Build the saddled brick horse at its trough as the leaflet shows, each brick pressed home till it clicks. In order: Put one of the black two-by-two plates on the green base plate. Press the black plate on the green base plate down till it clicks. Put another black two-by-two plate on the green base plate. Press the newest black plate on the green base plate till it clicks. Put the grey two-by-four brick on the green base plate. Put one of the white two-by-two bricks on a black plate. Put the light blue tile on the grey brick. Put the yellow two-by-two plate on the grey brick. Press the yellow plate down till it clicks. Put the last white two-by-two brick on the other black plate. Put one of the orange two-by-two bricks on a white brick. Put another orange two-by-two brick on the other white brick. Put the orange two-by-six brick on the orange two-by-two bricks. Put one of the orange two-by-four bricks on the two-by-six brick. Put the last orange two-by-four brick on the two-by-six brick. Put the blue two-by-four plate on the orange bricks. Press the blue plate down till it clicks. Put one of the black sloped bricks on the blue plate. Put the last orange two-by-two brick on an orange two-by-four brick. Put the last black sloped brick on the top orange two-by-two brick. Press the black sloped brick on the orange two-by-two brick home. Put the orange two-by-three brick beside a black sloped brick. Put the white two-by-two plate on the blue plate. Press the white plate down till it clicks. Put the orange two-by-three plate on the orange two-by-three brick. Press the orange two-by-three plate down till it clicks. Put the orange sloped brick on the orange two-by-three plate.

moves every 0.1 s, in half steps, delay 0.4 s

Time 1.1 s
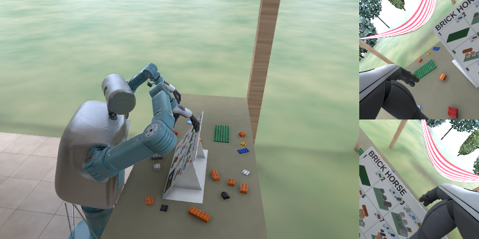C531 R509668508500600500600500502096t515488623i521606624m504606625e486630435 L489682607500600500400500498096t515512623i521394624m504394625e420678644

hold
R500496500 L500496500
R497484500e500494503 L497484500e500488500
R494468500e497482503 L497468500e497472500
R494454500500500497500e491470503 L497454500500500497500e492456500
R497446500e489464503 L497448500e492446500
R500444500e487462504 L499444499e493440501
R500450500e486462503 L500448500e492440500
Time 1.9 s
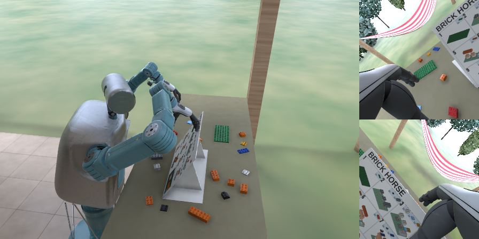C531 R508665508500600500600500502096t515488623i521606624m504606625e486630435 L489680607500600500400500498096t515512623i521394624m504394625e420677644

R500460500e487466501 L500460500e492450500
R501470501e492470500 L500470500e492460500
R503464500e490466501 L500462500e489452500
R500456500e487460501 L500456500e489442500
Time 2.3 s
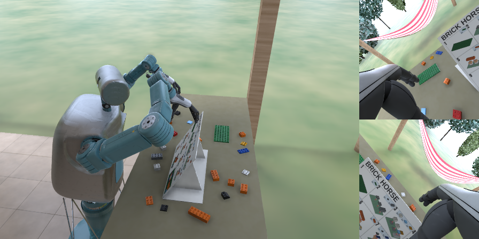C531 R508653508501600500600499502096t515488623i521606624m504606625e483622436 L488668607501600500400501498096t515512623i521394624m504394625e419666644

R499456499e487460501 L500456500e489440500
R503460500e489462500 L503460500e489444500
R503458500e490462501 L503458500500500500500e487440498
R503460500e490462501 L503460500e487440498
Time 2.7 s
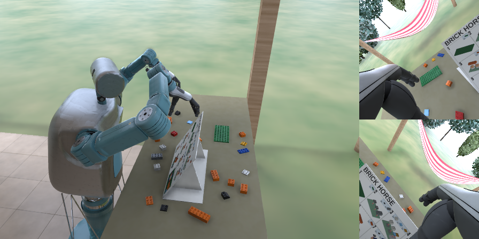C531 R508645508501600500600499502096t515488623i521606624m504606625e481615436 L488660607501600500400501498096t515512623i521394624m504394625e417655644

R503472500501500501500e492468500 L503470500e489450500
R503488500500500503500e497484500 L503486500e493470498
R504498499 L503498500499500501500e497490500
Le501498501
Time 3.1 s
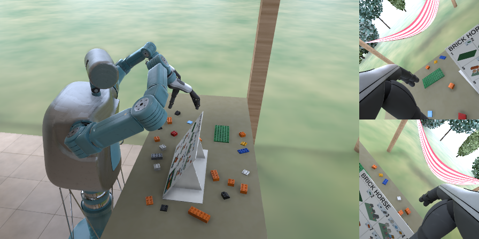C531 R508636508501600500600499502096t515488623i521606624m504606625e478606436 L489651607501600500400501498096t515512623i521394624m504394625e414642644

L500498500500500500500
hold
hold
Lm500501500
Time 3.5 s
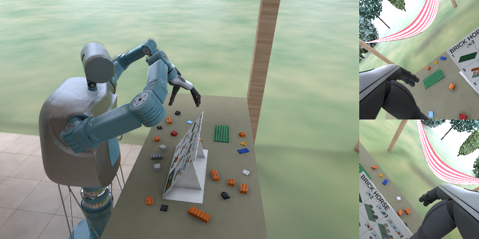C531 R509634508500600500600500502096t515488623i521606624m504606625e477603436 L489649607500600500400500498096t515512623i521394624m504394625e412635644

Li498500500m500515500
Li496500500m500547485
Li495500500m501555465
Lm502543453
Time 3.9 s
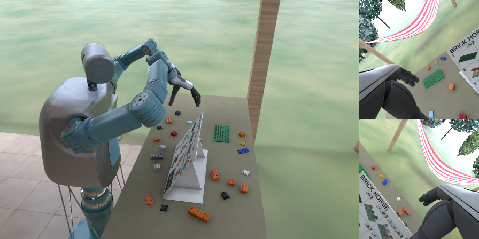C531 R509634508500600500600500502096t515488623i521606624m504606625e477603436 L489648607500600500400500498096t515512623i521394624m504394625e412635644

Li498500500m502519463
hold
hold
hold
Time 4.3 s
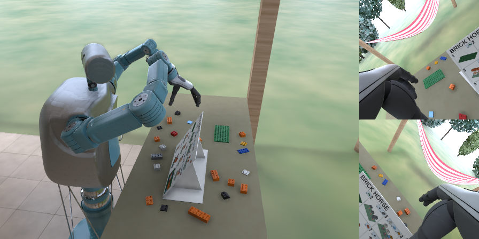C531 R509634508500600500600500502096t515488623i521606624m504606625e477603436 L489648607500600500400500498077t515512623i517395624m505446602e412635644

L496520507500490500500t500495501i499505501
L490546513500478500500t500489501i499511501e509568497
L484574521500464500500t500488501i500511501e510600490
L480590525500450500500t500489499i500512496e499606484
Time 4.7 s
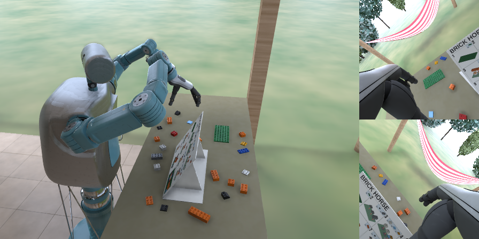C531 R509634508500600500600500502096t515488623i521606624m504606625e477603436 L489648607500600500400500498072t515512623i516395624m506456575e412635644

L476604529499436501500t500489494i500513489e480584483
L476606529500428500500t500488487i501514483e465544490
L473604529501424501500t500488484i501510486e467502498
L474600528501424501500t500495490i501503492
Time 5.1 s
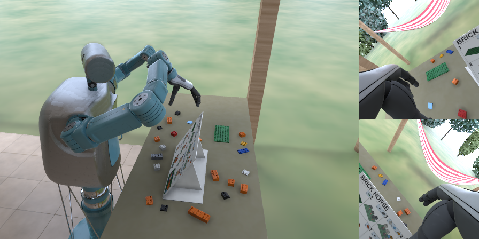C531 R509634508500600500600500502096t515488623i521606624m504606625e477602436 L487660611500600500402500478055t515501624i515406625m506456575e414648643

L477598528501424501500t500495493i500501498e501504499
L478596527500422500500t500495498i500503499m500500499
L477596528501422499500t500499498i500501500
L476600529501424499500t500497499i500504499e516536487
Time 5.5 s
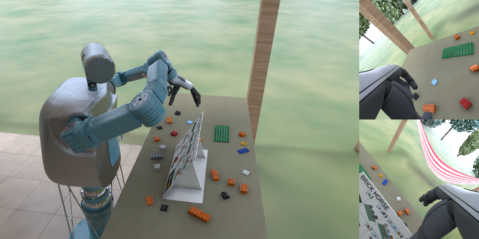C531 R508634508500600500600500502096t515488623i521606624m504606625e477603436 L481682617500600499427499432031t516486611i516423608m506456575e408659641

L476606529500424500500t501501499i500499500e519532488
L476610529499426501500e520530486
L478606527500436500500t500501500e514542480
L483596520500450500500i500499501e506552475
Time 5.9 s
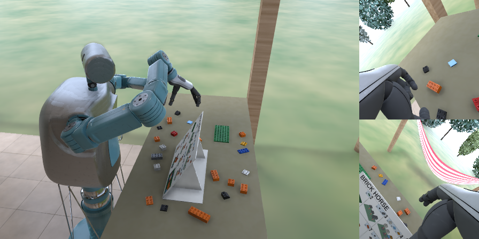C531 R509634508500600500600500502096t515488623i521606624m504606625e477602436 L477703623501600500474500403027t516482607i516425607m506456574e409662640

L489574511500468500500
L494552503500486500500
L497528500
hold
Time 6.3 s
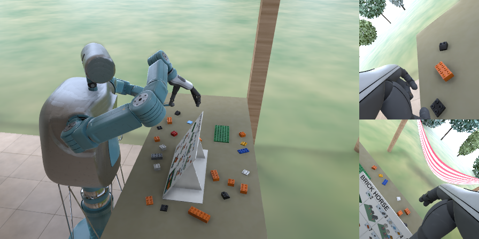C531 R509634508500600500600500502096t515488623i521606624m504606625e477603436 L472725629500600499524499403027t516483606i516424607m506456574e413670636

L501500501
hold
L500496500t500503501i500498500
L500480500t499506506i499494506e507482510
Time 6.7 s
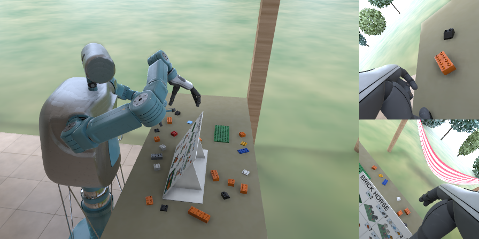C531 R509634508500600500600500502096t515488623i521606624m504606625e477603436 L471735630500600499534499406027t516483607i516423608m506456574e413677633

L500460500e511462520
L501440499e515444527
L500430500e517432528
L499438501500498500500e515436524
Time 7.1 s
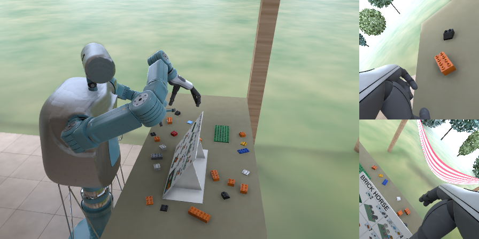C531 R509634508500600500600500502096t515488623i521606624m504606625e477603436 L471734630500600499534499406029t516484607i516423608m506456574e413677633

L499456501e511448517
L500476500m500500501
hold
hold
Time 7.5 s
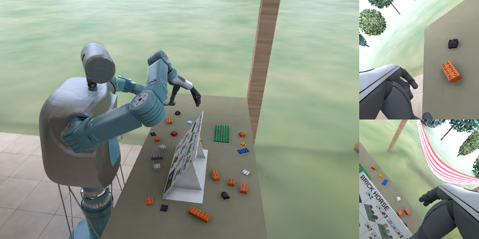C531 R509634508500600500600500502096t515488623i521606624m504606625e477602436 L471721630501600500534500406037t515489612i515417614m506456574e415666638

hold
L492510483t501495494i501505494e503500500
L482520464500498500500e511500497
L475530443500496500500i501504495e521504496
L468540430500494500500t500499500i500502499m500500499e531510492
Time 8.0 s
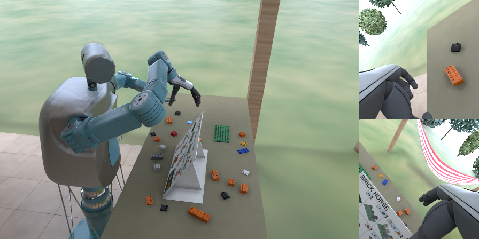C531 R509634508500600500600500502096t515488623i521606624m504606625e477603436 L471717630501600500534500406036t515488613i515417614m506456575e417659640

L467548429500494500500t501492499i501508498m500500497e533522488
L471554439499494501500t500499500i500501500m500500499e526532483
L481552463499496501500m500500501e516530485
L492542486
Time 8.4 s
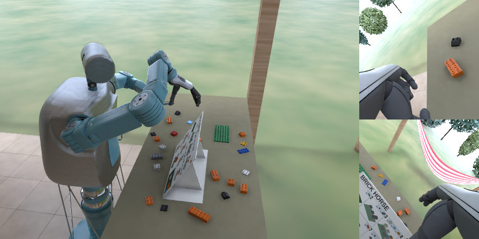C531 R509634508500600500600500502096t515488623i521606624m504606625e477602436 L468721623501600500536500407029t516484607i516423608m506456575e419659640

L499524499m500500501
hold
hold
L500500500
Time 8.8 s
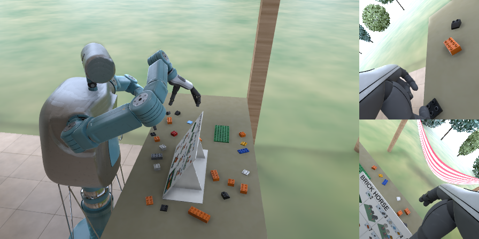C531 R509633508500600500600500502096t515488623i521606624m504606625e477602436 L462731611500600500539500408025t516481607i517425607m506457573e424665637

L500504500
L499522501
L496540501
L496546501
L500540500
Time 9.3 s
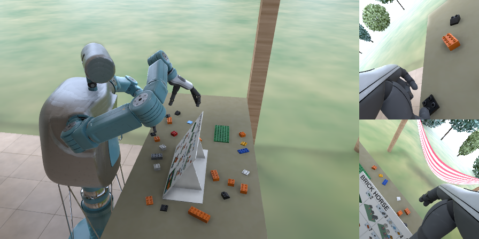C531 R509634508500600500600500502096t515488623i521606624m504606625e477602436 L462734610500600500539500408027t516482607i516424608m506456574e424666636

L500524500
hold
hold
Lt501497499i500503500
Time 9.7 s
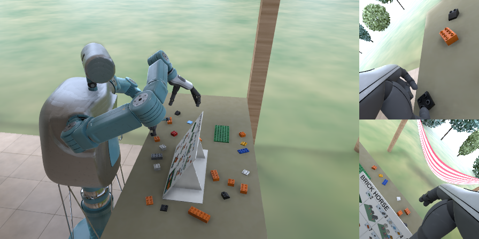C531 R509634508500600500600500502096t515488623i521606624m504606625e477602436 L461741611500600500539500408027t516482607i516424608m506456574e424669635

Lt501494499i500505500
hold
Li500505500
Lt500499500i501505500
Li501505500
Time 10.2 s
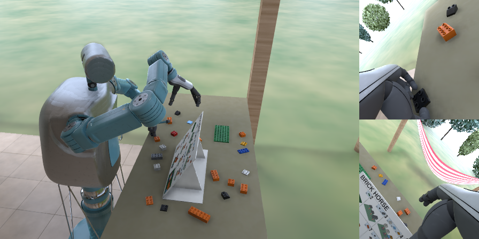C531 R509634508500600500600500502096t515488623i521606624m504606625e477602436 L461744611500600500539500408026t516482607i516424608m506456574e424671634

Lt500505500i501505500
Lt500501500i500501500
Lt500497499i500502499m500500499
Lt500492499i500504498m500500497
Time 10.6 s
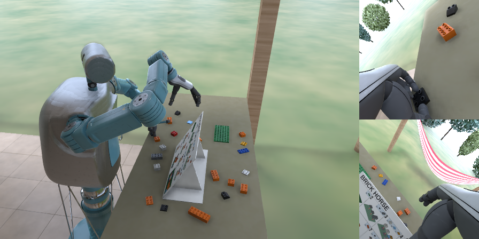C531 R509634508500600500600500502096t515488623i521606624m504606625e477602436 L461744611500600500539500408018t517476606i517431608m506456574e424671634

Lt501492498i501506497
Li501507497m500500497
L500500500t500493498i501508497m500500497
Lm500500497
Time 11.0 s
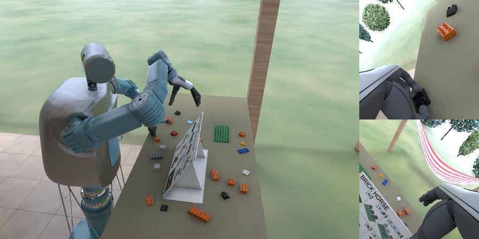C531 R509634508500600500600500502096t515488623i521606624m504606625e477602436 L461744611500600500539500408018t517478606i518434608m506456574e424671634

Lm500500497
Lm500500497
hold
Lm500500497
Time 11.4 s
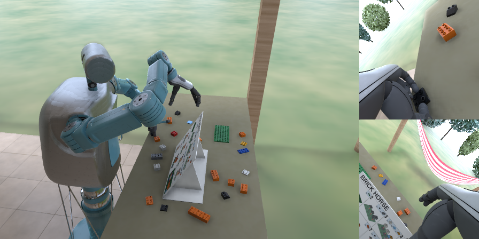C531 R509634508500600500600500502096t515488623i521606624m504606625e477602436 L461744611500600500539500408016t517475607i517433608m506456570e424671634

hold
Lm500500497
hold
L500496500
L500488500m500499499
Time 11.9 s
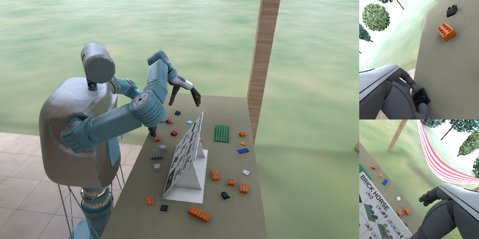C531 R509634508500600500600500502096t515488623i521606624m504606625e477602436 L461744611500600500539500408015t517475607i517433608m506456566e424671634

L501478501
L500470500
L500462500
L500458500
L500462500
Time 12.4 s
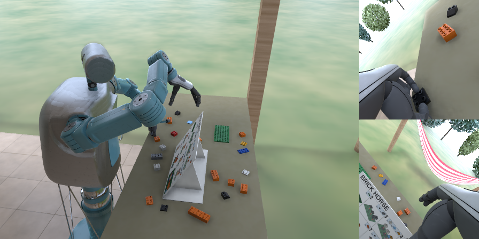C531 R509634508500600500600500502096t515488623i521606624m504606625e477603436 L461743611500600500539500408015t517475607i517433608m506456563e424670634

L499470501
L500484500
hold
hold
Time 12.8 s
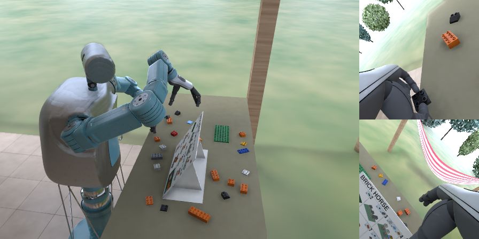C531 R509634508500600500600500502096t515488623i521606624m504606625e477602436 L461735611500600500539500408016t517475607i517433608m506455563e424667636

hold
B500502499
B499507494
B499515488
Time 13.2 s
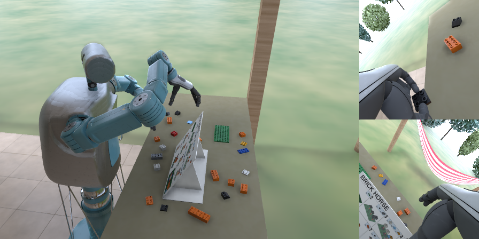C531 R509634508500600500600500502096t515488623i521606624m504606625e477602436 L461731611500600500539500408016t517475607i517433608m506455563e424665637

B499524482
B498532476
B498539470
B498545464
B498551460
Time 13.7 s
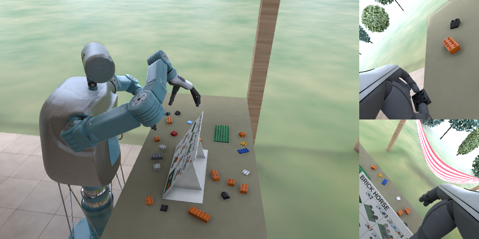C531 R508634509500600500600500501096t515488623i521606624m504606625e476602438 L463731612500600500538500407016t517475607i517433608m506455563e426665639

B498557456
R500500503 B498561452
B498565450
B498567448
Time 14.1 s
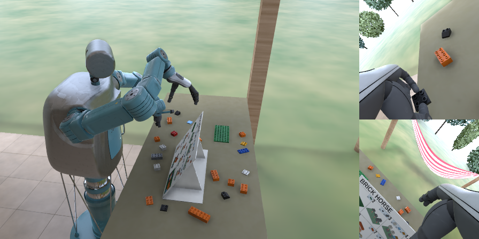C531 R507634514500600500600500493096t515488623i521606624m504606625e468602447 L469731621500600500531500405016t517475607i517433608m506455563e436665652

B498569446
B498570445
B498569446
B498568447
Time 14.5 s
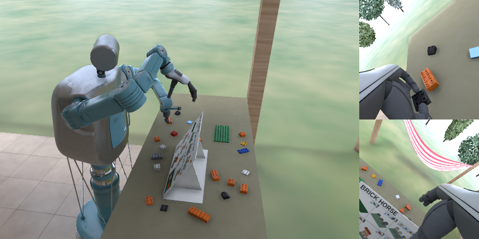C531 R506634525500600500597500477096t515488623i521606624m504606625e458603463 L485731636500600500515500401016t517475607i517433608m506455563e456665671

B498566448
B498563450
B498559454
B498555458
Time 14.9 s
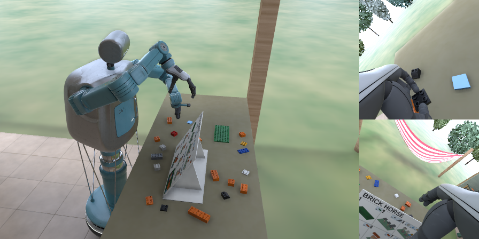C531 R507634536500600500592500462096t515488623i521606624m504606625e449602483 L505732649500600500499500400016t517475607i517433608m506455563e482665688

B498549462
B498543466
B498536472
B499528478
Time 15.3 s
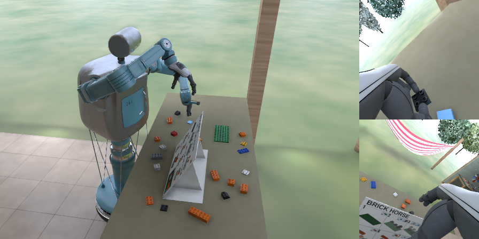C531 R509634546500600500585500448096t515488623i521606624m504606625e444602503 L525732658500600500483500401016t517475607i517433608m506455563e507665700

Lt499494497 B499521484
B499513490
hold
hold
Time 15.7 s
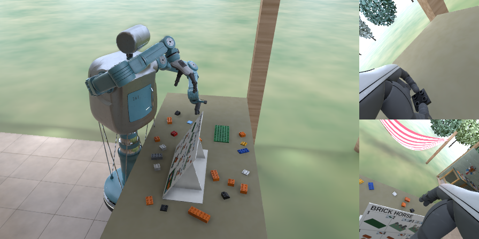C531 R512634553500600500579500439096t515488623i521606624m504606625e442602516 L539732663500600500473500404016t517475607i517433608m506455563e526665706

hold
hold
hold
hold
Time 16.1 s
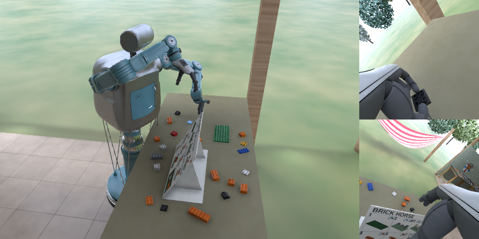C531 R513634555500600500577500436096t515488623i521606624m504606625e442602521 L544732664500600500470500405016t517475607i517433608m506455563e532665708

hold
L516490482e516494482
L532480461e533486459
L549482438500498500500e543488438
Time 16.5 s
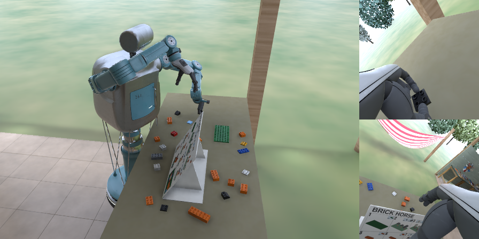C531 R513634555500600500577500437096t515488623i521606624m504606625e442602521 L543732664500600500470500405016t517475607i517433608m506455563e532665708

L560490424500494500500e542496423
L570496415500492500500e539502409
L576500406500490500500e534506400
L579504403500490500500e525512394
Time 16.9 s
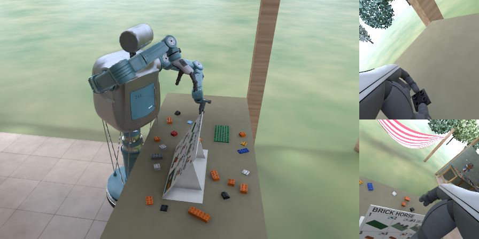C531 R513634555500600500577500437096t515488623i521606624m504606625e442602521 L546730660500600500470500405016t517475607i517433608m506455563e535664704

L578508405499490499500e516514393
L568522417499492499500e506514400
L553534434500494497500
L530542462
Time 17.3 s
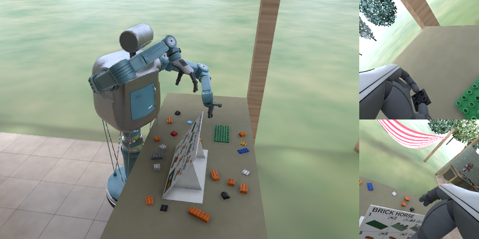C531 R513634555500600500577500437096t515488623i521606624m504606625e442602521 L561728642500600500475500403016t517475607i517433608m506455563e544664685

L511542486
L501528499499500499500
L501512501
hold
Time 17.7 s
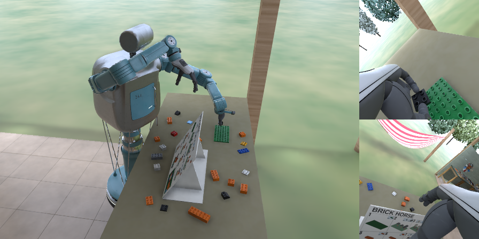C531 R513634555500600500577500437096t515488623i521606624m504606625e442602521 L575732625499600501482500402016t517475607i517433608m506455563e545667664

hold
L499502501497500491500
L499504504496500482500
L497506506496500479500
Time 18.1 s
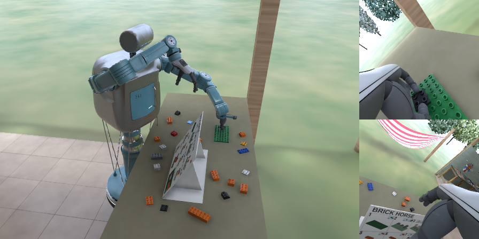C531 R513634555500600500577500437096t515488623i521606624m504606625e442602521 L577738623500600500482500402016t517475607i517433608m506455563e544669660

L499506504496500479500
L499506504496500479500
L500506503495500480500
L500506500496500487500
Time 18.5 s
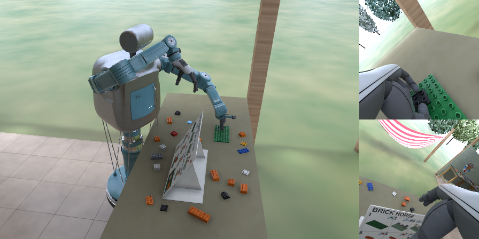C531 R513634555500600500577500437096t515488623i521606624m504606625e442602521 L577739623507600499482500402016t517475607i517433608m506455563e544670662

L500506500
L500504500
L500504500
L500504500
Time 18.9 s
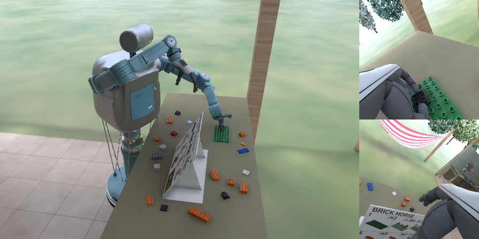C531 R513634555500600500577500437096t515488623i521606624m504606625e442602521 L577740624522597495482499402016t517475607i517433608m506455563e543671666

L500504500
L499504501
L499504501
L499510501t499494496i502508497
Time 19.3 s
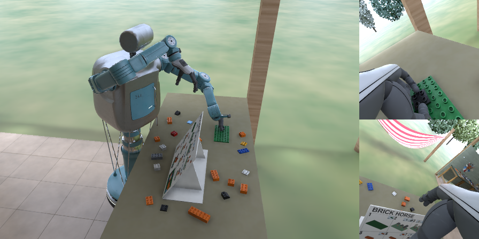C531 R513634555500600500577500437096t515488623i521606624m504606625e442602521 L577741624524597495482499402016t517475607i517433608m506455563e543672666

L499514501
L499514501
hold
hold
L500506500
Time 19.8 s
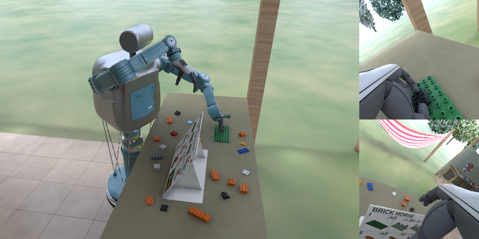C531 R512634555500600500577500437096t515488623i521606624m504606625e442602521 L577741624524597495482499402016t517475607i517433608m506455563e543672666

L500500500
L500496500
L501492501
L500492500
hold
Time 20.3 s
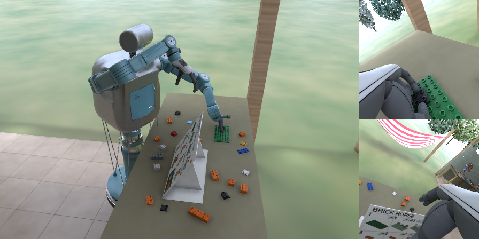C531 R512634555500600500577500437096t515488623i521606624m504606625e442602521 L577742623524597495482499402016t517475606i518433608m506455563e543672666

L501498499
hold
hold
hold
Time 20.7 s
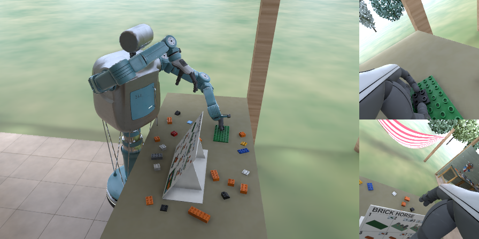C531 R513634555500600500577500437096t515488623i521606624m504606625e442602521 L577740624524597495482499402015t516474606i518432609m506455563e543672666

L499500501503496494500
L497500500506494489500
L497500500509492486500
L497502500507492487500e490516484
L499502499506496492500
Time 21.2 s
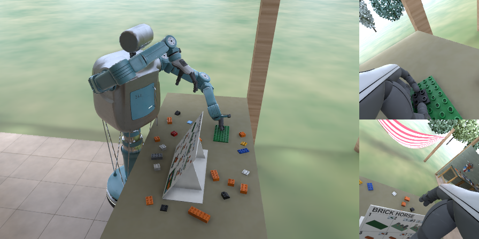C531 R513634555500600500577500437096t515488623i521606624m504606625e442602521 L577740623524597495482499402015t516474606i518432609m506455563e543672666

L500504500501498496500
hold
L500504500
L500504500
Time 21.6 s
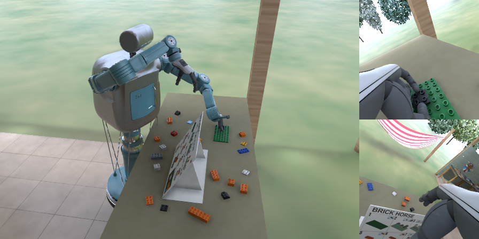C531 R513634555500600500577500437096t515488623i521606624m504606625e442602521 L577740624532595501487505401015t516474606i518432609m506455563e542674663

L500504500
L499504501t500495498
L499504501
L499508501
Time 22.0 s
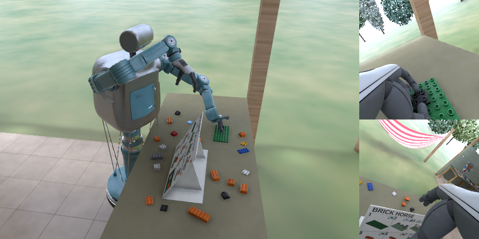C531 R513634555500600500577500437096t515488623i521606624m504606625e442602521 L577741624534594502488506401015t516474606i518432609m506455563e541675662

L500512500
L500512500
L500510500
hold
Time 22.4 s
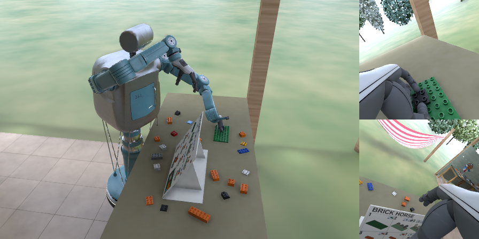C531 R513634555500600500577500437096t515488623i521606624m504606625e442602521 L577741624534594502488506401015t516474606i518432609m506455563e541675662

hold
L500504500t500498499i500505498
L500500500t500500501i500501500
Lt500501500i500499500
L501498501500500503500t500502500i500498500
L503490506500500508500t500503500i500497500
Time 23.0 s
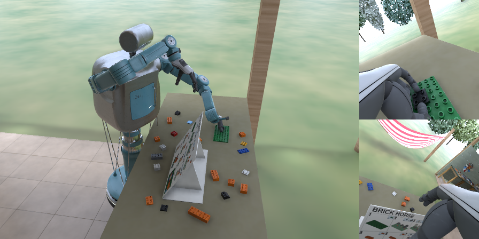C531 R512634555500600500577500437096t515488623i521606624m504606625e442602521 L577742624534594502488506401015t516474606i518432608m506455563e541676662

L503480511500500514500t499505500i499495500m500500502
L505482523498498530500t499507500i499494499m500501506
L508492534497498542500t500505500
L507502533497498540500i499497499m500500506
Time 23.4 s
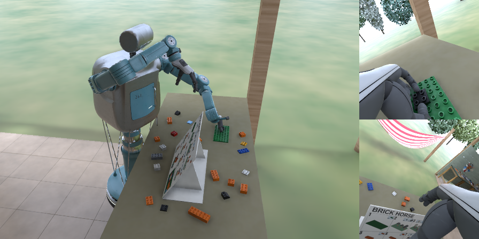C531 R513634555500600500577500437096t515488623i521606624m504606625e442602521 L577742624533594502488506401016t516475606i518431609m506455563e541675662

L504508524498500530500m500500506
L503512511500500517500m500500505
L500516506
L499516501
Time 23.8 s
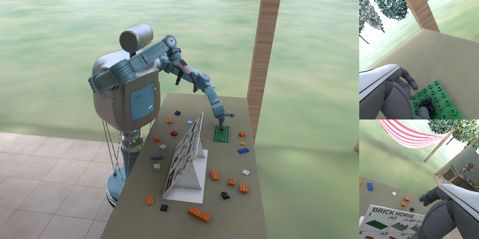C531 R512634555500600500577500437096t515488623i521606624m504606625e442602521 L577739628514599501488502401025t515481606i517425608m506456567e543672666

L497520503t500501501m500500501
L496522504
L494526506
hold
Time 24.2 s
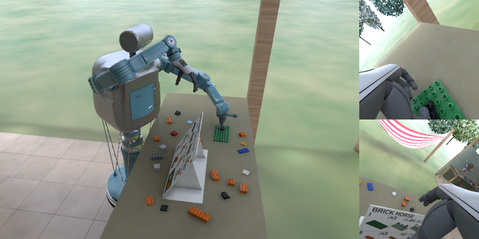C531 R512634555500600500577500437096t515488623i521606624m504606625e442602521 L577741631500600500488500401026t516482606i516424607m506456573e543672667

L497526506t499503501
L497526506t498503502
hold
Lt498504502
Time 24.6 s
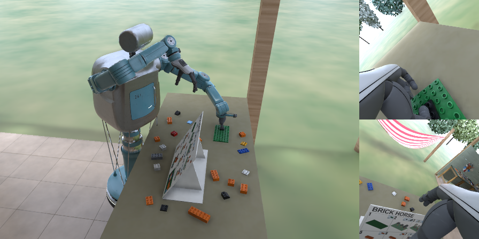C531 R512634555500600500577500437096t515488623i521606624m504606625e442602521 L577741631501600498488498401025t517480606i516424607m506456574e543672667

hold
R503502497 L497524506t498505502
R493510484 L497510503t498505502
R479522467 L499494499t498505502
R462534447 L499478496
R446542430 L499460493
R435550419 L493438484501508499500t501498499
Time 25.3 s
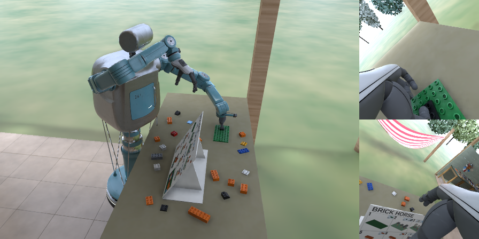C531 R512634554500600500577500437096t515488623i521606624m504606625e442603521 L577741631501600498488498401026t517482606i516424607m506456574e543672668

R433554411 L485420470501516499500e521452499
R432556410 L475412449500526500500t501497499e528428483
R432556410 L467412435501532501500e527416468
R435552419 L461414426501536501500e520418455
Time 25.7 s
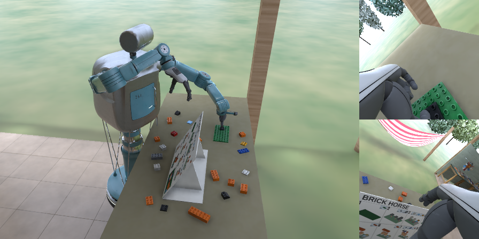C531 R503641542500600500577500437096t515488623i521606624m504606625e432608511 L577735630500600500488500401031t515486608i516424607m506456574e544670668

R444546429 L463414425500540500500e515422452
R458534446 L464414423500544500500e508426451
R472524463 L461414423501544501500e501424449
R486510480 L460414422500544503500e494408445
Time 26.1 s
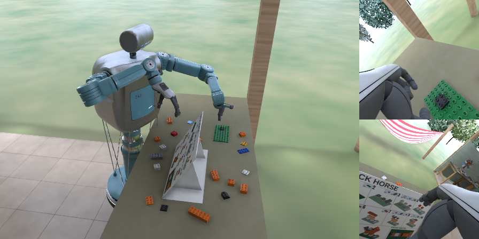C531 R488653523500600500577500437096t515488623i521606624m504606625e411618500 L571717619500600500468500405028t516483607i516424607m506456574e549657665

L463416422499546501500e485394445
R500500500 L464416423500546500500e474386447
L461414423500544500500e462386447
L461412423500540500500e458406454
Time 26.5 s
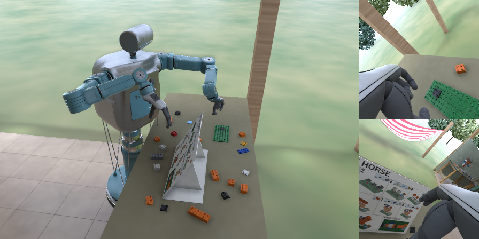C531 R480660513500600500577500437096t515488623i521606624m504606625e396625498 L563698603500600500440500420027t516483607i516424607m506456574e550641654

L463416425500538500500e454420456
L467426432499532501500e457438461
L471434442499524501500
L477450456500518500500
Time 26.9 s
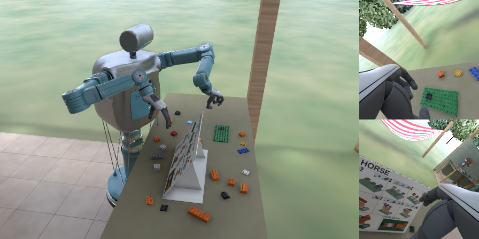C531 R480660513500600500577500437096t515488623i521606624m504606625e395625498 L555680586501600500417501444027t516483607i516424607m506456574e545618643

L485464467500512500500
L495484483
L499496496
L500500500
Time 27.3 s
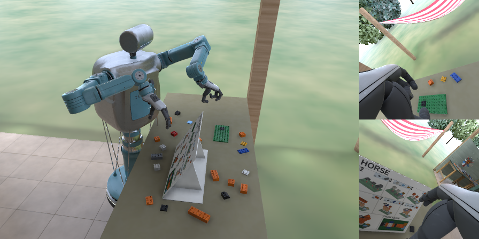C531 R480660513500600500577500437096t515488623i521606624m504606625e395626498 L548665573500600500407500463027t516483607i516424607m506456574e536604635

hold
B500499499
B504495493
B510488480
B518480466
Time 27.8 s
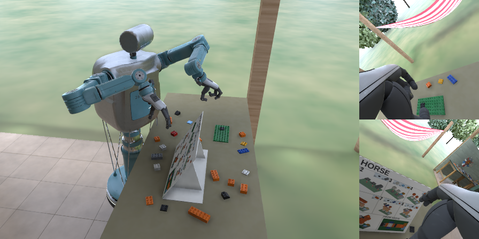C531 R480660513500600500577500437096t515488623i521606624m504606625e395626498 L547661570500600500406500466027t516483607i516424607m506456574e534603632

B524471453
B529464442
B532460434
B534457430
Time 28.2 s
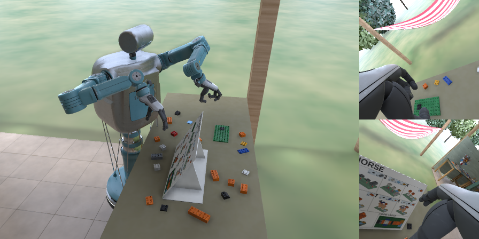C531 R475659507500600500575500433096t515488623i521606624m504606625e392626496 L544661561500600500405500470027t516483607i516424607m506456574e534603626

B535455428
B534456429
B532459433
B528464440
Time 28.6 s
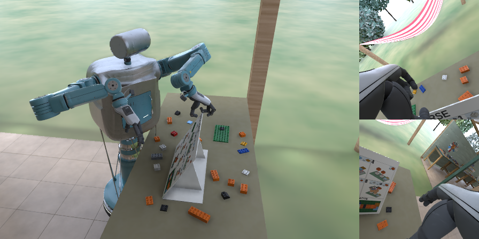C531 R451660478500600500561500421096t515488623i521606624m504606625e369626484 L528661518500600500401500488027t516483607i516424607m506456574e531603588

B524470450
B519477462
B512486476
B505494489
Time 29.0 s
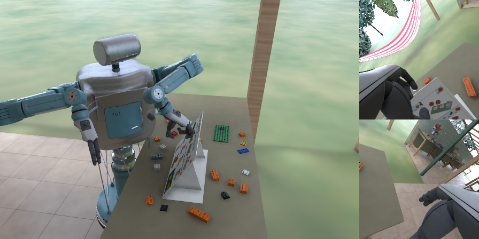C531 R416660451500600500543500410096t515488623i521606624m504606625e337626474 L500662474500600500400500509027t516483607i516424607m506456574e517603542

hold
hold
hold
hold
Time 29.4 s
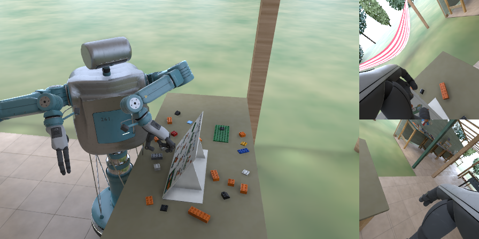C531 R397660441500600500534500406096t515488623i521606624m504606625e318626472 L483662456500600500402500519027t516483607i516424607m506456574e505603517

hold
hold
L501522501
L503548503
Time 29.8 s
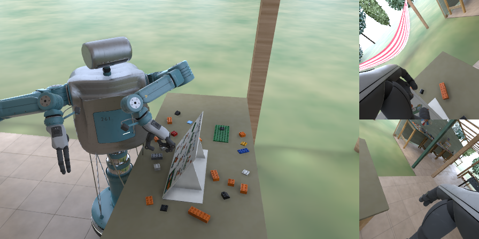C531 R398660442500600500534500406096t515488623i521606624m504606625e317626473 L484661456500600500402500519027t516483607i516424607m506456574e505603517

L504578501
L503598500
L500616500e500552477
L500624500e497558477
L500626500e492566474
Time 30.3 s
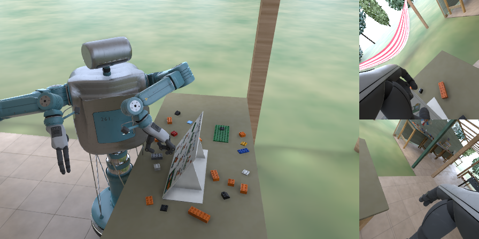C531 R397660442500600500534500406096t515488623i521606624m504606625e317626473 L484666457500600500402500519027t516483607i516424607m506456574e506605516

L500628500e499588479
L500626500e502602484
L501626501e499606490
L500616500e494600497
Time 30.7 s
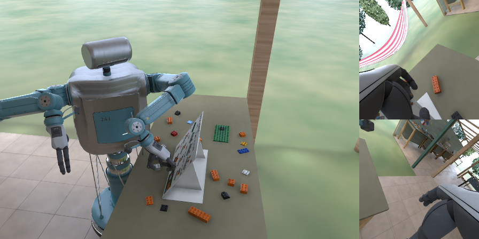C531 R397660442500600500534500406096t515488623i521606624m504606625e317626472 L484689457500600500402500519027t516483607i516424607m506456574e506616511

L497600500e494588503
L499576501
L500552500
L501526499
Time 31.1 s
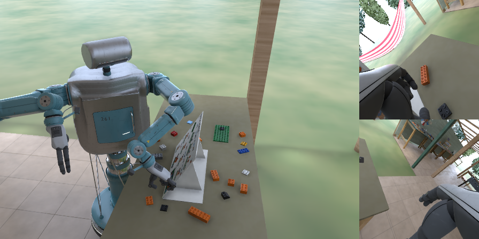C531 R398660442500600500534500406096t515488623i521606624m504606625e317626473 L485716457500600501402500519027t516483607i516424607m506456574e506637507

hold
hold
hold
hold
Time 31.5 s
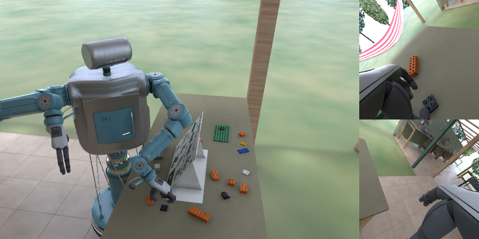C531 R397660442500600500534500406096t515488623i521606624m504606625e317626472 L484733457500600500402500519027t516483607i516424607m506456574e504651507

L507522504
L513544507500498500500e504540513
L511552509
L504542504500498500500
L500526500
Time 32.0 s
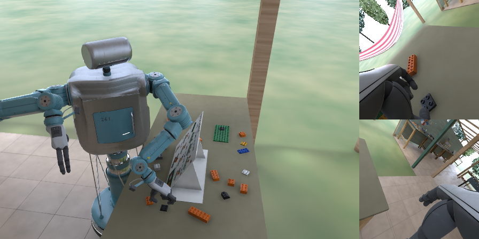C531 R397660442500600500534500406096t515488623i521606624m504606625e317626472 L484735457500600500402500519027t516483607i516424607m506456574e503652508

hold
hold
hold
L500500500t501497500i500502501
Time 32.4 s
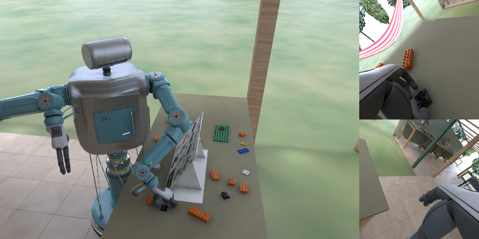C531 R398660442500600500534500406096t515488623i521606624m504606625e317626472 L486744458500600500402500518027t516483607i516424607m506456574e503659509

L500496500t501495500i500505501
hold
Li501505500
Li501505500
Lt501499500i501505500
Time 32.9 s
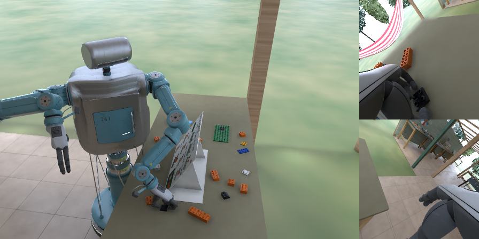C531 R397660442500600500534500406096t515488623i521606624m504606625e317626473 L486745458500600500402500518027t516482607i516424607m506456574e503660509

Lt500504500i501505500
Li500505500
Li500505500
Li500505500
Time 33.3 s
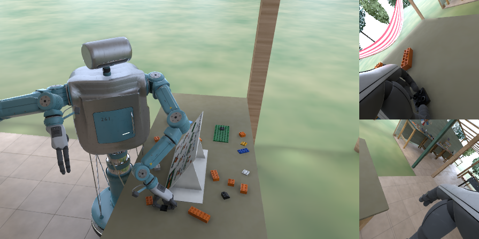C531 R397660442500600500534500406096t515488623i521606624m504606625e317626473 L486744458500600500402500518019t517478607i517430608m506456574e503659509

Li501505500
Lt500499500i500501500
L500494500t500496499i501502498m500500499
L500486500t500495499i500503498m500500497
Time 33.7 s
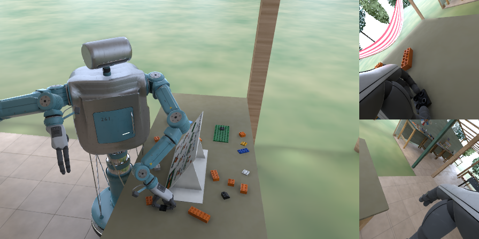C531 R397660442500600500534500406096t515488623i521606624m504606625e317626473 L486744458500600500402500518020t517481607i518436608m506456574e503659509

L500472500t500495499
L500456500i501506498m500500497
L500430500500502500500t500496498i502507496m500500497
L500410500500506500500t500496498i502508496m500500497e527442502
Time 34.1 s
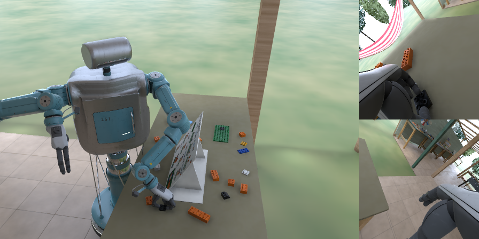C531 R397660442500600500534500406096t515488623i521606624m504606625e317626473 L486744458500600500402500518018t517481607i518438608m506456574e503659509

L500394500500510500500e530430505
L500384500500512500500t499495497i501509495m500500497e530426507
L500380500501514499500e528426512
L500380500503516500500e522426514
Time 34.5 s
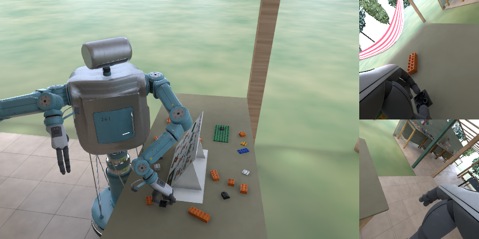C531 R397660442500600500534500406096t515488623i521606624m504606625e317626473 L486737458500600500402500518017t517479607i518437609m506456571e506654509

L500380500501516501500t499495497m500500497
L501380501500516500500
L508382506500518500500
L520384512500518500500m500499498e528434537
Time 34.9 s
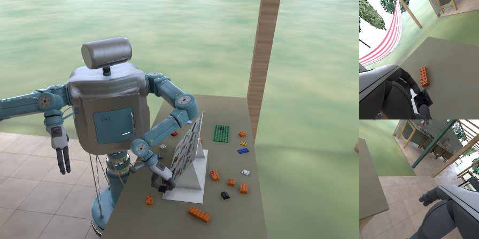C531 R397660442500600500534500406096t515488623i521606624m504606625e317626472 L486710458500600499404501527017t518478608i518436609m506456567e513639511

L544396525501518499500
L566414539503518500500
L584442552501518501500
L594468559500518500500
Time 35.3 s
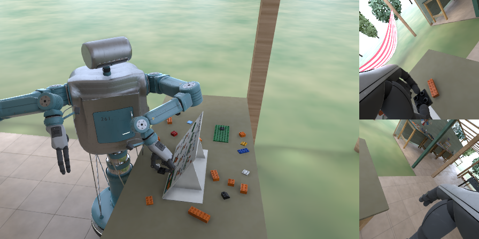C531 R397660442500600500534500406096t515488623i521606624m504606625e317626473 L487685458500600499408500539016t518478608i518436609m506456564e518625516

L600486562500516500500e571508613
L602496562500516500500
L604500564500514500500
L601500564501514499500
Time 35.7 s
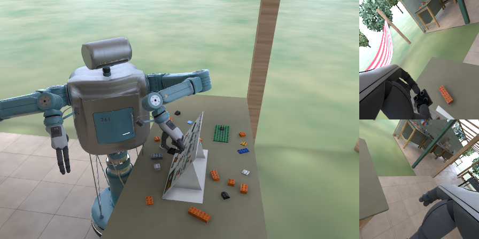C531 R397660442500600500534500406096t515488623i521606624m504606625e317626472 L499666466500600500414500551017t518478608i518436609m506455563e530616531

L591500556501512499500
L579500549501508499500
L559500538500506500500
L541500525500504500500
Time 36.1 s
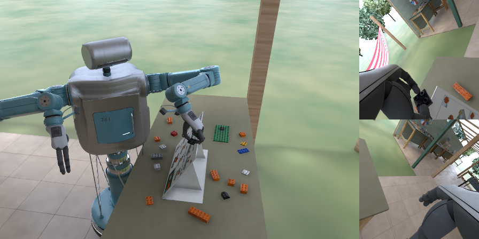C531 R397660442500600500534500406096t515488623i521606624m504606625e317626472 L521665479500600500421500561017t518478608i518436609m506455563e543620555

L521500513
hold
hold
hold
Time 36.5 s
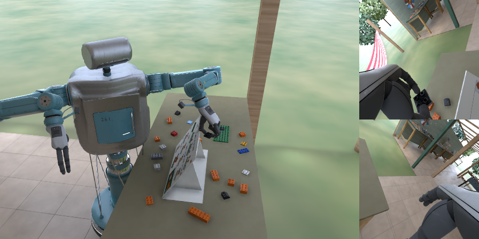C531 R397660442500600500534500406096t515488623i521606624m504606625e317626472 L538665490500600500425500566017t518478608i518436609m506455563e547627574

B499502504
B495506513
B490511527
B485516541
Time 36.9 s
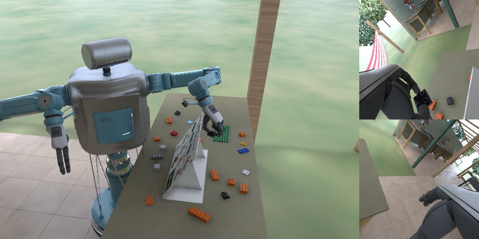C531 R397660442500600500534500406096t515488623i521606624m504606625e317626472 L540665491500600500426500567017t518478608i518436609m506455563e547628576

B481521553
B477525562
Lt498495496i502510496 B475527568
B474528572
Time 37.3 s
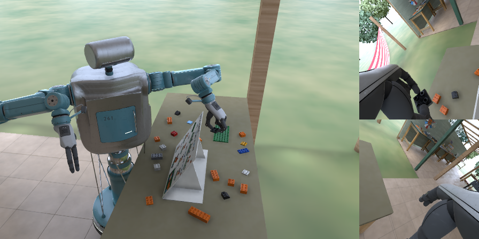C531 R407660445500600500539500408096t515488623i521606624m504606625e323626472 L547665503500600500422500562017t518478608i518436609m506455563e549628585

L500500500 B473528573
B474527570
B477525564
B480521556
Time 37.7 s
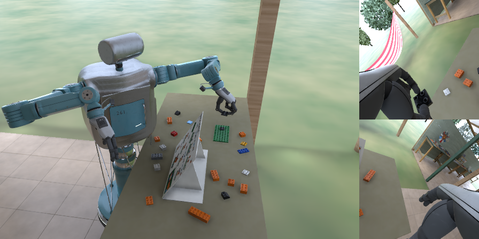C531 R439660461500600500556500417096t515488623i521606624m504606625e349626470 L565665545500600500411500546017t517477608i518436609m506455563e550628623

B484517545
B488513533
B493508519
hold
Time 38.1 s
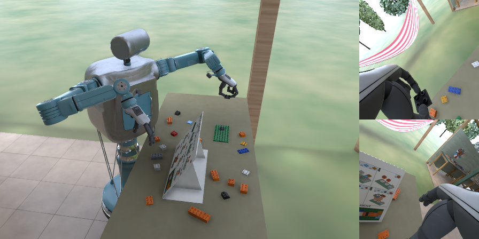C531 R468660484500600500572500431096t515488623i521606624m504606625e379626475 L574665592500600500404500527016t516477607i519436610m506455563e543628667

hold
hold
hold
hold
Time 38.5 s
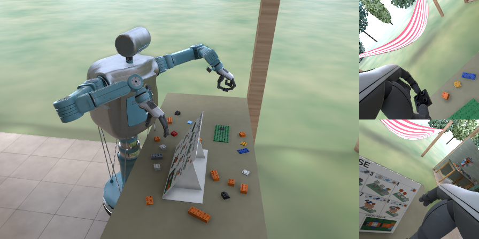C531 R478659496500600500578500437096t515488623i521606624m504606625e394626480 L575665613500600500402500518016t516477607i519436610m506455563e536628688

hold
hold
L503522494
L506548492500502500500
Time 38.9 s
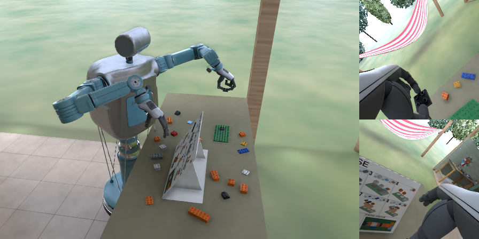C531 R478660495500600500578500437096t515488623i521606624m504606625e393626479 L575665611500600500402500519016t516477607i519436610m506455563e536628687

L504578493
L500598497
L499616501
L500624500
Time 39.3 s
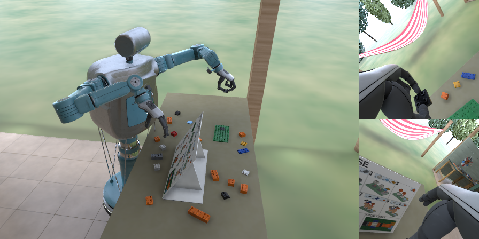C531 R478660495500600500578500437096t515488623i521606624m504606625e393626479 L575668611500600500402500519016t516477607i519436610m506455563e537629687

L500628500e509524486
L500628500
L500628500
L499626501t500496497i501511494
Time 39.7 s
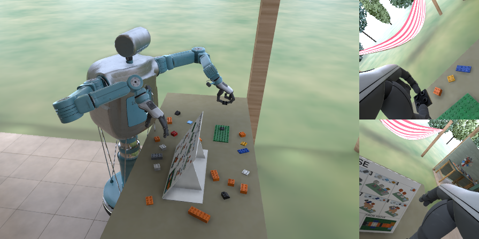C531 R478660495500600500578500437096t515488623i521606624m504606625e393626479 L575689610500600500402500519016t516477607i519436610m506455563e537634687

L500614500
L500600500e513532468
L500576500e510524470
L500552500
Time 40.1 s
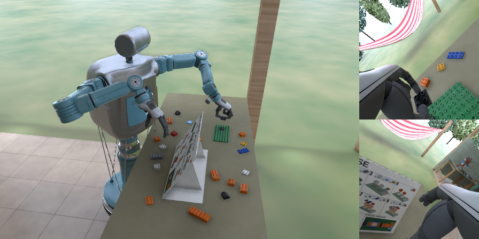C531 R478660495500600500578500437096t515488623i521606624m504606625e393626479 L575717610500600501402500519016t516477607i519436610m506455563e539640683

L499528501
hold
hold
hold
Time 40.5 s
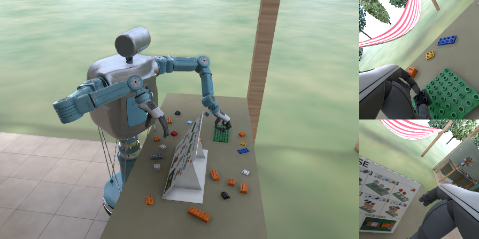C531 R478660495500600500578500437096t515488623i521606624m504606625e394626479 L575736610500600500402500519016t517477607i518436610m506455563e542647676

hold
hold
L501498499
hold
hold
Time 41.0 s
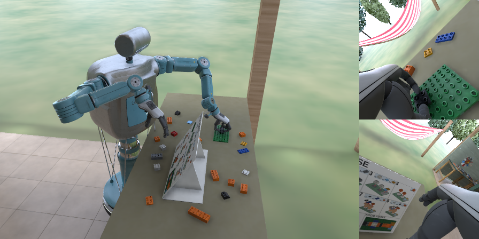C531 R478660495500600500578500437096t515488623i521606624m504606625e393626479 L575738610500600500402500519016t517477607i518436610m506455563e542649675

hold
L499502499494500500500
L499506496487500498500
L497508494484500498500
L496508496486500500500
L497506497492500500500
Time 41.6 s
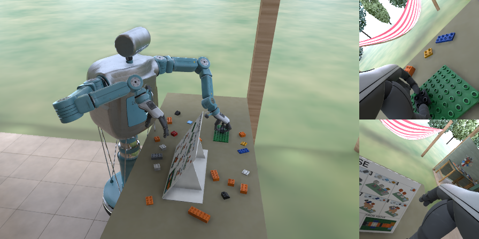C531 R478660495500600500578500437096t515488623i521606624m504606625e393626479 L575738610500600500402500519016t517477607i518436610m506455563e542649675

L499506499
L499506499
hold
L500504500
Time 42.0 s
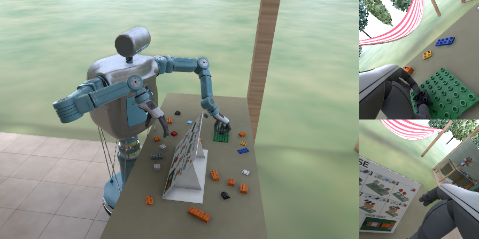C531 R478660495500600500578500437096t515488623i521606624m504606625e393626479 L575739609501600491402503519016t517477607i518436610m506455563e541650677

L501504501
L501504501
L501504501
L499508501
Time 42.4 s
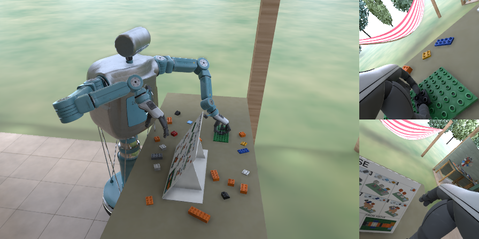C531 R478660495500600500578500437096t515488623i521606624m504606625e393626479 L574740608501599489402503519016t517477607i518436610m506455563e541651677

L499512501
L499512501
hold
hold
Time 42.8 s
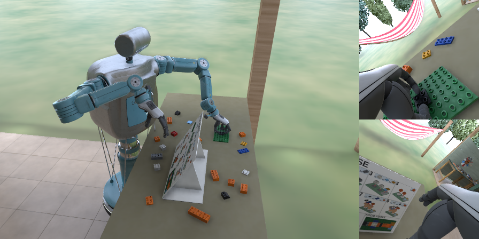C531 R478660495500600500578500437096t515488623i521606624m504606625e393626479 L575741609501599489402503519016t517477607i518436610m506455563e541651677

L500504500t499497499i501509496
L500500500t500499500i500503499
Lt500501500i500499500
L500498500
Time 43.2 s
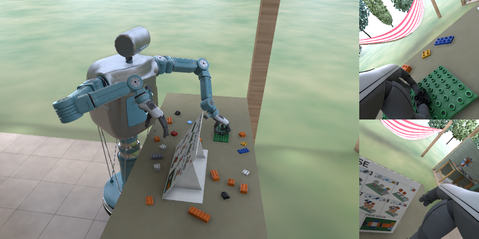C531 R478660495500600500578500437096t515488623i521606624m504606625e393626479 L575742609501599489402503519017t517477607i518435609m506455563e541651677

L496490501t500503500i500497500
L490480501504500499500t500504500i500495500m500500501
L476484504510500502500t499508501i499489499m500501505
L466494505514500503500t498505500m500501506
L469504505513500502500t499501499i499494499m500500506
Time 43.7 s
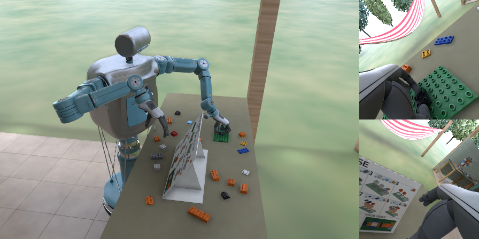C531 R478660495500600500578500437096t515488623i521606624m504606625e393626479 L575741609501599490402503519017t517478607i518435609m506455563e541651677

L477508503510500502500t500498499m500500506
L487514501i499500499m500500505e506502486
L496518501m500500504
L499516501m500500502
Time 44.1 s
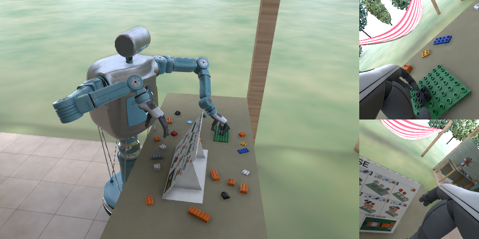C531 R478660495500600500578500437096t515488623i521606624m504606625e393626479 L571739609500600494402502519027t517483608i517427609m506456565e541650678

L496518504
L496522504
L496524507i500499502
L496522507
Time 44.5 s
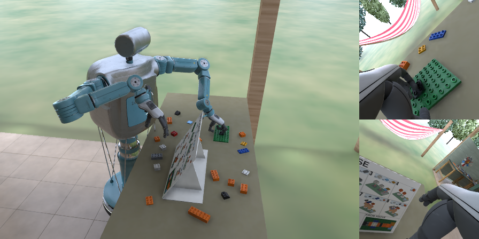C531 R478660495500600500578500437096t515488623i521606624m504606625e394626479 L567741610500600500402500519027t516483607i516425607m506456573e542651675

Li499499504
hold
Li499498505
hold
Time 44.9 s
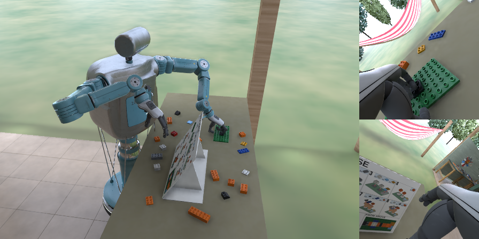C531 R478660495500600500578500437096t515488623i521606624m504606625e393626479 L567742610502600499402502520027t516482607i517425605m506456574e542652675

hold
L499508504i499497505
L500492500
L503478500i499497505
L503464500i499497503
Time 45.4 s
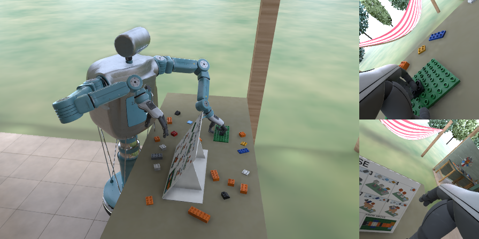C531 R478660495500600500578500437096t515488623i521606624m504606625e394626479 L567742610503600499402503520026t516482607i517425606m506456574e542652675

L500456500i500500498
L500458500i501502496
L500474500
hold
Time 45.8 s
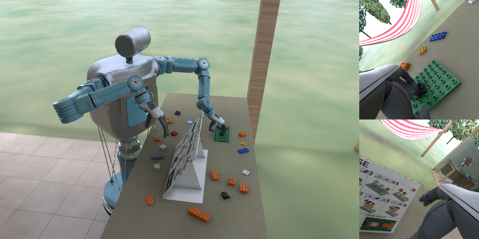C531 R478660495500600500578500437096t515488623i521606624m504606625e394626479 L567739610500600500402500519028t516482607i516422611m506456574e542651676

hold
hold
hold
hold
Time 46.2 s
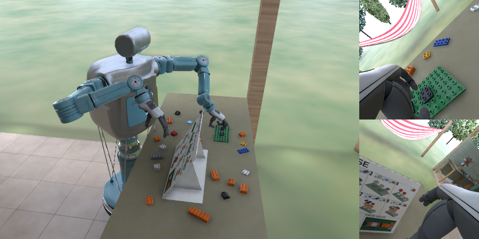C531 R478660495500600500578500437096t515488623i521606624m504606625e394626479 L567732610500600500402500519027t516482607i516424608m506456574e541648679

L500502500
hold
L500502500
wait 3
Lt500501504i500497506m500500505
Lt502509512i501487514m499496522
Lt500519516i503477516m498474543
Lt500526512i506477510m499448545
Lt498521505i506484503m500447528
Lt500511500i505494500m502461509
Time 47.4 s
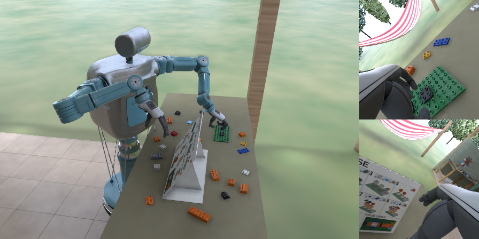C531 R478660495500600500578500437096t515488623i521606624m504606625e394626479 L567732610500600500402500519027t516483607i516424608m506456574e541648679

Lt499504499i502498500m502481500
hold
hold
L500496500t499498501m500501500
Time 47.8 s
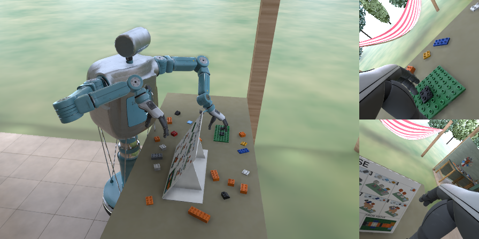C531 R478660495500600500578500437096t515488623i521606624m504606625e394626479 L567732610500600500402500519079t517505624i520398625m504423623e541648679

L500478500500504500500t499495501i500504501m500505500e499486504
L500456500500508500500i500505501
L500428500500516500500
L500406500500522500500t500495501i500502500
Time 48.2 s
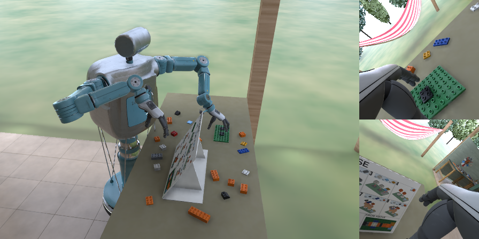C531 R478660495500600500578500437096t515488623i521606624m504606625e394626479 L567732610500600500402500519096t516512623i523394624m507394625e541648679

L500388500500530500500t500499500
L500380500500534500500t500497501i500502500m500502500
L500376500500538500500t500493502i500504501m500505500
L499376499500542500500t500504499i501499500m500501500
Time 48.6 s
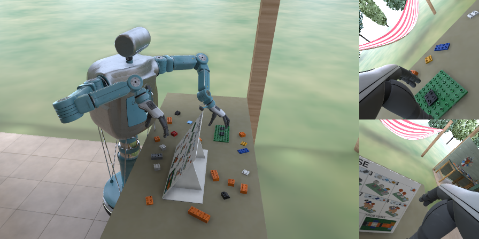C531 R478660495500600500578500437096t515488623i521606624m504606625e393626479 L567723610500600500403500525093t515507624i523399625m506399625e539644683

L496376496500544500500t500505499m500499500
L489378491500546500500t500505498m500497500
L469388480501548501500i500499500
L447402465501550501500
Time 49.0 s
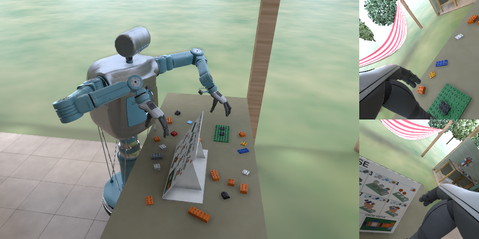C531 R478660495500600500578500437096t515488623i521606624m504606625e393626479 L567698610500600500412500547087t515503625i523402626m506401625e533638694

Re501500499 L423428450500550500500e516470476
L406456441500552500500t500501500e517468469
L398478435500552500500
L396494434501552501500
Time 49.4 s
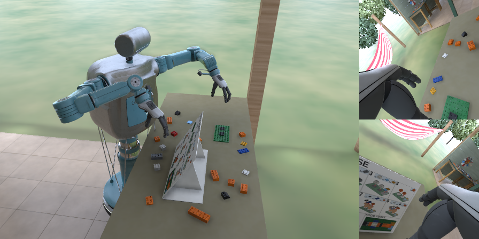C531 R478660495500600500578500437096t515488623i521606624m504606625e393626479 L564673608500600500432500574091t515506624i524400625m506400625e531634696

L395500432501554501500
L393502434499554501500
L393502431499554501500e531472423
L395500432500554503500e528468411
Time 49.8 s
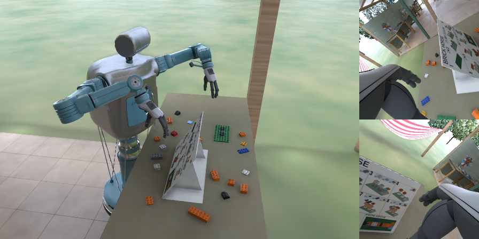C531 R478660495500600500578500437096t515488623i521606624m504606625e394626479 L545662596501600500464500593092t515507624i524400626m506400625e535628690

L395500432500554503500e524470401
L395500432499554501500
L395502432499554501500
L395502432499554501500
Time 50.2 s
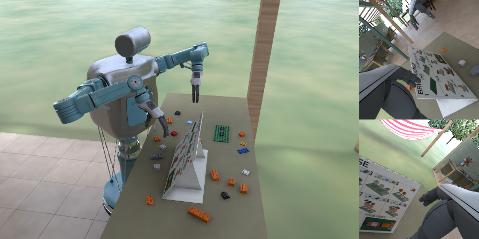C531 R478660495500600500578500437096t515488623i521606624m504606625e394626479 L523661582501600500503500600092t515507624i524400626m506400625e541623676

L398512432499552501500e493496373
L400526435500550500500
L412552444500548500500
L427580454499548501500
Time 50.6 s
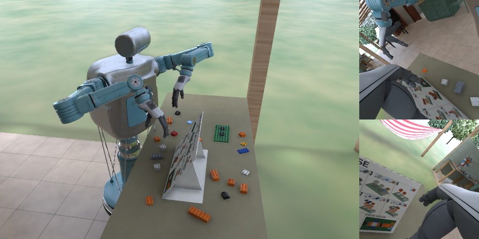C531 R478660495500600500578500437096t515488623i521606624m504606625e394626479 L501661568500600500542500591092t515507624i524400626m506400625e545617652

L452604468499546501500e487574426
L473616484499544501500e489582449
L489622494497542500500e491588467
L499624499497542500500e488590476
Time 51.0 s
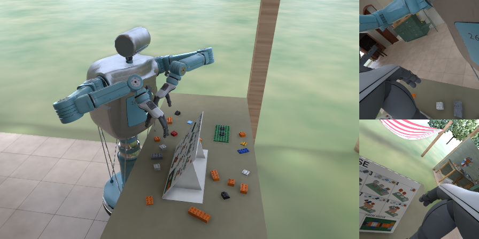C531 R478660495500600500578500437096t515488623i521606624m504606625e394626479 L480667554500600501573499569092t515507624i524400626m506400625e543619625

L500624500500540500500e482586479
L500622500500536500500e478582480
L500612500499530499500e476570481
L500596500499524499500e478560486
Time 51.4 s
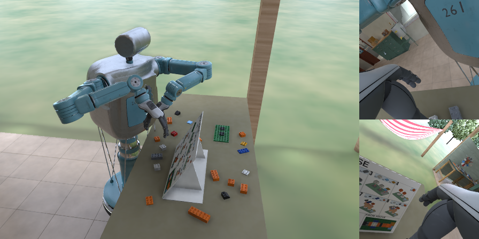C531 R478660495500600500578500437096t515488623i521606624m504606625e394626479 L472691550500600500591500542092t515507624i524400626m506400625e540637613

L501574501499516499500e480544491
L500550500e487528496
L500526500
L500508500500500500500
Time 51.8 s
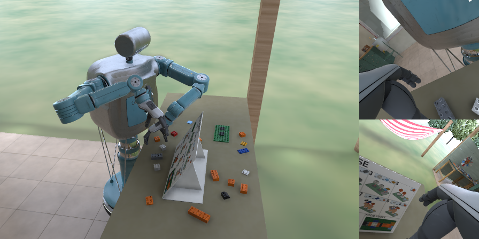C531 R478660495500600500578500437096t515488623i521606624m504606625e394626479 L472716550499600500599500516092t515507624i524400626m506400625e535654608

hold
hold
hold
hold
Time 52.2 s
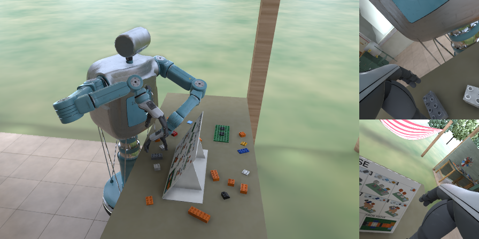C531 R478660495500600500578500437096t515488623i521606624m504606625e394626479 L472728550500600500600500509092t515507624i524400626m506400625e532661607

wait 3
L497522500t500494500i500504500m500505500
L494544500500498500500
L496550501t500494500i500504500m500505500
L499542501t500495500i500503500m500505500
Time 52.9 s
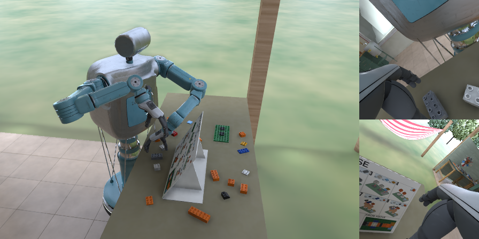C531 R478660495500600500578500437096t515488623i521606624m504606625e394626479 L472728550500600500600500509092t515507624i524400626m506400625e532661607

L499526501t500494500i500504500m500505500
Lt500494500m500505500
Lt500494500i500503500m500505500
Lt500495500i500503500m500505500
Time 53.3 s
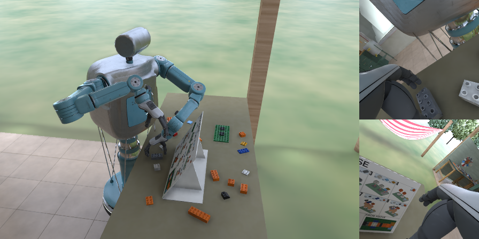C531 R478660495500600500578500437096t515488623i521606624m504606625e394626479 L472736550500600500600500510081t515501624i524404626m506405625e531665607

Lt500495500i500504500m500505500
Lt500495500m500505500
Lt500495500i500504500m500505500
Lt500501500m501500500
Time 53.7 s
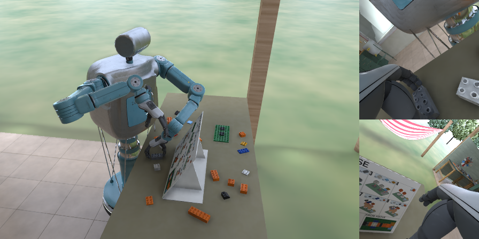C531 R478660495500600500578500437096t515488623i521606624m504606625e394626479 L471738550500600500600500510069t515494624i524408626m506411625e530667607

Lt500501500i500504500m500499500
L500496500i500504500
L500478500i500504500
L501452499500498500500t500495500i500501500m500502500e513468499
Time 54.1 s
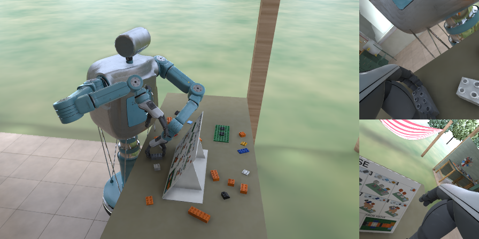C531 R478660495500600500578500437096t515488623i521606624m504606625e394626479 L471738550500600500600500510062t515491624i524413626m506415625e530667607

L501424499500490500500t500485499i499504500m500507499e523448503
L500402500500482500500t501476497i499509499m500511498e530436510
L499384501500472500500t502474496i499512499m500512498e532428516
L500374500501466501500t502474496i499514499m500514498e529420519
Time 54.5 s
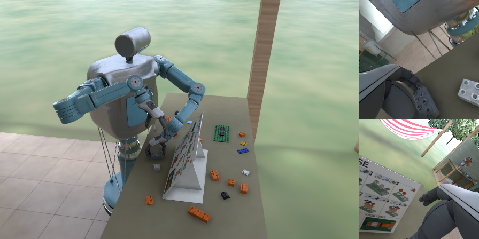C531 R478660495500600500578500437096t515488623i521606624m504606625e394626479 L471735550500600500600500510062t515492624i524416626m506414625e530666607

L500370500501464501500e525414520
L500370500500460500500e518410519
L500372500500458500500e512408521
L506372503501456501500e508402531
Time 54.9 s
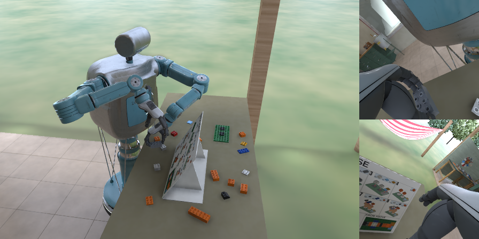C531 R478660495500600500578500437096t515488623i521606624m504606625e394626479 L472713550500600500597500526058t515488624i524416625m507415625e536653609

L521376510501454501500
L541386519501452501500
L570410529501450501500
L594434539500448500500
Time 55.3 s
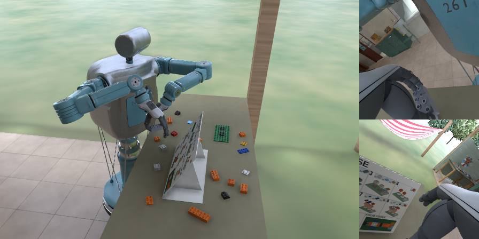C531 R478660495500600500578500437096t515488623i521606624m504606625e394626479 L472686550501600499585500552058t515489624i524416626m507416625e540634613

L608462548500446500500e514478615
L615484552500446500500e510494619
L620496551501446501500e506510615
L620498551500446500500e497514603
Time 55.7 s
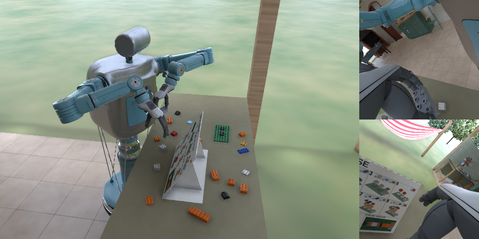C531 R478660495500600500578500437096t515488623i521606624m504606625e393626479 L480666554500600500565500576058t515489624i524416626m507416625e543618627

L618500552501446499500e490512593
L618502552501446499500
L620502551501446499500
L620500551501446499500
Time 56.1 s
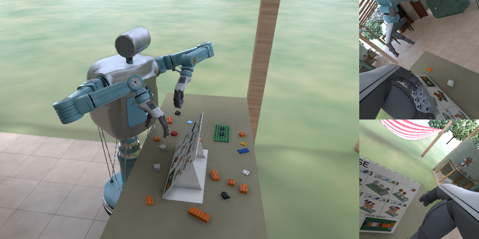C531 R478660495500600500578500437096t515488623i521606624m504606625e394627479 L508660565499600499525501597058t515489624i524416626m507416625e545616652

L620500551501446499500
L617504551501446499500
L615520550501446499500e487512535
L610540547501448499500
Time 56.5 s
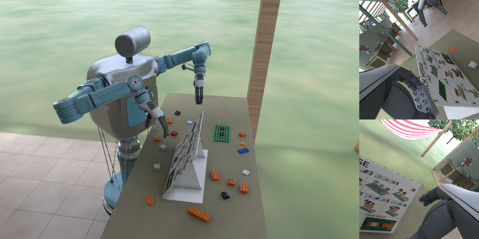C531 R478660495500600500578500437096t515488623i521606624m504606625e394626479 L533661576499600499486500599058t515489624i524416626m507416625e543620670

L590568538500448500500
L566596528500450500500
L541618516501452499500
L517628506501454499500
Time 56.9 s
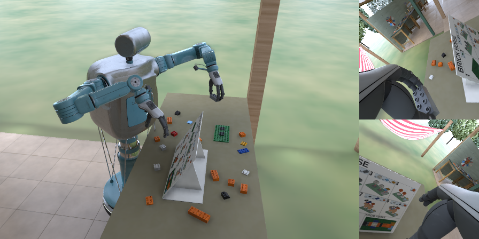C531 R478660495500600500578500437096t515488623i521606624m504606625e394626479 L558663587499600500448500586058t515489624i524416626m507416625e540624680

L501630499500458497500e519530462
L499630499500460497500e520532455
L499630499499462499500e520540449
L499622499500464500500
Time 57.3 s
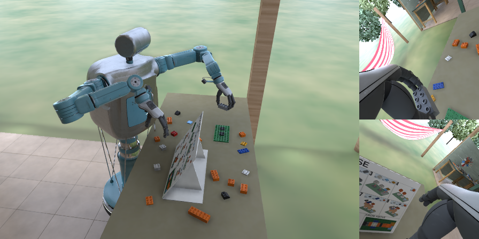C531 R478660495500600500578500437096t515488623i521606624m504606625e394626479 L570684593499600500421499561058t515489624i524416626m507416625e540630681

L499576499500478500500
L499528499
hold
hold
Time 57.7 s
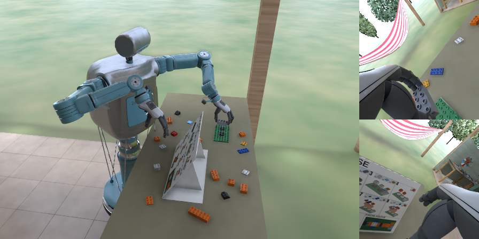C531 R478660495500600500578500437096t515488623i521606624m504606625e394626479 L570712593500600500407500536058t515489624i524416626m507416625e544637673

L500540500500490500500
L500578500500482500500
L500580500500484500500
L500554500e502522476
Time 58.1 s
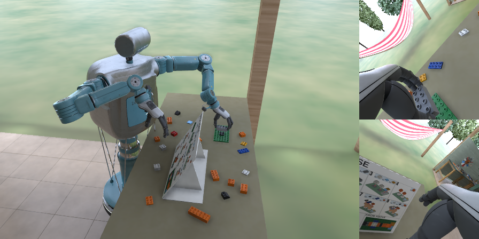C531 R478660495500600500578500437096t515488623i521606624m504606625e394626479 L570718593500600500405500530058t515489624i524416626m507416625e546642668

L500528500
L500510500500498500500
hold
hold
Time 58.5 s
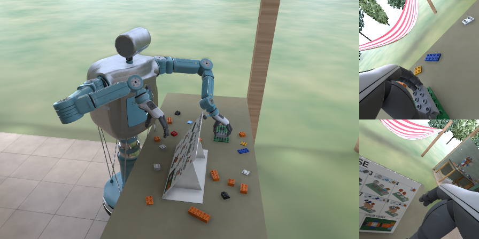C531 R478660495500600500578500437096t515488623i521606624m504606625e394626479 L570731593500600500402500521058t515489624i524416626m507416625e546648663

L500500497506500497500
L502502493513500496500
L502506493511500497500
L500506497
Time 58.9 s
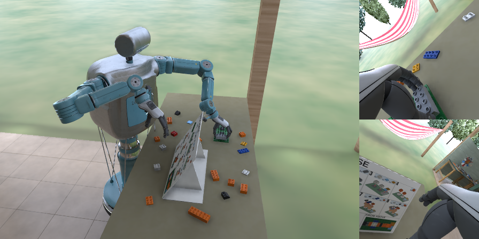C531 R478660495500600500578500437096t515488623i521606624m504606625e394626479 L570734593500600500402500520058t515489624i524416626m507416625e546649661

L499506501
L500504500
L501504499
hold
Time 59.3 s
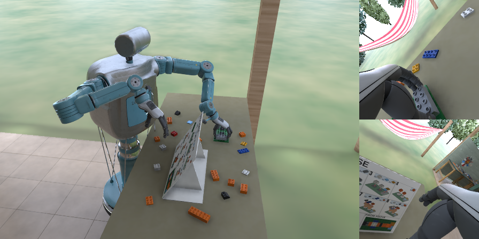C531 R478660495500600500578500437096t515488623i521606624m504606625e394626479 L571735592502600507402500520058t515489624i524416626m507416625e547649657

L501502501
L501504501
L499510501
L499514501
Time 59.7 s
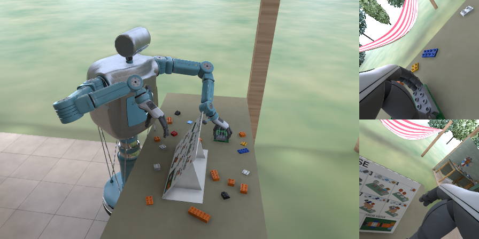C531 R478660495500600500578500437096t515488623i521606624m504606625e394626479 L571736592502600507402500520058t515489624i524416626m507416625e547650657

L497514503
L497514503
hold
hold
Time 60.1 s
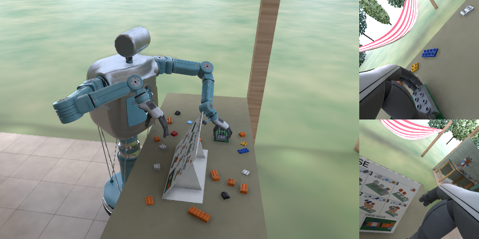C531 R478660495500600500578500437096t515488623i521606624m504606625e394626479 L571736592502600506402501520058t515489624i524416626m507416625e547650657

L497516503t503464492i499517498m499517496
L497518503t504462491i499518498m499518496
L494526506
L493534507i499518498
L494536508501500501500
L493536507t503462491
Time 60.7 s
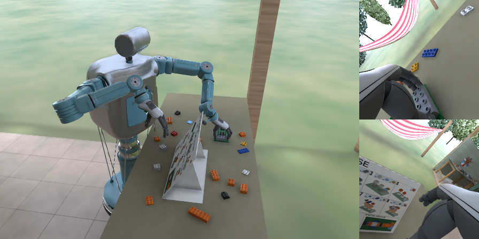C531 R478660495500600500578500437096t515488623i521606624m504606625e394626479 L571736592502600506402501520057t515489624i523417626m506416625e547651657

hold
hold
L496518504t502471495i499514499m500514498
L499502501t501490500i500505500m500505500
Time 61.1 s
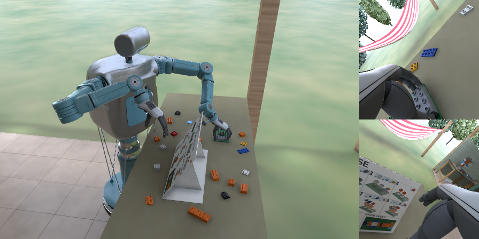C531 R477660495500600500578500437096t515488623i521606624m504606625e394626479 L571737592503600506402502520057t515488624i523416625m506416625e547652657

L500500500t500501500i500499500m500500501
L500498500t500501500m500499500e501492496
L499480499t500501500i500498500m500498500
L497458500500502500500t500501499i500498500m500498499
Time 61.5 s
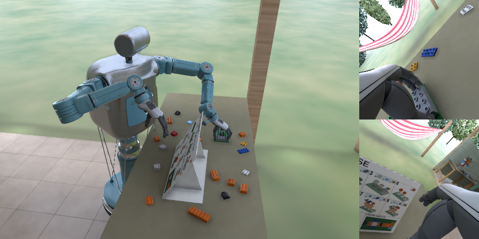C531 R478660495500600500578500437096t515488623i521606624m504606625e394626479 L571737592502600506402501519057t514489624i523416625m506416625e547652657

L484436510500514500500t500506500i500494500m500495500
L462428521500532500500t500511500i500491500m500491500
L433444537499548501500t500508500i500493500m500493500
L409466550499560501500i500498500m500497500e468478604
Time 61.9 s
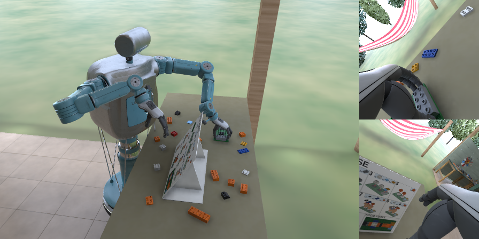C531 R478660495500600500578500437096t515488623i521606624m504606625e394626479 L570734592502600507402501520063t515492624i523414625m506414625e547650657

L398486552499568501500e458486606
L396496548500572503500t501499500
L396500534499572504500
L398500519499572504500
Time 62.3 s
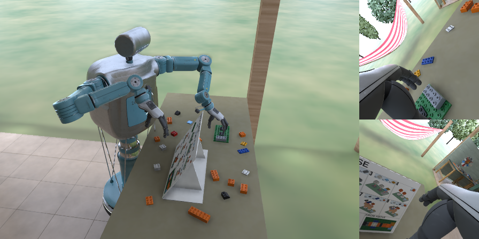C531 R478660495500600500578500437096t515488623i521606624m504606625e394626479 L560721597504600505411501545079t515500624i523406626m506406625e545644670

L401502502500572503500
L404502485500572503500
L408502469499572504500e514512475
L413502456501572504500
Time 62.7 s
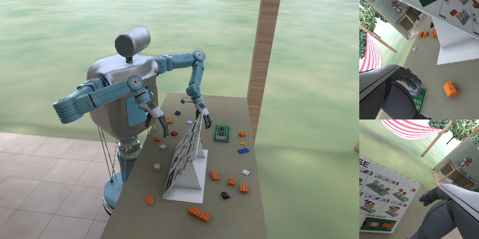C531 R478660495500600500578500437096t515488623i521606624m504606625e394626479 L538720606505600502444501583078t515500624i523407626m506406625e535642690

L417502447501572504500
L420500438500572503500
L419500434500572503500e554480366
L416500431501572501500e546476349
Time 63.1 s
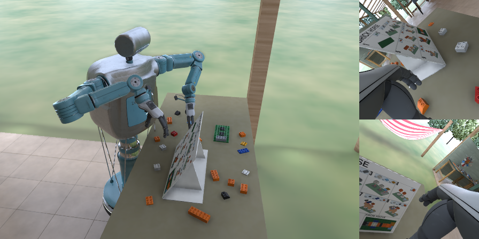C531 R478660495500600500578500437096t515488623i521606624m504606625e394626479 L518720602503600500494500600078t515500624i523407626m506406625e534643692

L413502428501570501500e528484339
L409504427500566503500
L416514434500556503500
L433526445501544501500
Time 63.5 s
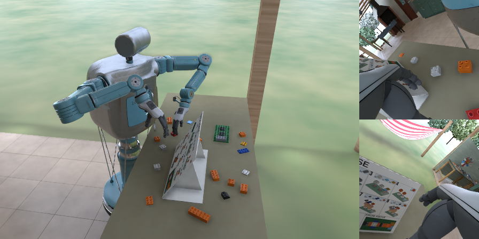C531 R478660495500600500578500437096t515488623i521606624m504606625e394626479 L501720589502600499545500589078t515500624i523407626m506406625e545642670

L459536467501528501500
L483536488499514501500
L497524500
hold
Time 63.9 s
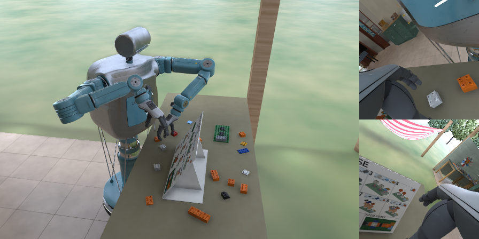C531 R478660495500600500578500437096t515488623i521606624m504606625e394626479 L483722574500600500579500561078t515500624i523407626m506406625e547639636

L500502500
hold
hold
hold
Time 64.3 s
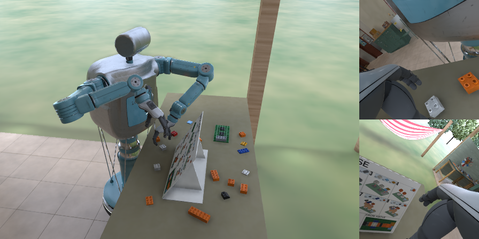C531 R478660495500600500578500437096t515488623i521606624m504606625e394626479 L480728571500600500585500553078t515500624i523407626m506406625e545642625

L499524501t500494500i500504500m501505500
L496546501500498500500
L496552501t500494500i500504500m500505500
L500542500t500494500i500504500m500505500
L501524499t500494500i500504500m500505500
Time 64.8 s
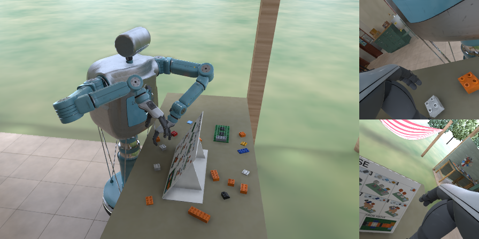C531 R478660495500600500578500437096t515488623i521606624m504606625e394626479 L480728571500600500585500553078t515500624i523407626m506406625e545642625

L500508500i500504500m500505500
Lt499495500i500504500m500505500
Lt499496500i500504500m500505500
Lt500496500i500504500m500505500
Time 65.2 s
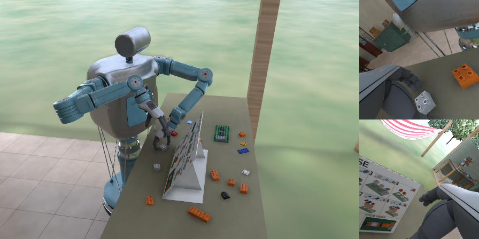C531 R478660495500600500578500437096t515488623i521606624m504606625e394626479 L479738572500600500584500554066t516493624i523411626m506412625e544650624

Lt500496500i501505500m500505500
Lt500496500i501505500m500505500
Li500505500m500505500
Lt500497500i500505500m500505500
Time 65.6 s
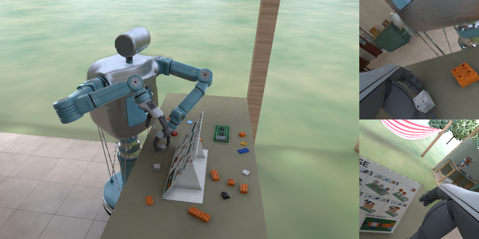C531 R478660495500600500578500437096t515488623i521606624m504606625e394626479 L479739572500600500584500554053t515486624i523417626m506419625e543650624

Lt500497500i500505500m500505500
Lt500496500i500506500m500505500
Li500506500m500505500
Lt500496500i500506500m500505500
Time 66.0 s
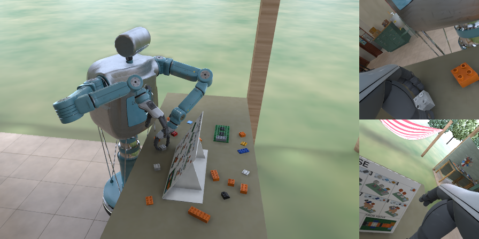C531 R478660495500600500578500437096t515488623i521606624m504606625e394626479 L479739572500600500584500554043t515483624i524423626m506425625e543650624

Lt500496500i500506500m500505500
Lt500496500i500506500m500505500
L500496500t500501500i500506500m500500499
L500478500t501492498i499504498m500504498e503478497
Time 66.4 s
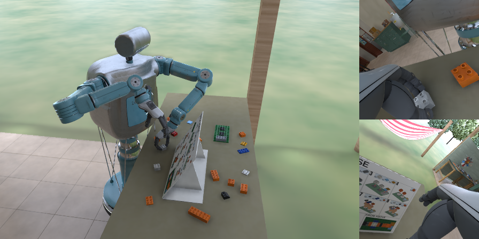C531 R478660495500600500578500437096t515488623i521606624m504606625e394626479 L479739572500600500584500554033t515479624i524430626m506431625e543650624

L504454501500498500500t502481495i499507497m500508496
L518430510500494500500t503473492i498510496m499511496
L541420522500488500500t502475493
L572434539500484500500i498512497m499512496e521458605
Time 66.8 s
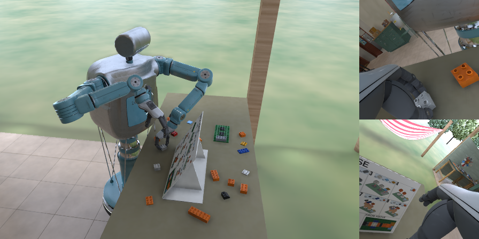C531 R478660495500600500578500437096t515488623i521606624m504606625e394626479 L479738572500600500584500554029t515479625i524435626m506434625e543650624

L597458554500480500500e515482636
L611480562501476501500e502508651
L614494562503474500500
L617500562501472499500
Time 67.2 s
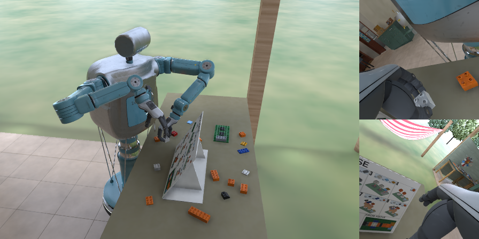C531 R478660495500600500578500437096t515488623i521606624m504606625e394626479 L485723575500600499581500559026t515476624i524435625m506435625e546640630

L617502562501472499500
L617502562500472500500
L617502562500470500500
L617500562501470499500e470498560
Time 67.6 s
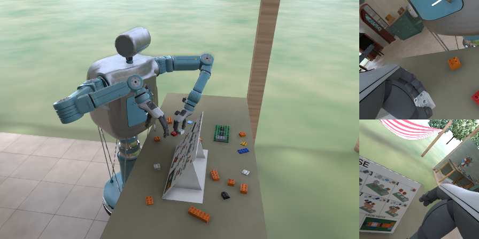C531 R478660495500600500578500437096t515488623i521606624m504606625e394626479 L508719587500600500569500572026t515476624i524435625m506435625e547639660

L617500562501472499500e475496544
L615500561501472499500
L614504562501472499500
L615508561501474499500
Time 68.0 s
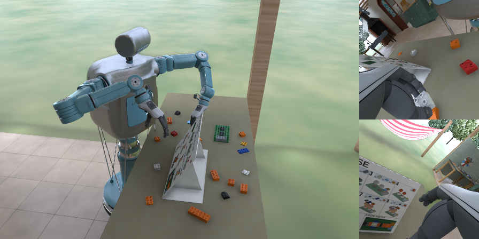C531 R478660495500600500578500437096t515488623i521606624m504606625e394626479 L533720601499600499552501585026t515476624i524435625m506435625e540641682

L612516561500478500500
L596532552500482500500
L574548539501484499500
L544554522
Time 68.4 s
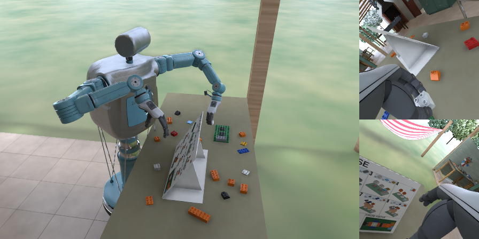C531 R478660495500600500578500437096t515488623i521606624m504606625e394626479 L558720614500600500533500594026t515476624i524435625m506435625e536641690

L517548509501496499500e512512478
L504528501
hold
hold
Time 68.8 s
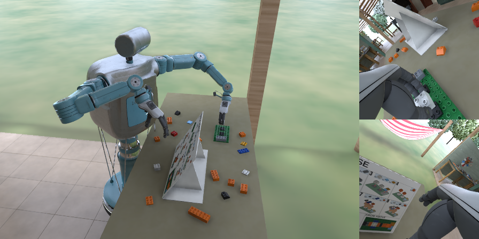C531 R478660495500600500578500437096t515488623i521606624m504606625e394626479 L576727624499600500521501598026t515476624i524435625m506435625e537644687

hold
L497502494500502500500
L494506491499506499500
L494508494
L499506499500502500500
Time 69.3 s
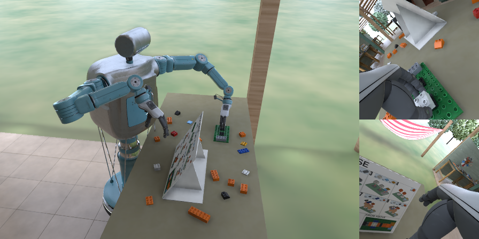C531 R478660495500600500578500437096t515488623i521606624m504606625e394626479 L577733624500600500520500598026t515476624i524435625m506435625e539646684

L500504500
L500504500
L500504500
L500504500
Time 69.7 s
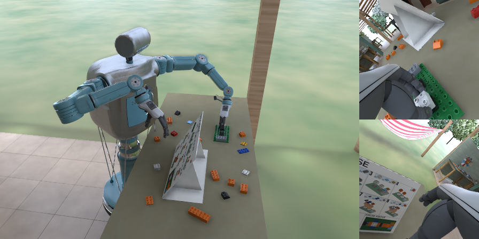C531 R478660495500600500578500437096t515488623i521606624m504606625e394626479 L576733623500600499523500597026t515476624i524435625m506435625e539646683

hold
L499504499t501476493
L500508500
L499512501
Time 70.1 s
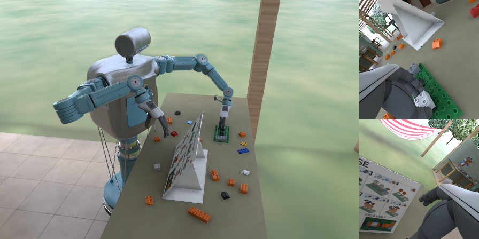C531 R478660495500600500578500437096t515488623i521606624m504606625e394626479 L576734623500600500523500597026t515476624i524435625m506435625e539647682

L497516503
L497520503
L499518504
L497518506
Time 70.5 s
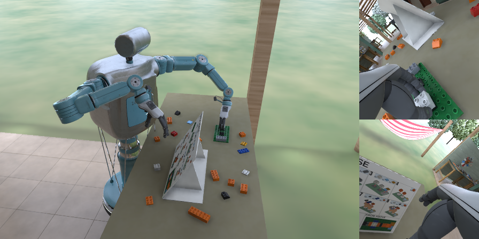C531 R478660495500600500578500437096t515488623i521606624m504606625e394626479 L576735623500600499523501597026t515476624i524435625m506435625e540647682

hold
hold
L499508501t501488497i499506498m500506498
L500502500t501500500i500501500m500501500
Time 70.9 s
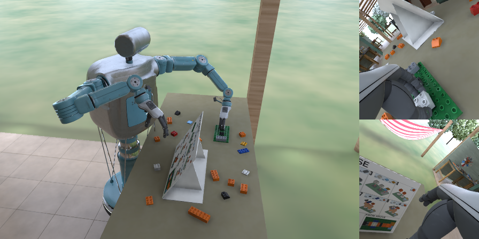C531 R478660495500600500578500437096t515488623i521606624m504606625e394626479 L576736623501600499523501597026t515476624i523435625m506436625e540648682

L500500500t500501500i500499500m500499500
L500498500t500501500i500498500m500498500
L500480500t500501500i500498500m500498500
L500460500t500502500i500497500m500497500
L500452500t500508500i500490500m500490500
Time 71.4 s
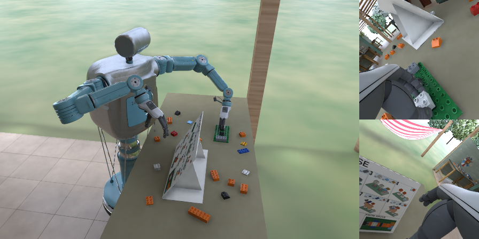C531 R478660495500600500578500437096t515488623i521606624m504606625e394626479 L576736623500600499523500597027t515477624i523435625m506435625e540647682

L499458501t500506500
L500474500t500503500
Lm500497500
hold
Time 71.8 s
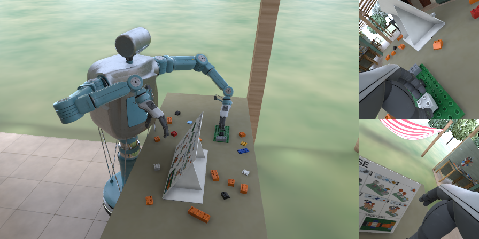C531 R478660495500600500578500437096t515488623i521606624m504606625e394626479 L576733623500600500523500597031t515479624i524433625m506433625e539646684

hold
hold
hold
Lt500501500i500498500m500501500
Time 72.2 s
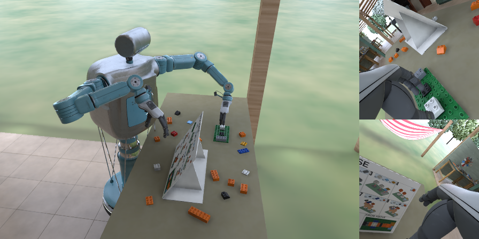C531 R478660495500600500578500437096t515488623i521606624m504606625e394626479 L576726623500600500523500597046t515484624i524423625m506424625e538644686

Lt500507501i499491501m499509497
Lt500517501i496482501m499525480
Lt500523500i493476499m500532460
Lt500522498m500521460
Li495489497m501509473
Lm501501487
Li499498499m500502493
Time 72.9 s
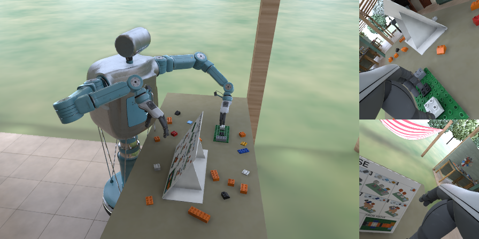C531 R478660495500600500578500437096t515488623i521606624m504606625e394626479 L576726623500600500523500597052t515491625i522414627m506434620e538644686

Lm500500496
L494494503t500490501i500505501m500500498
L483486508500502500500t500484501i500511501
L462486518500506500500t500485499i500515500
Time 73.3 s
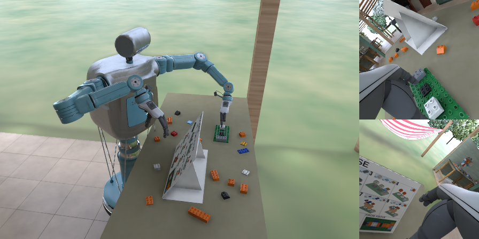C531 R478660495500600500578500437096t515488623i521606624m504606625e394626479 L576726623500600500523500597071t515512623i516395624m506456579e538644686

L436492529500510500500t500489494i500514494
L416500540500514500500t501489487i500514486
L400502547500516500500t501489484i501512484
L393504548501520501500t500495491i500504492
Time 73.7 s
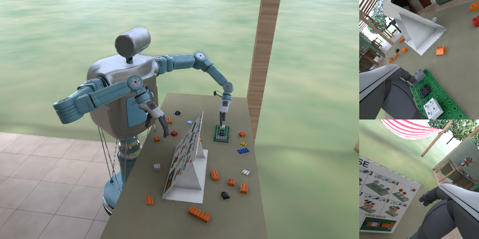C531 R478660495500600500578500437096t515488623i521606624m504606625e394626479 L575725624500600500524500597060t515504624i515400625m506456575e537643688

L392504550500522503500t500495493i500503495
L392506550500522503500t499498499i499500500m500500499
L393510548500520500500t500493499i500506499m500500497
L403518544500516500500t500499499i500500498m500501500
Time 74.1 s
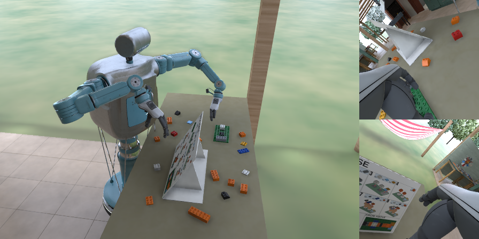C531 R478660495500600500578500437096t515488623i521606624m504606625e394626479 L558724631501600500533500595034t516487613i516420612m506456575e527642700

L420532536500514503500t501495498i501505497m500500499
L446540525500510503500t500502499i500499499m500500502e489502508
L474542511m500500501e506510497
L493530504t500503500
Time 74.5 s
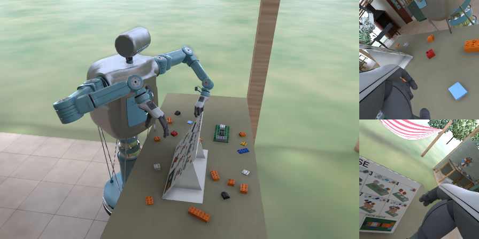C531 R478660495500600500578500437096t515488623i521606624m504606625e394626479 L535725642501600500547500588028t516483608i516423609m506456574e514640711

L499516501
Li500499500
hold
hold
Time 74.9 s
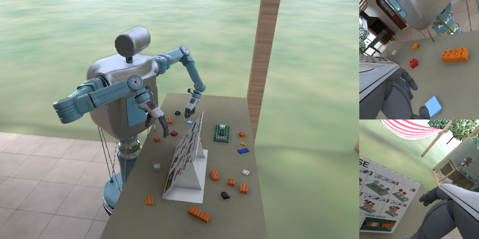C531 R478660495500600500578500437096t515488623i521606624m504606625e394626479 L523733647500600499553501585026t516481607i516425607m506456574e511640713

L501522499
L501544499
L501548501
L501540501
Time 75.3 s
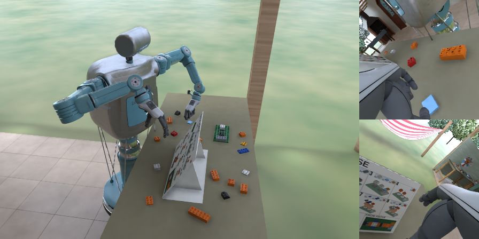C531 R478660495500600500578500437096t515488623i521606624m504606625e394626479 L523735648500600500553500585027t516483606i516424607m506457574e512640712

L500524500
L500510500501500499500
hold
hold
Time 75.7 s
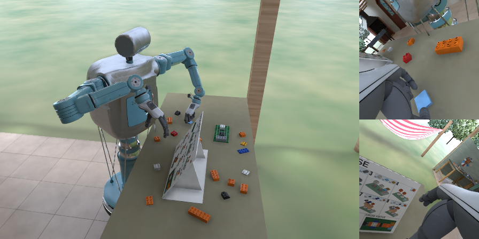C531 R478660495500600500578500437096t515488623i521606624m504606625e394626479 L523743648499600500553501585027t516483606i516423607m506457574e517642709

L500498500t500497500i500502501
Lt500495500i500505501
L500498500
Li501505500
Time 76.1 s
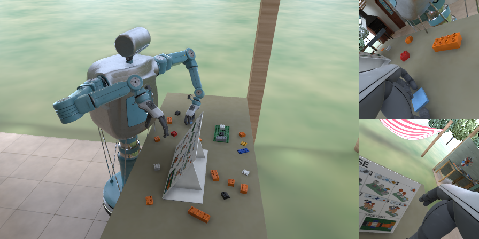C531 R478660495500600500578500437096t515488623i521606624m504606625e394626479 L523745648500600500553500585027t516483606i516424607m506457574e519642707

Lt501498500i501505500
Li501505500
Lt500504500i501505500
Li500505500
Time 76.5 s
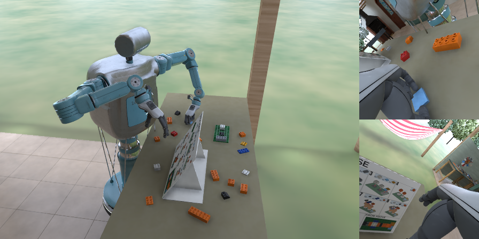C531 R478660495500600500578500437096t515488623i521606624m504606625e394626479 L523744648500600500553500585021t516478606i517428608m506457574e519642708

Li500505500
Li500505500
Li501505500
L500498500i500501500
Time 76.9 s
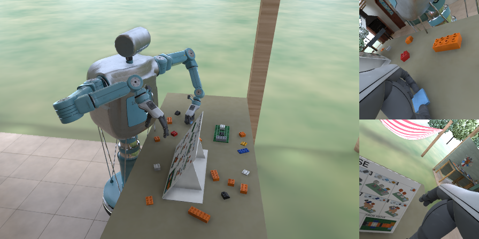C531 R478660495500600500578500437096t515488623i521606624m504606625e394626479 L523744648500600500553500585019t517479606i518434608m506457574e519642708

L500494500t500496499i500502498m500500499
L500486500t500495499i500503498m500500497
L500470500
L502454493t500496499i501506498m500500497
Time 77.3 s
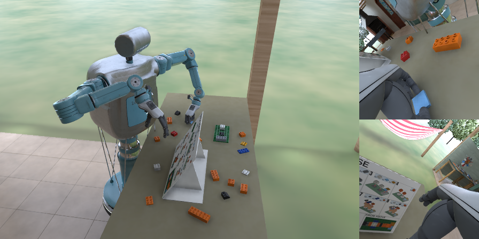C531 R478660495500600500578500437096t515488623i521606624m504606625e394626479 L523744648500600500553500585019t516482607i518439608m506457574e519642708

L507446468500496500500i501507497m500500497
L515448435500492500500t500496498i502508496m500500497
L524464404500488500500
L533478384499484501500t500495497i502509495m500500497
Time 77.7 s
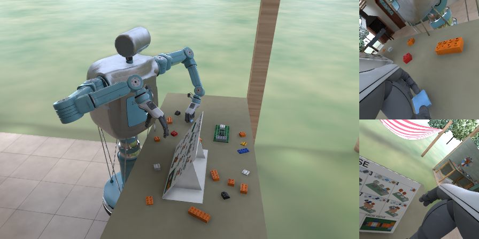C531 R478660495500600500578500437096t515488623i521606624m504606625e394626479 L523740647500600500553500585017t517479607i518437609m506457572e516641710

L545486380499482501500
L558488388500480500500
L575490399500480500500t498495497m500500497
L589490411499480499500
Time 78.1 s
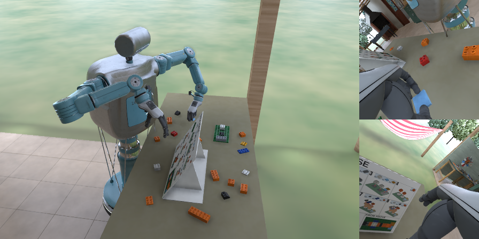C531 R478660495500600500578500437096t515488623i521606624m504606625e394626479 L526731635500600500548499588017t517479607i518437609m506457569e519641708

L601492423499480499500
L607494432499482499500m500499498
L600504442500484500500e533510428
L584516454500488500500e526514432
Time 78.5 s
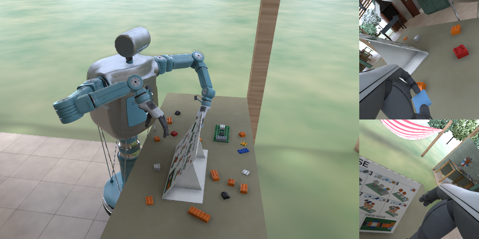C531 R478660495500600500578500437096t515488623i521606624m504606625e394626479 L541728609500600501534500594016t518478608i518436609m506457565e534644692

L553528474
L521536490499496499500
L504526499
hold
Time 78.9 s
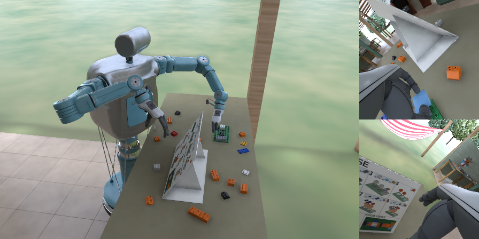C531 R478660495500600500578500437096t515488623i521606624m504606625e394626479 L562728595499600500522500597017t517478608i518436609m506456563e542647677

hold
L501500501
hold
hold
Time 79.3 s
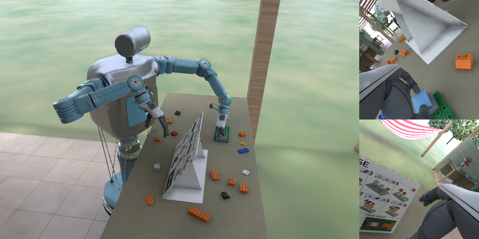C531 R478660495500600500578500437096t515488623i521606624m504606625e394626479 L566733593499600500520500598017t517478608i518436609m506456563e544651670

L499504499504498501500
L500506497510496504500
L501508496511496506500
L499508496511496506500
L499508499
L500506500
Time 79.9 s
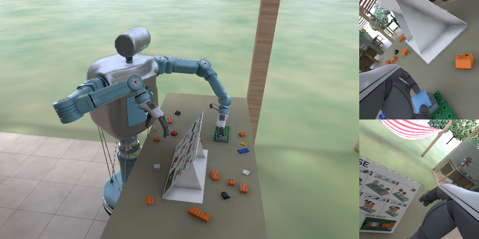C531 R478660495500600500578500437096t515488623i521606624m504606625e394626479 L566734593499600501519499598017t517478608i518436609m506456563e544651669

L500506500
L500504500
hold
L500502500
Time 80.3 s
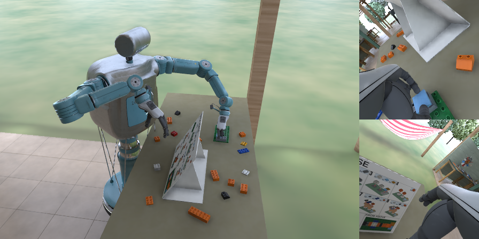C531 R478660495500600500578500437096t515488623i521606624m504606625e394626479 L566735592496600508517493598017t517478608i518436609m506456563e545651666

L500504500
L500506500
L500508500
L499512501501500501500
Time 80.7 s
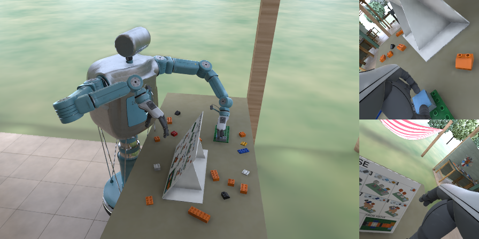C531 R478660495500600500578500437096t515488623i521606624m504606625e394626479 L566736592496600508517493598017t517478608i518436609m506456563e545651665

L499514501
Li501509497m500499500
hold
hold
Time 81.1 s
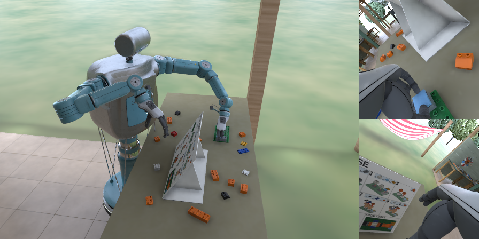C531 R478660495500600500578500437096t515488623i521606624m504606625e394626479 L566737592496600508517493598017t517478608i518436609m506456563e545652665

L499510501503500500500t499491495i502514494
L499512501506500500500t500488494i503517492
L497514503
L497518503i502516492
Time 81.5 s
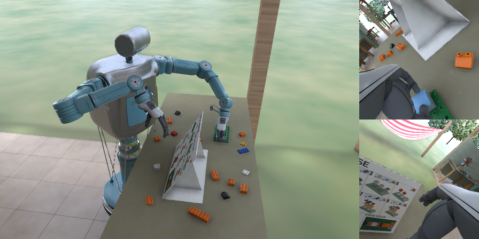C531 R478660495500600500578500437096t515488623i521606624m504606625e394626479 L566737592495600508517493598017t517478608i518436608m506455563e545652665

L494520503
hold
L496520504
hold
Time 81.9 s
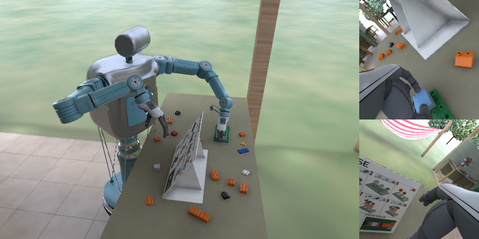C531 R478660495500600500578500437096t515488623i521606624m504606625e394626479 L567737592496599510516491598017t518477607i521436609m506455563e545652664

hold
L499510501t500494498i500509496
L500500500t501500500i500501500
Lt500501500i500499500
L500496500t500502500i501498500
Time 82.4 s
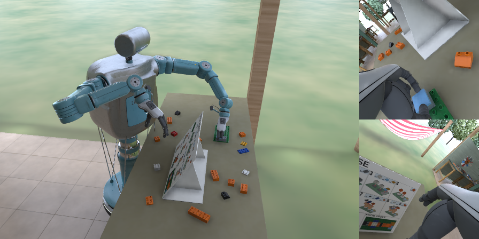C531 R478660495500600500578500437096t515488623i521606624m504606625e394626479 L566738593496599510516491598017t517477607i520435609m506455563e545652664

L500480500t499503500i500497500
L504460499500496500500t499504500i500497500e503472509
L524446493499482499500t499508501i498490499m500501505
L545446489497464497500t499506501i497490499m500502507
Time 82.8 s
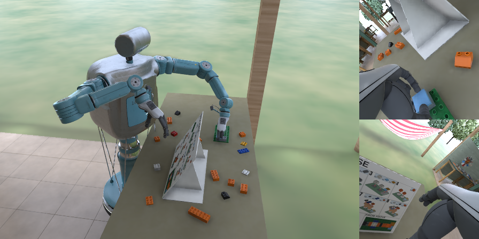C531 R478660495500600500578500437096t515488623i521606624m504606625e394626479 L567737592495599510517490598017t517477607i520435609m506455563e545652664

L564462485496448496500t499502499i497492499m500502507
L575482483494440497500m500500506
L579494481496436496500m500500505e507480473
L577498481496434493500i499500500
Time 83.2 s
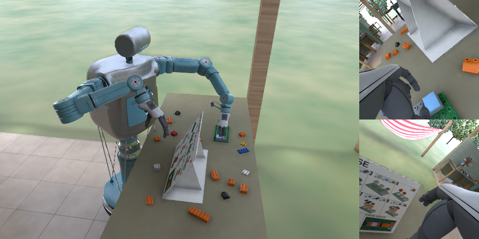C531 R478660495500600500578500437096t515488623i521606624m504606625e394626479 L568730592495599510511491599024t516482608i520430609m506455564e546647666

L577502481496434493500e508484459
L577508481496436493500e506506455
L574522481499440493500e503524449
L565536484499448493500e502532442
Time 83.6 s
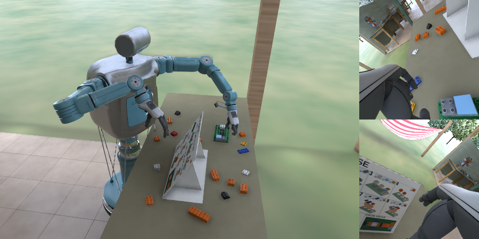C531 R478660495500600500578500437096t515488623i521606624m504606625e394626479 L585725588495600504464494593029t516484607i517422608m506457573e547643663

L541542491499466496500
L517540497500484497500
L503526500500494497500
hold
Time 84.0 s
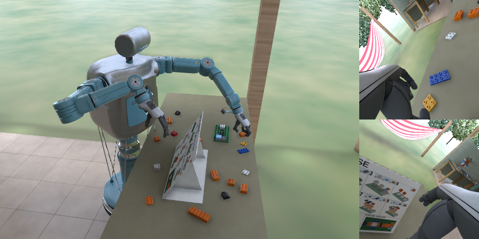C531 R478660495500600500578500437096t515488623i521606624m504606625e394626479 L601728584498600501427498569029t516484607i516423608m506457574e548644654

L500502500
hold
L500506500
L500524500t500497500i500503499
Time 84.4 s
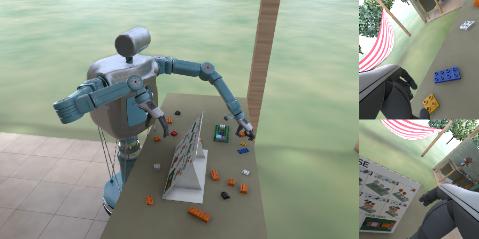C531 R478660495500600500578500437096t515488623i521606624m504606625e394626479 L605734583500600500420500560029t516484607i516423608m506457574e548649647

L503544500t500499500i500501500
L503550500t500497499i500503499
L501542499t501500499i500499500
L500524500t501501500
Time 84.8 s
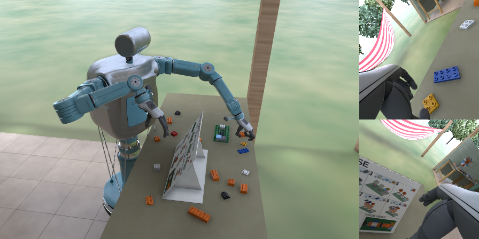C531 R478660495500600500578500437096t515488623i521606624m504606625e394626479 L605735583500600500420500560029t516484607i516423608m506457574e548649647

hold
hold
hold
hold
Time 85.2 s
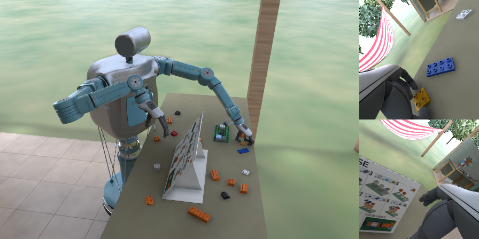C531 R478660495500600500578500437096t515488623i521606624m504606625e394626479 L605744583500600500420500560026t516482606i516424607m506457574e546656643

L500500500t500495500i500505501
L500496500
hold
Li501505500
Li501505500
Lt501499500i501505500
Lt500504500i501505500
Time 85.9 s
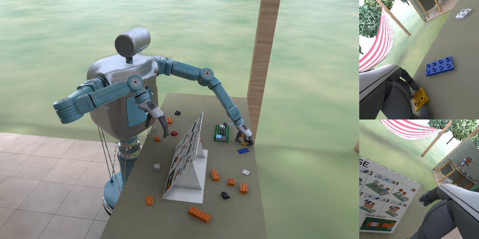C531 R478660495500600500578500437096t515488623i521606624m504606625e394626479 L605744583500600500420500560023t516479607i516427608m506457574e546656643

Li501505500
Li500505500
Li500505500
Li500505500
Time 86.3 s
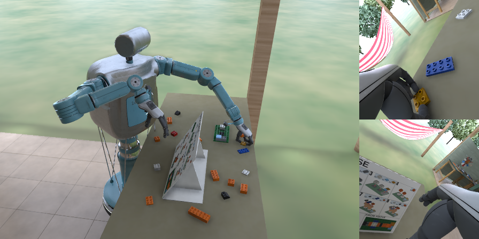C531 R478660495500600500578500437096t515488623i521606624m504606625e394626479 L605744583500600500420500560018t516477607i517432608m506457574e546656643

Lt500498500i500502499
L500494500t500495499i500503498m500500498
L500486500m500500497
L500470500t500495498i501505497m500500497
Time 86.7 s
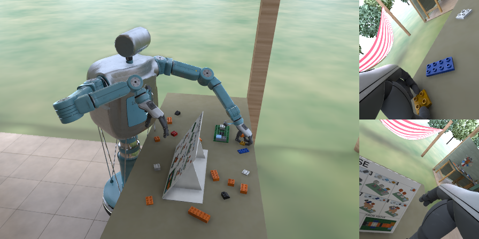C531 R478660495500600500578500437096t515488623i521606624m504606625e394626479 L605744583500600500420500560019t516481607i518438608m506457574e546656643

L496454501500504500500i501507497m500500497e508462520
L476444507500526500500t500496498m500500497
L452446514501552501500t500495498i502509496m500500497
L439460518501566501500
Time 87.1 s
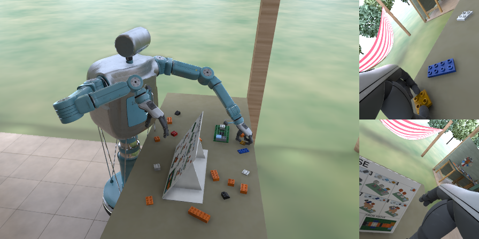C531 R478660495500600500578500437096t515488623i521606624m504606625e394626479 L605742583500600500420500560017t517479607i518437609m506457572e546655644

L438474516500570500500t499494497i502510495m500500497
L435484516499574501500
L430488518500576503500
L426492519500578503500m500499497
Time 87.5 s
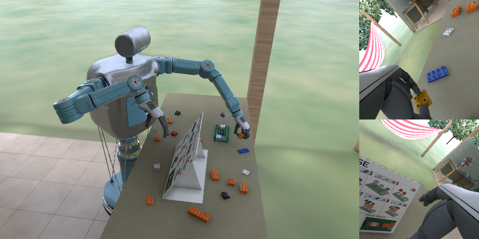C531 R478660495500600500578500437096t515488623i521606624m504606625e394626479 L599731585500600501437500577016t518478608i518436609m506457568e548647652

L423500519499576501500
L439518515499558501500
L467534509500532500500e500518492
L489532503501514501500
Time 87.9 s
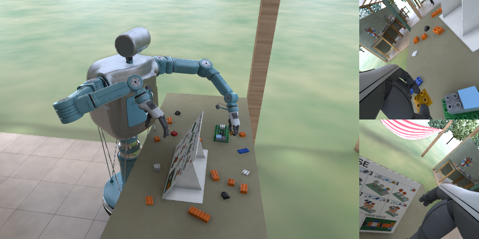C531 R478660495500600500578500437096t515488623i521606624m504606625e394626479 L585728588501600501484499599016t518477608i518436609m506457566e546649664

hold
hold
hold
L504506499503502509500
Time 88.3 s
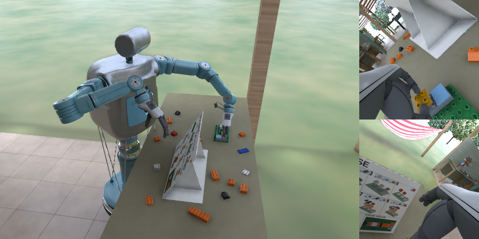C531 R478660495500600500578500437096t515488623i521606624m504606625e394626479 L575731591501600500518500598016t518477608i518436609m506456563e544653667

L507510496504502516500
L504510496504502513500
L501508499
L499506501
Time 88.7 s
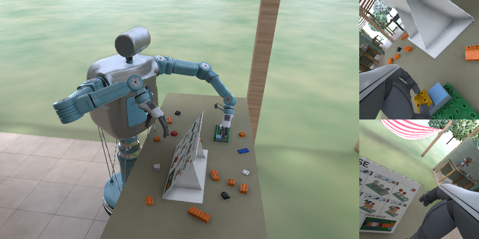C531 R478660495500600500578500437096t515488623i521606624m504606625e394626479 L574733591499600501521499598016t518477608i518436609m506456563e545654666

L499506501
L499504501
L500504500
L500504500
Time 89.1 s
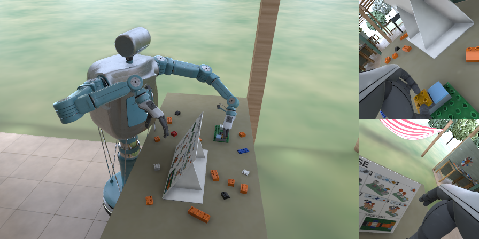C531 R478660495500600500578500437096t515488623i521606624m504606625e394626479 L575735591492600503522499598016t518477608i518436609m506456563e545656660

L500504500
L500504500
L499504499
L499508501
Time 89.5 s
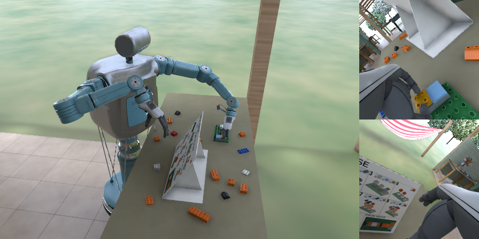C531 R478660495500600500578500437096t515488623i521606624m504606625e394626479 L575736591492600503522499598016t518477608i518436609m506456563e545657661

L499512501
L499512501t498495496m500499499
L499512501
hold
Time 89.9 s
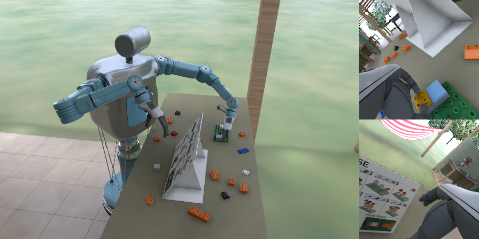C531 R478660495500600500578500437096t515488623i521606624m504606625e394626479 L575736591493600503522499598016t518477608i518436609m506456563e545657660

hold
hold
L499504501t499498499i501506498
L500500500t501500500i500501500
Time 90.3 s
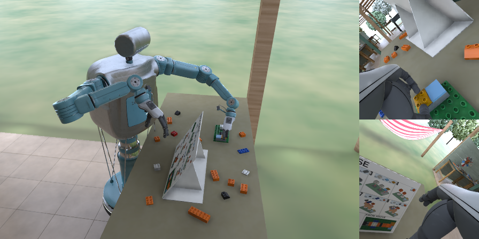C531 R478660495500600500578500437096t515488623i521606624m504606625e394626479 L575737591493600503522499598017t517477608i518435609m506455562e545658660

Lt500501500i500499500
L500498500t500502500i500498500
L500490506499500499500t499503500i499497500
L501480513499500496500t499504500i499494500m500501502
L504484524499500493500t499507500i499490499m500502506
L505492534497500491500t499504499m500502507
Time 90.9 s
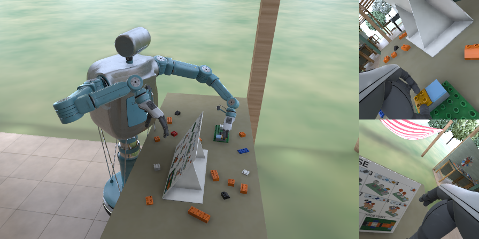C531 R478660495500600500578500437096t515488623i521606624m504606625e394626479 L575737591492600503522499598018t518478608i518435609m506455562e545658660

L504502533497500491500t499500499m500501507
L504508524496500493500m500500506
L501514513
L500518506m500500503
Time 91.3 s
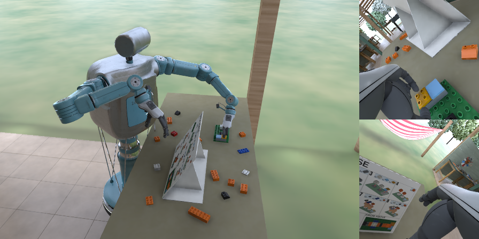C531 R478660495500600500578500437096t515488623i521606624m504606625e394626479 L575734594496600502522499598027t517483608i517427609m506456566e544656664

L499518501
L497520503
L496522504e502502493
L497524506503500500500i499499501
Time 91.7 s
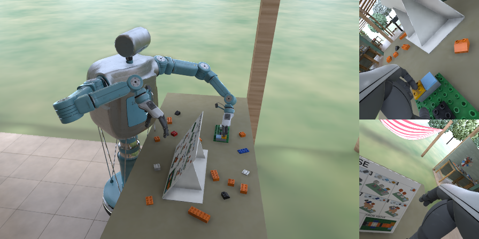C531 R478660495500600500578500437096t515488623i521606624m504606625e394626479 L576735599500600500522500598027t516482607i517424608m506457573e543656670

L496524507
Li499498503
L496522507
Li499498504
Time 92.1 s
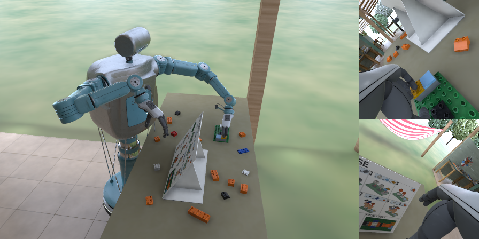C531 R478660495500600500578500437096t515488623i521606624m504606625e394626479 L576737598500600498521502598026t516482607i517425606m506457574e543657669

Li499498505
Li499497505
L497520506
L499508504i498496505
L500494500
L501478499
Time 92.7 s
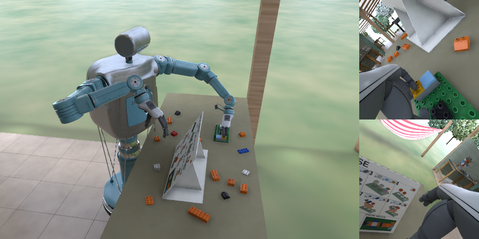C531 R478660495500600500578500437096t515488623i521606624m504606625e394626479 L576737598500600497521503598026t516482607i517425606m506457574e543657669

L500464497
L499456499i500501499
L500460500i501502498
L501474501i501502497
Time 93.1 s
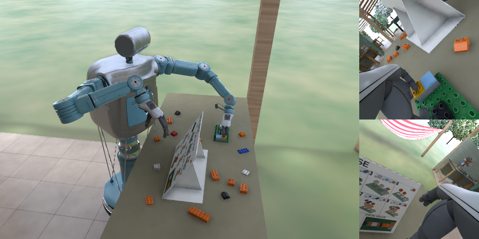C531 R478660495500600500578500437096t515488623i521606624m504606625e394626479 L576736599500600499521501598027t516482607i516423610m506457574e543656669

L500490500
hold
hold
hold
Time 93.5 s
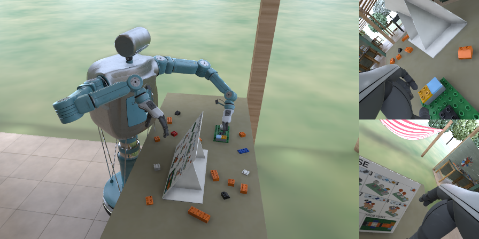C531 R478660495500600500578500437096t515488623i521606624m504606625e394626479 L576728598500600500521500598027t516482607i516423609m506457574e543652672

hold
L500502500
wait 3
Lt501500501i500499502m500500501
Lt502504508i500493510m499499512
Lt504514515i502482516m498490532
Lt499524515i504475513m499461546
Lt496525509i506480507m501440538
Lt498516502i506490501m502454519
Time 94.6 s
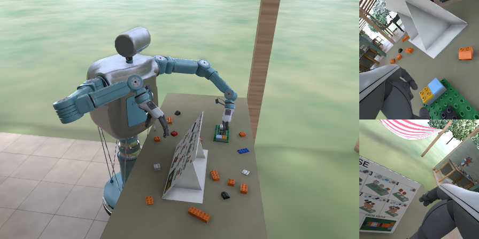C531 R478660495500600500578500437096t515488623i521606624m504606625e394626479 L576727598500600500522500598027t516482607i516424608m506457574e543651672

Lt499506499i504497500m502473502
Lt500503499i502499500m501488499
Lm500492500
hold
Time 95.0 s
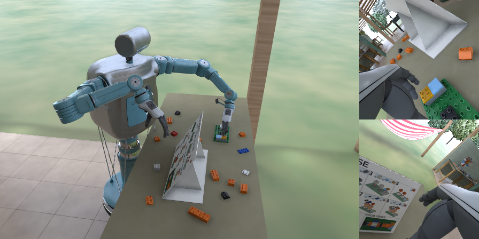C531 R478660495500600500578500437096t515488623i521606624m504606625e394626479 L576727598500600500522500598078t517504624i520398624m505424622e543651672

L496498501t500491501i500508501m500507500
L480490503500504500500t500484502i500513501m500512500
L458484505500508500500t500484501i500514500m500512500
L428490509500514500500t500487500i500511500m500512500
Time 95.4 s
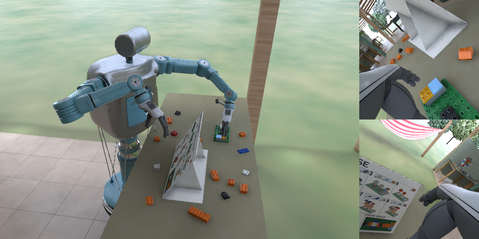C531 R478660495500600500578500437096t515488623i521606624m504606625e394626479 L576727598500600500522500598096t515512623i524394624m507395625e543651672

L401498513500520500500t500495500i500505500m500511500e485486539
L381502515500524500500t500495500i500506500m500505500e482484542
L373502515501528501500m500504500e483492537
L370504515500532503500t500494500i500501500m500500499e485496528
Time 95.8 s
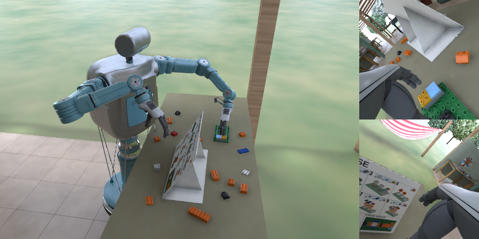C531 R478660495500600500578500437096t515488623i521606624m504606625e394626479 L572725599500600500524500597078t515499625i524407625m506404625e542650675

L370504515500534503500t499500500i500501500m500501500
L370504515500536500500t500501500m500501500
L370504512501538501500t500501500
L370504501500538503500
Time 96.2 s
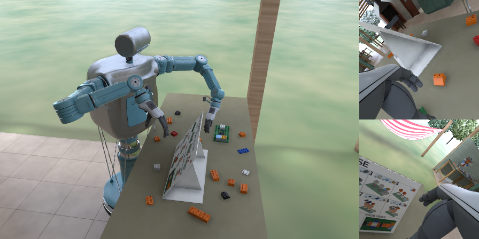C531 R478660495500600500578500437096t515488623i521606624m504606625e394626479 L548725602501600500540499592063t515492624i524415625m506413625e539647683

L373504484500540503500m500501500
L379504459501540501500e538526413
L390504436500540500500e541532376
L408502414500538500500e534534352
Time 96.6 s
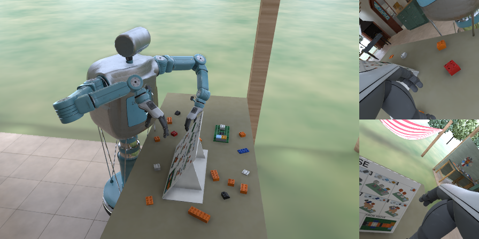C531 R478660495500600500578500437096t515488623i521606624m504606625e394626479 L521726605501600500563499578061t515491624i524416625m506415625e537648686

L419502400500538503500e518534338
L429504390499538501500e499530333
L435504385499538501500e481524337
L436502383500536500500
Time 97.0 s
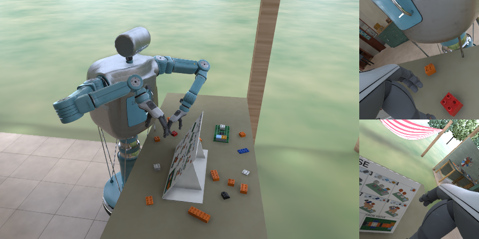C531 R478660495500600500578500437096t515488623i521606624m504606625e394626479 L495727597501600500582499557060t515491624i524416625m506415625e544653669

L439500383500534500500
L438502385499532501500
L438502387497528500500
L443502396497524500500e419510394
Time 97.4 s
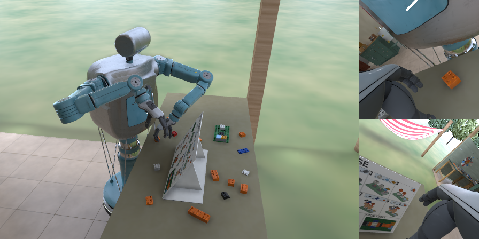C531 R478660495500600500578500437096t515488623i521606624m504606625e394626479 L480728575500600501595500532060t515491624i524416625m506416625e544660635

L453502412497518500500e420514418
L465502433499512499500e433522448
L478502457499508499500e449522468
L489502480
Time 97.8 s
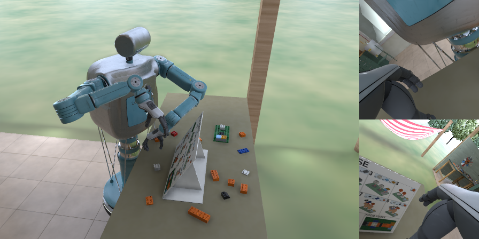C531 R478660495500600500578500437096t515488623i521606624m504606625e394626479 L467728551500600501600500508060t515491624i524416625m506416625e530664606

hold
hold
hold
hold
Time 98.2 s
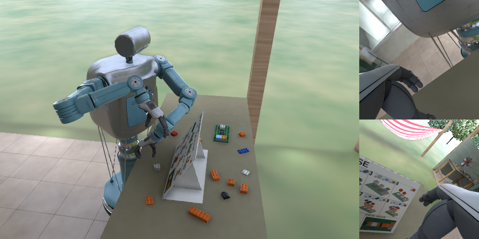C531 R478660495500600500578500437096t515488623i521606624m504606625e394626479 L458729536500600501600500497060t515491624i524416625m506416625e515668593

B501498502
B503492513
B507483531
B511474548
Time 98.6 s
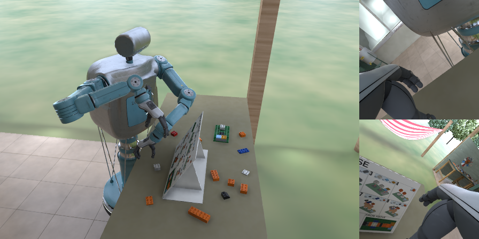C531 R478660495500600500578500437096t515488623i521606624m504606625e394626479 L458729535500600500600500497060t515491624i524416625m506416625e515668593

L500500497501500501500 B514469557
B515469557
L500500500 B513473550
B508480536
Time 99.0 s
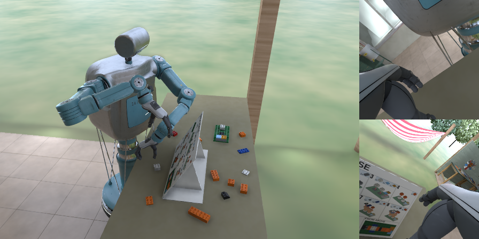C531 R484660494500600500581500442096t515488623i521606624m504606625e398626475 L461729533501600500600499504060t515491624i524416625m506416625e515668593

B503490517
hold
hold
hold
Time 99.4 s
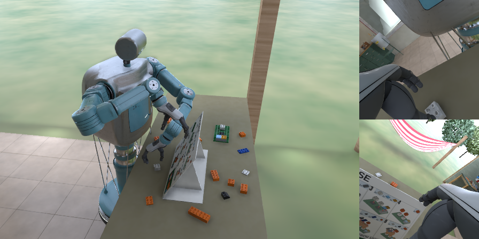C531 R499660492500600500590500456096t515488623i521606624m504606625e419626459 L471729527500600500598500520060t515491624i524416625m506416625e513669595

hold
hold
hold
L507522502500498500500t500499500i500502500m500502500
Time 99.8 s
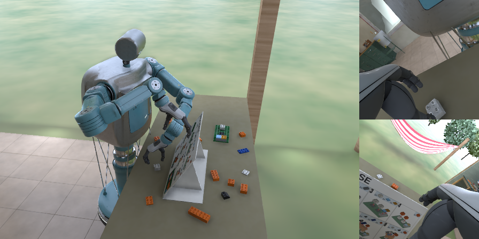C531 R500660492500600500590500457096t515488623i521606624m504606625e422626457 L471729527500600500598500521060t515491624i524416625m506416625e513669595

L511544503t500495500i500505500m500505500
L508550503500498500500i500505500e481540510
L503542500t500495500i500505500m500505500
L500526500t500496500i500505500m500505500
Lt500496500i500505500m500505500
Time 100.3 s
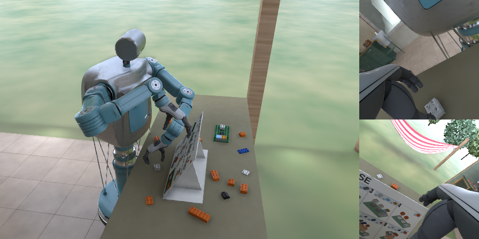C531 R500660492500600500590500457096t515488623i521606624m504606625e422626457 L472730526500600500598500522059t515490624i524416625m506416625e513669596

Lt500496500i500505500m500505500
Lt500496500i500505500m500505500
Lt500496500i500505500m500505500
Lt500496500i500505500m500505500
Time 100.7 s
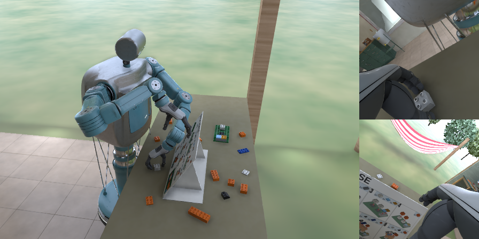C531 R500660492500600500590500457096t515488623i521606624m504606625e422626457 L473739527500600500597500523049t515486624i524421625m506421625e509676596

Lt500496500i500505500m500505500
Lt500496500i500505500m500505500
Lt500495500i500505500m500505500
L500496500t499500500i500502500m500502500
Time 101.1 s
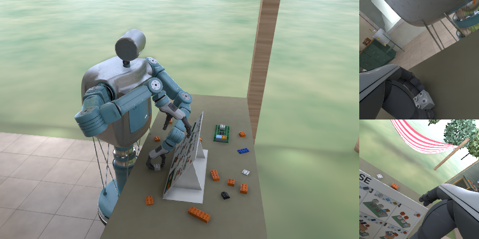C531 R500660492500600500590500457096t515488623i521606624m504606625e422626457 L473739527500600500597500523037t515481624i524428625m506428625e509676596

L500478500t500491498i500503499m500503499
L501456501500498500500t501481495i499507498m500507497
L505432514500486500500t503473492i499511497m500510496
L511418534500474500500t502476492m499511495
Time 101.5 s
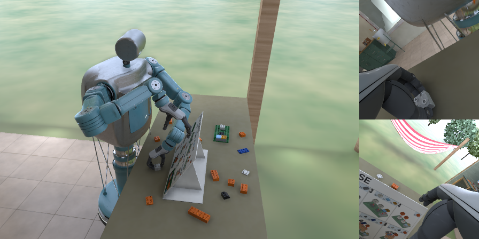C531 R500660492500600500590500457096t515488623i521606624m504606625e422626457 L473739527500600500597500523029t515478625i524433625m506433625e509675596

L523428567500462500500t502475492i498513496m499513495e571468593
L533450597500452500500t502476493
L540472615500444500500
L537488621500440503500
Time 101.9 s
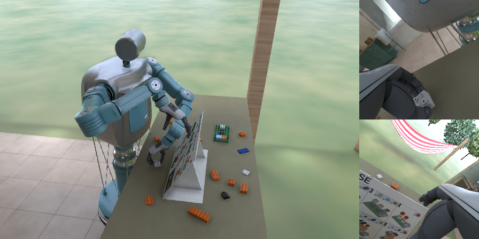C531 R500660492500600500590500457096t515488623i521606624m504606625e422626457 L473730528500600500596500527026t515475624i524434625m507434625e513672599

L535496622500436503500
L538500622501434501500
L545500618501430501500
L555500614501428501500
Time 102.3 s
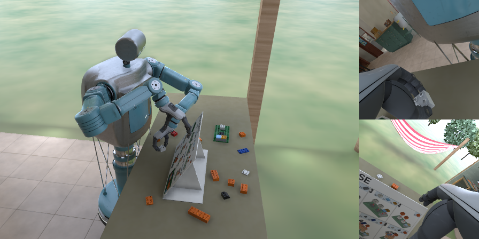C531 R501660492500600500590500457096t515488623i521606624m504606625e422626457 L480719546501600499582499557026t515475624i523434625m506434625e527667624

L571500604501426501500
L585502593501426501500
L598502578501424501500
L608502562503424500500
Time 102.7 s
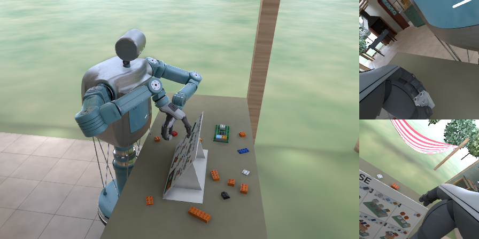C531 R500660492500600500590500457096t515488623i521606624m504606625e422626457 L489718571500600499546501589026t515475624i523434625m506434625e526666659

L617500545501426499500
L623500534501426499500
L624500530500428500500e503492500
L623502528500430500500
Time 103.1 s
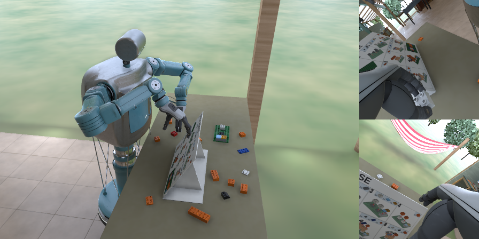C531 R500660492500600500590500457096t515488623i521606624m504606625e422626457 L506718591499600499493501600026t515475624i523434625m506434625e514659686

L624500527501434499500
L624502527501436499500
L623510526500440500500
L617522526500446500500
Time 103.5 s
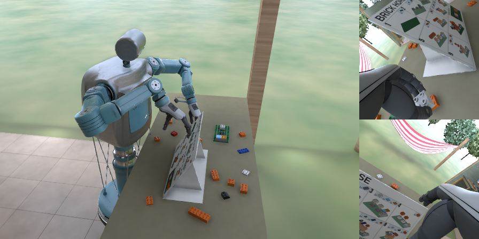C531 R500660492500600500590500457096t515488623i521606624m504606625e422626457 L531718599499600500442500582026t515475624i523434625m506434625e511656691

L597540520501454499500
L569556514501464499500
L537558506500478497500e509526472
L513548502500490497500
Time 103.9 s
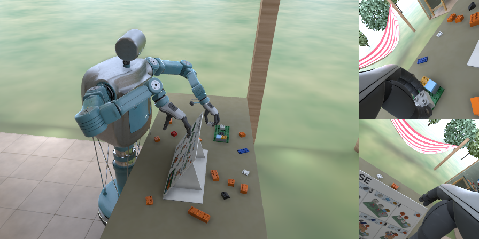C531 R500660492500600500590500457096t515488623i521606624m504606625e422626457 L558719605499600500412499547026t515475624i523434625m506434625e515658686

L501528499
L499512499500500500500
L499502499
hold
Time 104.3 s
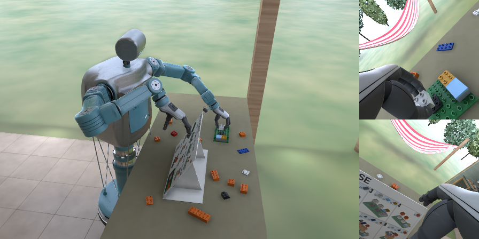C531 R501660492500600500590500457096t515488623i521606624m504606625e422626457 L573729609500600500402500521026t515475624i523434625m506434625e518664679

hold
hold
L502504493
L504506487
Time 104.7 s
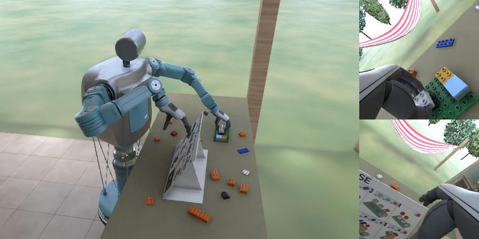C531 R500660492500600500590500457096t515488623i521606624m504606625e422626457 L574733609500600500402500520026t515475624i523434625m506434625e518666678

L503508489500502500500
L501506496
L497506500
L499504501
L500504500
hold
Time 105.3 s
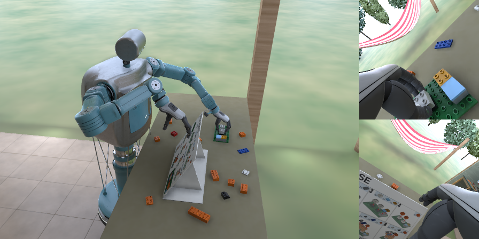C531 R500660492500600500590500457096t515488623i521606624m504606625e422626457 L574734607500600500402500521026t515475624i523434625m506434625e518667676

L500504500
L501504501
L500510500
L499516501
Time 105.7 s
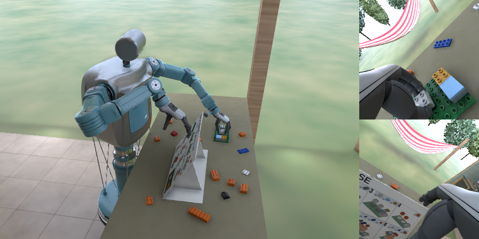C531 R500660492500600500590500457096t515488623i521606624m504606625e422626457 L574735607500600500402500521026t515475624i523434625m506434625e518667676

L496518501500500500500
L494522503
L494522503
L494522503
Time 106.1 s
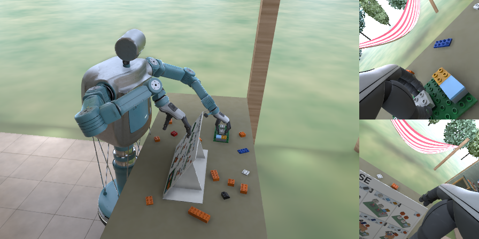C531 R500660492500600500590500457096t515488623i521606624m504606625e422626457 L574735607500600500402501521026t515475624i523435625m506435625e518667676

hold
L494522503
hold
hold
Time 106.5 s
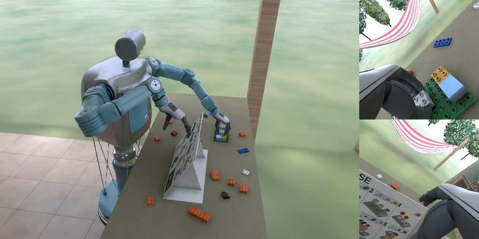C531 R500660492500600500590500457096t515488623i521606624m504606625e422626457 L574736607501600499402502521026t515475624i523435625m506435625e518668676

L497512500t501487497i499506498m500506498
L499502499t500501500i500501500m500501500
L499500499i500499500m500499500
L500498500t500501500i500498500m500499500
L500480500t500501500i500498500m500498500
L506456500500496500500t500502500i500497500m500497500
L534442498500484500500t500508500i500491500m500490500
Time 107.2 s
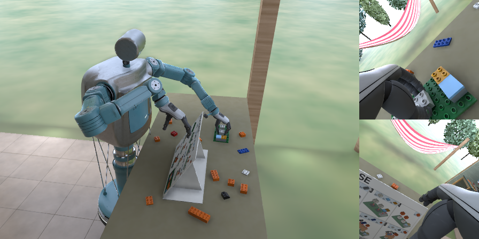C531 R500660492500600500590500457096t515488623i521606624m504606625e422626457 L574736607501600500402501521027t515476624i523434625m506434625e518668676

L568446498500470500500t500513500i500486500m500486500
L602460496500454500500t500511500i500487500m500487500e539494428
L619476496500442500500m500492500e545498400
L616494496500446500500e538500387
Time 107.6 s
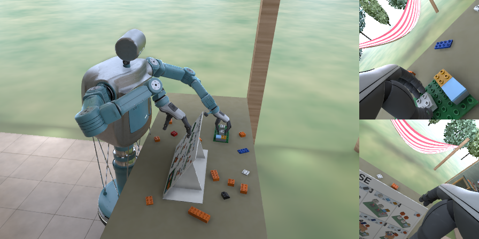C531 R500660492500600500590500457096t515488623i521606624m504606625e422626457 L574732607501600500402501520032t515478624i523432625m506432625e518666676

L598510497500456500500
L561526499501472499500
L525536500501486499500
L507528502
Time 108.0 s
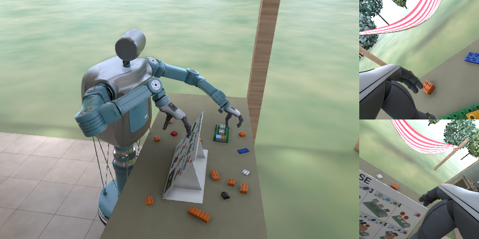C531 R500660492500600500590500457096t515488623i521606624m504606625e422626457 L594723606500600499401500489058t515490624i523417625m506417625e526665663

hold
hold
hold
L499524501t500494500i500505500m500505500
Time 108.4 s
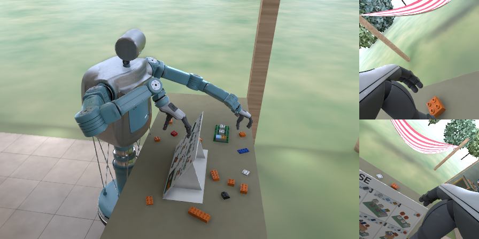C531 R500660492500600500590500457096t515488623i521606624m504606625e422626457 L607727606499600500405499467060t515491624i523416625m506416625e529666645

L499546501
L497552500t500494500i500505500m500505500
L499542501t500496500i500505500m500505500
L500524500t500496500i500505500m500505500
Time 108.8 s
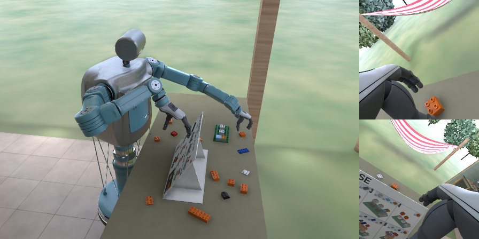C531 R500660492500600500590500457096t515488623i521606624m504606625e422626457 L607729606500600500406500467060t515491624i523416625m506416625e529667645

Lt500496500i500505500m500505500
L500502500t500496500i500505500m500505500
Lt500496500i500505500m500505500
Lt500496500i500505500m500505500
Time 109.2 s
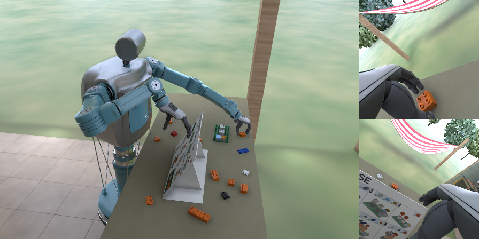C531 R500660492500600500590500457096t515488623i521606624m504606625e422626457 L607738606500600500405500467048t515485624i523422625m506422625e527670641

Lt500496500i500505500m500505500
Lt500496500i501505500m500505500
Lt500495500i501505500m500505500
Lt500499500i501500500m500501500
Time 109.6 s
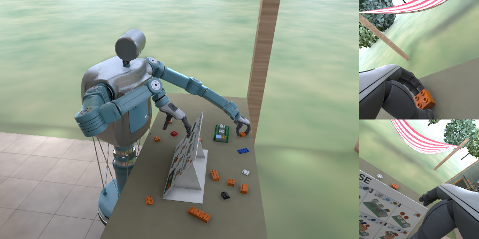C531 R500660492500600500590500457096t515488623i521606624m504606625e422626457 L607739606500600500406500467037t515480624i523429625m506428625e527671641

L500496500t501490498i499504499m500504498
L500478500t501481495i498508498m500508497
L496456499500502500500t502474492i498512496m499511495
L470442501500512500500
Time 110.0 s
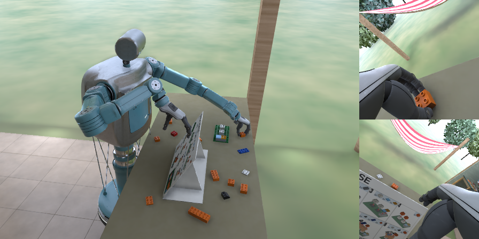C531 R500660492500600500590500457096t515488623i521606624m504606625e422626457 L607739606500600500406500467029t515477625i524434626m506433626e527671641

L442440504500526500500t502475492i498513496m499513495e495478598
L411450506500544500500e483476620
L387464507501556501500e469476623
L380482508500554503500e462480607
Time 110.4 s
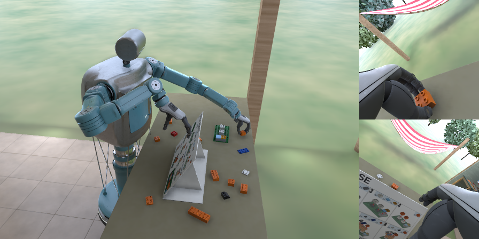C531 R500660492500600500590500457096t515488623i521606624m504606625e422626457 L607734606500600500405500468026t515475624i524434625m506434625e528669643

L391494506500546503500e464482583
L425516503500532503500e475492549
L463534500499516501500
L489530500499506501500
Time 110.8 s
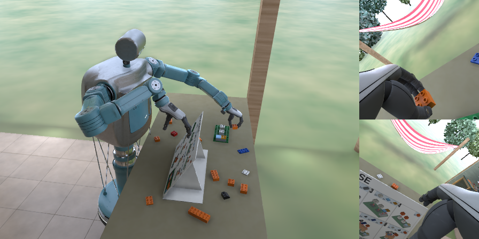C531 R500660492500600500590500457096t515488623i521606624m504606625e422626457 L590724607501600500400501496026t515475624i523434625m506434625e524665666

hold
L500502500
hold
L500502500
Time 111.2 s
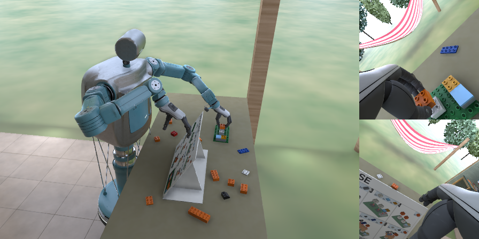C531 R500660492500600500590500457096t515488623i521606624m504606625e422626457 L574726608501600500402501519026t515475624i523434625m506434625e519663678

L501504501499502501500
L503508500496504501500
L503510500
L500508500
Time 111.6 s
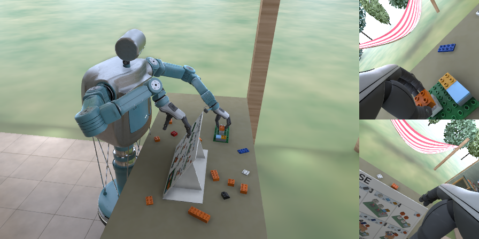C531 R500660492500600500590500457096t515488623i521606624m504606625e422626457 L573728608500600500402500520026t515475624i523434625m506434625e518664678

L499506499
L500504500
L500504500
L501504501
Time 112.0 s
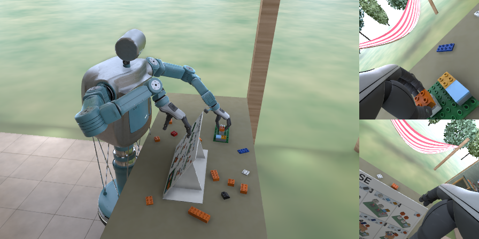C531 R500660492500600500590500457096t515488623i521606624m504606625e422626457 L574729608499600498402500522026t515475624i523434625m506434625e518664678

hold
L500504500
L500508500
L499514501
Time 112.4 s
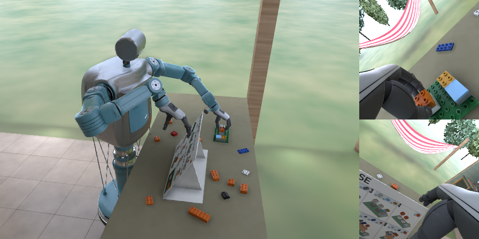C531 R500660492500600500590500457096t515488623i521606624m504606625e422626457 L574730608500600498402500522026t515475624i523434625m506434625e518665678

L496520501
L496524501
L496522501
L494524503
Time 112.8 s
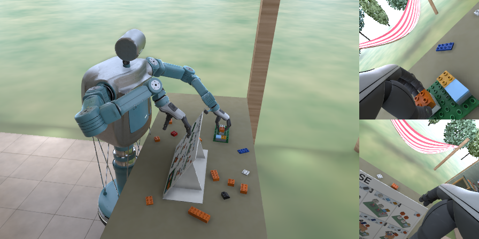C531 R500660492500600500590500457096t515488623i521606624m504606625e422626457 L574731608500600498402500522026t515475624i523434625m506434625e518665678

hold
hold
hold
Ri501500500
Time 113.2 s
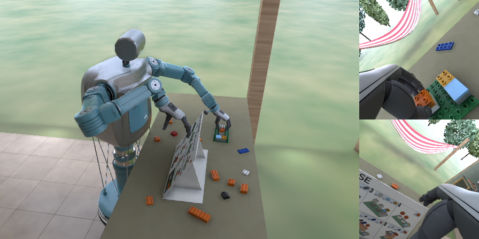C531 R500660492500600500590500457096t515488623i521606624m504606625e422626457 L574732608501600497402501522025t515475624i523434625m506434625e518665678

Rm501500500
Ri502500500m502500500
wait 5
L497512500t501485496i499508498m500507498
L499502499t500497500i500501500m500501500
L499502499t500501500i500499500m500499500
L499498499t500501500i500498500m500499500
L499482499t500501500i500498500m500498500
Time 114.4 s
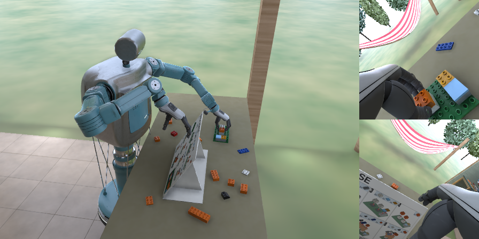C531 R500660492500600500590500457096t515488623i523606624m506606625e422626457 L574732608501600497402501522025t515475624i523434625m506434625e518666678

L499458499500502500500t500502500i500498500m500498500
L490430504500506500500t500507500i500492500m500492500
L477412511501510499500i500492500m500491500
L462400518503516500500t500505500i500493500
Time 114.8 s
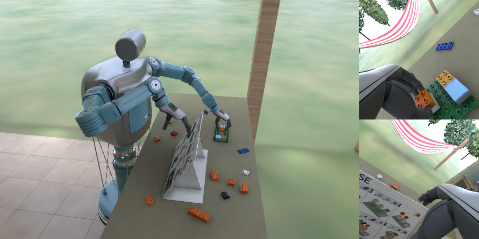C531 R500660492500600500590500457096t515488623i523606624m506606625e422626457 L574731608499600498402500522030t515478624i523432625m506433625e518665678

L450398521503522500500t500501500
L449404519501522501500
L453418518501518501500i501499500
L464438515501512501500
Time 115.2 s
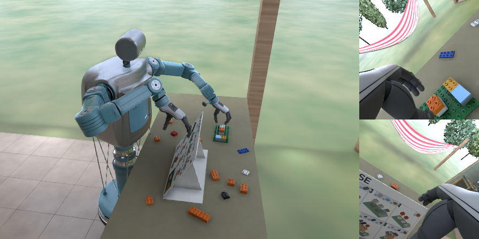C531 R500660492500600500590500457096t515488623i523606624m506606625e422626457 L570715609500600498404501527043t515483624i523425625m506425625e517660682

L476458510500508500500
L487478504m501500500
hold
L500500500501500501500
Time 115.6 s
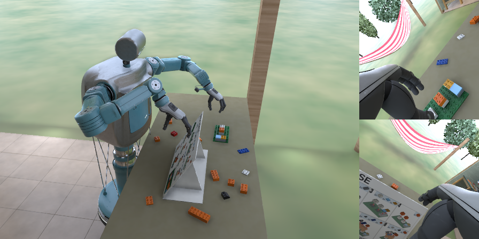C531 R500660492500600500590500457096t515488623i523606624m506606625e422626457 L560696613500600500409500540046t515484624i524423625m506423625e512650691

hold
hold
hold
B500500505
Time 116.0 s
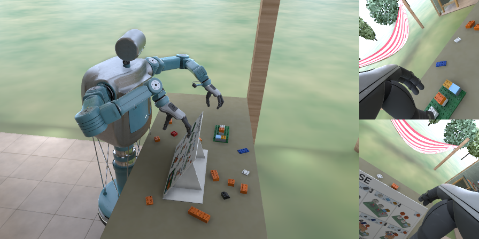C531 R500660492500600500590500457096t515488623i523606624m506606625e422626457 L558692614500600500410500543046t515484624i524422625m507423625e510647694

B500499513
B499497522
B499495531
B499494540
B499493549
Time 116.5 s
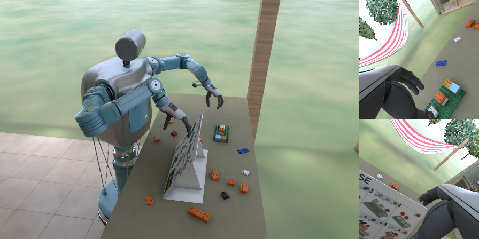C531 R501660492500600500591500457096t515488623i523606624m506606625e423626457 L558692614500600500409500542046t515484624i524422625m507423625e510647694

B498492556
B498492562
B498491567
B498490572
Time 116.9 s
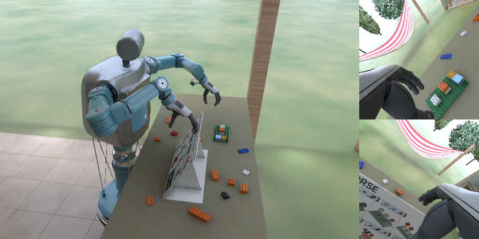C531 R507660498500600500594500465096t515488623i523606624m506606625e434626456 L555692624500600500406500535046t515484624i524422625m507423625e499647701

B498489575
B499489578
B499489580
B498489580
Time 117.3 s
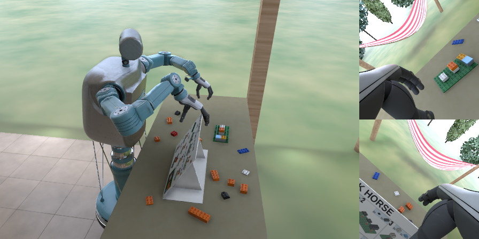C531 R522660515500600500599500484096t515488623i523606624m506606625e457626459 L543692648500600500401500516046t515484624i524422625m507423625e476647711

B498489579
B498489577
B498490574
B498490571
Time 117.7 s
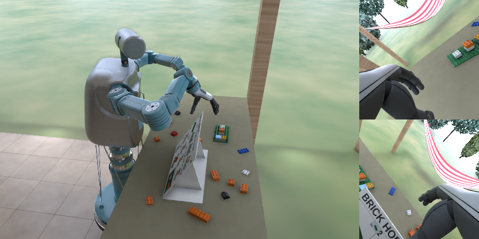C531 R535660538500600500600500508096t515488623i523606624m506606625e485626469 L524692673500600500400500492046t515484624i524422625m507423625e443647718

B499491566
B499492559
B499493552
B498493545
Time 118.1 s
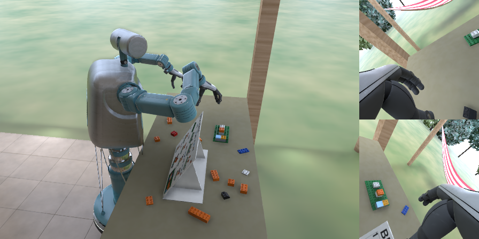C531 R542660564500600500595500531096t515488623i523606624m506606625e510626484 L500692692500600500405500468046t515484624i524422625m507423625e410647717

B499495538
B499496529
B499497519
B500499510
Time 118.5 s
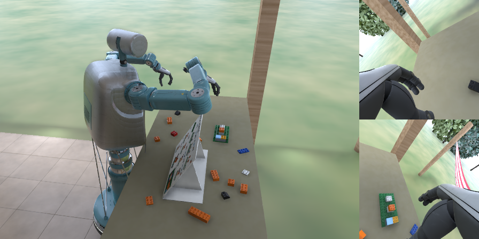C531 R543660585500600500587500549096t515488623i523606624m506606625e526626501 L478692703500600500413500451046t515484624i524422625m507423625e385647711

hold
hold
hold
hold
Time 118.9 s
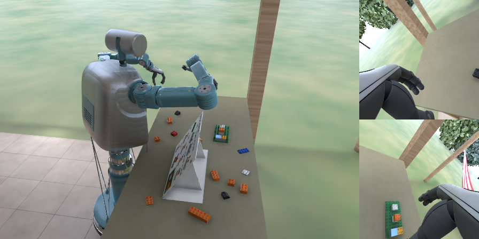C531 R542660595500600500583500556096t515488623i523606624m506606625e533626510 L466692707500600500418500443046t515484624i524422625m507423625e373647706

hold
hold
R504500496500502500500t500502501i501494501m500497500
R509500486500506500500t500508501i501489501m500492500
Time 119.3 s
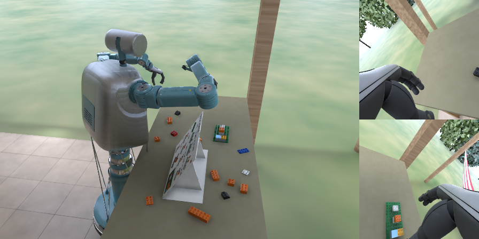C531 R542660596500600500582500557096t515488623i523606624m506606625e534626511 L466692707500600500418500443046t515484624i524422625m507423625e373647706

R518500452500518500500t500512501i500486501m500488500
R525502420500530500500t500513501i500488500m500488500
R531502394500540500500i500490500m500488500
R533502384500546500500t500505499i500496500m500489500
R534502380500552500500t500503498i500496500m500495500
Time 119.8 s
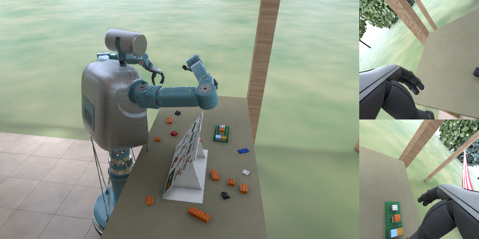C531 R543660595500600500583500555096t515490624i524599625m506603625e533627510 L466692707500600500418500443046t515484624i524422625m507423625e373647706

R534502380500556500500t500500499i500499500m501500500
R535502382497558500500t500507500i500493499m500495499
R535502382497560500500t500502500i500499500m500498500
R535502382499562501500t500506500i500498500m500497500
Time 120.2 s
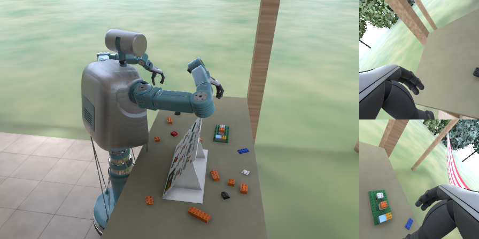C531 R549660574500600501595500531069t515504625i524586626m506588625e527630495 L466692707500600500418500443046t515484624i524422625m507423625e373647706

R535502382500564500500t500502500i500503501m500501501
R535504382499566499500t500501500i500501500
R535506382497566500500i500501500m500501500
R535516384497566500500
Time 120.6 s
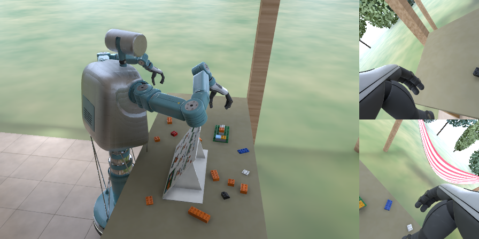C531 R557660549500600500599500489060t515508625i524582625m506583625e518633482 L466692707500600500418500443046t515484624i524422625m507423625e373647706

R534532389499566499500
R530558404499566499500
R525584423500564500500
R516606451499562501500
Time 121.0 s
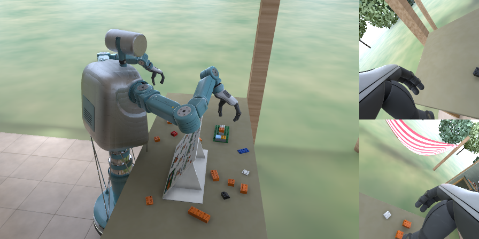C531 R564661524500600501583501445060t515510625i524584626m506584626e510636476 L466692707500600500418500443046t515484624i524422625m507423625e373647706

R509618472497560500500
R504622490499556499500
R501624499499554499500
R499624501500552500500e543516539
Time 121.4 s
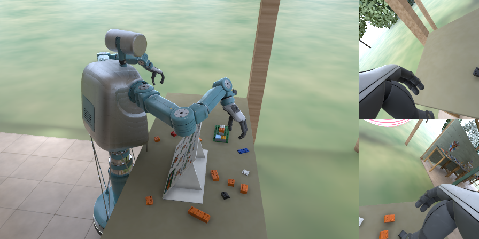C531 R570673503500600501548501412060t515509625i524584626m506585625e507637473 L466692707500600500418500443046t515484624i524422625m507423625e373647706

R500620500500548500500e542516543
R501606501500538497500e539518543
R500594500500530497500
R500572500501518499500
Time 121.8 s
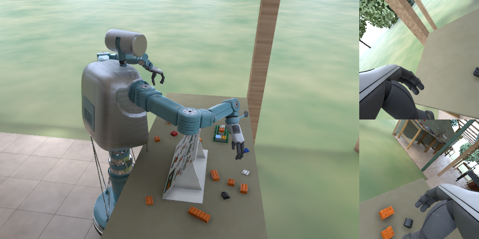C531 R571698499500600500508500400060t515509625i524584626m506585625e514640479 L466692707500600500418500443046t515484624i524422625m507423625e373647706

R500550500500508500500
R499526501500502500500
hold
hold
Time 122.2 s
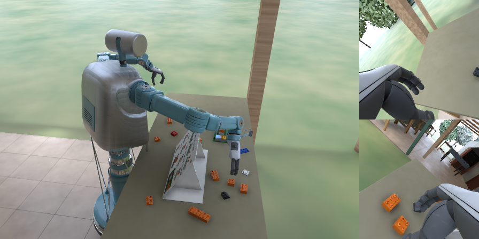C531 R571722499500600500479500402060t515509625i524584626m506585625e522644488 L466692707500600500418500443046t515484624i524422625m507423625e373647706

hold
R494520489500502500500t500502500i500497500m500497500
R490540479t500505500i500495500m500495500
R492548483m500495500
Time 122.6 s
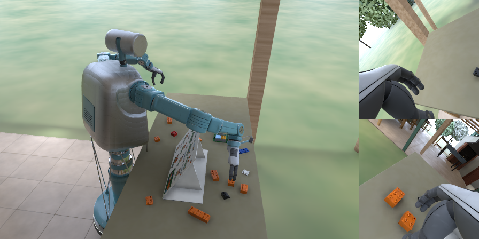C531 R571729499500600500475500403060t515509625i524584626m506585625e524646490 L466692707500600500418500443046t515484624i524422625m507423625e373647706

R496542493t500504500i500495500m500495500
R499524499t500504500i500495500m500495500
Rt500504500i500495500m500495500
R500500500t500504500i500495500m500495500
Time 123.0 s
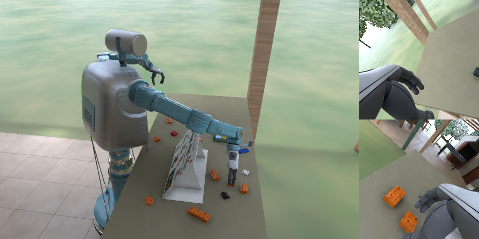C531 R570734497500600500474500403054t515512625i524580626m506581625e524647490 L466692707500600500418500443046t515484624i524422625m507423625e373647706

Rt499504500i500494500m500495500
Rt499504500i500494500m500495500
Rt500505500i500494500m500495500
Rt500505500i500494500m500495500
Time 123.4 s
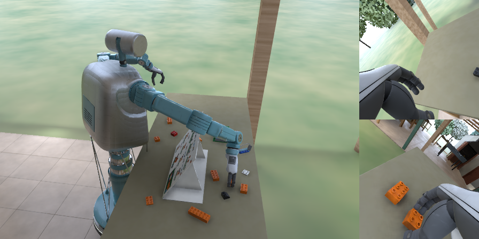C531 R569738496500600500474500403044t516517625i524575626m506575625e525649492 L466692707500600500418500443046t515484624i524422625m507423625e373647706

Rt500505500i500494500m500495500
Rt500502500i500497500m500495500
R500496500m500499500
R500478500t501511497i499494498m500496498
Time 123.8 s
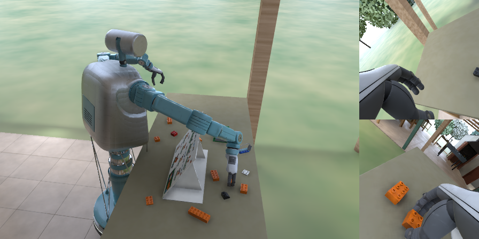C531 R569738496500600500474500403032t515521625i524568626m506569625e525649492 L466692707500600500418500443046t515484624i524422625m507423625e373647706

R500454503500504500500t502521495i498490497m500492497
R500428511500518500500t502527492i498487496m500489495
R501412524500534500500
R505414557500550500500t502526492i498486495m499488495
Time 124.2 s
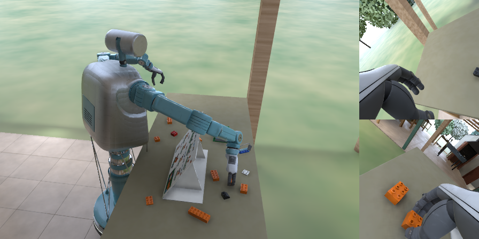C531 R569738496500600500474500403029t515522625i524565626m506566626e524649492 L466692707500600500418500443046t515484624i524422625m507423625e373647706

R506428589500562500500
R506454612501570501500t503526492
R507478619500574503500
R506494617500576503500e538510594
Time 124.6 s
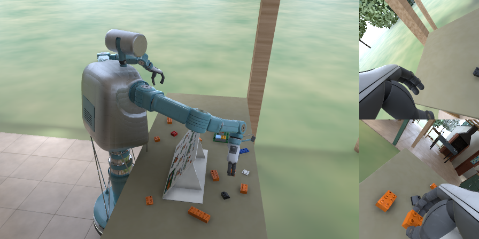C531 R570722500501600500458500409026t515524624i524565626m507566625e523645489 L466692707500600500418500443046t515484624i524422625m507423625e373647706

R506500615500576500500
R506500609500576500500
R504502605500576500500
R506500603500576500500
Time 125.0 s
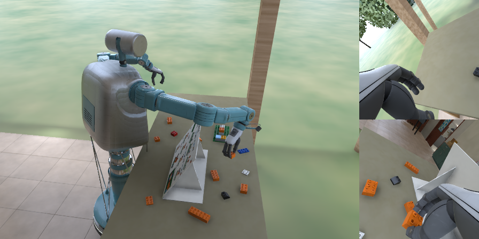C531 R571713523500600500418500442026t515524624i523564625m506566625e532646503 L466692707500600500418500443046t515484624i524422625m507423625e373647706

R506500603500576500500
R506500603501576499500
R504500602501576499500
R506500600500578500500
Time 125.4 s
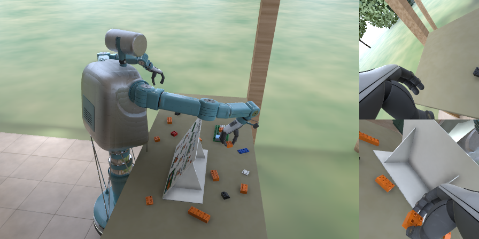C531 R572713546500600500400500494026t515524624i523564625m506566625e537648520 L466692707500600500418500443046t515484624i524422625m507423625e373647706

R506500603500578500500
R506500606501576499500
R506500609501576499500
R506500615501576499500
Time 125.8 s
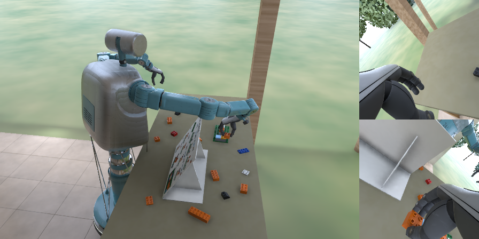C531 R573713568500600500412500548026t515524624i523564625m506566625e537651527 L466692707500600500418500443046t515484624i524422625m507423625e373647706

R504502619501576499500
R507508622500574497500
R507518619500570497500
R504538602501558499500
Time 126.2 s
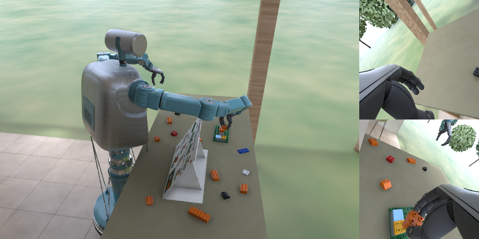C531 R575713591499600499452500588026t515524624i523564625m506566625e537652527 L466692707500600500418500443046t515484624i524422625m507423625e373647706

R503554578503546497500e496508557
R502556542500528497500
R503546514500514497500
R501530499
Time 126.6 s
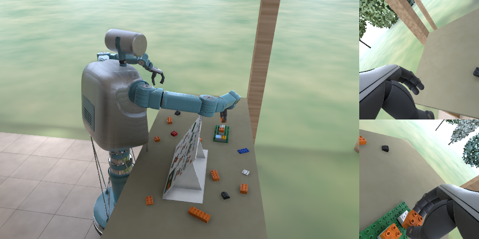C531 R576716616499600499502501600026t515524624i523564625m506566625e537651535 L466692707500600500418500443046t515484624i524422625m507423625e373647706

R500512497
hold
hold
R503504497500506500500
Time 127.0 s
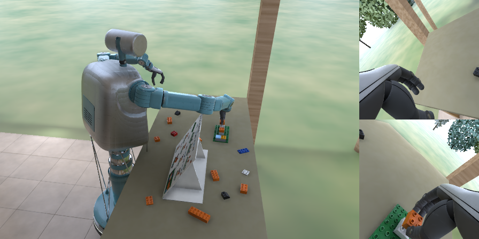C531 R576726624499600500521500598026t515524624i523564625m506566625e536654544 L466692707500600500418500443046t515484624i524422625m507423625e373647706

R504508496500510503500
R504508496
R501506499499502501500
R500504500
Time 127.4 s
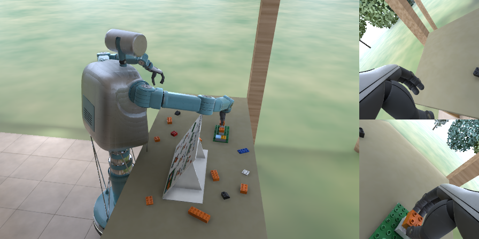C531 R576727624500600500520500598026t515524624i523564625m506566625e536655544 L466692707500600500418500443046t515484624i524422625m507423625e373647706

R500504500
R500504500
R500504500
R500504500
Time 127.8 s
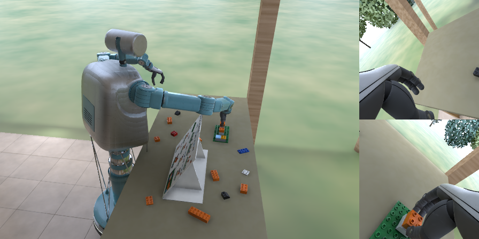C531 R577729624498600500525501597026t515524624i523564625m506566625e536655544 L466692707500600500418500443046t515484624i524422625m507423625e373647706

R500506500
R500510500
R499516499
R497520497
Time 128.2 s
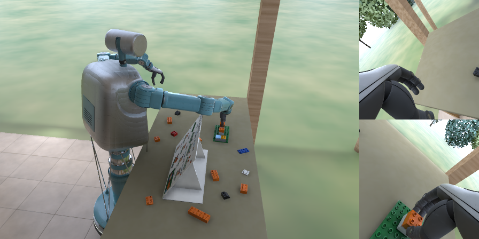C531 R577729624498600500525501597026t515524624i523564625m506566625e536656545 L466692707500600500418500443046t515484624i524422625m507423625e373647706

R496526496
R497524494
R497526494i499487497m500490497
hold
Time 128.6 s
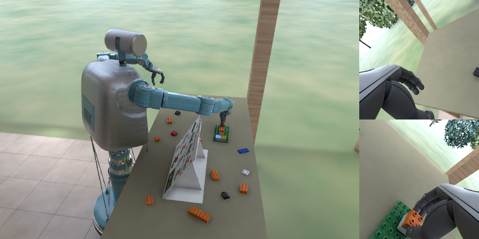C531 R577730624498600500525500597026t515524624i523564625m506565625e536656545 L465692707500600500418500443046t515484624i524422625m507423625e373647706

hold
hold
R497512497t502520495i498490497m500492497
R500502500t500507499i499497499m500497499
R500502500t500499500i500501500m500501500
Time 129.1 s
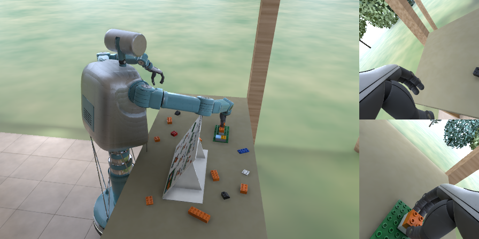C531 R577731624499600501525500597026t515524624i525564626m506565624e535657545 L465692707500600500418500443046t515484624i524422625m507423625e373647706

R500498500t500499500i500501500
R500480500t500499500i500502500m500502500
R497458494t500498500i500502500m500502500
R495448466t500495500i500507500m500506500
R488456431500502500500t500491499i500513499m500511500
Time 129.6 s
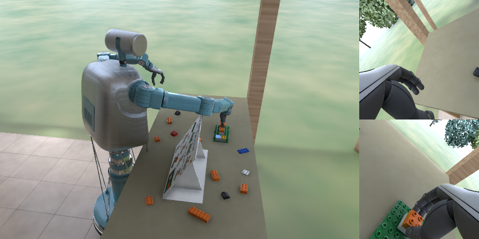C531 R577731624498600500525501597028t515523625i524565626m507566625e536657545 L466692707500600500418500443046t515484624i524422625m507423625e373647706

R484478398t500487499i500516499m500515500
R480496382t500492500
R478506374500502500500i499506500
R479508372
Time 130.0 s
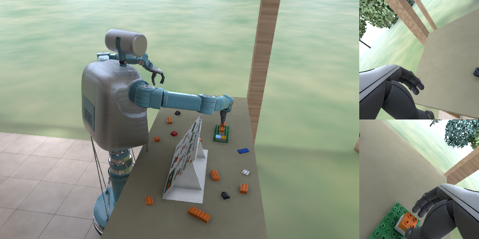C531 R576724621498600500525501597034t515520625i524568626m507569625e537652540 L466692707500600500418500443046t515484624i524422625m507423625e373647706

R479508372
R479508372499502501500
R478508374
R478510374500502500500
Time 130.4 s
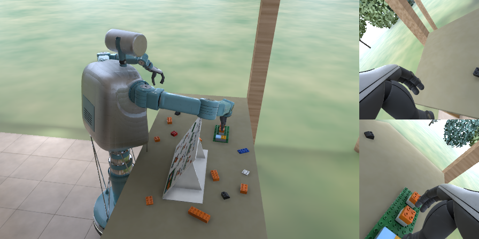C531 R572721597499600500527500596060t515509624i524584625m507583625e536647516 L466692707500600500418500443046t515484624i524422625m507423625e373647706

R480508374500502500500
R480508374500504500500
R479508372
R479510372
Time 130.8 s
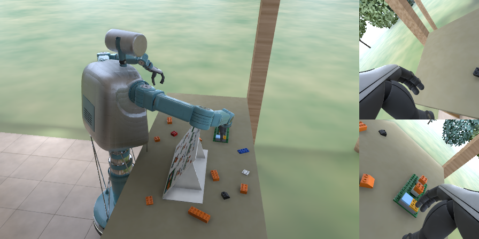C531 R568723570499600500528501596060t515509625i523584625m507584625e526645493 L466692707500600500418500443046t515484624i524422625m507423625e373647706

R480508374499502501500
R480508374
R479510372500502500500e445490464
R479510372e448498470
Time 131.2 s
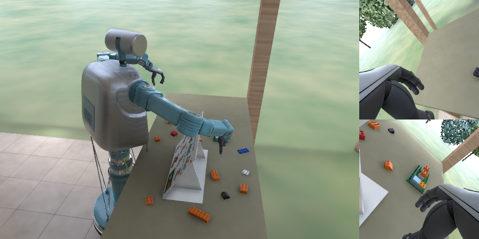C531 R563724543500600500530500595060t515509625i523584625m507584625e512642477 L466692707500600500418500443046t515484624i524422625m507423625e373647706

R480508374500502500500e455500477
R479508375e463502483
R480508385e470508487
R484506401499502499500e480508491
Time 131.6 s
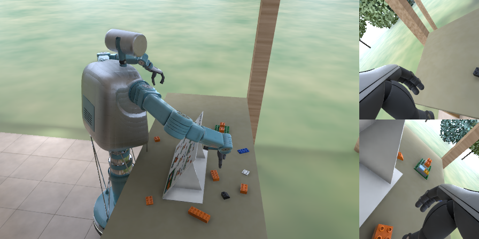C531 R559726516500600500532500595060t515509625i523584625m507584625e500638469 L466692707500600500418500443046t515484624i524422625m507423625e373647706

R490506423
R492504446
R496502473
hold
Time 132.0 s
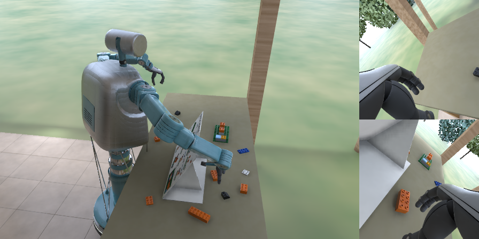C531 R554728490500600501533500595060t515509625i523584625m507584625e492639465 L466692707500600500418500443046t515484624i524422625m507423625e373647706

hold
hold
B500500495
B500500481
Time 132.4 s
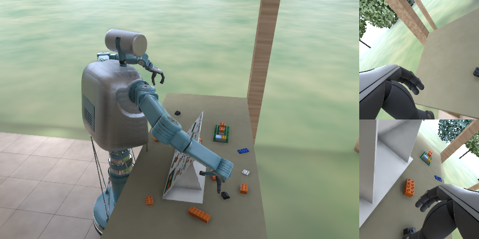C531 R552728478500600500534499594060t515509625i523584625m507584625e490640464 L466692707500600500418500443046t515484624i524422625m507423625e373647706

B500500463
B499500449
B499500442
B499500443
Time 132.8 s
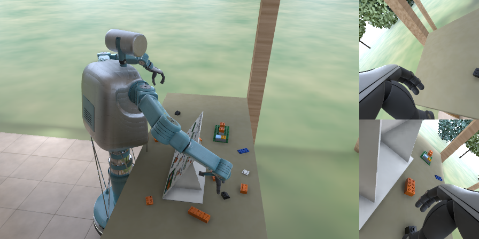C531 R551728477500600500535500594060t515509625i523584625m507584625e490640464 L467692706500600500417500444046t515484624i524422625m507423625e374647706

B500500452
B500500468
B500500487
hold
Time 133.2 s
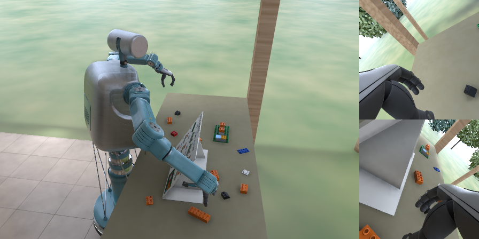C531 R534729456500600500549500587060t515509625i523584625m507584625e474640454 L487692696500600500409500458046t515484624i524422625m507423625e392647710

hold
R500522500t500506500i500495500m500495500 B500500499
R500544500
R501550499i500495500
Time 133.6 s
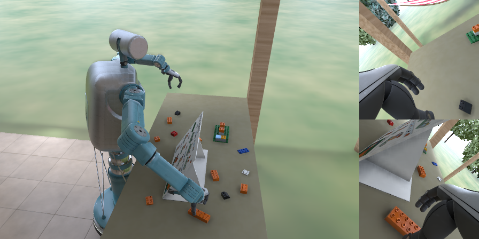C531 R524729447500600500556500583060t515509625i523584625m507584625e461640448 L497692689500600500406500465046t515484624i524422625m507423625e407647711

R501540501t500504500i500495500m500495500
R500522500t500504500i500495500e525502503
Rt500504500i500495500m500496500
Rt500504500i500495500m500496500
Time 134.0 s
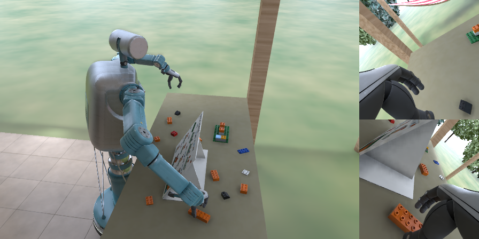C531 R524734447500600500556500583051t515514625i523580625m507580625e464642449 L497692689500600500406500465046t515484624i524422625m507423625e407647711

R500500500t500504500i500495500m500496500
Rt500504500i500495500m500496500
Rt500505500i500495500m500496501
Rt500505500i500495500m500496501
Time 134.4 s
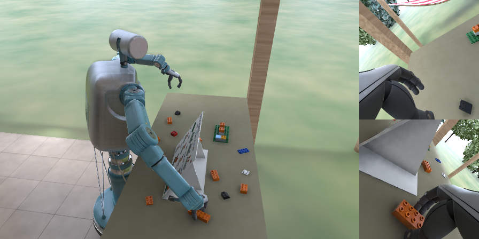C531 R524738447500600500556500583042t515518625i523574625m507575625e468643450 L497692689500600500406500465046t515484624i524422625m507423625e407647711

Rt500505500i500495500m500495500
Rt500500499i501500500m500494500
R500498500t500502500i500499500m500499500
R500482500t501511497i499495498m500496498
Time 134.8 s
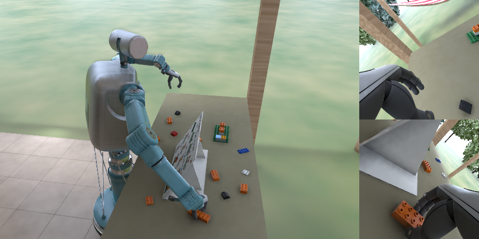C531 R524738447500600500556500583032t515523625i523568625m507570625e468643450 L497692689500600500406500465046t515484624i524422625m507423625e407647711

R501462504501498501500t501522494i499490497m499492496
R510448521500484500500t502527491i498487496m499488495
R524446541500466500500t502525492
R536460563500450500500
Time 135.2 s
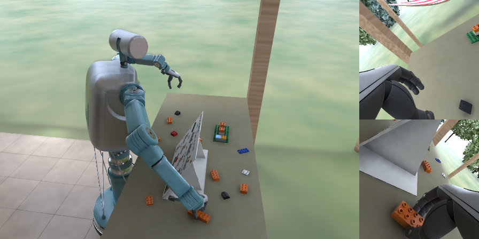C531 R524738447500600500556500583029t515523625i524567626m507567626e468643450 L497692689500600500406500465046t515484624i524422625m507423625e407647711

R544478577500438500500
R544488580500432500500
R541492577500430500500
R540492573500430500500
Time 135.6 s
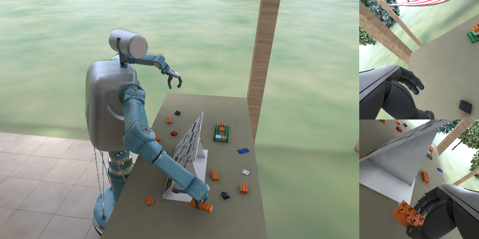C531 R527728453500600500541500591026t515526624i523567625m506567625e466640449 L497692689500600500406500465046t515484624i524422625m507423625e407647711

R540492573500430500500
R541494574500430500500
R541494577499432501500e586508559
R541492577500438500500e581504563
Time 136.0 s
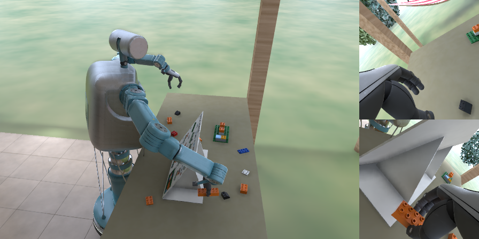C531 R537725469500600500492500600026t515526624i523567625m506567625e480641453 L497692689500600500406500465046t515484624i524422625m507423625e407647711

R539492571500448500500
R529496556500462500500
R521496538500476500500
R511498520500490500500
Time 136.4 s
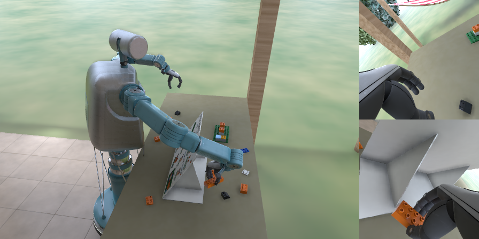C531 R545724485500600500445500583026t515526624i523567625m506567625e498644463 L497692689500600500406500465046t515484624i524422625m507423625e407647711

hold
R500500500500500500500
hold
B500501501
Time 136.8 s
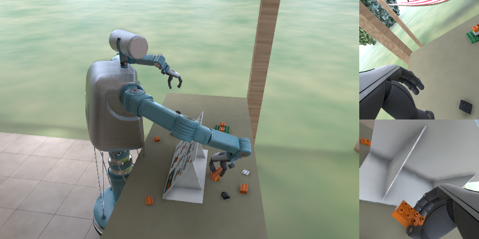C531 R551722495500600500426500567026t515526624i523567625m506567625e509645474 L497692689500600500406500465046t515484624i524422625m507423625e407647711

B503505511
B508514528
B512522544
B513525550
B512523546
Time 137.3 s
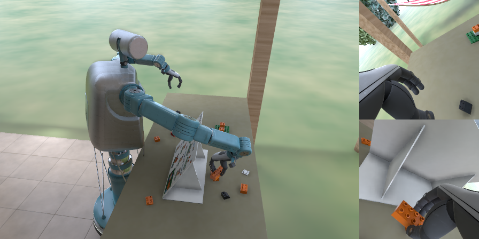C531 R551722496500600500425500567026t515526624i523567625m506567625e510645475 L497692689500600500406500465046t515484624i524422625m507423625e407647711

B508516532
B504507515
B504505514
R501502496 B509511528
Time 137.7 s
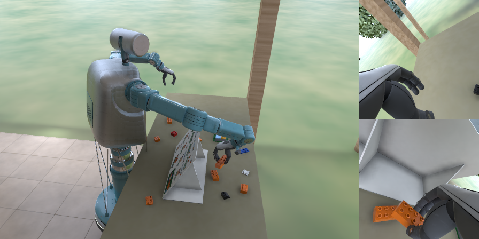C531 R560722522500600500418500558026t515526624i523567625m506567625e521645496 L484693708500600500411500454046t515484624i524422625m507423625e392647719

B514518543
Rt501524493 B516522550
B515520545
B510513530
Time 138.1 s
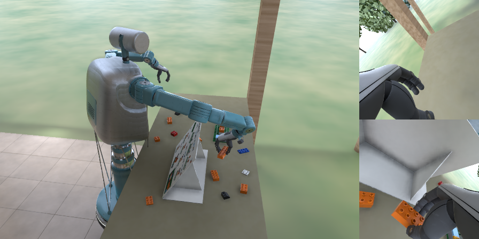C531 R564722538500600500414500552026t515526624i523567625m506567625e528645510 L475692718500600500414500448046t515484624i524422625m507423625e382647723

B505506514
B506505515
B512510530
B518516545
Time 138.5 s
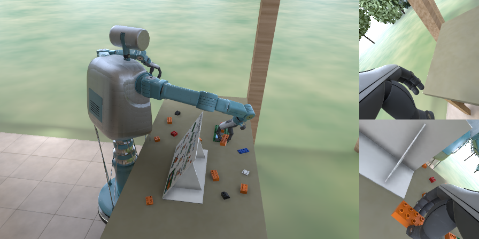C531 R571722570500600500408500539026t515526624i523566625m506567625e538645537 L457693736500600500422500437046t515484624i524422625m507423625e365647728

B520518551
B518516546
B512511531
hold
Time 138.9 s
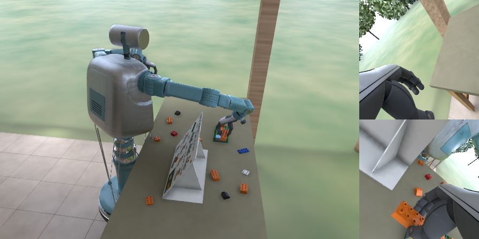C531 R573723584500600500406500534026t514526624i523566625m506567625e542645550 L449692742500600500427500432046t515484624i524422625m507423625e357647729

hold
hold
hold
hold
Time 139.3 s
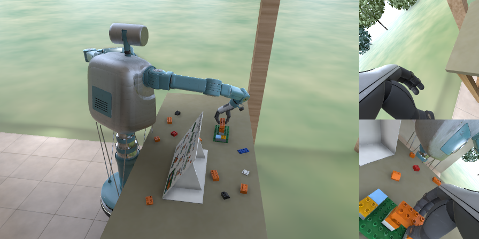C531 R574722617500600500402500521026t514526624i523566625m506567625e549645578 L430692757500600500436500423046t515484624i524422625m507423625e341647730

hold
hold
R500504494500504500500
R502508490497508500500
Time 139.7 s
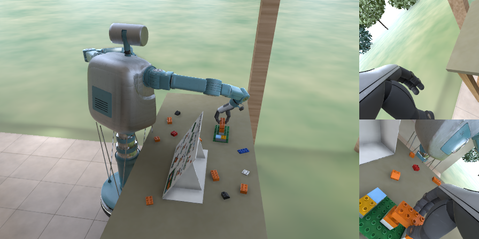C531 R574722616500600500402500521026t514526624i523566625m506567625e549645577 L430692756500600500436500423046t515484624i524422625m507423625e341647730

R502508490
R501506496
R499506499
hold
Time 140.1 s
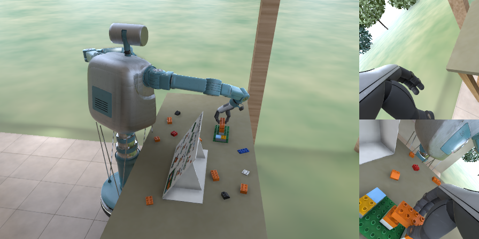C531 R574723616500600500402500522026t514526624i523566625m506567625e549645577 L430692756500600500436500423046t515484624i524422625m507423625e341647730

R500504500
R500504500
R499504501
R499504501
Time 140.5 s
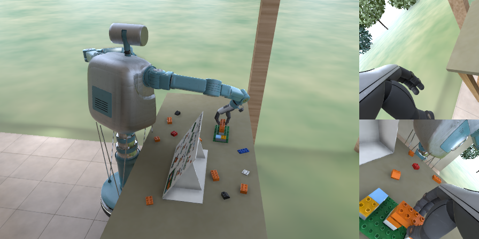C531 R575724615500600499403500524026t514526624i523566625m506567625e549646577 L430692756500600500436500423046t515484624i524422625m507423625e341647730

R500508500
R500512500
R500512500
R500512500
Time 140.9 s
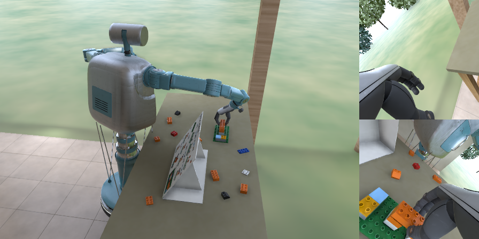C531 R574725614500600499403500524026t514526624i523566625m506567625e549646577 L430692756500600500436500423046t515484624i524422625m507423625e341647730

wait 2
R499514499t504533488i499484495m499485494
R499516499t504535486i498483494m499484493
R500522497
R499528496
R499528496
R499528496
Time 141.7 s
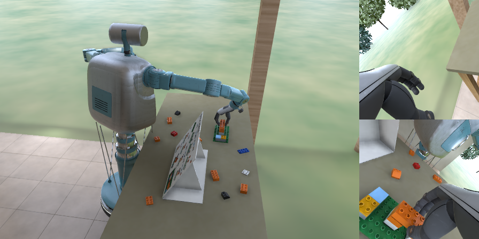C531 R574725615500600499403500524026t514526624i524566625m506567625e549646577 L430692756500600500436500423046t515484624i524422625m507423625e341647730

hold
hold
hold
R500512497t502519495i499492498m500492498
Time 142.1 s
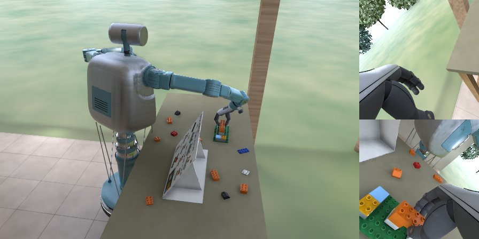C531 R574727614500600500403500524025t514525624i523565624m506566624e549647578 L430692756500600500436500423046t515484624i524422625m507423625e341647730

R500502500t500501500i500499500m500499500
R500502500t500499500i500501500m500501500
R500498500t500499500i500502500m500501500
R500480500t500499500i500502500m500502500
R499460496t500498500i500502500m500502500
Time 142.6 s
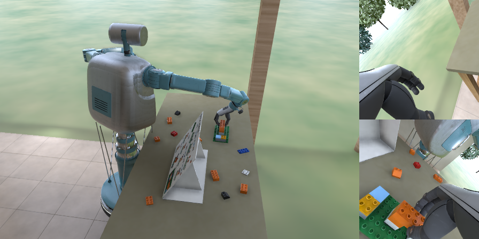C531 R574727614500600499403500524025t514525624i523565624m506565623e549647577 L430692756500600500436500423046t515484624i524422625m507423625e341647730

R495448469500498500500t501492499i500509500m500510500
R487452435500496500500t501487500i500515501m500515501
R479470404500492500500i501514501m500514501
R475488385500490500500m501508501
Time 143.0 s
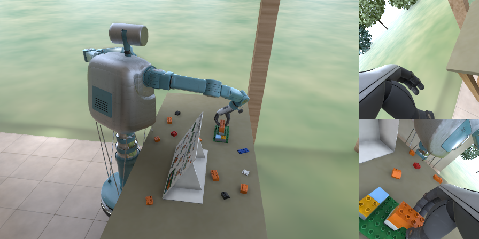C531 R574725615500600499403500524031t514522625i523567625m506568624e548646577 L430692756500600500436500423046t515484624i524422625m507423625e341647730

R473496378500490500500
R473500375500488500500
R473500375499486501500i500501500
R473500375499486501500t500501500
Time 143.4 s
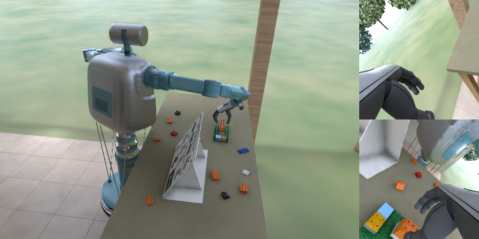C531 R572716605500600499402501522050t515513624i523578625m506579624e545642563 L430692756500600500436500423046t515484624i524422625m507423625e341647730

R472500377499486501500e450500440
R472502377500486500500e447502443
R473502378500488500500e448502450
R475500377500488500500e451496458
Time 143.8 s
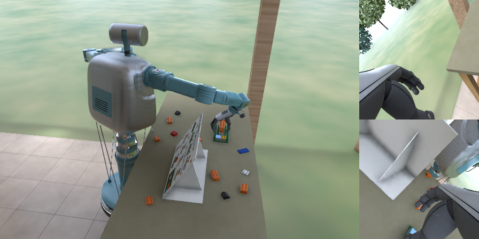C531 R566715576501600499401501512060t515509625i524583626m507584625e535641545 L430692756500600500436500423046t515484624i524422625m507423625e341647730

R473502375499486501500
R473502375499486501500
R473508378500488500500
R473518381500490500500
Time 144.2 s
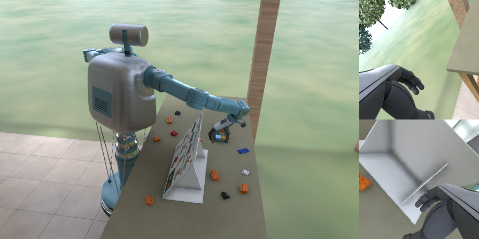C531 R560715550501600500400501503060t515509625i524584626m507584625e524641533 L430692757500600500436500423046t515484624i524422625m507423625e341647730

R479536401500492500500
R484550426497492500500
R492552460
R499544484
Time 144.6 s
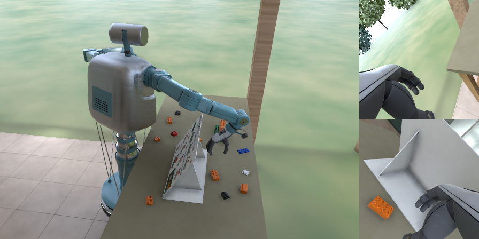C531 R554716524500600500400500493059t515509625i524584626m507584625e516639527 L430692756500600500436500423046t515484624i524422625m507423625e341647730

R500526497
hold
hold
hold
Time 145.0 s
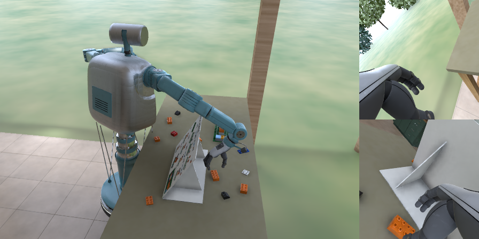C531 R550725507500600500401500488059t515509625i524584626m507584625e517641528 L430692756500600500436500423046t515484624i524422625m507423625e341647730

R500520517t500502500i500498500m500497500
R498540530500498500500t500505500i500496500m500495500
R498548527i500495500
R497542511t500504500i500495500m500495500
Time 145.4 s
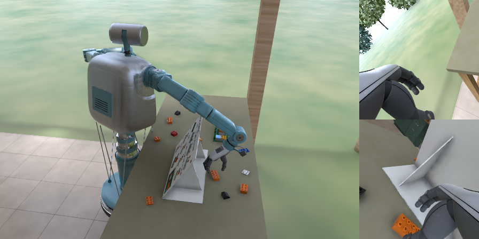C531 R550729507500600500401500488059t515509625i524584626m507584625e519642529 L430692756500600500436500423046t515484624i524422625m507423625e341647730

R500524503t500504500i500495500m500495500
R501508499t500504500i500495500m500495500
Rt500504500i500494500m500495500
R500500500t500504500i500494500m500495500
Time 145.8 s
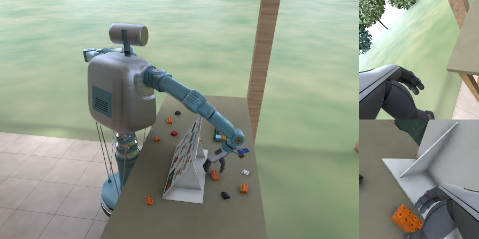C531 R550736511500600499401500487051t515513625i524580626m507579625e521644531 L430692756500600500436500423046t515484624i524422625m507423625e341647730

Rt500504500i500494500m500495500
Rt500505500i500494500m500495500
Rt500505500i500494500m500495500
Rt500505500i500494500m500495500
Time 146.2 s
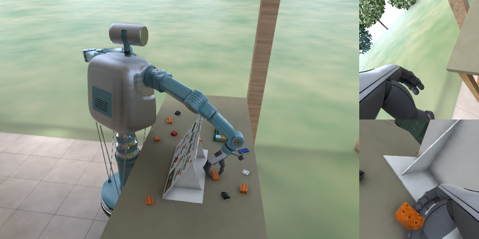C531 R550738511500600499401500487041t515518625i524573626m507573625e524645533 L430692756500600500436500423046t515484624i524422625m507423625e341647730

Rt500501500m500495500
R500496500t500505499i499497499m500498499
R500478500t501515497i499493498m499495498
R500456503501498501500t502525493i498490496m499492496
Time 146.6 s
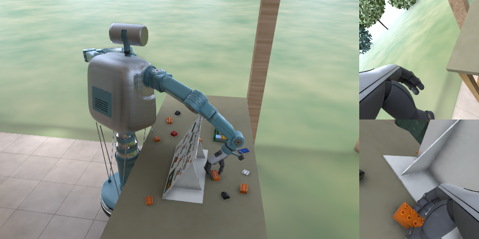C531 R550738511500600500401500487030t515522625i524567626m507567625e524645533 L430692756500600500436500423046t515484624i524422625m507423625e341647730

R501428513501486501500t503527492i498488496m499490496
R505410528500472500500i498486496m500488496
R515416561499460499500e466464477
R520436595500450500500e486482491
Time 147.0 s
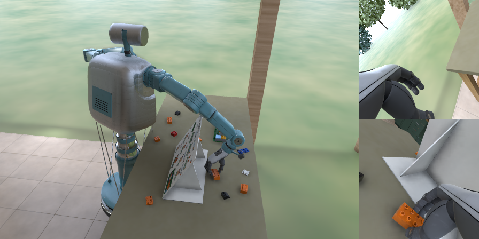C531 R550735511500600500401500487027t515523625i524565626m506566625e522644532 L430692756500600500436500423046t515484624i524422625m507423625e341647730

R525462618500444500500m499488495
R528484626500440500500
R528496629501436501500
R527500628501432501500
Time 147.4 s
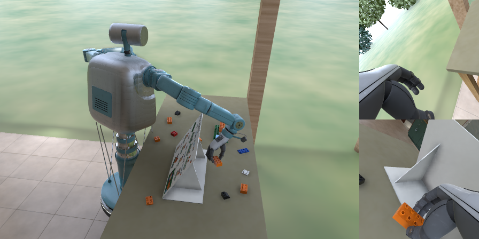C531 R552718521500600500406500465026t515524624i524565626m507565625e515636526 L430692756500600500436500423046t515484624i524422625m507423625e341647730

R527500628501428501500
R527500628501426501500
R527500628500426500500
R528502626501426499500
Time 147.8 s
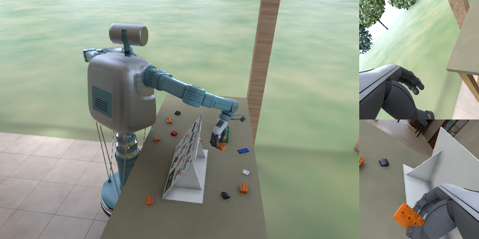C531 R558715547500600499431500428026t515524624i524565626m506565625e521636530 L430692756500600500436500423046t515484624i524422625m507423625e341647730

R528502626501424499500
R525500626500424500500
R525500626500426500500e541510577
R528500626501426501500e534508575
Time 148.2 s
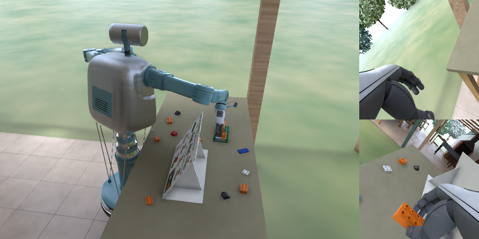C531 R563715574500600499479499402026t515524624i524565626m506565625e533639542 L430692756500600500436500423046t515484624i524422625m507423625e341647730

R528498626501426499500e527510571
R527502625501428499500e523510572
R528500626501432499500
R528500626501436501500
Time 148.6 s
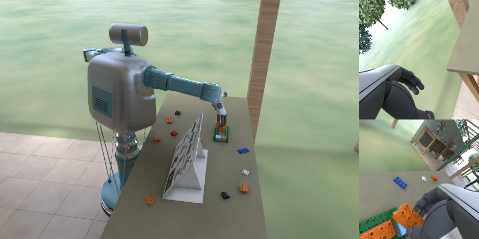C531 R568715597500600499527499404026t515524624i524565626m506565625e543643558 L430692756500600500436500423046t515484624i524422625m507423625e341647730

R525500626501440501500
R525500623503444500500
R524502613501452499500
R523506598501460499500
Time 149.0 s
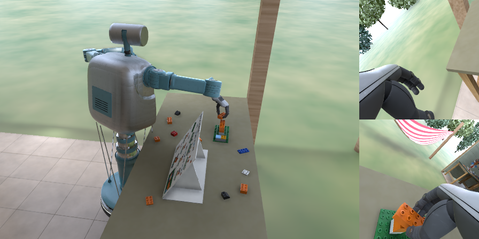C531 R575715628500600499576499435026t515524624i524565626m506565625e548645574 L430692756500600500436500423046t515484624i524422625m507423625e341647730

R517512572503472500500
R511516545503482500500
R505514520
R503506506
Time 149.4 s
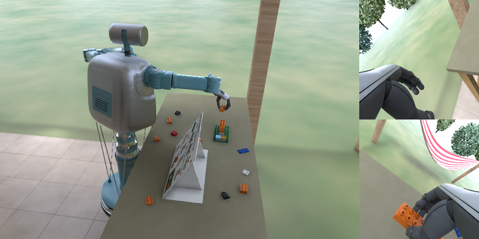C531 R580715653500600499595500468026t515524624i524565626m506565625e550646589 L430692756500600500436500423046t515484624i524422625m507423625e341647730

hold
hold
B499499500
B493496500
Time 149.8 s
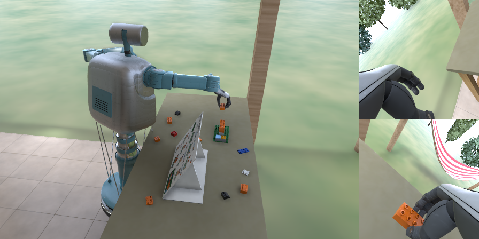C531 R582717661500600500598500480026t515524624i524565626m506565625e549648597 L430692756500600500436500423046t515484624i524422625m507423625e341647730

B481489500
B468481500
B458475499
B453471499
B453471500
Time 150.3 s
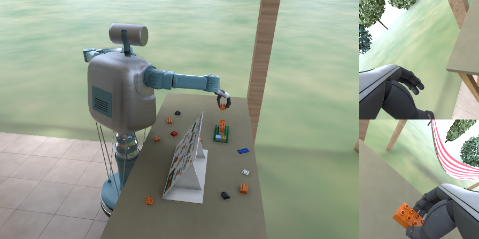C531 R582718661500600500598500479026t515524624i524565626m506565625e549648595 L430693756500600500436500423046t515484624i524422625m507423625e341647729

B456473500
B464478499
B475485499
B488493500
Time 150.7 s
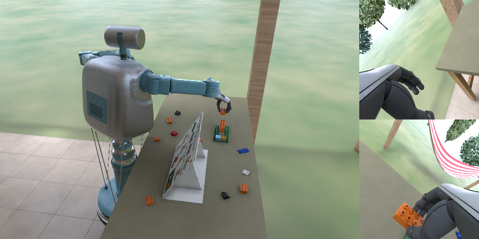C531 R579717640500600500598500479026t515524624i524565626m506565625e546648576 L427692736500600500436500423046t515484624i524422625m507423625e339647710

hold
hold
hold
hold
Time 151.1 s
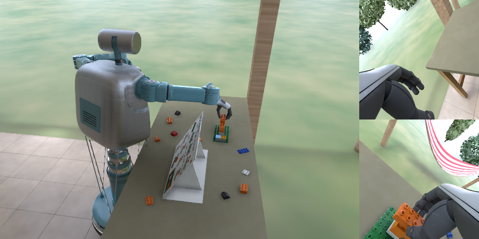C531 R577717621500600501598500479026t515524624i524565626m506565625e543648557 L425692716500600500436500423046t515484624i524422625m507423625e336647691

hold
hold
R500504500501500499500
R500508500503502500500
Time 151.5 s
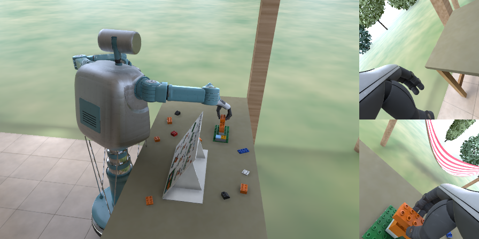C531 R577718621500600500598500479026t515524624i524565626m506565625e543648556 L425692717500600500436500423046t515484624i524422625m507423625e336647690

R500508500503502500500
R500506500
R500506500
hold
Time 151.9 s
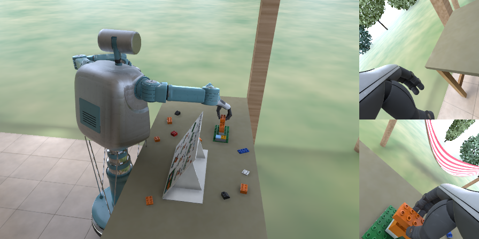C531 R577718621501600501598500479026t515524624i524565626m506565625e543648556 L425692716500600500436500423046t515484624i524422625m507423625e336647690

R500504500
hold
R500504500
R500504497
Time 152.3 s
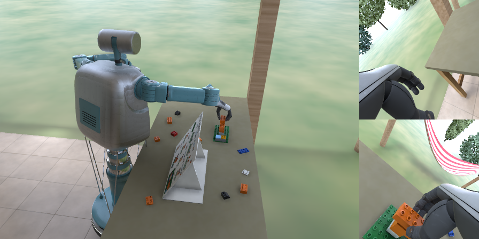C531 R577719621501600502598500478026t515524624i524565626m506565625e543649556 L425692716500600500436500423046t515484624i524422625m507423625e336647690

R499508499
R499514499
R499520499
R497524497
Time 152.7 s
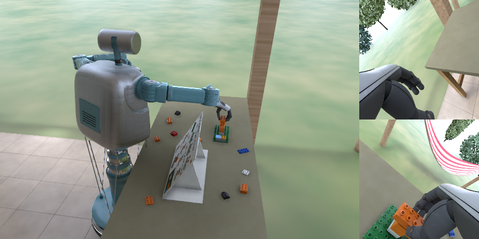C531 R577720621501600502598500478026t515524624i524565626m506565625e543649556 L425692716500600500436500423046t515484624i524422625m507423625e336647690

R496524496
R496522496
hold
hold
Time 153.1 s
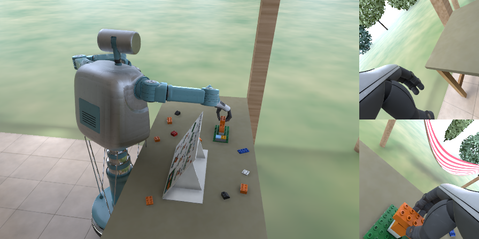C531 R577721621501600502598499478026t515524624i524565626m506565625e543649556 L424692716500600500436500423046t515484624i524422625m507423625e336647690

R499512499t501513497i499493498m500494498
R499502499t500500501i500499500m500499500
R500500500t500499500i500501500m500501500
R499498499t500499500i500502500m500502500
R499480499t500499499i500502500m500502500
R496458501t500498500i500503500m500503500
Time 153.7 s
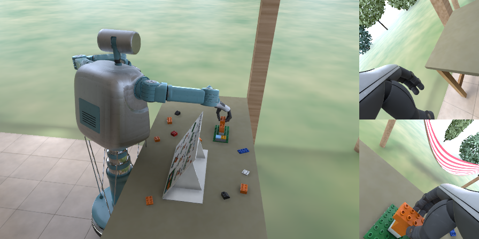C531 R577721621501600502598499478026t515524624i524565626m506565625e543650556 L424692716500600500436500423046t515484624i524422625m507423625e336647690

R470448512500498500500t500493500i500510500m500508500
R436452523500494500500t500489500i500515499m500513500
R406470536500492500500t500489499i500514499m500514500
R388488542499492501500
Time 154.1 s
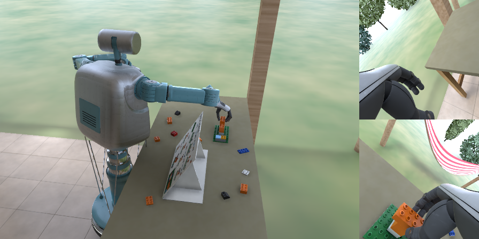C531 R576720621501600502598500478031t515521625i524567626m506567625e543649556 L425692716500600500436500423046t515484624i524422625m507423625e336647690

R379500545499490501500t500497500
R378502544499488501500
R378502544499488501500
R378502544499488501500e476496582
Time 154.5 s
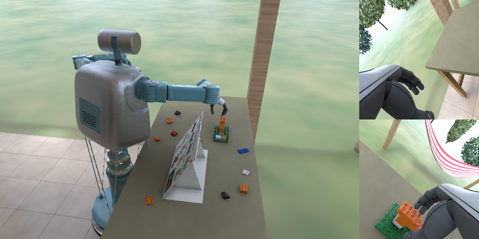C531 R565710625501600502598500482053t515512624i524581625m507579625e543646557 L425692716500600500436500423046t515484624i524422625m507423625e336647690

R379502545499488501500e468472593
R379500545499488501500e458460600
R379502545499488501500e446454603
R379506542499488501500e434458601
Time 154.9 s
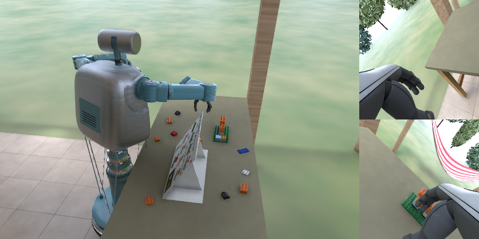C531 R539710634500600501599500490060t515509624i524584625m507584625e541648570 L425692716500600500436500423046t515484624i524422625m507423625e336647690

R384518541500488500500e424478594
R391534540500490500500
R413556531499490501500
R443572522499492501500
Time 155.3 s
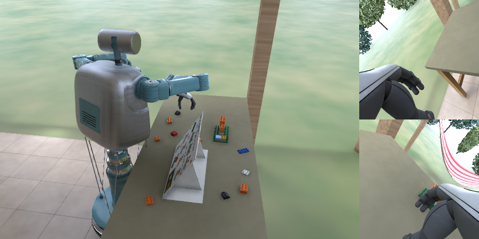C531 R513710644500600501600500499060t515509624i524584625m507584625e532641591 L425692716500600500436500423046t515484624i524422625m507423625e336647690

R472566511
R491550503e489542503
R499526501e500528497
R501510499
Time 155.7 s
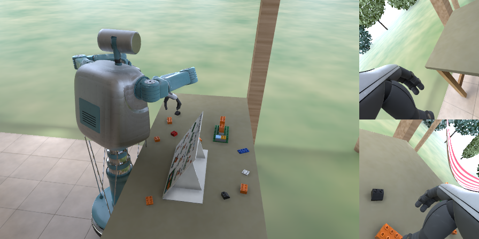C531 R492716651500600500600500505060t515509624i524584625m507584625e517642608 L425692716500600500436500423046t515484624i524422625m507423625e336647690

hold
hold
R499522499t500504500i500497500m500497500
R500544497t500506500i500494500m500495500
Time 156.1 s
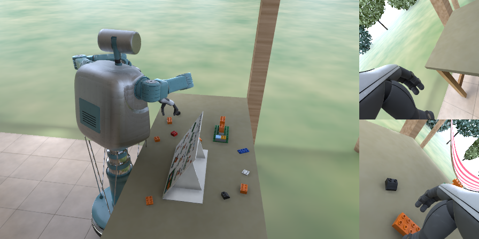C531 R487728653500600500600500508060t515509624i524584625m507584625e513651610 L425692716500600500436500423046t515484624i524422625m507423625e336647690

R500550497
R500540500t500505500i500495500m500495500
R500524500t500504500i500495500m500495500
Rt500504500i500495500m500495500
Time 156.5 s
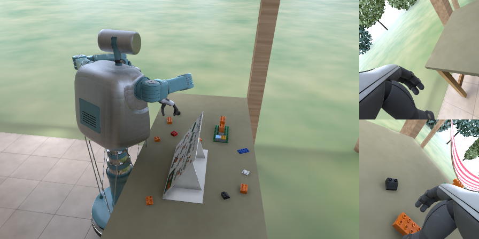C531 R487730653500600500600500508059t515510624i524584625m507584625e512652610 L425692716500600500436500423046t515484624i524422625m507423625e336647690

Rt500504500i500496500m500495500
Rt500504500i500496500m500495500
Rt500504500i500496500m500495500
Rt500504500i500496500m500495500
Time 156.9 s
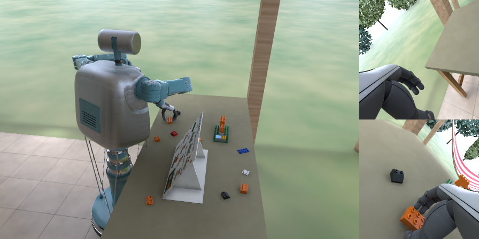C531 R487738653500600500600500508046t515516624i524577625m506577625e511657610 L425692716500600500436500423046t515484624i524422625m507423625e336647690

Rt500505500i500496500m500495500
Rt500505500i500496500m500495500
Rt500505500i500496500m500495500
R500496500t500501500i500501500m500499500
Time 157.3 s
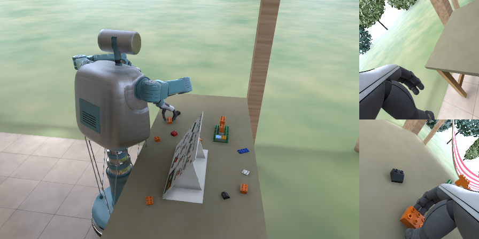C531 R487738653500600500600500508036t515520624i524571625m506571625e511657610 L425692716500600500436500423046t515484624i524422625m507423625e336647690

R500478500t501510497i499497499m500496498
R504458499t502520494i498493498m499492496
R526444486500502500500t502526492i498488497m499488495
R553440474500504500500t502524493
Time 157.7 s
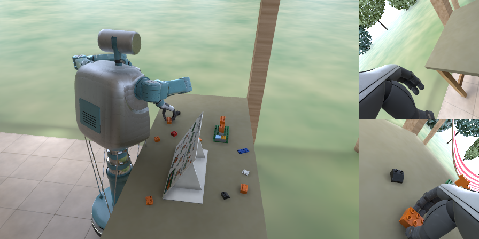C531 R487738653500600500600500508029t515523625i524568625m506567626e511657610 L425692716500600500436500423046t515484624i524422625m507423625e336647690

R581448460500508500500i499488497
R601462449500510500500
R610470446500510500500t501523493
R611472445500510500500
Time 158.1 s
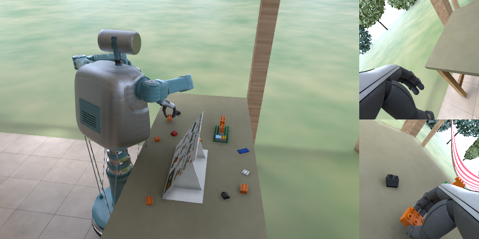C531 R489731652500600500600500508026t516526624i523568625m506567625e514652609 L425692716500600500436500423046t515484624i524422625m507423625e336647690

R611472445499512499500
R610472443499512499500
R608472445499512499500
R610472446500512500500
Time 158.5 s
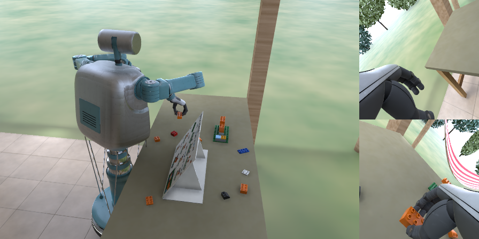C531 R509722642500600501600500501026t515526624i524567625m506567625e529643595 L425692716500600500436500423046t515484624i524422625m507423625e336647690

R611472445500512500500
R611472445499512499500
R610472446499510499500
R608476448500510500500
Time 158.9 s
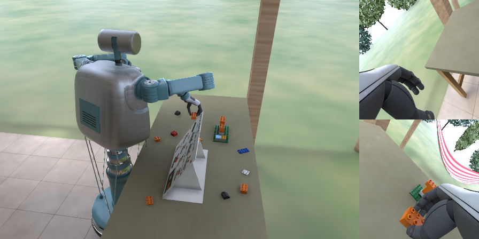C531 R532716630500600500600500493026t515526624i524567625m506567625e540636575 L425692716500600500436500423046t515484624i524422625m507423625e336647690

R600486450500508500500
R584500457500506500500e501500458
R551520472e500506483
R520532489500502497500e500508500
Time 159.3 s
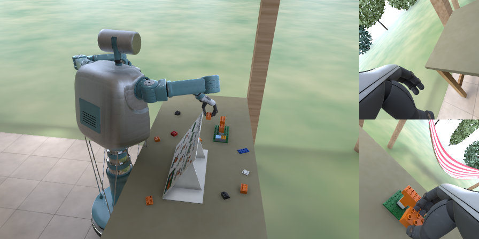C531 R555710618500600500599500485026t515526624i524567625m506567625e544633557 L425692716500600500436500423046t515484624i524422625m507423625e336647690

R503524497
R501508501
hold
hold
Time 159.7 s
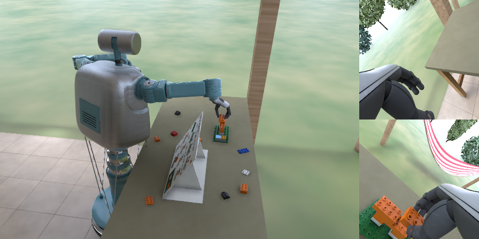C531 R573710610499600500598501480026t515526624i524567625m506567625e544633547 L425692716500600500436500423046t515484624i524422625m507423625e336648690

hold
hold
R499500501
hold
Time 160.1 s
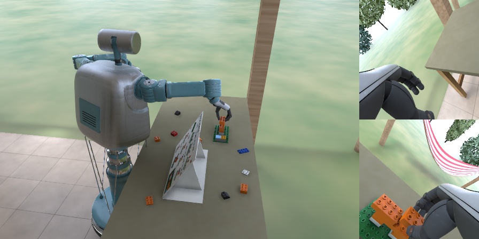C531 R573713609500600500598500480026t515526624i524567625m506567625e544634548 L425692716500600500436500423046t515484624i524422625m507423625e336647690

R499498501
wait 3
R501504496500498500500
R503510494501494499500
R501518496
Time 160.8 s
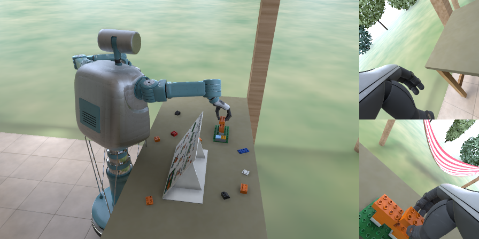C531 R573712610501600500598499480026t515526624i524567625m506567625e544634548 L425692716500600500436500423046t515484624i524422625m507423625e336647690

R500522497
R499524499
R500520500
R501514501
R500508503
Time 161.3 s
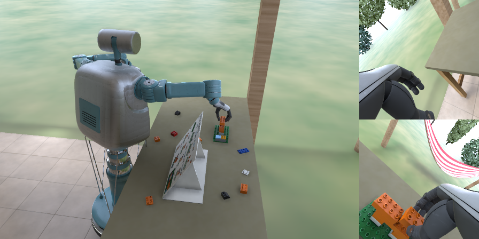C531 R573714609501600501598499482026t515526624i524567625m506567625e544635547 L425692716500600500436500423046t515484624i524422625m507423625e336647690

R499506501
hold
R500502500
R500504500
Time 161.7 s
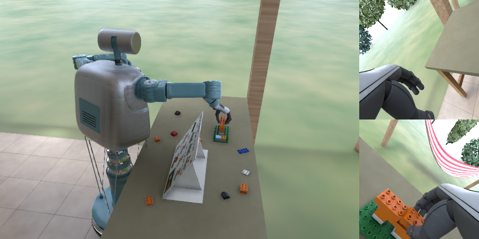C531 R573719609501600501598499482026t515526624i524567625m506567625e544637548 L425692716500600500436500423046t515484624i524422625m507423625e336647690

hold
R501504499
R501508499
R500514497
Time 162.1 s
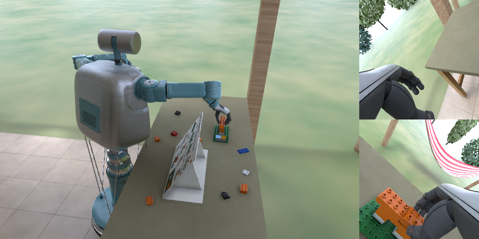C531 R573719609501600501598499482026t515526624i524567625m506567625e544637549 L425692716500600500436500423046t515484624i524422625m507423625e336647690

R499518499
R499522496
R499524496
R497526494t503524492
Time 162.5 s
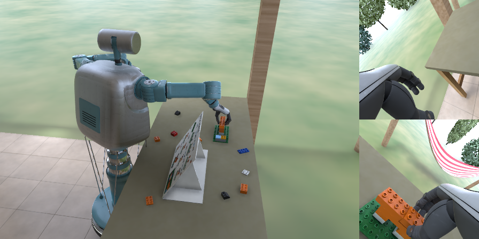C531 R573720609501600501598499482026t515526624i524567625m506566625e544637549 L425692716500600500436500423046t515484624i524422625m507423625e336647690

hold
hold
hold
R499512499499500501500
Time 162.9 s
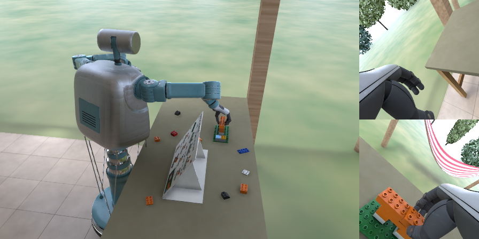C531 R573720609502600501598498482026t515526624i524567625m506566624e544638549 L424692716500600500436500423046t515484624i524422625m507423625e336647690

R500500500
R499496501
R499494501
R500492500
R500492500
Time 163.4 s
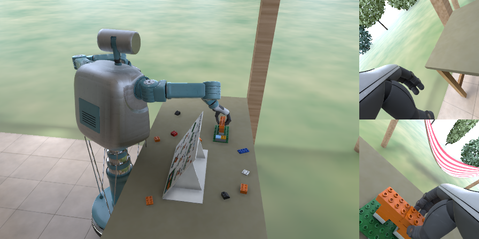C531 R573720609502600501598498482026t515526624i524567625m506566624e544638549 L424692716500600500436500423046t515484624i524422625m507423625e336647690

hold
hold
hold
R501500499
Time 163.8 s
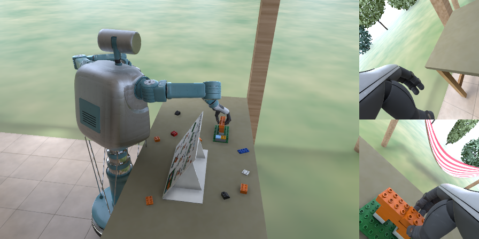C531 R573719609502600501598498482026t515526624i524567625m506567625e544637549 L425692716500600500436500423046t515484624i524422625m507423625e336647690

R503500497
hold
hold
R500504500
R500506503
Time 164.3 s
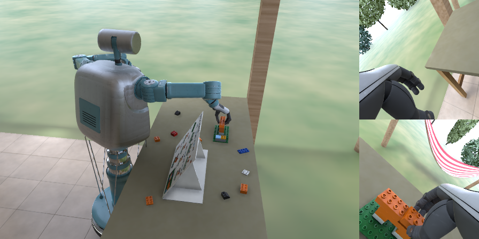C531 R573719609502600501598499482026t515526624i524567625m506567625e544637548 L425692716500600500436500423046t515484624i524422625m507423625e336647690

hold
R500504500
R500504500
R500504500
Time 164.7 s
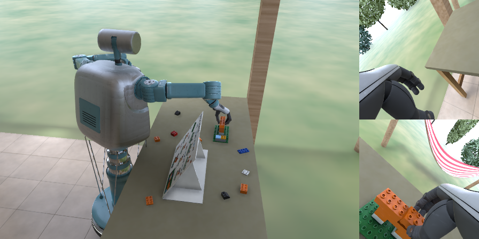C531 R573719609502600501598499482026t515526624i524567625m506567625e544637548 L425692716500600500436500423046t515484624i524422625m507423625e336647690

R500504500
R501504499
R501508499
R499514499
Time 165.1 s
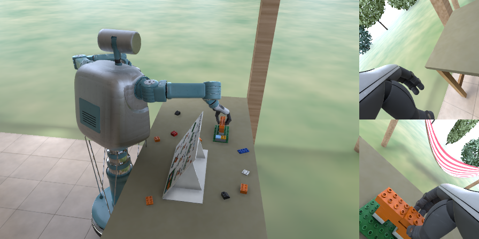C531 R573720609502600501598499482026t515526624i524567625m506567625e544637549 L425692716500600500436500423046t515484624i524422625m507423625e336647690

R497518497
R499522496499498501500
R499524496
R499520496
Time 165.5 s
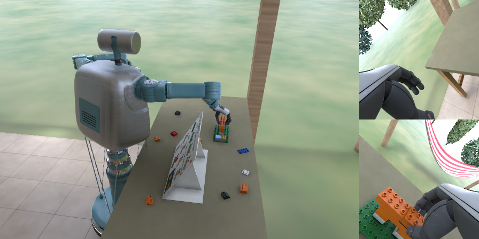C531 R574721609502600501598498482026t515526624i524567625m506567625e544638549 L424692716500600500436500423046t515484624i524422625m507423625e336647690

R497520494
hold
hold
R499510499t501512497i499494498m500494498
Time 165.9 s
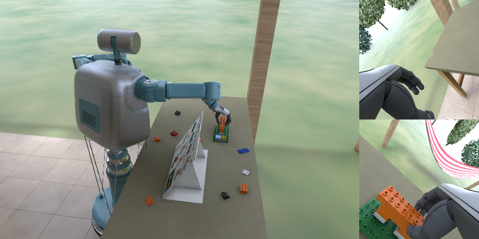C531 R573722609502600501599498483026t515526624i524567625m506566625e544638549 L424692716500600500436500423046t515484624i524422625m507423625e336647690

R499500501t499500500i500499500m500499500
R499500501t500499500i500501500m500501500
R499496501t500499500i500501500m500501500
R500478500t500499500i500502500m500502500
R500460500t500498500i500503500m500502500
R500452500t500492500i500508500m500508500
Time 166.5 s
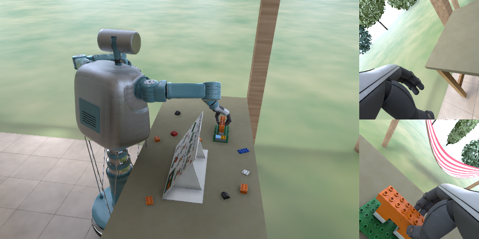C531 R573721609502600501599498483027t515525624i524568625m506567625e544638549 L425692716500600500436500423046t515484624i524422625m507423625e336647690

R500458500t500493500
R500476500m500506500
R500492500
hold
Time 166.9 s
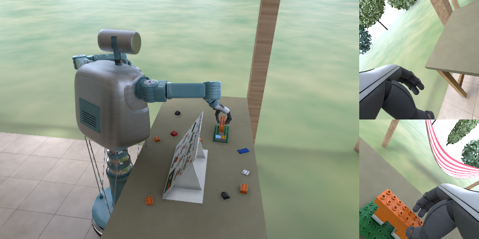C531 R573717609502600500599499483031t515523624i524570625m506569625e544637548 L425692716500600500436500423046t515484624i524422625m507423625e336647690

hold
hold
hold
hold
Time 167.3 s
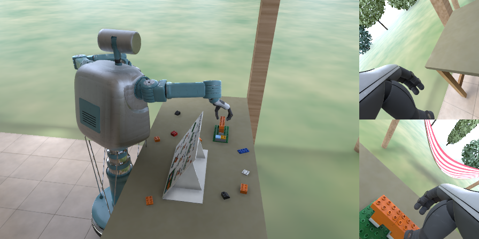C531 R573711609501600500599499483045t515517624i524577625m506577625e544634546 L425692716500600500436500423046t515484624i524422625m507423625e336647690

R500502500
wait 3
Rt500499501i500502501
Rt500493502i498509502m499491497
Rt500483501i495517501m499475480
Rt500476499i493520499m500468460
Rt500478498i494519497m500478460
Ri496512497m501491473
Rm501498486
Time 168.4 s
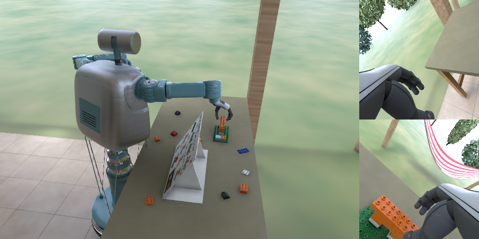C531 R573712609501600500599499483050t515512625i523583627m506572623e544634546 L425692716500600500436500423046t515484624i524422625m507423625e336647690

Rm501499493
hold
hold
R509490489500506500500t500509502i499492502e500492494
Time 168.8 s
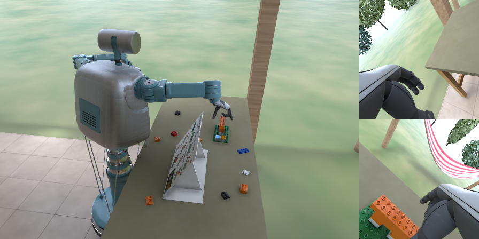C531 R573712609501600500599499483070t515489623i516605624m506544580e544634546 L425692716500600500436500423046t515484624i524422625m507423625e336647690

R517484472500512500500t500515502i499486502e499490484
R532488447500524500500t501515499i500484498e498496472
R546496424500536500500t500512495i500489495
R558504407500550500500t500510489i500491488
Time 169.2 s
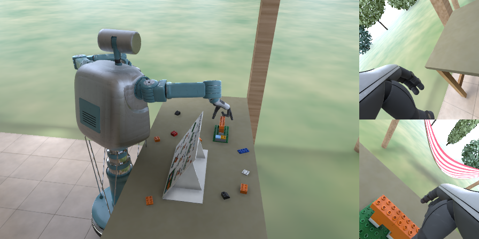C531 R573711609501600500599499483071t515488623i516605624m507543575e544634546 L425692716500600500436500423046t515484624i524422625m507423625e336647690

R562506400499560501500t500511484i501489484
R562512398499566501500t500506490
R561522399500568500500t500505492i500497493
R556546409500566500500t500502499i500501501
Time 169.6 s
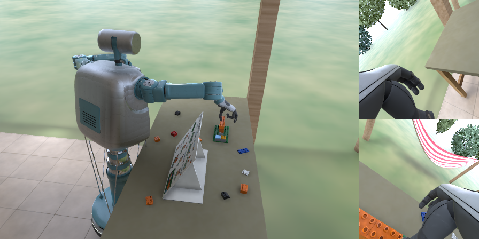C531 R581709596501600500593499463044t515506622i515587622m507543575e543633540 L425692716500600500436500423046t515484624i524422625m507423625e336647690

R548568423500562500500t501508497i501495499m500500497
R532582449500550500500t500501500i500499499m500500499
R517582472500538500500t500504499i501494497m500500498
R507568487499524499500t500498499i500502500m500500501
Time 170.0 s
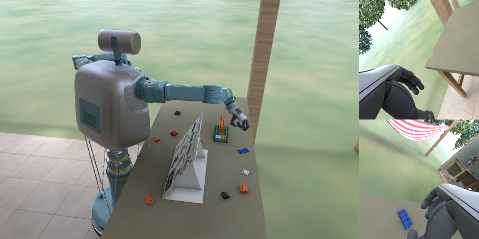C531 R594713575500600500565500424030t516515608i516577607m507543575e543636536 L425692716500600500436500423046t515484624i524422625m507423625e336647690

R504548496499510499500
R500524500
R500508500
R500500500
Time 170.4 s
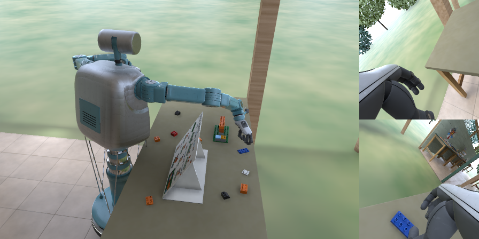C531 R600730565499600500535500406024t516519607i517574606m507543573e544645545 L425692716500600500436500423046t515484624i524422625m507423625e336647690

hold
R500504500
R499522496500502500500
R494542494e497518520
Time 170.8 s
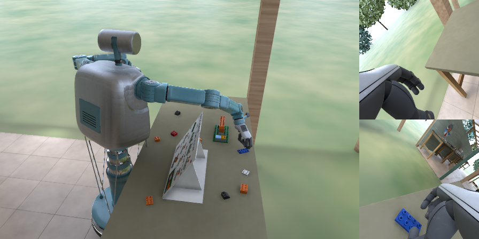C531 R600735565500600500533500406027t516517606i517576607m507543574e543649549 L425692716500600500436500423046t515484624i524422625m507423625e336647690

R496548496e495524521
R499540499
R500524500
hold
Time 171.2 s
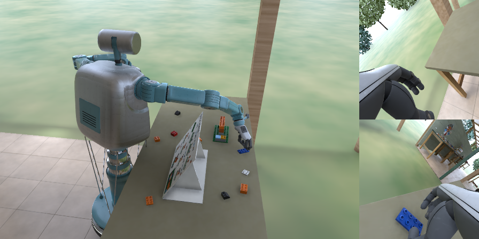C531 R600736565500600500533500406027t516517606i516576607m507543574e543650550 L425692716500600500436500423046t515484624i524422625m507423625e336647690

hold
Rt500503500i500497500
Rt500505500i500495500
R500498500
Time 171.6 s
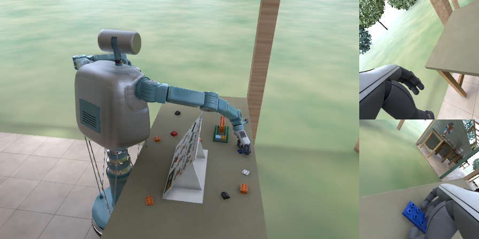C531 R600744564500600500532500405028t516517606i517576607m507543574e542655553 L425692716500600500436500423046t515484624i524422625m507423625e336647690

Rt501503500i501495500
Rt501502500i501495500
hold
Rt499496500i500496501
Ri500496501
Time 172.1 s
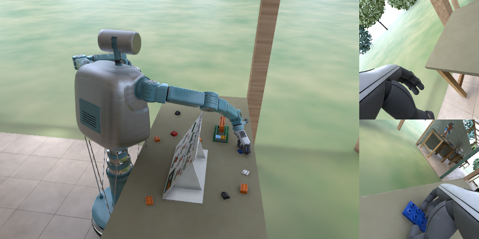C531 R600744564500600500532500405021t516522606i517572607m507543574e542655553 L425692716500600500436500423046t515484624i524422625m507423625e336647690

Ri500495500
Rt500499500i501495500
Ri501495500
Ri500497500
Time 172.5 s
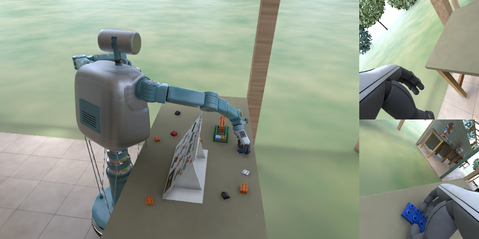C531 R600744564500600500532500405019t517521606i517567608m507543574e542655553 L425692716500600500436500423046t515484624i524422625m507423625e336647690

Rt500503499i500498498
Rt501506499i501496497m500500497
Rt500508498i501494496
Rm500500497
Rt499505498m500500497
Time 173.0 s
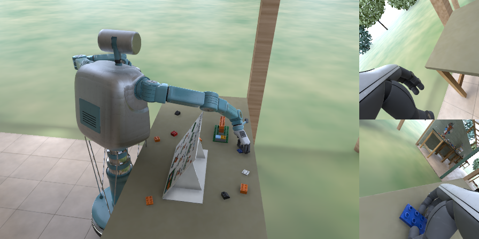C531 R600744564500600500532500405019t516519607i518562608m507543574e542655553 L425692716500600500436500423046t515484624i524422625m507423625e336647690

Rm500500497
Rt499503498m500500497
hold
Rm500500497
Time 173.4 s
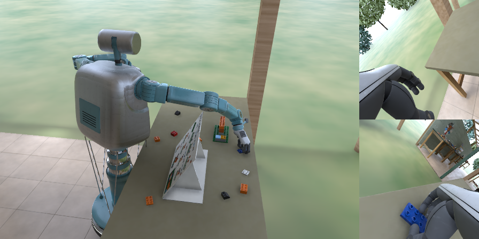C531 R600744564500600500532500405016t517523607i517565608m507543571e542655553 L425692716500600500436500423046t515484624i524422625m507423625e336647690

hold
hold
Rm500501498
hold
R500496500
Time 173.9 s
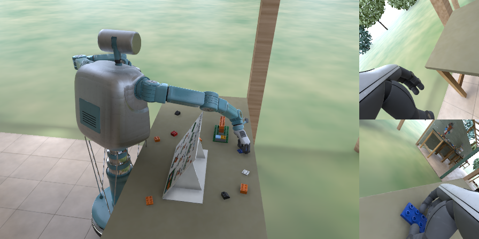C531 R600744564500600500532500405016t517523607i517565608m507543567e542655553 L425692716500600500436500423046t515484624i524422625m507423625e336647690

R500490500m500501498
R500476500
R499460501500502500500
R490444507500510500500
R477434514500524500500
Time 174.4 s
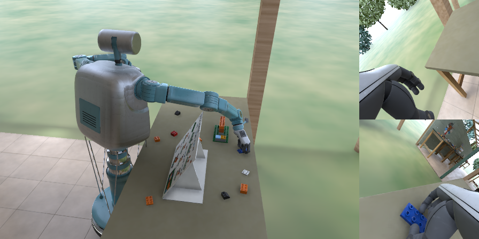C531 R600743564500600500532500405017t517523607i517565608m507544564e542655553 L425692716500600500436500423046t515484624i524422625m507423625e336647690

R459434529500542500500
R444436540500554500500
R441446543499554501500
R447456538499546501500
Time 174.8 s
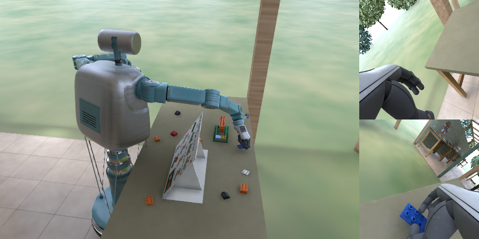C531 R598734565500600500528500404017t517523607i517565608m507545562e543649550 L425692716500600500436500423046t515484624i524422625m507423625e336647690

R457468528500532503500
R470478521501520501500
R486490511
hold
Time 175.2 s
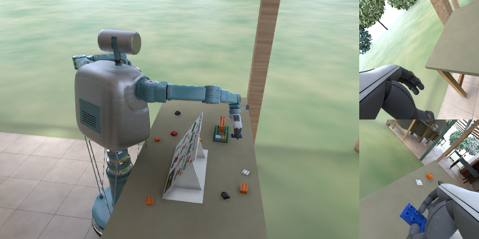C531 R587721573501600500492500400017t517523607i517565608m507545562e544644551 L425692716500600500436500423046t515484624i524422625m507423625e336647690

hold
R500500500
Rt498503497 B501501500
B507508500
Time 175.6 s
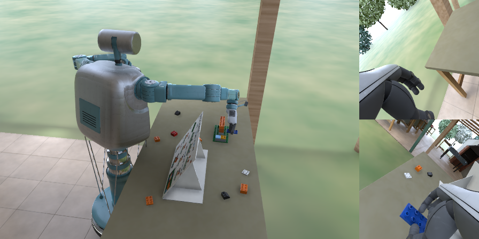C531 R582717576500600500479500402017t517523607i517565608m507545562e544642551 L425692716500600500436500423046t515484624i524422625m507423625e336647690

B516518500
R499500504 B522526500
B521526500
B514517500
B507508500
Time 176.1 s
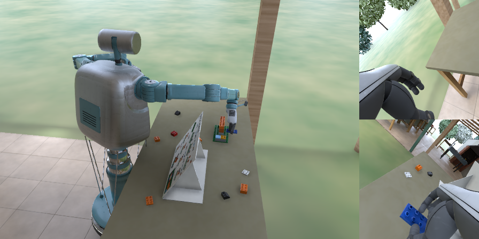C531 R582717579500600501480501402017t516523607i517565608m507545562e544642553 L424692718500600500436500423046t515484624i524422625m507423625e336647692

B510511500
B518521501
B522527501
B518522501
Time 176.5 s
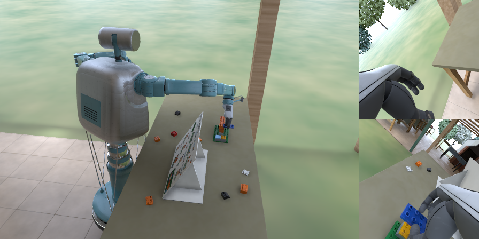C531 R579717592500600500480500402017t516523607i517565608m507545562e542642566 L422693732500600500436500423046t515484624i524422625m507423625e333647705

B510512500
B508509500
B514516500
B521525500
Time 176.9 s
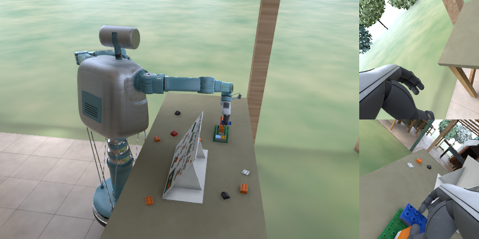C531 R577717604500600500480500402017t516523607i517565608m507545562e540642576 L419693743500600500436500423046t515484624i524422625m507423625e331647715

B521526500
B514518500
hold
hold
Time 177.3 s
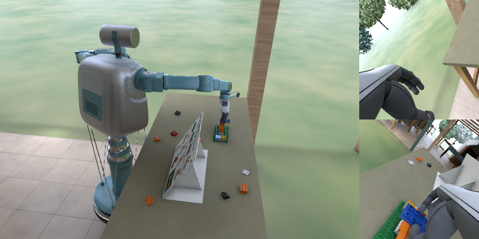C531 R576717611500600500480500402017t516523607i517565608m507545562e538642584 L418692750500600500436500423046t515484624i524422625m507423625e330647723

hold
hold
hold
hold
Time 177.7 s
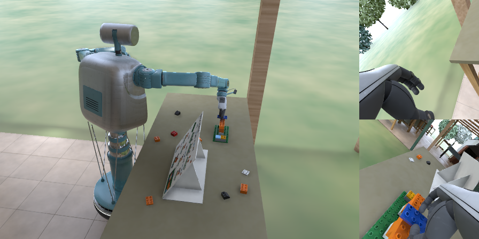C531 R574717619500600500480500402017t516523607i517565608m507545562e536642594 L416692759500600500436500423046t515484624i524422625m507423625e328647733

hold
hold
R501506499499502496500
R501512499496504493500
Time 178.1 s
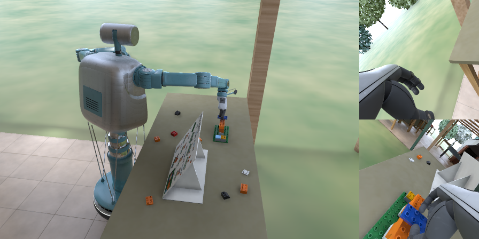C531 R574717619500600500480500402017t516523607i517565608m507545562e536642594 L417692758500600500436500423046t515484624i524422625m507423625e328647732

R501512499497504494500
R501506501
R503504500499500499500
R500504500
R500504500
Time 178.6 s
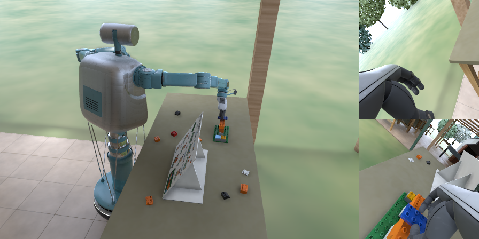C531 R575719618503600499478500402017t516523607i517565608m507545562e536643594 L417692758500600500436500423046t515484624i524422625m507423625e328647732

R499504499
R499504499
R499504499
R500508500
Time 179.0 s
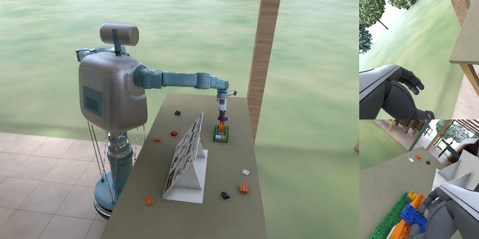C531 R575720619504600498478499403017t516523607i517565608m507545562e536643595 L417692758500600500436500423046t515484624i524422625m507423625e328647732

R500512500
R500512500
hold
hold
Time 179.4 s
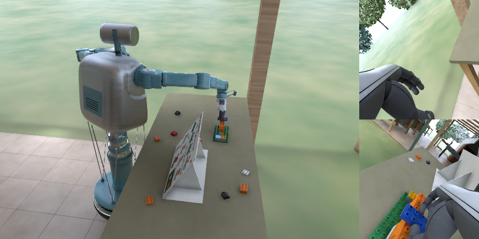C531 R575720618504600498478499402017t516523607i517565608m507545562e536643595 L417692758500600500436500423046t515484624i524422625m507423625e328647732

R500504500t499502499i502493497
R501500501t500501499i501497499
Rt500499500i500501500
R501498501
R500490506501500501500t499497500i499503500
R501480513t499497500i499503500
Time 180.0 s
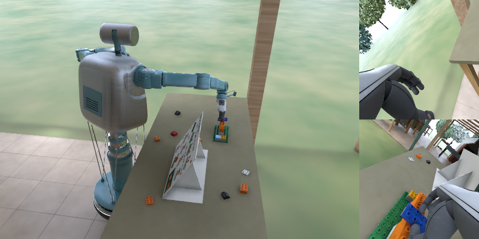C531 R575721619504600498478499403017t516523606i518565608m507545562e536644595 L416692758500600500436500423046t515484624i524422625m507423625e328647732

R504484524501500504500t499493501i498510499m500499503
R507494533503500506500t500496501m500498507
R507504533t500499500i499506500m500499508
R504508524500500503500t501502499i500502500m500499507
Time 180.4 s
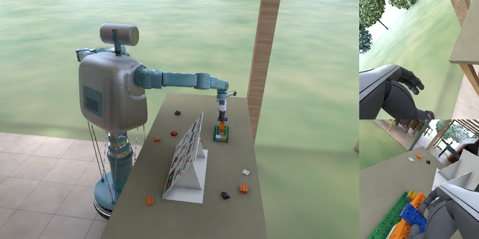C531 R575720619504600498478499403019t516521606i517566608m507545562e536644595 L417692758500600500436500423046t515484624i524422625m507423625e328647732

R501512513m500500505
R501516504
R500516500m500500502
R500520500
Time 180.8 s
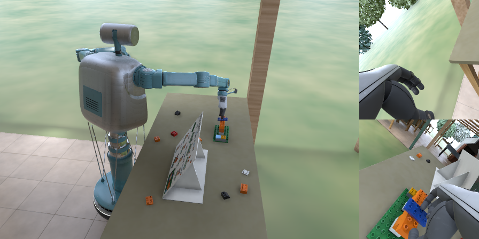C531 R576719625501600500477500403028t515516607i516575607m507543568e536644601 L417692758500600500436500423046t515484624i524422625m507423625e328647732

R501524501
R501526501i499501503
R500524503i499502505
Ri499502506
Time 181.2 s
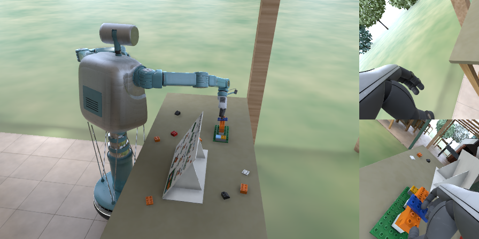C531 R576720626500600499477499403026t516518606i516575606m507543573e535646605 L416692758500600500436500423046t515484624i524422625m507423625e328647732

Ri499503507
hold
Ri498504508
Ri498504508
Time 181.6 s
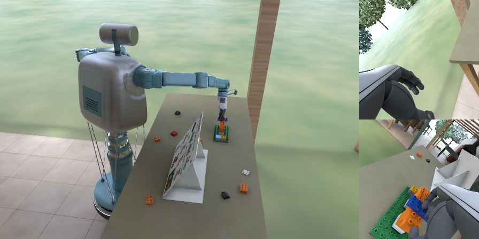C531 R576721626500600498477498403026t516518606i517575603m507543574e535647605 L416692758500600500436500423046t515484624i524422625m507423625e328647732

R500522503i498505508
R500510503i498505508
R500496500i498506508
R500482500
R500468497
R500456497i501499498
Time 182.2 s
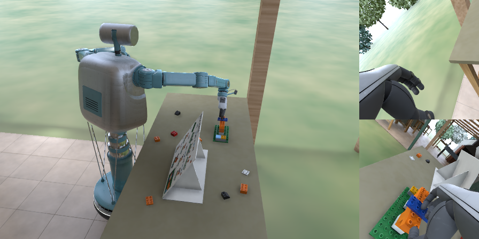C531 R576721626500600498477498403026t516518606i517574605m507543574e535647606 L416692758500600500436500423046t515484624i524422625m507423625e328647732

R500458500503500500500i501497495
R500476500i501496495
R500492500
hold
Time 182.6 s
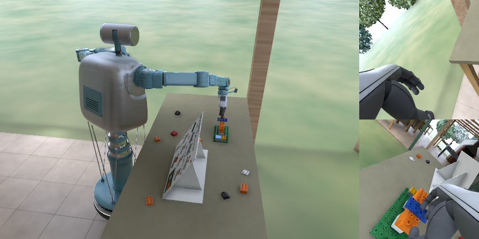C531 R576716626500600499478499403028t516518606i515580613m507543574e536644603 L417692758500600500436500423046t515484624i524422625m507423625e328647732

hold
hold
hold
hold
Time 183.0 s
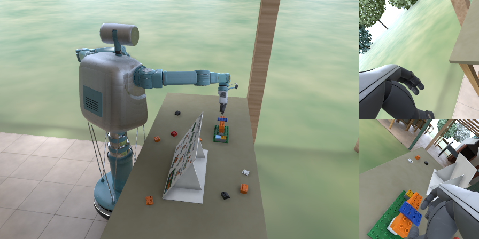C531 R576711626500600500478500403026t516518606i516576608m507543574e536641601 L417692758500600500436500423046t515484624i524422625m507423625e328647732

R500500497
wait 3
Rt500499501i500501501m500500501
Rt501495509i500507510m499501512
Rt502486515i503518516m498510532
Rt498476516i507526514m499539547
Rt499476508i505521506m501560538
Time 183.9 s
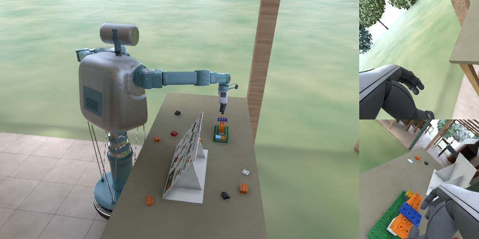C531 R576711626500600500478500403026t516518606i516576608m507543574e536641600 L417692758500600500436500423046t515484624i524422625m507423625e328647732

Rt499484502i505510501m502546520
Rt499493498i503503499m502527502
Rt499497499m500512499
hold
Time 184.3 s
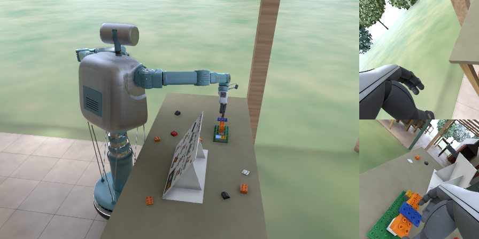C531 R576711626500600500478500403067t517500624i520600625m504563616e536641600 L417692758500600500436500423046t515484624i524422625m507423625e328647732

hold
R489494508500506500500t500510501i500492501m500494500
R473488521500514500500t500515501i500486501m500487500
R450494538500528500500t500517501i500485501m500487500
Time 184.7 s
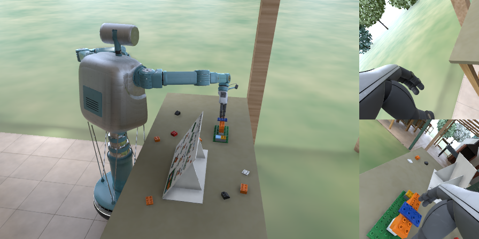C531 R576711626500600500478500403096t515489623i524606624m506604625e536641600 L417692758500600500436500423046t515484624i524422625m507423625e328647732

R430506551500544500500t500513500i500487500m500488500
R416514563500558500500t500507500i500494500m500489500
R409516567500568500500t500504500i500495500m500495500e495512524
R409516567500574503500i500499500m501500500
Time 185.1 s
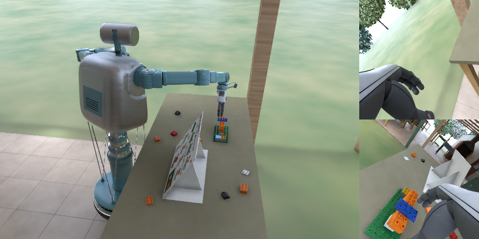C531 R572709629500600500471500404082t515499624i524595625m506597625e536640601 L417692758500600500436500423046t515484624i524422625m507423625e328647732

R413516563500576503500t500506500i500497500m501500500
R417516561501574501500t500501500m500498500
R419514560501574501500i500499500
R419514560501576501500
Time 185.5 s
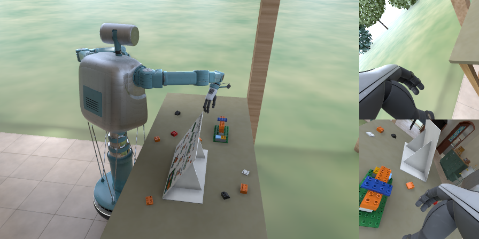C531 R554712642501600500433501426063t515509624i524586625m506586625e535643605 L417692758500600500436500423046t515484624i524422625m507423625e328647732

R419514560501576501500
R417516561501574501500
R416516563503574500500e503500477
R410518565501574499500
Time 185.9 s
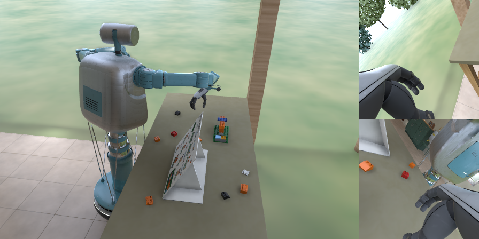C531 R537715655500600500404500471059t515510624i524584625m506585625e535646605 L417692758500600500436500423046t515484624i524422625m507423625e328647732

R409518567501572501500
R416526563503560503500
R431534550503548500500
R459540532503530500500
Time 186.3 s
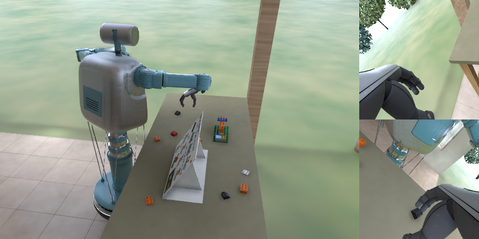C531 R519718668501600499403501524060t515510624i524584625m506585625e536647600 L417692758500600500436500423046t515484624i524422625m507423625e328647732

R483538514503514500500
R497526503
hold
hold
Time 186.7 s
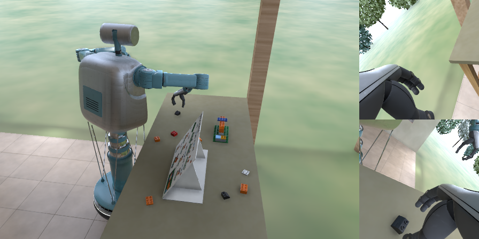C531 R503724679500600499420501560060t515510624i524584625m506585625e535647603 L417692758500600500436500423046t515484624i524422625m507423625e328647732

hold
R501526496t500505500i500495500m500495500
R503548492
R502554493t500505500i500495500m500495500
R501544499t500504500i500495500m500495500
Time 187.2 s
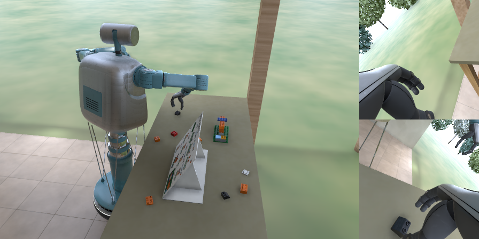C531 R502728680500600500422500563060t515510624i524584625m506585625e535650605 L417692758500600500436500423046t515484624i524422625m507423625e328647732

R500526500t500504500i500495500m500495500
Ri500495500m500495500
Rt500504500i500495500m500495500
Ri500495500m500495500
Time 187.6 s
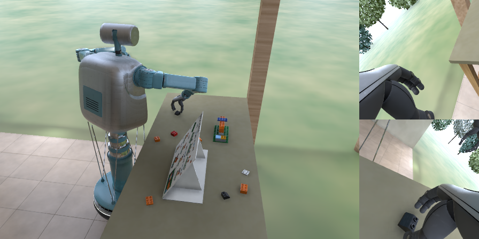C531 R502736679500600500422500563051t515514624i524580625m506580625e534654605 L417692758500600500436500423046t515484624i524422625m507423625e328647732

Rt500503500i500495500m500495500
Rt500503500i500495500m500495500
Rt500504500i500495500m500495500
Ri500495500m500495500
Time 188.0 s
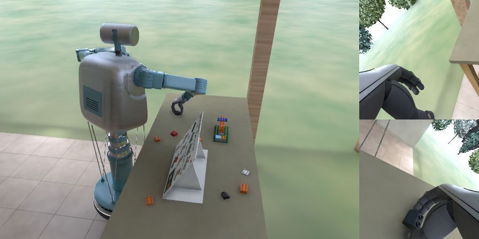C531 R502739679500600500422500563041t515518624i524574625m506574625e533656606 L417692758500600500436500423046t515484624i524422625m507423625e328647732

Rt500504500i500495500m500495500
R500498500t500503500i500499500m500499500
R500488500t501513497i499495498m500496498
R500474500t502522494i498491497m500492496
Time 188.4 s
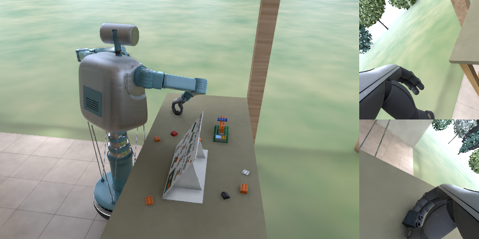C531 R502739679500600500422500563031t515522624i524568625m506568625e533656606 L417692758500600500436500423046t515484624i524422625m507423625e328647732

R500462500t502525492i498489496m500489495
R500456500t502524493i498487496m499488495
R500462500
R500470500
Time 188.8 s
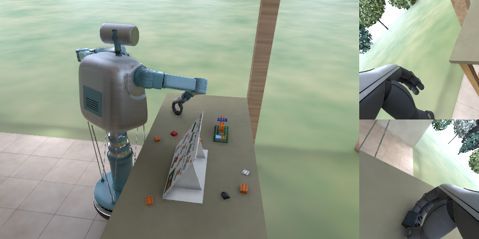C531 R502738679500600500422500563028t515523624i524566625m506566625e533655605 L417692758500600500436500423046t515484624i524422625m507423625e328647732

R500484500m500489496
hold
R500500500
hold
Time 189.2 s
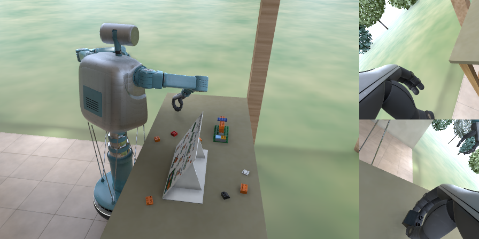C531 R502730679500600500422500563026t516524624i523565625m506565625e535651604 L417692758500600500436500423046t515484624i524422625m507423625e328647732

B499499500
B494494500
B486484500
B476472501
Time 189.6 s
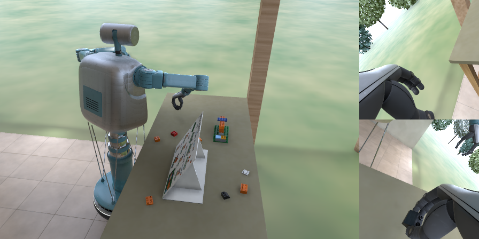C531 R502728679500600500422500563026t516524624i523565625m506565625e535650603 L417692758500600500436500423046t515484624i524422625m507423625e328647732

B469463501
B464458501
B463457501
B465460501
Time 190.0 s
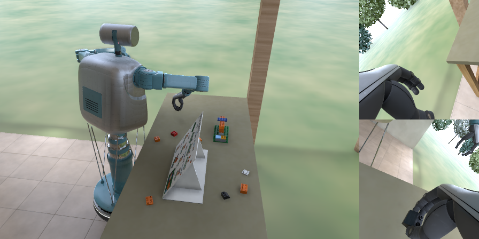C531 R503728674500600500422500563026t516524624i523565625m506565625e535650599 L417693753500600500436500423046t515484624i524422625m507423625e328647728

B471466501
B478475501
B488486500
hold
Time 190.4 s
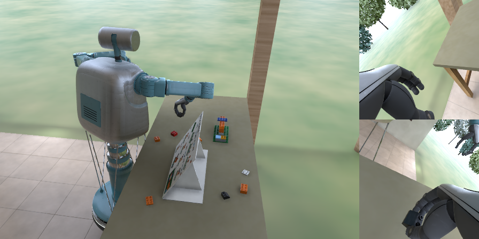C531 R507728650500600500422500563026t516524624i523565625m506565625e539650577 L421692728500600500437500423046t515484624i524422625m507423625e332647705

hold
hold
hold
Rt501524493i499488497
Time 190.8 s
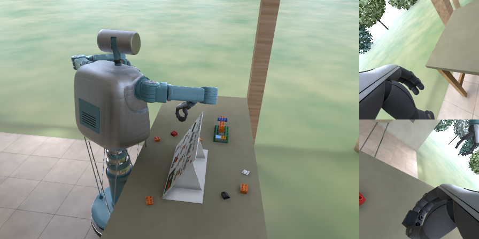C531 R509728637500600500422500562026t516524624i523565625m506565625e542650562 L423692716500600500437500423046t515484624i524422625m507423625e334647690

hold
hold
R503478497500482500500
R507454496500460500500
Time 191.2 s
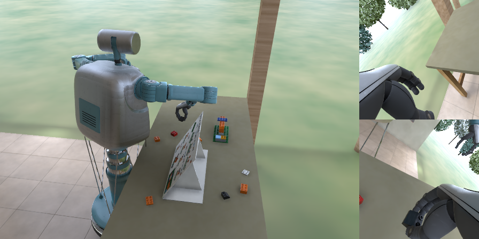C531 R509728638500600500422500562026t516524624i523565625m506565625e542650562 L423692717500600500437500423046t515484624i524422625m507423625e334647690

R517440497500440500500
R525440497500430500500
R537448498500424500500
R544458496499422499500
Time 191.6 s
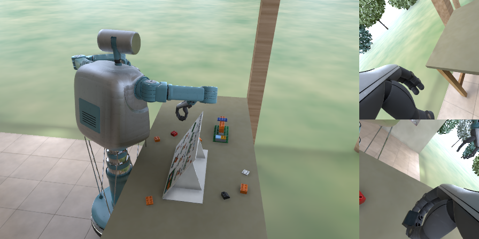C531 R510725638500600500417500555026t515524624i524565625m506566625e542649562 L423692717500600500437500423046t515484624i524422625m507423625e334647690

R548468495497422500500
R550476496497422500500
R551482495499422499500
R551488495500422497500
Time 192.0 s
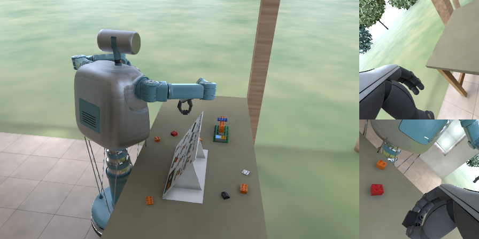C531 R516713637500600501400500507026t515524624i524565625m506566625e541647569 L423692717500600500437500423046t515484624i524422625m507423625e334647690

R551492495499422499500
R551496495499422499500e473486549
R551498495499422499500e475476541
R552498496500422497500e478466535
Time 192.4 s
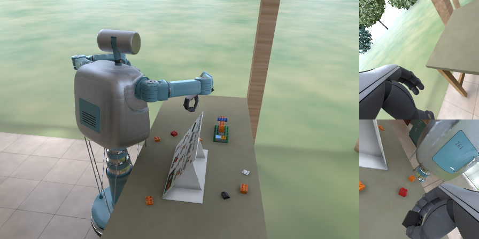C531 R526708636500600500412500452026t515524624i524565625m506566625e536645583 L423692717500600500437500423046t515484624i524422625m507423625e334647690

R552500496500422497500e486472520
R551498495501422499500e497478508
R551500495500422500500e503480494
R554498495500422500500
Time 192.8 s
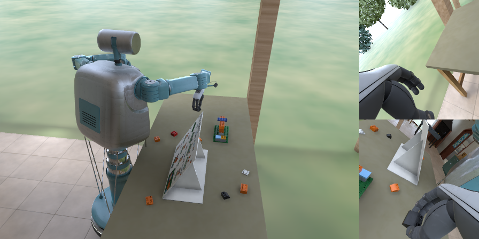C531 R537707635499600500452499412026t515524624i524565625m506566625e531642593 L423692717500600500437500423046t515484624i524422625m507423625e334648690

R552498494500424497500
R552498494501424499500
R554498495500422500500
R557498495500422500500
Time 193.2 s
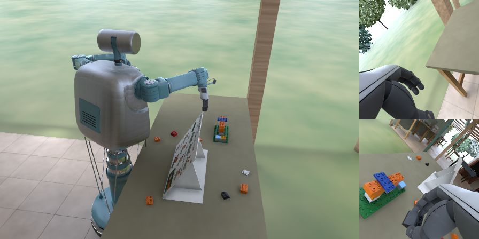C531 R548707634499600500507500400026t515524624i524565625m506566625e530637595 L423692717500600500437500423046t515484624i524422625m507423625e334647690

R561498494500424500500
R564502494500424500500
R567510494500424500500
R565518492500428500500e526518432
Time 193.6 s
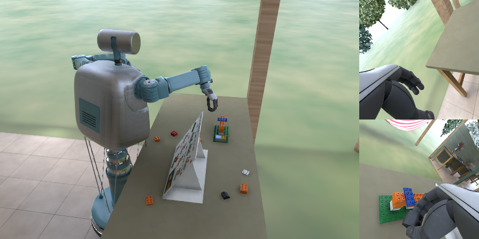C531 R559707632500600500559500419026t515524624i524565625m506566625e534632588 L423692717500600500437500423046t515484624i524422625m507423625e334647690

R545530495501450499500t503524493e519528448
R521536496501474499500
R506526500500490500500
hold
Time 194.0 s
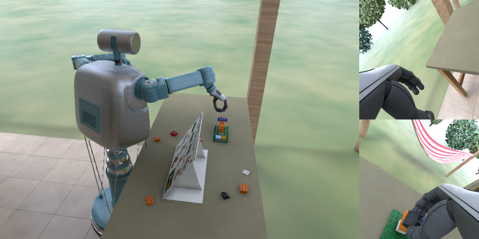C531 R573708631500600499593500463026t515524624i524565625m506566625e539629576 L423692717500600500437500423046t515484624i524422625m507423625e334647690

hold
hold
R500504497503502500500
R502510493504502499500
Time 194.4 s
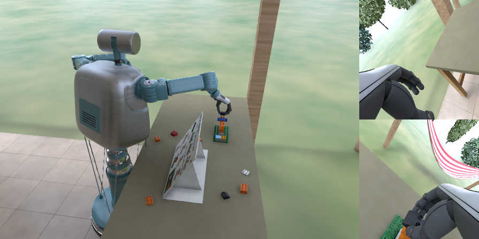C531 R577713631500600499598500481026t515524624i524565625m506566625e541634570 L423692717500600500437500423046t515484624i524422625m507423625e334647690

R501510496
R500508500
hold
R500504500
R501504499
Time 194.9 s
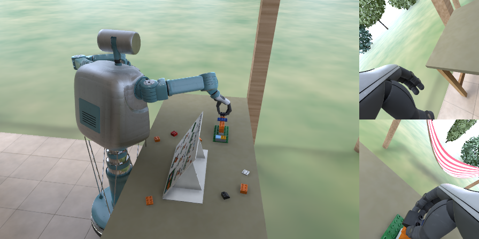C531 R577714630500600501598500480026t515524624i524565625m506566625e541634569 L423692717500600500437500423046t515484624i524422625m507423625e334647690

R501504499
R501504499
R500504497
R500508497
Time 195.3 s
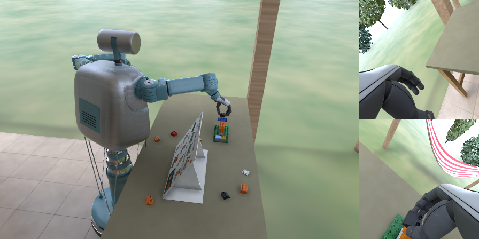C531 R577716630501600501598500480026t515524624i524565625m506566625e541635569 L423692717500600500437500423046t515484624i524422625m507423625e334647690

R499514496
R497516494
R499516493
R499518493
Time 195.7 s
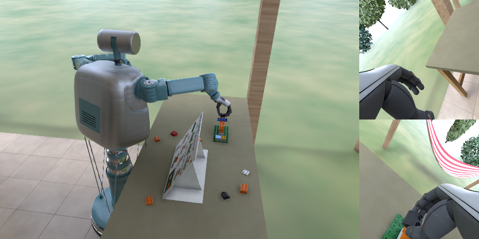C531 R578716630501600501598500480026t516524624i524565625m506566625e541635569 L423692717500600500437500423046t515484624i524422625m507423625e334647690

R499520493
hold
hold
R499510496t501512497i499494498m499495498
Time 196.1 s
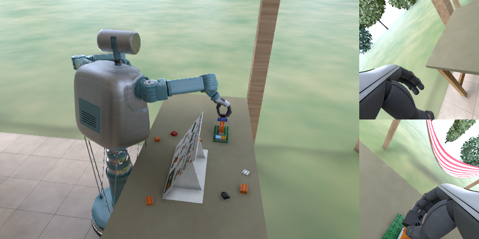C531 R578717630501600502598499480026t516524624i524565625m507565625e541636569 L423692717500600500437500423046t515484624i524422625m507423625e334647690

R501502499t499500500i500499500m500499500
R500502500t500499500i500501500m500501500
R500498500t500499500i500502500m500502500
R499478499t500499500i500503500m500502500
R494456497500502500500t500498500i500503500m500503500
R466450485500508500500t500492500i500510500m500509500
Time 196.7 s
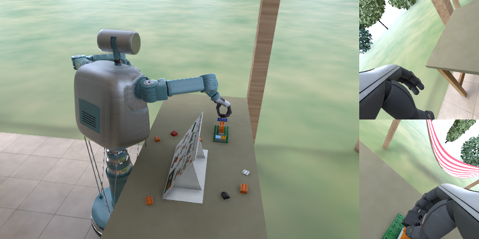C531 R578717629501600502598500480027t516523624i524565625m506566625e542636569 L423692717500600500437500423046t515484624i524422625m507423625e334648690

R434460469500516500500t500487500i500514500m500514500
R404480456500522500500t499489500i500514500m500514500
R388498448499528501500t499494500i500508500
R381508443499532501500e500496497
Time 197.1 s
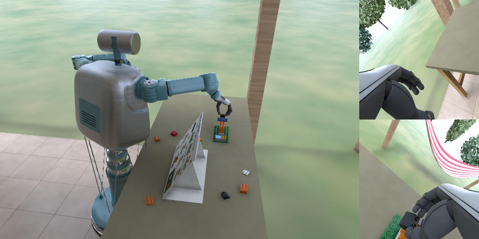C531 R577713629501600501598500480032t516521624i524569626m506568625e542634568 L423692717500600500437500423046t515484624i524422625m507423625e334647690

R381512443499534501500e498502510
R379512445499536501500e498508518
R378512443499538501500e495516530
R378512443497540503500
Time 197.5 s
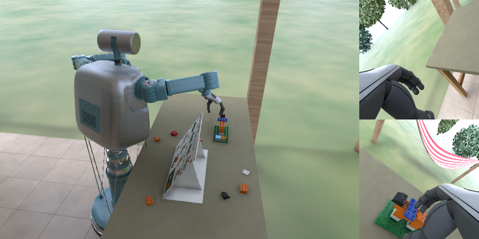C531 R559708621501600501594500465059t515510624i524583626m507583625e542630563 L423692717500600500437500423046t515484624i524422625m507423625e334647690

R379512445497540503500
R378514446499540501500e485514556
R376514448499538501500e479510565
R376516453499538501500e474524570
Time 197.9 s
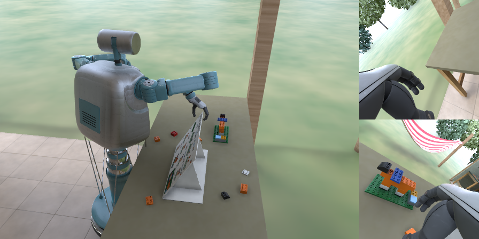C531 R534710609501600501582500443060t515509624i524584626m507584625e542631566 L423692717500600500437500423046t515484624i524422625m507423625e334648690

R373520462499538504500e468542573
R370528476499536504500
R371532488499532501500
R384540499499526501500
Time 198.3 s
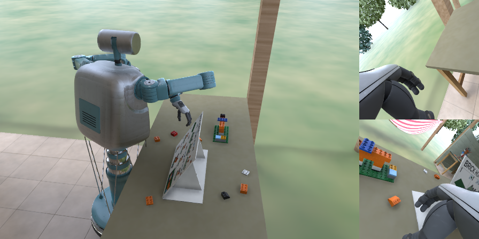C531 R508712598501600501563500422060t515509624i524584626m507584625e539635577 L423692717500600500437500423046t515484624i524422625m507423625e334647690

R405548503500522503500e446572550
R442550504500514503500e464564521
R475546503500506503500
R493528501501502501500
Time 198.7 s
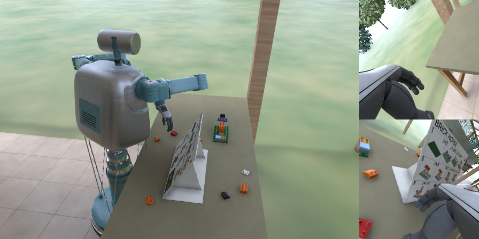C531 R482717592501600500542500409060t515509624i524584626m507584625e530645594 L423692717500600500437500423046t515484624i524422625m507423625e334648690

hold
hold
hold
hold
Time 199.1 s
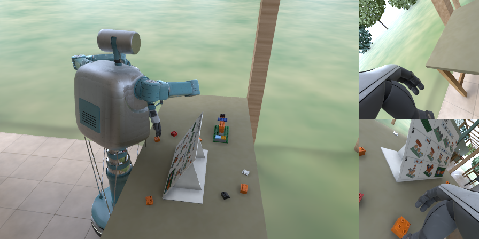C531 R469727593500600500532500405060t515509624i524584626m507584625e522658601 L423692717500600500437500423046t515484624i524422625m507423625e334647690

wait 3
R501524504t500506500i500496500m500495500
R504546507
R503552506i500495500
R500544503t500504500i500495500m500495500
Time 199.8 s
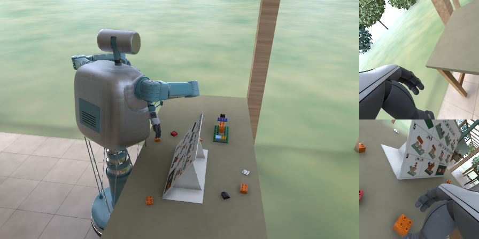C531 R469728593500600500532500405060t515509624i524584626m507584625e521658600 L423692717500600500437500423046t515484624i524422625m507423625e334647690

R500526500t500504500i500495500
Rt500504500i500494500m500496500
Rt500504500i500494500m500496500
Rt500504500i500494500m500496500
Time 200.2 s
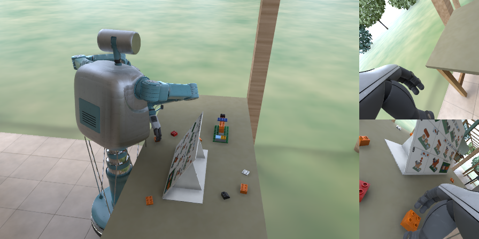C531 R469737594500600500532500405050t515515624i524579626m506580625e520662600 L423692717500600500437500423046t515484624i524422625m507423625e334647690

R500500500t500504500i500494500m500496500
Rt500504500i500494500m500496501
Rt500504500i500494500m500496501
Rt500504500i500494500m500495500
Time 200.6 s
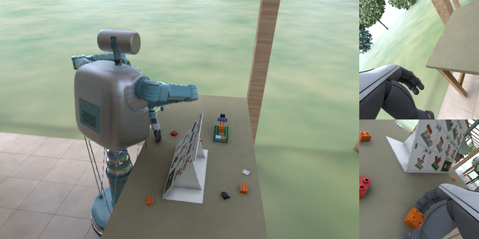C531 R469739594500600500532500405039t515519624i524572626m506574625e520664600 L423692717500600500437500423046t515484624i524422625m507423625e334647690

Rt500499500i500499500m500494500
R500496500t500499500m500494500
R500480500t500506499i499495499m500498499
R504460501t501518496i498490497m500496497
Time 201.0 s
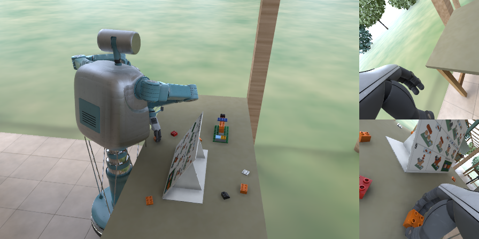C531 R469739594500600500532500405030t515523625i524566626m506569626e520664600 L423692717500600500437500423046t515484624i524422625m507423625e334647690

R525446503500494500500t502526493i498487496m499492496
R551442503500486500500t503527492i498486496m499490496
R581452508500478500500i498486495
R603464511500472500500
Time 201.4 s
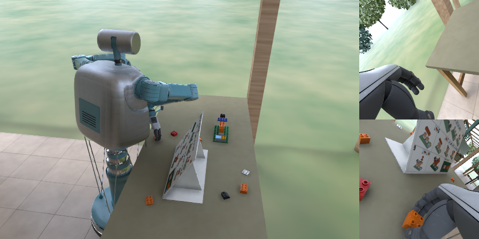C531 R469736594500600500532500405028t515522625i524564626m506566626e520663600 L423692717500600500437500423046t515484624i524422625m507423625e334647690

R616472510499468499500i498485495
R617474511499466499500m500490496
R617476511499464499500
R617476511500462500500e533444425
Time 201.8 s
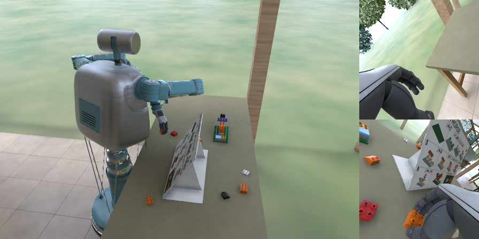C531 R482725595500600501543501410026t515524624i524564626m506566625e527653596 L423692717500600500437500423046t515484624i524422625m507423625e334647690

R617476511501460499500e528448423
R617476511501458499500e521454421
R617476511500458497500
R619474513500460497500
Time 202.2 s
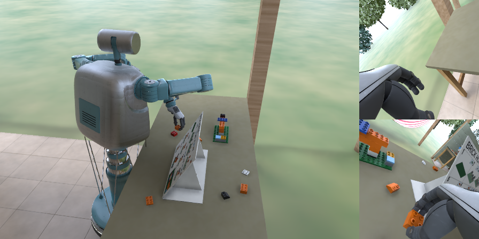C531 R507720597499600500564500423026t515524624i525564626m507566625e537641581 L423692717500600500437500423046t515484624i524422625m507423625e334647690

R619474513501462499500e508492411
R619476513500464500500e505516411
R619478513501466499500e501528421
R617480511501468499500e498518435
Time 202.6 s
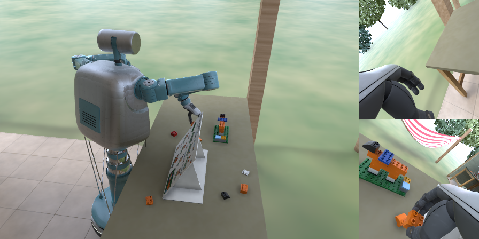C531 R531715600499600500584500445026t515524624i525564626m507566625e542631564 L423692717500600500437500423046t515484624i524422625m507423625e334647690

R606492508501474499500
R588504510500480497500
R554522506500488497500
R521534505501494499500
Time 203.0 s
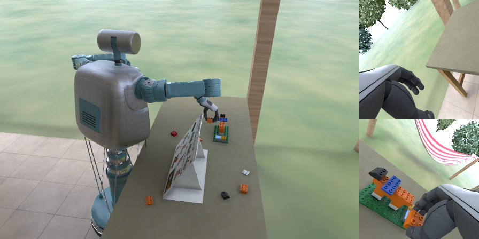C531 R556710602499600500595501468026t515524624i525564626m507566625e543632546 L423692717500600500437500423046t515484624i524422625m507423625e334647690

R504524501
R500510500
hold
hold
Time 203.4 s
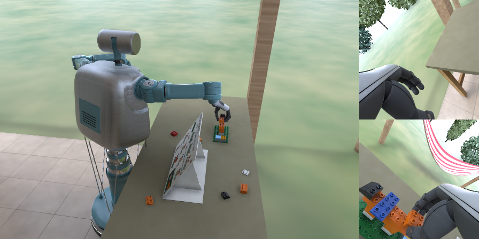C531 R571712603499600499598500480026t515524624i525564626m507566625e543634541 L423692717500600500437500423046t515484624i524422625m507423625e334648690

R501502499504504499500
R503502497507510499500
R504504496507514499500
R504504496506514497500t505526492
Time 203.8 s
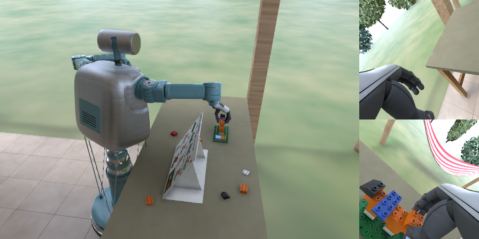C531 R571714603500600500598500481026t515524624i525564626m507566625e543635541 L423692717500600500437500423046t515484624i524422625m507423625e334648690

R501506499504508499500
hold
R500504500
R500504500
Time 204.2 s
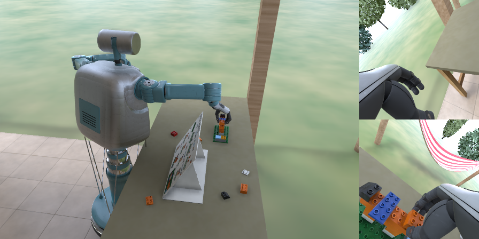C531 R572714603501600504596500474026t515524624i525564626m507566625e543636541 L423692717500600500437500423046t515484624i524422625m507423625e334648690

R500504500
R500504500
R501504499
R501504499
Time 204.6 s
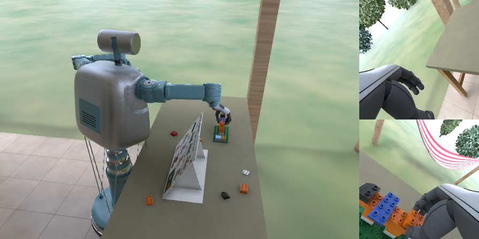C531 R572715603501600506596500471026t516524624i525564626m507566625e543636541 L423692717500600500437500423046t515484624i524422625m507423625e334648690

R500508500
R499514501
R499516501
R497520500
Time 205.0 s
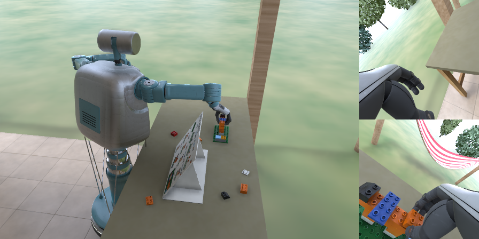C531 R572716603502600506596500472026t516524624i525564626m507566625e543637541 L423692717500600500437500423046t515484624i524422625m507423625e334648690

R497522500
Rt502525492m499490496
hold
R497522500
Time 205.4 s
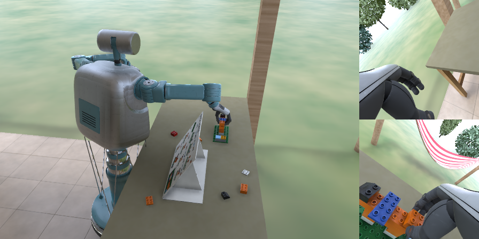C531 R572716603502600506596500471026t516524624i525564626m507565624e543637541 L423692717500600500437500423046t515484624i524422625m507423625e334648690

R497522500499500501500
hold
R499520499
R499510499
R500502500
R500498500
R499494501
R499492501
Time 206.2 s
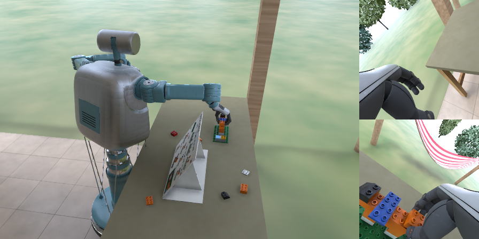C531 R572716603503600506596499471026t515524624i525564626m506565624e543637542 L423692717500600500437500423046t515484624i524422625m507423625e334648690

hold
hold
hold
R501498499501498499500
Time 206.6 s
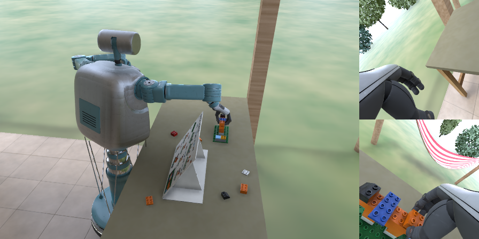C531 R572716603502600506596500471026t515524624i525564626m506566624e543637541 L423692717500600500437500423046t515484624i524422625m507423625e334648690

R500500497501494499500
hold
R500502500
R500504500
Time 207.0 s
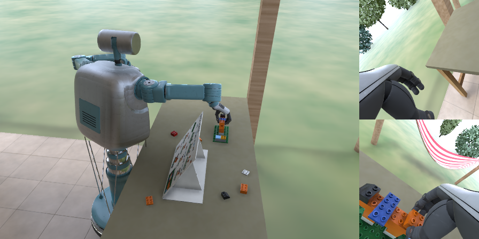C531 R572715603502600506596500471026t515524624i525564626m506566624e543636541 L423692717500600500437500423046t515484624i524422625m507423625e334648690

R500504500
R500504500
R500504500
R501504499
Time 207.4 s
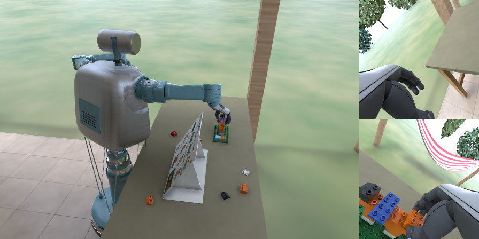C531 R572715603502600506597500474026t515524624i525564626m506566624e543637540 L423692717500600500437500423046t515484624i524422625m507423625e334648690

R501506499
R500508500
R499510501
R499514501
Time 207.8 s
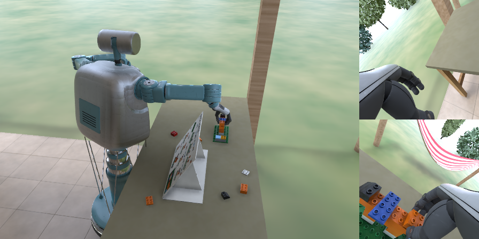C531 R572716603502600506596500474026t515524624i525564626m506566624e543637540 L423692717500600500437500423046t515484624i524422625m507423625e334648690

R497516500500500500500
R497516500
R497514500
hold
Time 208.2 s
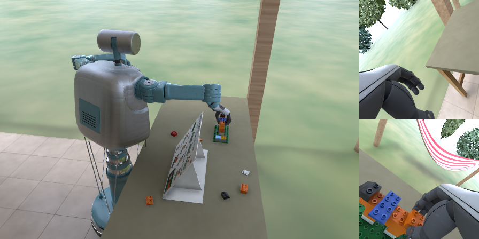C531 R572717603503600506596499474026t515524624i525564626m506566624e543637540 L423692717500600500437500423046t515484624i524422625m507423625e334648690

hold
R500506500t501513497i499493498m500494498
R500500500t501500500i500499500m500499500
R500500500t500499500i500501500m500501500
R499496501t500499500i500502500m500502500
R499478501t500499500i500502500m500502500
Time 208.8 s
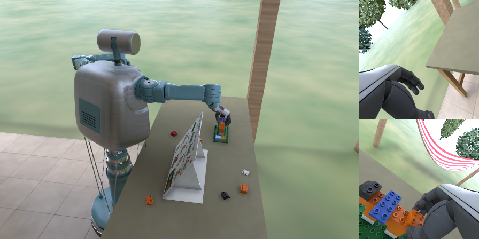C531 R572717603503600507596499473026t515524624i525564626m506566624e543638541 L423692717500600500437500423046t515484624i524422625m507423625e334648690

R500456497500504500500t500498500i500503500m500503500e497480491
R500450483500528500500t500492500i500511500m500509501e499478501
R498458469500556500500t500488500i499516500m500514501
R498474460499570501500t500489500i499515499m500513500
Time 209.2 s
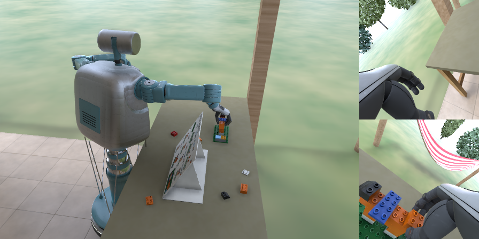C531 R572717603502600506596499474030t515522624i525566626m506567624e543637540 L423692717500600500437500423046t515484624i524422625m507423625e334648690

R499486456497576503500t500494500m500508500
R499494456499578501500m500504500
R499496456497578500500i500501500
R499498459499576501500
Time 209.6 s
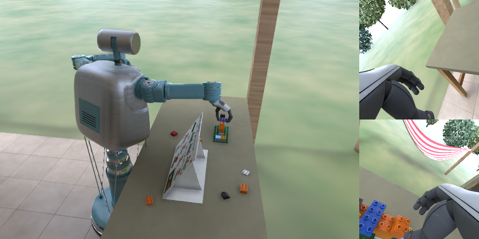C531 R572707598504600506586499449051t515513624i524579626m506578625e543634540 L423692717500600500437500423046t515484624i524422625m507423625e334648690

R499500462499576501500e501502516
R499500462499576501500
R499500465499576501500
R499502465500576503500
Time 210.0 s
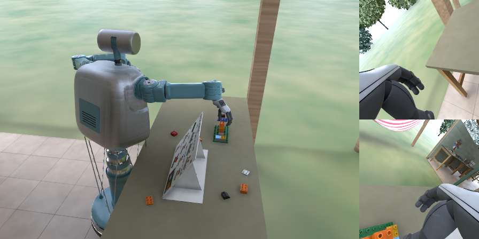C531 R572706589505600502545499411060t515509624i524585625m506584625e543635544 L423692717500600500437500423046t515484624i524422625m507423625e334647690

R500502466500576503500
R500502463501576501500
R499504465500576500500
R499506465500576500500
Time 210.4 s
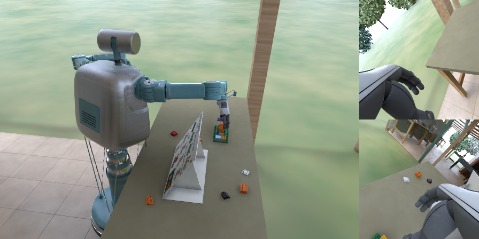C531 R572706581505600499491500400060t515509624i524584625m506584625e544636546 L423692717500600500437500423046t515484624i524422625m507423625e334647690

R500508466501576501500
R500512466501576501500
R500516466501576501500
R499518467500576500500e495504466
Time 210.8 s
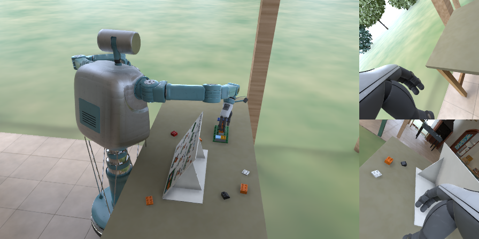C531 R571706573503600498439500421060t515509624i524584625m506584625e543638544 L423692717500600500437500423046t515484624i524422625m507423625e334647690

R499522470501576499500
R499524473503576500500
R499530473503576500500
R500534477501576499500
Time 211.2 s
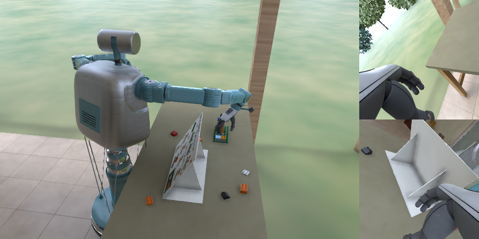C531 R571709566500600498406500466060t515509624i524584625m506584625e543641538 L423692717500600500437500423046t515484624i524422625m507423625e334647690

R500538480501576499500
R499542484503576500500
R499546487503574500500
R500546492501566499500
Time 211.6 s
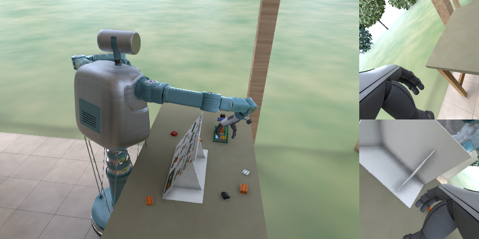C531 R571715561500600499402500522060t515509624i524584625m506584625e540643528 L423692717500600500437500423046t515484624i524422625m507423625e334647690

R500540494501556499500
R500524497500532500500
R500508500500512500500
hold
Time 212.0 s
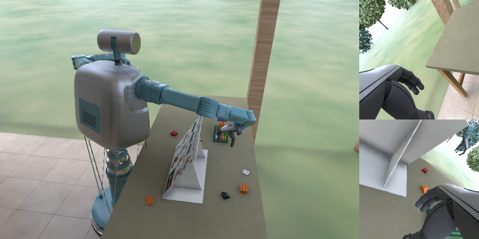C531 R571723558500600500424500565060t515509624i524584625m506584625e536644518 L423692717500600500437500423046t515484624i524422625m507423625e334647690

R500500500
B500500499
B494495492
B483486480
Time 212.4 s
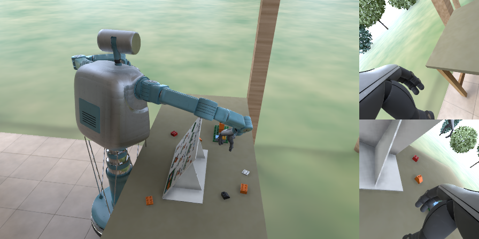C531 R571728557500600500444500583060t515509624i524584625m506584625e534644513 L423692717500600500437500423046t515484624i524422625m507423625e334647690

B471476467
B463468457
B458464451
B457465450
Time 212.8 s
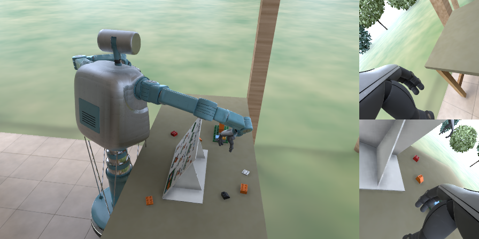C531 R571728553500600499446500584060t515509624i524584625m506584625e533644511 L425693715500600499435500424046t515484624i524422625m507423625e335647690

B460468454
B468474463
B479482474
B491492488
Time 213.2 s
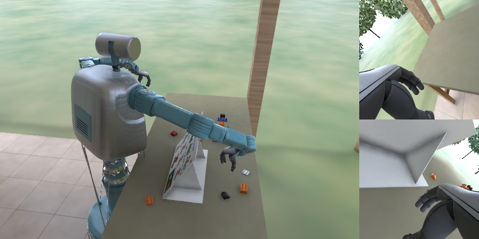C531 R567728515500600500455500590060t515509624i524584625m506584625e524644477 L442692693500600500427500432046t515484624i524422625m507423625e350647678

hold
hold
hold
hold
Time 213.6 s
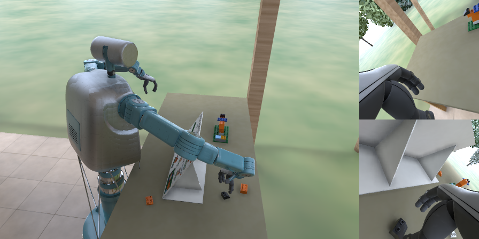C531 R558728477500600500467500594060t515509624i524584625m506584625e512644445 L455692668500600500419500441046t515484624i524422625m507423625e362647666

hold
hold
R496522487t500502500i500498500m500498500
R492546477t500506500i500495500m500495500
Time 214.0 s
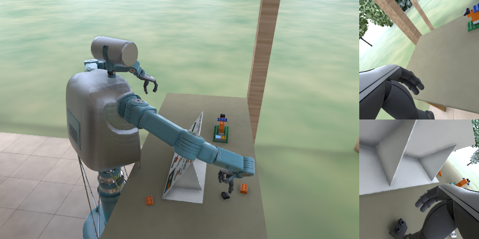C531 R559728478500600500466500594060t515509624i524584625m506584625e512644445 L455692669500600500419500441046t515484624i524422625m507423625e363647666

R495554483500502500500i500495500
R497546491t500505500i500495500m500495500
R499528499t500504500i500495500m500495500
Rt500504500i500495500m500495500
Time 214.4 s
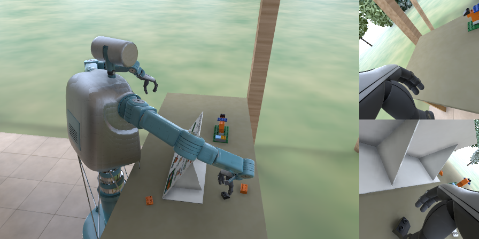C531 R558731476500600500467500594059t515510624i524584625m506583625e512645445 L455692669500600500419500441046t515484624i524422625m507423625e363647665

Rt500504500i500495500m500495500
R500500500t500504500i500495500m500495500
Rt500504500i500495500m500495500
Rt500504500i500495500m500495500
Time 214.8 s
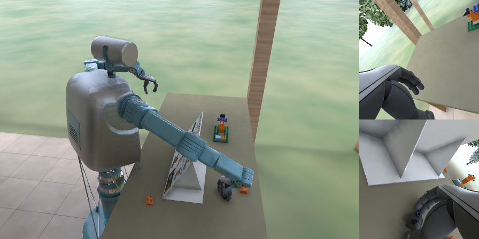C531 R558739474500600500467500595046t515516624i524577625m506577625e514648448 L455692669500600500419500441046t515484624i524422625m507423625e363647665

Rt500504500i500495500m500495500
Rt500504500i500495500m500495500
Rt500504500i500495500m500495500
R500496500t500501500i500499500m501500500
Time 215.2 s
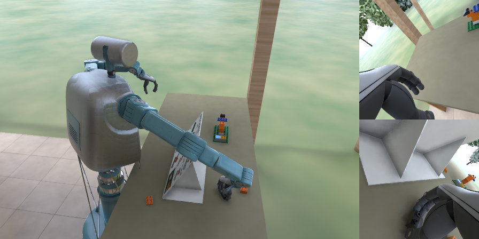C531 R558739474500600500467500594036t515520624i524571625m506571625e514648448 L455692669500600500419500441046t515484624i524422625m507423625e363647665

R500480500t501509498i499496499m500497498
R500460503500498500500t502519495i499493498m500493497
R504440516500488500500t502526492i498489496m499489495
R507428533500474500500t502524493i498488496m499489496
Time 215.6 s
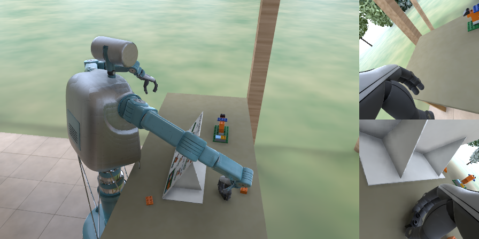C531 R557739474500600500467500594029t515522625i524566626m506566626e514648448 L455692669500600500419500441046t515484624i524422625m507423625e363647665

R512424558500458500500t502524493i498487496m499487496
R516424577500444500500
R519428588500434500500m500488496
R519432588500434500500
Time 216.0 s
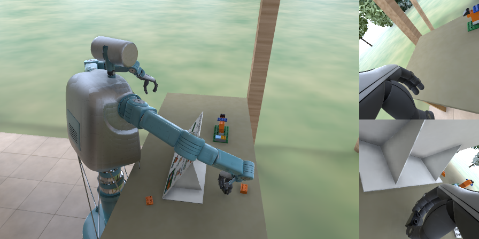C531 R558730477500600500461500592026t515525624i524566625m506566625e512645445 L455692669500600500419500441046t515484624i524422625m507423625e363647665

R516440579499444501500e549484578
R513448568499456501500
R509460552500470500500
R507474535500482500500
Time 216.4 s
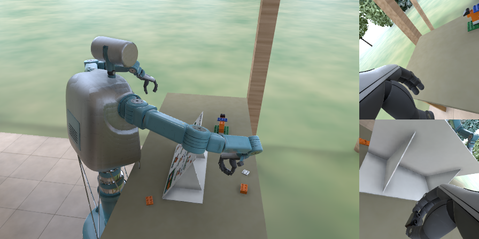C531 R561714493501600500427500568026t515525624i523566625m506565625e519644453 L455692669500600500419500441046t515484624i524422625m507423625e363647665

R504486518
R501496507501498501500
hold
R500500500500500500500
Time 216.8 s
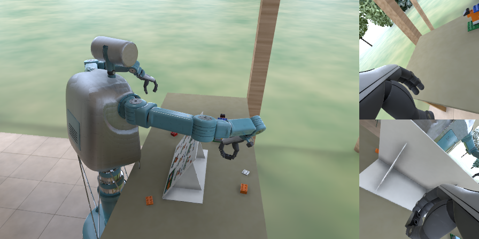C531 R564704506500600500411500545026t515525624i523566625m507565625e527641467 L455692669500600500419500441046t515484624i524422625m507423625e363647665

R500500500 B501501501
B506505504
B514512511
B524521519
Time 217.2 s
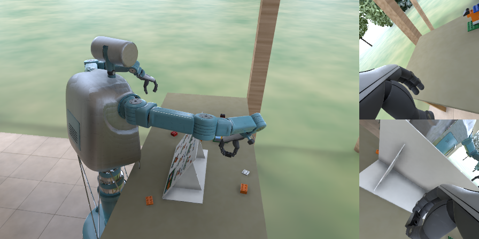C531 R564703507500600500410500543026t515525624i523566625m507565625e528641470 L455692669500600500419500441046t515484624i524422625m507423625e363647665

B532530525
B539536530
B543540534
B545542536
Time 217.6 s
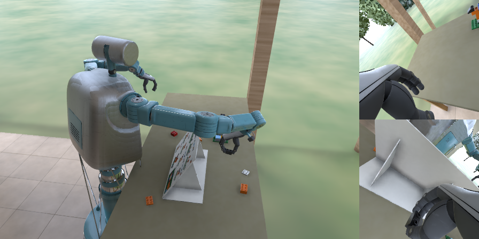C531 R566703516500600500409500541026t515525624i523566625m507565625e530640475 L453692675500600500421500439046t515484624i524422625m507423625e361647668

B544541536
B541539534
B537534530
B530528524
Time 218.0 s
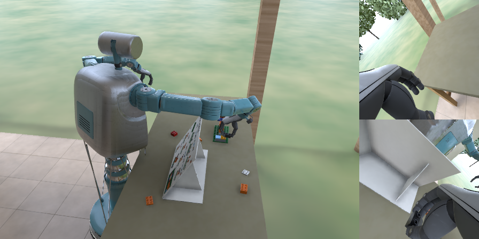C531 R571703555500600500405500532026t515525624i523566625m507565625e538640508 L444692703500600500427500432046t515484624i524422625m507423625e353647685

B522520517
B513512510
hold
hold
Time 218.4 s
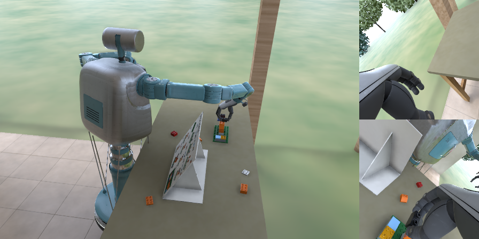C531 R572703595500600500403500522026t515525624i523566625m507565625e544640547 L431692730500600500434500425046t515484624i524422625m507423625e342647704

hold
hold
Ri499489497m499488495
hold
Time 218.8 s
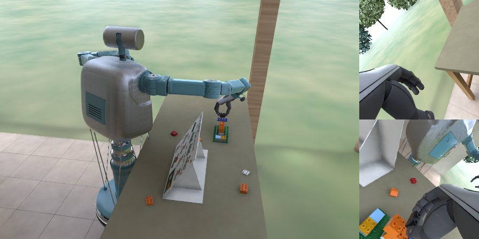C531 R572703606500600500402500520026t515525624i523566625m507565625e546640560 L427692737500600500436500423046t515484624i524422625m507423625e338647711

hold
R500512506500498500500
R500524511
R498528510500498500500
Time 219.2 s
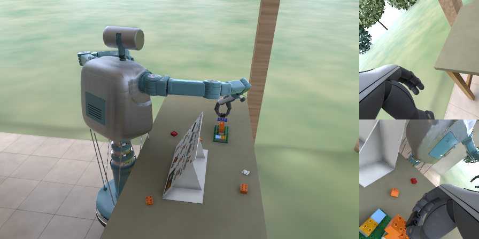C531 R572703605500600500402500520026t515525624i524566625m506565625e545640560 L427692736500600500436500423046t515484624i524422625m507423625e338647710

R500526503
R500516500
hold
hold
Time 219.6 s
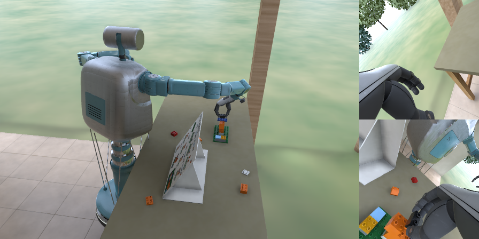C531 R572706607500600500402500519026t515525624i524566625m506565625e546641562 L427692736500600500436500423046t515484624i524422625m507423625e338647710

hold
hold
hold
R500500497
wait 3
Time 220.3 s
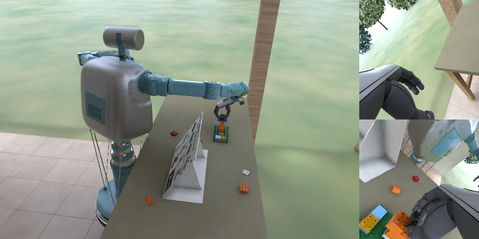C531 R572709607500600500402500518026t515525624i524566625m506565625e546643563 L427692736500600500436500423046t515484624i524422625m507423625e338647710

R500506497499498499500
R499512493497498500500
R499514493
R500510497
hold
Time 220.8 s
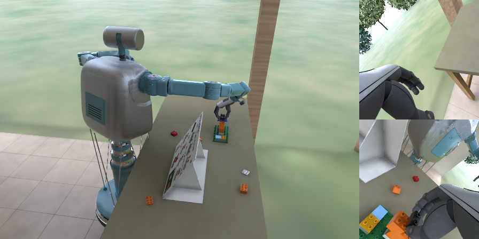C531 R572709607500600500402500519026t515525624i524566625m506565625e546643562 L427692736500600500436500423046t515484624i524422625m507423625e338647710

R500502500
R499504501
hold
R499506501
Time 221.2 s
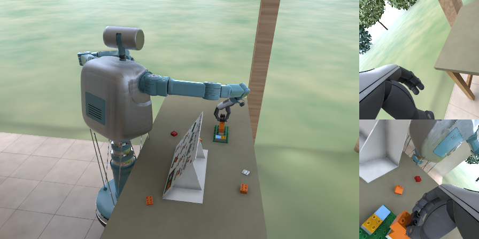C531 R571711605500600499402500518026t515525624i524566625m506565625e546644562 L427692736500600500436500423046t515484624i524422625m507423625e338647710

R500506500
R500510500
R500514500t501525492
R499516499
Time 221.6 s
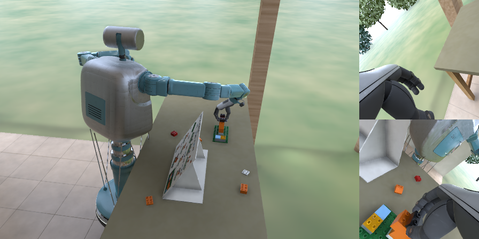C531 R571711606500600499402500518026t515525624i524566625m506565625e546644562 L427692736500600500436500423046t515484624i524422625m507423625e338647710

R500516497
R500518497
hold
R500518497
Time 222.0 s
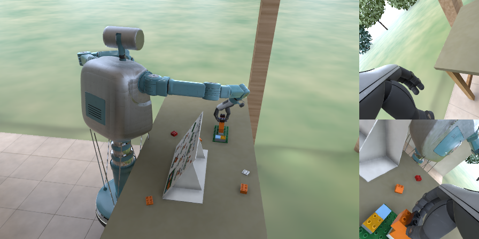C531 R571712606500600499402500518026t515525624i524566625m506565625e546644563 L427692736500600500436500423046t515484624i524422625m507423625e338647710

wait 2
R500508500t501513497i499494498m500494498
R500500500t500501500i500500501m500499500
R500500500t500499500i500501500m500501500
R500498500t500499500i500502500m500501500
R500484500t500498500m500502500
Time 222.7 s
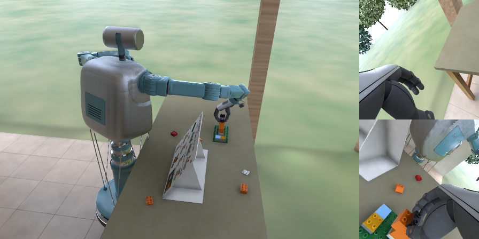C531 R571713606500600499402501518026t515524624i524565625m506565624e546645563 L427692736500600500436500423046t515484624i524422625m507423625e338647710

R497470500t500498500i500503500m500503500
R484464501t500494500i500507500m500508500
R473468501503500500500t500496500i500507500
R470486501t500498500
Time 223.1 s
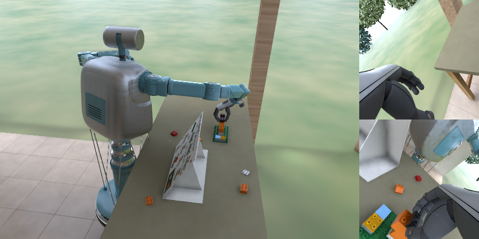C531 R571712606500600499402500518030t515522624i524567625m506567625e546644563 L427692736500600500436500423046t515484624i524422625m507423625e338647710

R473504501m500502500
R482514501i500501500m500501500
R493518501
R499516499
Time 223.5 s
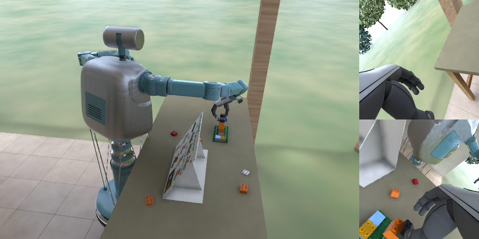C531 R568705606500600500402500518042t515517624i524574625m506574625e545641558 L427692736500600500436500423046t515484624i524422625m507423625e338647710

R501514499
R500518497
R500520497
R500520497t500498501
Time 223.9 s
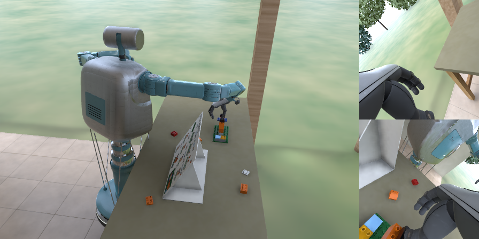C531 R564708606500600500402500518042t515519624i524575625m506575625e545642555 L427692736500600500436500423046t515484624i524422625m507423625e338647710

hold
hold
R501506499t500491501i500506500m500506500
R501492499t500486501i500509500m500509500
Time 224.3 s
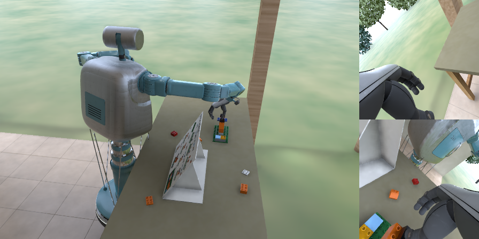C531 R564708606502600500402502518041t515519624i524575625m506576625e545642555 L427692736500600500436500423046t515484624i524422625m507423625e338647710

R503474500t500485500
R501458496501504504500t500488500
R505452465501520501500t500498499
R511458428500538500500t500503500
R517474397500558500500t500505500
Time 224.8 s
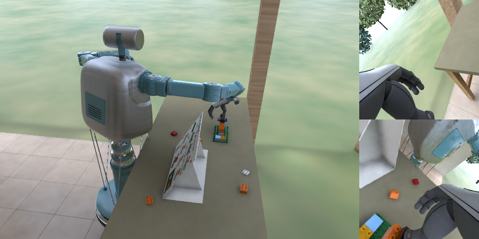C531 R564708606501600500402501518051t515514625i524580625m506580625e545642555 L427692736500600500436500423046t515484624i524422625m507423625e338647710

R520492383501570501500
R521502381500576503500
R520504386499576501500
R518504393500578500500e430506411
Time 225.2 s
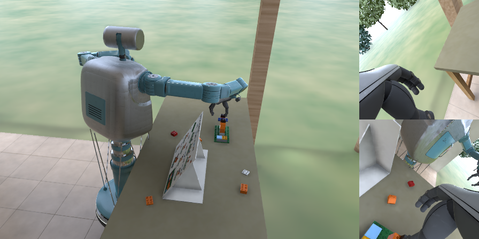C531 R566699599501600500405500532064t515506624i524584625m506584625e542639545 L427692736500600500436500423046t515484624i524422625m507423625e338647710

R517504397500578500500e426508421
R517504403500578500500e426512433
R515504404500576500500
R515506404500576500500
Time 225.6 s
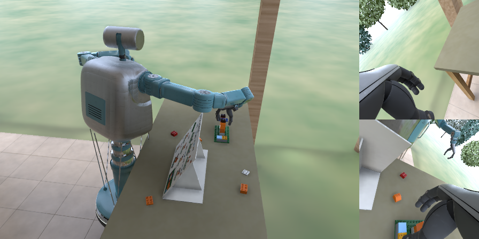C531 R570698574500600500435500576061t515509625i524584625m506584625e530639522 L427692736500600500436500423046t515484624i524422625m507423625e338647710

R517504405499578501500
R517504408499578501500e435496465
R517502408499576499500e441496471
R517504405499576499500e447490477
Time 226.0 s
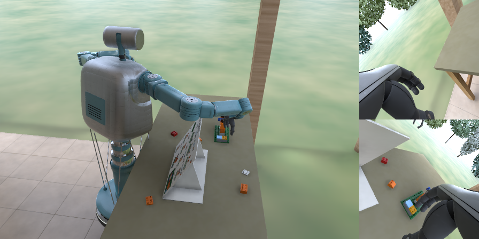C531 R573699553500600501487499599061t515509625i524584625m506584625e514641508 L427692736500600500436500423046t515484624i524422625m507423625e338647710

R517504403499578499500e451482481
R517504403500578500500e461478485
R515506401500578500500e472470491
R517516400500578500500e484472496
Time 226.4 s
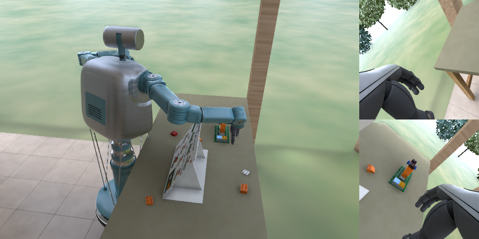C531 R577699533499600500542500591061t515509625i524584625m506584625e501640500 L427692736500600500436500423046t515484624i524422625m507423625e338647710

R518528398499578499500
R517552408499574499500e525460512
R514576422500572500500e566448531
R511588448500562500500e597452548
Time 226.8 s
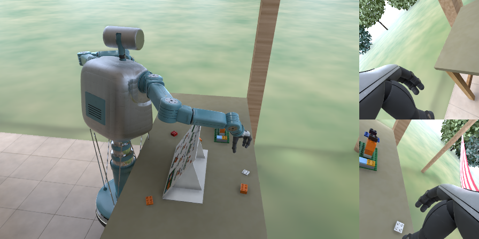C531 R580700512499600501585500553061t515509625i524584625m506584625e492636497 L427692736500600500436500423046t515484624i524422625m507423625e338647710

R506590469499550501500
R500580483499536501500
R499564493497522500500
R499540499
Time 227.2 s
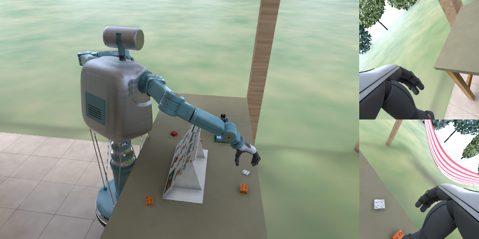C531 R583708495500600501600500507061t515509625i524584625m506584625e497628500 L427692736500600500436500423046t515484624i524422625m507423625e338647710

R500518500
R500506500500500500500
hold
Ri500499500
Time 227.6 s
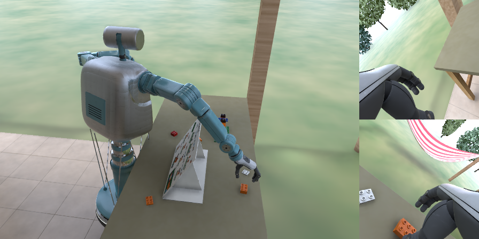C531 R584726488500600501596500473061t515509625i524584625m506584625e513626508 L427692736500600500436500423046t515484624i524422625m507423625e338647710

R499516501t500504500i500495500m500495500
R496538501
R497550503t500504500i500495500m500495500
R499550501t500504500i500495500m500495500
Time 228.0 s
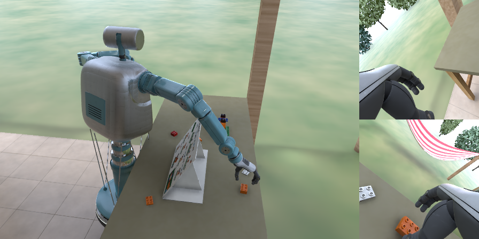C531 R584729488500600500596500472061t515509625i524584625m506584625e514628509 L427692736500600500436500423046t515484624i524422625m507423625e338647710

R500534500t500504500i500495500m500495500
Rt500504500i500495500m500495500
Rt500504500i500495500m500495500
Rt500504500i500495500m500495500
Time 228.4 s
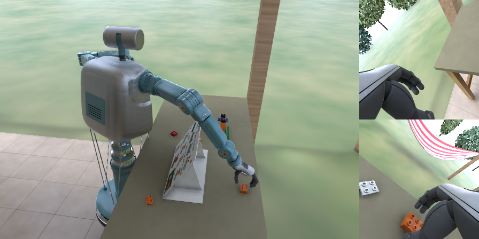C531 R584735488500600500596500472053t515512625i524580625m506580625e515633509 L427692736500600500436500423046t515484624i524422625m507423625e338647710

Rt500504500i500495500m500495500
Rt500505500i500495500m500495500
Rt500505500i500495500m500495500
Rt500505500i500495500m500495500
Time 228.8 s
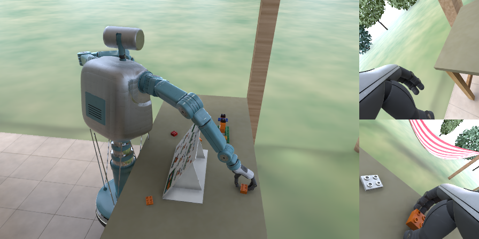C531 R584739488500600500596500472042t515517625i524573625m506574625e515638509 L427692736500600500436500423046t515484624i524422625m507423625e338647710

Rt500505500i500495500m500495500
Rt500502500i500499500m500499500
R500488500t500512497i499496498m500496498
R499466499t501522494i499492497m500492496
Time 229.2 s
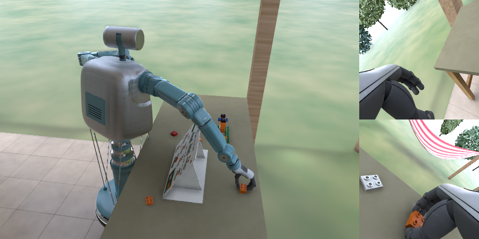C531 R584739488500600500596500472031t515522625i524567625m506568625e515637509 L427692736500600500436500423046t515484624i524422625m507423625e338647710

R498450513t502526492i498488496m500489495
R497446537e505432514
R494448556i498487496m499487495e508430520
R489452583500498500500e511426528
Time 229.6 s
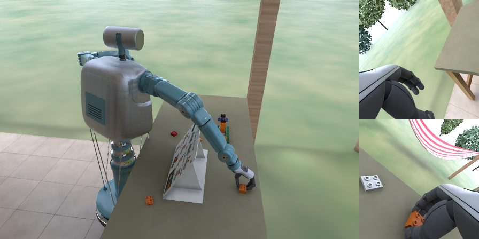C531 R584739488500600500596500472028t515523625i524566625m506566626e515637509 L427692736500600500436500423046t515484624i524422625m507423625e338647710

R487458610e516426540
R486462623501498501500
R487464624501496501500
R487464624
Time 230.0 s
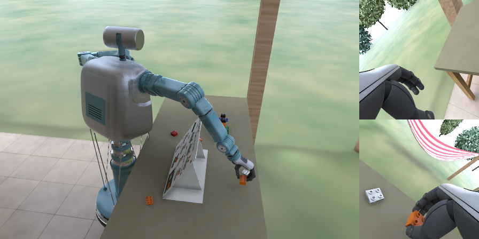C531 R583728495500600500596500472026t515525624i523566625m507566625e516624511 L427692736500600500436500423046t515484624i524422625m507423625e338647710

R486466626501496501500
R486466626
R486464626500496500500
R486464626e516470551
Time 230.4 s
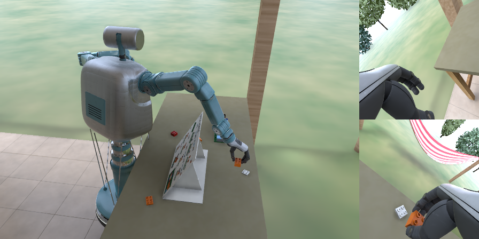C531 R580719519500600500597500474026t515525624i523565625m506566625e520609520 L427692736500600500436500423046t515484624i524422625m507423625e338647710

R487464624503496500500e516476551
R487464624e516482551
R486464626e518486553
R486464626500496500500e519488560
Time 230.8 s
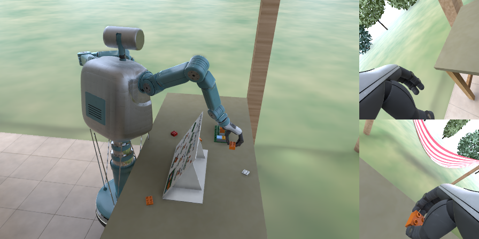C531 R577712546500600499597500476026t515525624i523565625m506566625e523601530 L427692736500600500436500423046t515484624i524422625m507423625e338647710

R487466624e519490565
R486476617e522498565
R489490603503498500500e526518547
R493512568e528532526
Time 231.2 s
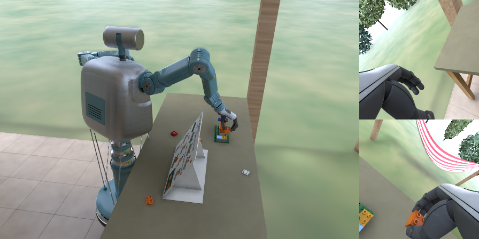C531 R574704572500600500597500478026t515525624i523565625m506566625e527597542 L427692736500600500436500423046t515484624i524422625m507423625e338647710

R498530530
R500524508
hold
R500502500
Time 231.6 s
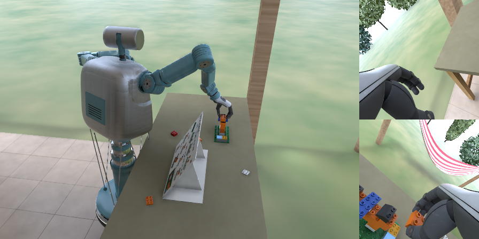C531 R571699596500600499598500479026t515525624i523565625m506566625e532597555 L427692736500600500436500423046t515484624i524422625m507423625e338647710

hold
hold
R509504497500496500500
R518510496499494501500
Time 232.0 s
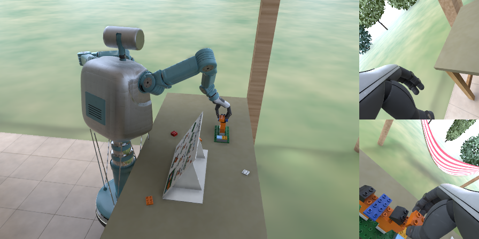C531 R571704600500600500598500480026t515525624i523565625m506566625e535602557 L427692736500600500436500423046t515484624i524422625m507423625e338647710

R516518496
R507522499500498500500
R500522500
R500520500
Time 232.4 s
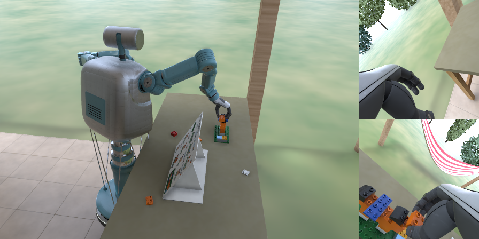C531 R571704600500600500598500481026t515525624i523565625m506566625e536602557 L427692736500600500436500423046t515484624i524422625m507423625e338647710

R500516500
R500510503
hold
R500504500
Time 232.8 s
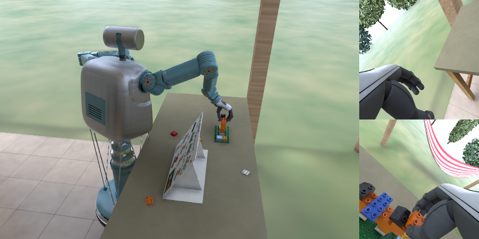C531 R573708599499600500599500483026t515525624i523565625m506566625e537605557 L427692736500600500436500423046t515484624i524422625m507423625e338647710

hold
R500504500
hold
R500504500
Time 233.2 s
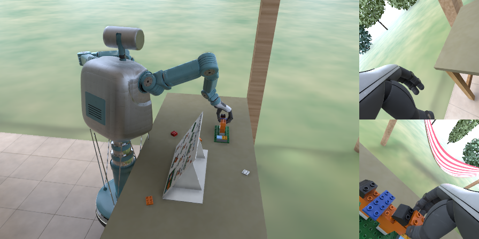C531 R573711600500600500599500483026t515525624i523565625m506566625e538607558 L427692736500600500436500423046t515484624i524422625m507423625e338647710

R500506500
R500510503
R500512503
R500512503
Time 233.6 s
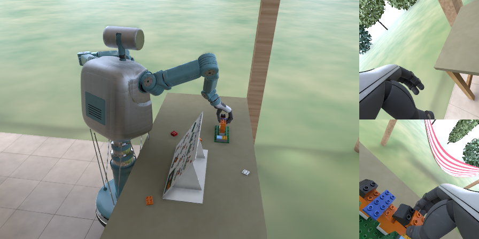C531 R573711600500600500599500483026t515525624i523565625m506566625e539608558 L427692736500600500436500423046t515484624i524422625m507423625e338647710

R499510501
R499512501
hold
hold
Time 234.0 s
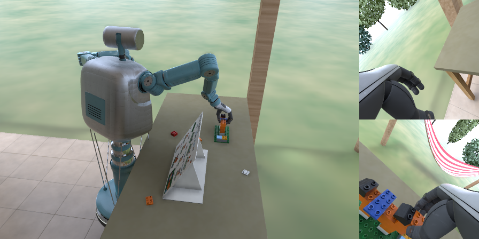C531 R573713600500600500599500483026t515525624i523565625m506565625e539609558 L427692736500600500436500423046t515484624i524422625m507423625e338647710

R500506500t501514497i500493499m500493498
R500500500t500501500i500499500m500499500
Rt500499500i500501500m500501500
R500498500t500499500i500502500m500502500
R500480500t500499500i500502500m500502500e492482500
R500460500t500498500i500502500m500502500e483468494
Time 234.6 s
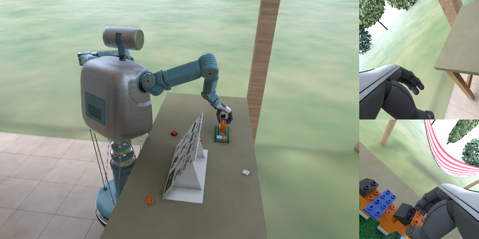C531 R573712600500600500599500483026t515524624i524565625m506566625e539609558 L427692736500600500436500423046t515484624i524422625m507423625e338647710

R500452500t500493500i500508500m500508500e480464488
R500458500i500509500m500509500
R500474500t500496500
hold
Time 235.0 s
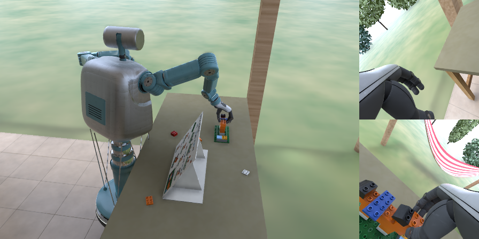C531 R573710600500600500599500483031t515522625i523568625m506568625e538607558 L427692736500600500436500423046t515484624i524422625m507423625e338647710

hold
hold
Ri500501500
Rt500497500i499505501m500496498
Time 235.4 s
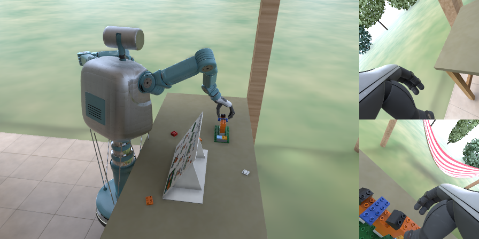C531 R573702600500600500599500483046t515516625i524576625m506577625e535601556 L427692736500600500436500423046t515484624i524422625m507423625e338647710

Rt500489501i497514502m499480488
Rt500479500i495522500m499472472
Rt500477499i494521498m500472458
Rt500482498i494515497m501486463
Rm501495478
hold
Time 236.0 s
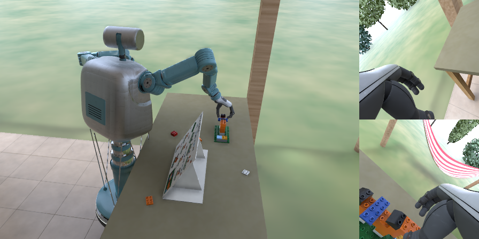C531 R573703600500600500599500483051t515510625i522587627m505565618e535601556 L427692736500600500436500423046t515484624i524422625m507423625e338647710

Rm500499497
R500500497t500502501i500496501
R503496486500502500500t500508501i500491501m500500499
R507494468500504500500t500513501i500488501
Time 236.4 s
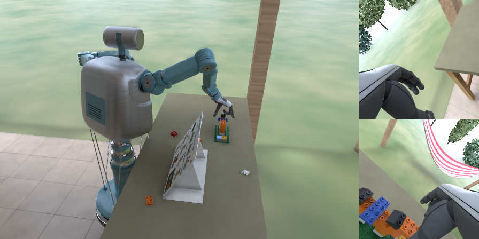C531 R573703600500600500599500483070t515489623i515604624m506544576e535601556 L427692736500600500436500423046t515484624i524422625m507423625e338647710

R515506441500508500500t500513501i500493499
R519520417500512500500e491510453
R524532398500516500500i500495491e491514453
R525536389500518500500t500500497i500490483e491516453
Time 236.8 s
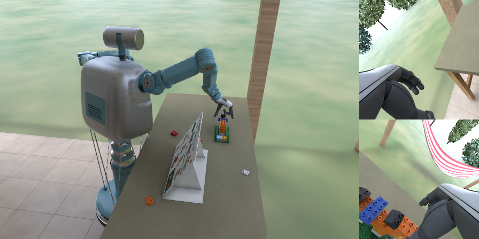C531 R574702598500600500598500482062t515492624i515595627m506543575e535601555 L427692736500600500436500423046t515484624i524422625m507423625e338647710

R527538384499520499500t501504494i501489483e492516460
R528538383499522499500t500509487i500497492
R527538384499524499500t501511483i501497496
R527536384499524499500t500509488i500501500
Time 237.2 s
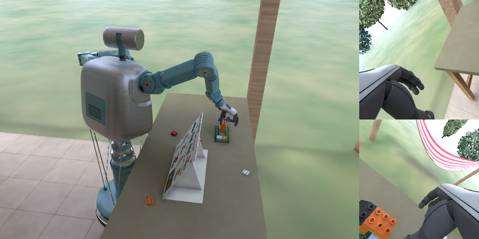C531 R578707580499600500596501473046t515504625i515586622m506543574e533603545 L427692736500600500436500423046t515484624i524422625m507423625e338647710

R527536384500524500500t500501503i501495498m500500499e502522482
R527536384500522500500t499497502i500499499m500500499e504528484
R525538386499522499500t500501498i500499500e507536485
R527540390499520499500t500510493i500495499m500500498
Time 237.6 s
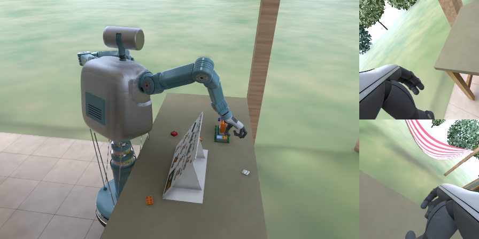C531 R584715555500600500591500458031t516514611i516578608m506543574e531607537 L427692736500600500436500423046t515484624i524422625m507423625e338647710

R522544403499516499500t500503495i500501500m500500501
R518548421497512500500t500501500i501497499m501500500
R510546453499508499500t500497499i499503500m500500501
R504540482500504500500
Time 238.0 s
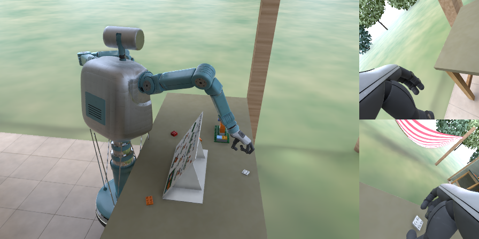C531 R589723531500600501582500443029t516515610i516576608m506543574e532612533 L427692736500600500436500423046t515484624i524422625m507423625e338647710

R500524497
hold
R501500501
hold
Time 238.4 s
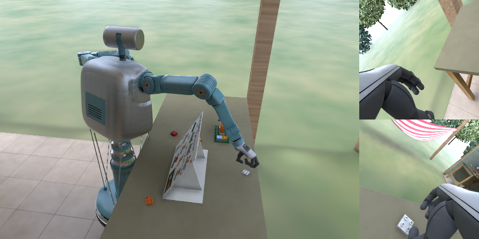C531 R592733517500600500578500437026t516518607i516575607m506543574e533623529 L427692736500600500436500423046t515484624i524422625m507423625e338647710

R501504501
R500524500
R499544499
R499550499
R500542500
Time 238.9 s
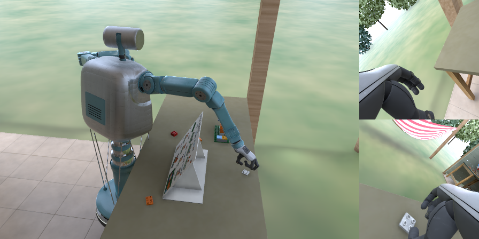C531 R592735516500600500578500437027t516518606i516576607m506543574e533627528 L427692736500600500436500423046t515484624i524422625m507423625e338647710

R500524500
hold
Ri500500501
hold
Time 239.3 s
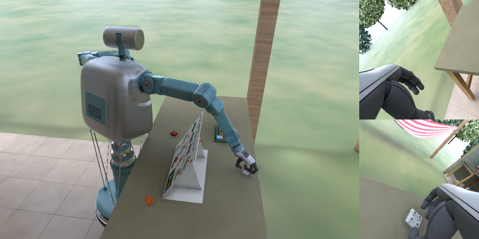C531 R592742516500600500578500437027t516518606i516576607m506544574e532634526 L427692736500600500436500423046t515484624i524422625m507423625e338647710

Rt500502500i500498501
R500500500t501505500i501496501
R500498500i501495500
Ri501495500
Rt500502500i500495500
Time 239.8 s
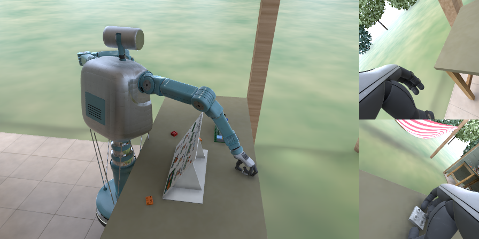C531 R592745516500600500578500437027t516518606i516576607m506544574e532637525 L427692736500600500436500423046t515484624i524422625m507423625e338647710

R500498500i500495500
Rt499496500i500495500
Ri501495500
Ri501495500
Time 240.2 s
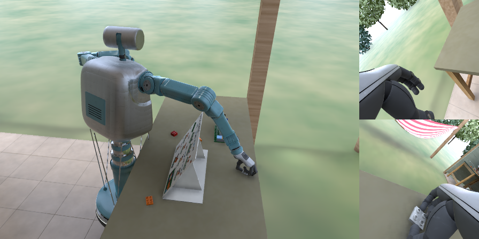C531 R592744516500600500578500437020t517522606i517570607m506543574e532637525 L427692736500600500436500423046t515484624i524422625m507423625e338647710

Rt500499500i500495500
Ri500495500
Ri500499500
Rt500504499i500498498m500500499
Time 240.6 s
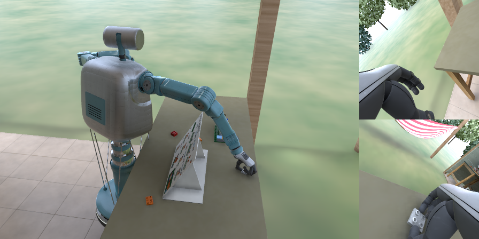C531 R592744516500600500578500437020t516519606i518565608m506543574e532637525 L427692736500600500436500423046t515484624i524422625m507423625e338647710

R500496500t501507499i501496497m500500497
R500486500t501505499i501496498
R500470500t500503499m500500497
R499452501t499503498i501493497m500500497
R500426500500498500500i501492496m500500497
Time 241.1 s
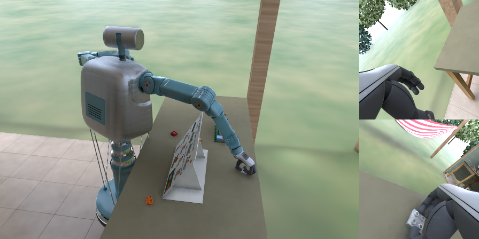C531 R592744516500600500578500437019t516519606i518562608m506543574e532637525 L427692736500600500436500423046t515484624i524422625m507423625e338647710

R500406503500494500500t499504498m500500497
R497390517500490500500e491390542
R494386534500488500500m500500497
R489400561499486501500
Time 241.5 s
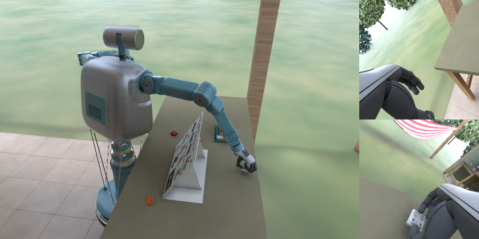C531 R592738516500600500578500437017t517522607i518564608m506544570e533630527 L427692736500600500436500423046t515484624i524422625m507423625e338647710

R485422587501486501500t499504497m500500497
R482452607501484501500e487446544
R479476619501484501500
R479492624499482501500m500501499
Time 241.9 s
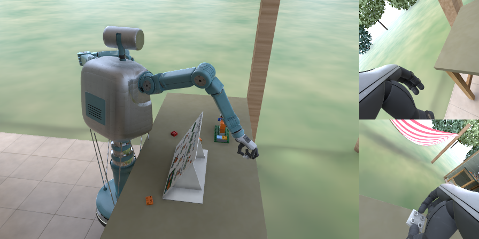C531 R592719519501600500581499441017t517522608i518564608m506544567e531609535 L427692736500600500436500423046t515484624i524422625m507423625e338647710

R480498626500482500500
R480502623501482501500e515500536
R480502623501482501500e518502544
R480502626500482500500e519514529
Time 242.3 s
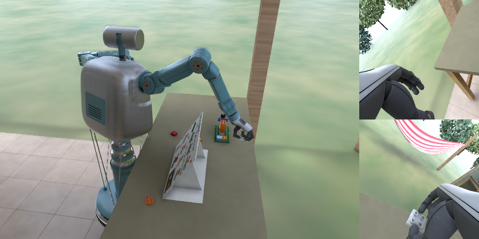C531 R588704541500600500588500452017t517522608i518564608m506544564e527596543 L427692736500600500436500423046t515484624i524422625m507423625e338647710

R480500626500482500500e519518526
R479500624501484501500e522522534
R479502624503484500500e525526543
R480506623503484500500e525530551
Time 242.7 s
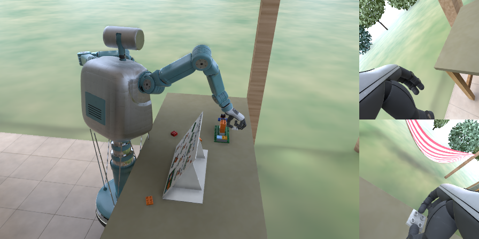C531 R584704567500600499593500464017t517522608i518564608m506545563e530596551 L427692736500600500436500423046t515484624i524422625m507423625e338647710

R483512620501486499500t498504496e528540557
R483528606500488500500e529552553
R485542582501492501500e526556544
R492548547503494500500e522556523
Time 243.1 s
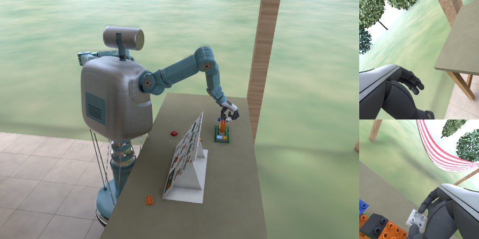C531 R579705594500600499597500475017t517522608i518564608m506545563e535601558 L427692736500600500436500423046t515484624i524422625m507423625e338647710

R498542518
R501526501
hold
hold
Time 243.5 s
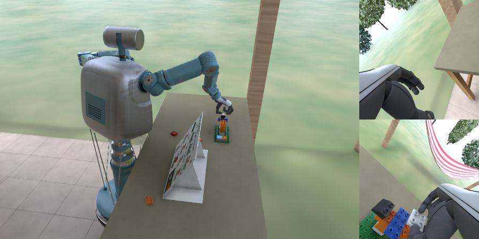C531 R576710616500600499599500483017t516522607i517564608m506545563e541610570 L427692736500600500436500423046t515484624i524422625m507423625e338647710

hold
R501502499508502500500
R501504499516504499500
R503504497520504497500
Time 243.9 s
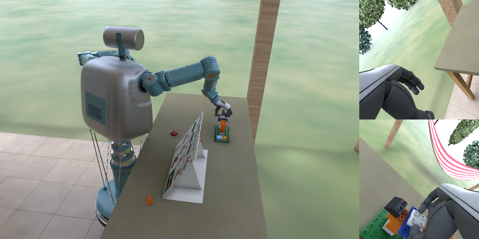C531 R576716618500600500599500485017t516522607i517565608m506545563e543616572 L427692736500600500436500423046t515484624i524422625m507423625e338647710

R501504499521502496500
R501504499521504496500
R503504497518504496500
R501506499511502497500
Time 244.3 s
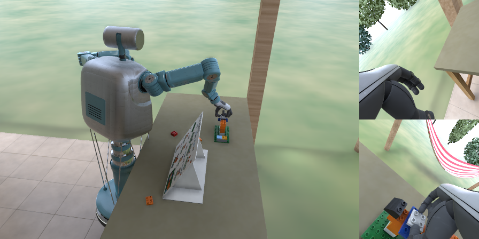C531 R576717618501600507599500483017t516522607i517565608m506545563e543617569 L427692736500600500436500423046t515484624i524422625m507423625e338647710

R500506500
R499506501
Rt498503498
R500504500
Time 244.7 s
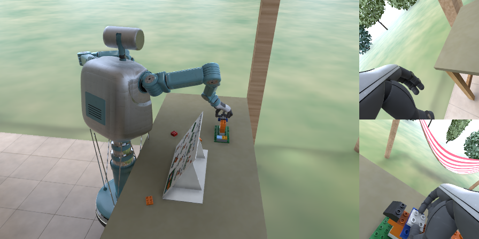C531 R577717618504598521598500481017t516522607i517565608m506545563e543620561 L427692736500600500436500423046t515484624i524422625m507423625e338647710

R501504499
R501504499
R501504499
R500508497
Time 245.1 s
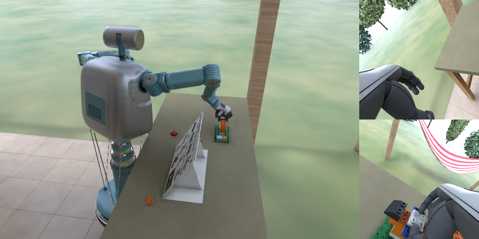C531 R576718618504598522598500481017t516522607i517564608m506545563e544621561 L427692736500600500436500423046t515484624i524422625m507423625e338647710

R499512499
R499512499
R499510499
hold
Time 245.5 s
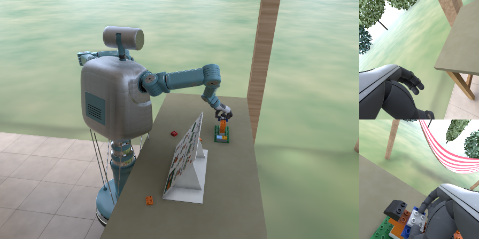C531 R577719618504598522598500481017t516522607i517564608m506545563e544622561 L427692736500600500436500423046t515484624i524422625m507423625e338647710

hold
R500504500t499502499i501495498
R500500500t500500501i500499500
Rt500499500i500501500
R500498500t500498500i500502500
R496490501496500501500t500497500i500503500
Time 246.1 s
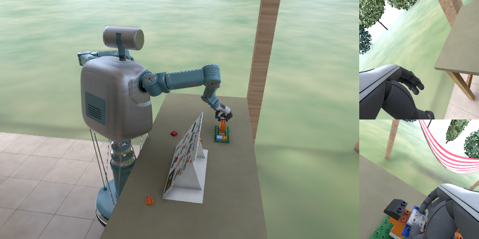C531 R577719618505597522598500481017t516522607i517565608m506545563e544622561 L427692736500600500436500423046t515484624i524422625m507423625e338647710

R489480503490500501500t499496500i499506500m500500502
R476482507480500503500t500494501i499510500m500499506
R466494508472500505500t500497500m500498507
R467504509474500505500t501500499m500499507
R474510505482500504500m500500505
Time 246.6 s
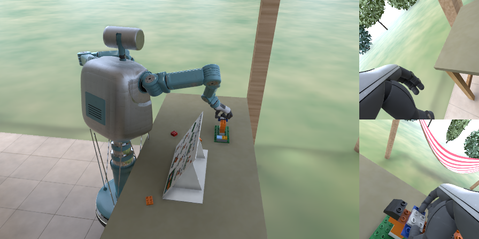C531 R576719618504598521598500481020t516521607i517566608m506545563e544621561 L427692736500600500436500423046t515484624i524422625m507423625e338647710

R484514501489500503500m500501504
R494516500496500501500
R499516499
R497518497
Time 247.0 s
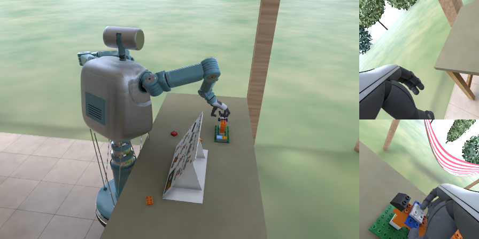C531 R570717619501600505598500481028t516516607i516576608m506543570e543617571 L427692736500600500436500423046t515484624i524422625m507423625e338647710

R496522496
R494526494i499500501
hold
Ri499499503
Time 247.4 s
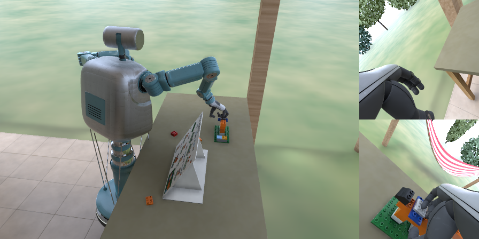C531 R568719619501600500598499481027t516518606i517576607m506544574e543618575 L427692736500600500436500423046t515484624i524422625m507423625e338647710

R496522493i499499504
Ri499499505
hold
Ri499500505
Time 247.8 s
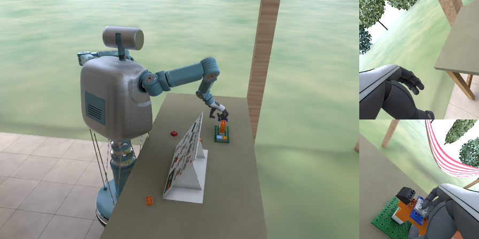C531 R568720619503600500598497481027t516518606i516576605m506544574e543619576 L427692736500600500436500423046t515484624i524422625m507423625e338647710

Ri499500505
Lt500503501i499496501m499504498
Ri499501506 Lt500512501i496487501m498520488
Lt500521500i494481500m498528472
Lt500524498i494478498m500528458
Ri499502505 Lt500518497i494484497m500514463
Li498491498m501505481
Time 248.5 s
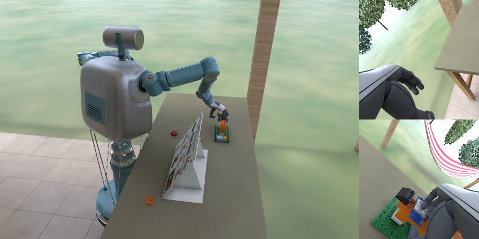C531 R569720619503600500598497481027t516518606i516575606m506544574e543618576 L427692736500600500436500423047t515485625i524420626m506425624e338647710

Ri499503506 Li498498499m501502493
Ri498503506 Lm501500496
Ri498504506
hold
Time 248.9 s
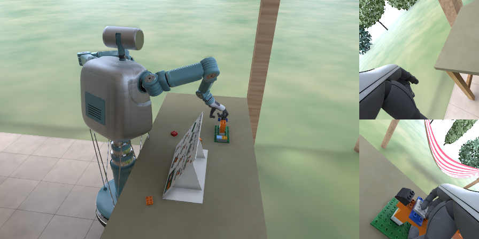C531 R569719619503600500598497481026t516518606i516575607m506544574e543618576 L427692736500600500436500423069t515510623i516396624m505456580e338647710

hold
Ri498505505
hold
hold
hold
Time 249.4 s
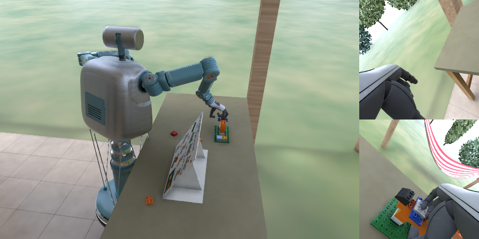C531 R569719619503600500598497481027t516518606i516575607m506544574e543618576 L427692736500600500436500423072t515512623i515395624m506456574e338647710

Ri498505505
R496526493 L503498500t501492502i500507502
R499514496 L503484500t501486502i500513502
R501500499i498506505e497490500 L504462501t501484499i500516498
R503482497 L504434501t500486494i500512495
R503464497 L503412500t500488487i500510488
R500432497501494501500i500499498 L500402500t500489485i500511485
R500406497500488500500i501496496 L499406499t500495491i501509488
R500386497499480501500i501495496 L499426499t500495493i500503493
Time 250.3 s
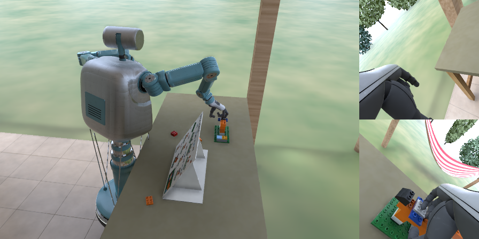C531 R568718620502600500598498481027t516518606i516576609m506544574e543617576 L427688736500600500436500423053t516500624i515408625m506456574e338647711

R501376499499474501500 L500448500t500499499i500499501
R500372497500470500500 L500474500t500493497i500504498m500501498
R500374497500470500500 Lt500501500i500499500m500501500
R500384497500474500500e463468442 L501500501t500497499i501504498m500500499
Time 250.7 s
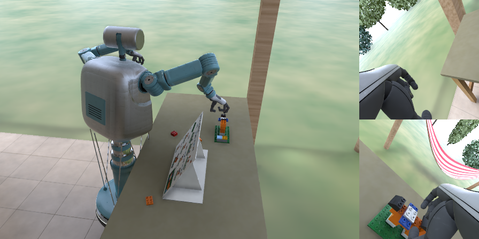C531 R569705619501600500599499485028t516518606i515579610m506544574e540609568 L427669736500600500436500423031t516486610i516423610m506456574e341643713

R501398499499480501500 Lt500501500i500499500m500500501
R501420499499486501500
R501444499500490500500 L500502500
R501472499
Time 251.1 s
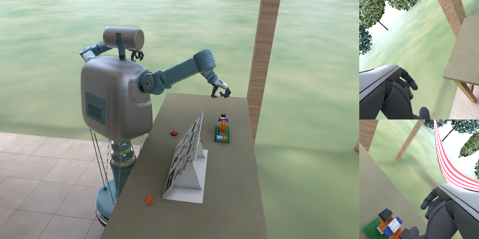C531 R569678618500600500600500505027t516518606i516576608m506544574e533600551 L427662736500600500436500423025t516481607i516425608m506457573e343641714

R500490500
hold
hold
hold
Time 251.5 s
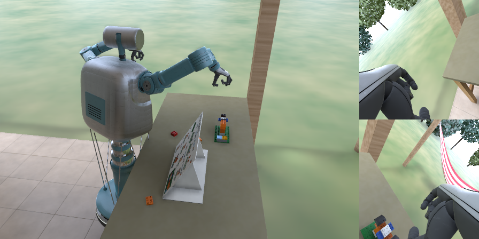C531 R569661618500600500599500517027t516518606i516576608m506544574e527596544 L427662736500600500436500423027t516482607i516424608m506457574e344641714

hold
R500502500
R500504500
hold
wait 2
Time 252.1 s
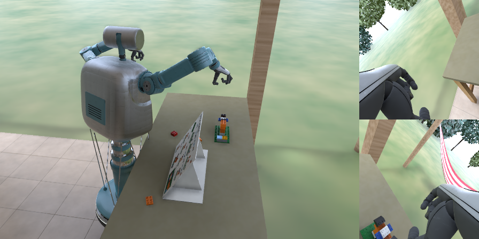C531 R569660618500600500598500517027t516518606i516576608m506544574e527596543 L427662736500600500436500423027t516482607i516424608m506457574e343641714

B499500499
B498499494
B497498488
R501500499 B496497480
B494496473
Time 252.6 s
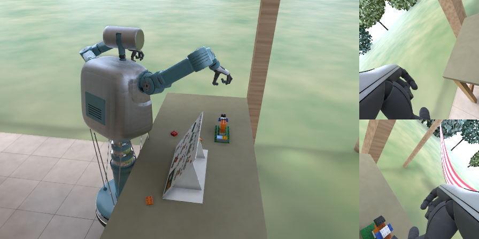C531 R569660618500600500598500517027t516518606i516576608m506544574e527596543 L427662736500600500436500423027t516482607i516424608m506457574e343641714

B492495467
B491494461
B489493455
L500500500 B488493449
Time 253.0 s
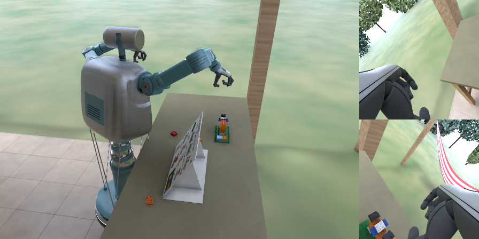C531 R570660609500600500599500513027t516518606i516576608m506544574e525596538 L433662734500600500433500426027t516482607i516424608m506457574e348641715

B487492444
B485492439
B484491434
B483490430
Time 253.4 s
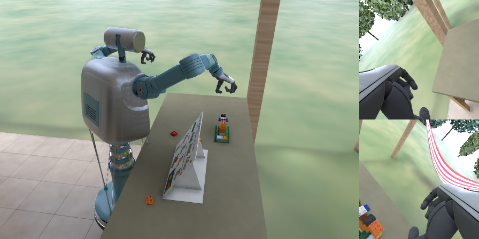C531 R570660584500600500600500500027t516518606i516576608m506544574e517596520 L450662725500600500424500435027t516482607i516424608m506457574e362641717

B483490427
B482490424
B481489421
B480489419
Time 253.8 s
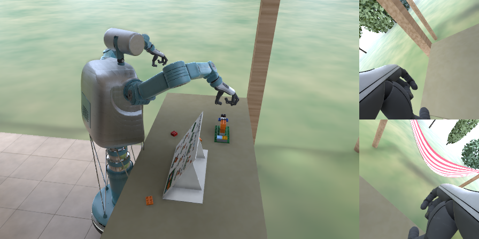C531 R563660546500600501598500481027t516518606i516576608m506544574e500596495 L473662707500600500413500451027t516482607i516424608m506457574e384641717

B480489417
B480489417
B480489417
R500500500499500501500 B480489417
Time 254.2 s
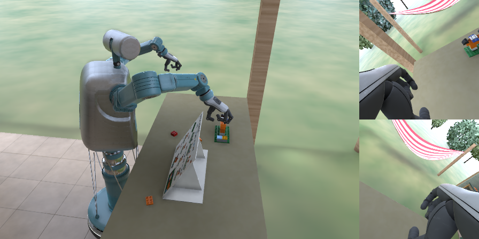C531 R549660508500600500592500461027t516518606i516576608m506544574e473596468 L494662684500600500405500470027t516482607i516424608m506457574e411641711

B481489418
B481489420
B481489422
B482490425
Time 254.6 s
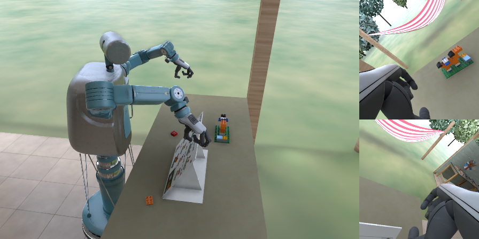C531 R516660462500600500577500437027t516518606i516576608m506544574e437596446 L513662646500600500400500498027t516482607i516424608m506457574e439641697

B483491428
B484491431
B485491436
B486491441
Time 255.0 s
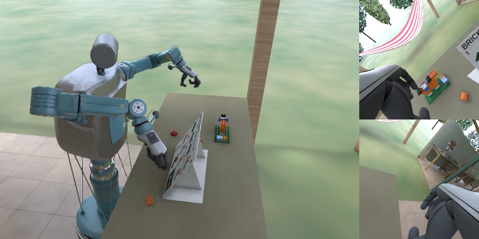C531 R479660430500600500560500420027t516518606i516576608m506544574e398596435 L521662610500600500403500523027t516482607i516424608m506457574e461641678

B487492445
B488493451
B490494457
B491495463
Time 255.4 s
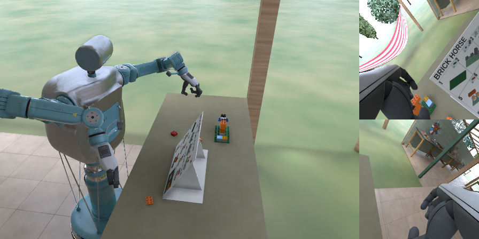C531 R442660412500600500542500409027t516518606i516576608m506544574e364596433 L521662580500600500409500542027t516482607i516424608m506457574e477641657

B493496469
B494496476
B496497483
B498498490
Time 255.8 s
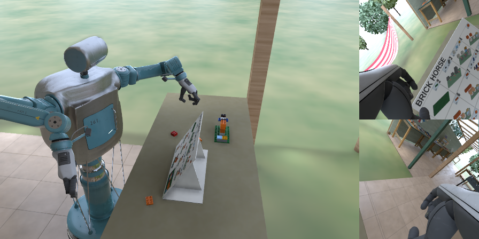C531 R415660404500600500528500404027t516518606i516576608m506544574e338596437 L516662558500600500416500555027t516482607i516424608m506457574e484641640

hold
hold
hold
hold
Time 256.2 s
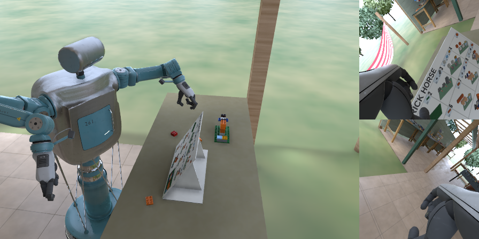C531 R401660402500600500522500402027t516518606i516576608m506544574e326596440 L513662549500600500420500561027t516482607i516424608m506457574e487641632

R500500500
hold
hold
L485506442500506500500
L470512386500512500500
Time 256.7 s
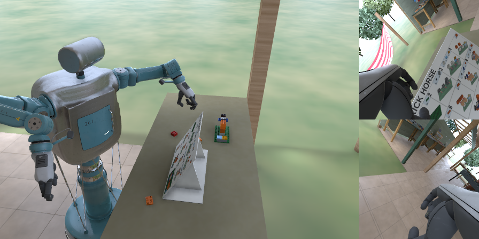C531 R401660402500600500521500402027t516518606i516576608m506544574e325596440 L513662548500600500421500561027t516482607i516424608m506457574e488641631

L459522375500504500500
L457528396500490500500
L452534405500482500500
L448540400500480500500e510514381
L448542395499476499500e500512377
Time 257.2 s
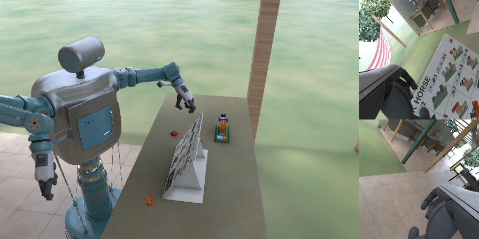C531 R401660402500600500521500402027t516518606i516576608m506544574e325595440 L510663537500600500423500564027t516482607i516424608m506457574e493643620

L448540395499474499500e489510374
L445540395499474499500e480496374
L445540395500474500500e470480378
L446540396500472500500e459482381
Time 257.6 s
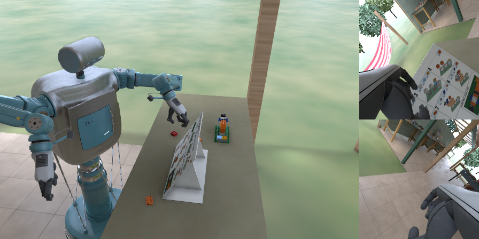C531 R401660402500600500521500402027t516518606i516576608m506544574e325595440 L500670515499600501417499556027t516482607i516424608m506457574e497647596

L446540396499472499500e446484382
L445542397499472499500e435474385
L446544396497472500500e421480390
L446554405499474501500e408506397
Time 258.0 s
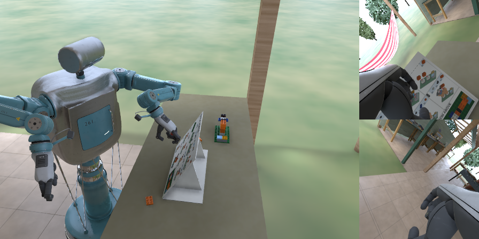C531 R401660402500600500521500402027t516518606i516576608m506544574e325595440 L489679493500600501408499539027t516482607i516424608m506457574e493646569

L444570417499474501500e399530408
L448590444500474500500
L457604473499476499500
L466614505497478500500
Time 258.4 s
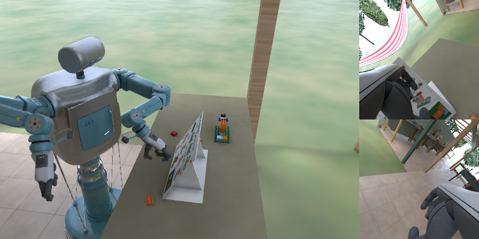C531 R401660402500600500521500402027t516518606i516576608m506544574e325595440 L479687474500600501402500521027t516482607i516424608m506457574e479642544

L476616527499480501500
L484608532499484501500
L488594525500486500500
L494570514
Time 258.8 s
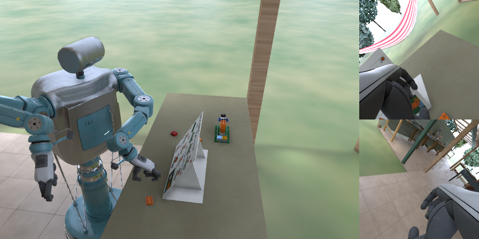C531 R401660402500600500521500402027t516518606i516576608m506544574e325595440 L468703459500600501400500501027t516482607i516424608m506457574e459651529

L496548504500496500500e476534504
L499526501
hold
hold
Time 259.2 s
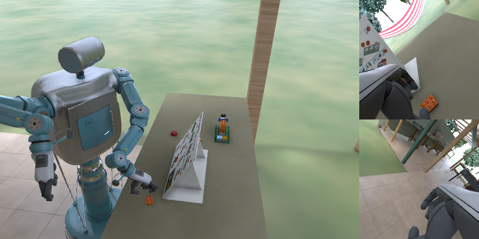C531 R401660402500600500521500402027t516518606i516576608m506544574e325596440 L463728464500600500401500486027t516482607i516424608m506457574e454664530

hold
hold
hold
L501500501
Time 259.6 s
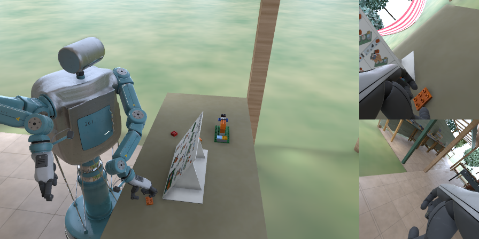C531 R401660402500600500521500402027t516518606i516576608m506544574e325596440 L463735465500600500401500484027t516482607i516424608m506457574e451669530

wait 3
L513508507500498500500
L522520514500496500500
L528532517500494500500
L524538516500494500500
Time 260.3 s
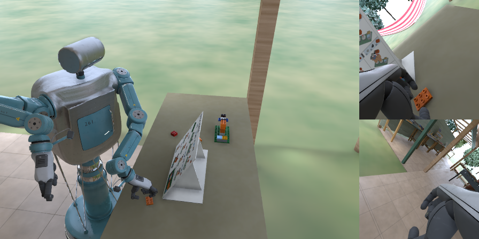C531 R401660402500600500521500402027t516518606i516576608m506544574e325596440 L463735465500600500401500484027t516482607i516424608m506457574e451669530

L515536510500496500500
L504528504
L500516500
L500506500
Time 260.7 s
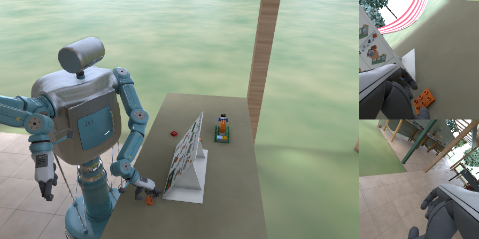C531 R401660402500600500521500402027t516518606i516576608m506544574e325596440 L467740468500600500402500481027t516482607i516424608m506457574e452670532

hold
L500502500t499501499i500499500
Lt500497499i500502500
L500500500t501495500i500505501
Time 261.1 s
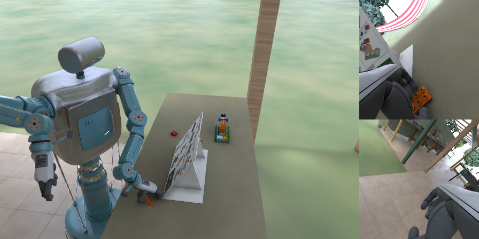C531 R401660402500600500521500402027t516518606i516576608m506544574e325596440 L469744468500600500402500480027t516482607i516424607m506457574e450673532

L500498500
Li501505500
Li501505500
Lt500499500i501505500
Lt499504500i500505500
Li500505500
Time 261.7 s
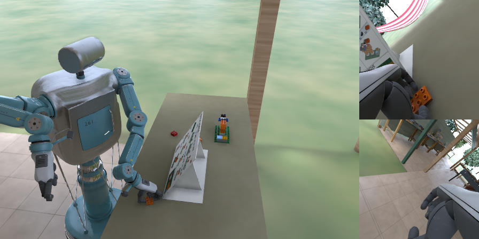C531 R401660402500600500521500402027t516518606i516576608m506544574e325596440 L469744468500600500402500480021t516479607i517428608m506457574e450673532

Lt500498499i500501499
Lt501493498i501503498m500500498
Lt501490498i501505497m500500497
Lm500500497
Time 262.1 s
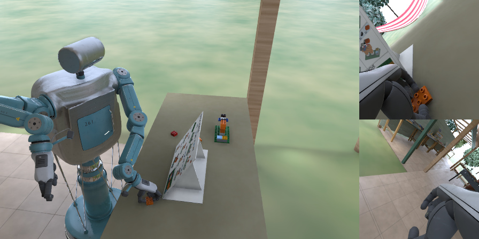C531 R401660402500600500521500402027t516518606i516576608m506544574e325596440 L469744468500600500402500480018t516478607i517433608m506457574e450673532

L500498500i501508497m500500497
L500494500m500500497
L500486500m500500497
L500470500
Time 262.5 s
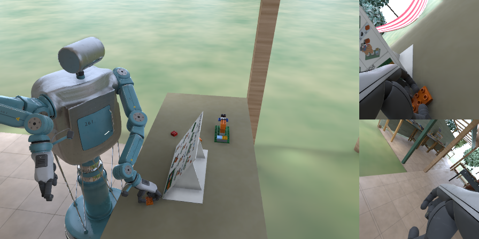C531 R401660402500600500521500402027t516518606i516576608m506544574e325596440 L469744468500600500402500480016t517476606i518434607m506457572e450673532

L500450500500502500500m500500497
L500424500500510500500e547466510
L500402500500518500500e559454515
L500384500500528500500m500500497e563446519
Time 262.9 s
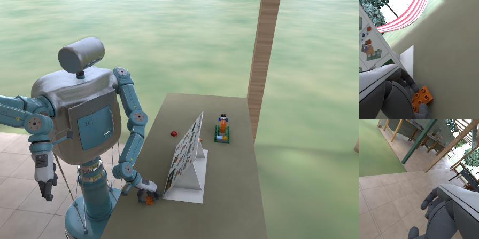C531 R401660402500600500521500402027t516518606i516576608m506544574e325596440 L468743468500600500402500480015t517476607i517434608m506457569e451672533

L500374500501534501500e561440519
L501370499501538501500e555426519
L500370500500540500500t499494497m500499499e552408519
L501370501500542500500e548392523
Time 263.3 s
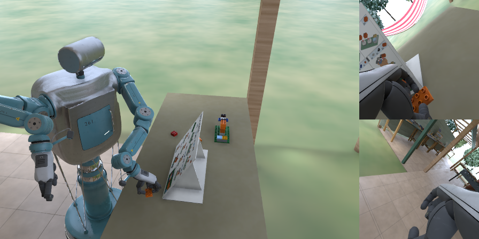C531 R401660402500600500521500402027t516518606i516576608m506544574e325595440 L468728468500600500401500487015t517476607i517434608m507457566e461666535

L503372506501544501500e542402532
L510376521501548501500e545422549
L518386541501550501500e553440571
L532408570500550500500e562458598
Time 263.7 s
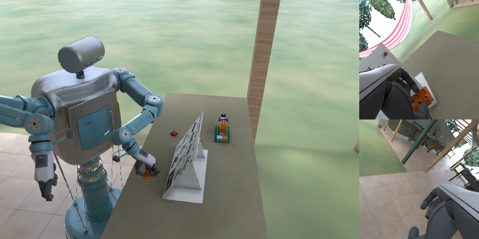C531 R401660402500600500521500402027t516518606i516576608m506544574e325595440 L469700468500600499401500514016t517476607i517434608m507456563e473650539

L541434594500550500500e566476625
L548464610501552501500
L552486617501554501500e550528658
L554498621501556501500
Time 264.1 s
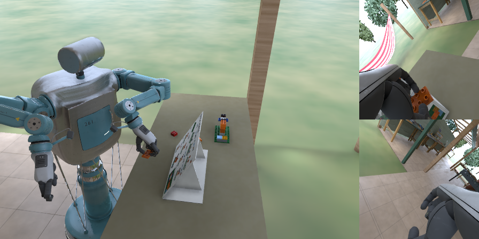C531 R401660402500600500521500402027t516518606i516576608m506544574e325596440 L470674473500600500412500547016t517476607i517434608m507456563e483633549

L554502621501556501500
L552502619501556501500
L552502619501556501500
L554502618501556501500
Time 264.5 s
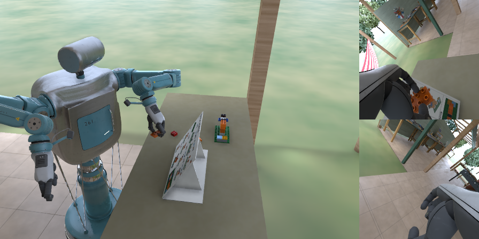C531 R401660402500600500522500402027t516518606i516576608m506544574e325596440 L480665495500600500436500577016t517476607i517434608m507456563e496632578

L555502620501556501500
L554502621501556499500
L552502619501556499500
L554502618501554501500
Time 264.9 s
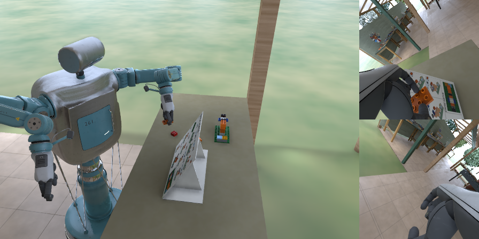C531 R401660402500600500522500402027t516518606i516576608m506544574e325596440 L491665520500600500472500596016t517476607i517434608m507456563e495638612

L555502620501554501500
L554502621503554500500
L552506619503552500500e494494508
L551518618504550501500e499494501
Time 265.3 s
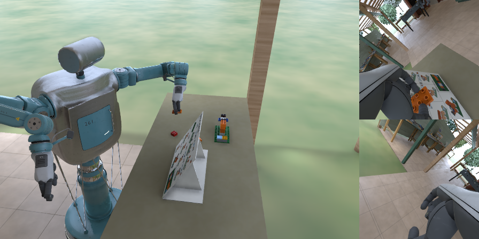C531 R401660402500600500521500402027t516518606i516576608m506544574e325596440 L502664545501600499512501599016t517476607i517434608m507456563e486639633

L549532614503550500500e506496494
L544560600503548500500
L536588580504544501500
L522614551506542500500
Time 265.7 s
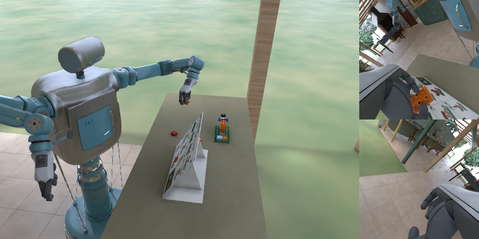C531 R401660402500600500521500402027t516518606i516576608m506544574e325595440 L513665570500600499549501587016t517476607i517434608m507456563e482639639

L512618527504538499500
L504578510503524500500
L500530503
hold
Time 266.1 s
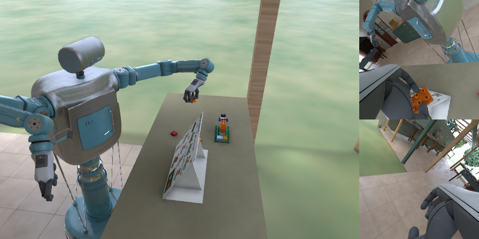C531 R401660402500600500521500402027t516518606i516576608m506544574e325596440 L522676591500600498575501566016t517476607i517434608m507456563e483640638

hold
L500542500501510499500
L501580499501520499500
L500580500500520500500
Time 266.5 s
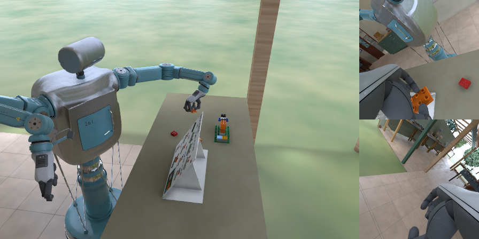C531 R401660402500600500521500402027t516518606i516576608m506544574e325596440 L524692595500600499586501552016t517476607i517434608m507456563e485644635

L500554500500514500500
L499528501t498494496
L500510500
hold
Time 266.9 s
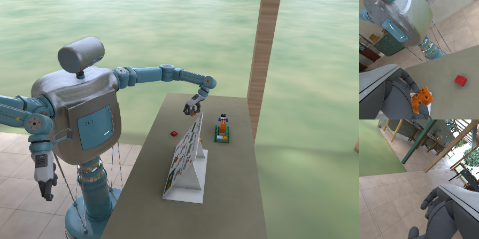C531 R401660402500600500521500402027t516518606i516576608m506544574e325596440 L524700595500600500589500546016t517476607i517434608m507456563e486647633

hold
hold
B498504497
B495512491
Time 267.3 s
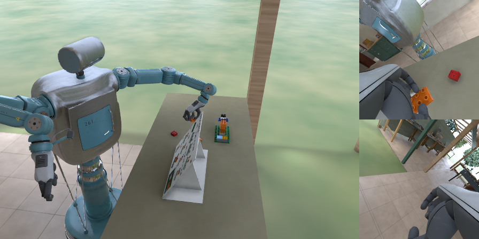C531 R401660402500600500521500402027t516518606i516576608m506544574e325595440 L524708595500600500592500540016t516475607i517433608m507456563e486649632

B491521483
B488529477
B485537471
B482543466
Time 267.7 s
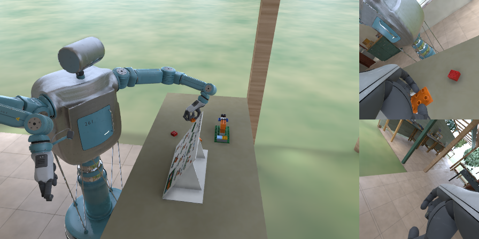C531 R401660402500600500521500402027t516518606i516576608m506544574e325596441 L524708595500600500592500540016t515475607i517433608m507456563e487649632

B479549462
B478554458
B477559454
B476562452
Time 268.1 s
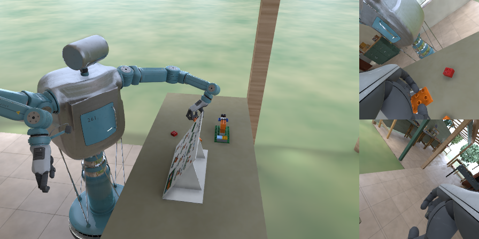C531 R394660413500600500515500401027t516518606i516576608m506544574e321596457 L529708597500600500594500534016t515475607i517433608m507456563e495649636

B475563450
B475563450
B475563451
B476561452
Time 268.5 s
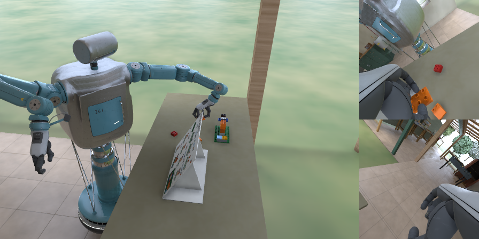C531 R382660435500600500502500400027t516518606i516576608m506544574e316596488 L540708601500600500598500521016t515475607i517433608m507456563e511649644

B477558454
B479554458
B480549462
B483542466
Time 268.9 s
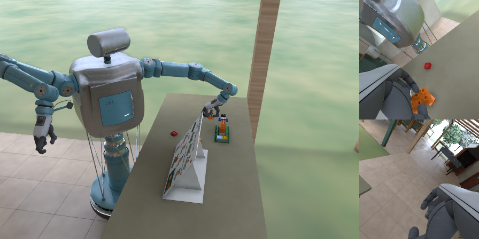C531 R373660464500600500487500401027t516518606i516576608m506544574e315596526 L554708603500600500600500506016t515475607i517433608m507456563e532649650

B485535471
Lt501495497 B488528478
B491520484
B495512491
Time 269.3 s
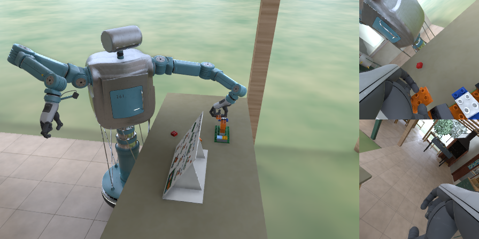C531 R368660486500600500475500403027t516518606i516576608m506544574e319596558 L565708603500600500600500494016t515475607i517433608m507456563e550649653

hold
hold
hold
hold
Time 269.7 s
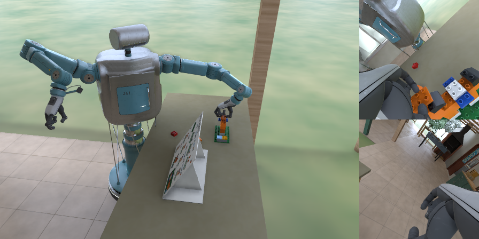C531 R367660502500600500467500406027t516518606i516576608m506544574e322596575 L572708603500600500599500486016t516475607i517433608m507456563e560649653

hold
hold
hold
L499504496506500497500
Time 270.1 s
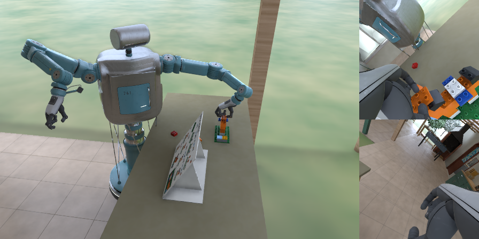C531 R367660503500600500466500406027t516518606i516576608m506544574e323596577 L573708602500600500599500485016t516475607i517433608m507456563e561649653

L499508493509500494500
L499508490511498494500
L500508492511498494500
L500508494
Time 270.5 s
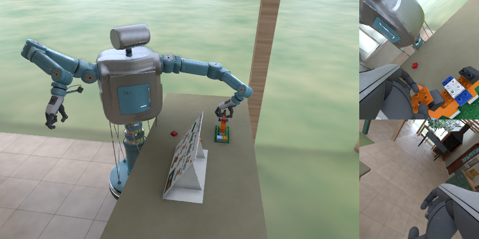C531 R367660504500600500466500406027t516518606i516576608m506544574e323596577 L573708602500600500599500485016t516475607i517433608m507456563e561649653

L499506499
L501506501
L501504501
L500504500
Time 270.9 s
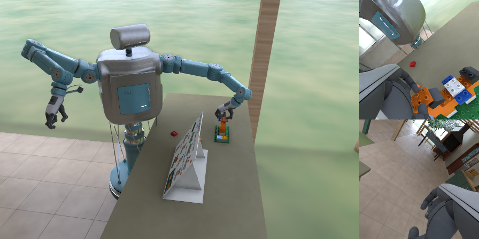C531 R367660504500600500466500406027t516518606i516576608m506544574e323595577 L573710601504600508599497486016t516475607i517433608m507456563e561650649

L499504499
L499504499
L499504501
L500508503
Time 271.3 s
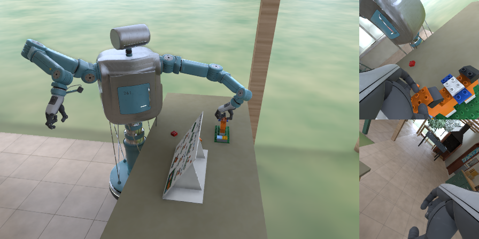C531 R367660504500600500466500406027t516518606i516576608m506544574e323595577 L573711601505600508599497486016t516475607i517433608m507456563e561651649

L500512503
L500512503
L500512503
hold
hold
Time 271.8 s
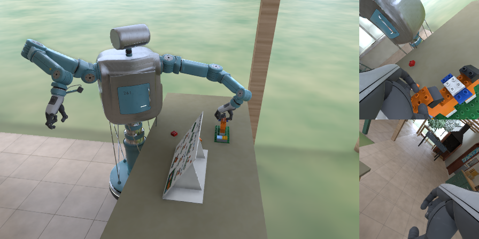C531 R367660504500600500466500406027t516518606i516576608m506544574e323595577 L573711601505600508599497486016t516475607i517433608m507456563e561651649

L501506501t500497499i501505499
L500502500t500500501i500501500
L500500500t500501500i500499500
L501498499t500502500i500498500
L503490500t500503500i500497500
L507480502496500501500t499504500i499497500
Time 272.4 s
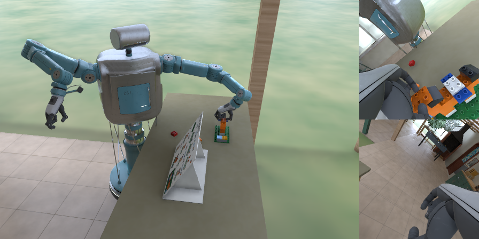C531 R367660504500600500466500406027t516518606i516576608m506544574e323596577 L573711601505600508599497486016t516475606i517433608m507456563e561651649

L521480505493500504500t499506500i499493500m500501504
L532488505490500507500t500504500m500500506
L531500503490500507500m500500507
L523510503493500504500m500500506
L511516503m500500505
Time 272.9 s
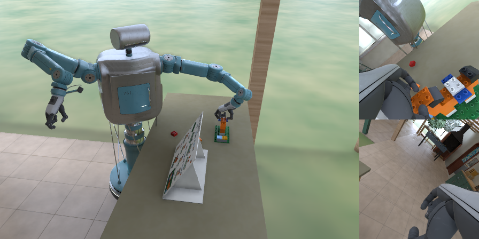C531 R367660504500600500466500406027t516518606i516576608m506544574e323596577 L574709601504600507599497486020t516478606i517430608m507456563e561650649

L504520501
L501524501m500500502
L501528504
L503534506500500497500
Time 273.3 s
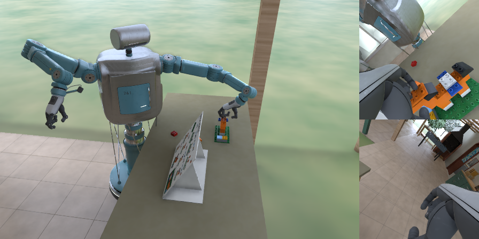C531 R367660504500600500466500406027t516518606i516576608m506544574e323596577 L580709602500600501599500486027t516482606i516424608m507456570e560651647

L504538507
L504536507
L507534507i499498506
Li499497507
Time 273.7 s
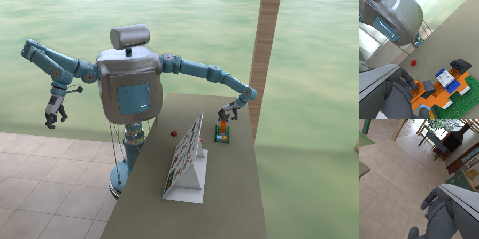C531 R366660504500600500466500406027t516518606i516576608m506544574e323595577 L579711601499600500599501486026t516482606i516425605m506456574e560652646

Li498496508
Li498496509
Li498495509
L506530506i498495509
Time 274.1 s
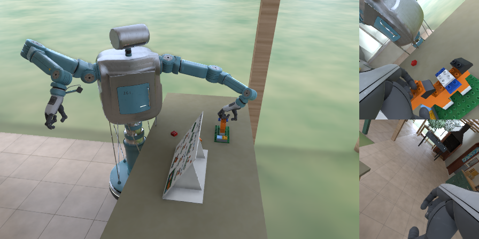C531 R366660504500600500466500406027t516518606i516576608m506544574e323595577 L579712601497600499599503487026t516482606i517426603m506456574e560653646

L503510503i498494509
L503488500i498493508
L503490500
L503500500
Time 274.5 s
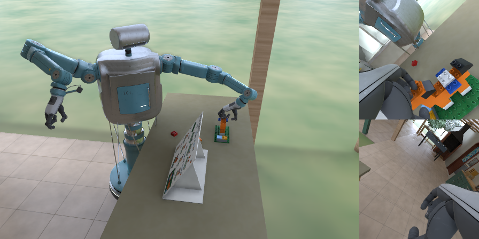C531 R366660504500600500466500406027t516518606i516576608m506544574e323595577 L579711601496600499599503487026t516482606i517426605m506456574e560652645

L501510501i500499499
L501518501i500500497
L503524503i501501497
L503530506i501501498
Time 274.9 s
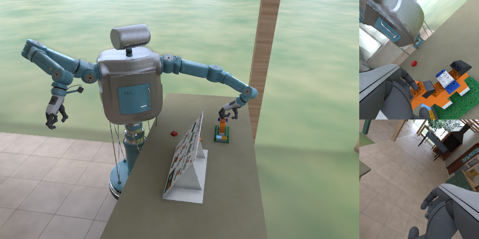C531 R367660504500600500466500406027t516518606i516576608m506544574e323596577 L580709602499600500599501486028t516482607i515421613m506456574e560651647

L504536507i500502499
L506542509i500502501
L507540510
Li500501505
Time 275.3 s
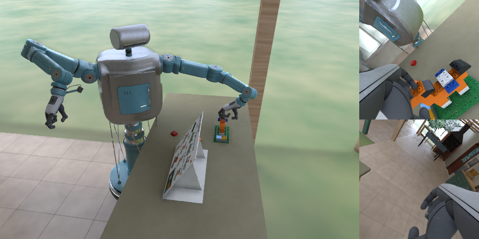C531 R367660504500600500466500406027t516518606i516576608m506544574e323595577 L580710602499600499599501486028t516482606i516421609m506456574e560652646

Li499501506
L510536510503500492500i499501507
Li499501508
Li499501508
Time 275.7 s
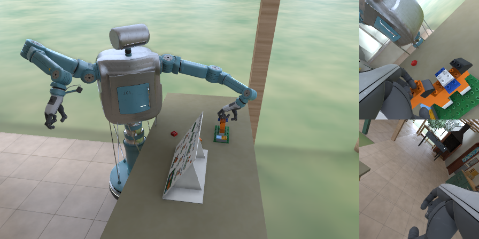C531 R366660504500600500466500406027t516518606i516576608m506544574e323595577 L579712601497600499599503487027t516482606i517423603m506456574e560653646

L508534509i499501508
L504518504i499500508
L503498500i499500508
L501482499i499499506e505480514
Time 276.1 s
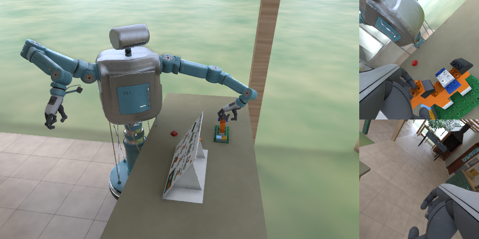C531 R366660504500600500466500406027t516518606i516576608m506544574e323595577 L579712601496600498599504487027t516482607i516424604m506456574e560653646

L501470499i500499503
L500458500i500499498
L500458500i501500495
L500474500
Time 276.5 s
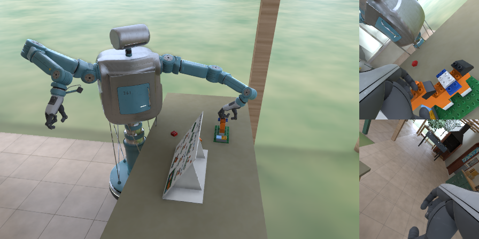C531 R367660504500600500466500406027t516518606i516576608m506544574e323596577 L579710602498600500599502487026t516482607i516425610m506456574e560652647

L500492500i500500497
hold
hold
hold
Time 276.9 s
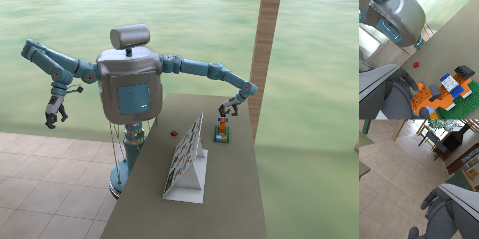C531 R367660504500600500466500406027t516518606i516576608m506544574e323596577 L579704602500600500599500487027t516482607i516424612m506456574e561648649

hold
L499502499
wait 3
Lt500500501i500499502m500500501
Lt501505508i500493510m499499512
Lt502514515i503482516m498490532
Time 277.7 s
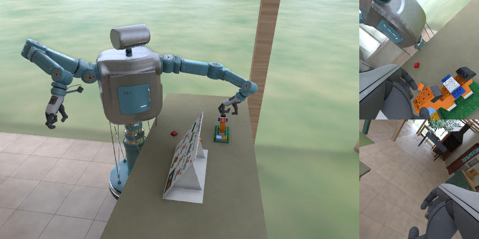C531 R367660504500600500466500406027t516518606i516576608m506544574e323595577 L579702601500600500599500487027t516482607i516424608m506456574e561648649

Lt500524515i503475513m499461547
Lt497524508i505481506m501441538
Lt500517502i506492501m502454519
Lt500507500i505497500m502473502
Lt500503500i503497500m501488500
hold
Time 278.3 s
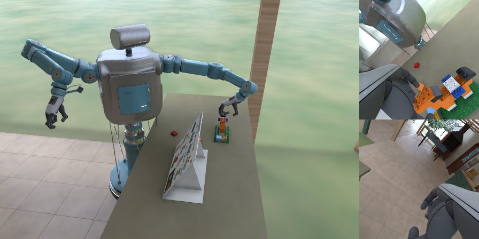C531 R367660504500600500466500406027t516518606i516576608m506544574e323595577 L579702601500600500599500487054t518495621i518406624m505447606e561648649

Lm500496500
L499496501500498500500t499492501i500507501m500505499
L491478503500492500500t500489502i500511501m500512500
L477464505500482500500t500488501i500511500m500512500
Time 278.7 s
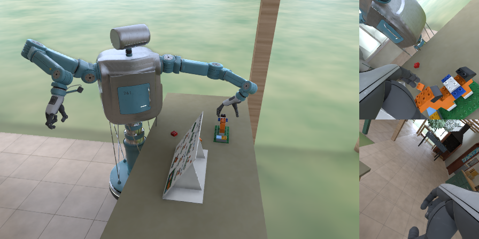C531 R367660504500600500466500406027t516518606i516576608m506544574e323596577 L579702601500600500599500487096t516512623i524395624m507398625e561648649

L448462512500464500500t500488500m500513500
L419472520500448500500t500490500i500507499m500512500
L401482527499436501500t499500500i501500500m500501500
L395492527500428503500t500495500i500505500m500503500
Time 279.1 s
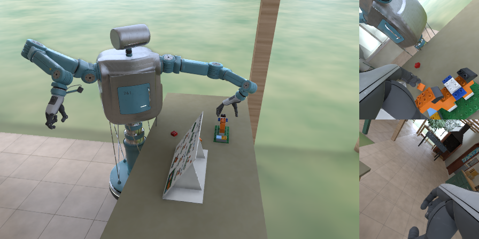C531 R367660504500600500466500406027t516518606i516576608m506544574e323596577 L578700601500600500599500489090t515506624i524401627m507399625e561647650

L396498523500426503500t500497500m500503500
L401500519499424501500t500497500
L405500509499424501500t500501500i500501500m500501500e457454581
L415502493497426503500t500495500i500503500m500502500
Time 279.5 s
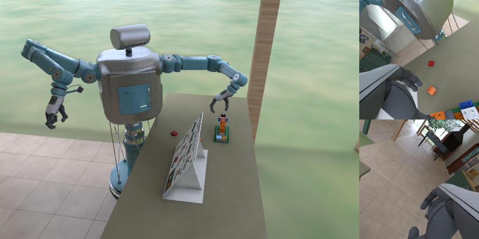C531 R367660504500600500466500406027t516518606i516576608m506544574e323596577 L564694605502600500597498523067t515494625i524411625m507413625e560641671

L442504467497432503500t500498500i500502500m500501500
L468506447499436501500t500497500i500502500m500503500
L488526442499438501500t500501500m500499500
L501550449499438501500m500499500
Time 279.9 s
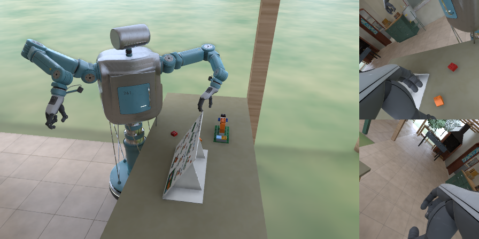C531 R367660504500600500466500406027t516518606i516576608m506544574e323596577 L543693609502600501571498570063t515492625i524414625m507415625e552629691

L506568460499438501500
L506582475499438501500
L503592483499438499500
L502594490499442499500
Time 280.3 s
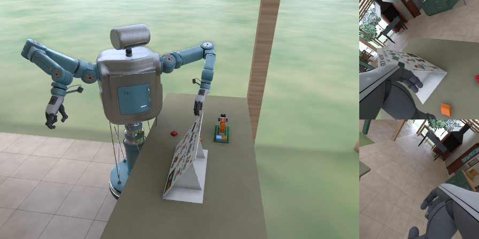C531 R367660504500600500466500406027t516518606i516576608m506544574e323596577 L534696600501600501531499595058t515490625i524416625m507417625e553627690

L501590496499450499500
L503574500499468499500
L501552501499484499500
L501528501
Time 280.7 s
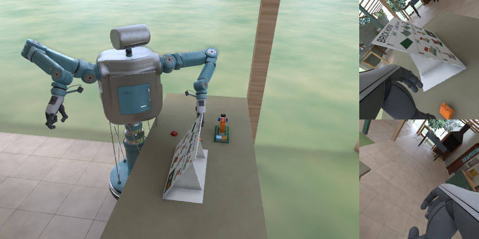C531 R367660504500600500466500406027t516518606i516576608m506544574e323596577 L535712594500600501487499599060t515491625i524416625m507416625e558637681

hold
hold
hold
hold
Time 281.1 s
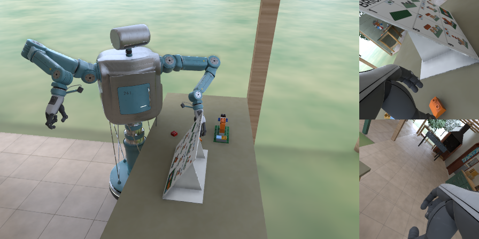C531 R367660504500600500466500406027t516518606i516576608m506544574e323596577 L535727593500600500462500593060t515491625i524416625m507416625e559647673

hold
L500498500
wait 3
L499524501t500496500i500505500m500505500
L499546501
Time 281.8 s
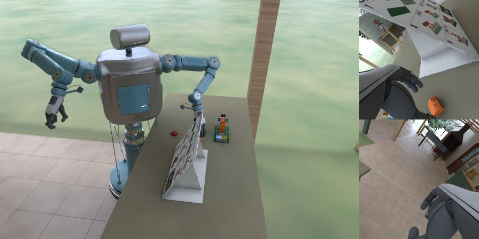C531 R367660504500600500466500406027t516518606i516576608m506544574e323596577 L535729593500600500462500592060t515491625i524416625m507416625e559647673

L499552501i500505500m500505500
L500542500t500496500i500505500m500505500
L499524501t500496500i500505500m500505500
L500508500i500505500m500505500
Lt500496500i500505500m500505500
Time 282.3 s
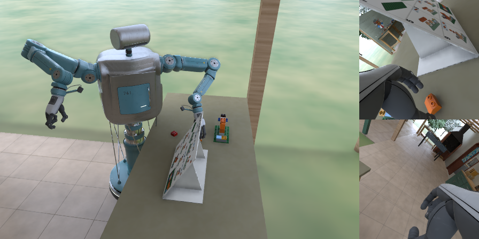C531 R367660504500600500466500406027t516518606i516576608m506544574e323596577 L535733594500600500462500592054t515488625i524419625m507419625e559650671

Lt500495500i500505500m500505500
Lt500495500i500505500m500505500
Lt500495500i500505500m500505500
Lt500494500i500505500m500505500
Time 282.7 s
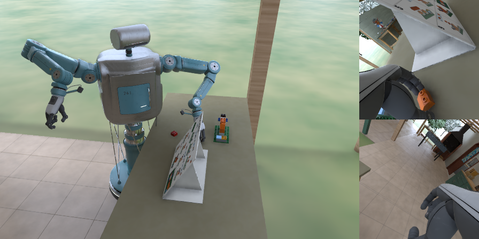C531 R367660504500600500466500406027t516518606i516576608m506544574e323596577 L535739594500600500462500592044t515484625i524425625m507425625e559653670

Lt500494500i500505500m500505500
Lt500499500i500505500m500505500
L500498500t500490498i499504499m500504499
L499480501t501480494i499508497m499507496
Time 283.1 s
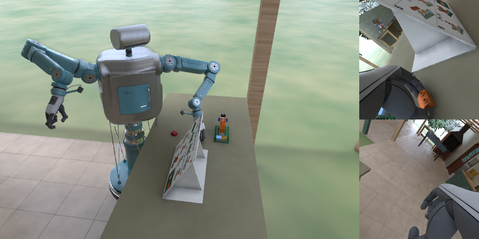C531 R367660504500600500466500406027t516518606i516576608m506544574e323596577 L535739594500600500462500592033t515479625i524431625m507431625e559653670

L500454500500502500500t502472491i498510496m499510495
L500424500500512500500i499511496m499511495
L500404500500526500500i498513496m500513495
L500388500500538500500
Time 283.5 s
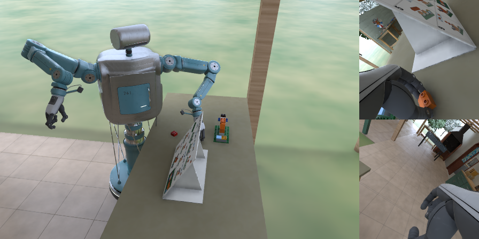C531 R367660504500600500466500406027t516518606i516576608m506544574e323596577 L535739594500600500462500592028t515478625i524435626m507434626e559653670

L500378500501548501500
L501378499501554501500e481448546
L501382499500556500500
L503384500500560500500
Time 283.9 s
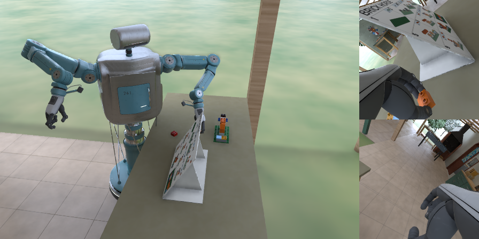C531 R367660504500600500466500406027t516518606i516576608m506544574e323596577 L535724594500600500471500596026t515474624i524434625m506434625e559644675

L501382501501564501500
L508380500501568501500
L521378502501572501500
L549394508501574501500
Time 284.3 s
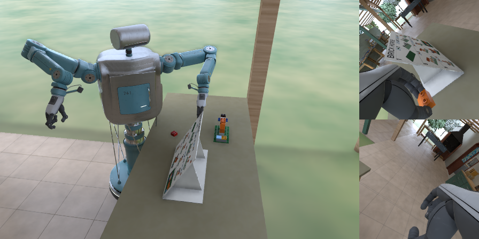C531 R367660504500600500466500406027t516518606i516576608m506544574e323596577 L535696594501600500512500599026t515475624i523434625m507434625e556632685

L579416512501574501500
L604454515501572501500
L617494517503570500500
L609540517503568500500e515526413
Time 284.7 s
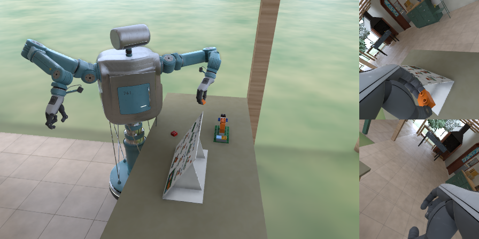C531 R367660504500600500466500406027t516518606i516576608m506544574e323596577 L539670594501600500558500581026t515475624i523434625m507434625e556632684

L589578514503566500500
L561606511503562497500
L534624506504558496500
L514624503506550497500
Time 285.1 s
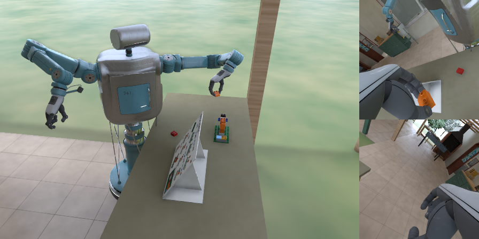C531 R367660504500600500466500406027t516518606i516576608m506544574e323596577 L560663597500600498591501542026t515475624i523434625m507434625e561639668

L504612501504540499500
L501586501501526499500
L500562500500514497500
L500534500
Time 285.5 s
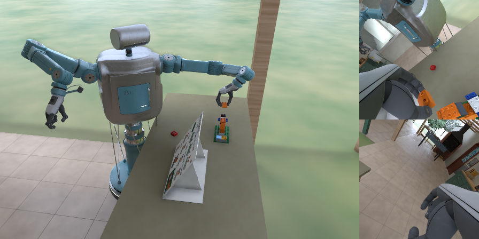C531 R367660504500600500466500406027t516518606i516576608m506544574e323596577 L572685599499600499600501499026t515475624i523434625m507434625e562645655

L500514500
L500502500500500500500
hold
hold
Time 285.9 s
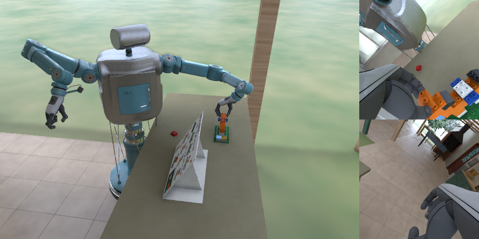C531 R367660504500600500466500406027t516518606i516576608m506544574e323595577 L572701599500600500598500482026t515475624i523434625m507434625e561652651

L499504499
L496510496501502501500
L496512496
L500510497
L501506501
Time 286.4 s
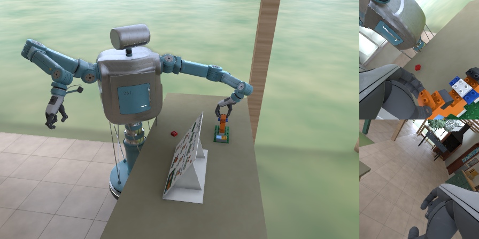C531 R367660504500600500466500406027t516518606i516576608m506544574e323595577 L572702599500600500598500482026t515475624i523434625m507434625e560652650

L501504501
L500504500
L499504499
hold
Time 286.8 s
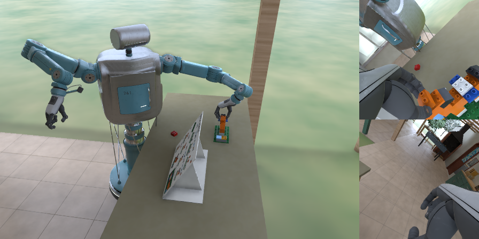C531 R367660504500600500466500406027t516518606i516576608m506544574e323595577 L571704598499600501598501481026t515475624i523434625m507434625e560653649

L497504500
L499508501
L500512503
L501516504
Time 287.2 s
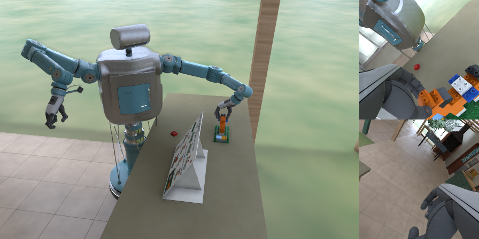C531 R367660504500600500466500406027t516518606i516576608m506544574e323595577 L571705599500600501598501481026t515475624i523434625m507434625e560654649

L501518504
L501516504t504474492
L501516504
hold
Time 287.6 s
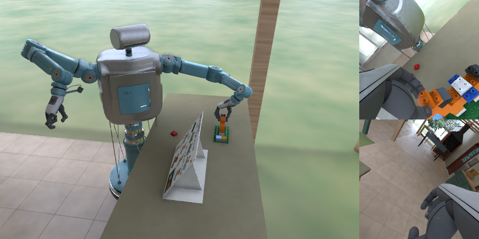C531 R367660504500600500466500406027t516518606i516576608m506544574e323595577 L571705599500600500598500481026t515475624i523434625m507434625e560654650

L503516506
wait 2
L501508501t502483495i500508498m499508497
L500500500t501496500i500502500m500502500
L500500500t500501500i500499500m500499500
L501496501t500501500i499499500m500499500
L501478501t500501500i499498500m500498500
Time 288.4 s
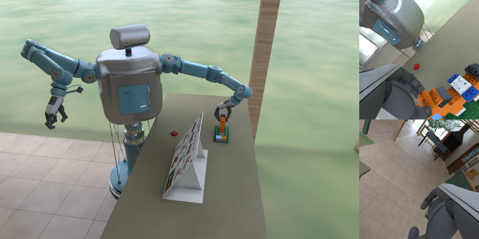C531 R366660504500600500466500406027t516518606i516576608m506544574e323595577 L571706599500600500598500481025t515475624i523435625m507435625e560654650

L497454500t500502500i500498500m500498500
L476430501t500506500i500493500m500492500e505472517
L450420504t500511500i501487500m500487500e507468530
L418430507t500512500i501486500m500486500
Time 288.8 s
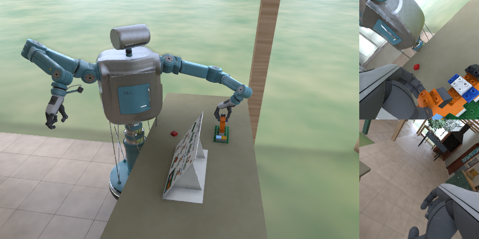C531 R367660504500600500466500406027t516518606i516576608m506544574e323596577 L571705599499600501598501481030t515478625i523433625m507433625e560654650

L392450507t500508500
L385468508i500495500
L395480507
L419488506
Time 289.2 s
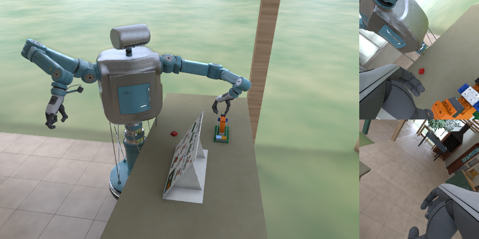C531 R367660504500600500466500406027t516518606i516576608m506544574e323595577 L568694599500600500598500481038t515481625i523429625m507428625e561649653

L443492502
L470496501
L489500500
hold
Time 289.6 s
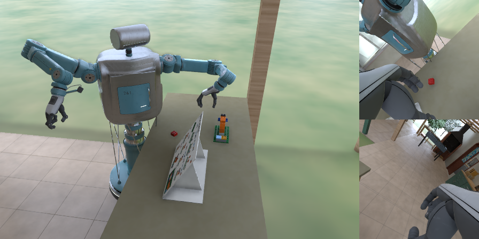C531 R367660504500600500466500406027t516518606i516576608m506544574e323595577 L544684601501600501598500481059t515491625i524416625m507416625e561646661

L500500500500500500500
hold
hold
hold
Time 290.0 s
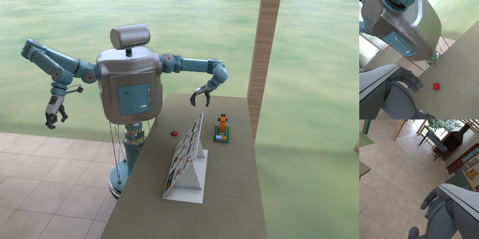C531 R367660504500600500466500406027t516518606i516576608m506544574e323596577 L536683601500600501598500481059t515491625i524416625m507416625e561646661

hold
hold
hold
hold
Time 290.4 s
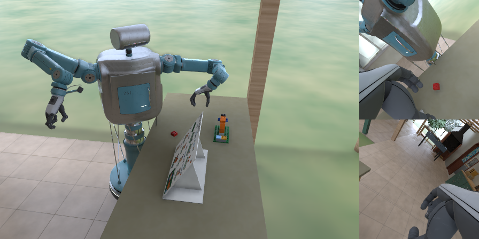C531 R367660504500600500466500406027t516518606i516576608m506544574e323596577 L536683601500600501598500481059t515491625i524416625m507416625e561646661

hold
hold
hold
hold
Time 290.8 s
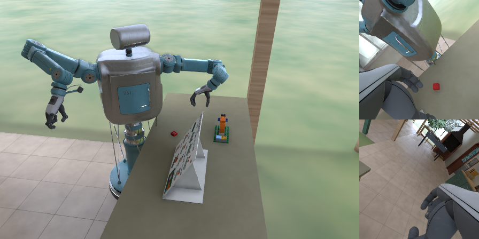C531 R367660504500600500466500406027t516518606i516576608m506544574e323596577 L536683601500600501598500481059t515491625i524416625m507416625e561646661

done
